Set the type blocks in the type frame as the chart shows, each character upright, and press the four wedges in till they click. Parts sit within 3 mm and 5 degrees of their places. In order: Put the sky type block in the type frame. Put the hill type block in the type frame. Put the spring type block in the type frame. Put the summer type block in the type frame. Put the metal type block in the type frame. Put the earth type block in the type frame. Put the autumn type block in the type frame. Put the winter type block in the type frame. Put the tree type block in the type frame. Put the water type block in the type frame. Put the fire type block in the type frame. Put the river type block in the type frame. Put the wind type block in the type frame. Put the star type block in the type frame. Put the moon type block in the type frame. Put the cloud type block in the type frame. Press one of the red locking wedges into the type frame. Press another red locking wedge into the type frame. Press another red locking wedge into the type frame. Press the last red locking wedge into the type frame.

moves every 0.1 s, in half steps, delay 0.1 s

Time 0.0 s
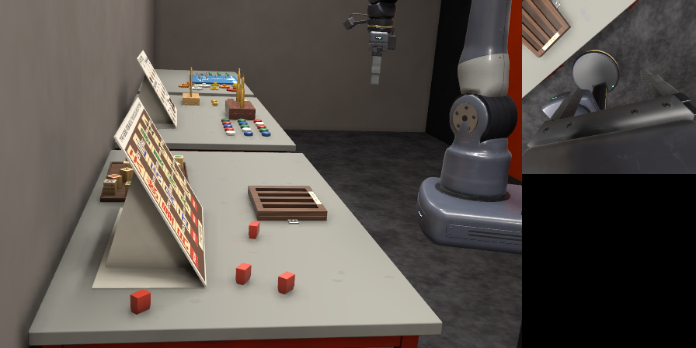C515 R581541657500600500519500598110e624458589

hold
B501498502
B505492506
B510483511
B515475516
B519468522
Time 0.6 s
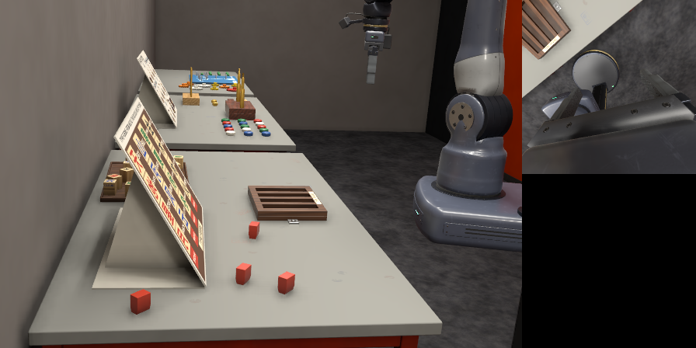C515 R578541660500600500516500599110e622458592

B522462527
B526456531
B530451534
B533448537
B534445539
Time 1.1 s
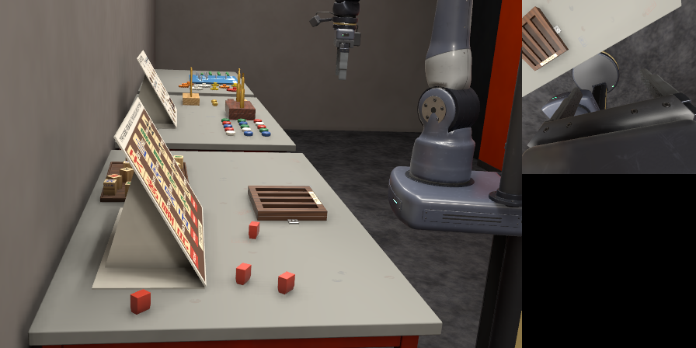C515 R559541678500600500505500600110e612458614

B535443540
B536441541
B536442540
B534445539
B532448537
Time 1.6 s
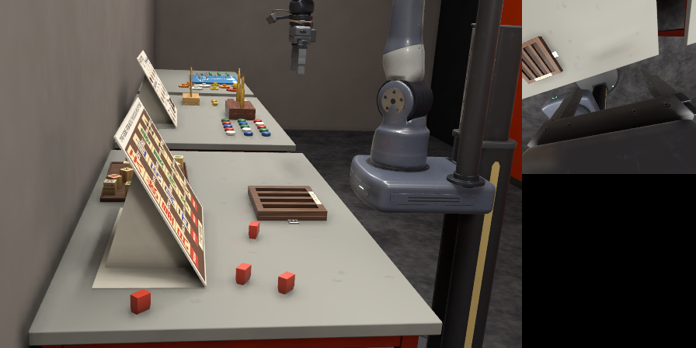C515 R529541698500600500489500599110e592458643

B530451534
B528455532
B523462527
B518469522
B515474518
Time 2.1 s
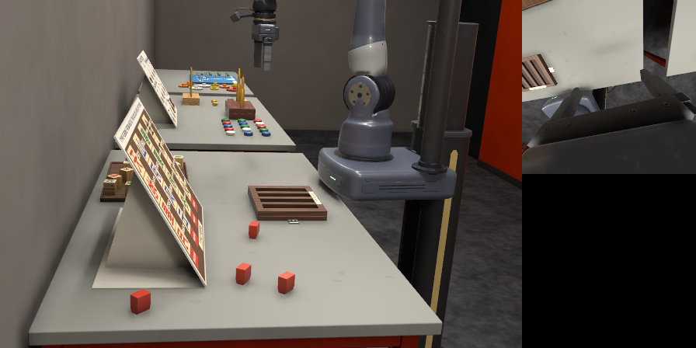C515 R505541710501600500477501597110e573458664

B510483512
B505491506
hold
hold
hold
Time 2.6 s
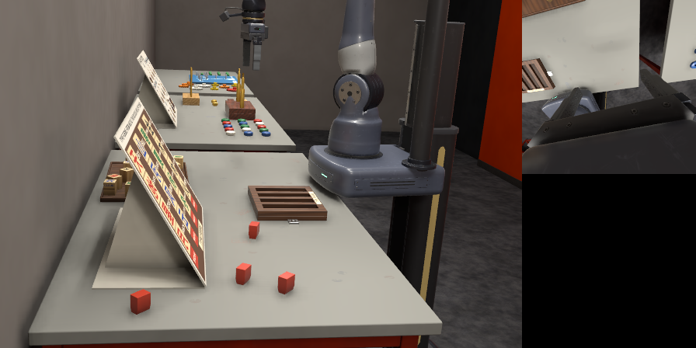C515 R499541713501600500474500597110e566458670

hold
hold
R492508481500512500460
R484518460500528500460
R475530439500542500460
R468536425500554500460
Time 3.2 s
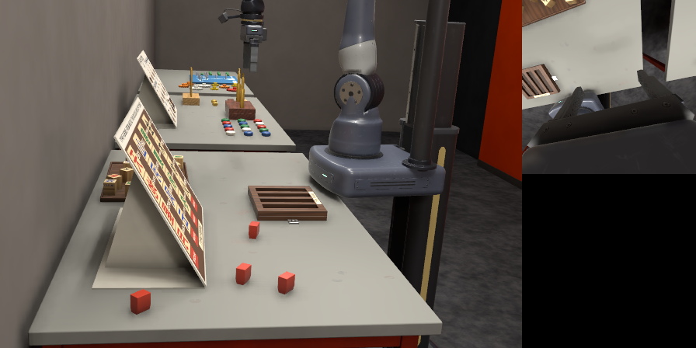C515 R497543708501600500485500599096e566458669

R464542413500562500460
R463544407498566501461
R460546406498568501500
R460546404498568501500
R461544405498568501500
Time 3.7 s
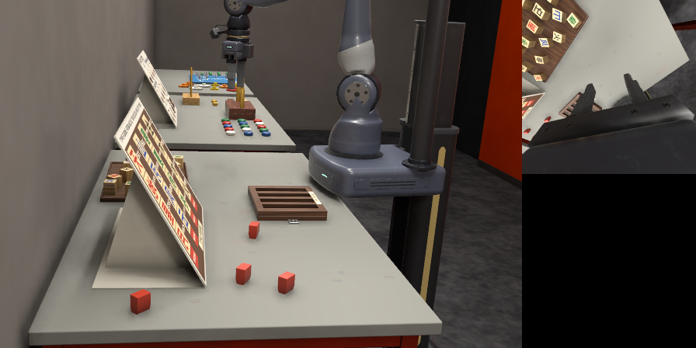C515 R487555685501600500541499591051e560458668

R460546404498570501500
R460546406498568501500
R460546406498566501500
R460546404498568501500
R460546404498570501500
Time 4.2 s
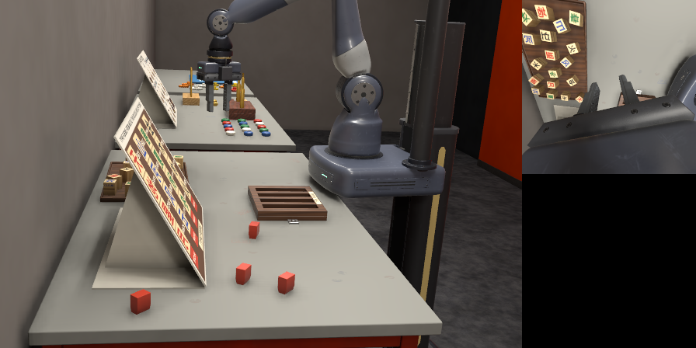C515 R477567659501600500588499548039e546461664

R459546405498570501500
R459546405498568501500
R460544406498568501500
R461546405498568501500
R464550413498562501500
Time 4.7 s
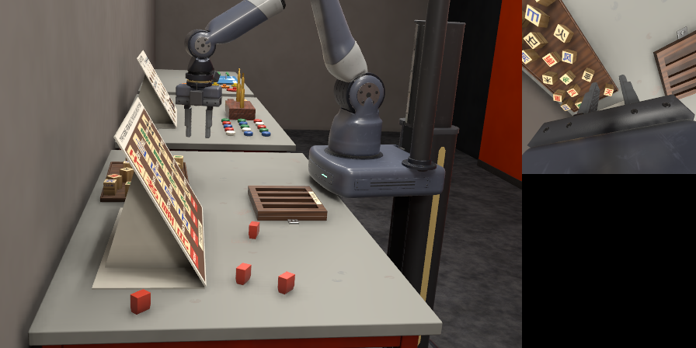C515 R466580632501600500599499485039e529470652

R468554425498556501500
R476556444498542501500
R484556463498528501500
R492536481498516501500
hold
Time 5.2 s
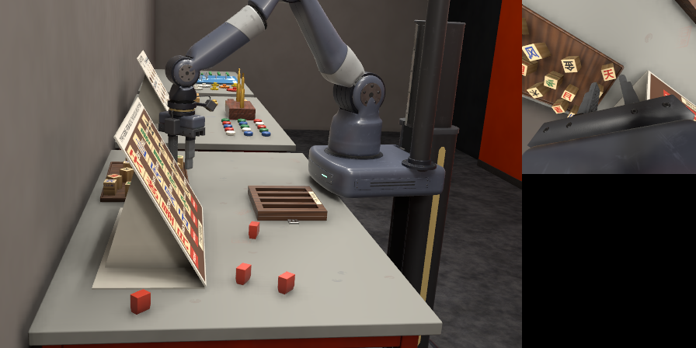C515 R459596614501600500582500443039e516482640

hold
hold
hold
R502498503
R502496503
R502496503
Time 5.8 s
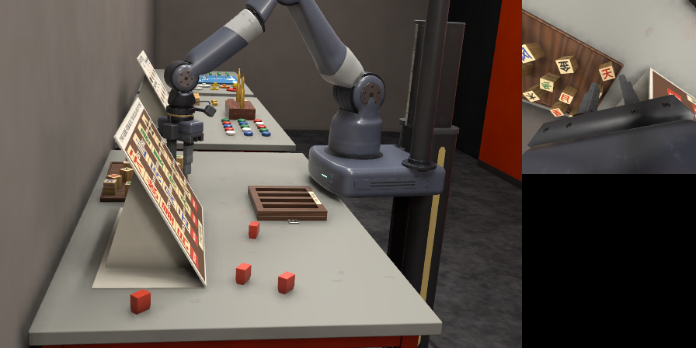C515 R458597613500600500581500441039e516482640

hold
hold
hold
R505516507
R505534511
R504534509501500502500
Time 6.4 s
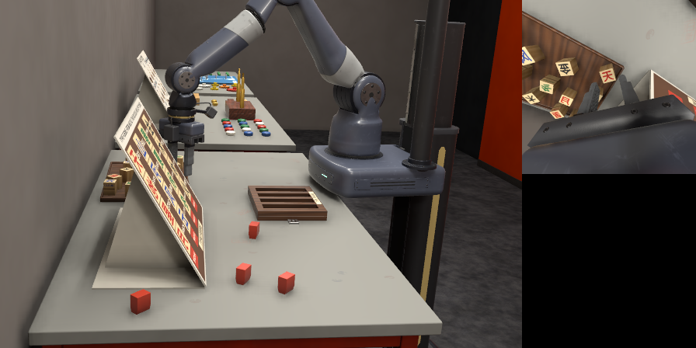C515 R459599614500600500581500441039e515482640

R502526506
R501518502
R501516502
R503518501
R503522501
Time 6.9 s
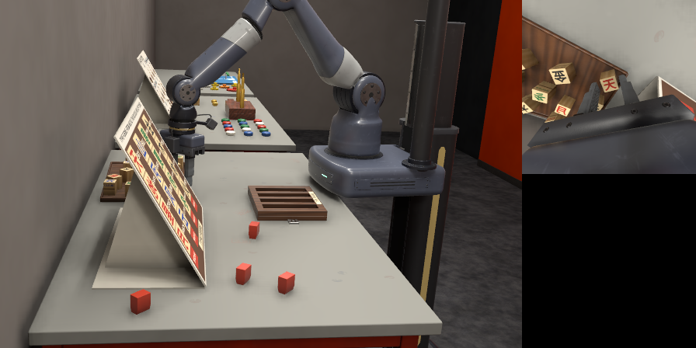C515 R459606615499600500581501441039e512486639

R501518502
R500512500500500500479
hold
R501500502
hold
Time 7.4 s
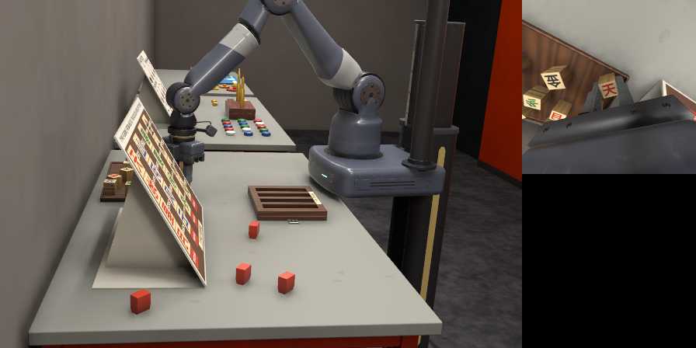C515 R459610615500600500581500441027e510488638

R501496502
R501482502
R501466502
R501454502
R504448502500498500500
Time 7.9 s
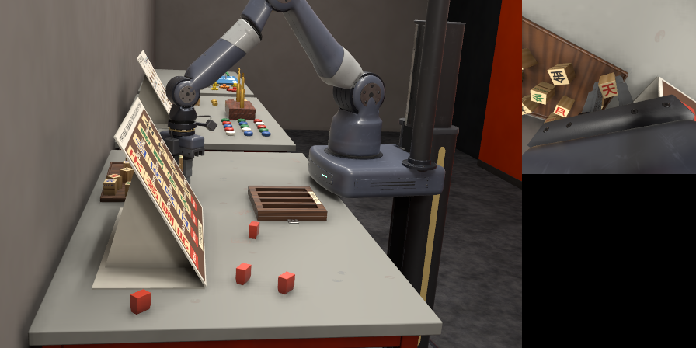C515 R459605615500600500581500441027e512486639

R516454506500486500500
R530466511500472500500
R545476513500456500500
R558484511502442499500
R567490505502436499500
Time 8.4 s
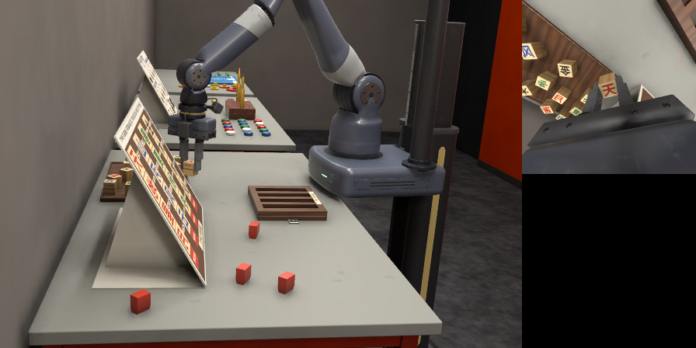C515 R466595617499600500593501464027e520478642

R572496499500432500500
R574498491500428500500
R572500482499428498500
R568500475499428498500
R568500472502428499500
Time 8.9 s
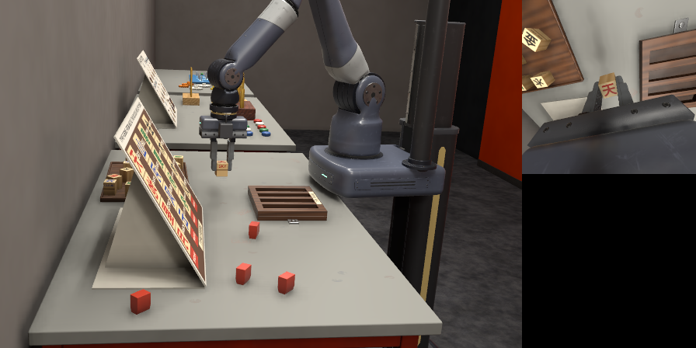C515 R486595614500600500596500529027e531471642

R567498466500428500500
R564498463500430500500
R561498458500428500500
R558500458499430498500
R557500456501430497500
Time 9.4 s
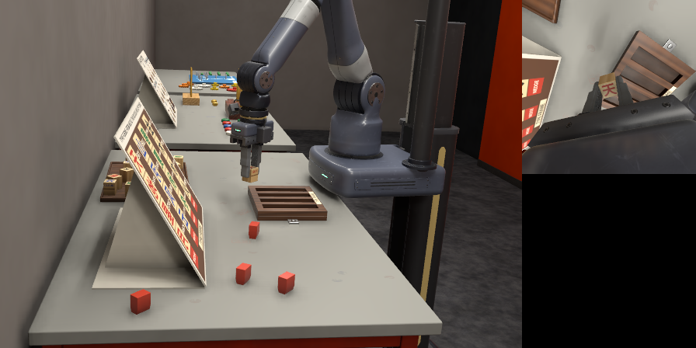C515 R503595604499600500554500584027e540468638

R553498454500430500500
R550500456500434500500
R545502459499442498500
R532502468499458498500
R518506480500472500500
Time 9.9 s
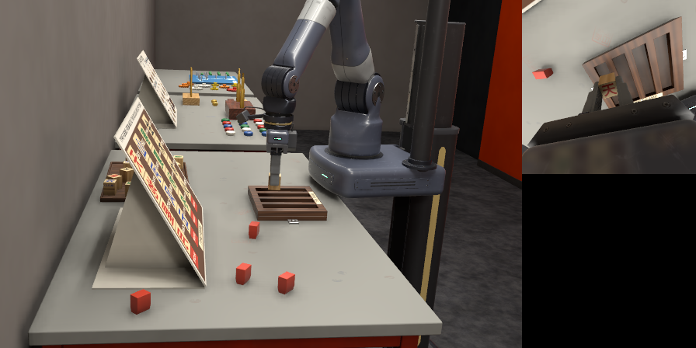C515 R517595592500600500497500600027e546468632

R504522492500486500500
R494534499
R493524500
hold
hold
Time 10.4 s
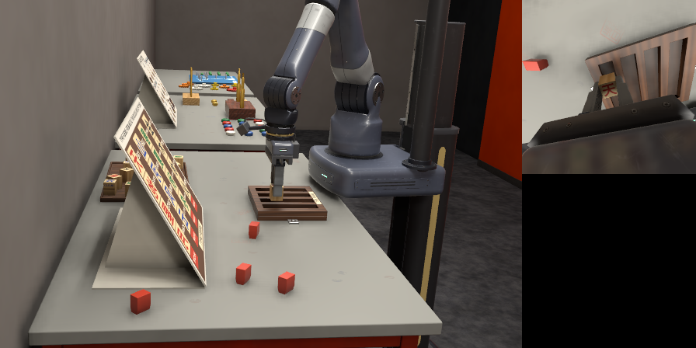C515 R517601590500600501488499599027e544471627

hold
R489514502
R481528504
R485532503
R494526502500498500500
R494518502
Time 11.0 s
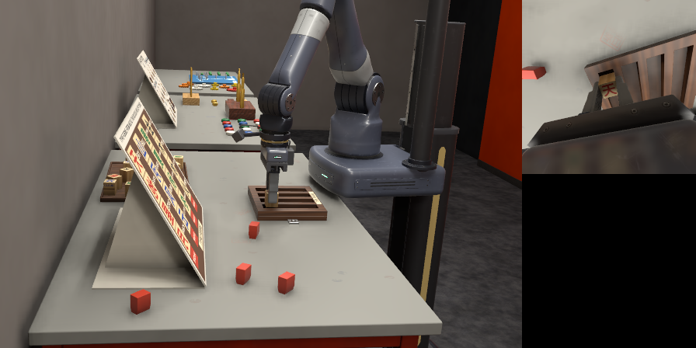C515 R514606590500600500488500599027e541474624

R491508501
R494500502
R497500502
hold
hold
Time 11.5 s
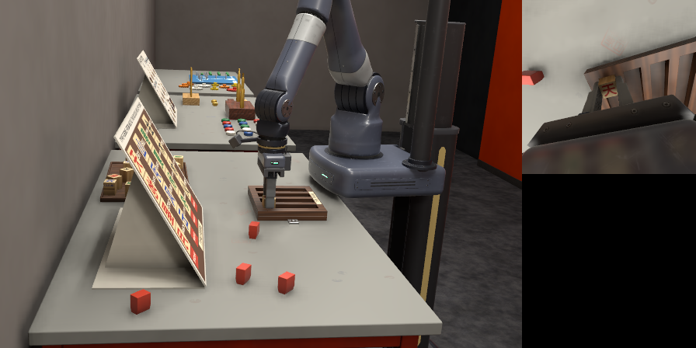C515 R513608590500600501487499599027e539476622

R497500502500500500510
R497500502500500500508
hold
hold
R501484502
R501458502
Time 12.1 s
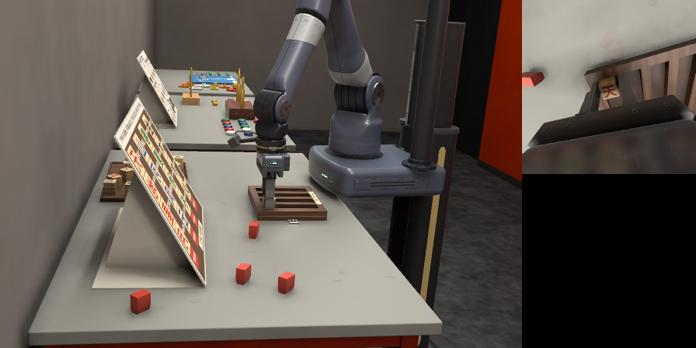C515 R513608590501600501487499599035e538476622

R494450512500500500504
R479460529500496500500
R462476550500492500500
R444484570500490500500
R431490584500490500500
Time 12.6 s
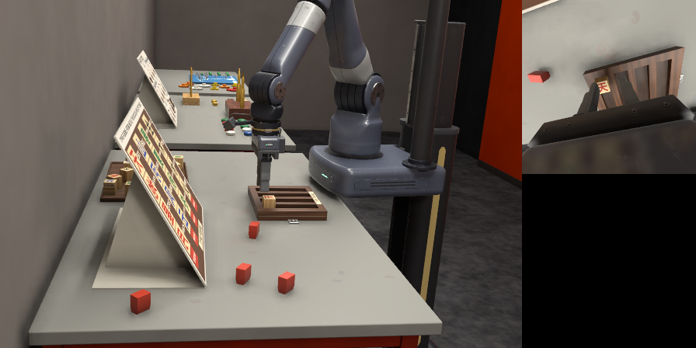C515 R508599595500600501484499599039e541471631

R426496590500488500500
R424500594501486502500
R420500596501486502500
R422500595500486500500
R423500597501486502500
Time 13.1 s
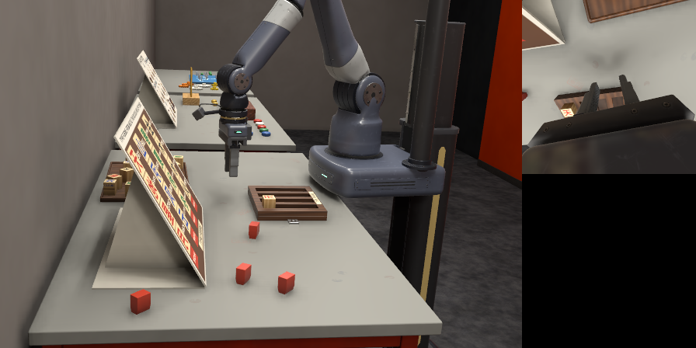C515 R488598619501600500472500596039e531471643

R422500598501486502500
R424498594501486502500
R423498592503486501500
R420500596503486501500
R422500595500488500500
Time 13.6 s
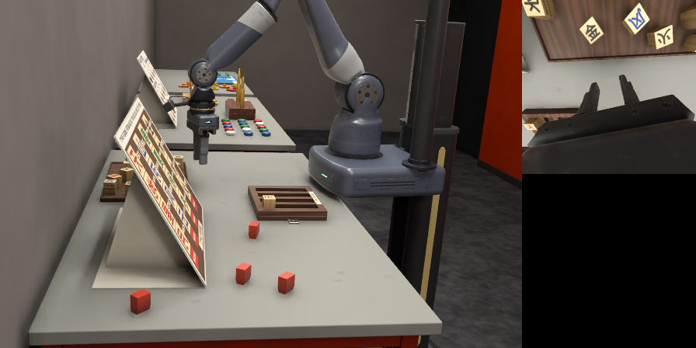C515 R466597645501600500460500592039e520475655

R425500593500488500500
R428502589501488502500
R433506583501488502500
R447512568501490502500
R461520549501492502500
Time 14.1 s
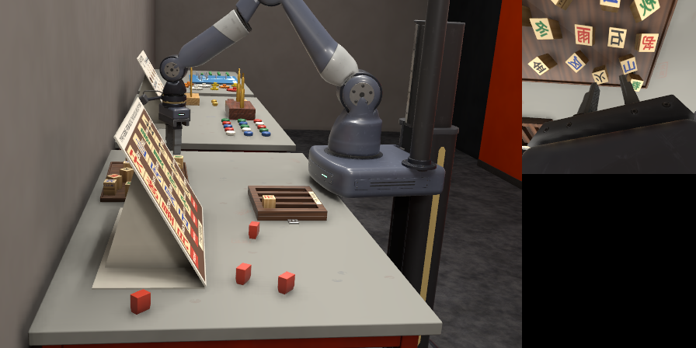C515 R445598670501600500449501586039e508484668

R478520528
R492510513
hold
hold
hold
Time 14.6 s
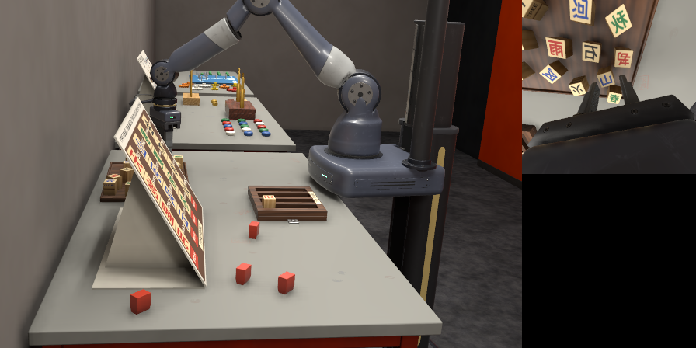C515 R439602677501600500446500584039e504489671

R502498499
hold
R502498496
hold
hold
hold
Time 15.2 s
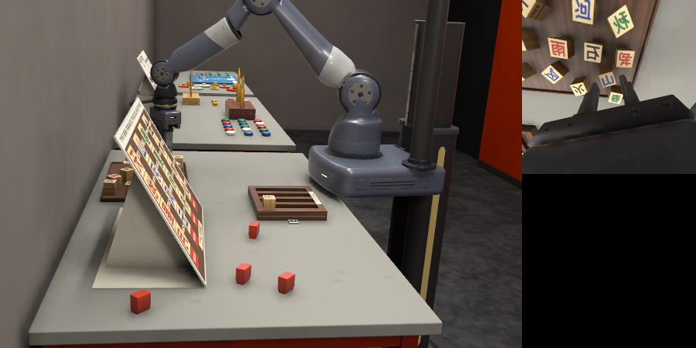C515 R439602676500600500446500584039e504489671

R501508497
R501518494
R499528496500498500500
R502530499
R501524502
R501514502500500500479
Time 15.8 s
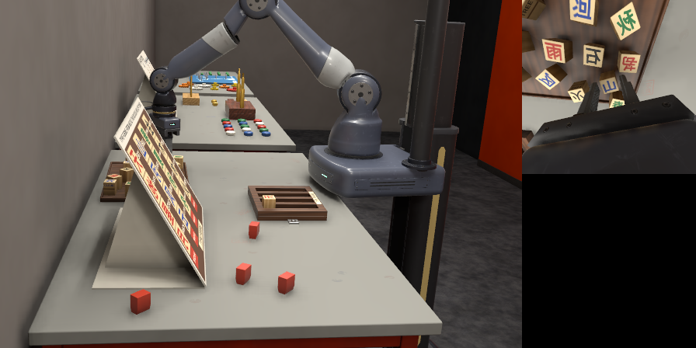C515 R439607675501600501445500584039e501492671

hold
hold
hold
R503496501
R503482501
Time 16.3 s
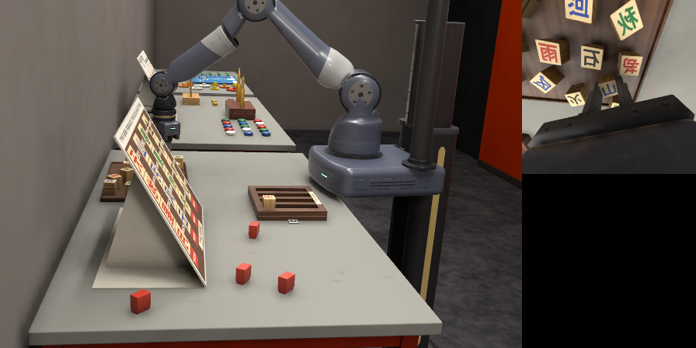C515 R439609676501600501445500584027e500493671

R502466499
R502454499
R503448498
R517454486500504500500
R534466469500506500500
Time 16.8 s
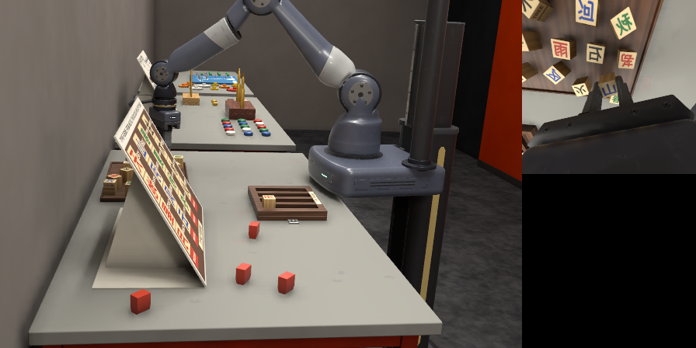C515 R439600675501600501445500584027e504488670

R553478449500508500500
R565484436500510500500
R575492426500512500500
R581496420499514498500
R581498420499514498500
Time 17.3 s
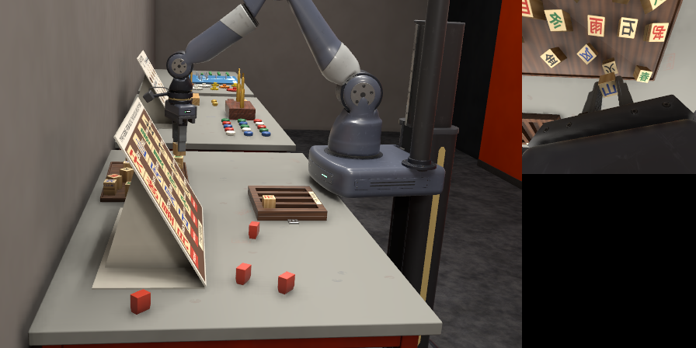C515 R454595661500600501453499588027e515478663

R581500420500514500500
R581500420498514501500
R581498420497514499500
R581498420499514498500
R581500420499512498500
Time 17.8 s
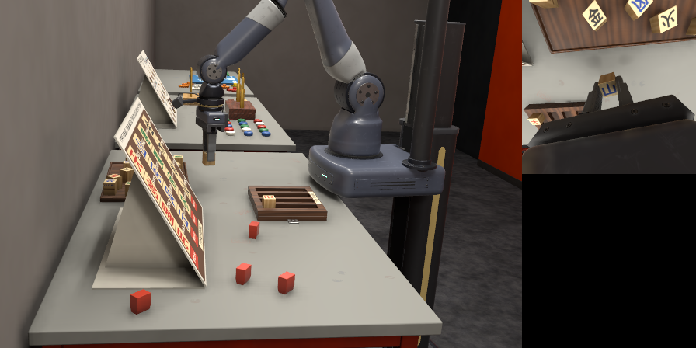C515 R476595639500600501465499594027e527471653

R583500419499514498500
R581498420497514499500
R579498421497514499500
R579500421499514498500
R575502426500512500500
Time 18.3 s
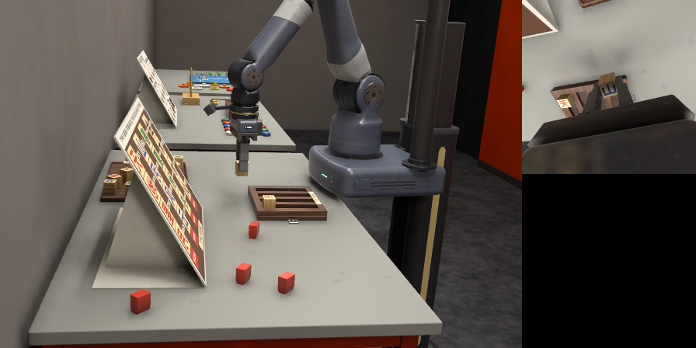C515 R498595617500600501478499598027e539467643

R565506436500510500500
R551510450499508498500
R533518467499506498500
R509530484
R494536495
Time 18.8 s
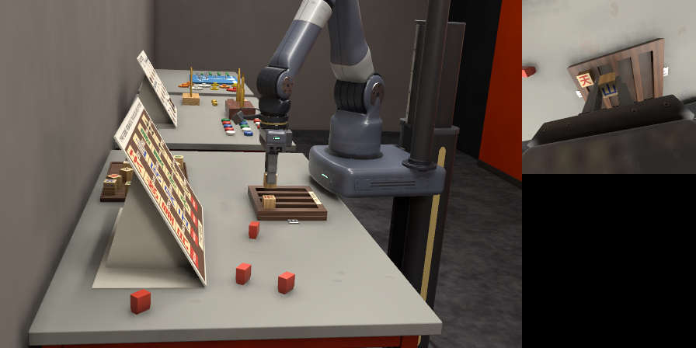C515 R514597601500600501487499599027e545468634

R493524500
hold
R499498503498500501500
hold
hold
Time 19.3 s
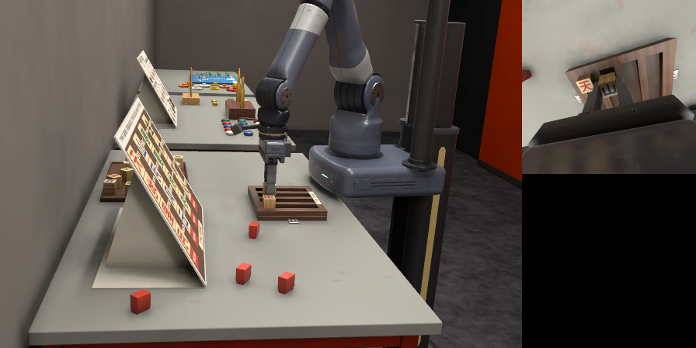C515 R514603600500600501487499599027e541470631

hold
hold
R499500503
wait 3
R499504503
R498512501
R498520501
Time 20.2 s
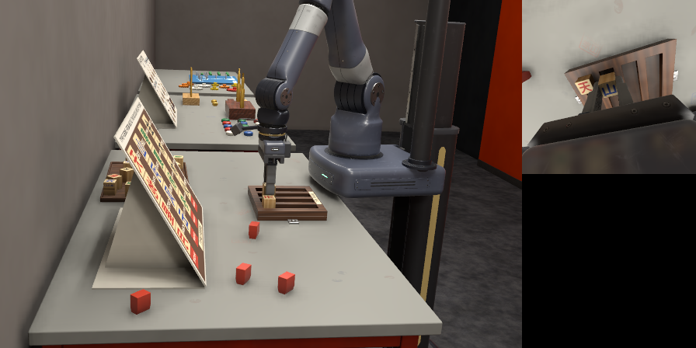C515 R513604601500600501487499599027e541471631

R497524502
R494518502
R493510500
R494502502
R494502502
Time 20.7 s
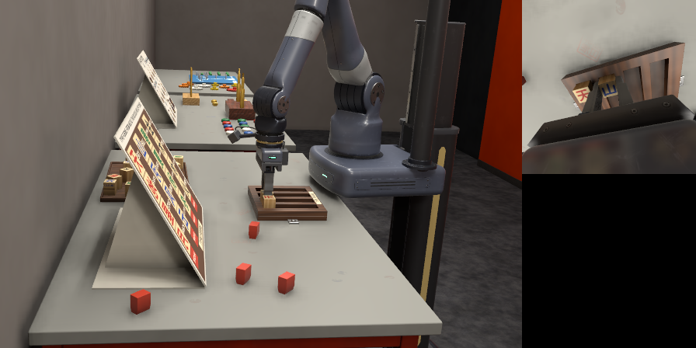C515 R512608601500600501487499599027e537473628

hold
hold
R497502502500500500510
R497502502500500500508
hold
hold
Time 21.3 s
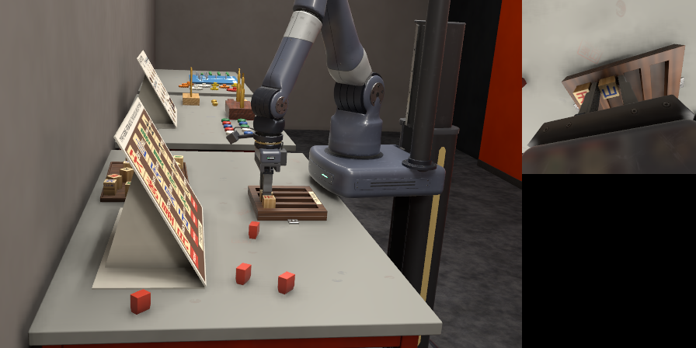C515 R511608601501600501487499599035e537474628

R501484502
R501460502
R494452512500500500504
R479462529
R461476553500502500500
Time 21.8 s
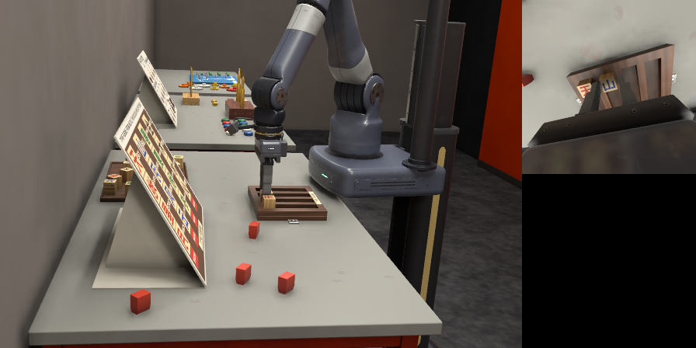C515 R511602601501600501487499599036e540470632

R446484573
R435490589500504500500
R427496599
R425500603501504502500
R425500603501504502500
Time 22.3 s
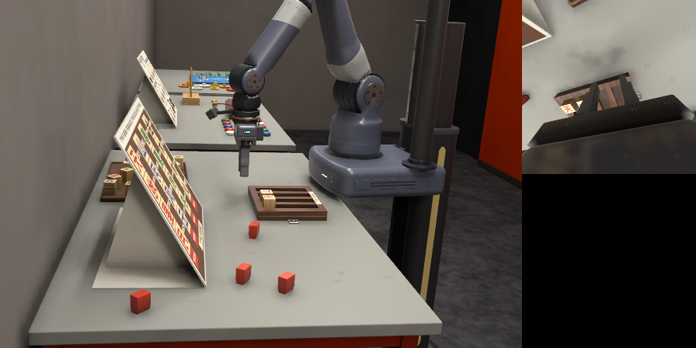C515 R495598621501600500490500599039e535468644

R423500604
R423500604501502502500
R423500604501504502500
R425500600503504501500
R425500603503504501500
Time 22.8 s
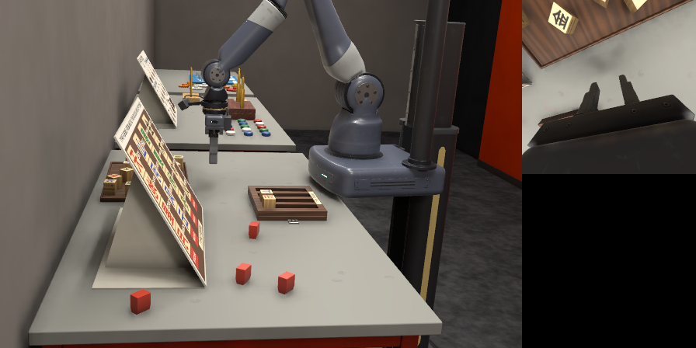C515 R474598649501600500493500600039e524472658

R425500603501504502500
R428502596501504502500
R433506590
R446514573500502500500
R463520552
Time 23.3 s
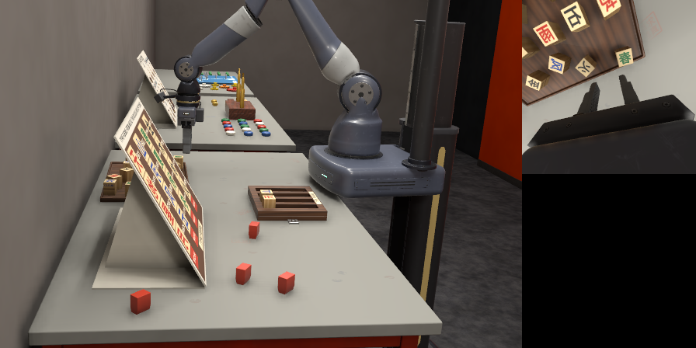C515 R454598675501600500496500600039e513480671

R477518530501502502500
R491508511
R499502503
hold
hold
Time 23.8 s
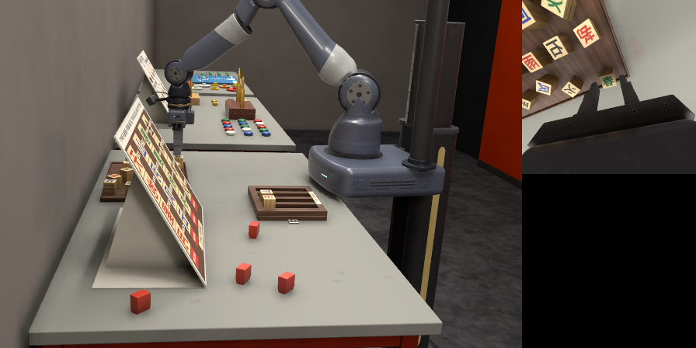C515 R448602683501600500498500600039e508485675

hold
hold
R501496497
hold
R502498499
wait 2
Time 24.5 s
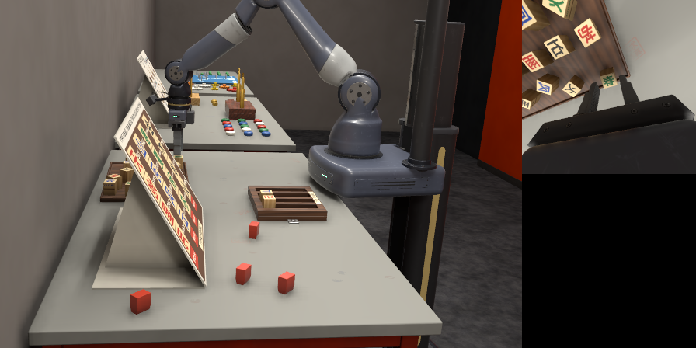C515 R448602683500600500498500600039e508485674

R503508501
R503518501
R500528500
R500532500
R503524501
R503514501500500500479
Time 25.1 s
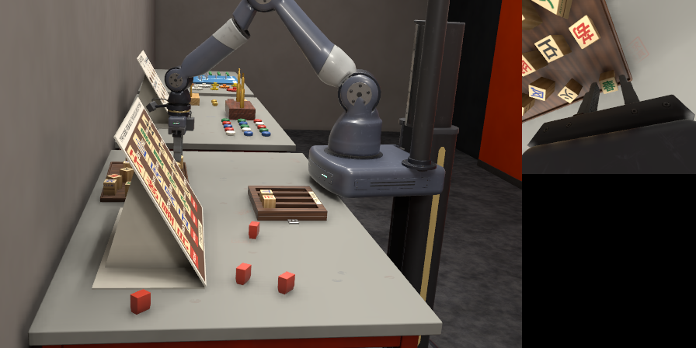C515 R448608683501600500498500600039e506488675

hold
hold
hold
R500496500
R500482500
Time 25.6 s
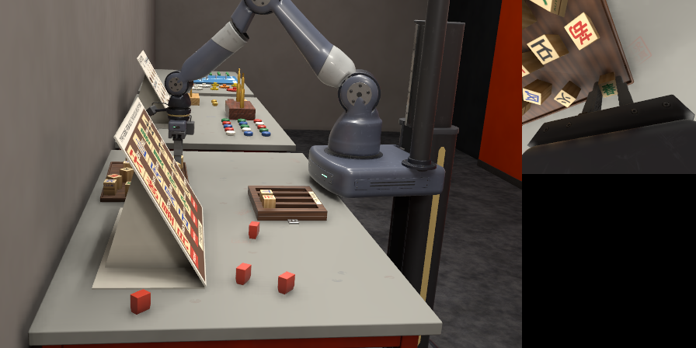C515 R448610683501600500498500600027e505489675

R503466501
R503454501
R503448498
R516456484
R532466466500498500500
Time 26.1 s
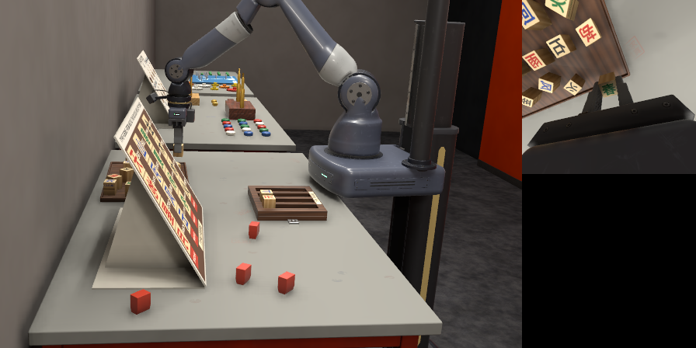C515 R449599682500600500498500600027e509484674

R550476446
R565484429500496500500
R574492420
R578498415499496498500
R579500414499496498500
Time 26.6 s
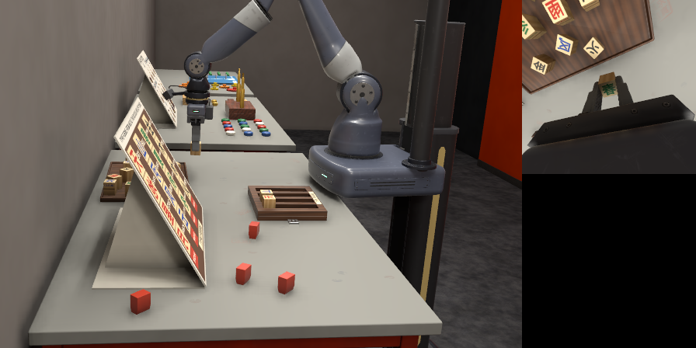C515 R465595665500600501495499600027e520474666

R579500414500496500500
R581498413
R579498414499496498500
R578500412
R578500412497496499500
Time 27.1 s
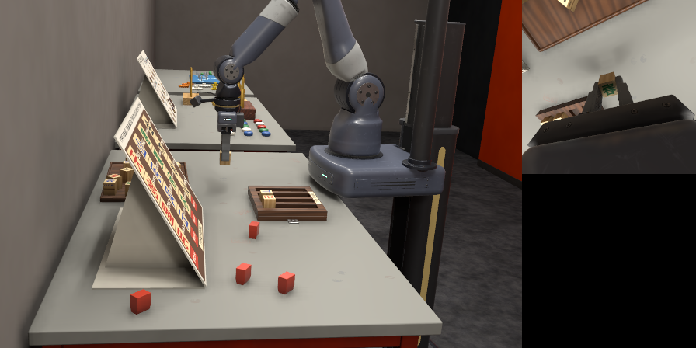C515 R487595641500600501491499600027e532468655

R578498415497496499500
R578498415499496498500
R572504421
R562506431497498499500
R550510446497498499500
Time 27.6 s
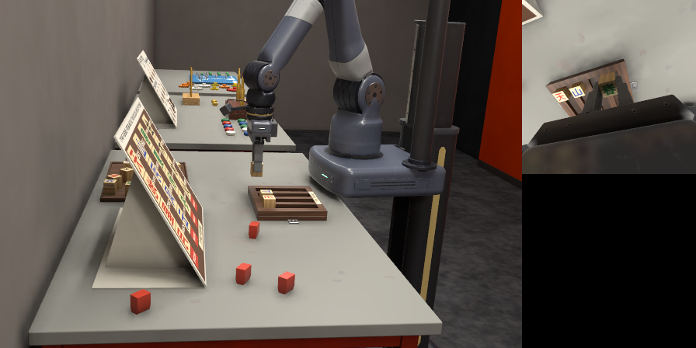C515 R507595619500600501488499599027e543465645

R533516463
R509530482
R494538495
R493526500
hold
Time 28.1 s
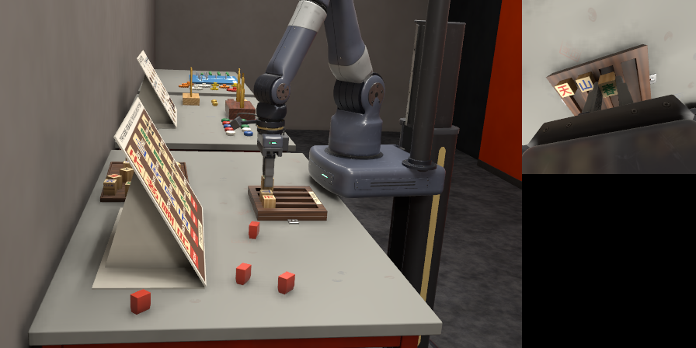C515 R512603612501600501488500599027e541468637

hold
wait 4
R498500501
hold
R499498503
hold
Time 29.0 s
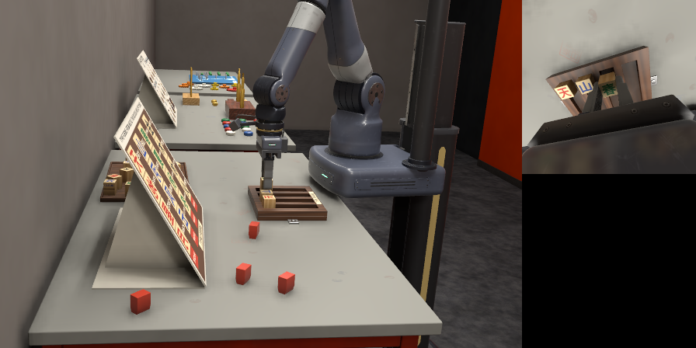C515 R512603611501600500488500599027e540469636

hold
R501506502
R501512502
R498520501
R498524501
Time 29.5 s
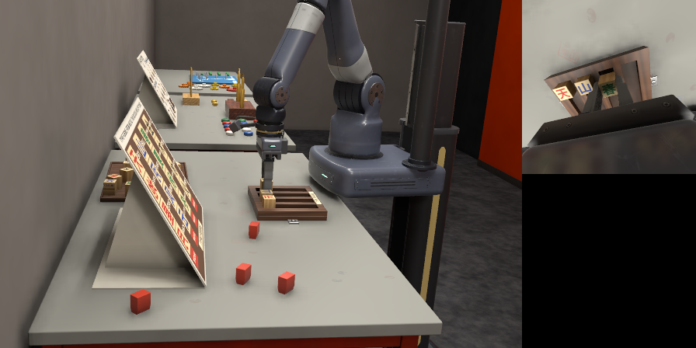C515 R512604612501600500488500599027e539469636

R496518501
R491508501
R493502500
R496502501
hold
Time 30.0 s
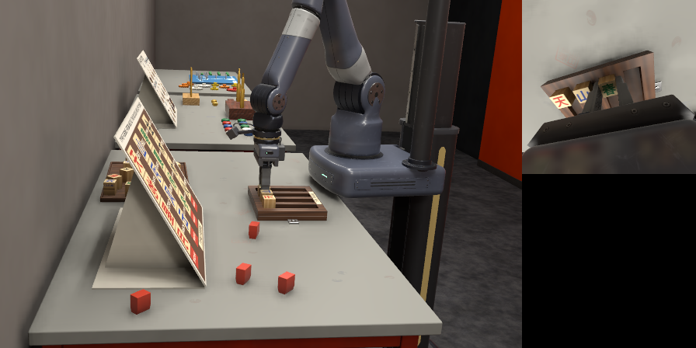C515 R511608611501600500488500599027e536472633

hold
R498502501500500500510
R498502501500500500508
hold
hold
R499484503
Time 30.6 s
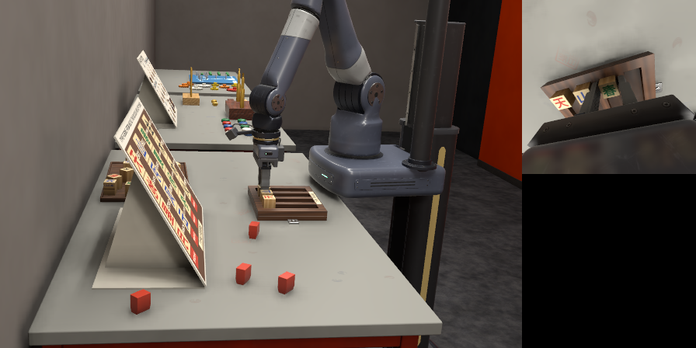C515 R510608611501600501488500599035e535472633

R499460503
R495452503500492500504
R483462507500480500500
R467474508500464500500
R454484510500450500500
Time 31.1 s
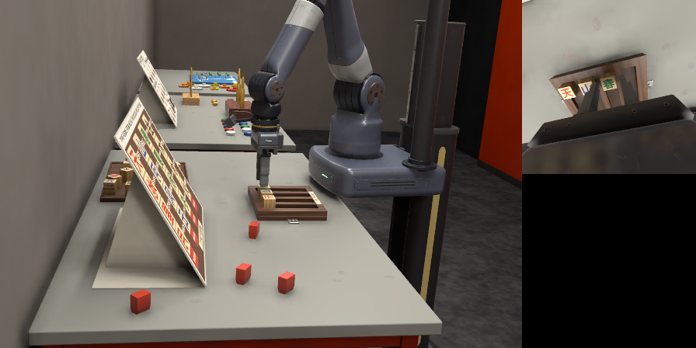C515 R509600612501600501481500598039e540468638

R445492511500440500500
R439496513500434500500
R436498513500430500500
R436500513500428500500
R436500510500430500500
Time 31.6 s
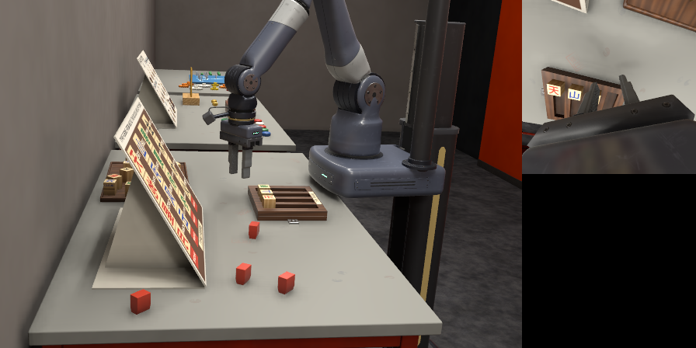C515 R493598614501600500431500572039e534470641

R437500507499430503500
R437500507499430503500
R437498504500430500500
R436498503500430500500
R436500503500430500500
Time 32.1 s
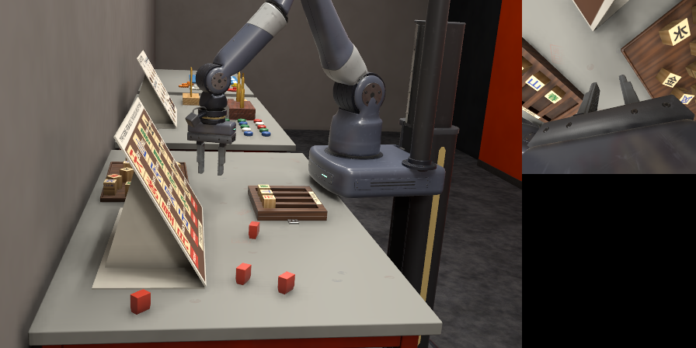C515 R475598616501600500401501514039e524475641

R436500503500432500500
R436498498501430502500
R437498497499430503500
R437498497498430501500
R436498495500430500500
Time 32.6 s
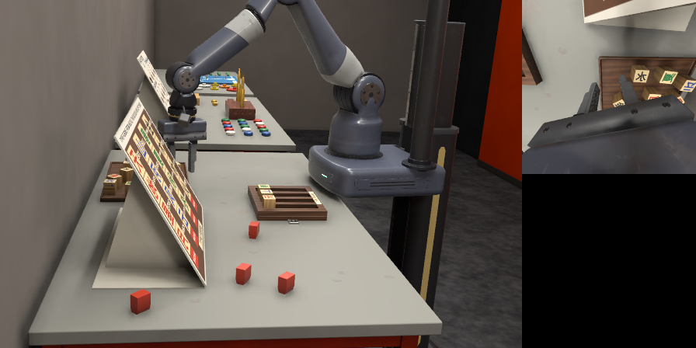C515 R457598615501600501414501450039e515483640

R438500494500430500500
R437500493500430500500
R438498491500430500500
R440500490498432501500
R447506490498438501500
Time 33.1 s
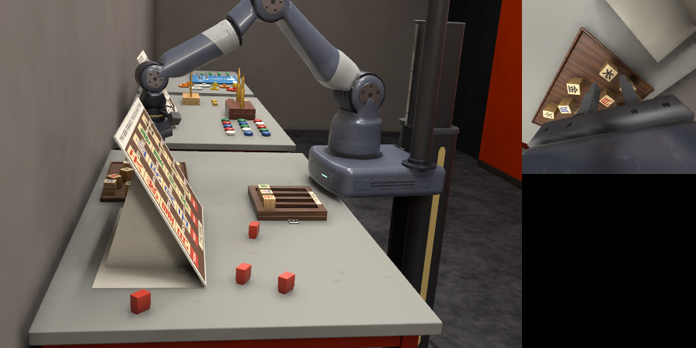C515 R440598613501600501464501407039e505494639

R457514493500450500500
R469520494500464500500
R481516496499478503500
hold
R501500502500498500500
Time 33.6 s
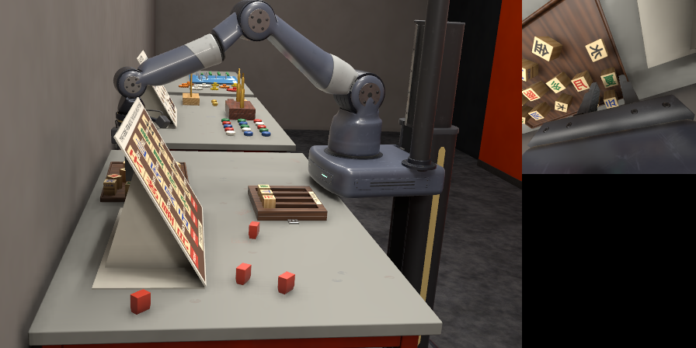C515 R429602611501600501505501400039e498504637

hold
hold
R503508501
R504518499498502501500
R504528499
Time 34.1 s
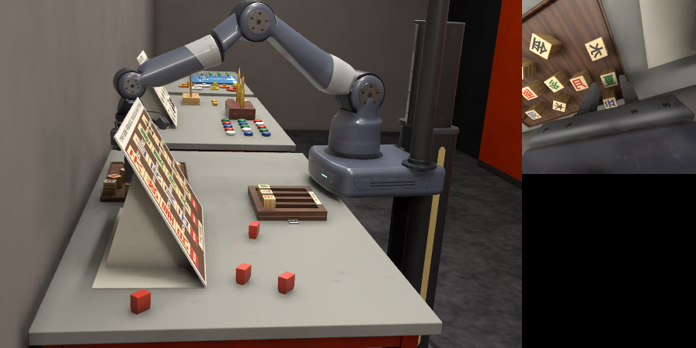C515 R429603611501600501506501400039e498505637

R501528502
R501522502
R501514502500500500479
hold
hold
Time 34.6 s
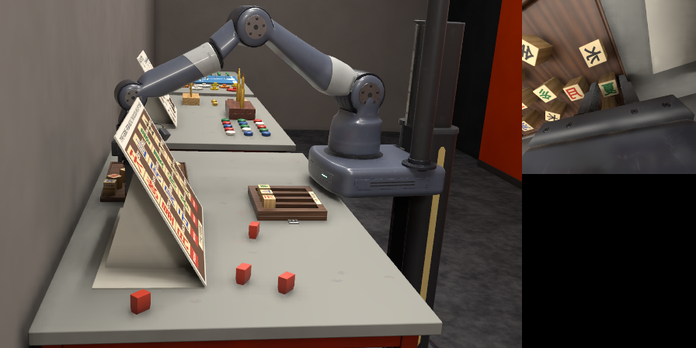C515 R429610611501600500505500400038e497508637

hold
R501496502
R501482502
R501466502
R501452502
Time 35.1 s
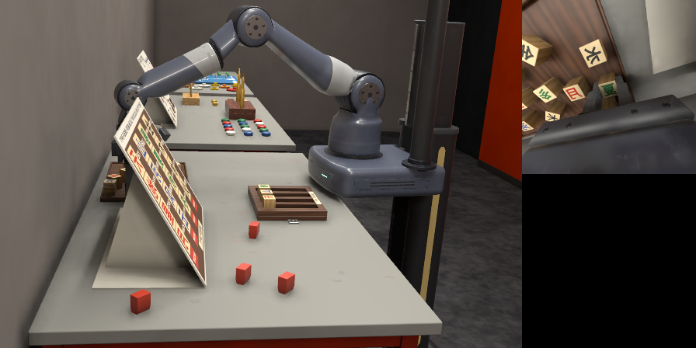C515 R429608611501600500505500400027e497507637

R504448502500502500500
R515454504500514500500
R532466507500526500500
R547476512500542500500
R558484514500556500500
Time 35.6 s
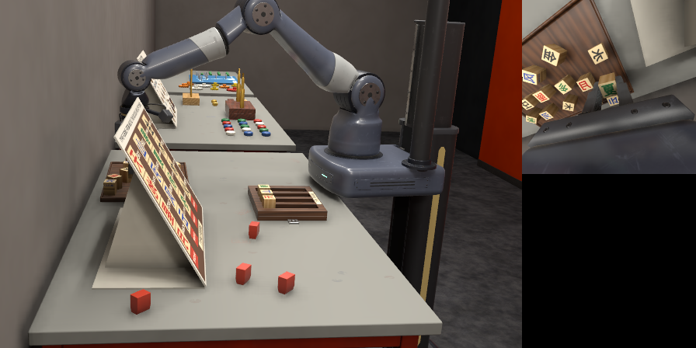C515 R431598611501600500498500400027e502499638

R567492512500564500500
R571496512500566500500
R571498512500568500500
R573498511500570500500
R574498509499570498500
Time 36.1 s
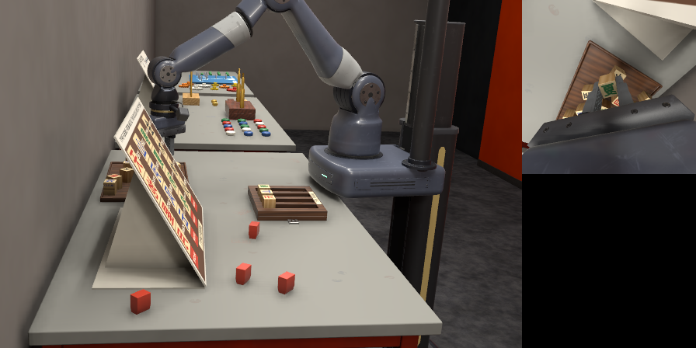C515 R450595615500600500439500421027e512485640

R573498508499570498500
R572500506502570499500
R574500505502570499500
R574498505500570500500
R574498502500570500500
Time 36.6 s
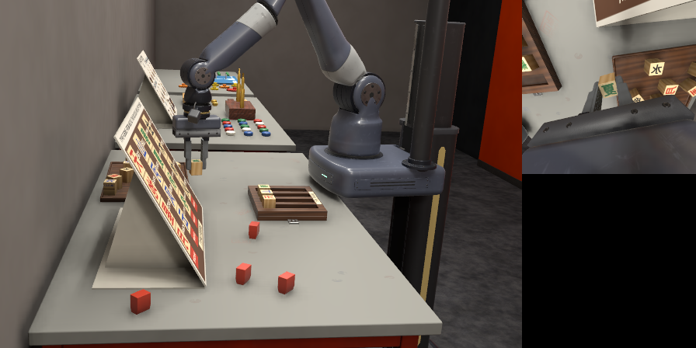C515 R470595616500600501403501475027e523476642

R573498501500570500500
R572498499499570498500
R572498499499570498500
R574498498500570500500
R574498495500568500500
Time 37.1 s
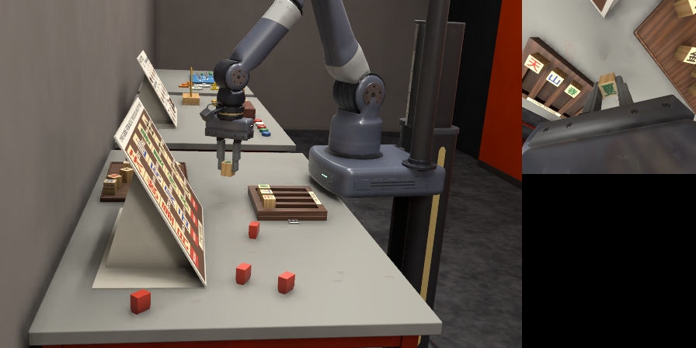C515 R490595616501600501409500541027e534469642

R573500493500570500500
R572500492500570500500
R571500490499568498500
R566502491499564498500
R558506492500558500500
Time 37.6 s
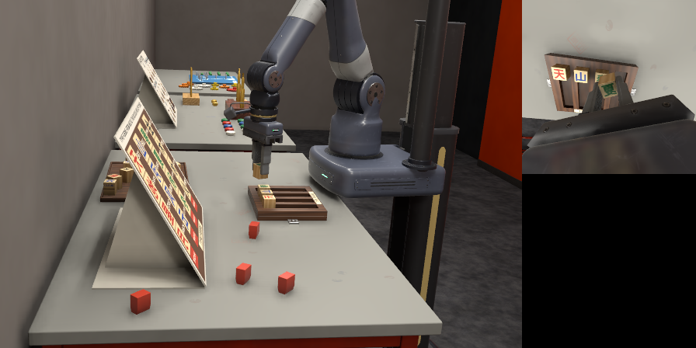C515 R510595614500600501452499588027e544465642

R544510494500544500500
R529516497499530498500
R511528498499516498500
R494536499
R493526500
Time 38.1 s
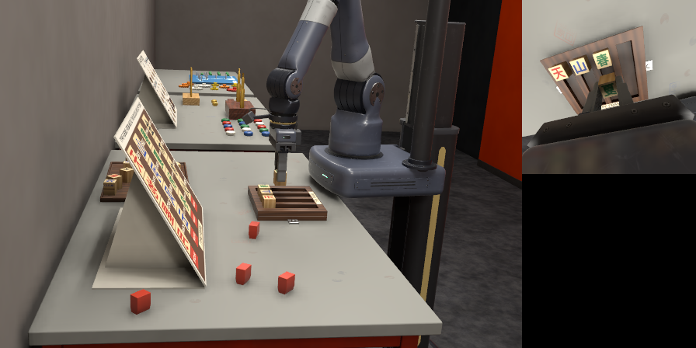C515 R520599613501600501487499599027e546465639

hold
hold
hold
R498504501
R498512501
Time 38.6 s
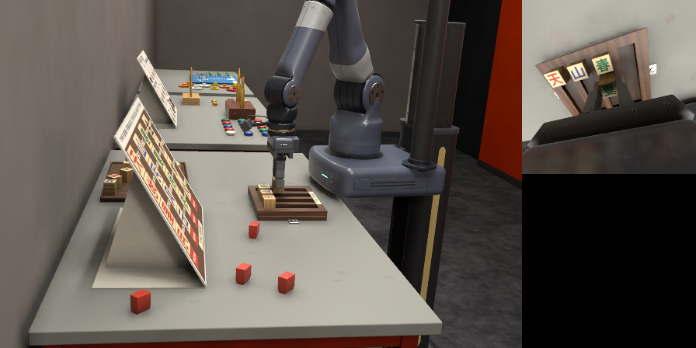C515 R519603612501600501487499599027e543467637

R498520501
R498524501
R494518502
R491508501498500501500
R493502500
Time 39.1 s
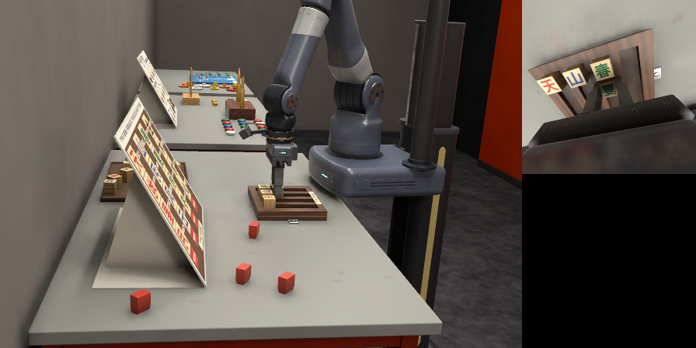C515 R518608612501600501487499599027e539470633

hold
hold
R498500501
hold
hold
R498500501500500500510
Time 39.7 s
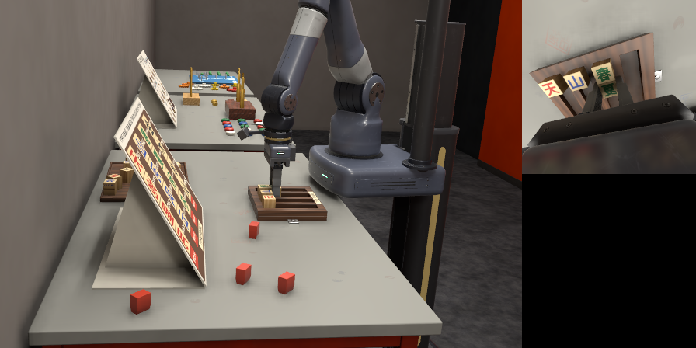C515 R517608612501600500487500599027e539470633

R498500501500500500508
hold
R501500502
R501486502
R501460502
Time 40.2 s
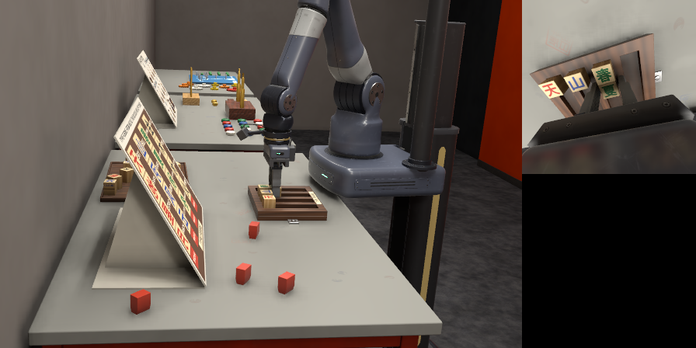C515 R517608612501600500487500599035e538471633

R490450507500498500504
R467460513500492500500
R443478520500484500500
R419486527500478500500
R405492534501476502500
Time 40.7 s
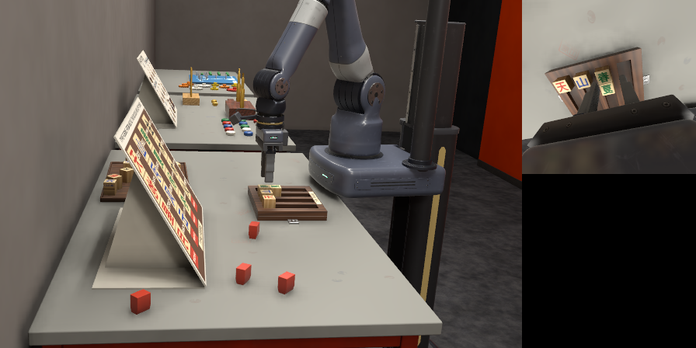C515 R510599614501600500481500598039e542466640

R392496538501474502500
R388498538500470500500
R386500539500470500500
R389500540501470502500
R388500538501470502500
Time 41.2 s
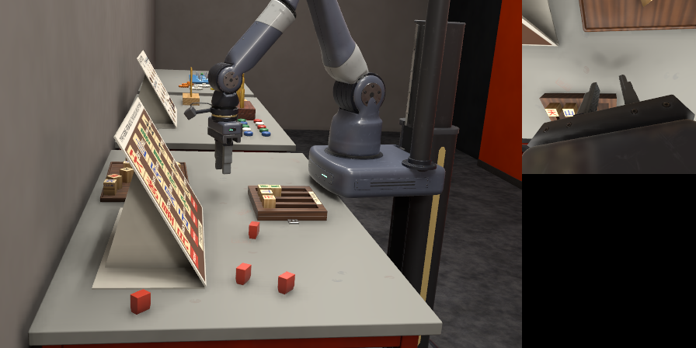C515 R481598624501600500456500590039e527472645

R392502538501472502500
R405506534501476502500
R422512527500480500500
R445520519500484500500
R466518511499490503500
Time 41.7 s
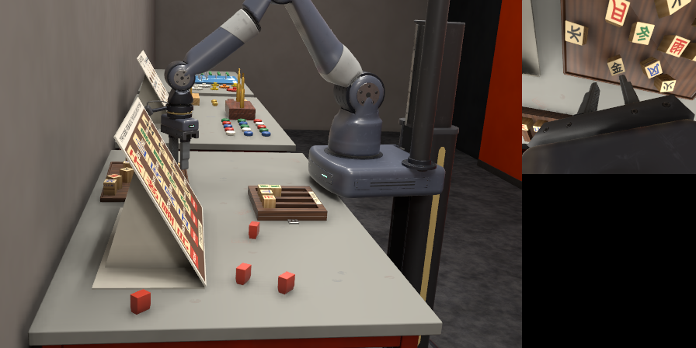C515 R454599633501600501436500577039e512483649

R486508505
hold
R503498501500500500500
hold
hold
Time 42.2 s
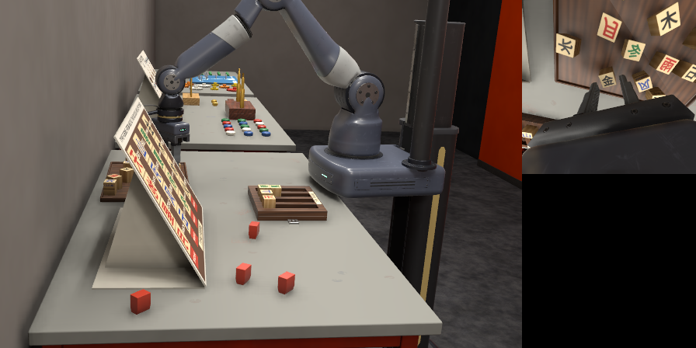C515 R449602634501600500432500573039e509486649

hold
hold
R503498501
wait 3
R502508499
R502520499
R502528499
R502530499
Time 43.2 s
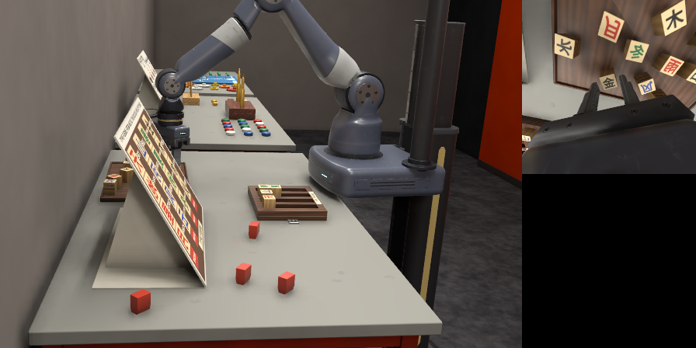C515 R449605634501600500432500573039e508487649

R501524502
R501514502
hold
hold
R501498502500502500479
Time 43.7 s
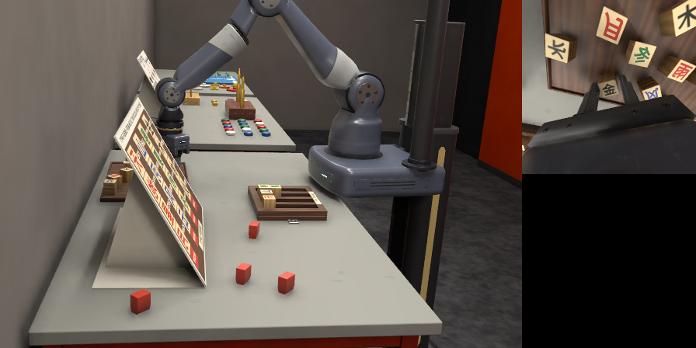C515 R449610633501600500432500573039e505490648

hold
hold
R503500501
hold
hold
R503496501
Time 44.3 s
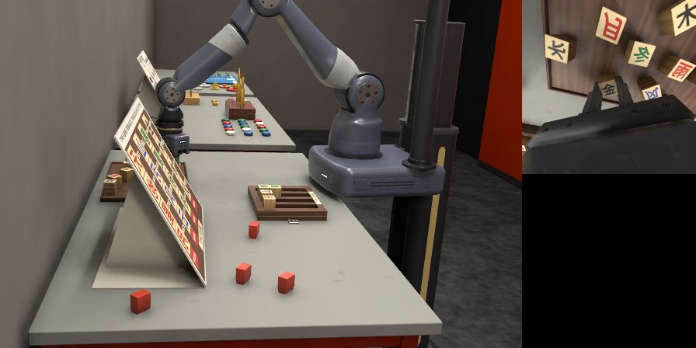C515 R449609633501600501433500574027e505490648

R501484502
R501466502
R501452502
R506448501
R522456497500504500500
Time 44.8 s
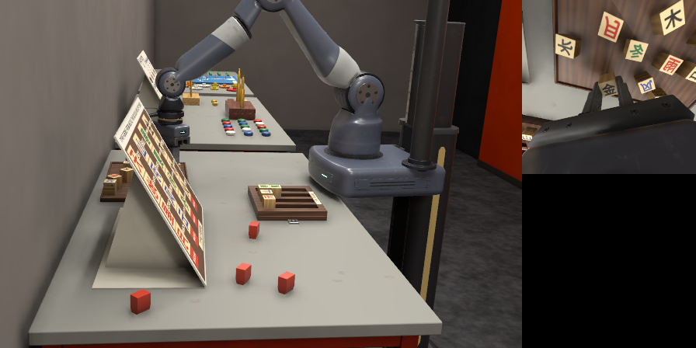C515 R449602633501600500433500574027e508486649

R542468493500512500500
R565476489500518500500
R583484487500522500500
R595492483500526500500
R604498482500528500500
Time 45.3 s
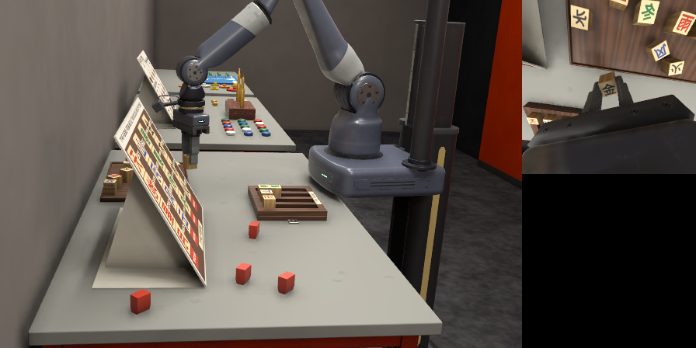C515 R465595631500600501445500583027e519477649

R607500482499528498500
R607498482499530498500
R605498483500530500500
R604500482500528500500
R594502484499526498500
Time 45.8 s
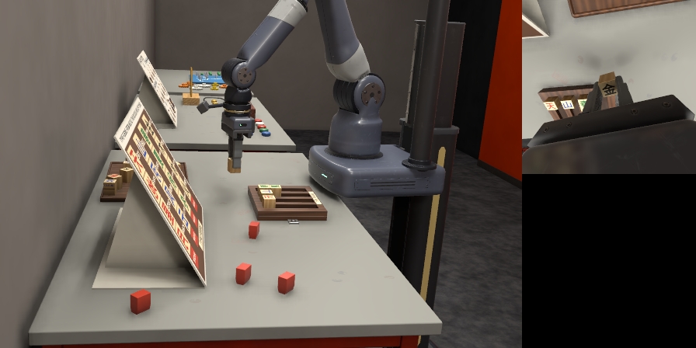C515 R494595626500600501470499595027e535467647

R586506487499524498500
R564512490499518498500
R543518492499512498500
R517528496
R499536498500502500500
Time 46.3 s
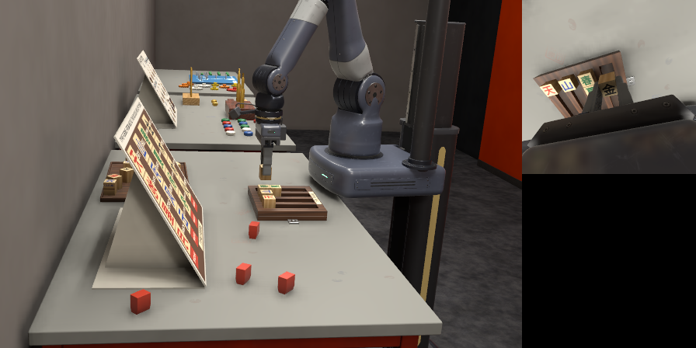C515 R512598623501600501487500599027e544464645

R494526502
R497508502
hold
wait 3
R498500501
hold
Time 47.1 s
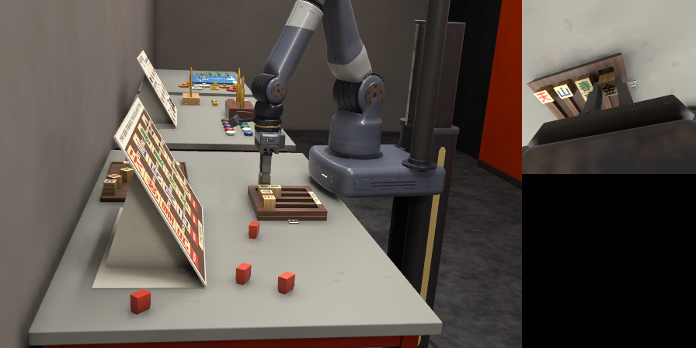C515 R511603623500600501487499599027e539467642

hold
hold
R498504501
R498512501
R498520501
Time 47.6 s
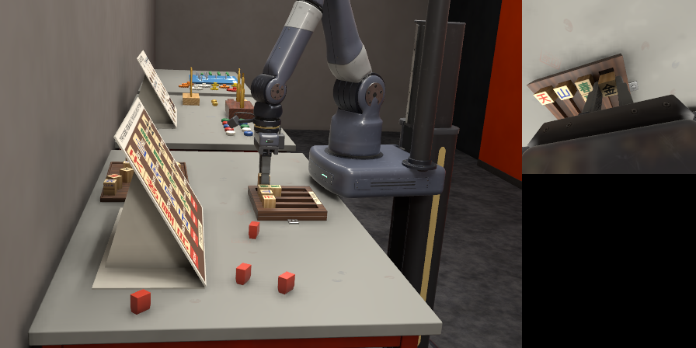C515 R511604622501600501487499599027e538467642

R498522501
R496518501
R493510500
R493504500
R493502500
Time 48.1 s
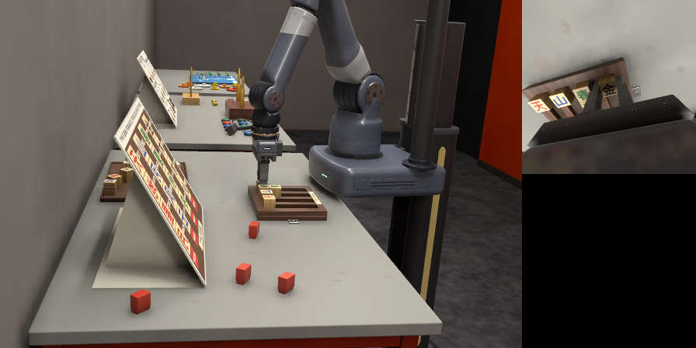C515 R510608622501600501487500599027e534470639

hold
hold
R496502501500500500510
R496502501500500500508
hold
hold
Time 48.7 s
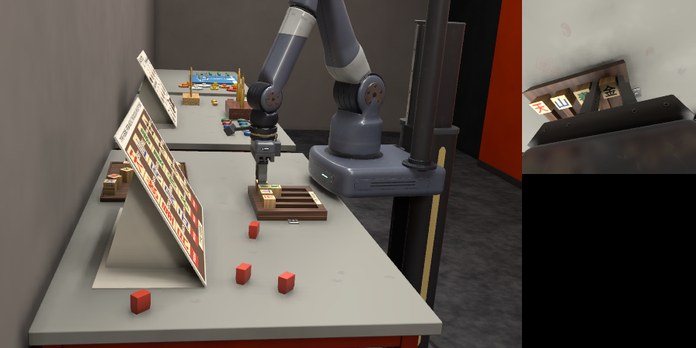C515 R509608622501600501487500599035e533471639

R501484502
R501460502
R492452510498506501504
R474462523498514501500
R448476538500526500500
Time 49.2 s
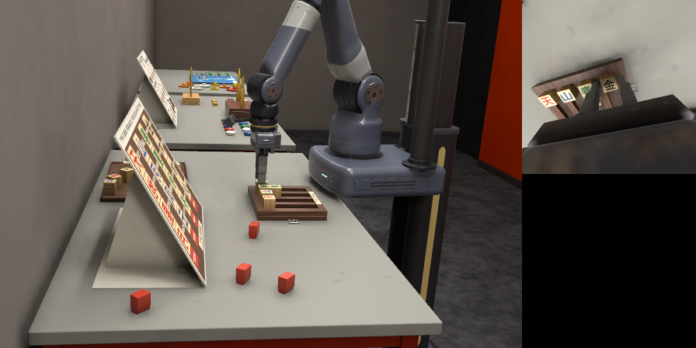C515 R508602623501600500489500599035e539467643

R428484554502538499500
R416492565502544499500
R408496571501548502500
R406500572501550502500
R401500575501554502500
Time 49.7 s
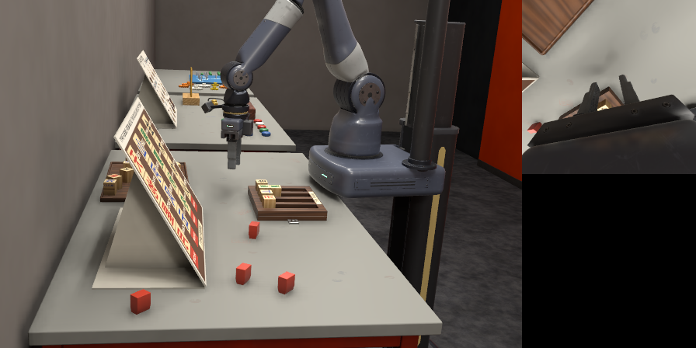C515 R488598637501600500524500597039e532468652

R398500575501552502500
R400500574501552502500
R403500574501552502500
R406500572501550502500
R403500571501552502500
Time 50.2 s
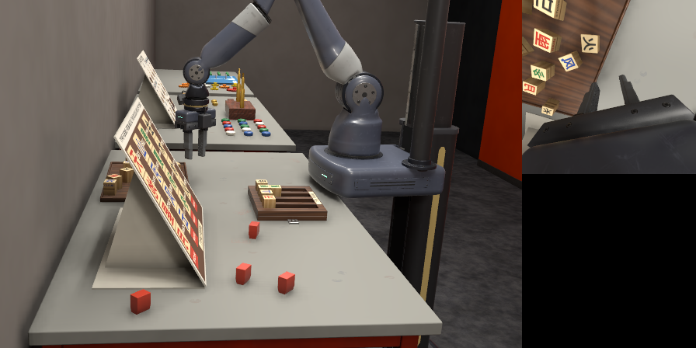C515 R461598657501600500568499574039e517476661

R402500572501552502500
R408502571500550500500
R418506564500544500500
R430512553501536502500
R452520536501526502500
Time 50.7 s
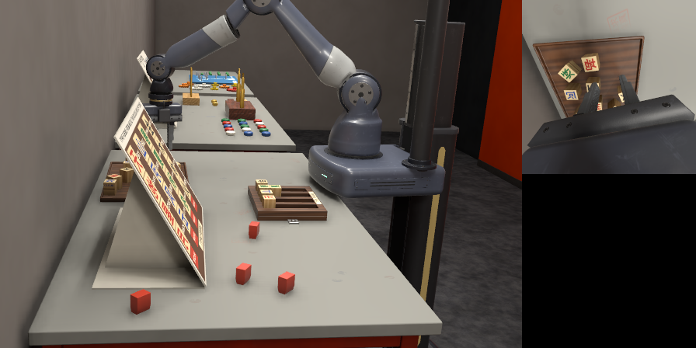C515 R435599676502600500594498534039e503491671

R473518521501516502500
hold
hold
hold
hold
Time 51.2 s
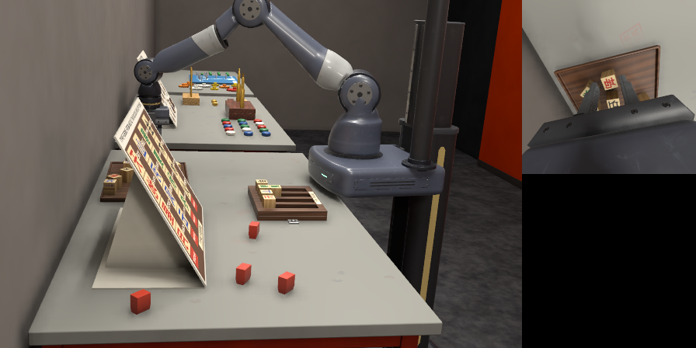C515 R428602681501600501598499521039e498497674

hold
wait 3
R503506498
R504518495500498500500
R504528495
R502530499
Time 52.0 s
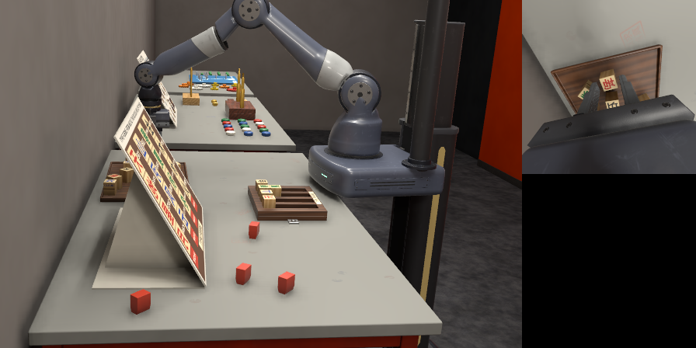C515 R428605680501600501597499523039e497498673

R503524501
R503514501498500501479
hold
hold
hold
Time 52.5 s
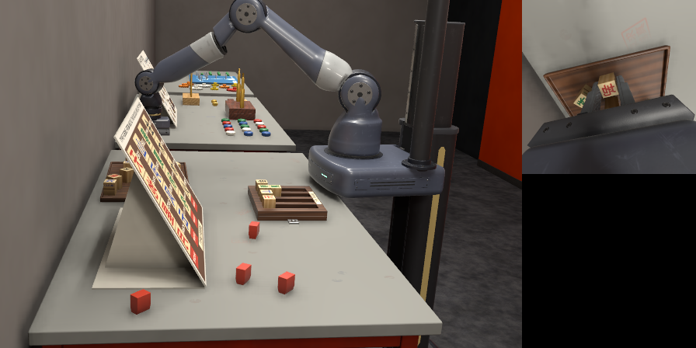C515 R428609680501600500597499523028e496501674

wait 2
R501496502
R501482502
R503466501
R502454499
R505448497500498500500
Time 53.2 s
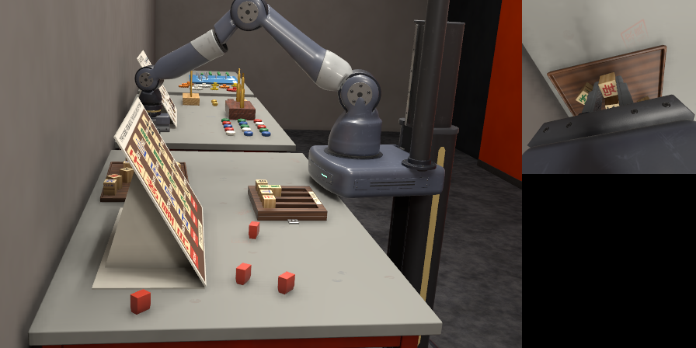C515 R428606680501600500597499523027e497499674

R519454485500492500500
R538466467500484500500
R557478446500476500500
R573484430500468500500
R585492419500462500500
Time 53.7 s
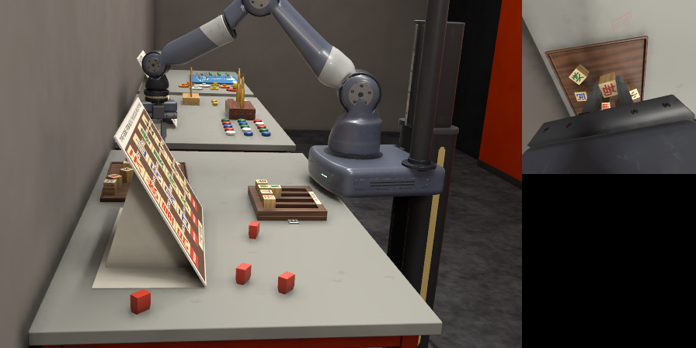C515 R435596673500600500594500534027e504488670

R590496416500460500500
R590498416499460498500
R591498413499460498500
R592500412499460498500
R592500415499460498500
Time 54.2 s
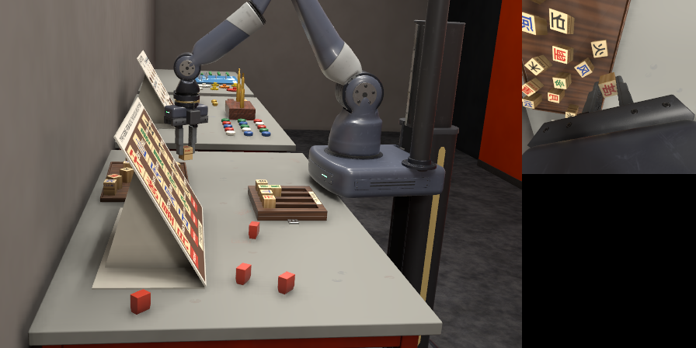C515 R460595650500600500575500566027e518476658

R590498416499462498500
R592498412500460500500
R591498413500460500500
R590498416499460498500
R592500415499460498500
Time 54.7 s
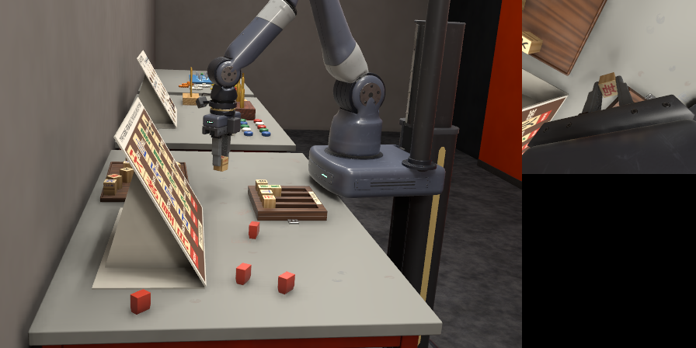C515 R485595627500600501545499589027e532469647

R591500413499460498500
R591498413499460498500
R589498414497460499500
R585502419499462498500
R574506427499468498500
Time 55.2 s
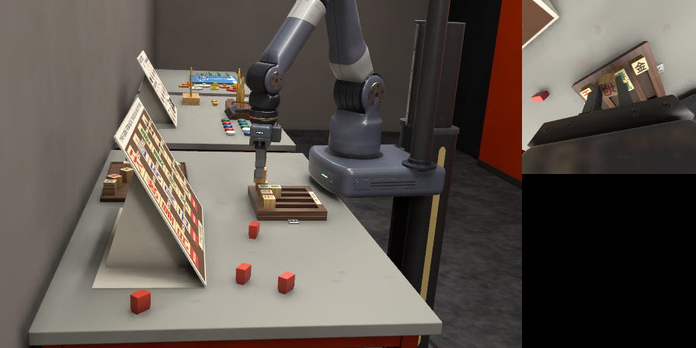C515 R510595604500600501508499600027e544467637

R553512447499476498500
R536518463499484498500
R512528482499492498500
R497536495
R493524500
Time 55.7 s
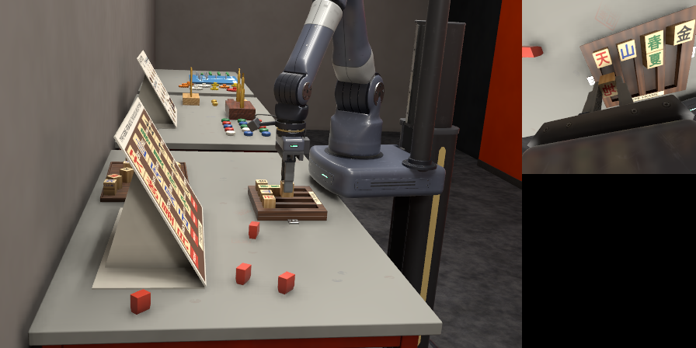C515 R523599591501600501487499599027e548469628

hold
R500500500
hold
R499500503
R497504502
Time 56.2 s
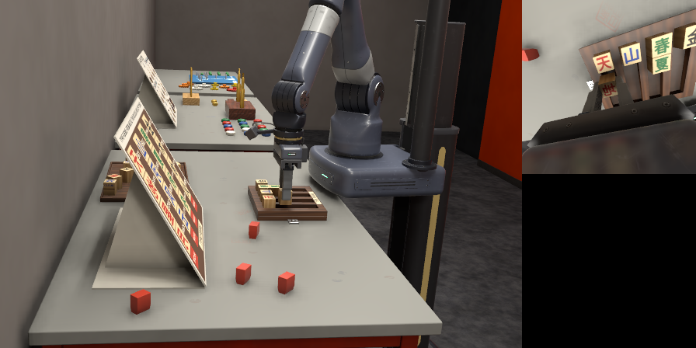C515 R522603590501600501487499599027e546471625

R495510503
R495518503
R497522502498500501500
R494518499
R493510500
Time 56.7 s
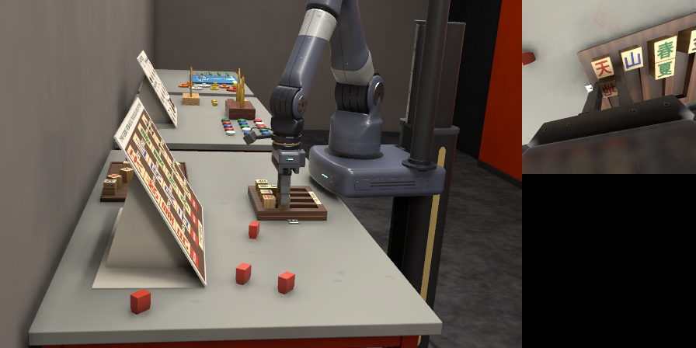C515 R521607591501600501487499599027e543473623

R493502500
R493500500
hold
hold
R498500501500500500510
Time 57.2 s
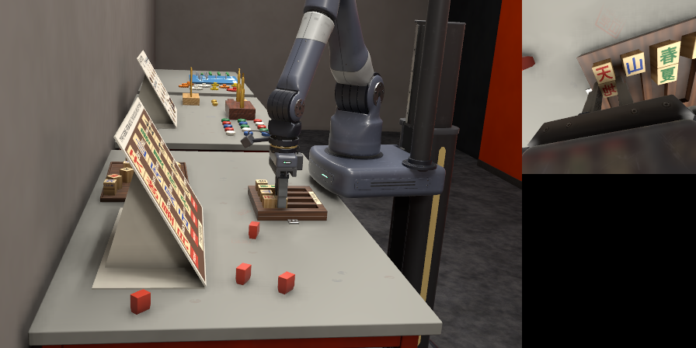C515 R520608590501600501487499599027e542474622

R498500501500500500508
hold
hold
R501494502
R501474502
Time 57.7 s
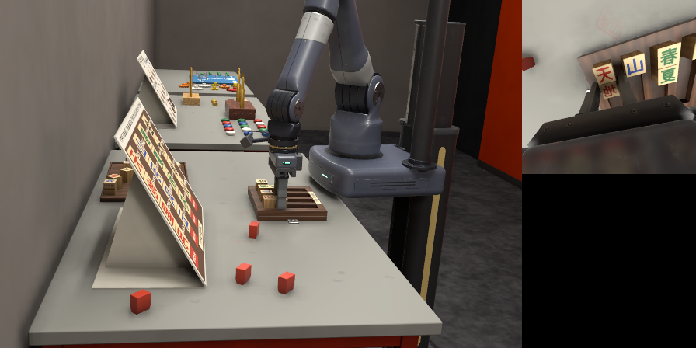C515 R520608590501600501487499599035e542474622

R499454506500500500504
R485456517498496501500
R466470531500494500500
R444480546500490500500
R429488559500486500500
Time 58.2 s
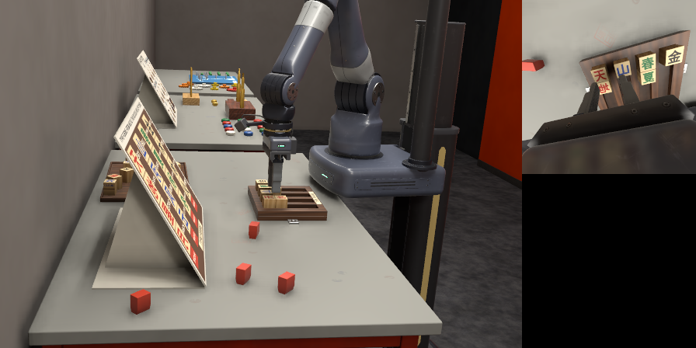C515 R515599595501600501484500599039e544470629

R418494571500484500500
R415498573500484500500
R410498577501482502500
R410500577501482502500
R411500576501482502500
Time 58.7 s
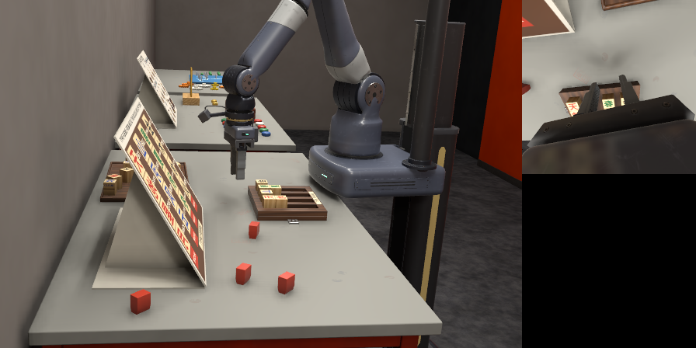C515 R491598613501600500468500595039e534470639

R413498575501484502500
R411498576501484502500
R411500576501482502500
R410500577501482502500
R411500576501484502500
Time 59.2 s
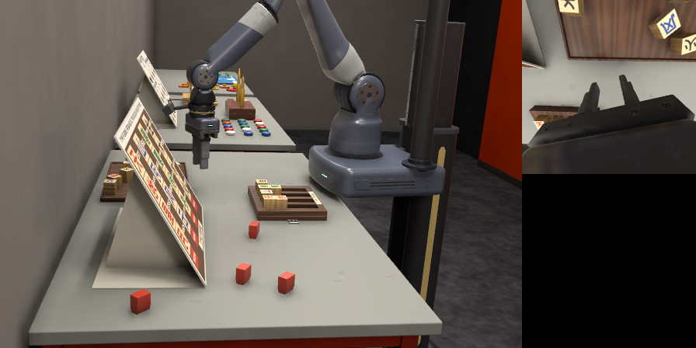C515 R467598634501600500453500588039e521475649

R413500572500484500500
R413498572500482500500
R415498573501482502500
R411500576501484502500
R415500573501484502500
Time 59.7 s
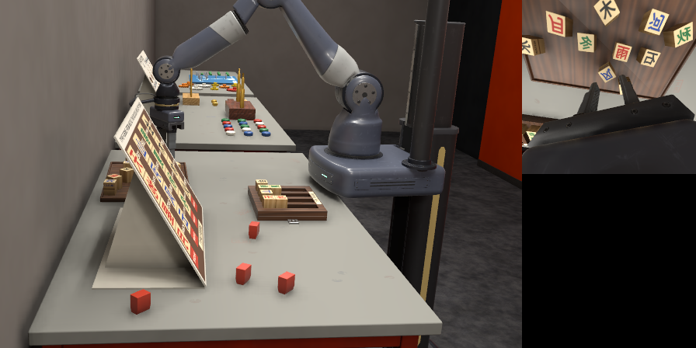C515 R442598654501600500439501579039e508485659

R416500572501484502500
R422502566501484502500
R430508560501486502500
R449516545500490500500
R467520530500494500500
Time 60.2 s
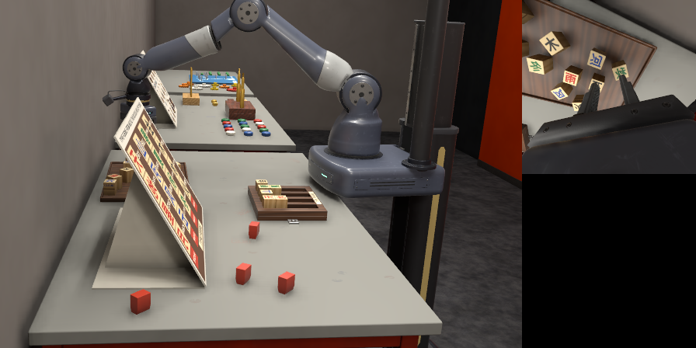C515 R420599672501600500429500570039e496500668

R483514514501496502500
hold
hold
hold
R503508501
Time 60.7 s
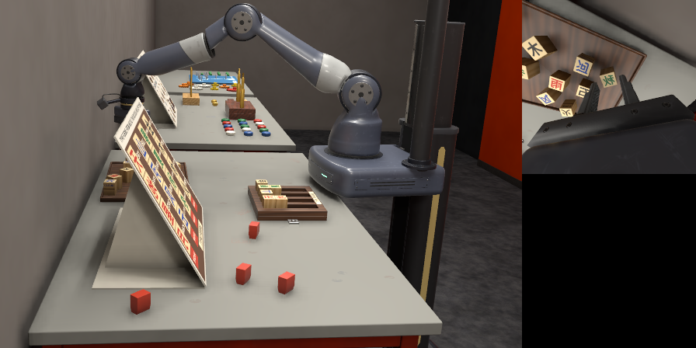C515 R417602674501600501427500568039e492506670

R502518499500502500500
R500526500
R500530500
R503524501
R503514501500500500479
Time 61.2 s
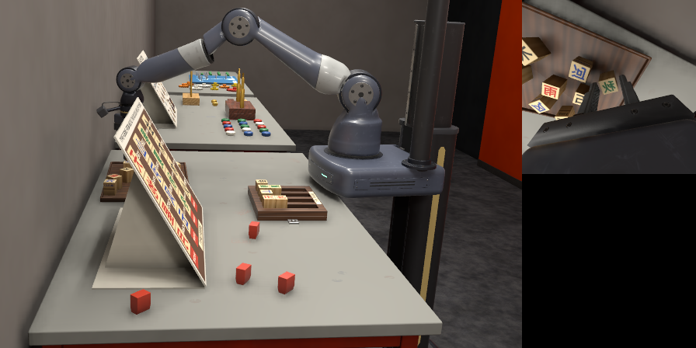C515 R416608674501600501427500569039e491509670

hold
hold
hold
R502496499
R503482501
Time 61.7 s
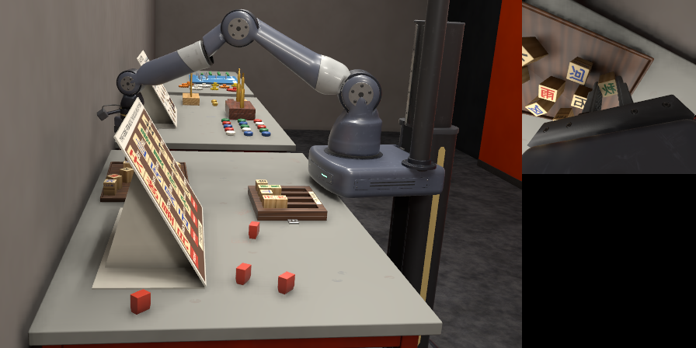C515 R417609674501600501427500569027e490510670

R503466501
R501452502
R504448499
R521454488500504500500
R543468475500508500500
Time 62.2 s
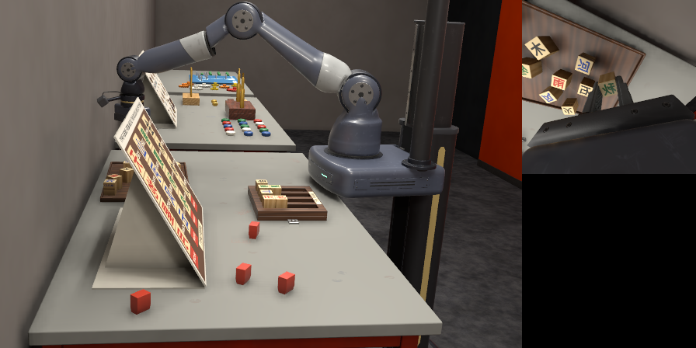C515 R417599674501600501428500569027e493505670

R567478464500512500500
R585484454500514500500
R600490444500516500500
R606496442500518500500
R608500442499520498500
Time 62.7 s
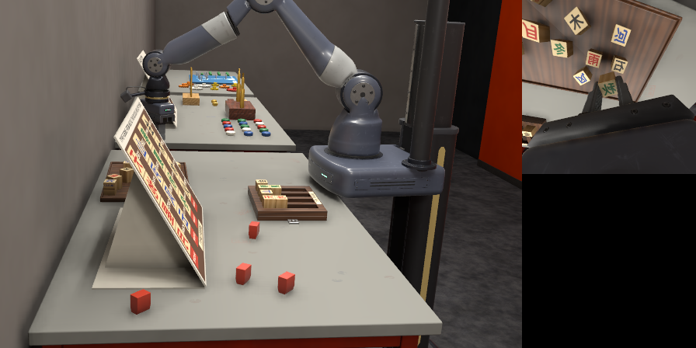C515 R439595662500600501437499578027e505488664

R607500444499518498500
R606498442499518498500
R607498441499520498500
R607498441499520498500
R604498443500518500500
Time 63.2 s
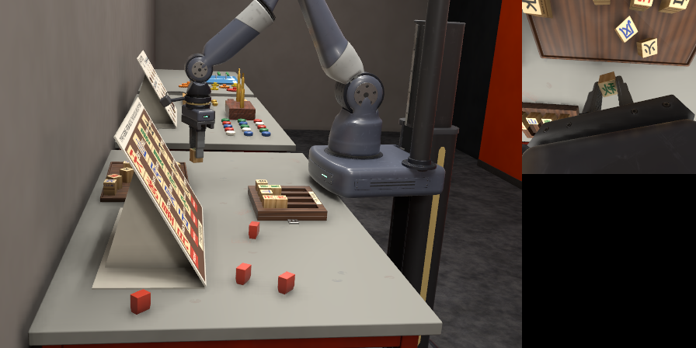C515 R468595646500600501453500588027e521474657

R606500442500518500500
R607500441499518498500
R607498441497518499500
R607498441497520499500
R606500442499520498500
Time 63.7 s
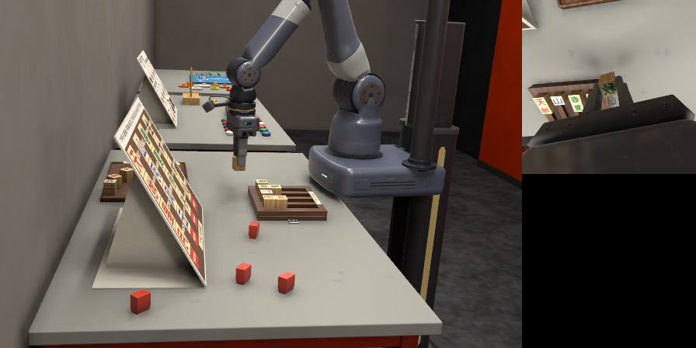C515 R497595630500600501469499595027e537466650

R607500441499518498500
R598502445499516498500
R585506454499514498500
R563510464499512498500
R542516476499508498500
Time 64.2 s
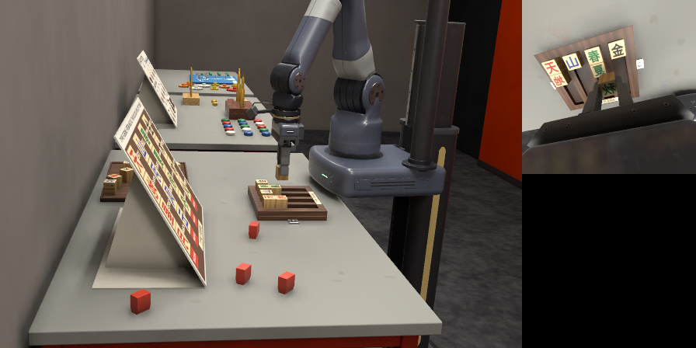C515 R524596616500600501484499599027e551463644

R515530487499504498500
R497538495
R492524498
hold
R501500502
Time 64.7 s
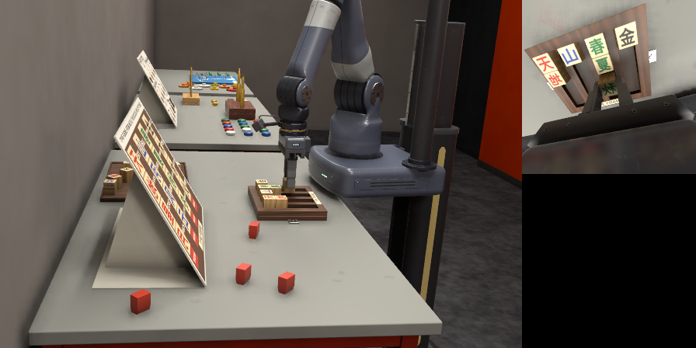C515 R526603613501600501487499599027e547466637

hold
hold
R498504501
R498512501
R498520501
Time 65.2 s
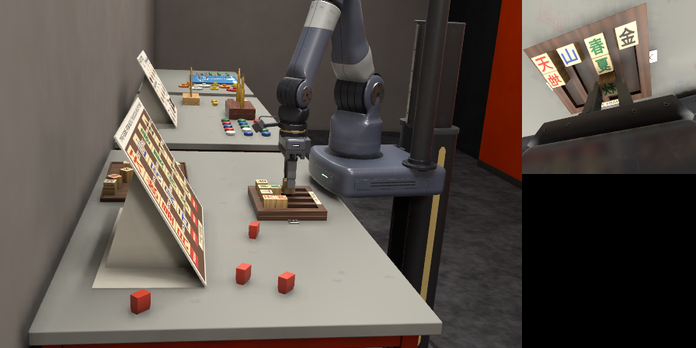C515 R526603613501600501487499599027e547466636

R498524501
R496520501
R491510501
R493502500
R496502501
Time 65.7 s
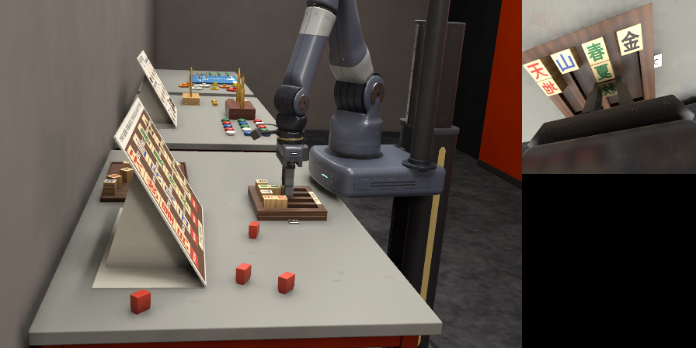C515 R525608613501600501487499599027e543469633

hold
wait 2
R498502501500500500510
R498502501498500501508
hold
R500498500500500500500
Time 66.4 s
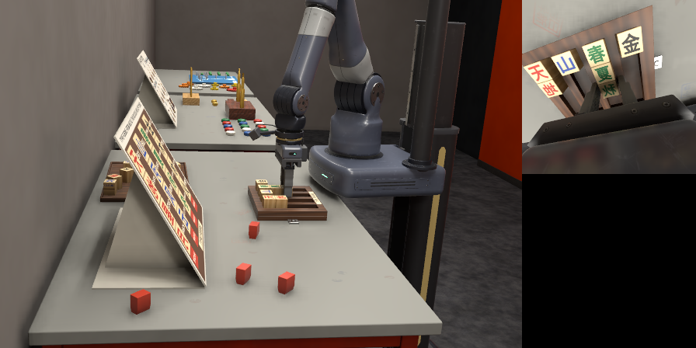C515 R524608613501600500487500599036e542469633

R500484500
R501460502
R489452505
R469462512
R444478517500498500500
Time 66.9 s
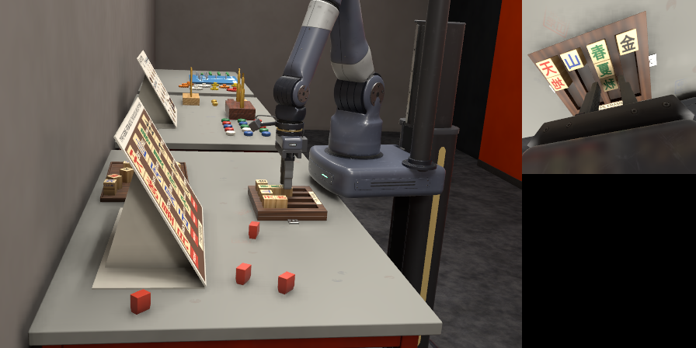C515 R524603613500600500487500599035e547466638

R419484524500496500500
R403490528
R393496532501496502500
R393500532
R391500532501496502500
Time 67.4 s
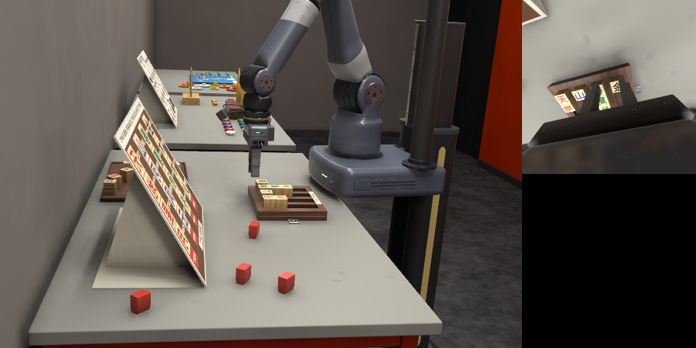C515 R501598619501600500485500599035e538467643

R391500532500496500500
R391500532500496500500
R388500531501496502500
R391500532501496502500
R393500532501496502500
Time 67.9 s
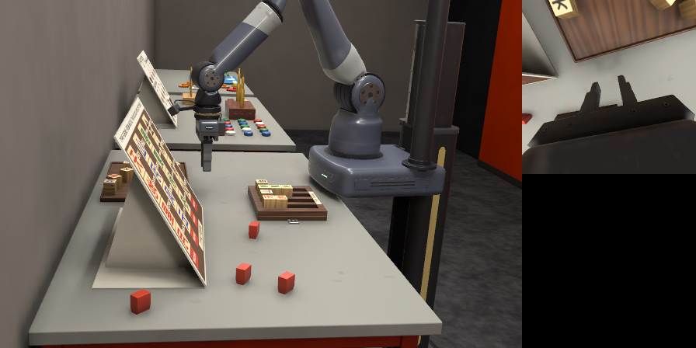C515 R470598627501600500481500598035e522475647

R391498532501496502500
R394500529
R407506527498496501500
R424512523
R445518516501498502500
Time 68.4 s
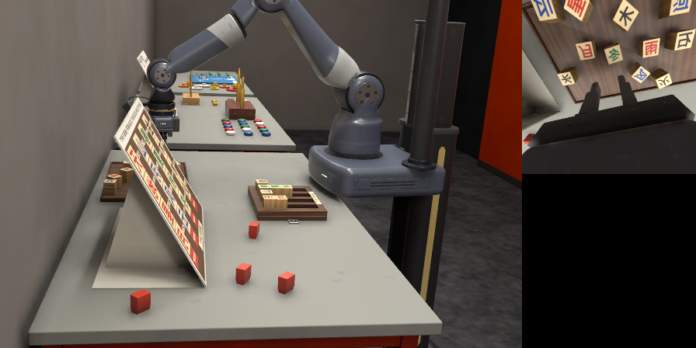C515 R441598635501600500477500597035e506488650

R468518510
R488508504
hold
R503498501
hold
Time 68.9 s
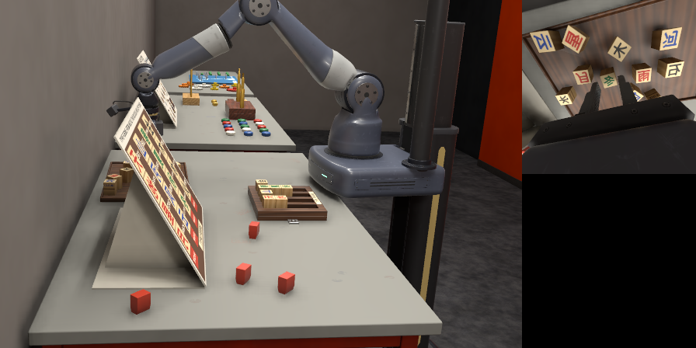C515 R433602637501600501476500597035e500495651

R501504502500500500503
R501512502
R501522502
R503530501
R503528501
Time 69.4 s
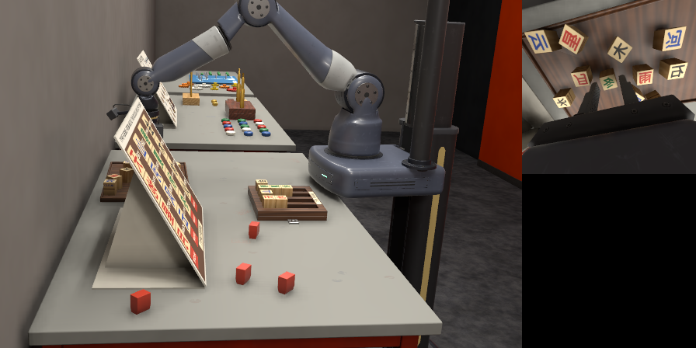C515 R433605637501600501476499597038e499496651

R503518501
R501508502498500501480
hold
hold
hold
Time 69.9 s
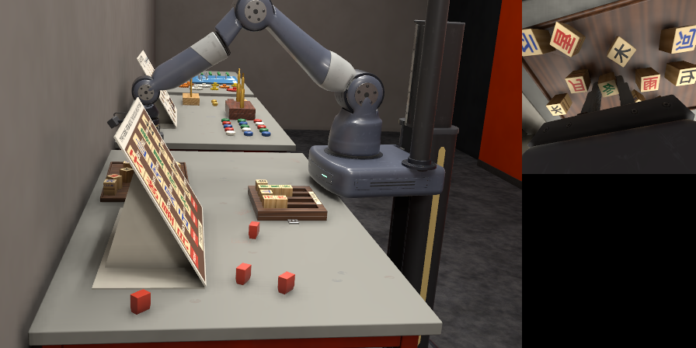C515 R433610637500600500476500597028e498499651

hold
hold
R502490499
R500474500
R501458502
R501448502
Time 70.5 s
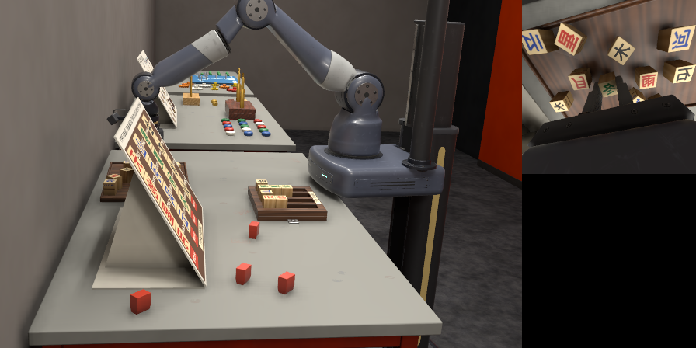C515 R433606637500600500476500597027e499498651

R516452499
R536462492500502500500
R563474486
R588482480500502500500
R608488477500504500500
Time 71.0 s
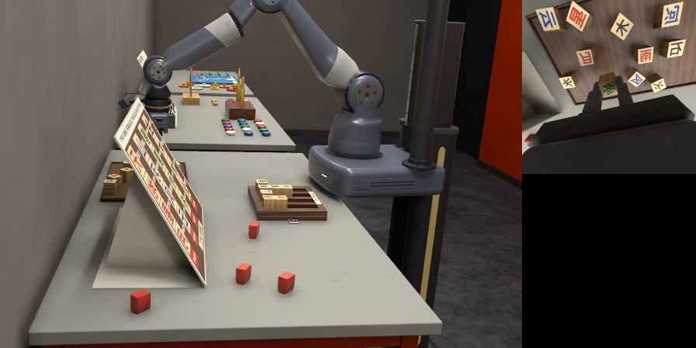C515 R443596635500600500477500597027e507487651

R617494473
R623498471501504497500
R624500473501504497500
R626500472500504500500
R624498473500504500500
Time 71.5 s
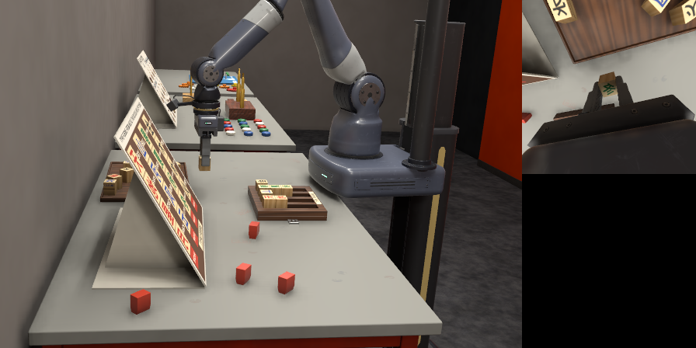C515 R476595628500600501481499598027e525473648

R623498474499504498500
R623500471499504498500
R625500470499504498500
R622498472499504498500
R620500473
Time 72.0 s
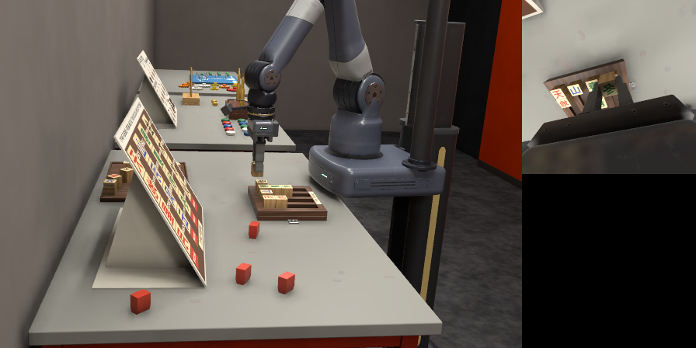C515 R510595620500600501485499599027e543465645

R608504474499502498500
R587508479499504498500
R565512485
R535522491
R507536495
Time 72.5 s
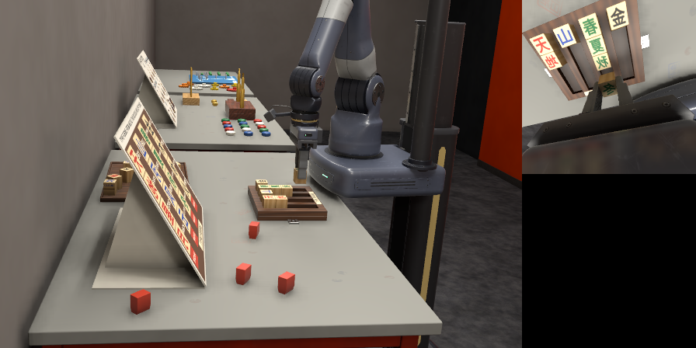C515 R534597615500600501487499599027e555462643

R493532497
R494516499
hold
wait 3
R498500501
R497500502
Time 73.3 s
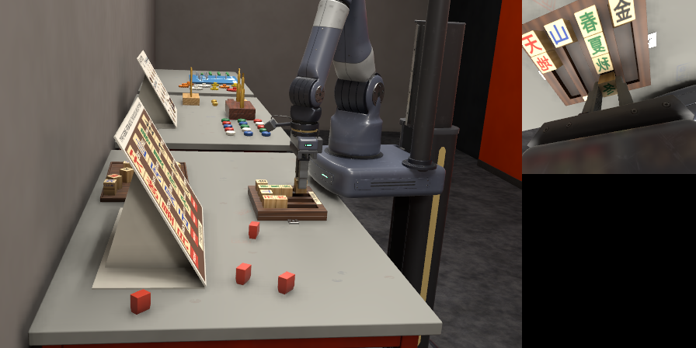C515 R533603614500600501487499599027e551465637

hold
hold
hold
R499504503
R499510503
R498518501
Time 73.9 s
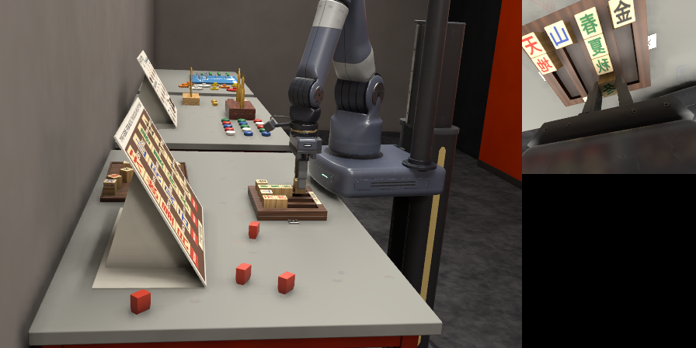C515 R533603614500600501487499599027e550465637

R498524501
R494520502
R491510501
R493502500
R494502502
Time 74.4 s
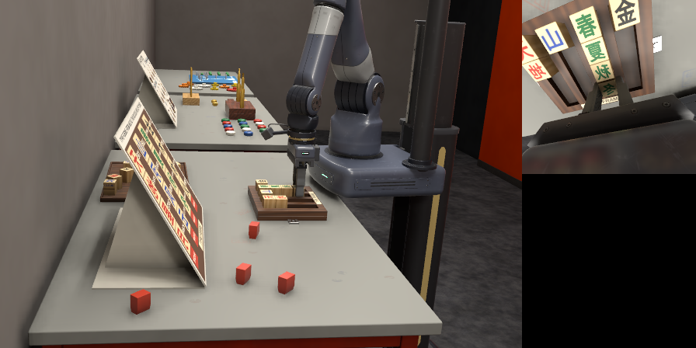C515 R532608614501600501487500599027e546468632

hold
hold
R498502501500500500510
R498502501500500500508
hold
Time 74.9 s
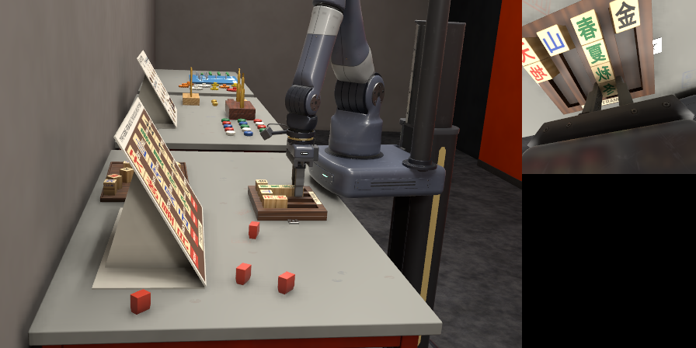C515 R531608614501600501487500599029e546468632

hold
R499484503
R499460503
R488452504498496501504
R465462509500492500500
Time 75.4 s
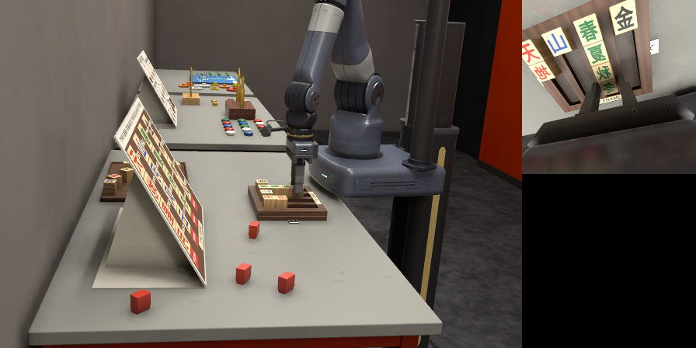C515 R531604614501600501487499599035e548466636

R439476518500488500500
R415486525500482500500
R395492531500478500500
R385496533501476502500
R380500534501474502500
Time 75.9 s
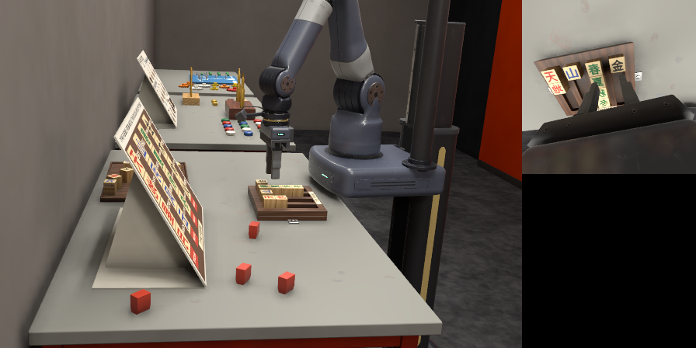C515 R513598619501600500474500597039e544465643

R380500534501474502500
R378500535501474502500
R380500534501474502500
R379500532501474502500
R383500532501476502500
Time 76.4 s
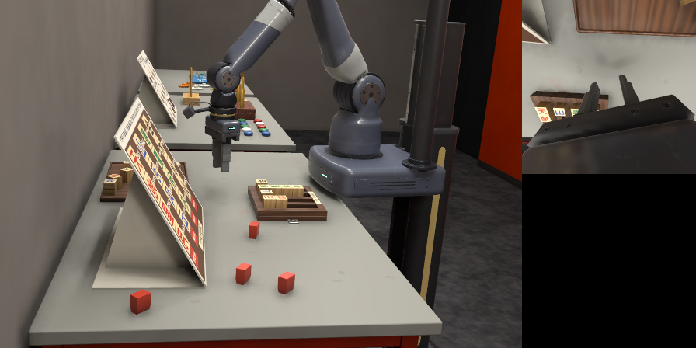C515 R479598628501600500451500587039e527472647

R383500532500476500500
R380500534500474500500
R382500533501474502500
R382498533499474503500
R386502532499476503500
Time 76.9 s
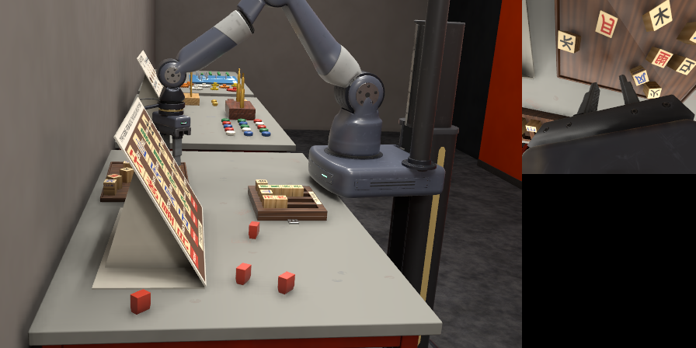C515 R447598636501600500432500573039e509485651

R398506529501478502500
R418512522501482502500
R441518516499488503500
R465516509498492501500
R486508505
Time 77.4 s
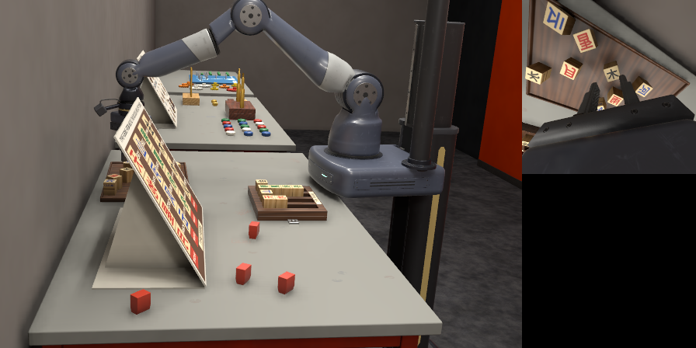C515 R421601643501600500419500559039e495503654

R498500501501500502500
hold
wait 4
R503498501
hold
hold
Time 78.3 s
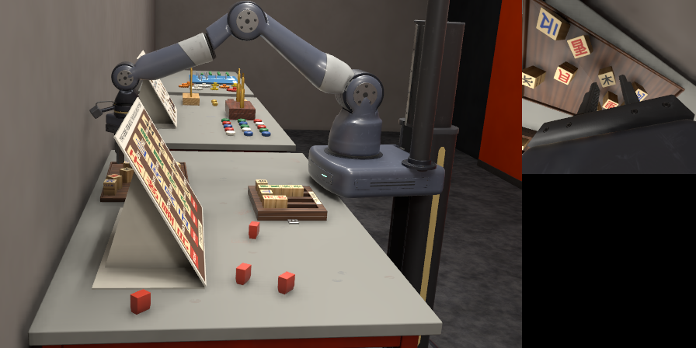C515 R419602643500600501418500558039e494505654

R501508497
R502518496
R502528496
R502530499
R501524502
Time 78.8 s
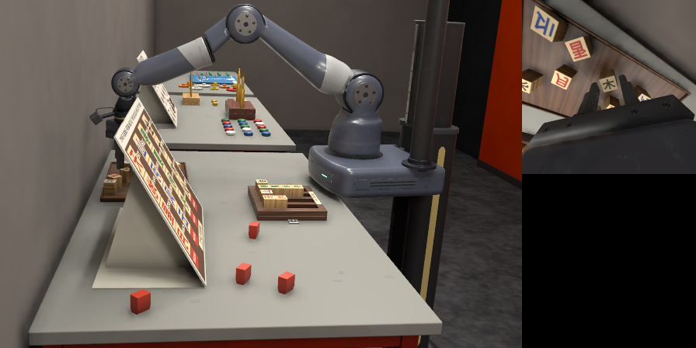C515 R419607642500600501418500558039e493507653

R501514502500500500479
hold
hold
hold
hold
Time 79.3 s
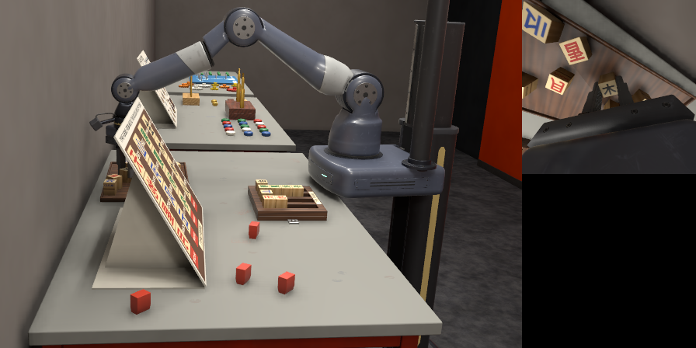C515 R419609642500600501418500558027e492509653

hold
R503496501
R503482501
R501466502
R501454502
R506448501
R524456496500506500500
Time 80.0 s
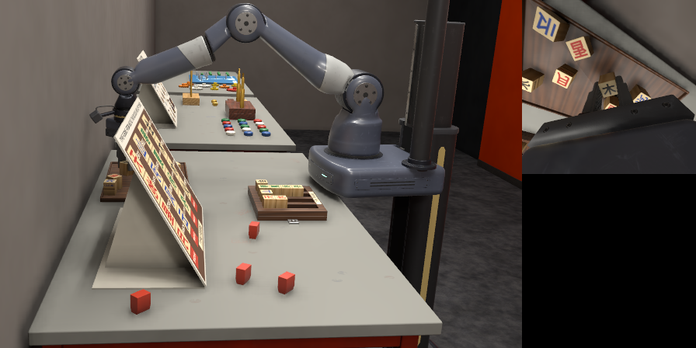C515 R419603642500600501418500558027e493506653

R549466490500512500500
R577478486500518500500
R598484481500522500500
R610492480499526498500
R618496477499528498500
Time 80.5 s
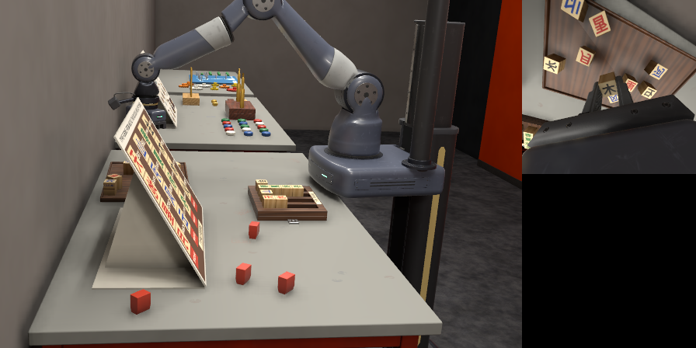C515 R435595639500600501426499568027e504490652

R621498478499528498500
R621500478500528500500
R621500478500528500500
R623498478499528498500
R623498478499530498500
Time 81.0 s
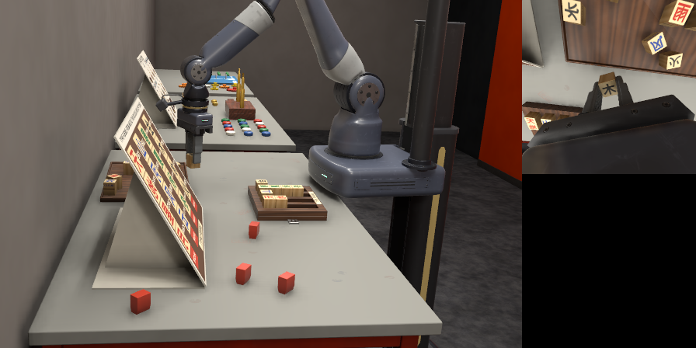C515 R468595633499600501447499585027e523474650

R621500478499530498500
R622500477499528498500
R621500478499528498500
R612502479501526497500
R598506481501524497500
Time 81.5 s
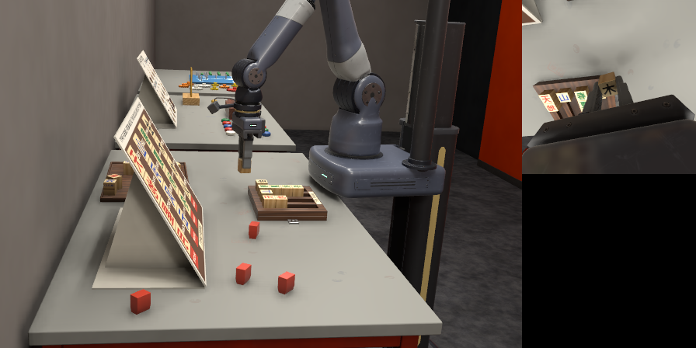C515 R501595627500600500473500596027e541465648

R573510486499518498500
R550516492499512498500
R521528495500506500500
R498536497
R493526500
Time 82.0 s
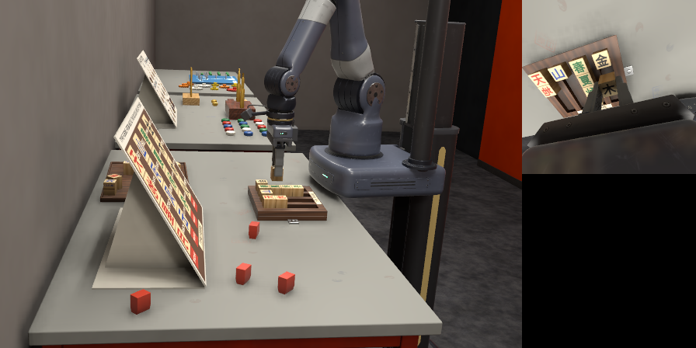C515 R519599624500600501487499599027e546464645

hold
hold
hold
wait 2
R498500501
hold
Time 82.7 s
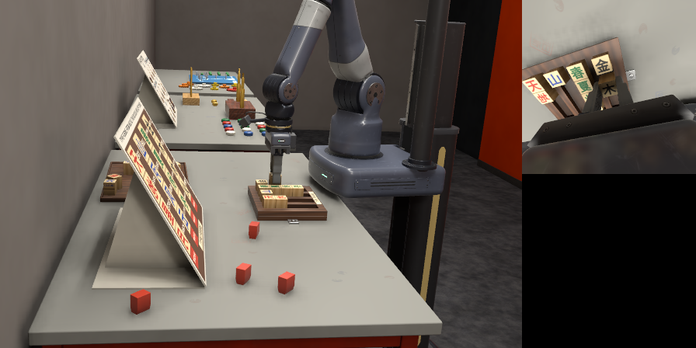C515 R518603624500600501487499599027e542466642

hold
hold
R500504500
R500510500
R500518500
R498522501
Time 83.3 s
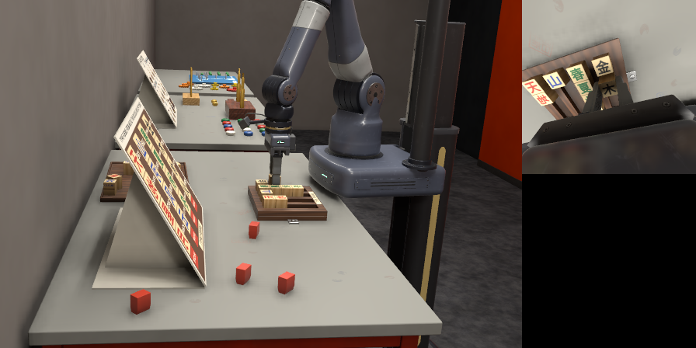C515 R518604623500600501487499599027e541466641

R494518502
R491510501
R494504502
R496500501
hold
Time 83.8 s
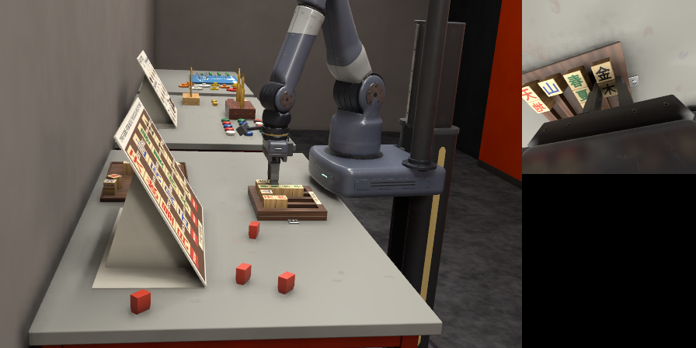C515 R516608623501600501487499599027e537469639

hold
R497500502498500501510
R497500502498500501508
R498500501500500500500
hold
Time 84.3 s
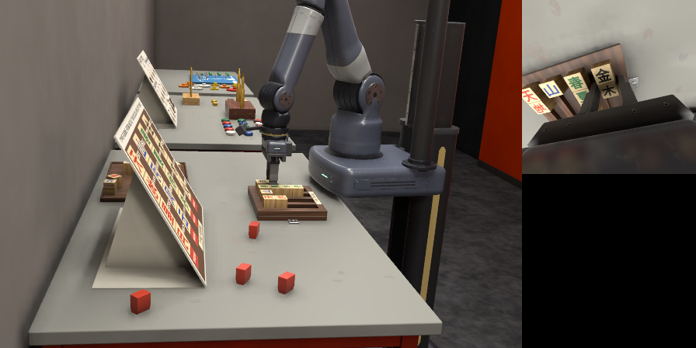C515 R516608623500600500487500599035e537469639

R503486501
R501462502
R491452501500494500504
R472464498500482500500
R448478495500468500500
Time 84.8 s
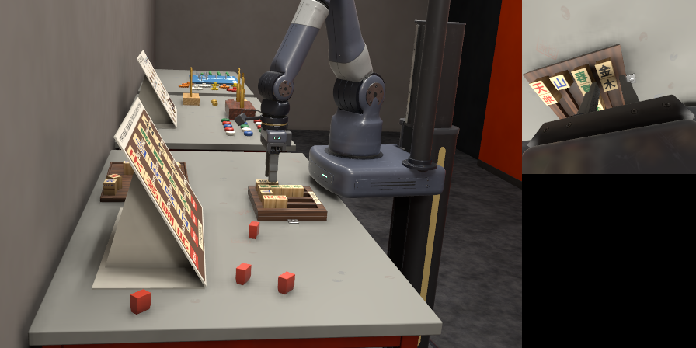C515 R514600623500600500484500599039e542465643

R427486492500454500500
R413492490500446500500
R404496488500440500500
R399498487500438500500
R397500488501436502500
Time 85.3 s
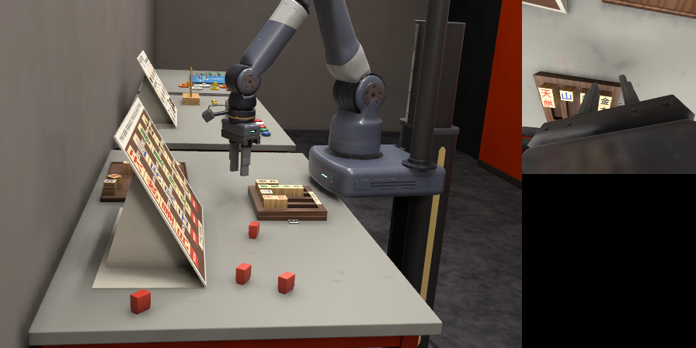C515 R492598620501600500440500580039e535469644

R399500487501436502500
R399498487500436500500
R399498487500436500500
R400500489498436501500
R404502488498440501500
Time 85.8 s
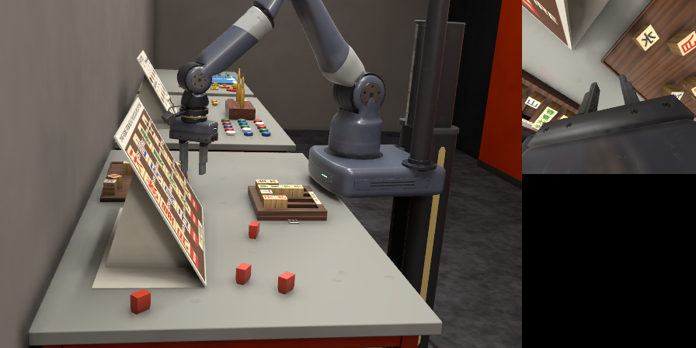C515 R464598616501600501405501531039e519479641

R413506490499444503500
R428512491499454503500
R449518494501466502500
R472516498500480500500
R490508500
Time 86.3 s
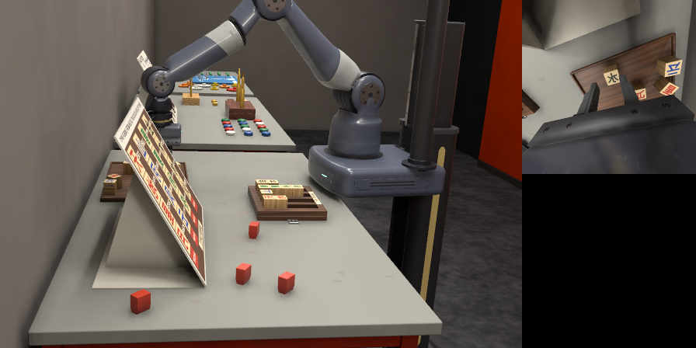C515 R444601613501600501401501489039e507492638

hold
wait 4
R503498501
hold
hold
hold
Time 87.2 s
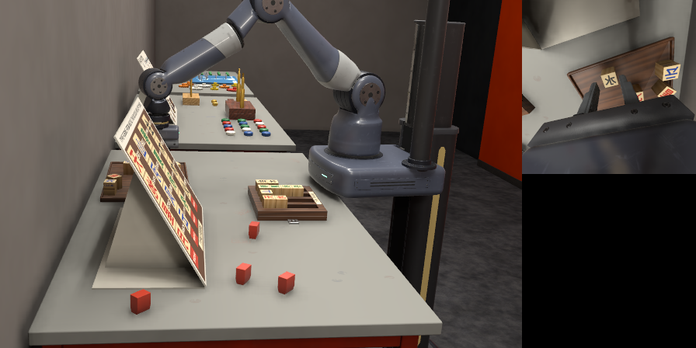C515 R443602612501600500401501488039e506493638

R501506502
R500518500
R498528501
R500530500
R501524502
R501514502501500502479
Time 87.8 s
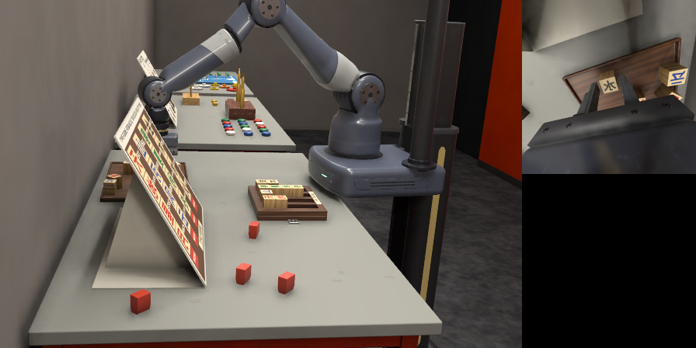C515 R443607612501600500401501488039e504496637

hold
R503500501
hold
R501496502
R501482502
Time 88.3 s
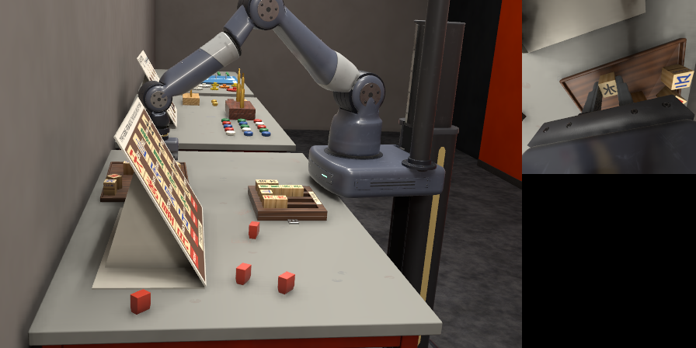C515 R443609612500600501401500488027e503497637

R501466502
R502452503
R507448503499502498500
R524456503499512498500
R546466507500524500500
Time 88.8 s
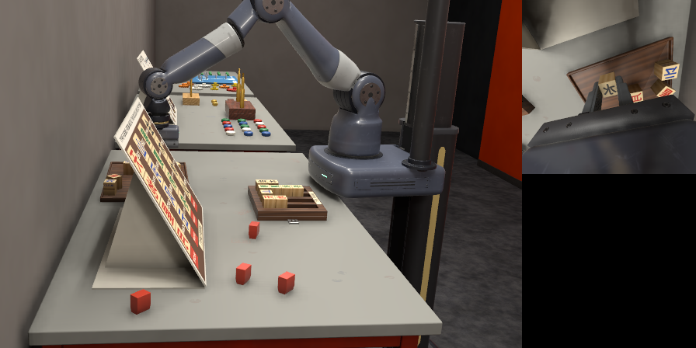C515 R444600612501600501401501488027e507492638

R573476511500538500500
R595484515500550500500
R608492516500558500500
R616498517500562500500
R617500519500564500500
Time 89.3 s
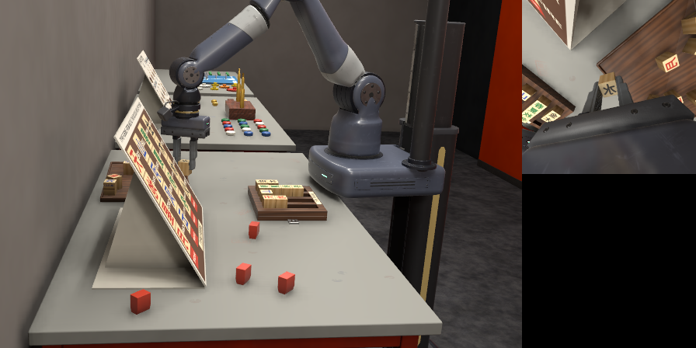C515 R464595615500600501404500527027e520478641

R618498516499564498500
R616498517499562498500
R616498517499562498500
R616498517500562500500
R615500515500562500500
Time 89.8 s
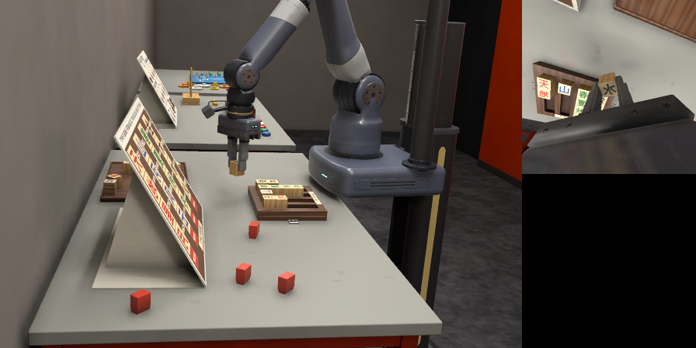C515 R497595620500600500436500577027e538467645

R608504516499560498500
R592506514499550498500
R570510510501538497500
R546516507501528497500
R518528505499514498500
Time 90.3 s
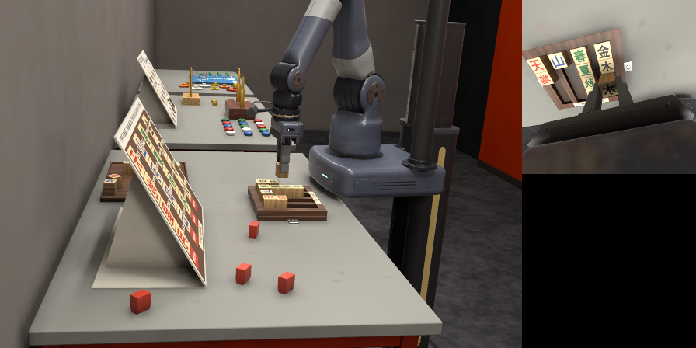C515 R523596624500600501481499598027e551462648

R498536501
R493526500500500500500
hold
hold
hold
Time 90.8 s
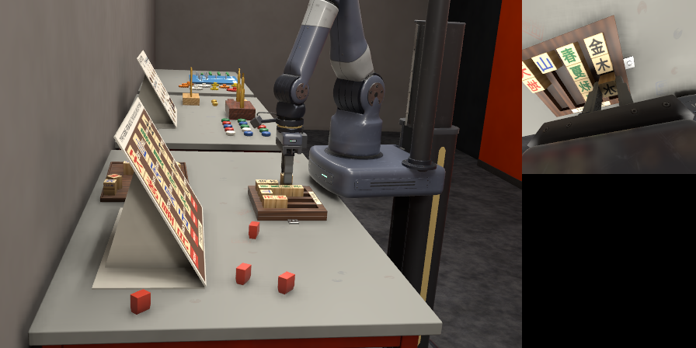C515 R525603624501600501487500599027e546464643

hold
hold
hold
R498500501
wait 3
R500504500
R498510501
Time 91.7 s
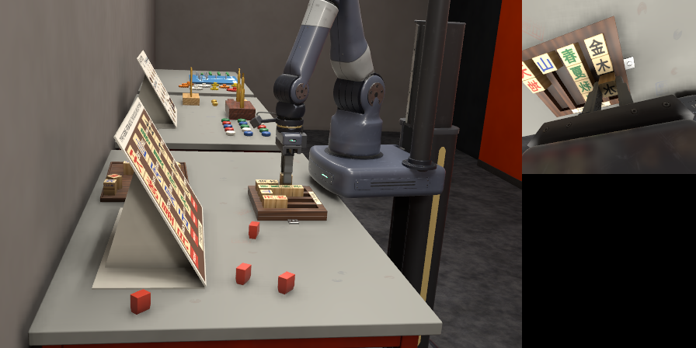C515 R525603624501600500487500599027e546464643

R498518501
R498524501
R496518501
R491508501
R493502500
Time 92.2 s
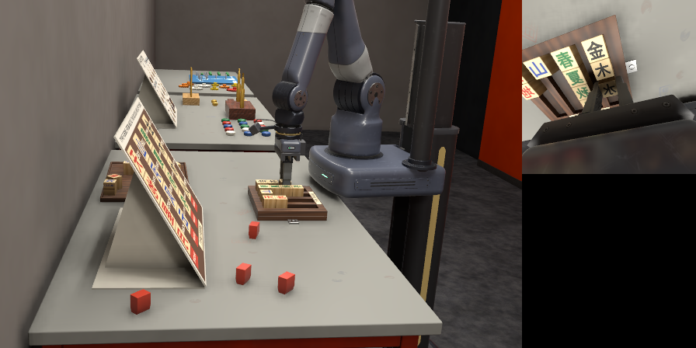C515 R524607624501600501487500599027e541467639

R496500501
hold
hold
R498500501500500500510
R498500501500500500508
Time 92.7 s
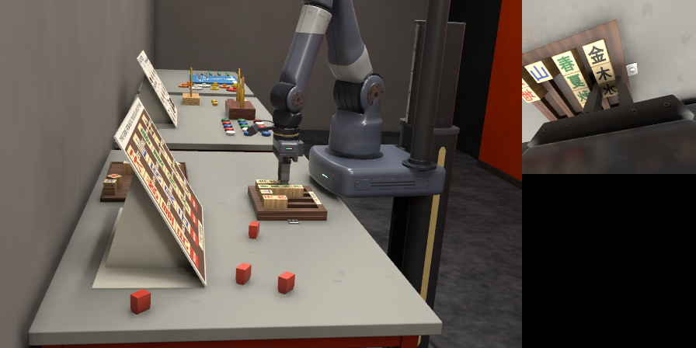C515 R523608624501600500487500599028e540468639

hold
hold
R501486502
R501462502
R495454506498508501504
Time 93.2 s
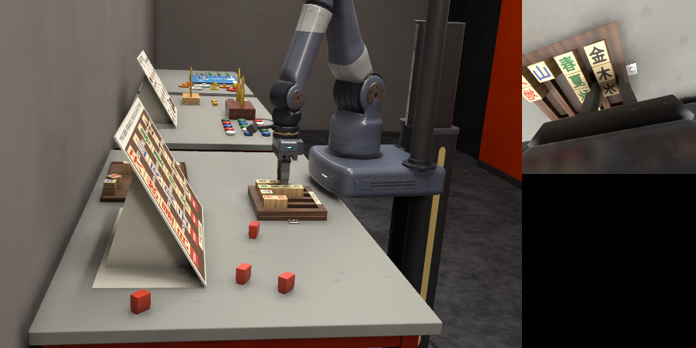C515 R523606624501600501487500599035e541467639

R482464512500520500500
R466476518500534500500
R452484526500548500500
R444492531500560500500
R439498535501566502500
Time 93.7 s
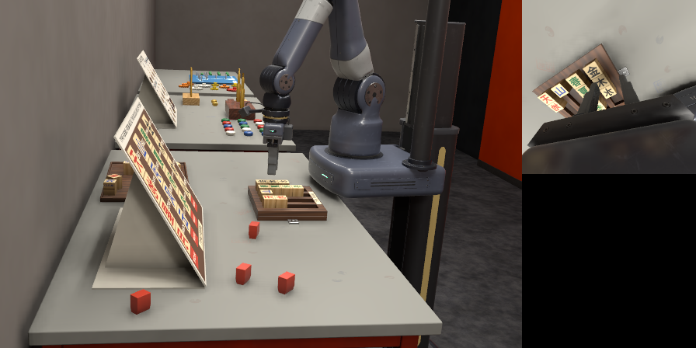C515 R514598629501600500518500598039e546463648

R437500536501568502500
R437498536500568500500
R436498534500568500500
R435500535501568502500
R436500537501568502500
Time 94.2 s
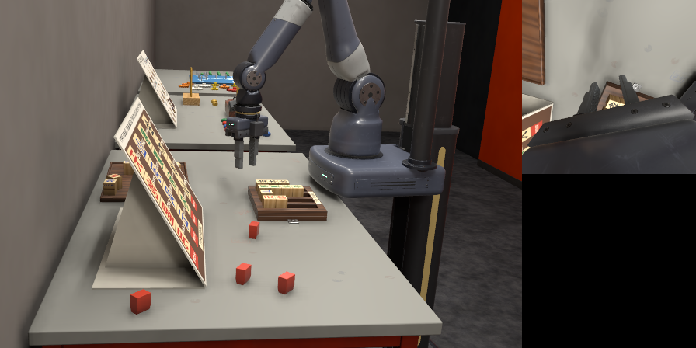C515 R497598638501600500575499567039e537466652

R439500535500566500500
R436500534500568500500
R437498536501568502500
R436498537501570502500
R436500534500568500500
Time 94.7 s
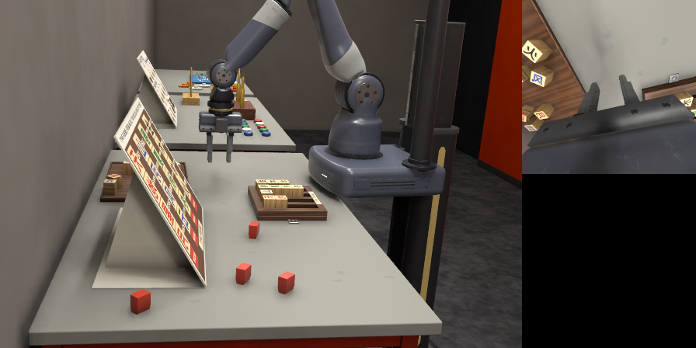C515 R479598647501600500600499508039e528470656

R436500534500568500500
R437498536501568502500
R439498535501568502500
R439500535501568502500
R441502534501566502500
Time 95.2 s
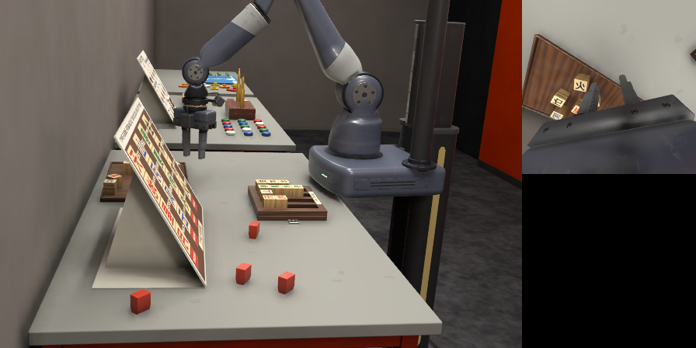C515 R461598656501600500584499445039e518476661

R446506530500560500500
R455512523500548500500
R468520520501536502500
R482518512501522502500
R493508505
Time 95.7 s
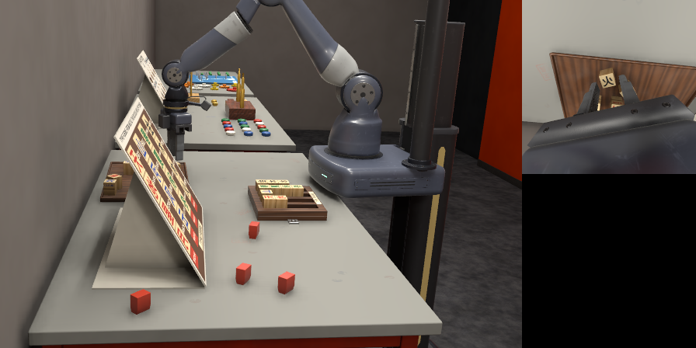C515 R449601663501600501550500414039e509483664

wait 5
R503498501
hold
hold
hold
R503508501
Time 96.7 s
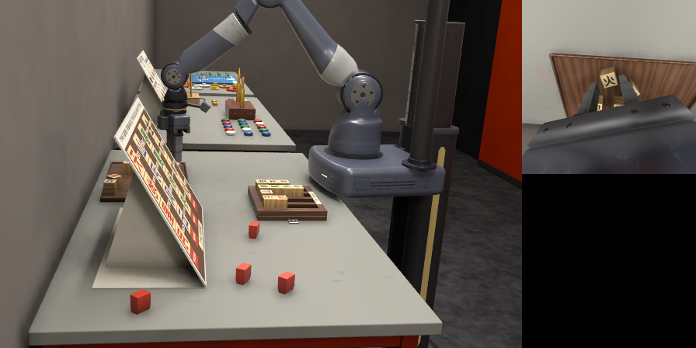C515 R448602663501600501549500413039e508484664

R504518502
R502528503
R501530502
R501524502
R503514501498500501479
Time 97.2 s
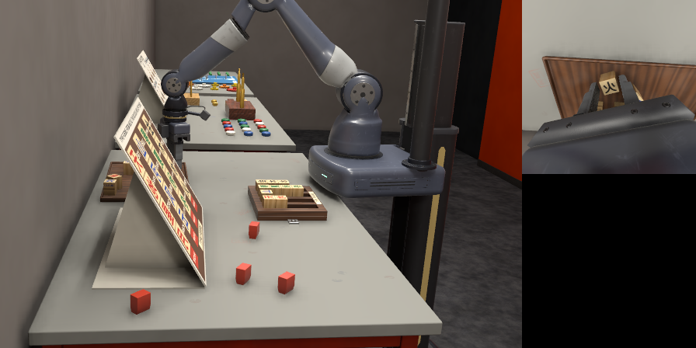C515 R448608663501600501549500413039e506487664

hold
hold
hold
R500496500
R500482500
R503466501
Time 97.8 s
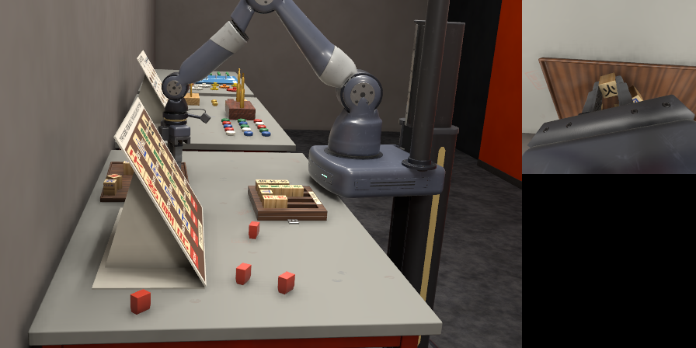C515 R448609663500600500549500413027e505488664

R503454501
R504448499500498500500
R515454494500486500500
R531466488500472500500
R547478480500458500500
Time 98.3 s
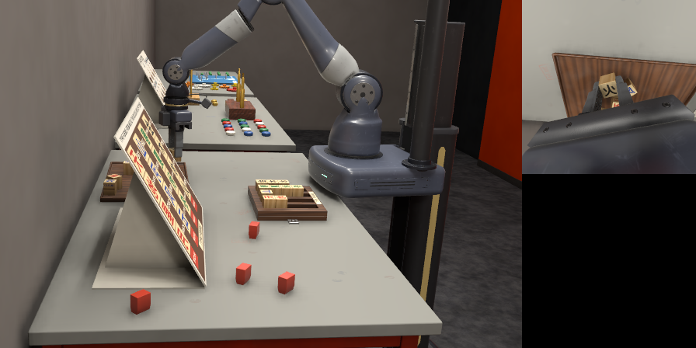C515 R450598663500600500553500415027e511481664

R560486474502446499500
R568492468502438499500
R571498468499434498500
R575500468499430498500
R575498468500430500500
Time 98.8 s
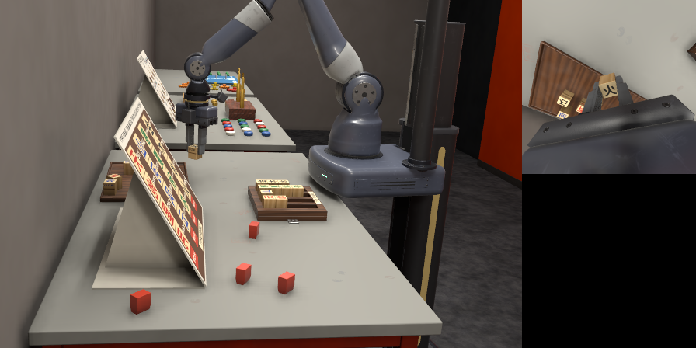C515 R466595656500600501588500452027e521473661

R574498466500432500500
R574500466499432498500
R572500467499432498500
R575498468499432498500
R575498468499432498500
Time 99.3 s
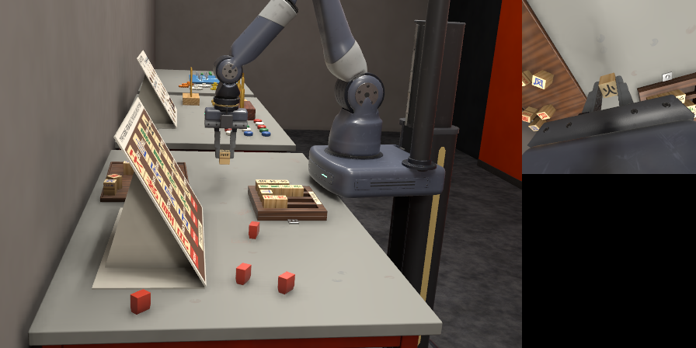C515 R486595646500600501599500517027e533467657

R574500466500432500500
R574500466500432500500
R574500466499430498500
R572498467499430498500
R572498467499432498500
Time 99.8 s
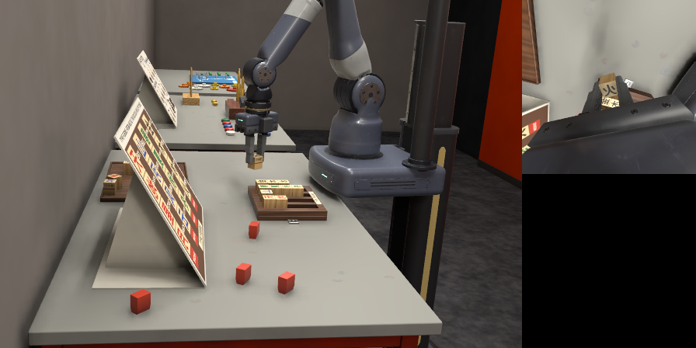C515 R506595637500600501568499573027e544463653

R575500468499434498500
R574500466499432498500
R566502469499436498500
R560506474499446498500
R545510481500460500500
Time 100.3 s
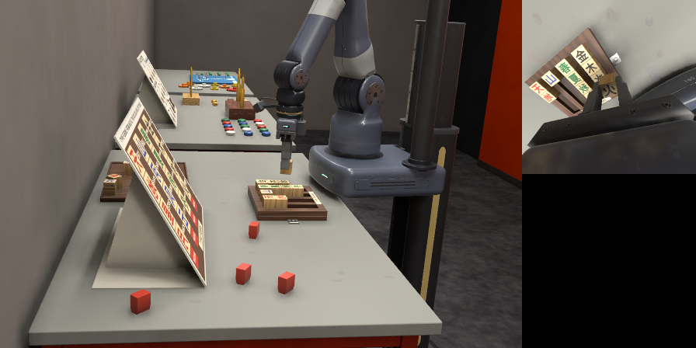C515 R526595629500600501510499599027e554460651

R528516488500472500500
R510528493499486498500
R496536498499496498500
R493526500
hold
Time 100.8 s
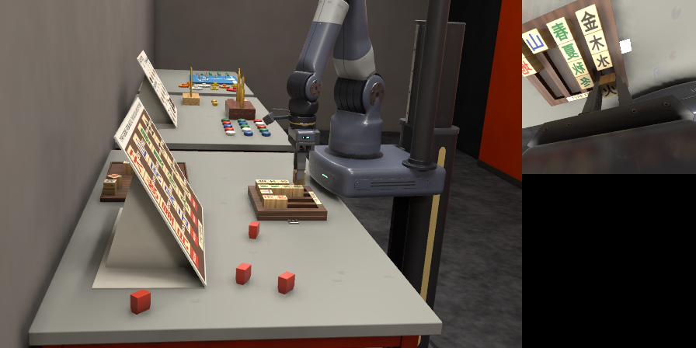C515 R532601625501600501487499599027e551463644

hold
hold
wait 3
R498500501
hold
hold
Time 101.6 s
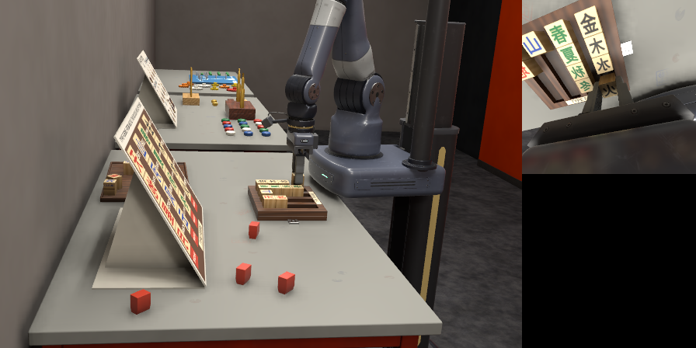C515 R532603625501600500487500599027e549463643

hold
R497504502
R494510502
R496520501
R496524501
R494518502
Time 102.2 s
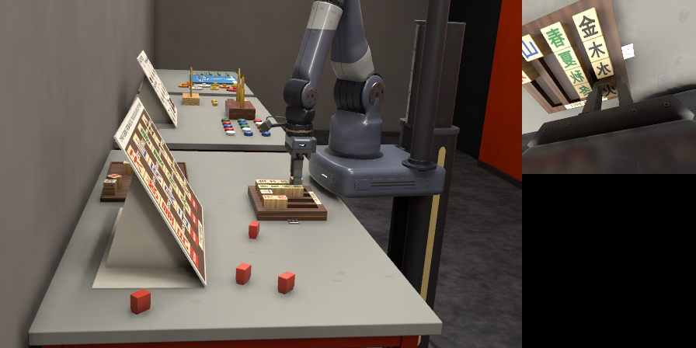C515 R531606625501600501487500599027e546465640

R491510501
hold
R494500502
hold
hold
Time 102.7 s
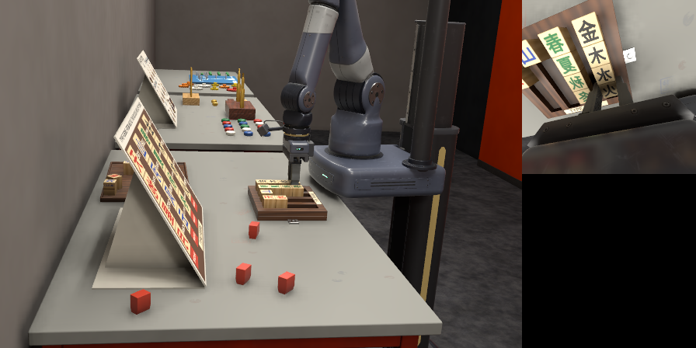C515 R530608625501600500487500599027e543467638

R498500501501500502510
R498500501501500502508
R498500501500500500500
hold
R501496502
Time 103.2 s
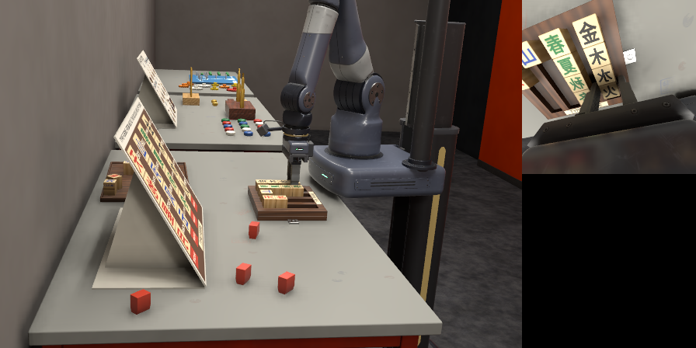C515 R529608625501600501487499599035e543467638

R501476502
R498454504500502500504
R478456510500510500500
R452472518500518500500
R423482526500530500500
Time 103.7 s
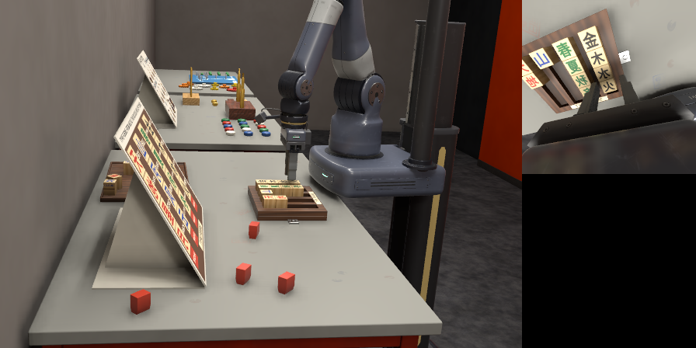C515 R526600626501600501492499600039e549463645

R403488532500540500500
R388494538500546500500
R381498543501548502500
R381500543501548502500
R379500542501550502500
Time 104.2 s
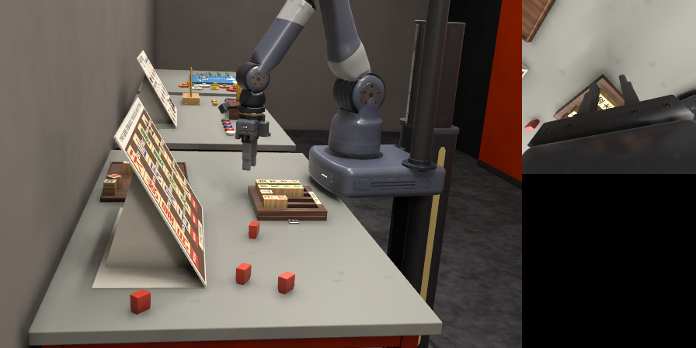C515 R497598635501600500532500595039e538465651

R380500541501548502500
R377500541501550502500
R377500541501550502500
R380500541501550502500
R380500541501550502500
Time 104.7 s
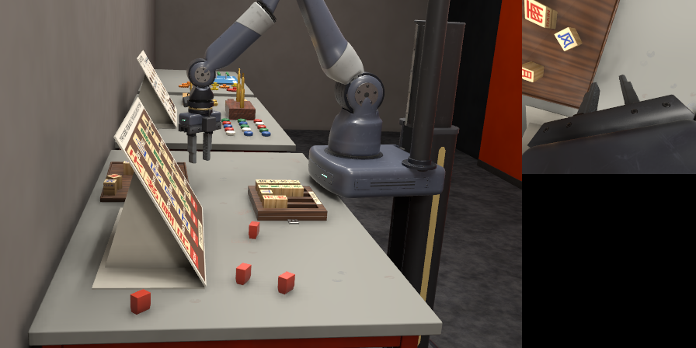C515 R464598646501600500571499570039e520475655

R380500541501550502500
R380500541499548503500
R382500540499548503500
R391504536501544502500
R405508531501538502500
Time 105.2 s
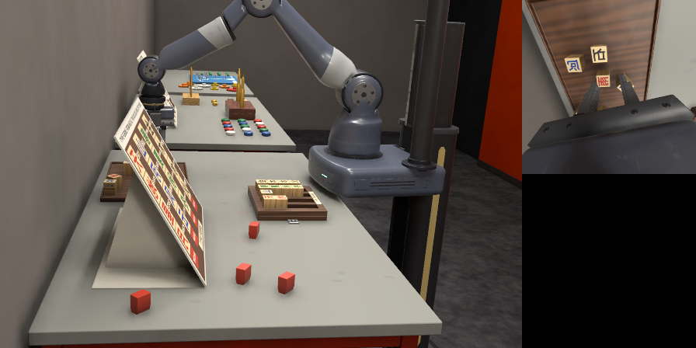C515 R431598657501600500595499530039e503491661

R429514524499530503500
R454518517499520503500
R476514507500510500500
R494504502
hold
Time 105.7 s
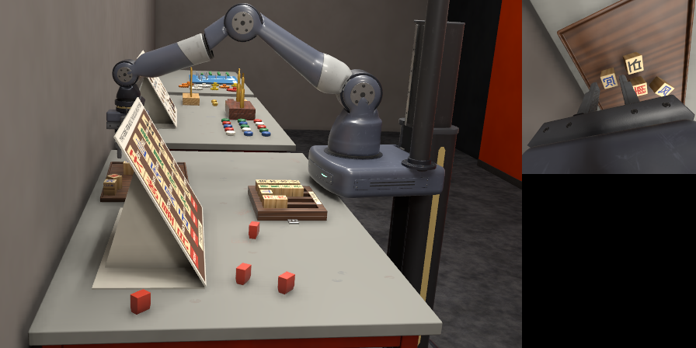C515 R417602662501600500599499510039e492506664

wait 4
R502498499
hold
hold
hold
R503508501
R503518501
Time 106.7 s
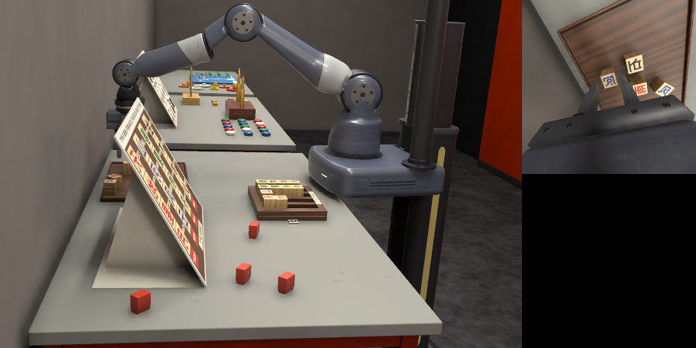C515 R417602661501600500599499510039e492506663

R503528501
R503532501
R503524501
R501512502
R501504502
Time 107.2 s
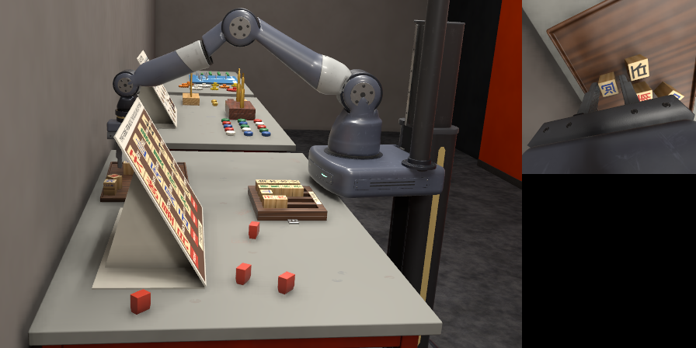C515 R417609661501600500599499510039e490509663

hold
R500498500499500503479
hold
R503498501500500500500
hold
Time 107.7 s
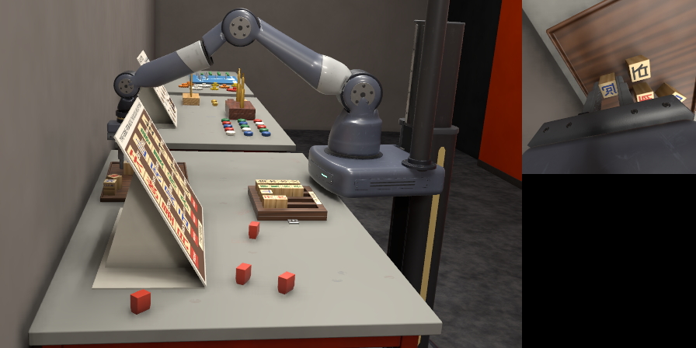C515 R417610661500600500599500510027e490509663

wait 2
R500492500
R500488500500496500500
R503490501500472500500
R503496501500444500500
R501498502500434500500
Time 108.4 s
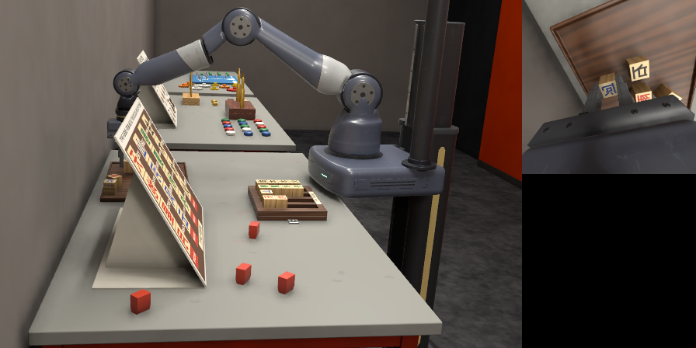C515 R417608661500600500598500519027e491509663

R501498502500434500500
R503498501500432500500
R502498499500432500500
R500498500501432502500
R501498502501432502500
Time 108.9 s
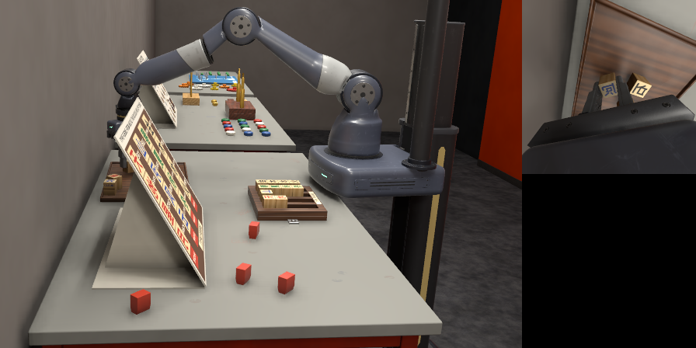C515 R417608661500600500566500575027e491509663

R503498501500432500500
R503498501500432500500
R501498502500432500500
R500500500502438499500
R502504499500460500500
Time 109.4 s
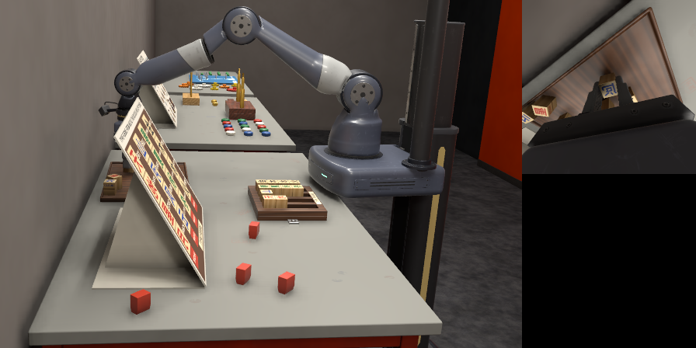C515 R417608662499600500508500600027e491508664

R503506501
R501506502
R501504502500500500512
hold
hold
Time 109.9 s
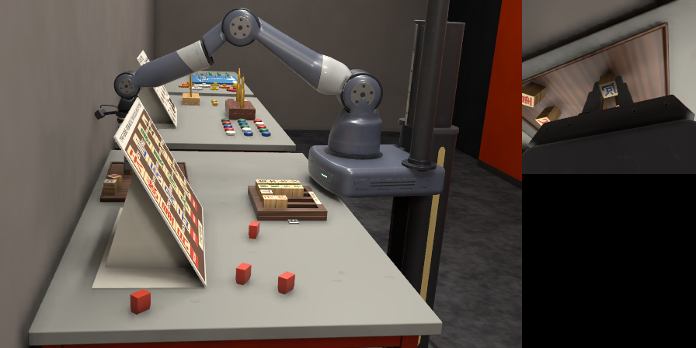C515 R417610661500600500490500599029e491509664

hold
hold
hold
R502470499
R502446499501502502500
R503454498501512502500
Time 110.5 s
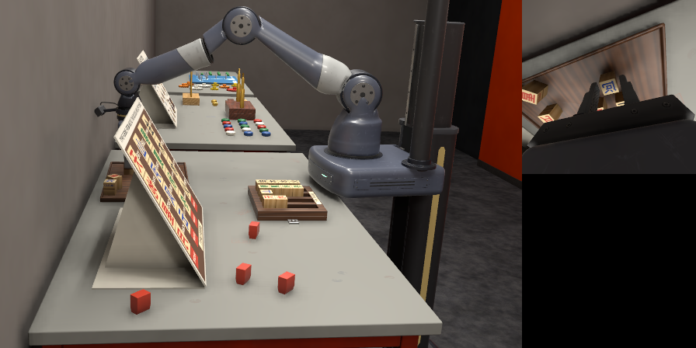C515 R417606661499600500490500600039e491508664

R506484498500524500500
R505496497499540498500
R507496495499552498500
R508496494500558500500
R508496494500560500500
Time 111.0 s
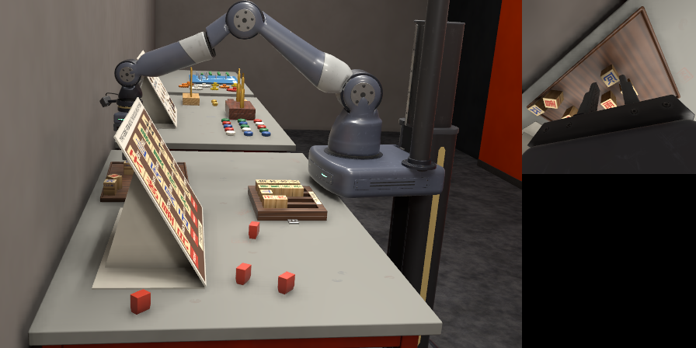C515 R418602660500600500524500597039e493505663

R507498495498562501500
R505500497498562501500
R504498499500564500500
R501498502500562500500
R498498504500564500500
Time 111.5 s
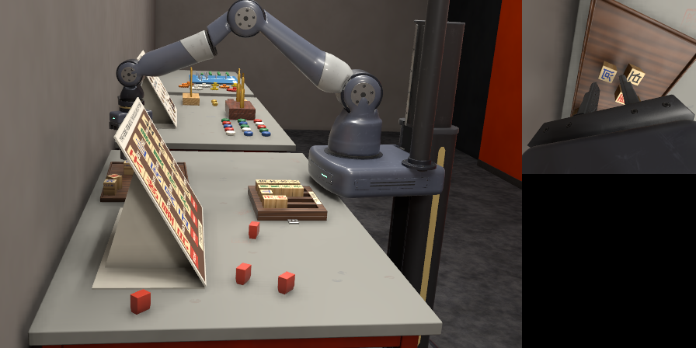C515 R419601659500600501575500566039e494503662

R496500508500562500500
R494500509500558500500
R496500508500552500500
R496500505500538500500
R498498504498526501500
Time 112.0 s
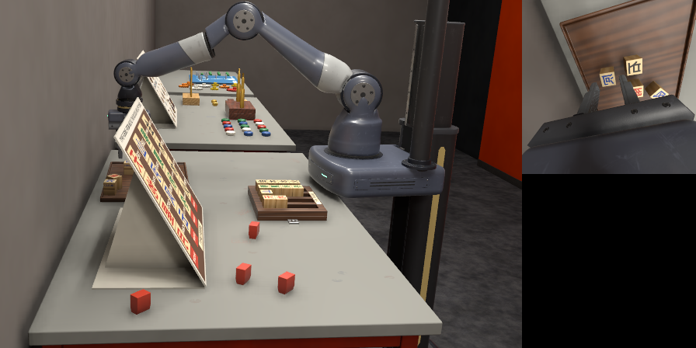C515 R417602661501600501598499519039e493505663

R499498503498514501500
hold
hold
hold
R503508501
R504518502
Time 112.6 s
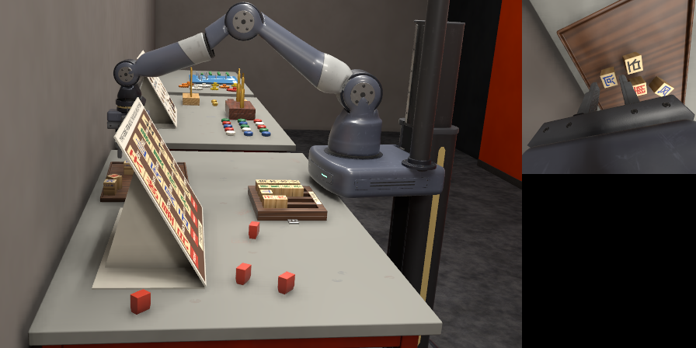C515 R417602662500600500599500510039e492506664

R504528502
R503532501
R503524501
R503514501500500500479
hold
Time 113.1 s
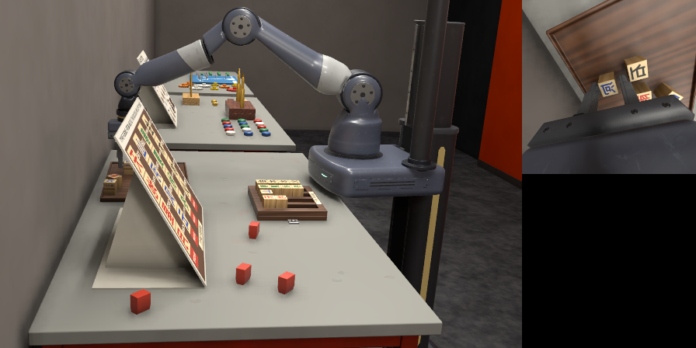C515 R417609662500600500599500510039e491509664

hold
hold
R500496500
R500482500
R503466501
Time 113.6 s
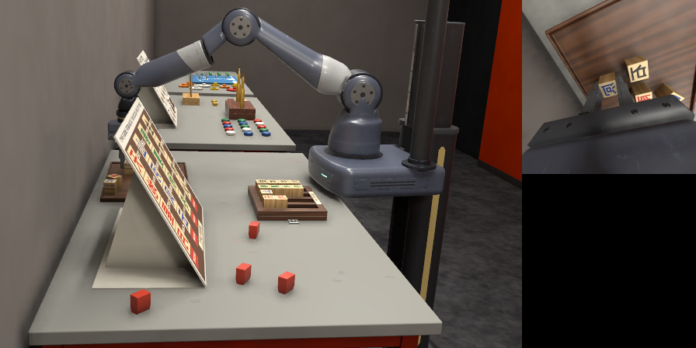C515 R417609662501600500599499510027e491509664

R503452501
R504448499500498500500
R520454491500492500500
R540466477500482500500
R564476463500472500500
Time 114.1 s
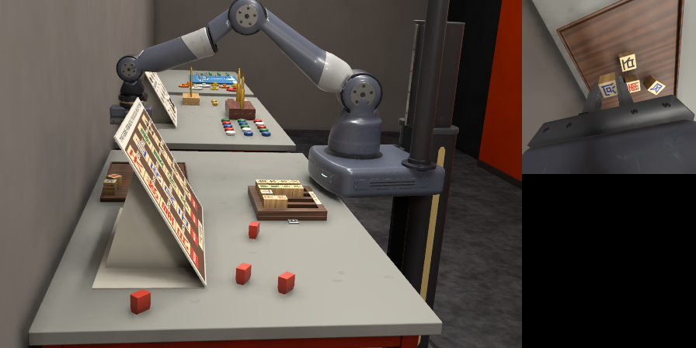C515 R420598660500600500599500515027e494502663

R582484453500466500500
R592492446500460500500
R597498443501458497500
R601498442501456497500
R601498442500456500500
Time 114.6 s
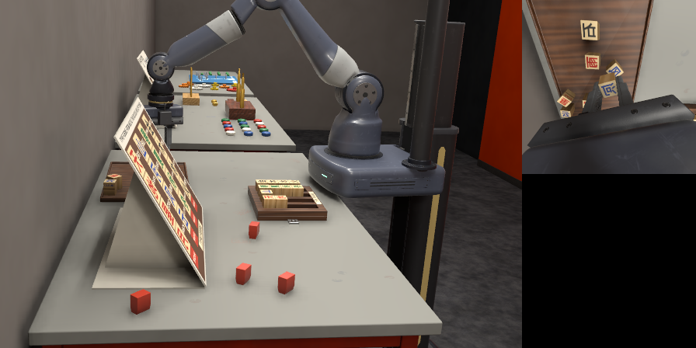C515 R444595646500600501588499548027e507486657

R601498442500456500500
R601498442499456498500
R601498442499456498500
R601498442499456498500
R601500442499456498500
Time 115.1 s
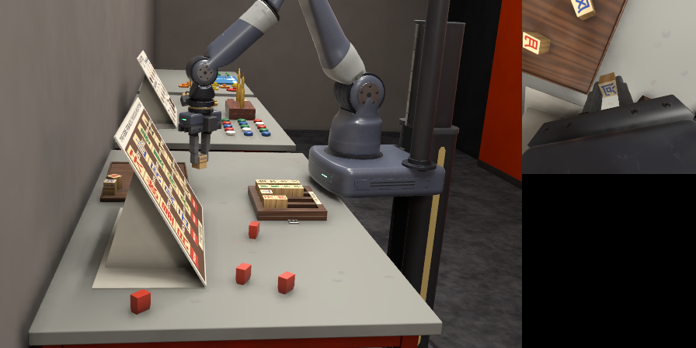C515 R471595631500600501560499580027e523474649

R600500444499458498500
R600498444499458498500
R601498442499456498500
R600500441500456500500
R598500442499458498500
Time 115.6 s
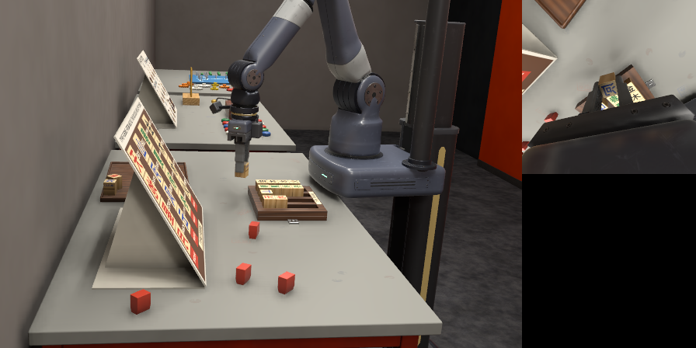C515 R499595615500600501522499598027e537468643

R590502448499460498500
R582506453499464498500
R563510464499474498500
R542516476499482498500
R514530488
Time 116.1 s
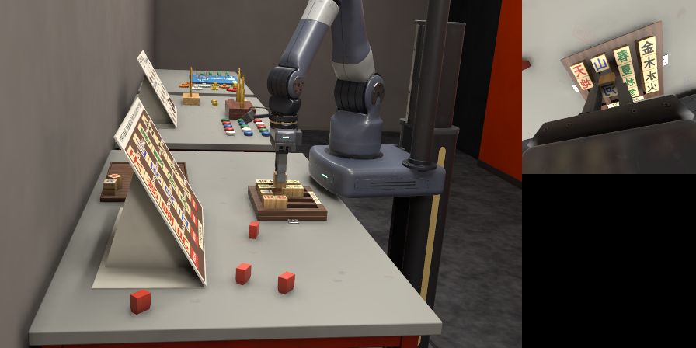C515 R521597603500600501489499599027e548466636

R495538496
R493524500
hold
hold
hold
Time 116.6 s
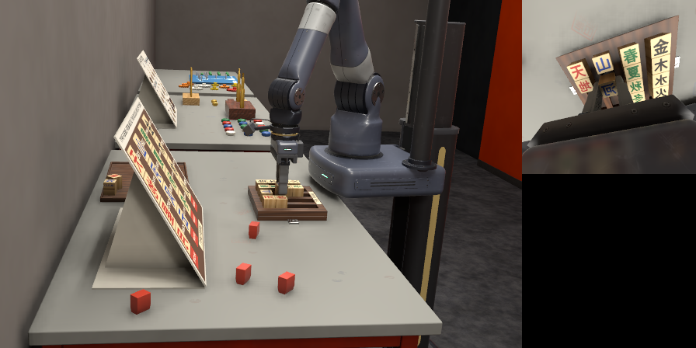C515 R521603601501600501488500599027e545469631

hold
R499500503
R498500504
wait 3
R498504501
R496510501
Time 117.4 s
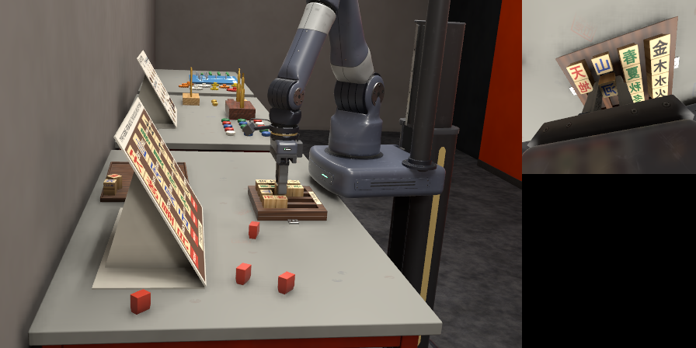C515 R521603602501600501488500599027e544469631

R496518501
R497524502
R496518501
R493510500
R493502500
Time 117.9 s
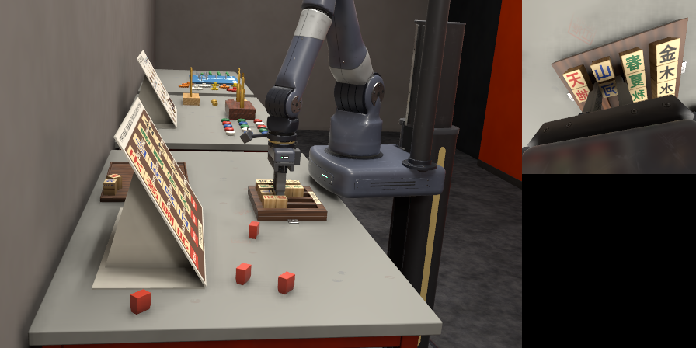C515 R519608601501600501488499599027e541472628

R494502502
hold
hold
R497502502498500501510
R497502502498500501508
hold
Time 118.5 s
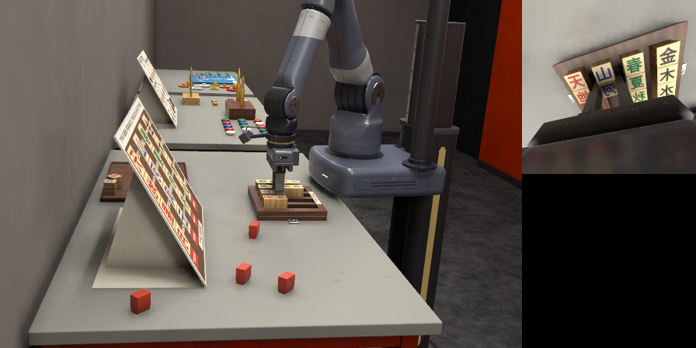C515 R519608601501600500487500599029e540472628

hold
R501484502
R501460502
R495452506500506500504
R480462516500518500500
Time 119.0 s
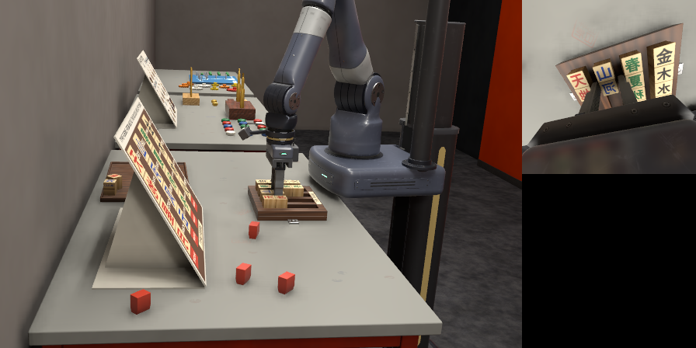C515 R518604601500600500488500599035e543470630

R462474526500532500500
R449484535500546500500
R437492543500558500500
R432496546500562500500
R432498549503564501500
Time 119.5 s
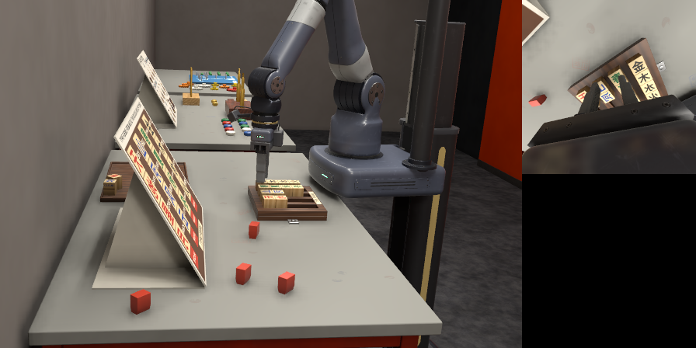C515 R507598609501600500523500597039e541468638

R429500552503566501500
R429500549500566500500
R428500550498566501500
R429500552501566502500
R430498550501566502500
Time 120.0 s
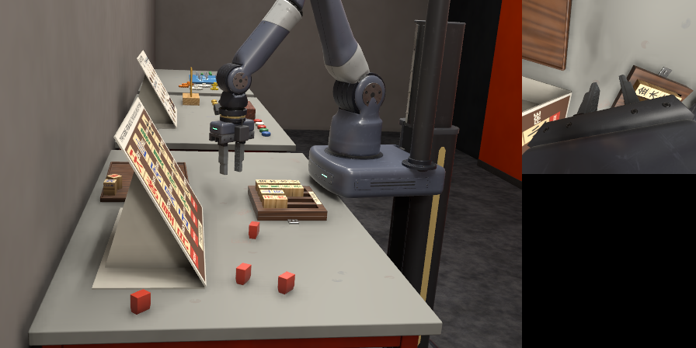C515 R488598622501600500575499566039e531470644

R429498549501564502500
R429500549501566502500
R431500548500566500500
R430498550500566500500
R432498549501564502500
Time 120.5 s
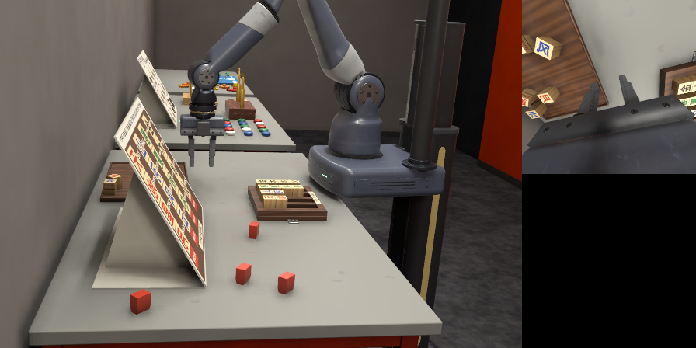C515 R468598635501600500600499509039e521475650

R431500548501564502500
R434502545501562502500
R439506545501558502500
R449512535500546500500
R465518524500532500500
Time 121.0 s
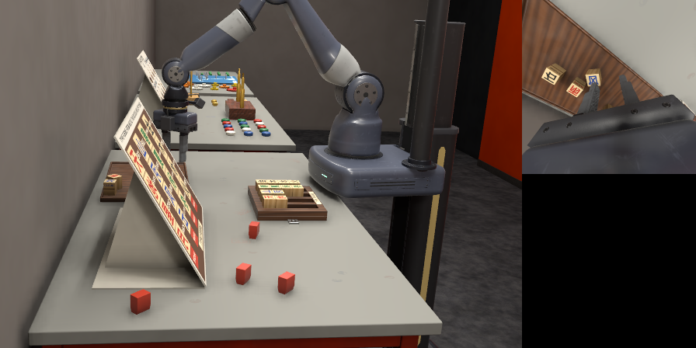C515 R449598647501600501587500451039e510483656

R480518516501520502500
R493508507499508503500
hold
hold
hold
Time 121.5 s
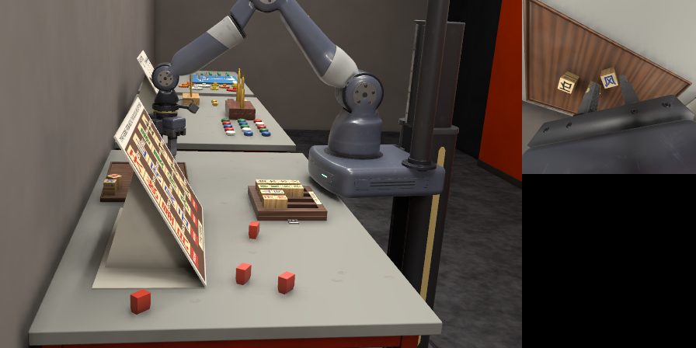C515 R444602651500600500578500437039e506487658

hold
hold
R503498498
hold
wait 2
R501508502
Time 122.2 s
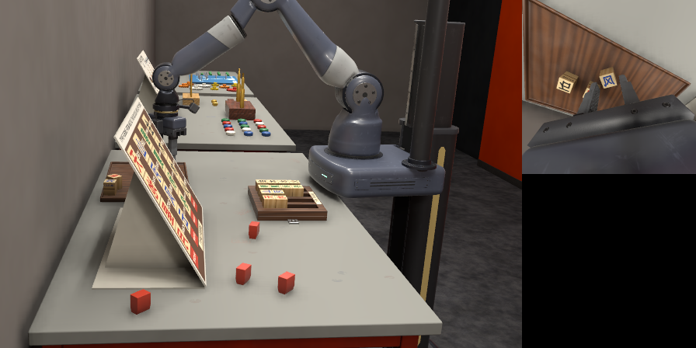C515 R444602650500600500578500437039e506487658

R502520503
R502528503
R501530502
R501524502
R501514502500500500479
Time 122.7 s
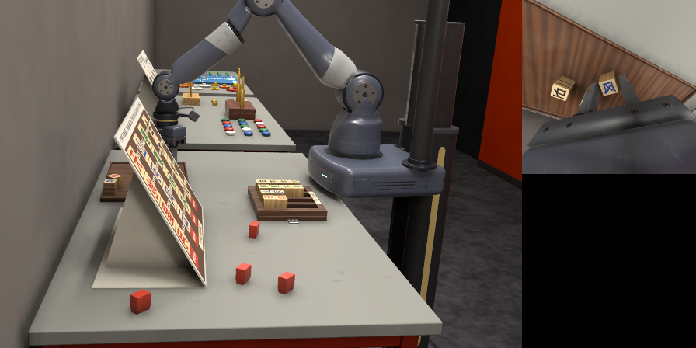C515 R444608651500600500578500437039e504490658

R503506501
hold
hold
R503494501
R501482502
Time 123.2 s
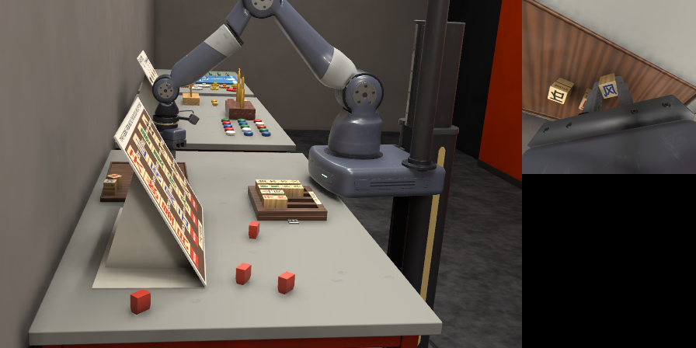C515 R444610651501600500578500437027e503491658

R501466502
R501454502
R504448499500498500500
R518454490500488500500
R534466482500474500500
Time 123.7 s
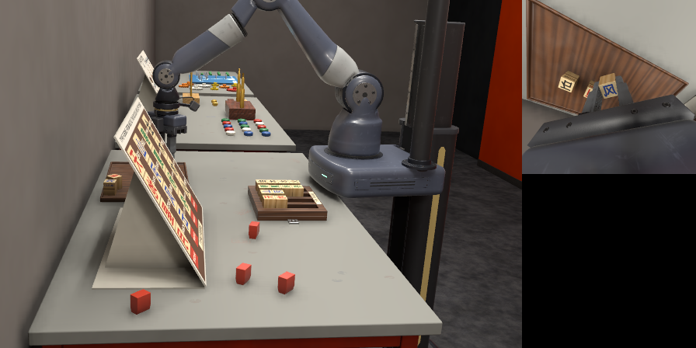C515 R445599650500600500579500439027e507486658

R551478472500460500500
R564486463500450500500
R575492458500440500500
R580496454500436500500
R584498452499434498500
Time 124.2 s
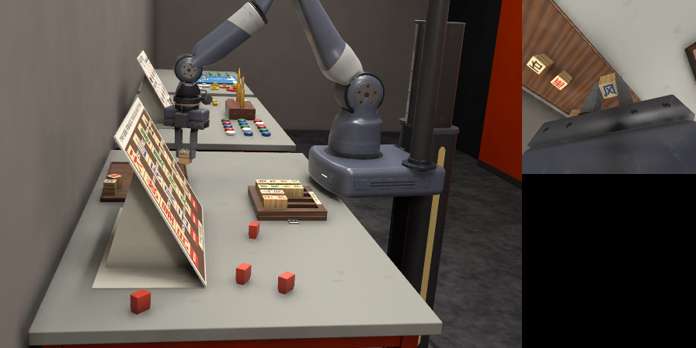C515 R461595641500600501598500480027e517477654

R583498455499436498500
R583500455500434500500
R580500454500436500500
R582500453501434497500
R582498453499434498500
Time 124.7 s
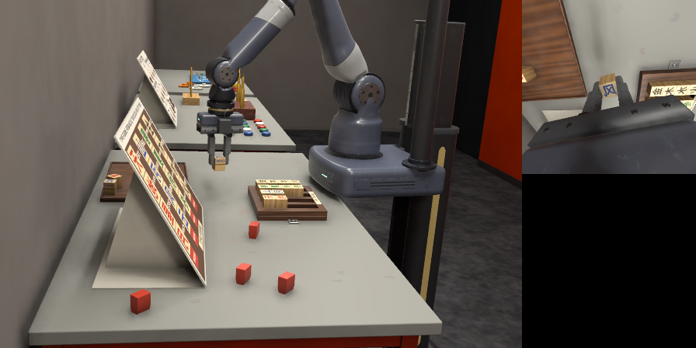C515 R483595628500600501591500541027e530470649

R580498454499436498500
R583498455499436498500
R580500454499436498500
R580500454500436500500
R580498454500436500500
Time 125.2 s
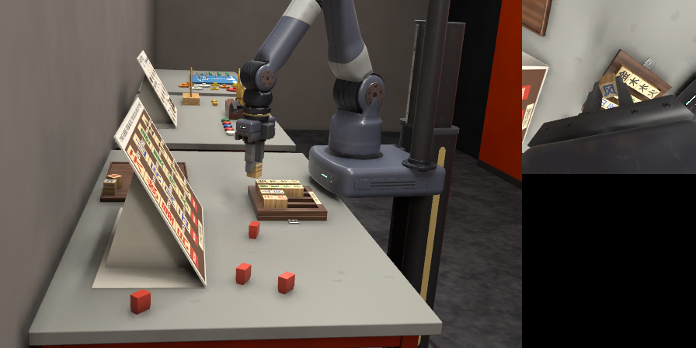C515 R506595616500600501549499587027e542466643

R580498454499436498500
R574502459499442498500
R565506465499448498500
R550512473499460498500
R534518482499474498500
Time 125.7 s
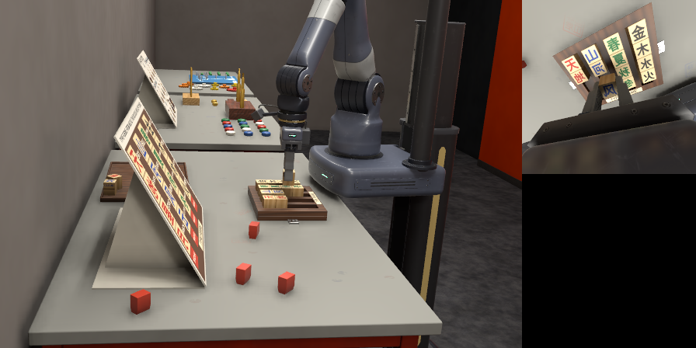C515 R526596604500600501496499600027e551464638

R512528489499486498500
R496536498
R491526501
hold
hold
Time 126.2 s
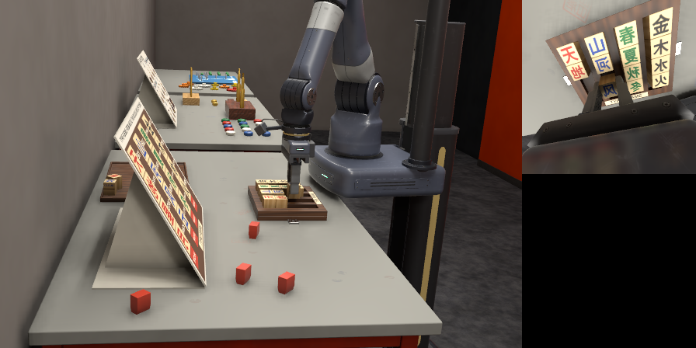C515 R528603602501600500487500599027e548468631

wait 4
R499498503
hold
R499500503
hold
hold
R497506502
R494514502
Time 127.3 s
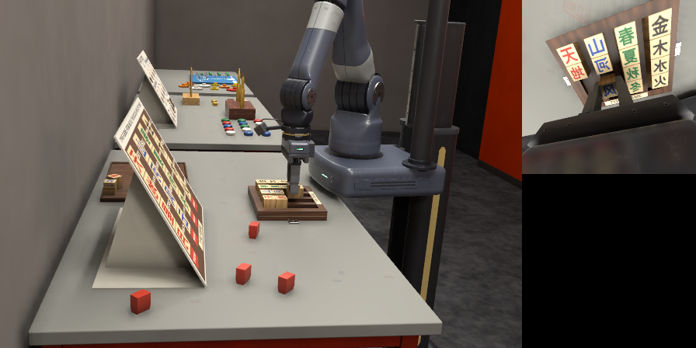C515 R527603603501600500487500599027e548468631

R494522499
R496524501
R494516502
R491508501
hold
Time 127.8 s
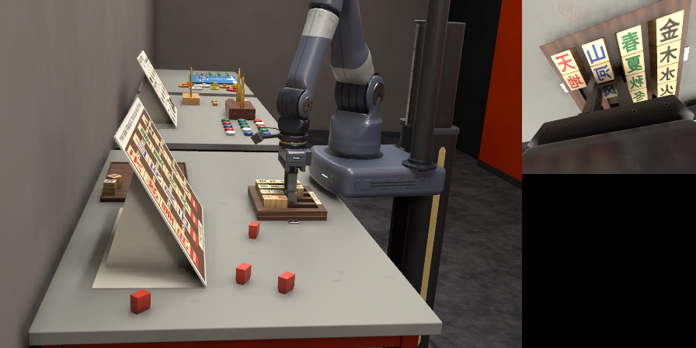C515 R526608602501600500487500599027e544471627

R494502502
hold
hold
R497502502500500500510
R498502501500500500508
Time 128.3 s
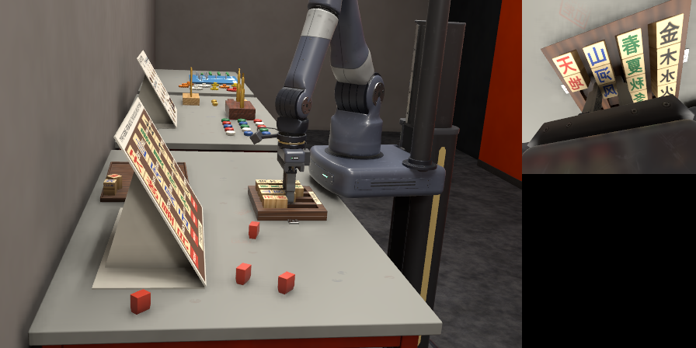C515 R525608602501600500487500599027e544471627

hold
hold
R499494503
R499472503
R497452502498498501504
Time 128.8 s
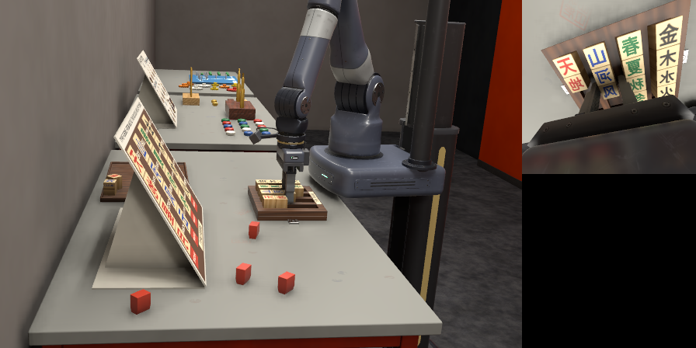C515 R525607603501600501487500599035e544471627

R478454508498494504500
R456470513498490504500
R429482520493486505500
R408488525492482506500
R393492528491478508500
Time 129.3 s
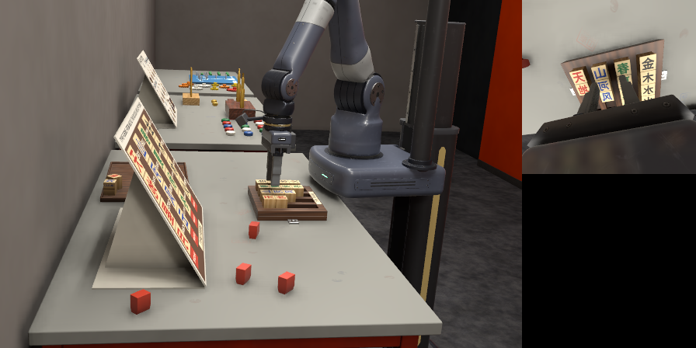C515 R516599605498600497480502598039e545466637

R388498528491476511500
R387500529492476513500
R385498531492476513500
R385498531492476513500
R385500531494476512500
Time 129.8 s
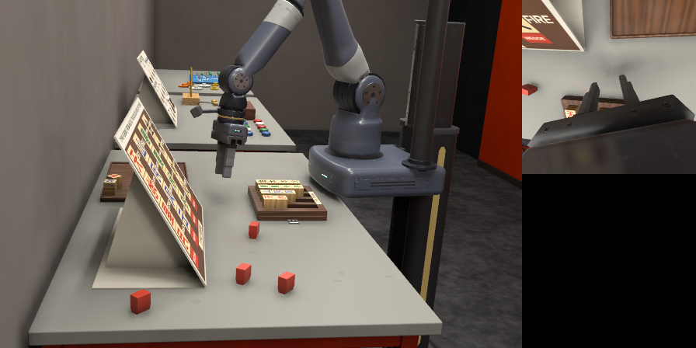C515 R482598613490599486456508590039e532470643

R387498529495476513500
R387498529493476515500
R389498530493476515500
R389498530493476515500
R387498529494476516500
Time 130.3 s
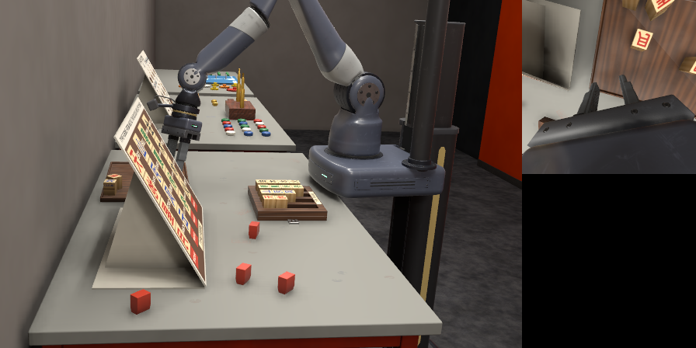C515 R450597620483596476436508576039e517478649

R388498528496478515500
R396502528496480515500
R409506524496482515500
R435514518496486512500
R455518512498490508500
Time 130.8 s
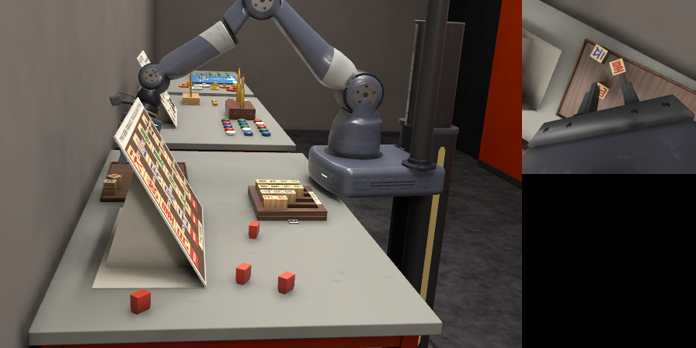C515 R421599627476592468422502562039e502492655

R478512508
hold
hold
hold
R502500499
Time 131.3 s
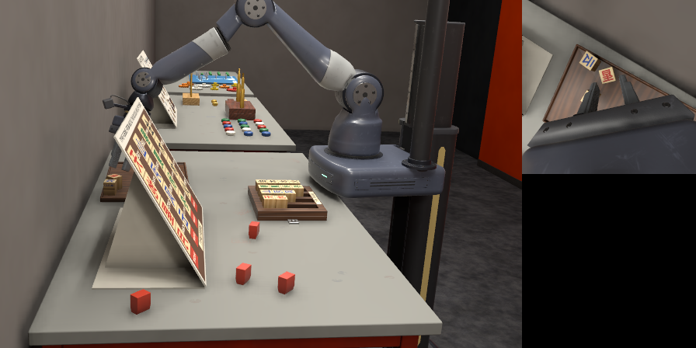C515 R417601628475591467420500560039e498497656

hold
hold
R502498499
hold
hold
hold
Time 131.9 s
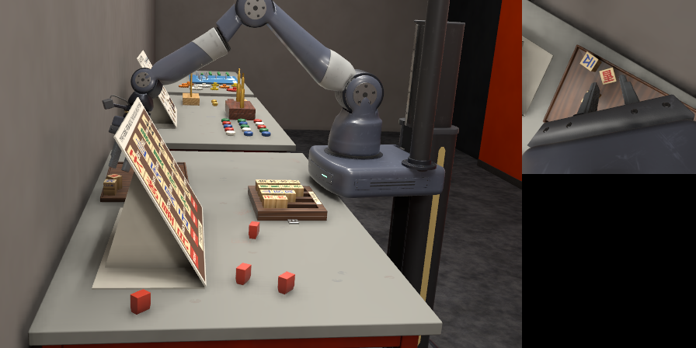C515 R417601628475591467420500560039e498497656

R499508496
R496518491
R492526488
R492528488
R495522493
R498512497498502501479
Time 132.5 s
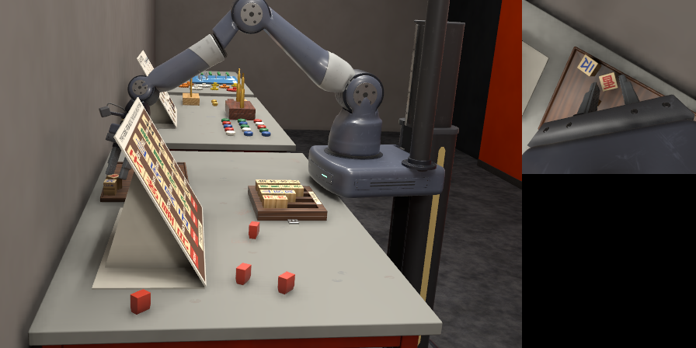C515 R415607625475591467420500560039e496501654

hold
R501500502500500500500
hold
hold
hold
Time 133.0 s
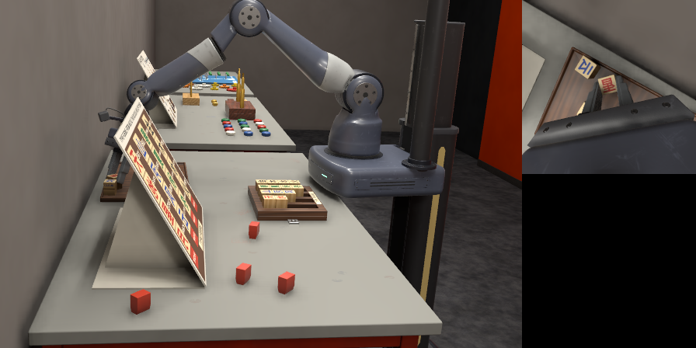C515 R415609625475591467420500560027e495503654

R503496501
R504482502
R506464505
R508452512
R513450513
R529456504500504500500
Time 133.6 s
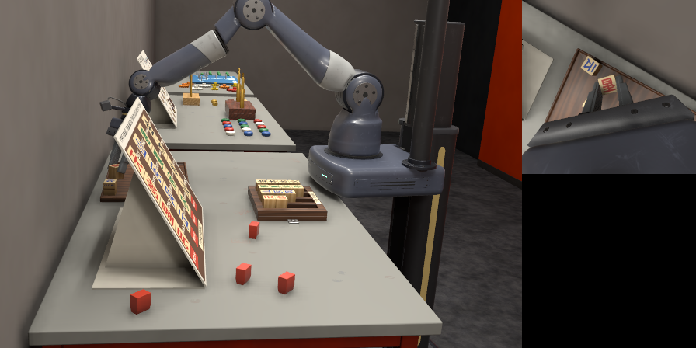C515 R416602626475591467420500560027e498498655

R546464490502508499500
R569476477501514497500
R587484472501518497500
R602492469502520499500
R607498468503520498500
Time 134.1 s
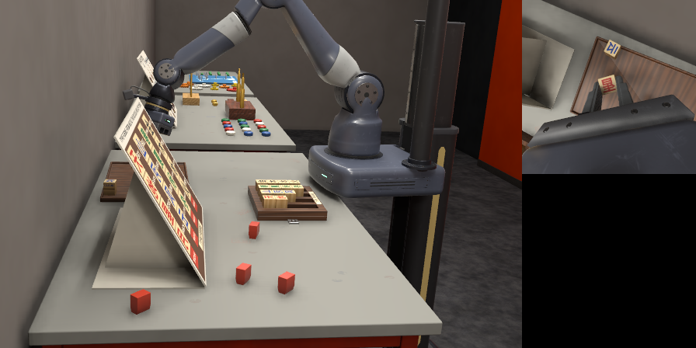C515 R433594622472591471428500569027e509484653

R610498466501520497500
R610498466501522497500
R608500467501522497500
R607500465500522500500
R604498467500520500500
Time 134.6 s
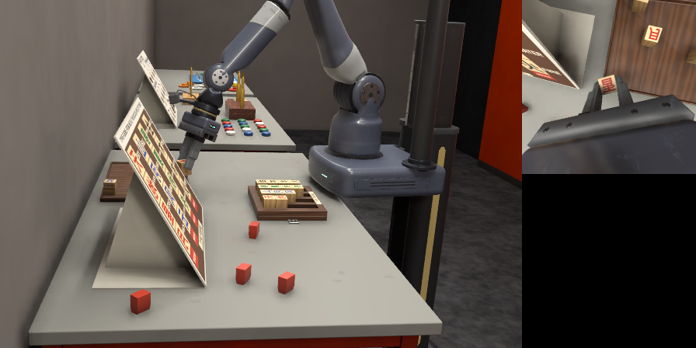C515 R463594613468592478444500583027e526472646

R602498469499520498500
R596500470499520498500
R592500471500520500500
R593500470500520500500
R594500471499520498500
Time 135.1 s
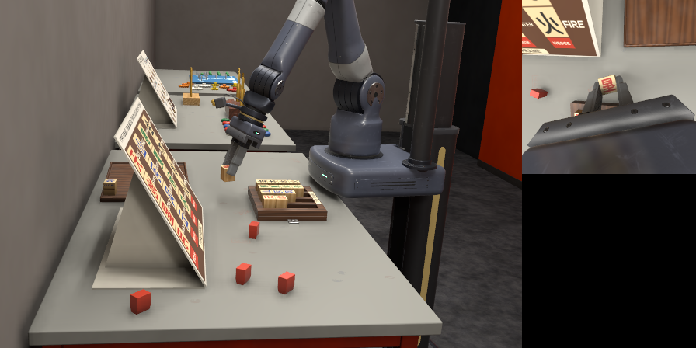C515 R490594604464592485460499592027e542466640

R601500470498520501500
R605500469498522501500
R604502467498522501500
R596506470498520501500
R583510477498518501500
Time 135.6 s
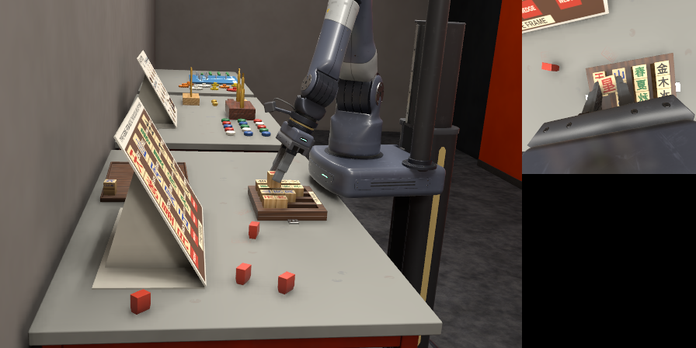C515 R518594595460591492478499598027e556464634

R562516484497514499500
R538524488499510498500
R513534494
R496536498
R494522502
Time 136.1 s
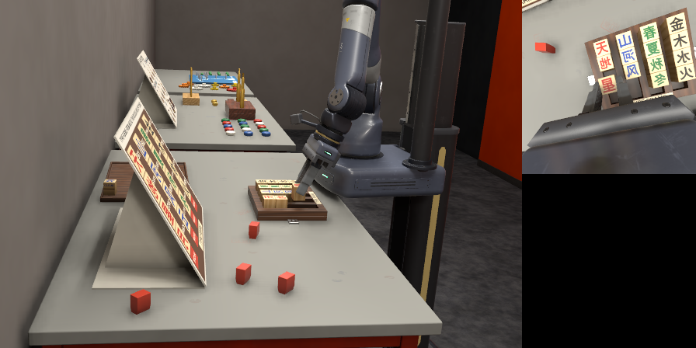C515 R530600591459591495487499599027e562468625

hold
hold
hold
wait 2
R498498504
hold
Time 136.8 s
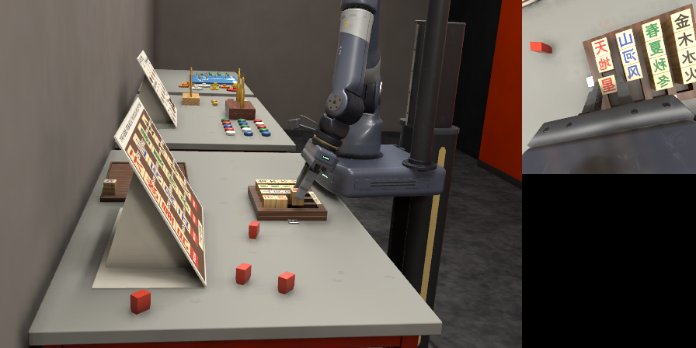C515 R529602591459591495487499599027e561469622

R498498504
hold
hold
R496504501
R491512501
R493520500
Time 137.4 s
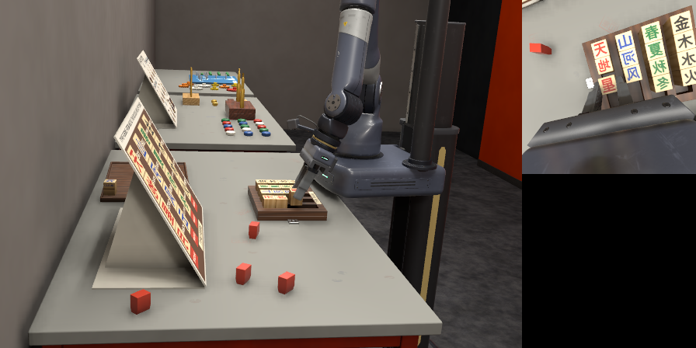C515 R528603592459591495487499599027e560469622

R496524501
R494516502
R491508501
R494502502
R494502502
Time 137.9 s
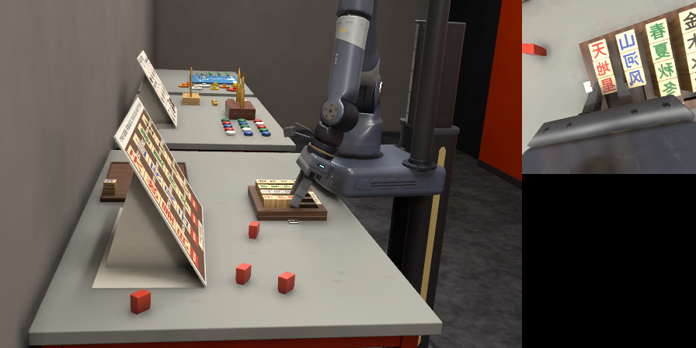C515 R527607591459591495487500599027e558472617

hold
hold
R494502502500500500510
R494502502500500500508
hold
hold
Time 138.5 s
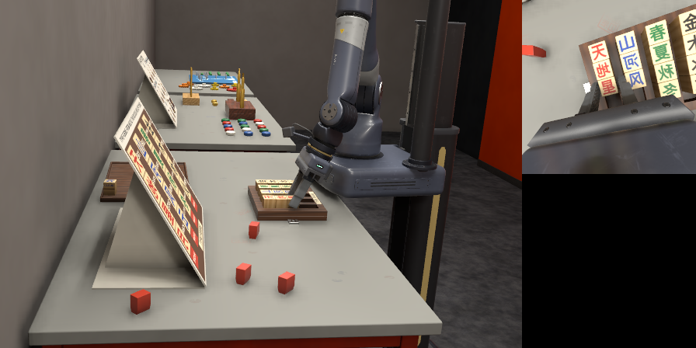C515 R526607592459591495487499599036e557473617

R501484502
R501458502
R495450506503494501504
R484464511506484498500
R469480519512474496500
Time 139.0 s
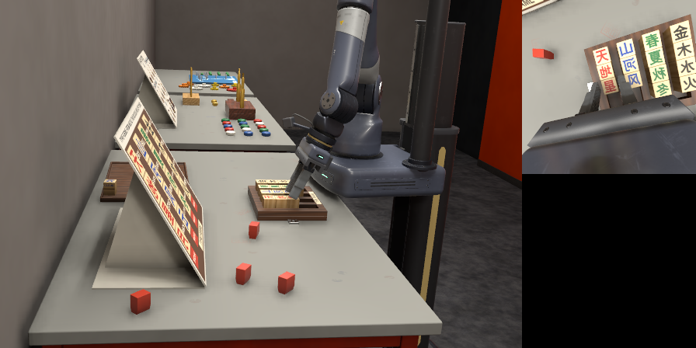C515 R525600592459591495485499599038e559468624

R455486526518462498500
R446492530521452495500
R439496532523446494500
R438498533522442497500
R439500535522442497500
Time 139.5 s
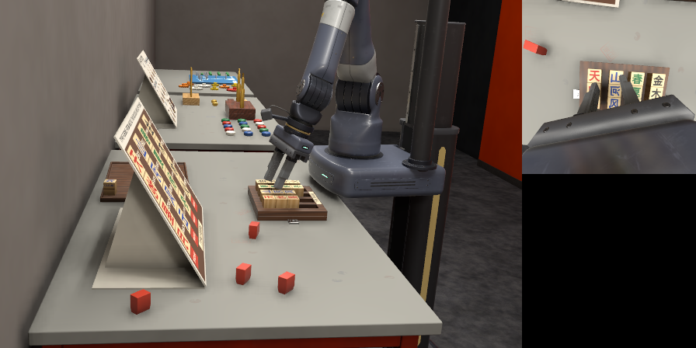C515 R513597598465593496450485585039e553466632

R439500532521442495500
R437500531520442494500
R437498531521442495500
R437498529521440495500
R439500528518440495500
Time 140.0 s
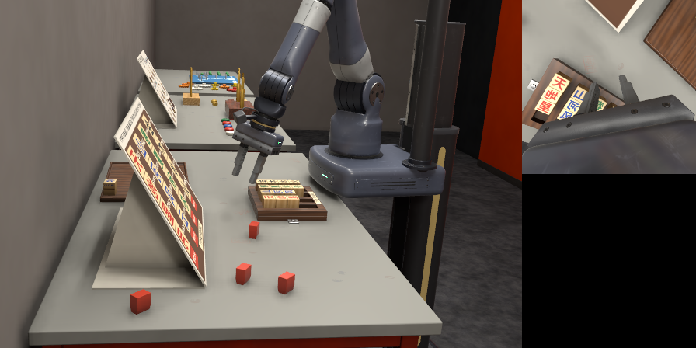C515 R496597607472596496413476543039e542467637

R436500527515440494500
R436500527515440494500
R438498526515442494500
R435500525515440494500
R435500523513440494500
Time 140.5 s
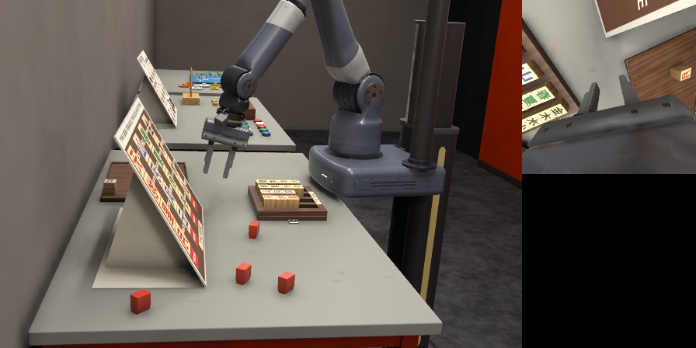C515 R478598613480598497403480487039e532471640

R435498523511440495500
R435498523511440495500
R436500520510440493500
R436500520510440493500
R435498518508440494500
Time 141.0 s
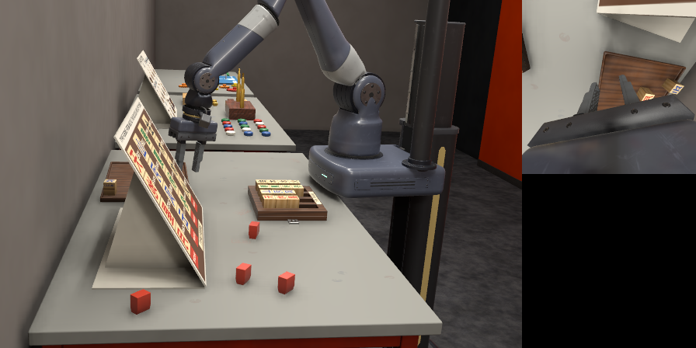C515 R460598619488599498425490435039e520478643

R436498517505440494500
R436500517505440494500
R434500517505440494500
R439500513504444492500
R445504511503448493500
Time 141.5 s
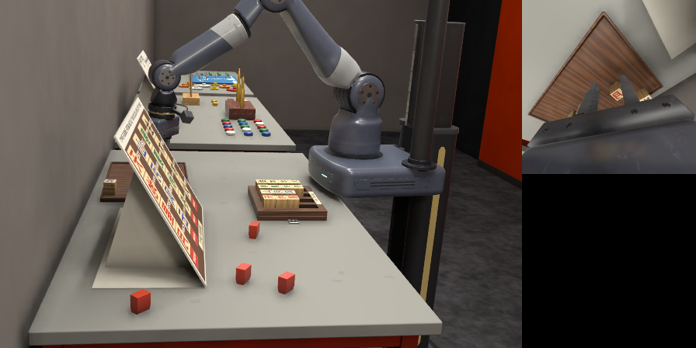C515 R442598623496600500472498404039e508488644

R454512510501456494500
R468520507501468497500
R481518504500480500500
hold
R498500501500500500500
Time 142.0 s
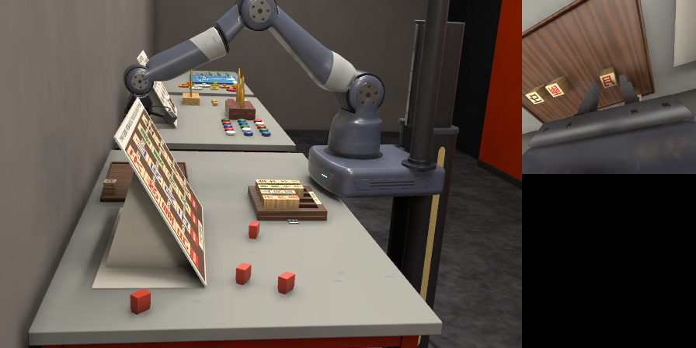C515 R430602625501600500508500400039e499499645

hold
hold
R504508502
R505518504
R502528503
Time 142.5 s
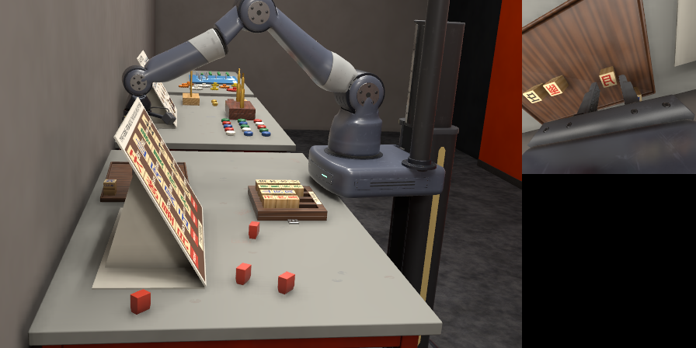C515 R430603625501600500508500400039e499499645

R501532502
R501524502
R503512501500500500479
R503504501
hold
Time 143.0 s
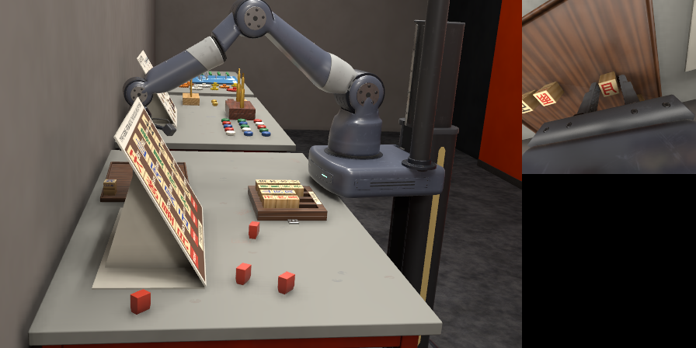C515 R430609625501600501508500400038e497503644

hold
R501496502
R501482502
R501466502
R501454502
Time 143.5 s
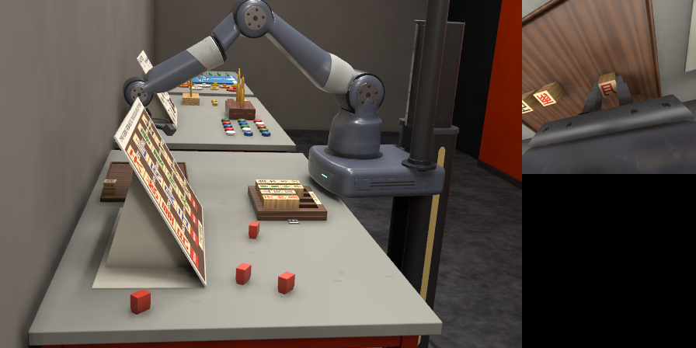C515 R430608625501600501508501400027e497502644

R506448501500502500500
R519454499500512500500
R535466495500526500500
R555476491500544500500
R571484490500556500500
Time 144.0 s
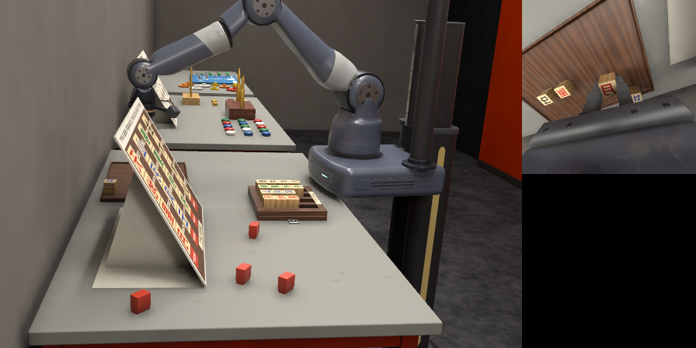C515 R434597625501600501498501400027e503494645

R580492489500564500500
R586498487500568500500
R588498483500570500500
R588498483500572500500
R588498480499572498500
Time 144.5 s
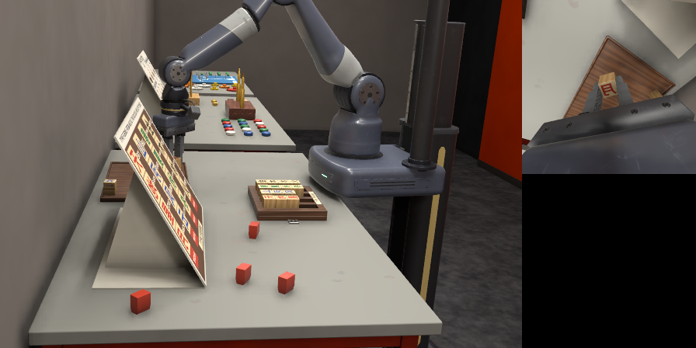C515 R456595621500600501442501419027e515481644

R586498480499570498500
R586498480500570500500
R585500478500570500500
R585500475499570498500
R585498475499570498500
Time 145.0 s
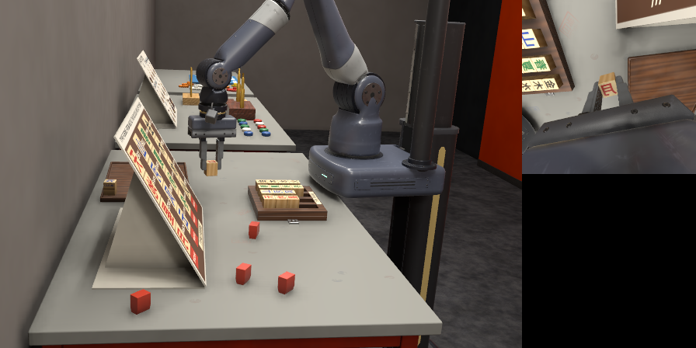C515 R479595615500600501404500474027e528473641

R584498474500570500500
R583498472500570500500
R583500472499572498500
R582500471499572498500
R581498469499570498500
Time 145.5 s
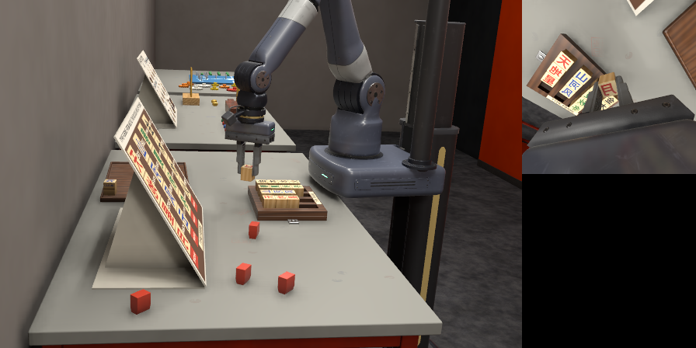C515 R503595608500600501408500540027e540468639

R584498467499572498500
R581500466500570500500
R578500466500570500500
R572502467497566499500
R563506469497558499500
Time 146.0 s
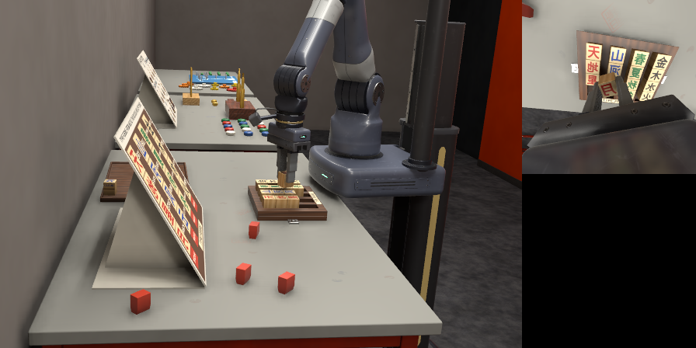C515 R525595599500600501453499588027e551465635

R549510476499544498500
R531516486499530498500
R510528493499516498500
R496536498
R493524500
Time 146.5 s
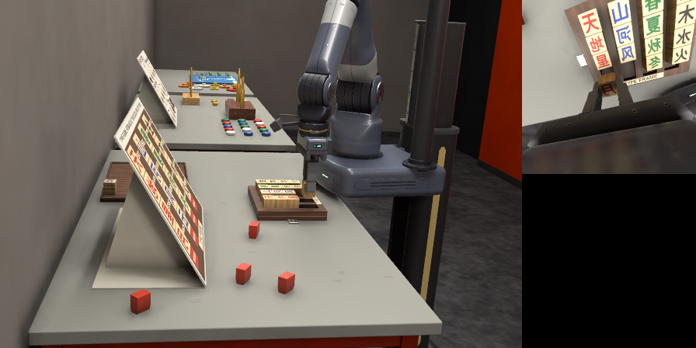C515 R536599593501600500487500599027e554467629

R497508502
hold
hold
R499504503
R498512501
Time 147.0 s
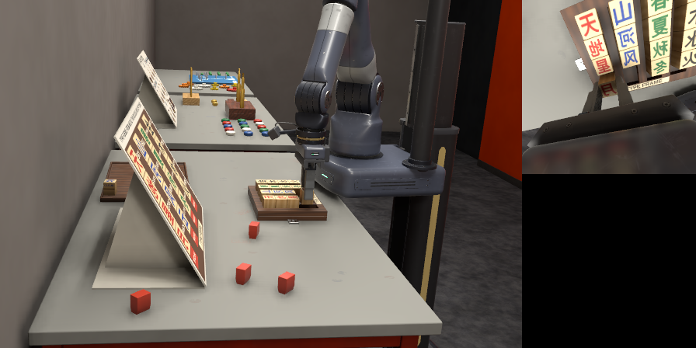C515 R535603593501600500487500599027e552469626

R498520501
R498522501
R496518501
R491510501
R492502503
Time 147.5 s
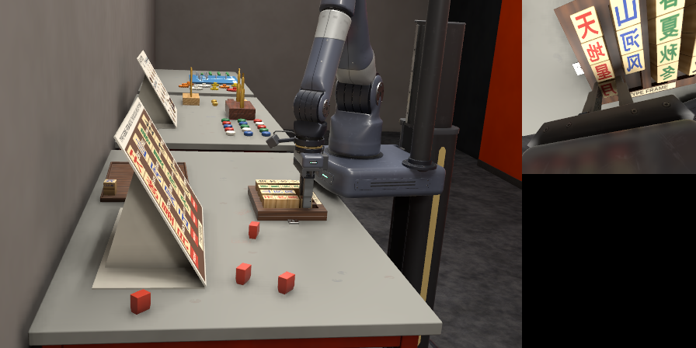C515 R535608592501600500487500599027e550472622

hold
R497502502
hold
hold
R498502501500500500510
R498502501500500500508
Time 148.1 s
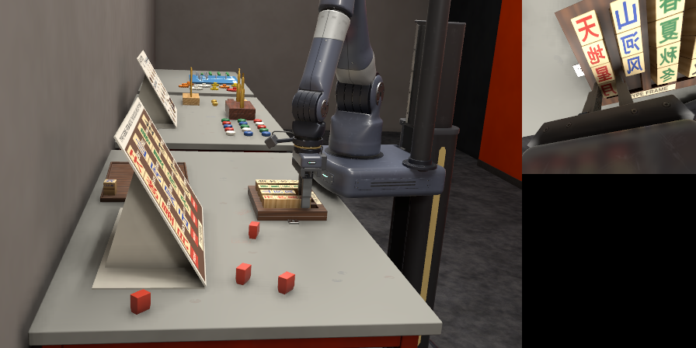C515 R534608592501600500487500599027e549472622

R498500501
hold
R499484503
R499460503
R491452508499500503504
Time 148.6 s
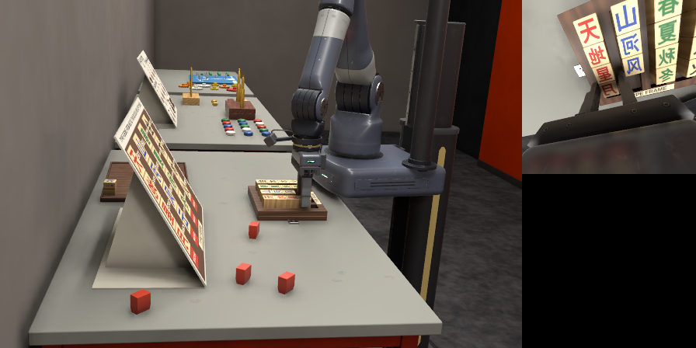C515 R533607592501600500487500599035e550471623

R473462521
R450476537499502503500
R430484550501502504500
R413490557501502504500
R403496557499502506500
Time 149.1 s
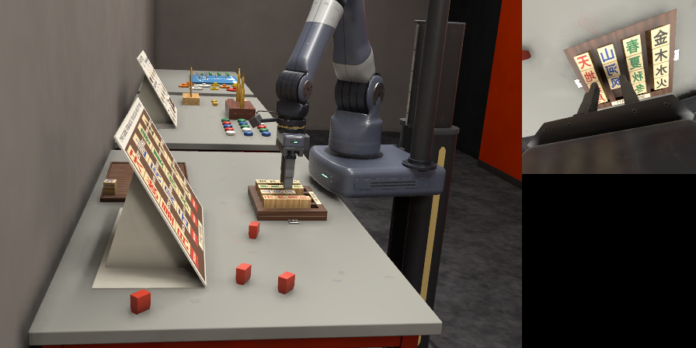C515 R521598601498600500488500599039e549466634

R393500556500502507500
R393500552500502507500
R391500546500502507500
R388498538500502507500
R385500533502502506500
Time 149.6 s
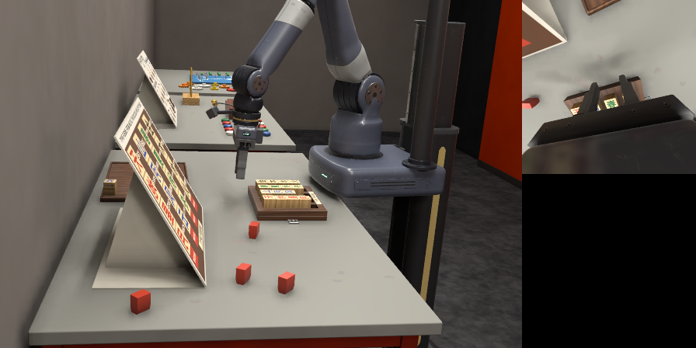C515 R495598613494600499490500600039e537469640

R383500527500502507500
R383498520500502507500
R385498513500502507500
R382500506500502507500
R384500500500502507500
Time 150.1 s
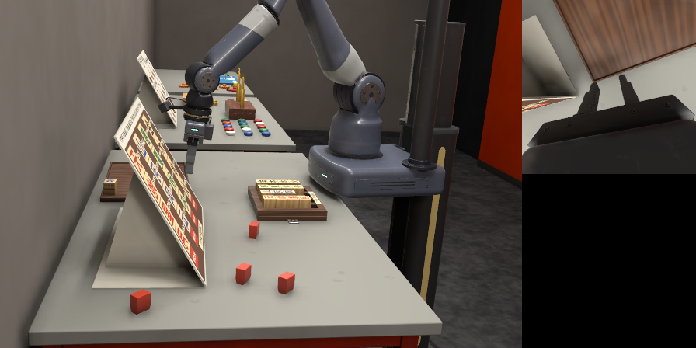C515 R460598619488599499492500600039e522477643

R383498493500504507500
R383498488498502508500
R390502486498502508500
R403506482500502507500
R422512481499502506500
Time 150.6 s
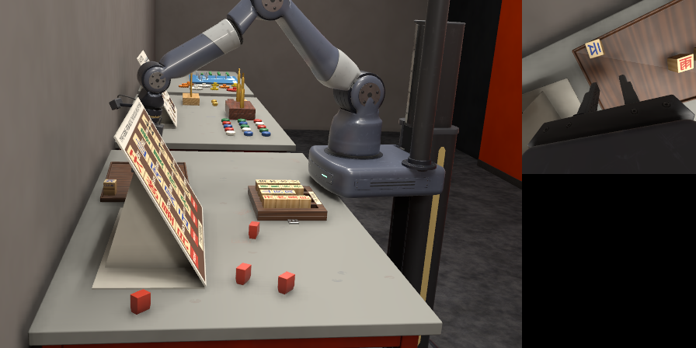C515 R428598616482598499495500600039e506491641

R441518485
R467516491499500503500
R488508496
hold
hold
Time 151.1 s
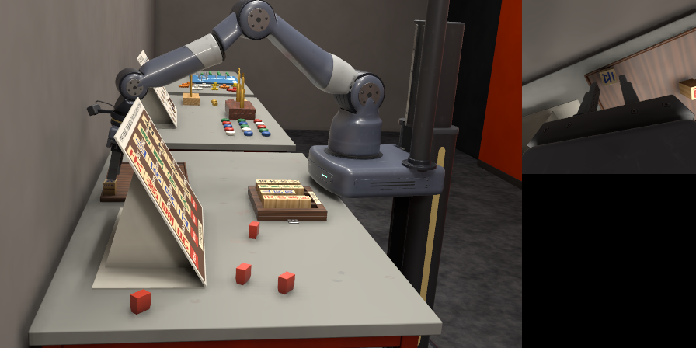C515 R417602613480598499495500600039e498503639

hold
hold
R503498501
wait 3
R499506503
R497516502
R494526502
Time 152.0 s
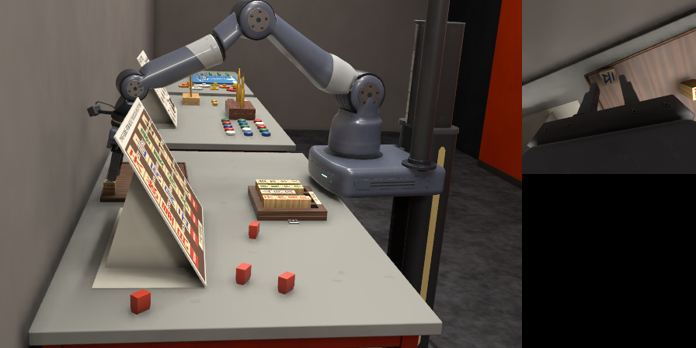C515 R417603613480598499495500600039e498503639

R494530502
R497524502
R499514503500500500479
hold
hold
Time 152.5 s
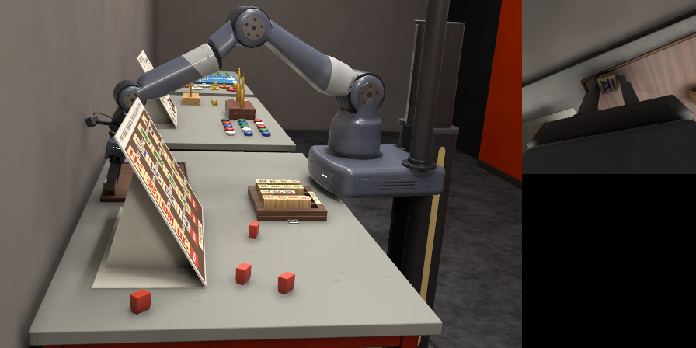C515 R416609613480598499495500600034e496508638

hold
hold
R505492504
R511486509
R524486520
R534492532
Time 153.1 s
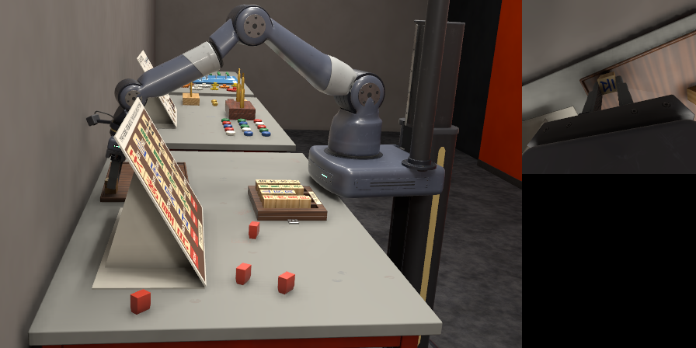C515 R417608614480598499495500600027e497506639

R539496536
R538502534
R529506524
R515510514
R506508505
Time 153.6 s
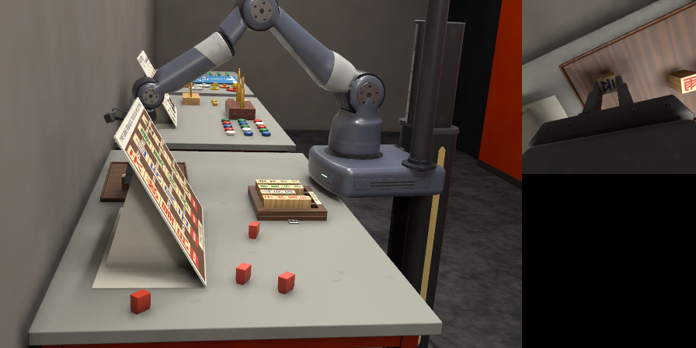C515 R425608622480598499495500600027e500498643

R502504503500500500512
hold
hold
hold
R502494499
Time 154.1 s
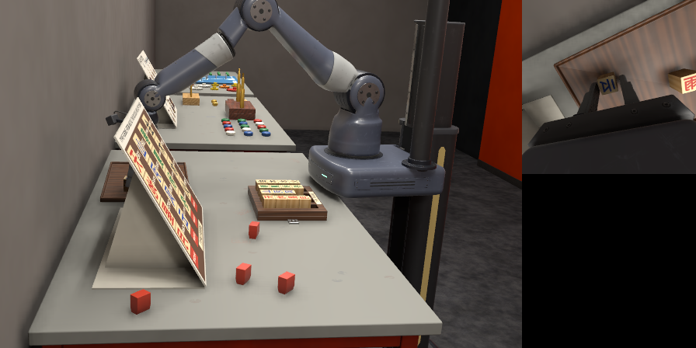C515 R426609623480598499495500600039e500498643

R502470499
R501448502500502500500
R501458502497512499500
R501484502495524496500
R501498502494538495500
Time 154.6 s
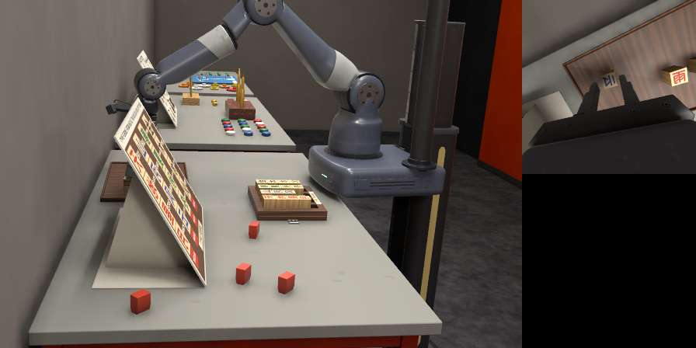C515 R426602623480598499499500600039e503494644

R501500502491550494500
R501498502490558492500
R501498502490562492500
R501498502492562491500
R501498502492562491500
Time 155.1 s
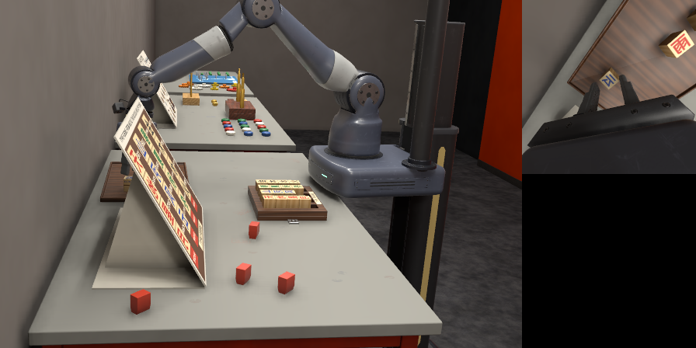C515 R426602623486599500545506589039e501497644

R501500502494564492500
R501500502494562492500
R500498500494562492500
R500498500497562492500
R500498500498558494500
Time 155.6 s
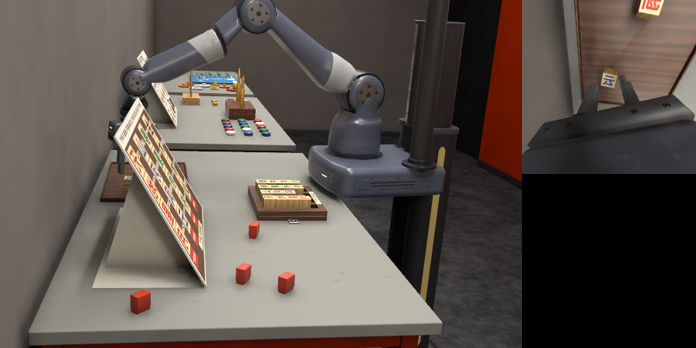C515 R426602623495600500588505548039e499500644

R501498502498550494500
R502500503498540494500
R501500502501526497500
R502498499502514499500
R502496499500504500500
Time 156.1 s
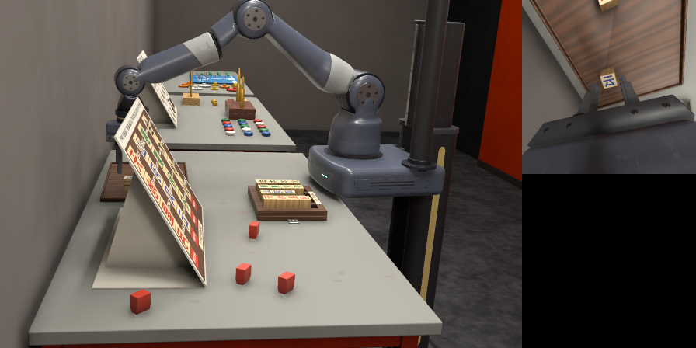C515 R425602623500600501600500507039e497503644

R501498502
hold
R501500502
R501508502
R502518503500498500500
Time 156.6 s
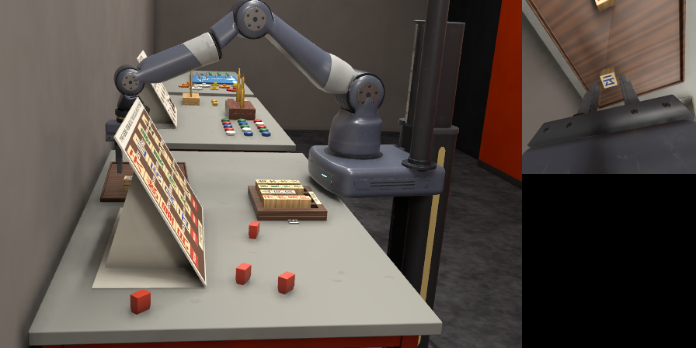C515 R425602623500600501600500505039e497503643

R502526503
R503530501
R503524501
R501514502500500500479
R501506502
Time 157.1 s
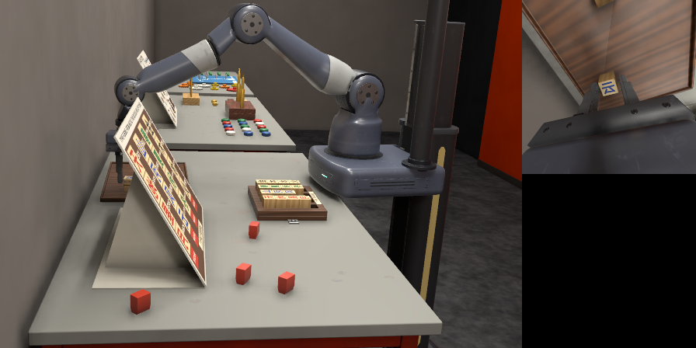C515 R426609623500600501600499506039e495507643

hold
hold
R501494502
R501480502
R503466501
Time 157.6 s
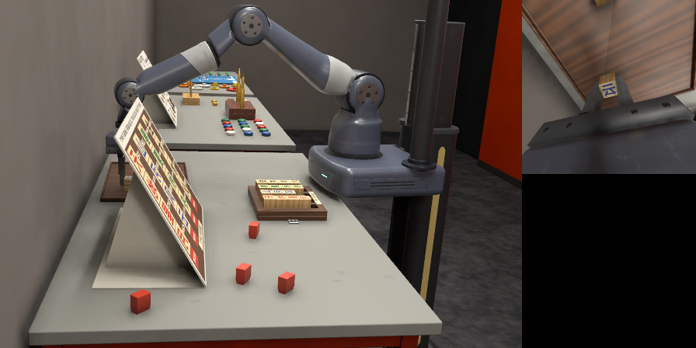C515 R426609623501600501600499506027e495507643

R503454501
R504448502498498501500
R523454509500490500500
R547466516500480500500
R575478517500470500500
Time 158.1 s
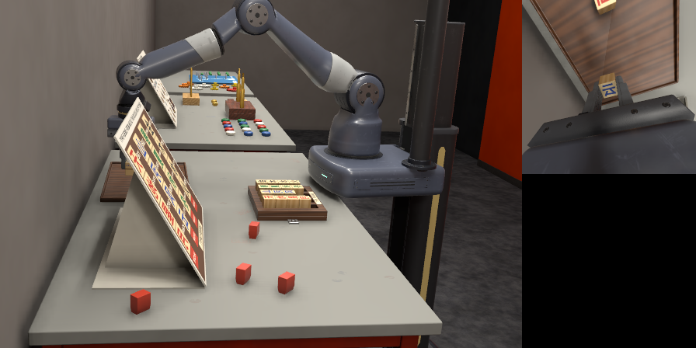C515 R428598624500600501600500509027e499499644

R596484516500460500500
R611492509499454498500
R619498503501452497500
R626498496502450499500
R623498488500450500500
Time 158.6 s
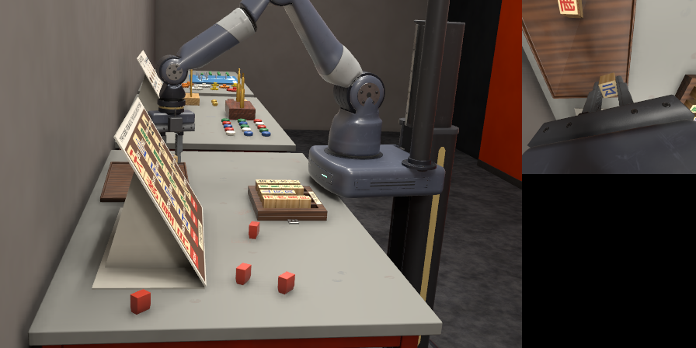C515 R454595627500600500589500546027e515481647

R621500482499450498500
R622500477501450497500
R622498472501450497500
R618498467499450498500
R616500464499450498500
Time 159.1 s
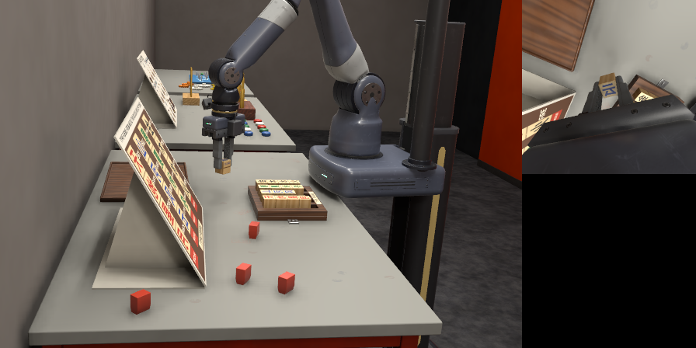C515 R487595621500600501558499582027e533469645

R616500461499450498500
R614498458499450498500
R611500457499452498500
R604502457499454498500
R592506461499460498500
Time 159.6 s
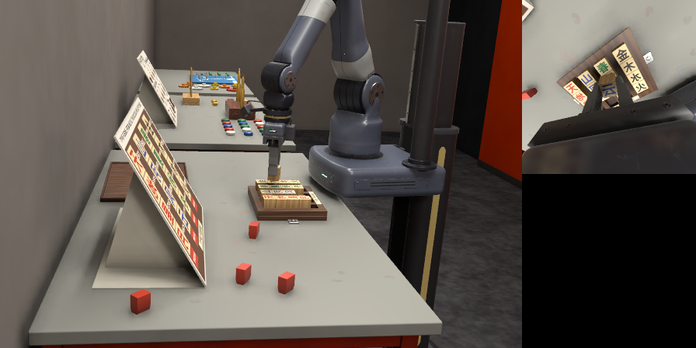C515 R519595611500600501513499599027e549464641

R571512468499470498500
R546516478499480498500
R516528489499490498500
R497536495
R492526498500500500500
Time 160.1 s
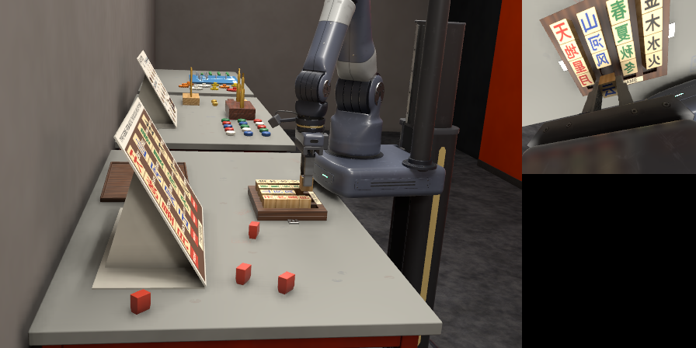C515 R536599604500600500487500599027e554465635

hold
hold
hold
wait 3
R498500501
hold
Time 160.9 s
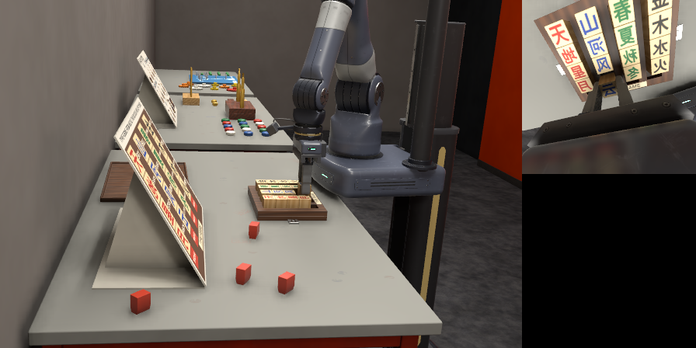C515 R534603603500600500487500599027e552466632

hold
hold
R498506501
R497512502
R497520502
R497524502
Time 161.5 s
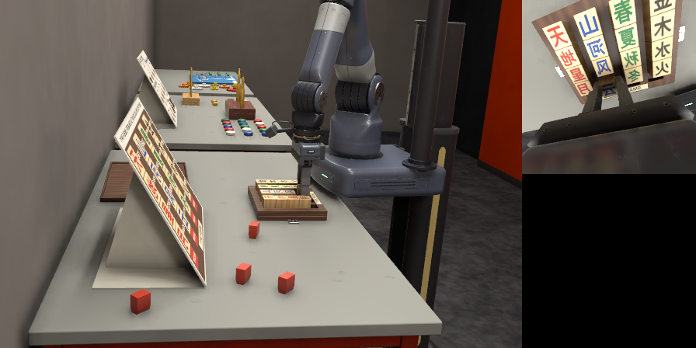C515 R534605603501600500487500599027e551467630

R494518502
R491510501
R493502500
R493502500
hold
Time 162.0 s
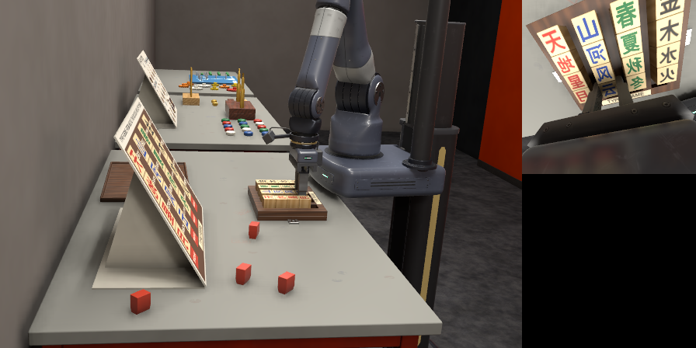C515 R532608603501600501487500599027e548470627

hold
R498502501500500500510
R498502501500500500508
hold
hold
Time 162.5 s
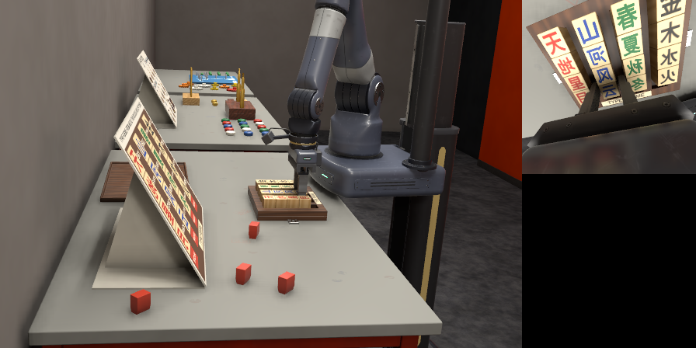C515 R532608603501600501487499599035e547470627

R499484503
R499460503
R494452492498502501507
R486462473500506500500
R473476450500512500500
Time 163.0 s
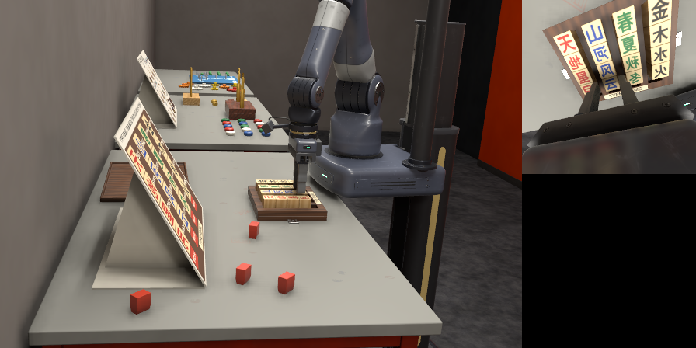C515 R531601602500600500488500599041e551466632

R461486430500518500500
R454492415500522500500
R450496406500524500500
R450498403500524500500
R448498400500524500500
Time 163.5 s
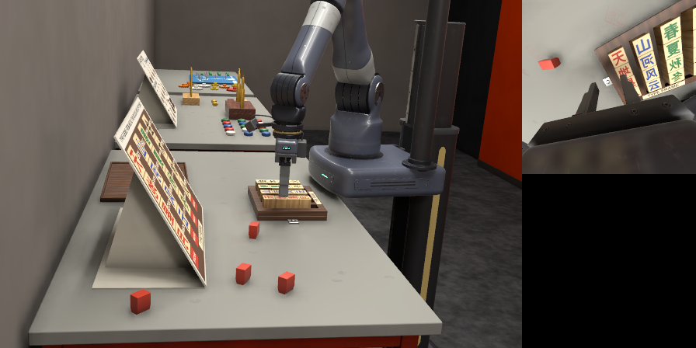C515 R520598579500600501508499600042e547471625

R451502408498522501500
R453510414498522501500
R462520431498518501500
R473530450497512499500
R484526473497506499500
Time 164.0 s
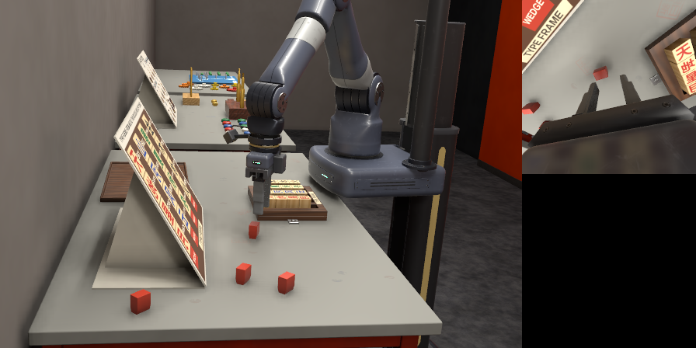C515 R508601556501600501527499596042e540484610

R493512490498504501500
hold
hold
hold
hold
R502506506500490500500
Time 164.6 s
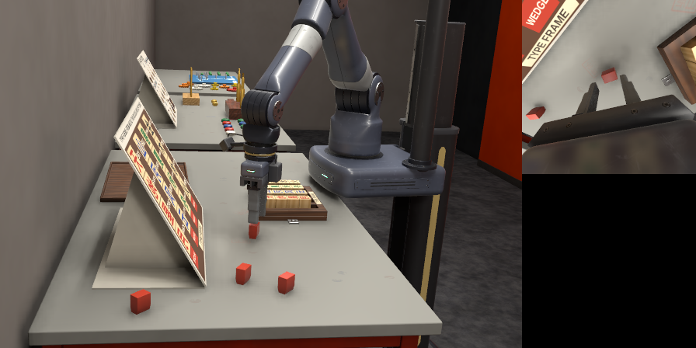C515 R506604554500600500529500596042e538488607

R501514509500482500500
R500522507500488500500
R501524504500496500500
R501518502
R501512502
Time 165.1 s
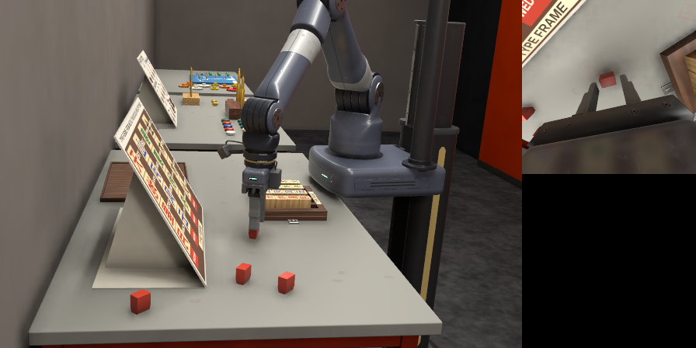C515 R506608555500600501521499598042e537490606

hold
hold
R501498502500500500473
hold
hold
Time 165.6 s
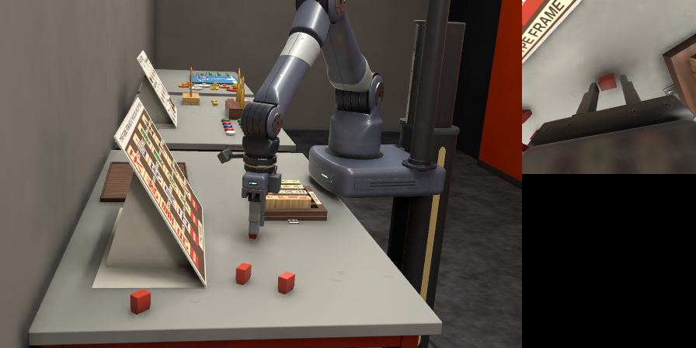C515 R506610555501600501521499598038e536491605

hold
R501494502
R501478502
R502460503
R514448517500496500500
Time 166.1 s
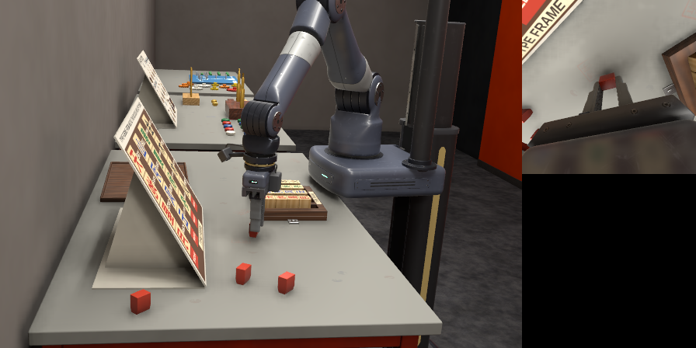C515 R506608554501600501521499598026e537490606

R531444534500492500500
R551450553500488500500
R564462565500484500500
R572480572500482500500
R575494577500482500500
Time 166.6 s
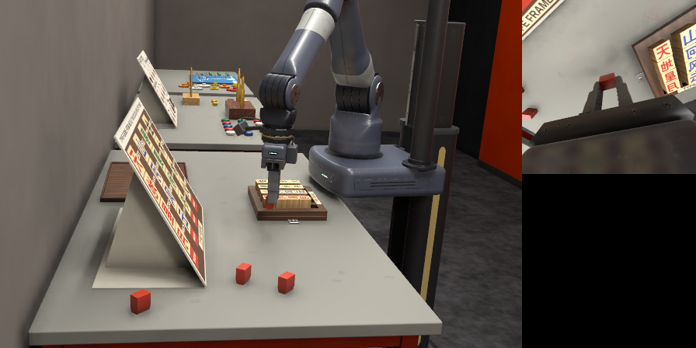C515 R517596565500600500512500599026e545477617

R577498580502480499500
R576500579502480499500
R569502572499482498500
R563506566499484498500
R547510550502488499500
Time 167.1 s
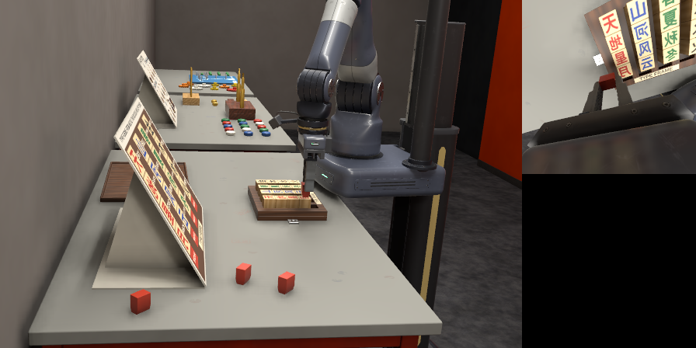C515 R537595586500600500494500600026e556467629

R532514536502492499500
R510526518
R493536505
R491526501500500500500
hold
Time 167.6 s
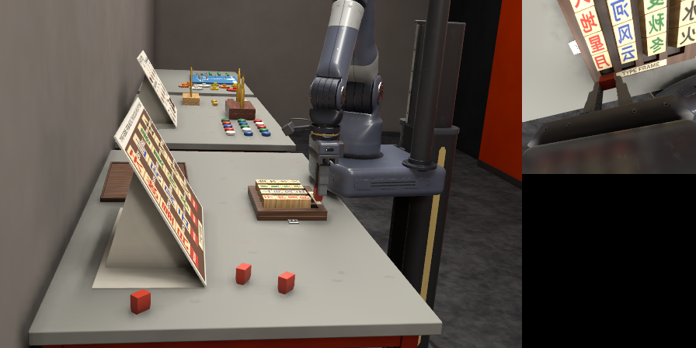C515 R543601594501600501487500599026e557467628

hold
hold
R496504501
R490508500
R491512501
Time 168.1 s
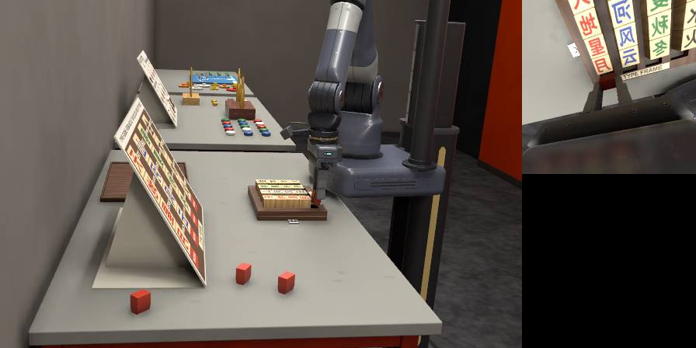C515 R543603594501600500487500599026e556468626

R497516502
R499516503
R500516500
R501516502
R499514503
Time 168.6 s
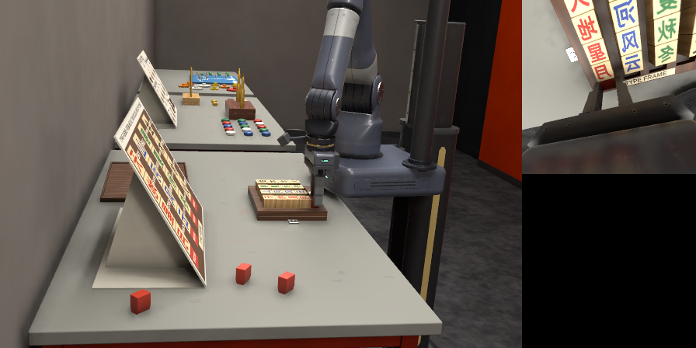C515 R541607593501600501487500599026e554470623

R499514503
hold
hold
R499504503
R499496503
R499494503
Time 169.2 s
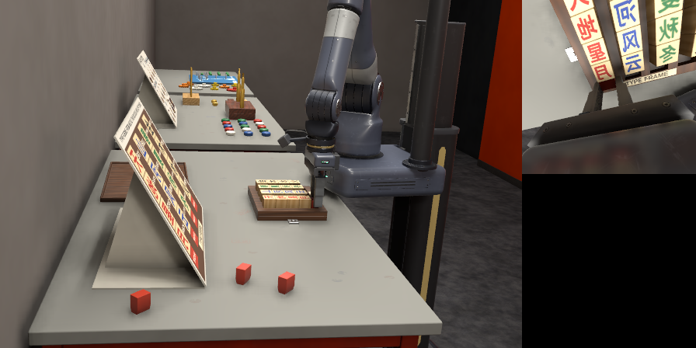C515 R541607593500600500487500599026e554470622

hold
hold
R499494503500500500510
R499494503500500500508
hold
hold
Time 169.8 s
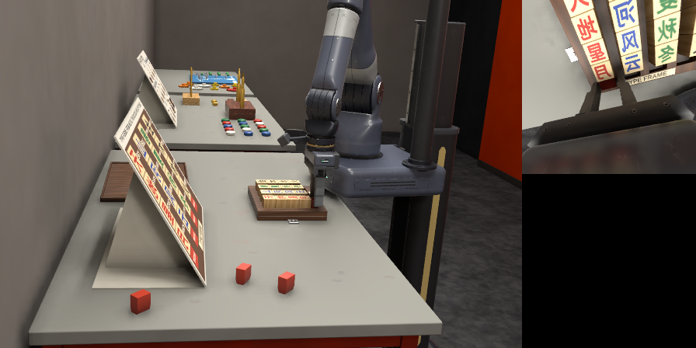C515 R541607594501600500487500599034e554470623

R500486500
R500464500
R499454503
R499464503
R501478502
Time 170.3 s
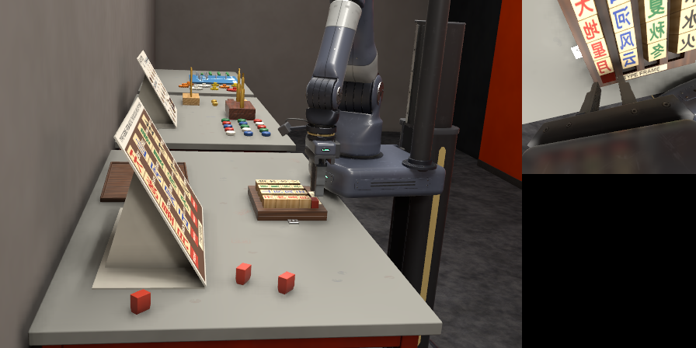C515 R541599593501600500487500599034e556467629

hold
hold
hold
B500503500
B500513500
B499526500
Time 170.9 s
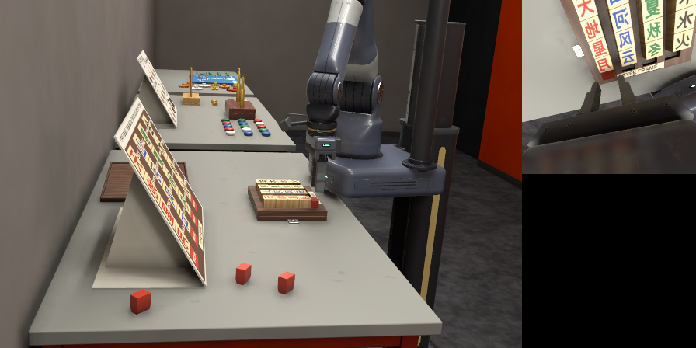C515 R541598593501600500487500599034e558465631

R501500497 B499538500
B499549500
B499556500
B499561500
B499562500
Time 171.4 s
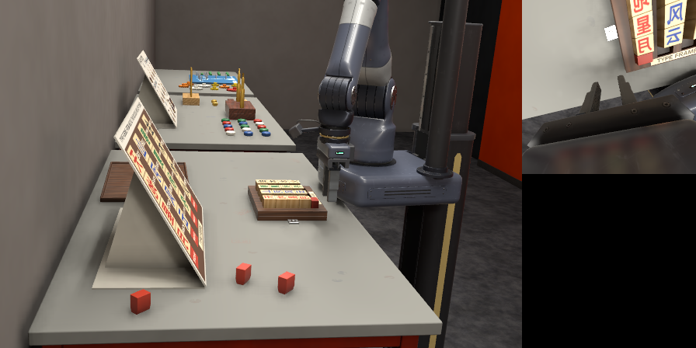C515 R547598572501600500487500599034e564465610

B499558499
B499553499
B500546500
B500534500
B500522500
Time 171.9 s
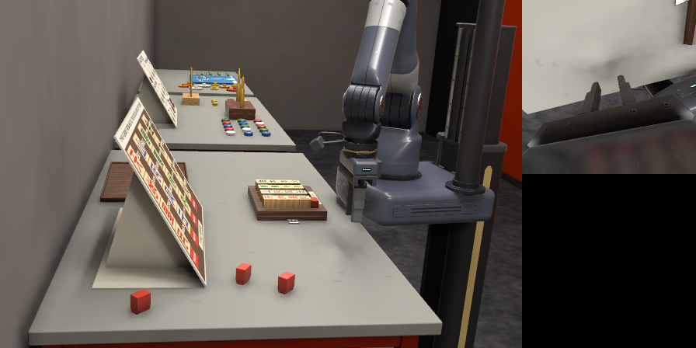C515 R556598542500600501487499599034e572465580

B500510500
B501508500
B503518500
B505532500
B507544500
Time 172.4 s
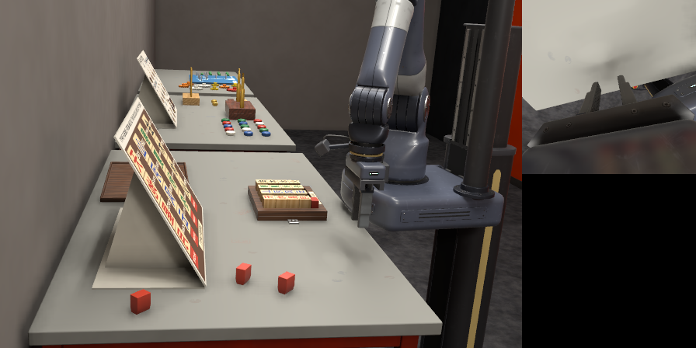C515 R557597534501600500488500599034e574465571

B508552500
B509558500
B509561500
B509559500
B509555499
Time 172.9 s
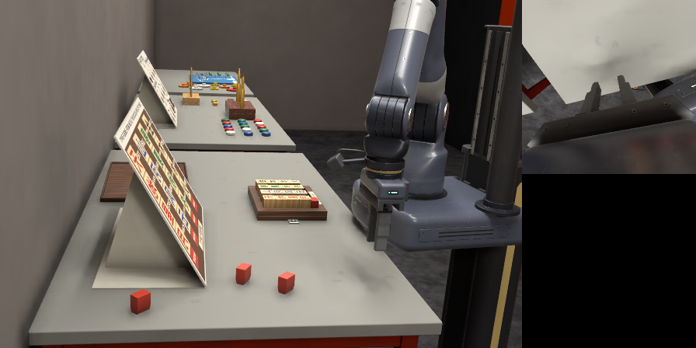C515 R560598504501600500487500599034e577465542

B508546499
B506537500
B504524500
B502511500
hold
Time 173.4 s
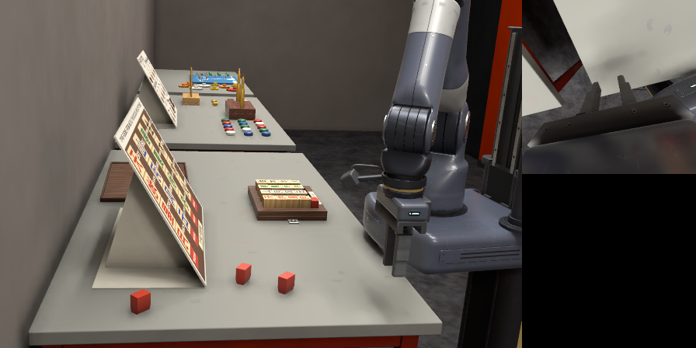C515 R562598481501600501488499599034e579465519

hold
hold
hold
hold
hold
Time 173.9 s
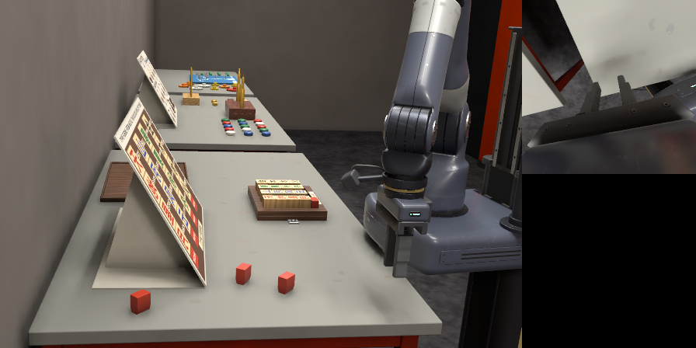C515 R562598480501600500488500599034e579465518

R481498508500504500508
R457500515500510500500
R434500521500516500500
R419500527500520500500
R406498533500522500500
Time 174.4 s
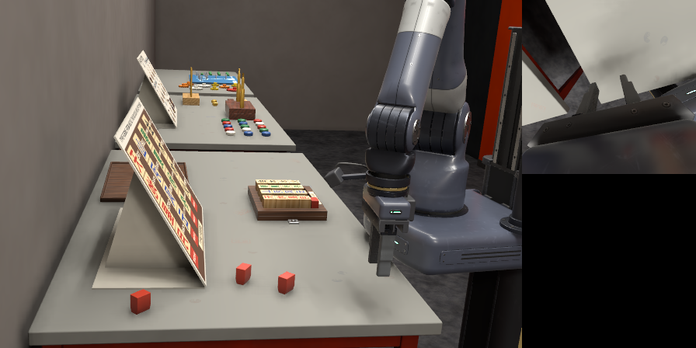C515 R554598483501600500494500600042e575466519

R400498535501524502500
R399500533501524502500
R396500533501524502500
R398498531499524503500
R402500534500524500500
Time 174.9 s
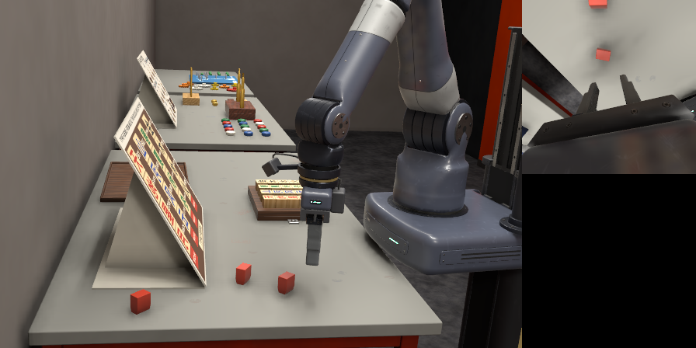C515 R527598491501600500517499599042e561469522

R409506531500522500500
R419514527501520502500
R436524520501516502500
R459532514501510502500
R481520508
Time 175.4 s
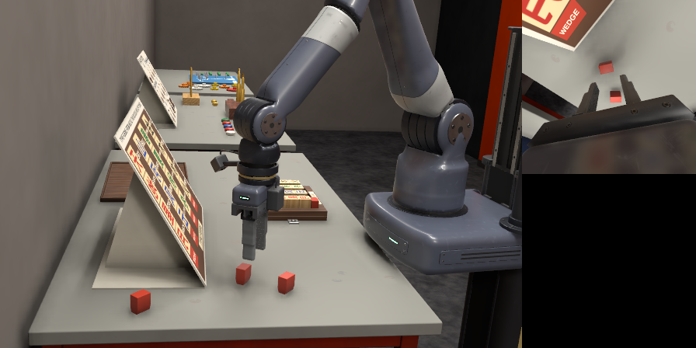C515 R504601498501600500536499593042e547476524

R495506503498502501500
hold
hold
hold
hold
R506506501501504502500
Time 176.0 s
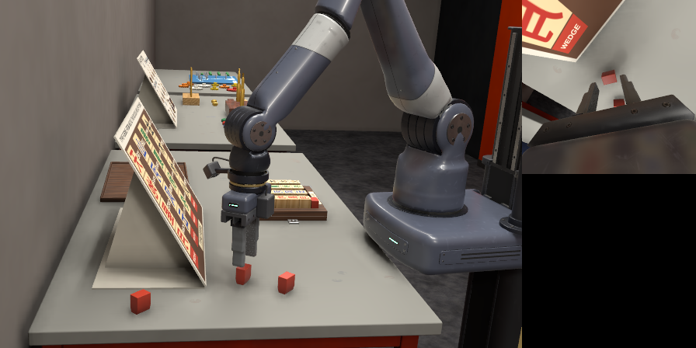C515 R501604499501600500538500593042e545478524

R507514500501508502500
R506522501
R501524502
R501518502
R501510502500500500473
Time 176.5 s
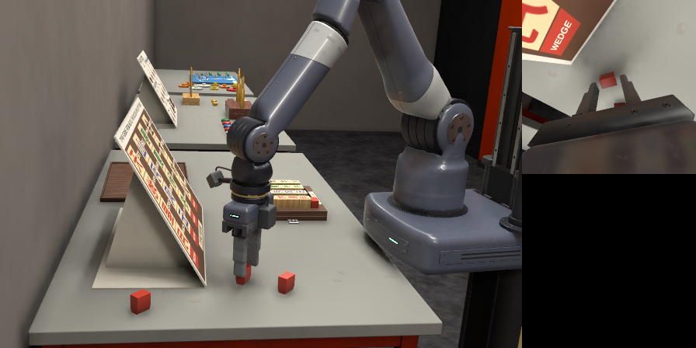C515 R502609499500600501541499591042e543480522

R501504502
hold
hold
hold
hold
R501496502
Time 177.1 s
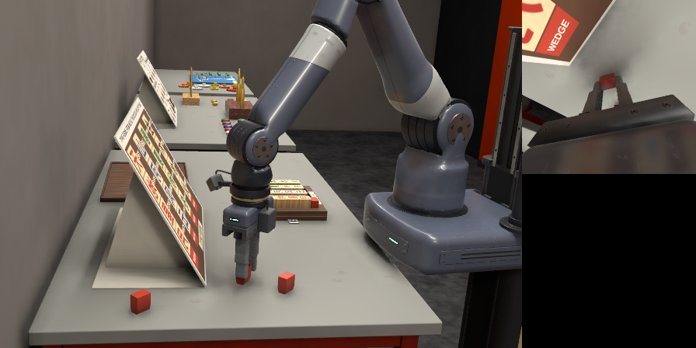C515 R502610499500600501541499591026e542481522

R501480502
R501462502
R501450502
R503448505
R510454522500498500500
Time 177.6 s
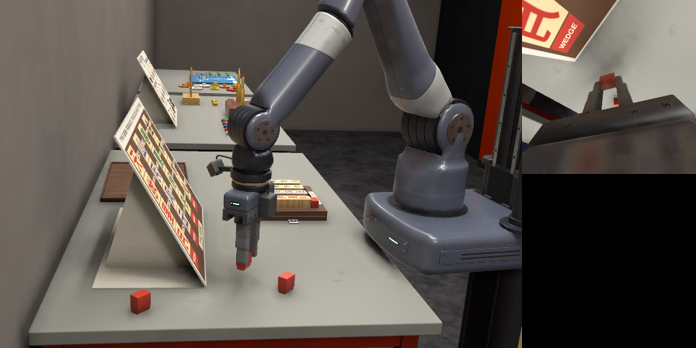C515 R502602499500600501541499591026e546477524

R520468547500494500500
R528480573500488500500
R537486593500486500500
R542492607502486499500
R544498613502484499500
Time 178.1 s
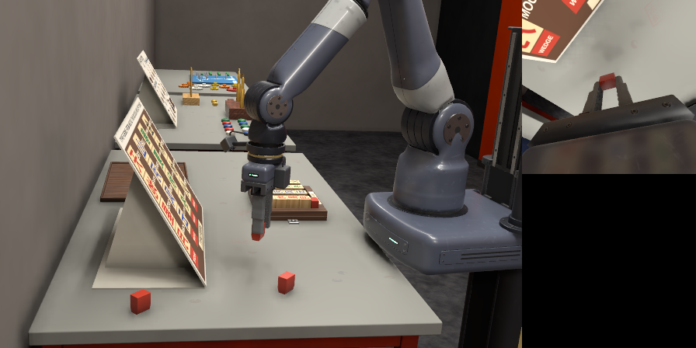C515 R509595516500600500533500594026e554469534

R546500616502482499500
R546500616500482500500
R546500616500484500500
R547500618503484501500
R546500616503482501500
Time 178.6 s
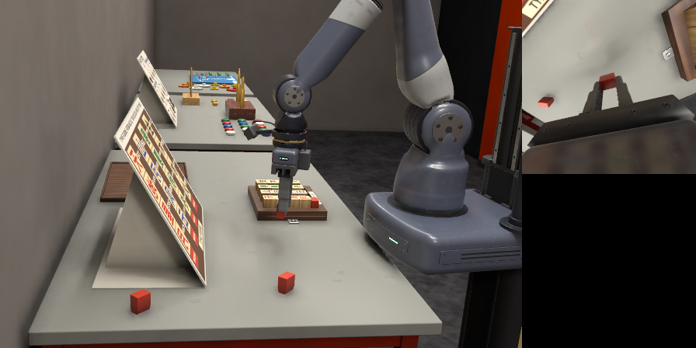C515 R521595548500600499517501598026e562463549

R545500615502482499500
R546498619502482499500
R546498619504484499500
R548500620504484499500
R546500616502482499500
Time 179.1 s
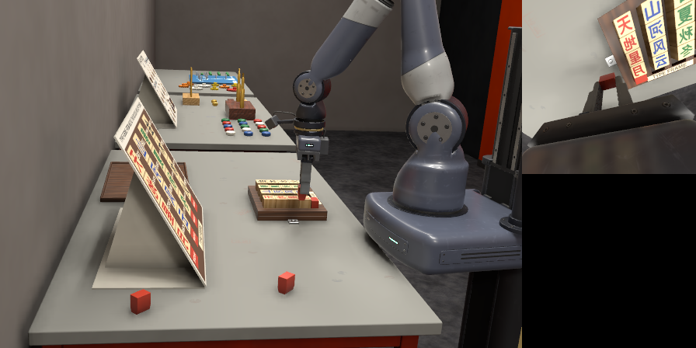C515 R534595579500600500501500600026e569461562

R543500609502484499500
R538502598503486498500
R528502576503488498500
R517504549502492499500
R503520525
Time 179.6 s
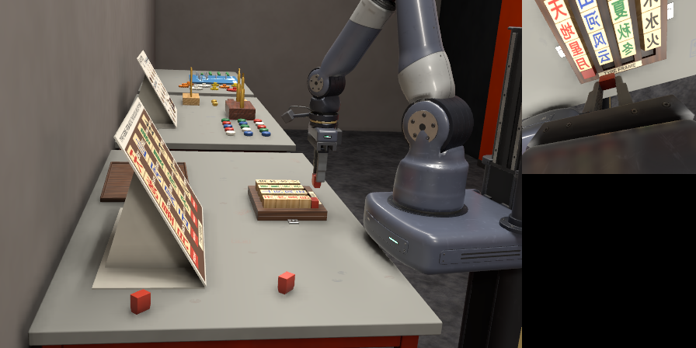C515 R543595604500600500488500599026e572463574

R493534507
R491526501
hold
hold
hold
R492508488
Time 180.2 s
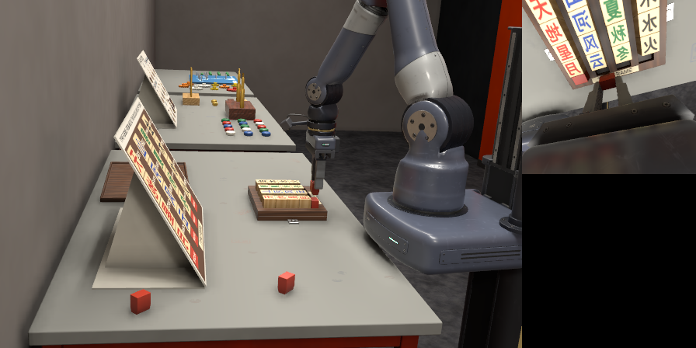C515 R543600606500600501487499599026e568465579

R484516480
R484516484
R492510496
R497512499
R500516500
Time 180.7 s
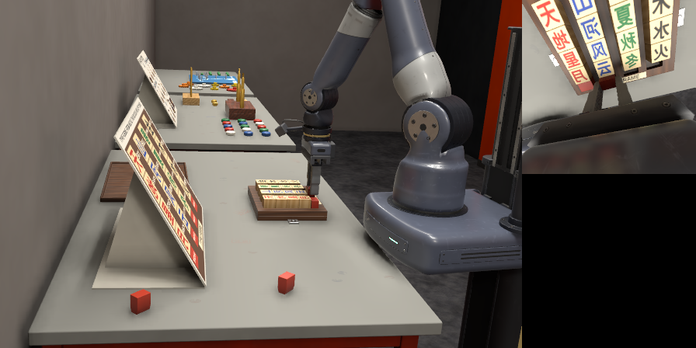C515 R540603603501600501487499599026e564467580

R500516500
R502516499
R502516499
R500514500
R499514498
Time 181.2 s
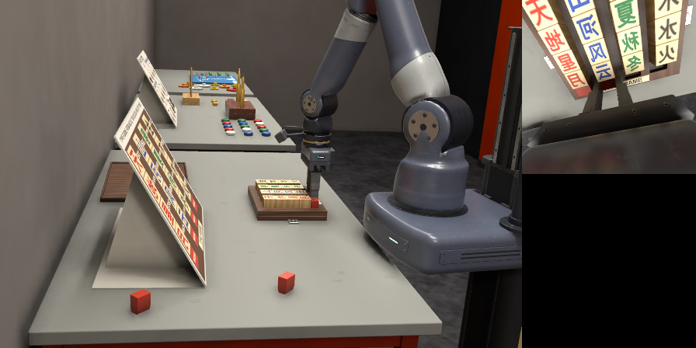C515 R540607603500600501487500599026e561469583

hold
hold
R499504498
R499496498
R499494498
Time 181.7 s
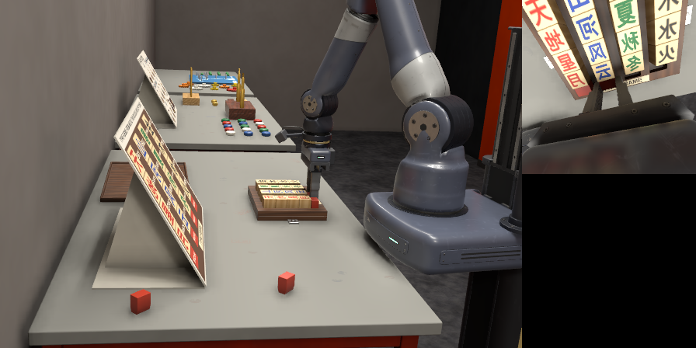C515 R540607603500600501487499599026e561469583

hold
hold
R499494498500500500510
R499494498500500500508
hold
hold
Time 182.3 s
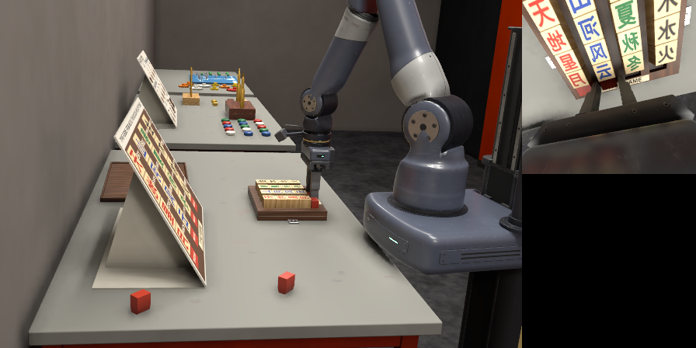C515 R540606603500600501487499599034e562469582

R500486500
R500464500
R498458487500502500508
R495470465500506500500
R490484436500512500500
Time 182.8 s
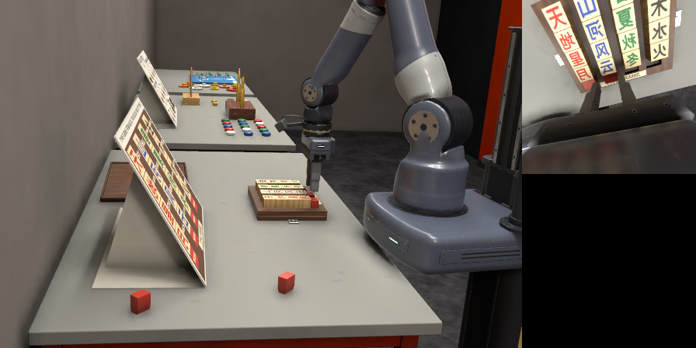C515 R539600601500600501489499599039e566465577

R486492413498518501500
R482496393498520501500
R480498380498522501500
R479500378498524501500
R479500378498524501500
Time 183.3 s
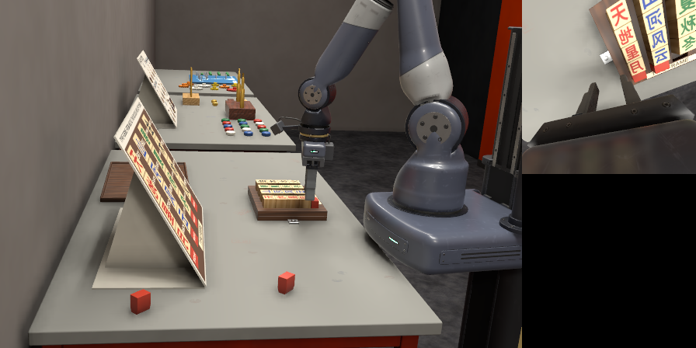C515 R535598574500600501507499600042e567462564

R478500377497524499500
R479500374497524499500
R480500375497524499500
R481500377498524501500
R480500375498526501500
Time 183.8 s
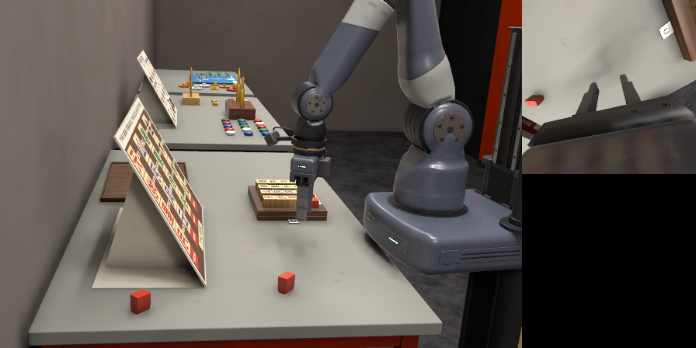C515 R530598541500600502529498596042e565462548

R480500375496524501500
R480500375496524501500
R479500378497524499500
R480504380497524499500
R482512393497522499500
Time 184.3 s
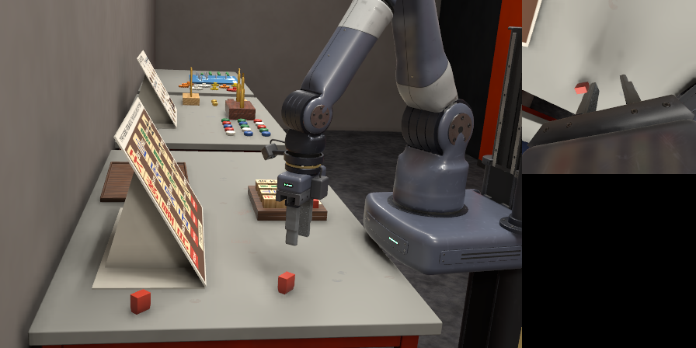C515 R524598507500600501550499587042e561466532

R486520413497516499500
R489530437498512501500
R493528461498508501500
R497514485
hold
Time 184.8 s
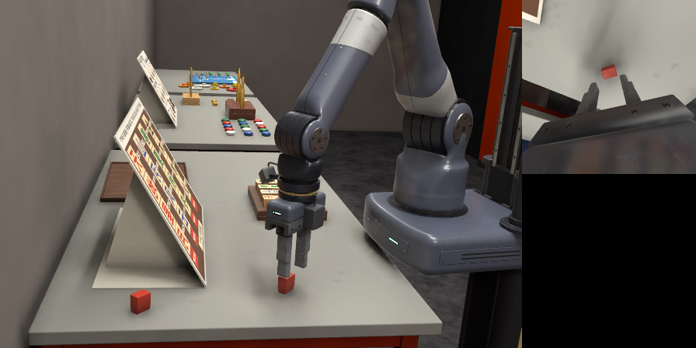C515 R521604489500600501560499580042e555473518

hold
hold
hold
R498506511500498500500
R495516518500494500500
R495522513
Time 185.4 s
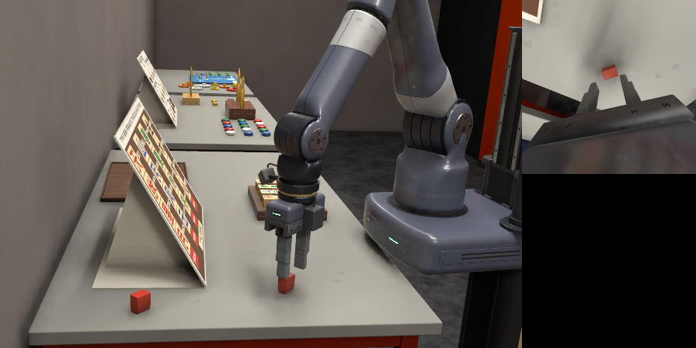C515 R521604490500600501560500580042e555474518

R499526506
R501520502
R501512502500500500473
hold
hold
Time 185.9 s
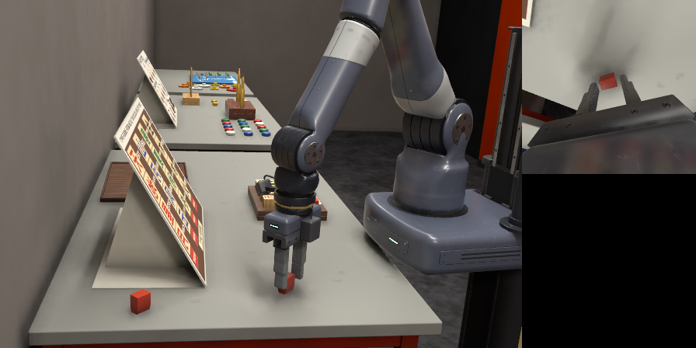C515 R521610491500600501558499581042e551477516

hold
hold
hold
hold
hold
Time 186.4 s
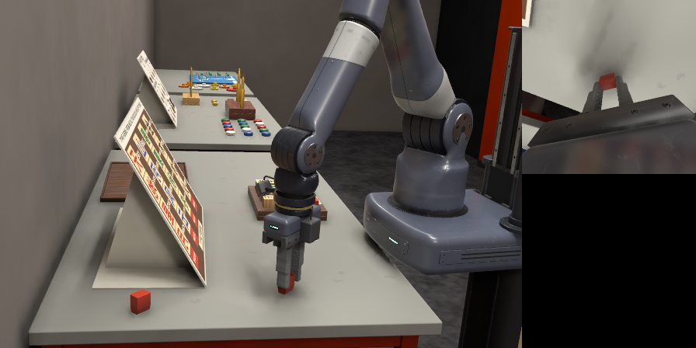C515 R521610491500600501558499581026e551477516

R501496502
R501480502
R502460506
R505448525500496500500
R508446548500492500500
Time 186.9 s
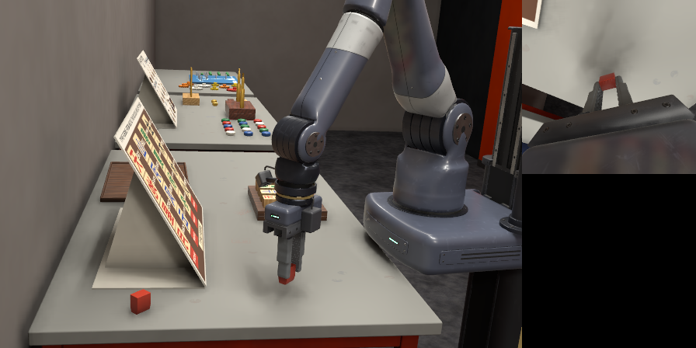C515 R521604492500600500558500582026e553474519

R512452574500488500500
R517464595502484499500
R520480610502480499500
R520494617500480500500
R521500622500480500500
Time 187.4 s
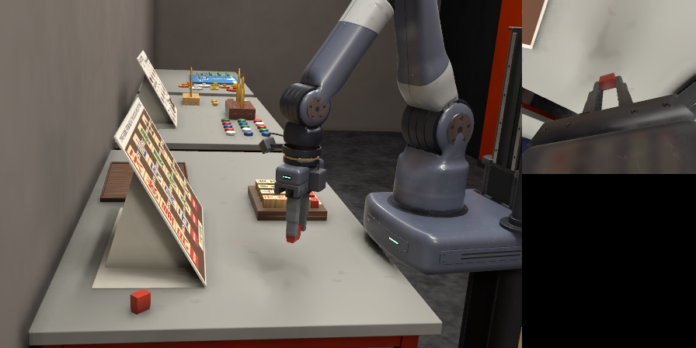C515 R525595515500600500545500589026e563465535

R521500622503480501500
R520500620503478501500
R521500619503478501500
R521500619503480501500
R521500622503480501500
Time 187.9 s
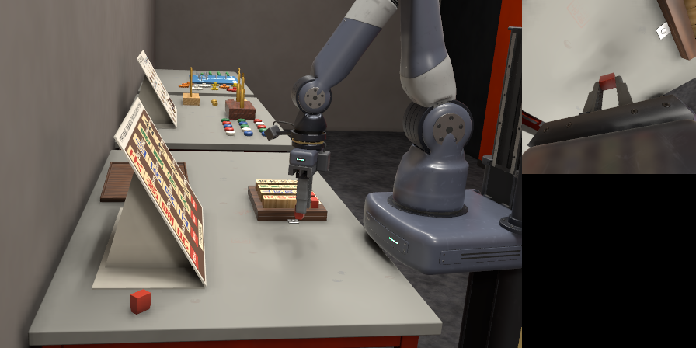C515 R530595548500600500527500596026e568461549

R520500625502480499500
R520500620502480499500
R521500619504478499500
R521500622504478499500
R522502623502480499500
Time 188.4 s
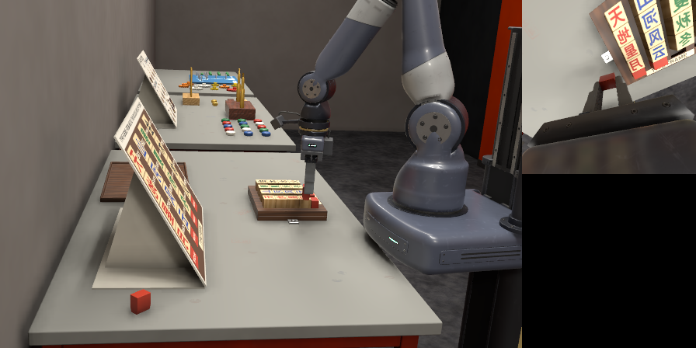C515 R536595580500600500508500600026e571461562

R521502622502480499500
R520504610502480499500
R518506600502482499500
R512510577503488501500
R507516553502492499500
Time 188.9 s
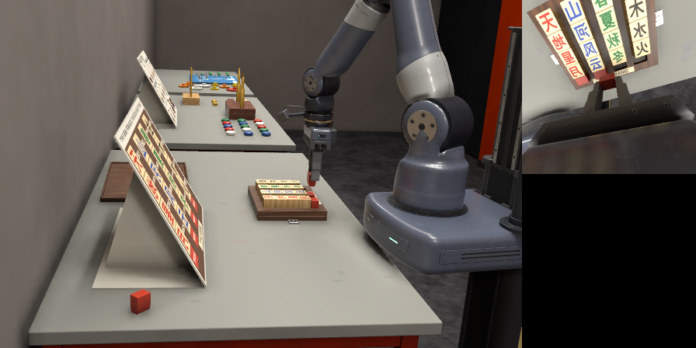C515 R541596609500600499490501600026e570464577

R497528527502496499500
R489536505
R490524500
hold
hold
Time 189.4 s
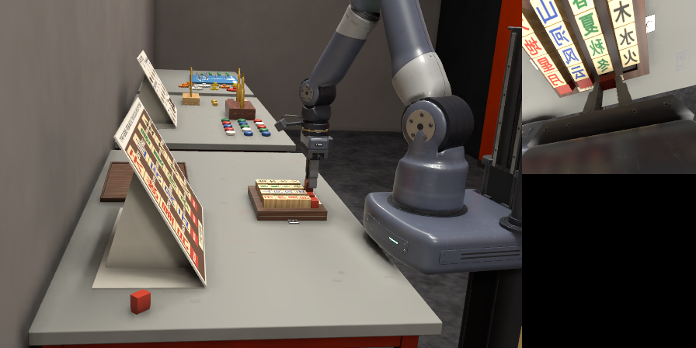C515 R540602614500600500488500599026e565468585

R502500499
hold
R496504498
R491508497
R493514497
R497516499
R500516500
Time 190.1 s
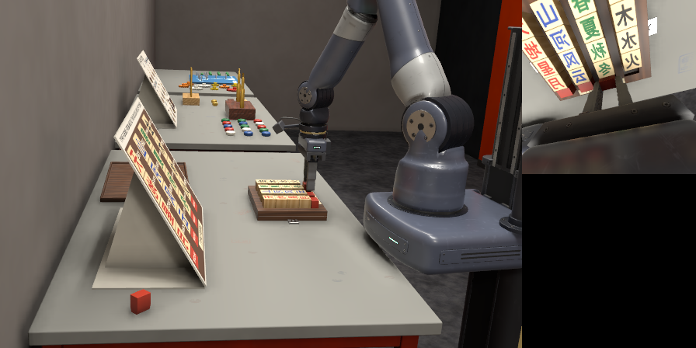C515 R538604614500600500488500599026e563470586

R500516500
R500516500
R500514500
R499514498
hold
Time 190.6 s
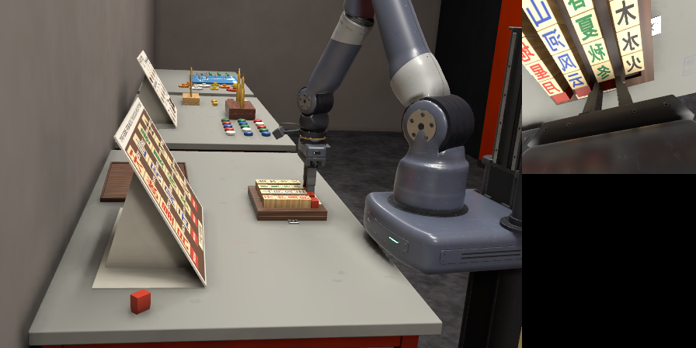C515 R539607614500600500488500599026e561471589

hold
R499504498
R501496497
hold
R501494497
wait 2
R499494498500498500510
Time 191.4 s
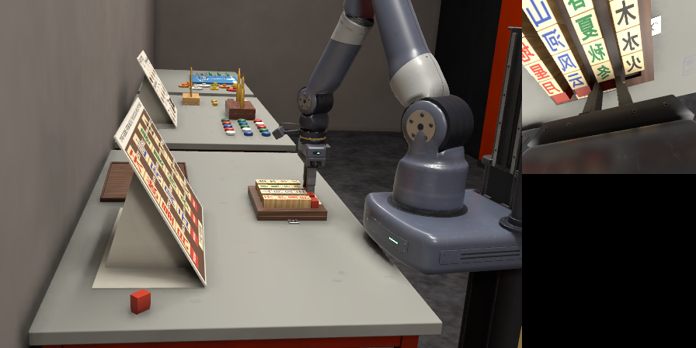C515 R538607614500600500488500599026e562471588

R499494498500498500508
R502496499500500500500
R502500499
R500488500
R500464500
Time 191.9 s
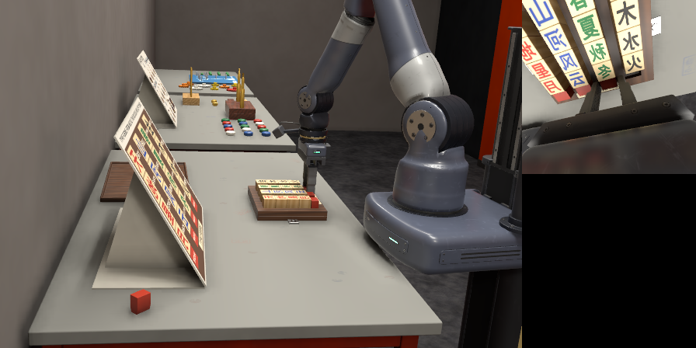C515 R539606614500600500487500599034e562471588

R499456488500502500508
R498468465500504500500
R494482439501508502500
R491490416501512502500
R489494399502514503500
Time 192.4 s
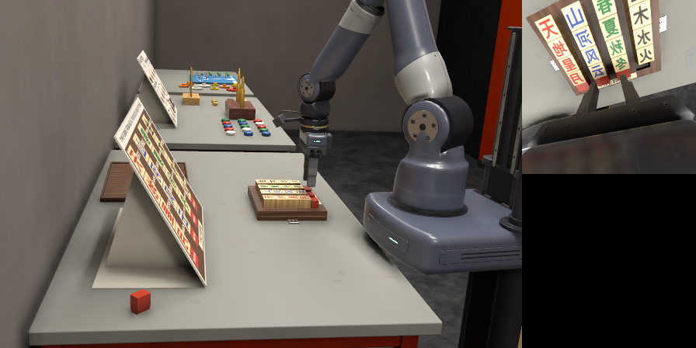C515 R538598604500600501492499600042e567465578

R486498388502514503500
R484500385499514503500
R480500380499516503500
R479500381501516504500
R476500383501516504500
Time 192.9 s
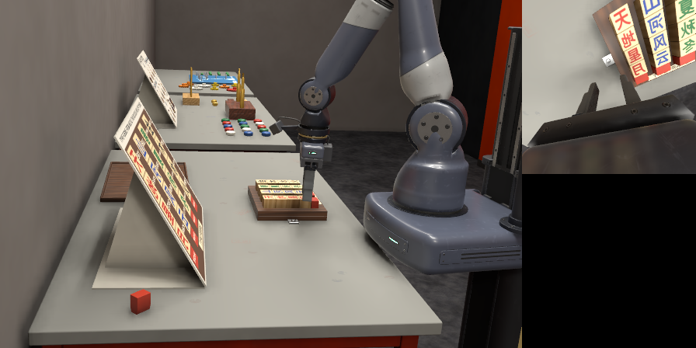C515 R534598573498600504506496600042e567462563

R473500380498516504500
R471500384498516504500
R468500383499516503500
R464500384499516503500
R459500385498516504500
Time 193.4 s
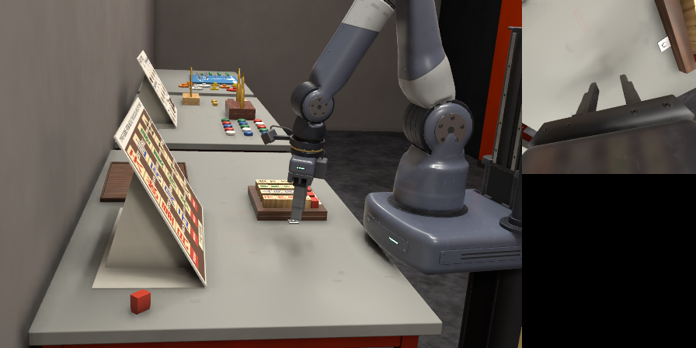C515 R526598542495600506522495598042e564462548

R456500387498516504500
R452500392499516503500
R448500393501516504500
R444500393499516506500
R440500398498516504500
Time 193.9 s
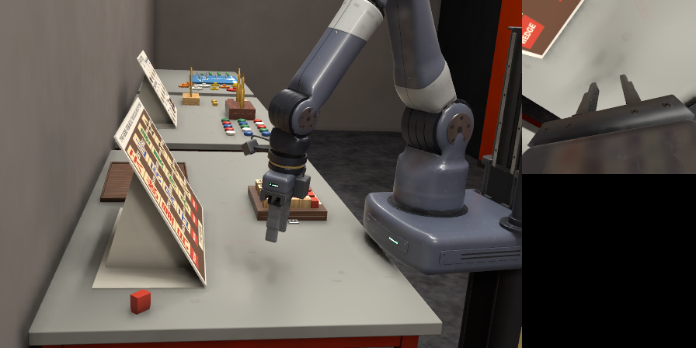C515 R513598512492599508536495593042e558468532

R433498403498516504500
R428498409501516504500
R422500415501514504500
R417500421498514504500
R411498428498516504500
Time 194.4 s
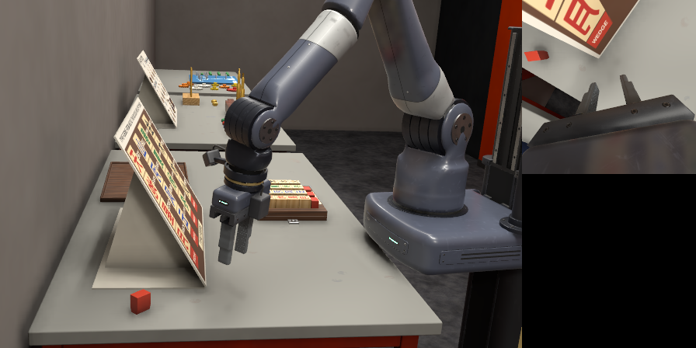C515 R496598488490599510549496587042e548478517

R407498435499516506500
R404502442499514506500
R409508456499512506500
R424518470499510506500
R443528481501508504500
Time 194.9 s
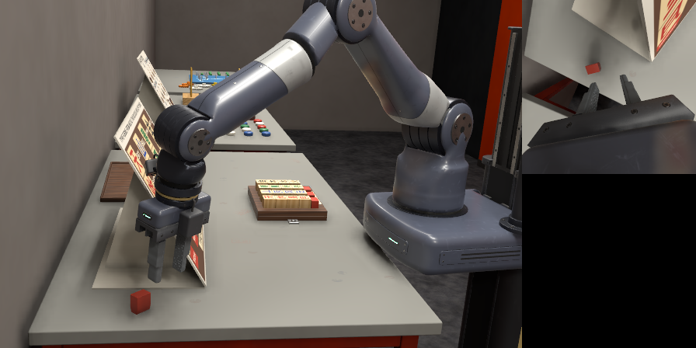C515 R469599469488599511562498579042e535496507

R467524491499506503500
R486510497
hold
hold
hold
hold
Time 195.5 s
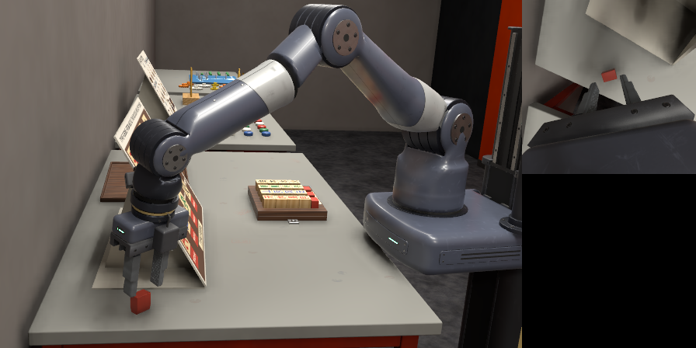C515 R462604467487598512565499576042e529506505

hold
R502498503
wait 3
R501506504
R500516507
R500522507
R499522506
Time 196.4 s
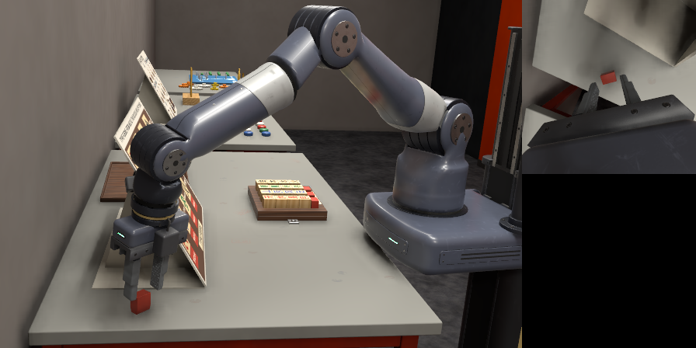C515 R462606468487598512564499576042e529506505

R499518503
R499510503500500500473
hold
hold
hold
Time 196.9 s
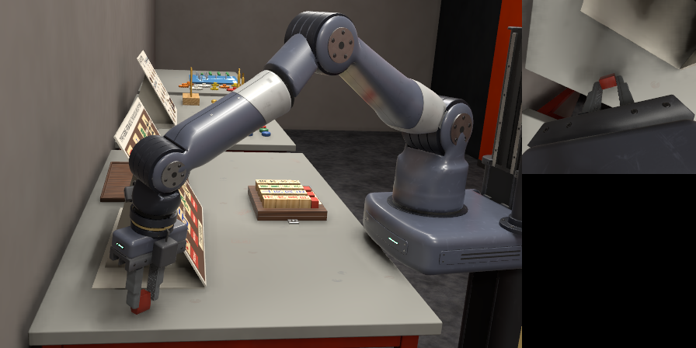C515 R462610468487598512564499576029e528509504

R501496502
R504480499
R510460500
R526446509500498500500
R544442525500494500500
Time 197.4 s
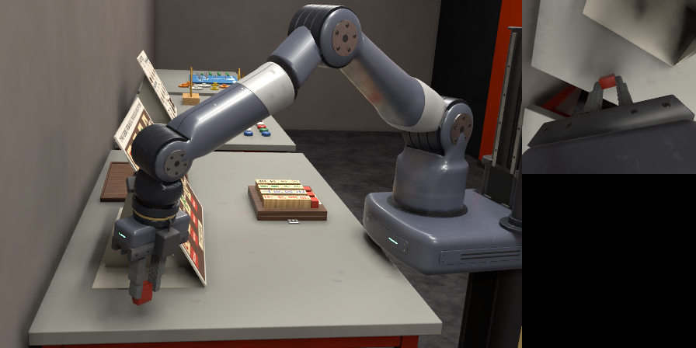C515 R463604468487598512564499577026e529506505

R566450542499490498500
R580464557499488498500
R589480570499486498500
R592492580499484498500
R588498590502484499500
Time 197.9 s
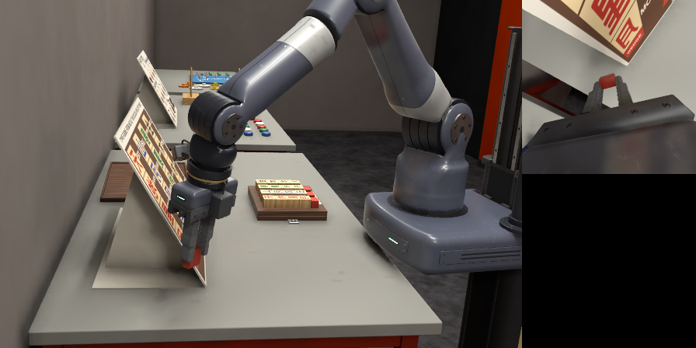C515 R483595482486599509555500583026e542485514

R583498596502484499500
R578500599501484497500
R573500603501484497500
R567500604502484499500
R561498606500484500500
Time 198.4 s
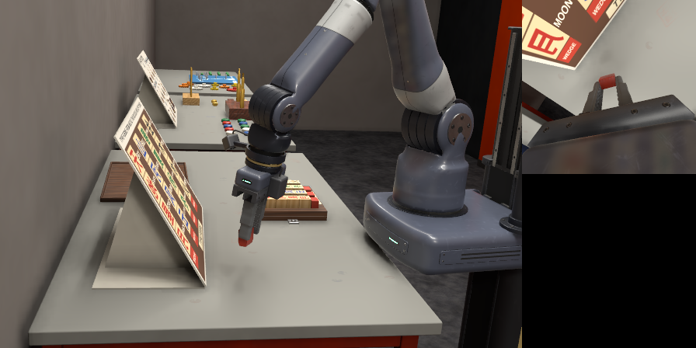C515 R504595509486599507541500591026e555470529

R556498610500486500500
R554500611502486499500
R550500611502484499500
R545500615502484499500
R541500615502484499500
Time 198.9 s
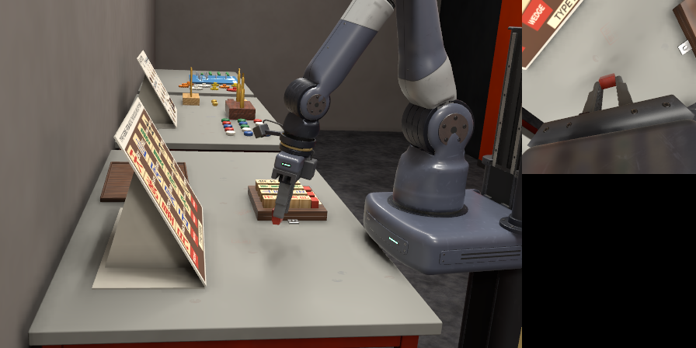C515 R519595539485599504527500596026e565462544

R540498618503484501500
R537498618503486501500
R535500622502484499500
R533500623502484499500
R530500621503484501500
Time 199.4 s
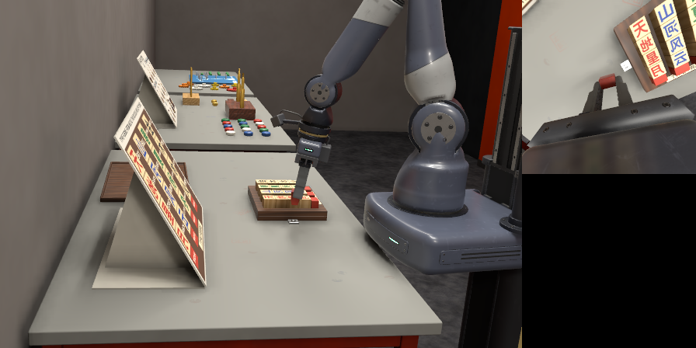C515 R529595571484599501512501599026e572460558

R528500622503484501500
R526500623502484499500
R523500622502486499500
R522500623502486499500
R521504615502486499500
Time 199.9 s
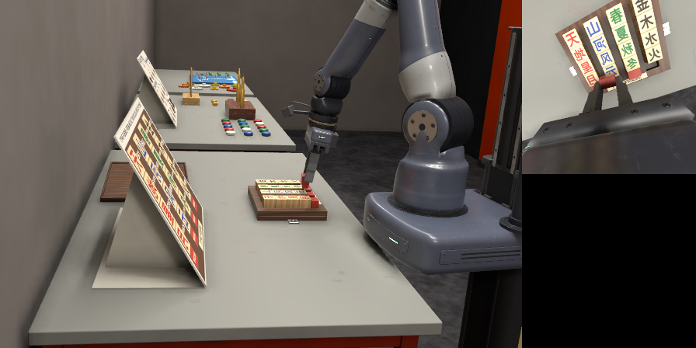C515 R537595603483599499497500600026e574462573

R517506602500486500500
R512510577500490500500
R506516551502494499500
R495528525
R488536508
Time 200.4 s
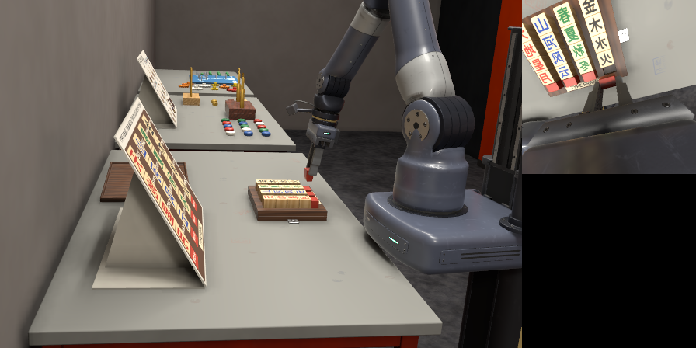C515 R540598625484599498488500599026e573467588

R490524500
hold
R501500497
R500500500
hold
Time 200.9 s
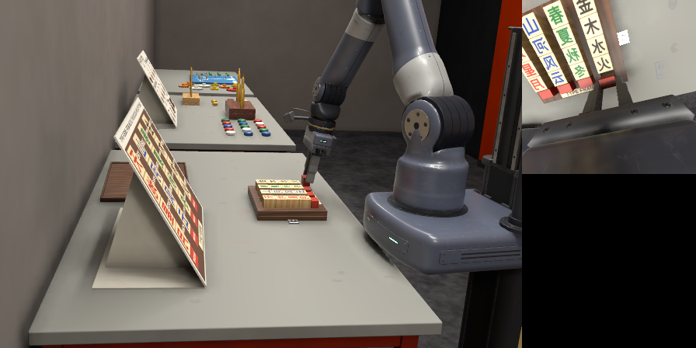C515 R538602625484599498488500599026e570470592

R494502499
R491506497
R493512497
R499516498
R500518500
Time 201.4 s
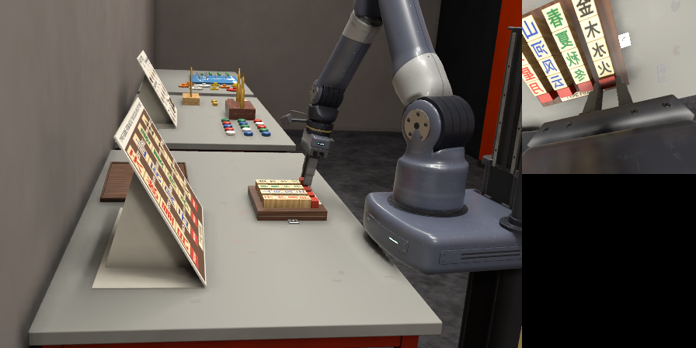C515 R537604625484599498488500599026e568471593

R500516500
R500514500
R502514499
R502514499500500500500
hold
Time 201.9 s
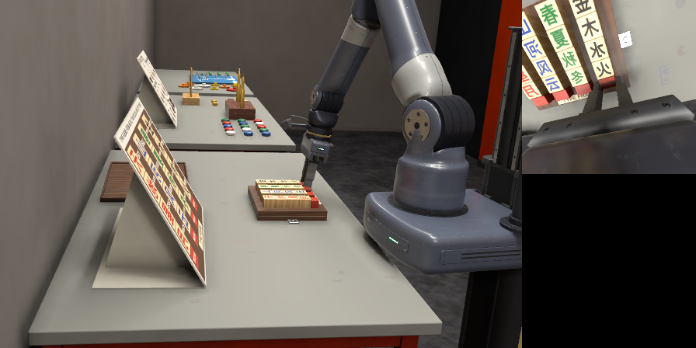C515 R537607625483599498488500599026e567473596

hold
R502504499
R502496499
R502494499
hold
hold
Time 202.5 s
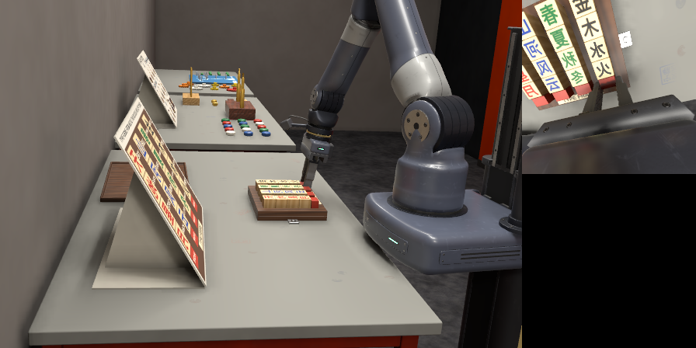C515 R537607625483599498488500599026e567473595

R502494499500500500510
R502494499500500500508
hold
hold
R500492500
R500474500
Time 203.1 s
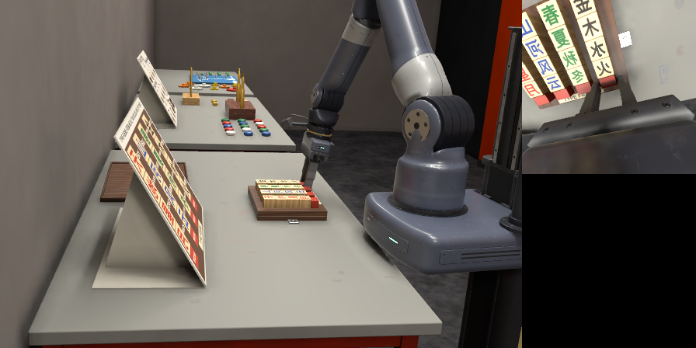C515 R537606625483599498488500599034e567472595

R499462498
R501460497
R499456491501500497540
R496448476501500494540
R489442456502500492540
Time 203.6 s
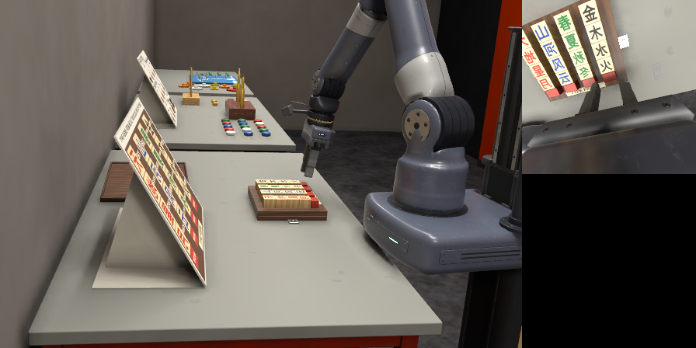C515 R537597624484599498488500599040e571467587

R485440440501500487540
R484442431501500484540
R484446431501500484533
R486458441501500487500
R489482459499500491500
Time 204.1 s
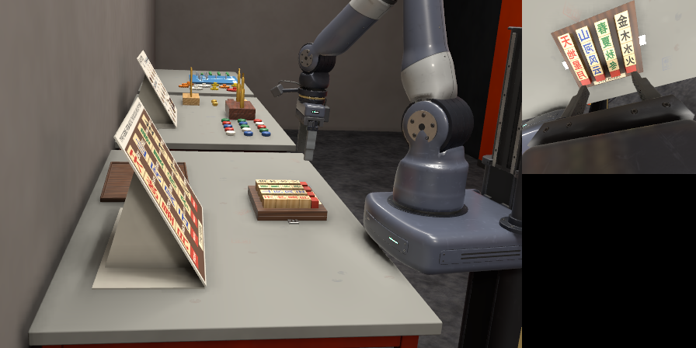C515 R533581608496600500488499599085e578460568

R493496476
R498500489499500498500
hold
hold
hold
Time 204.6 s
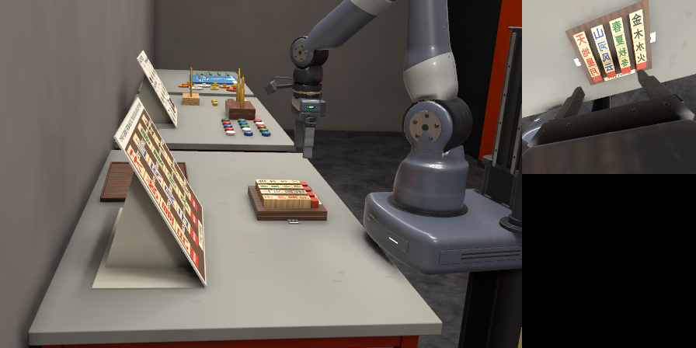C515 R532578602500600500488500599100e578460565

hold
hold
R499502498
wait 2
R500500500
hold
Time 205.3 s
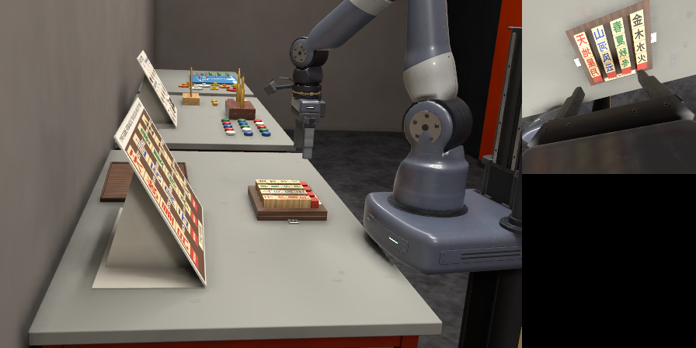C515 R532579602500600500488500599100e578460565

hold
hold
hold
hold
hold
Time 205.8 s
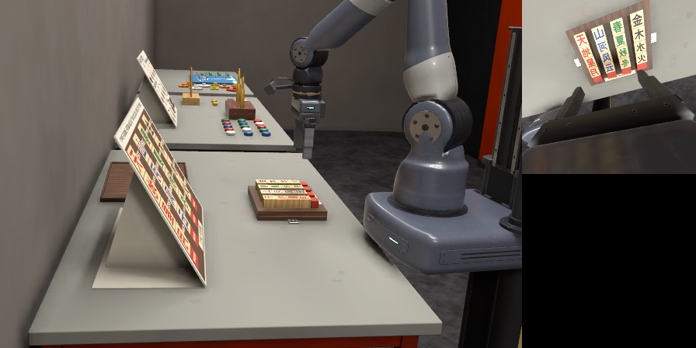C515 R532579602500600500488500599100e578460565

done
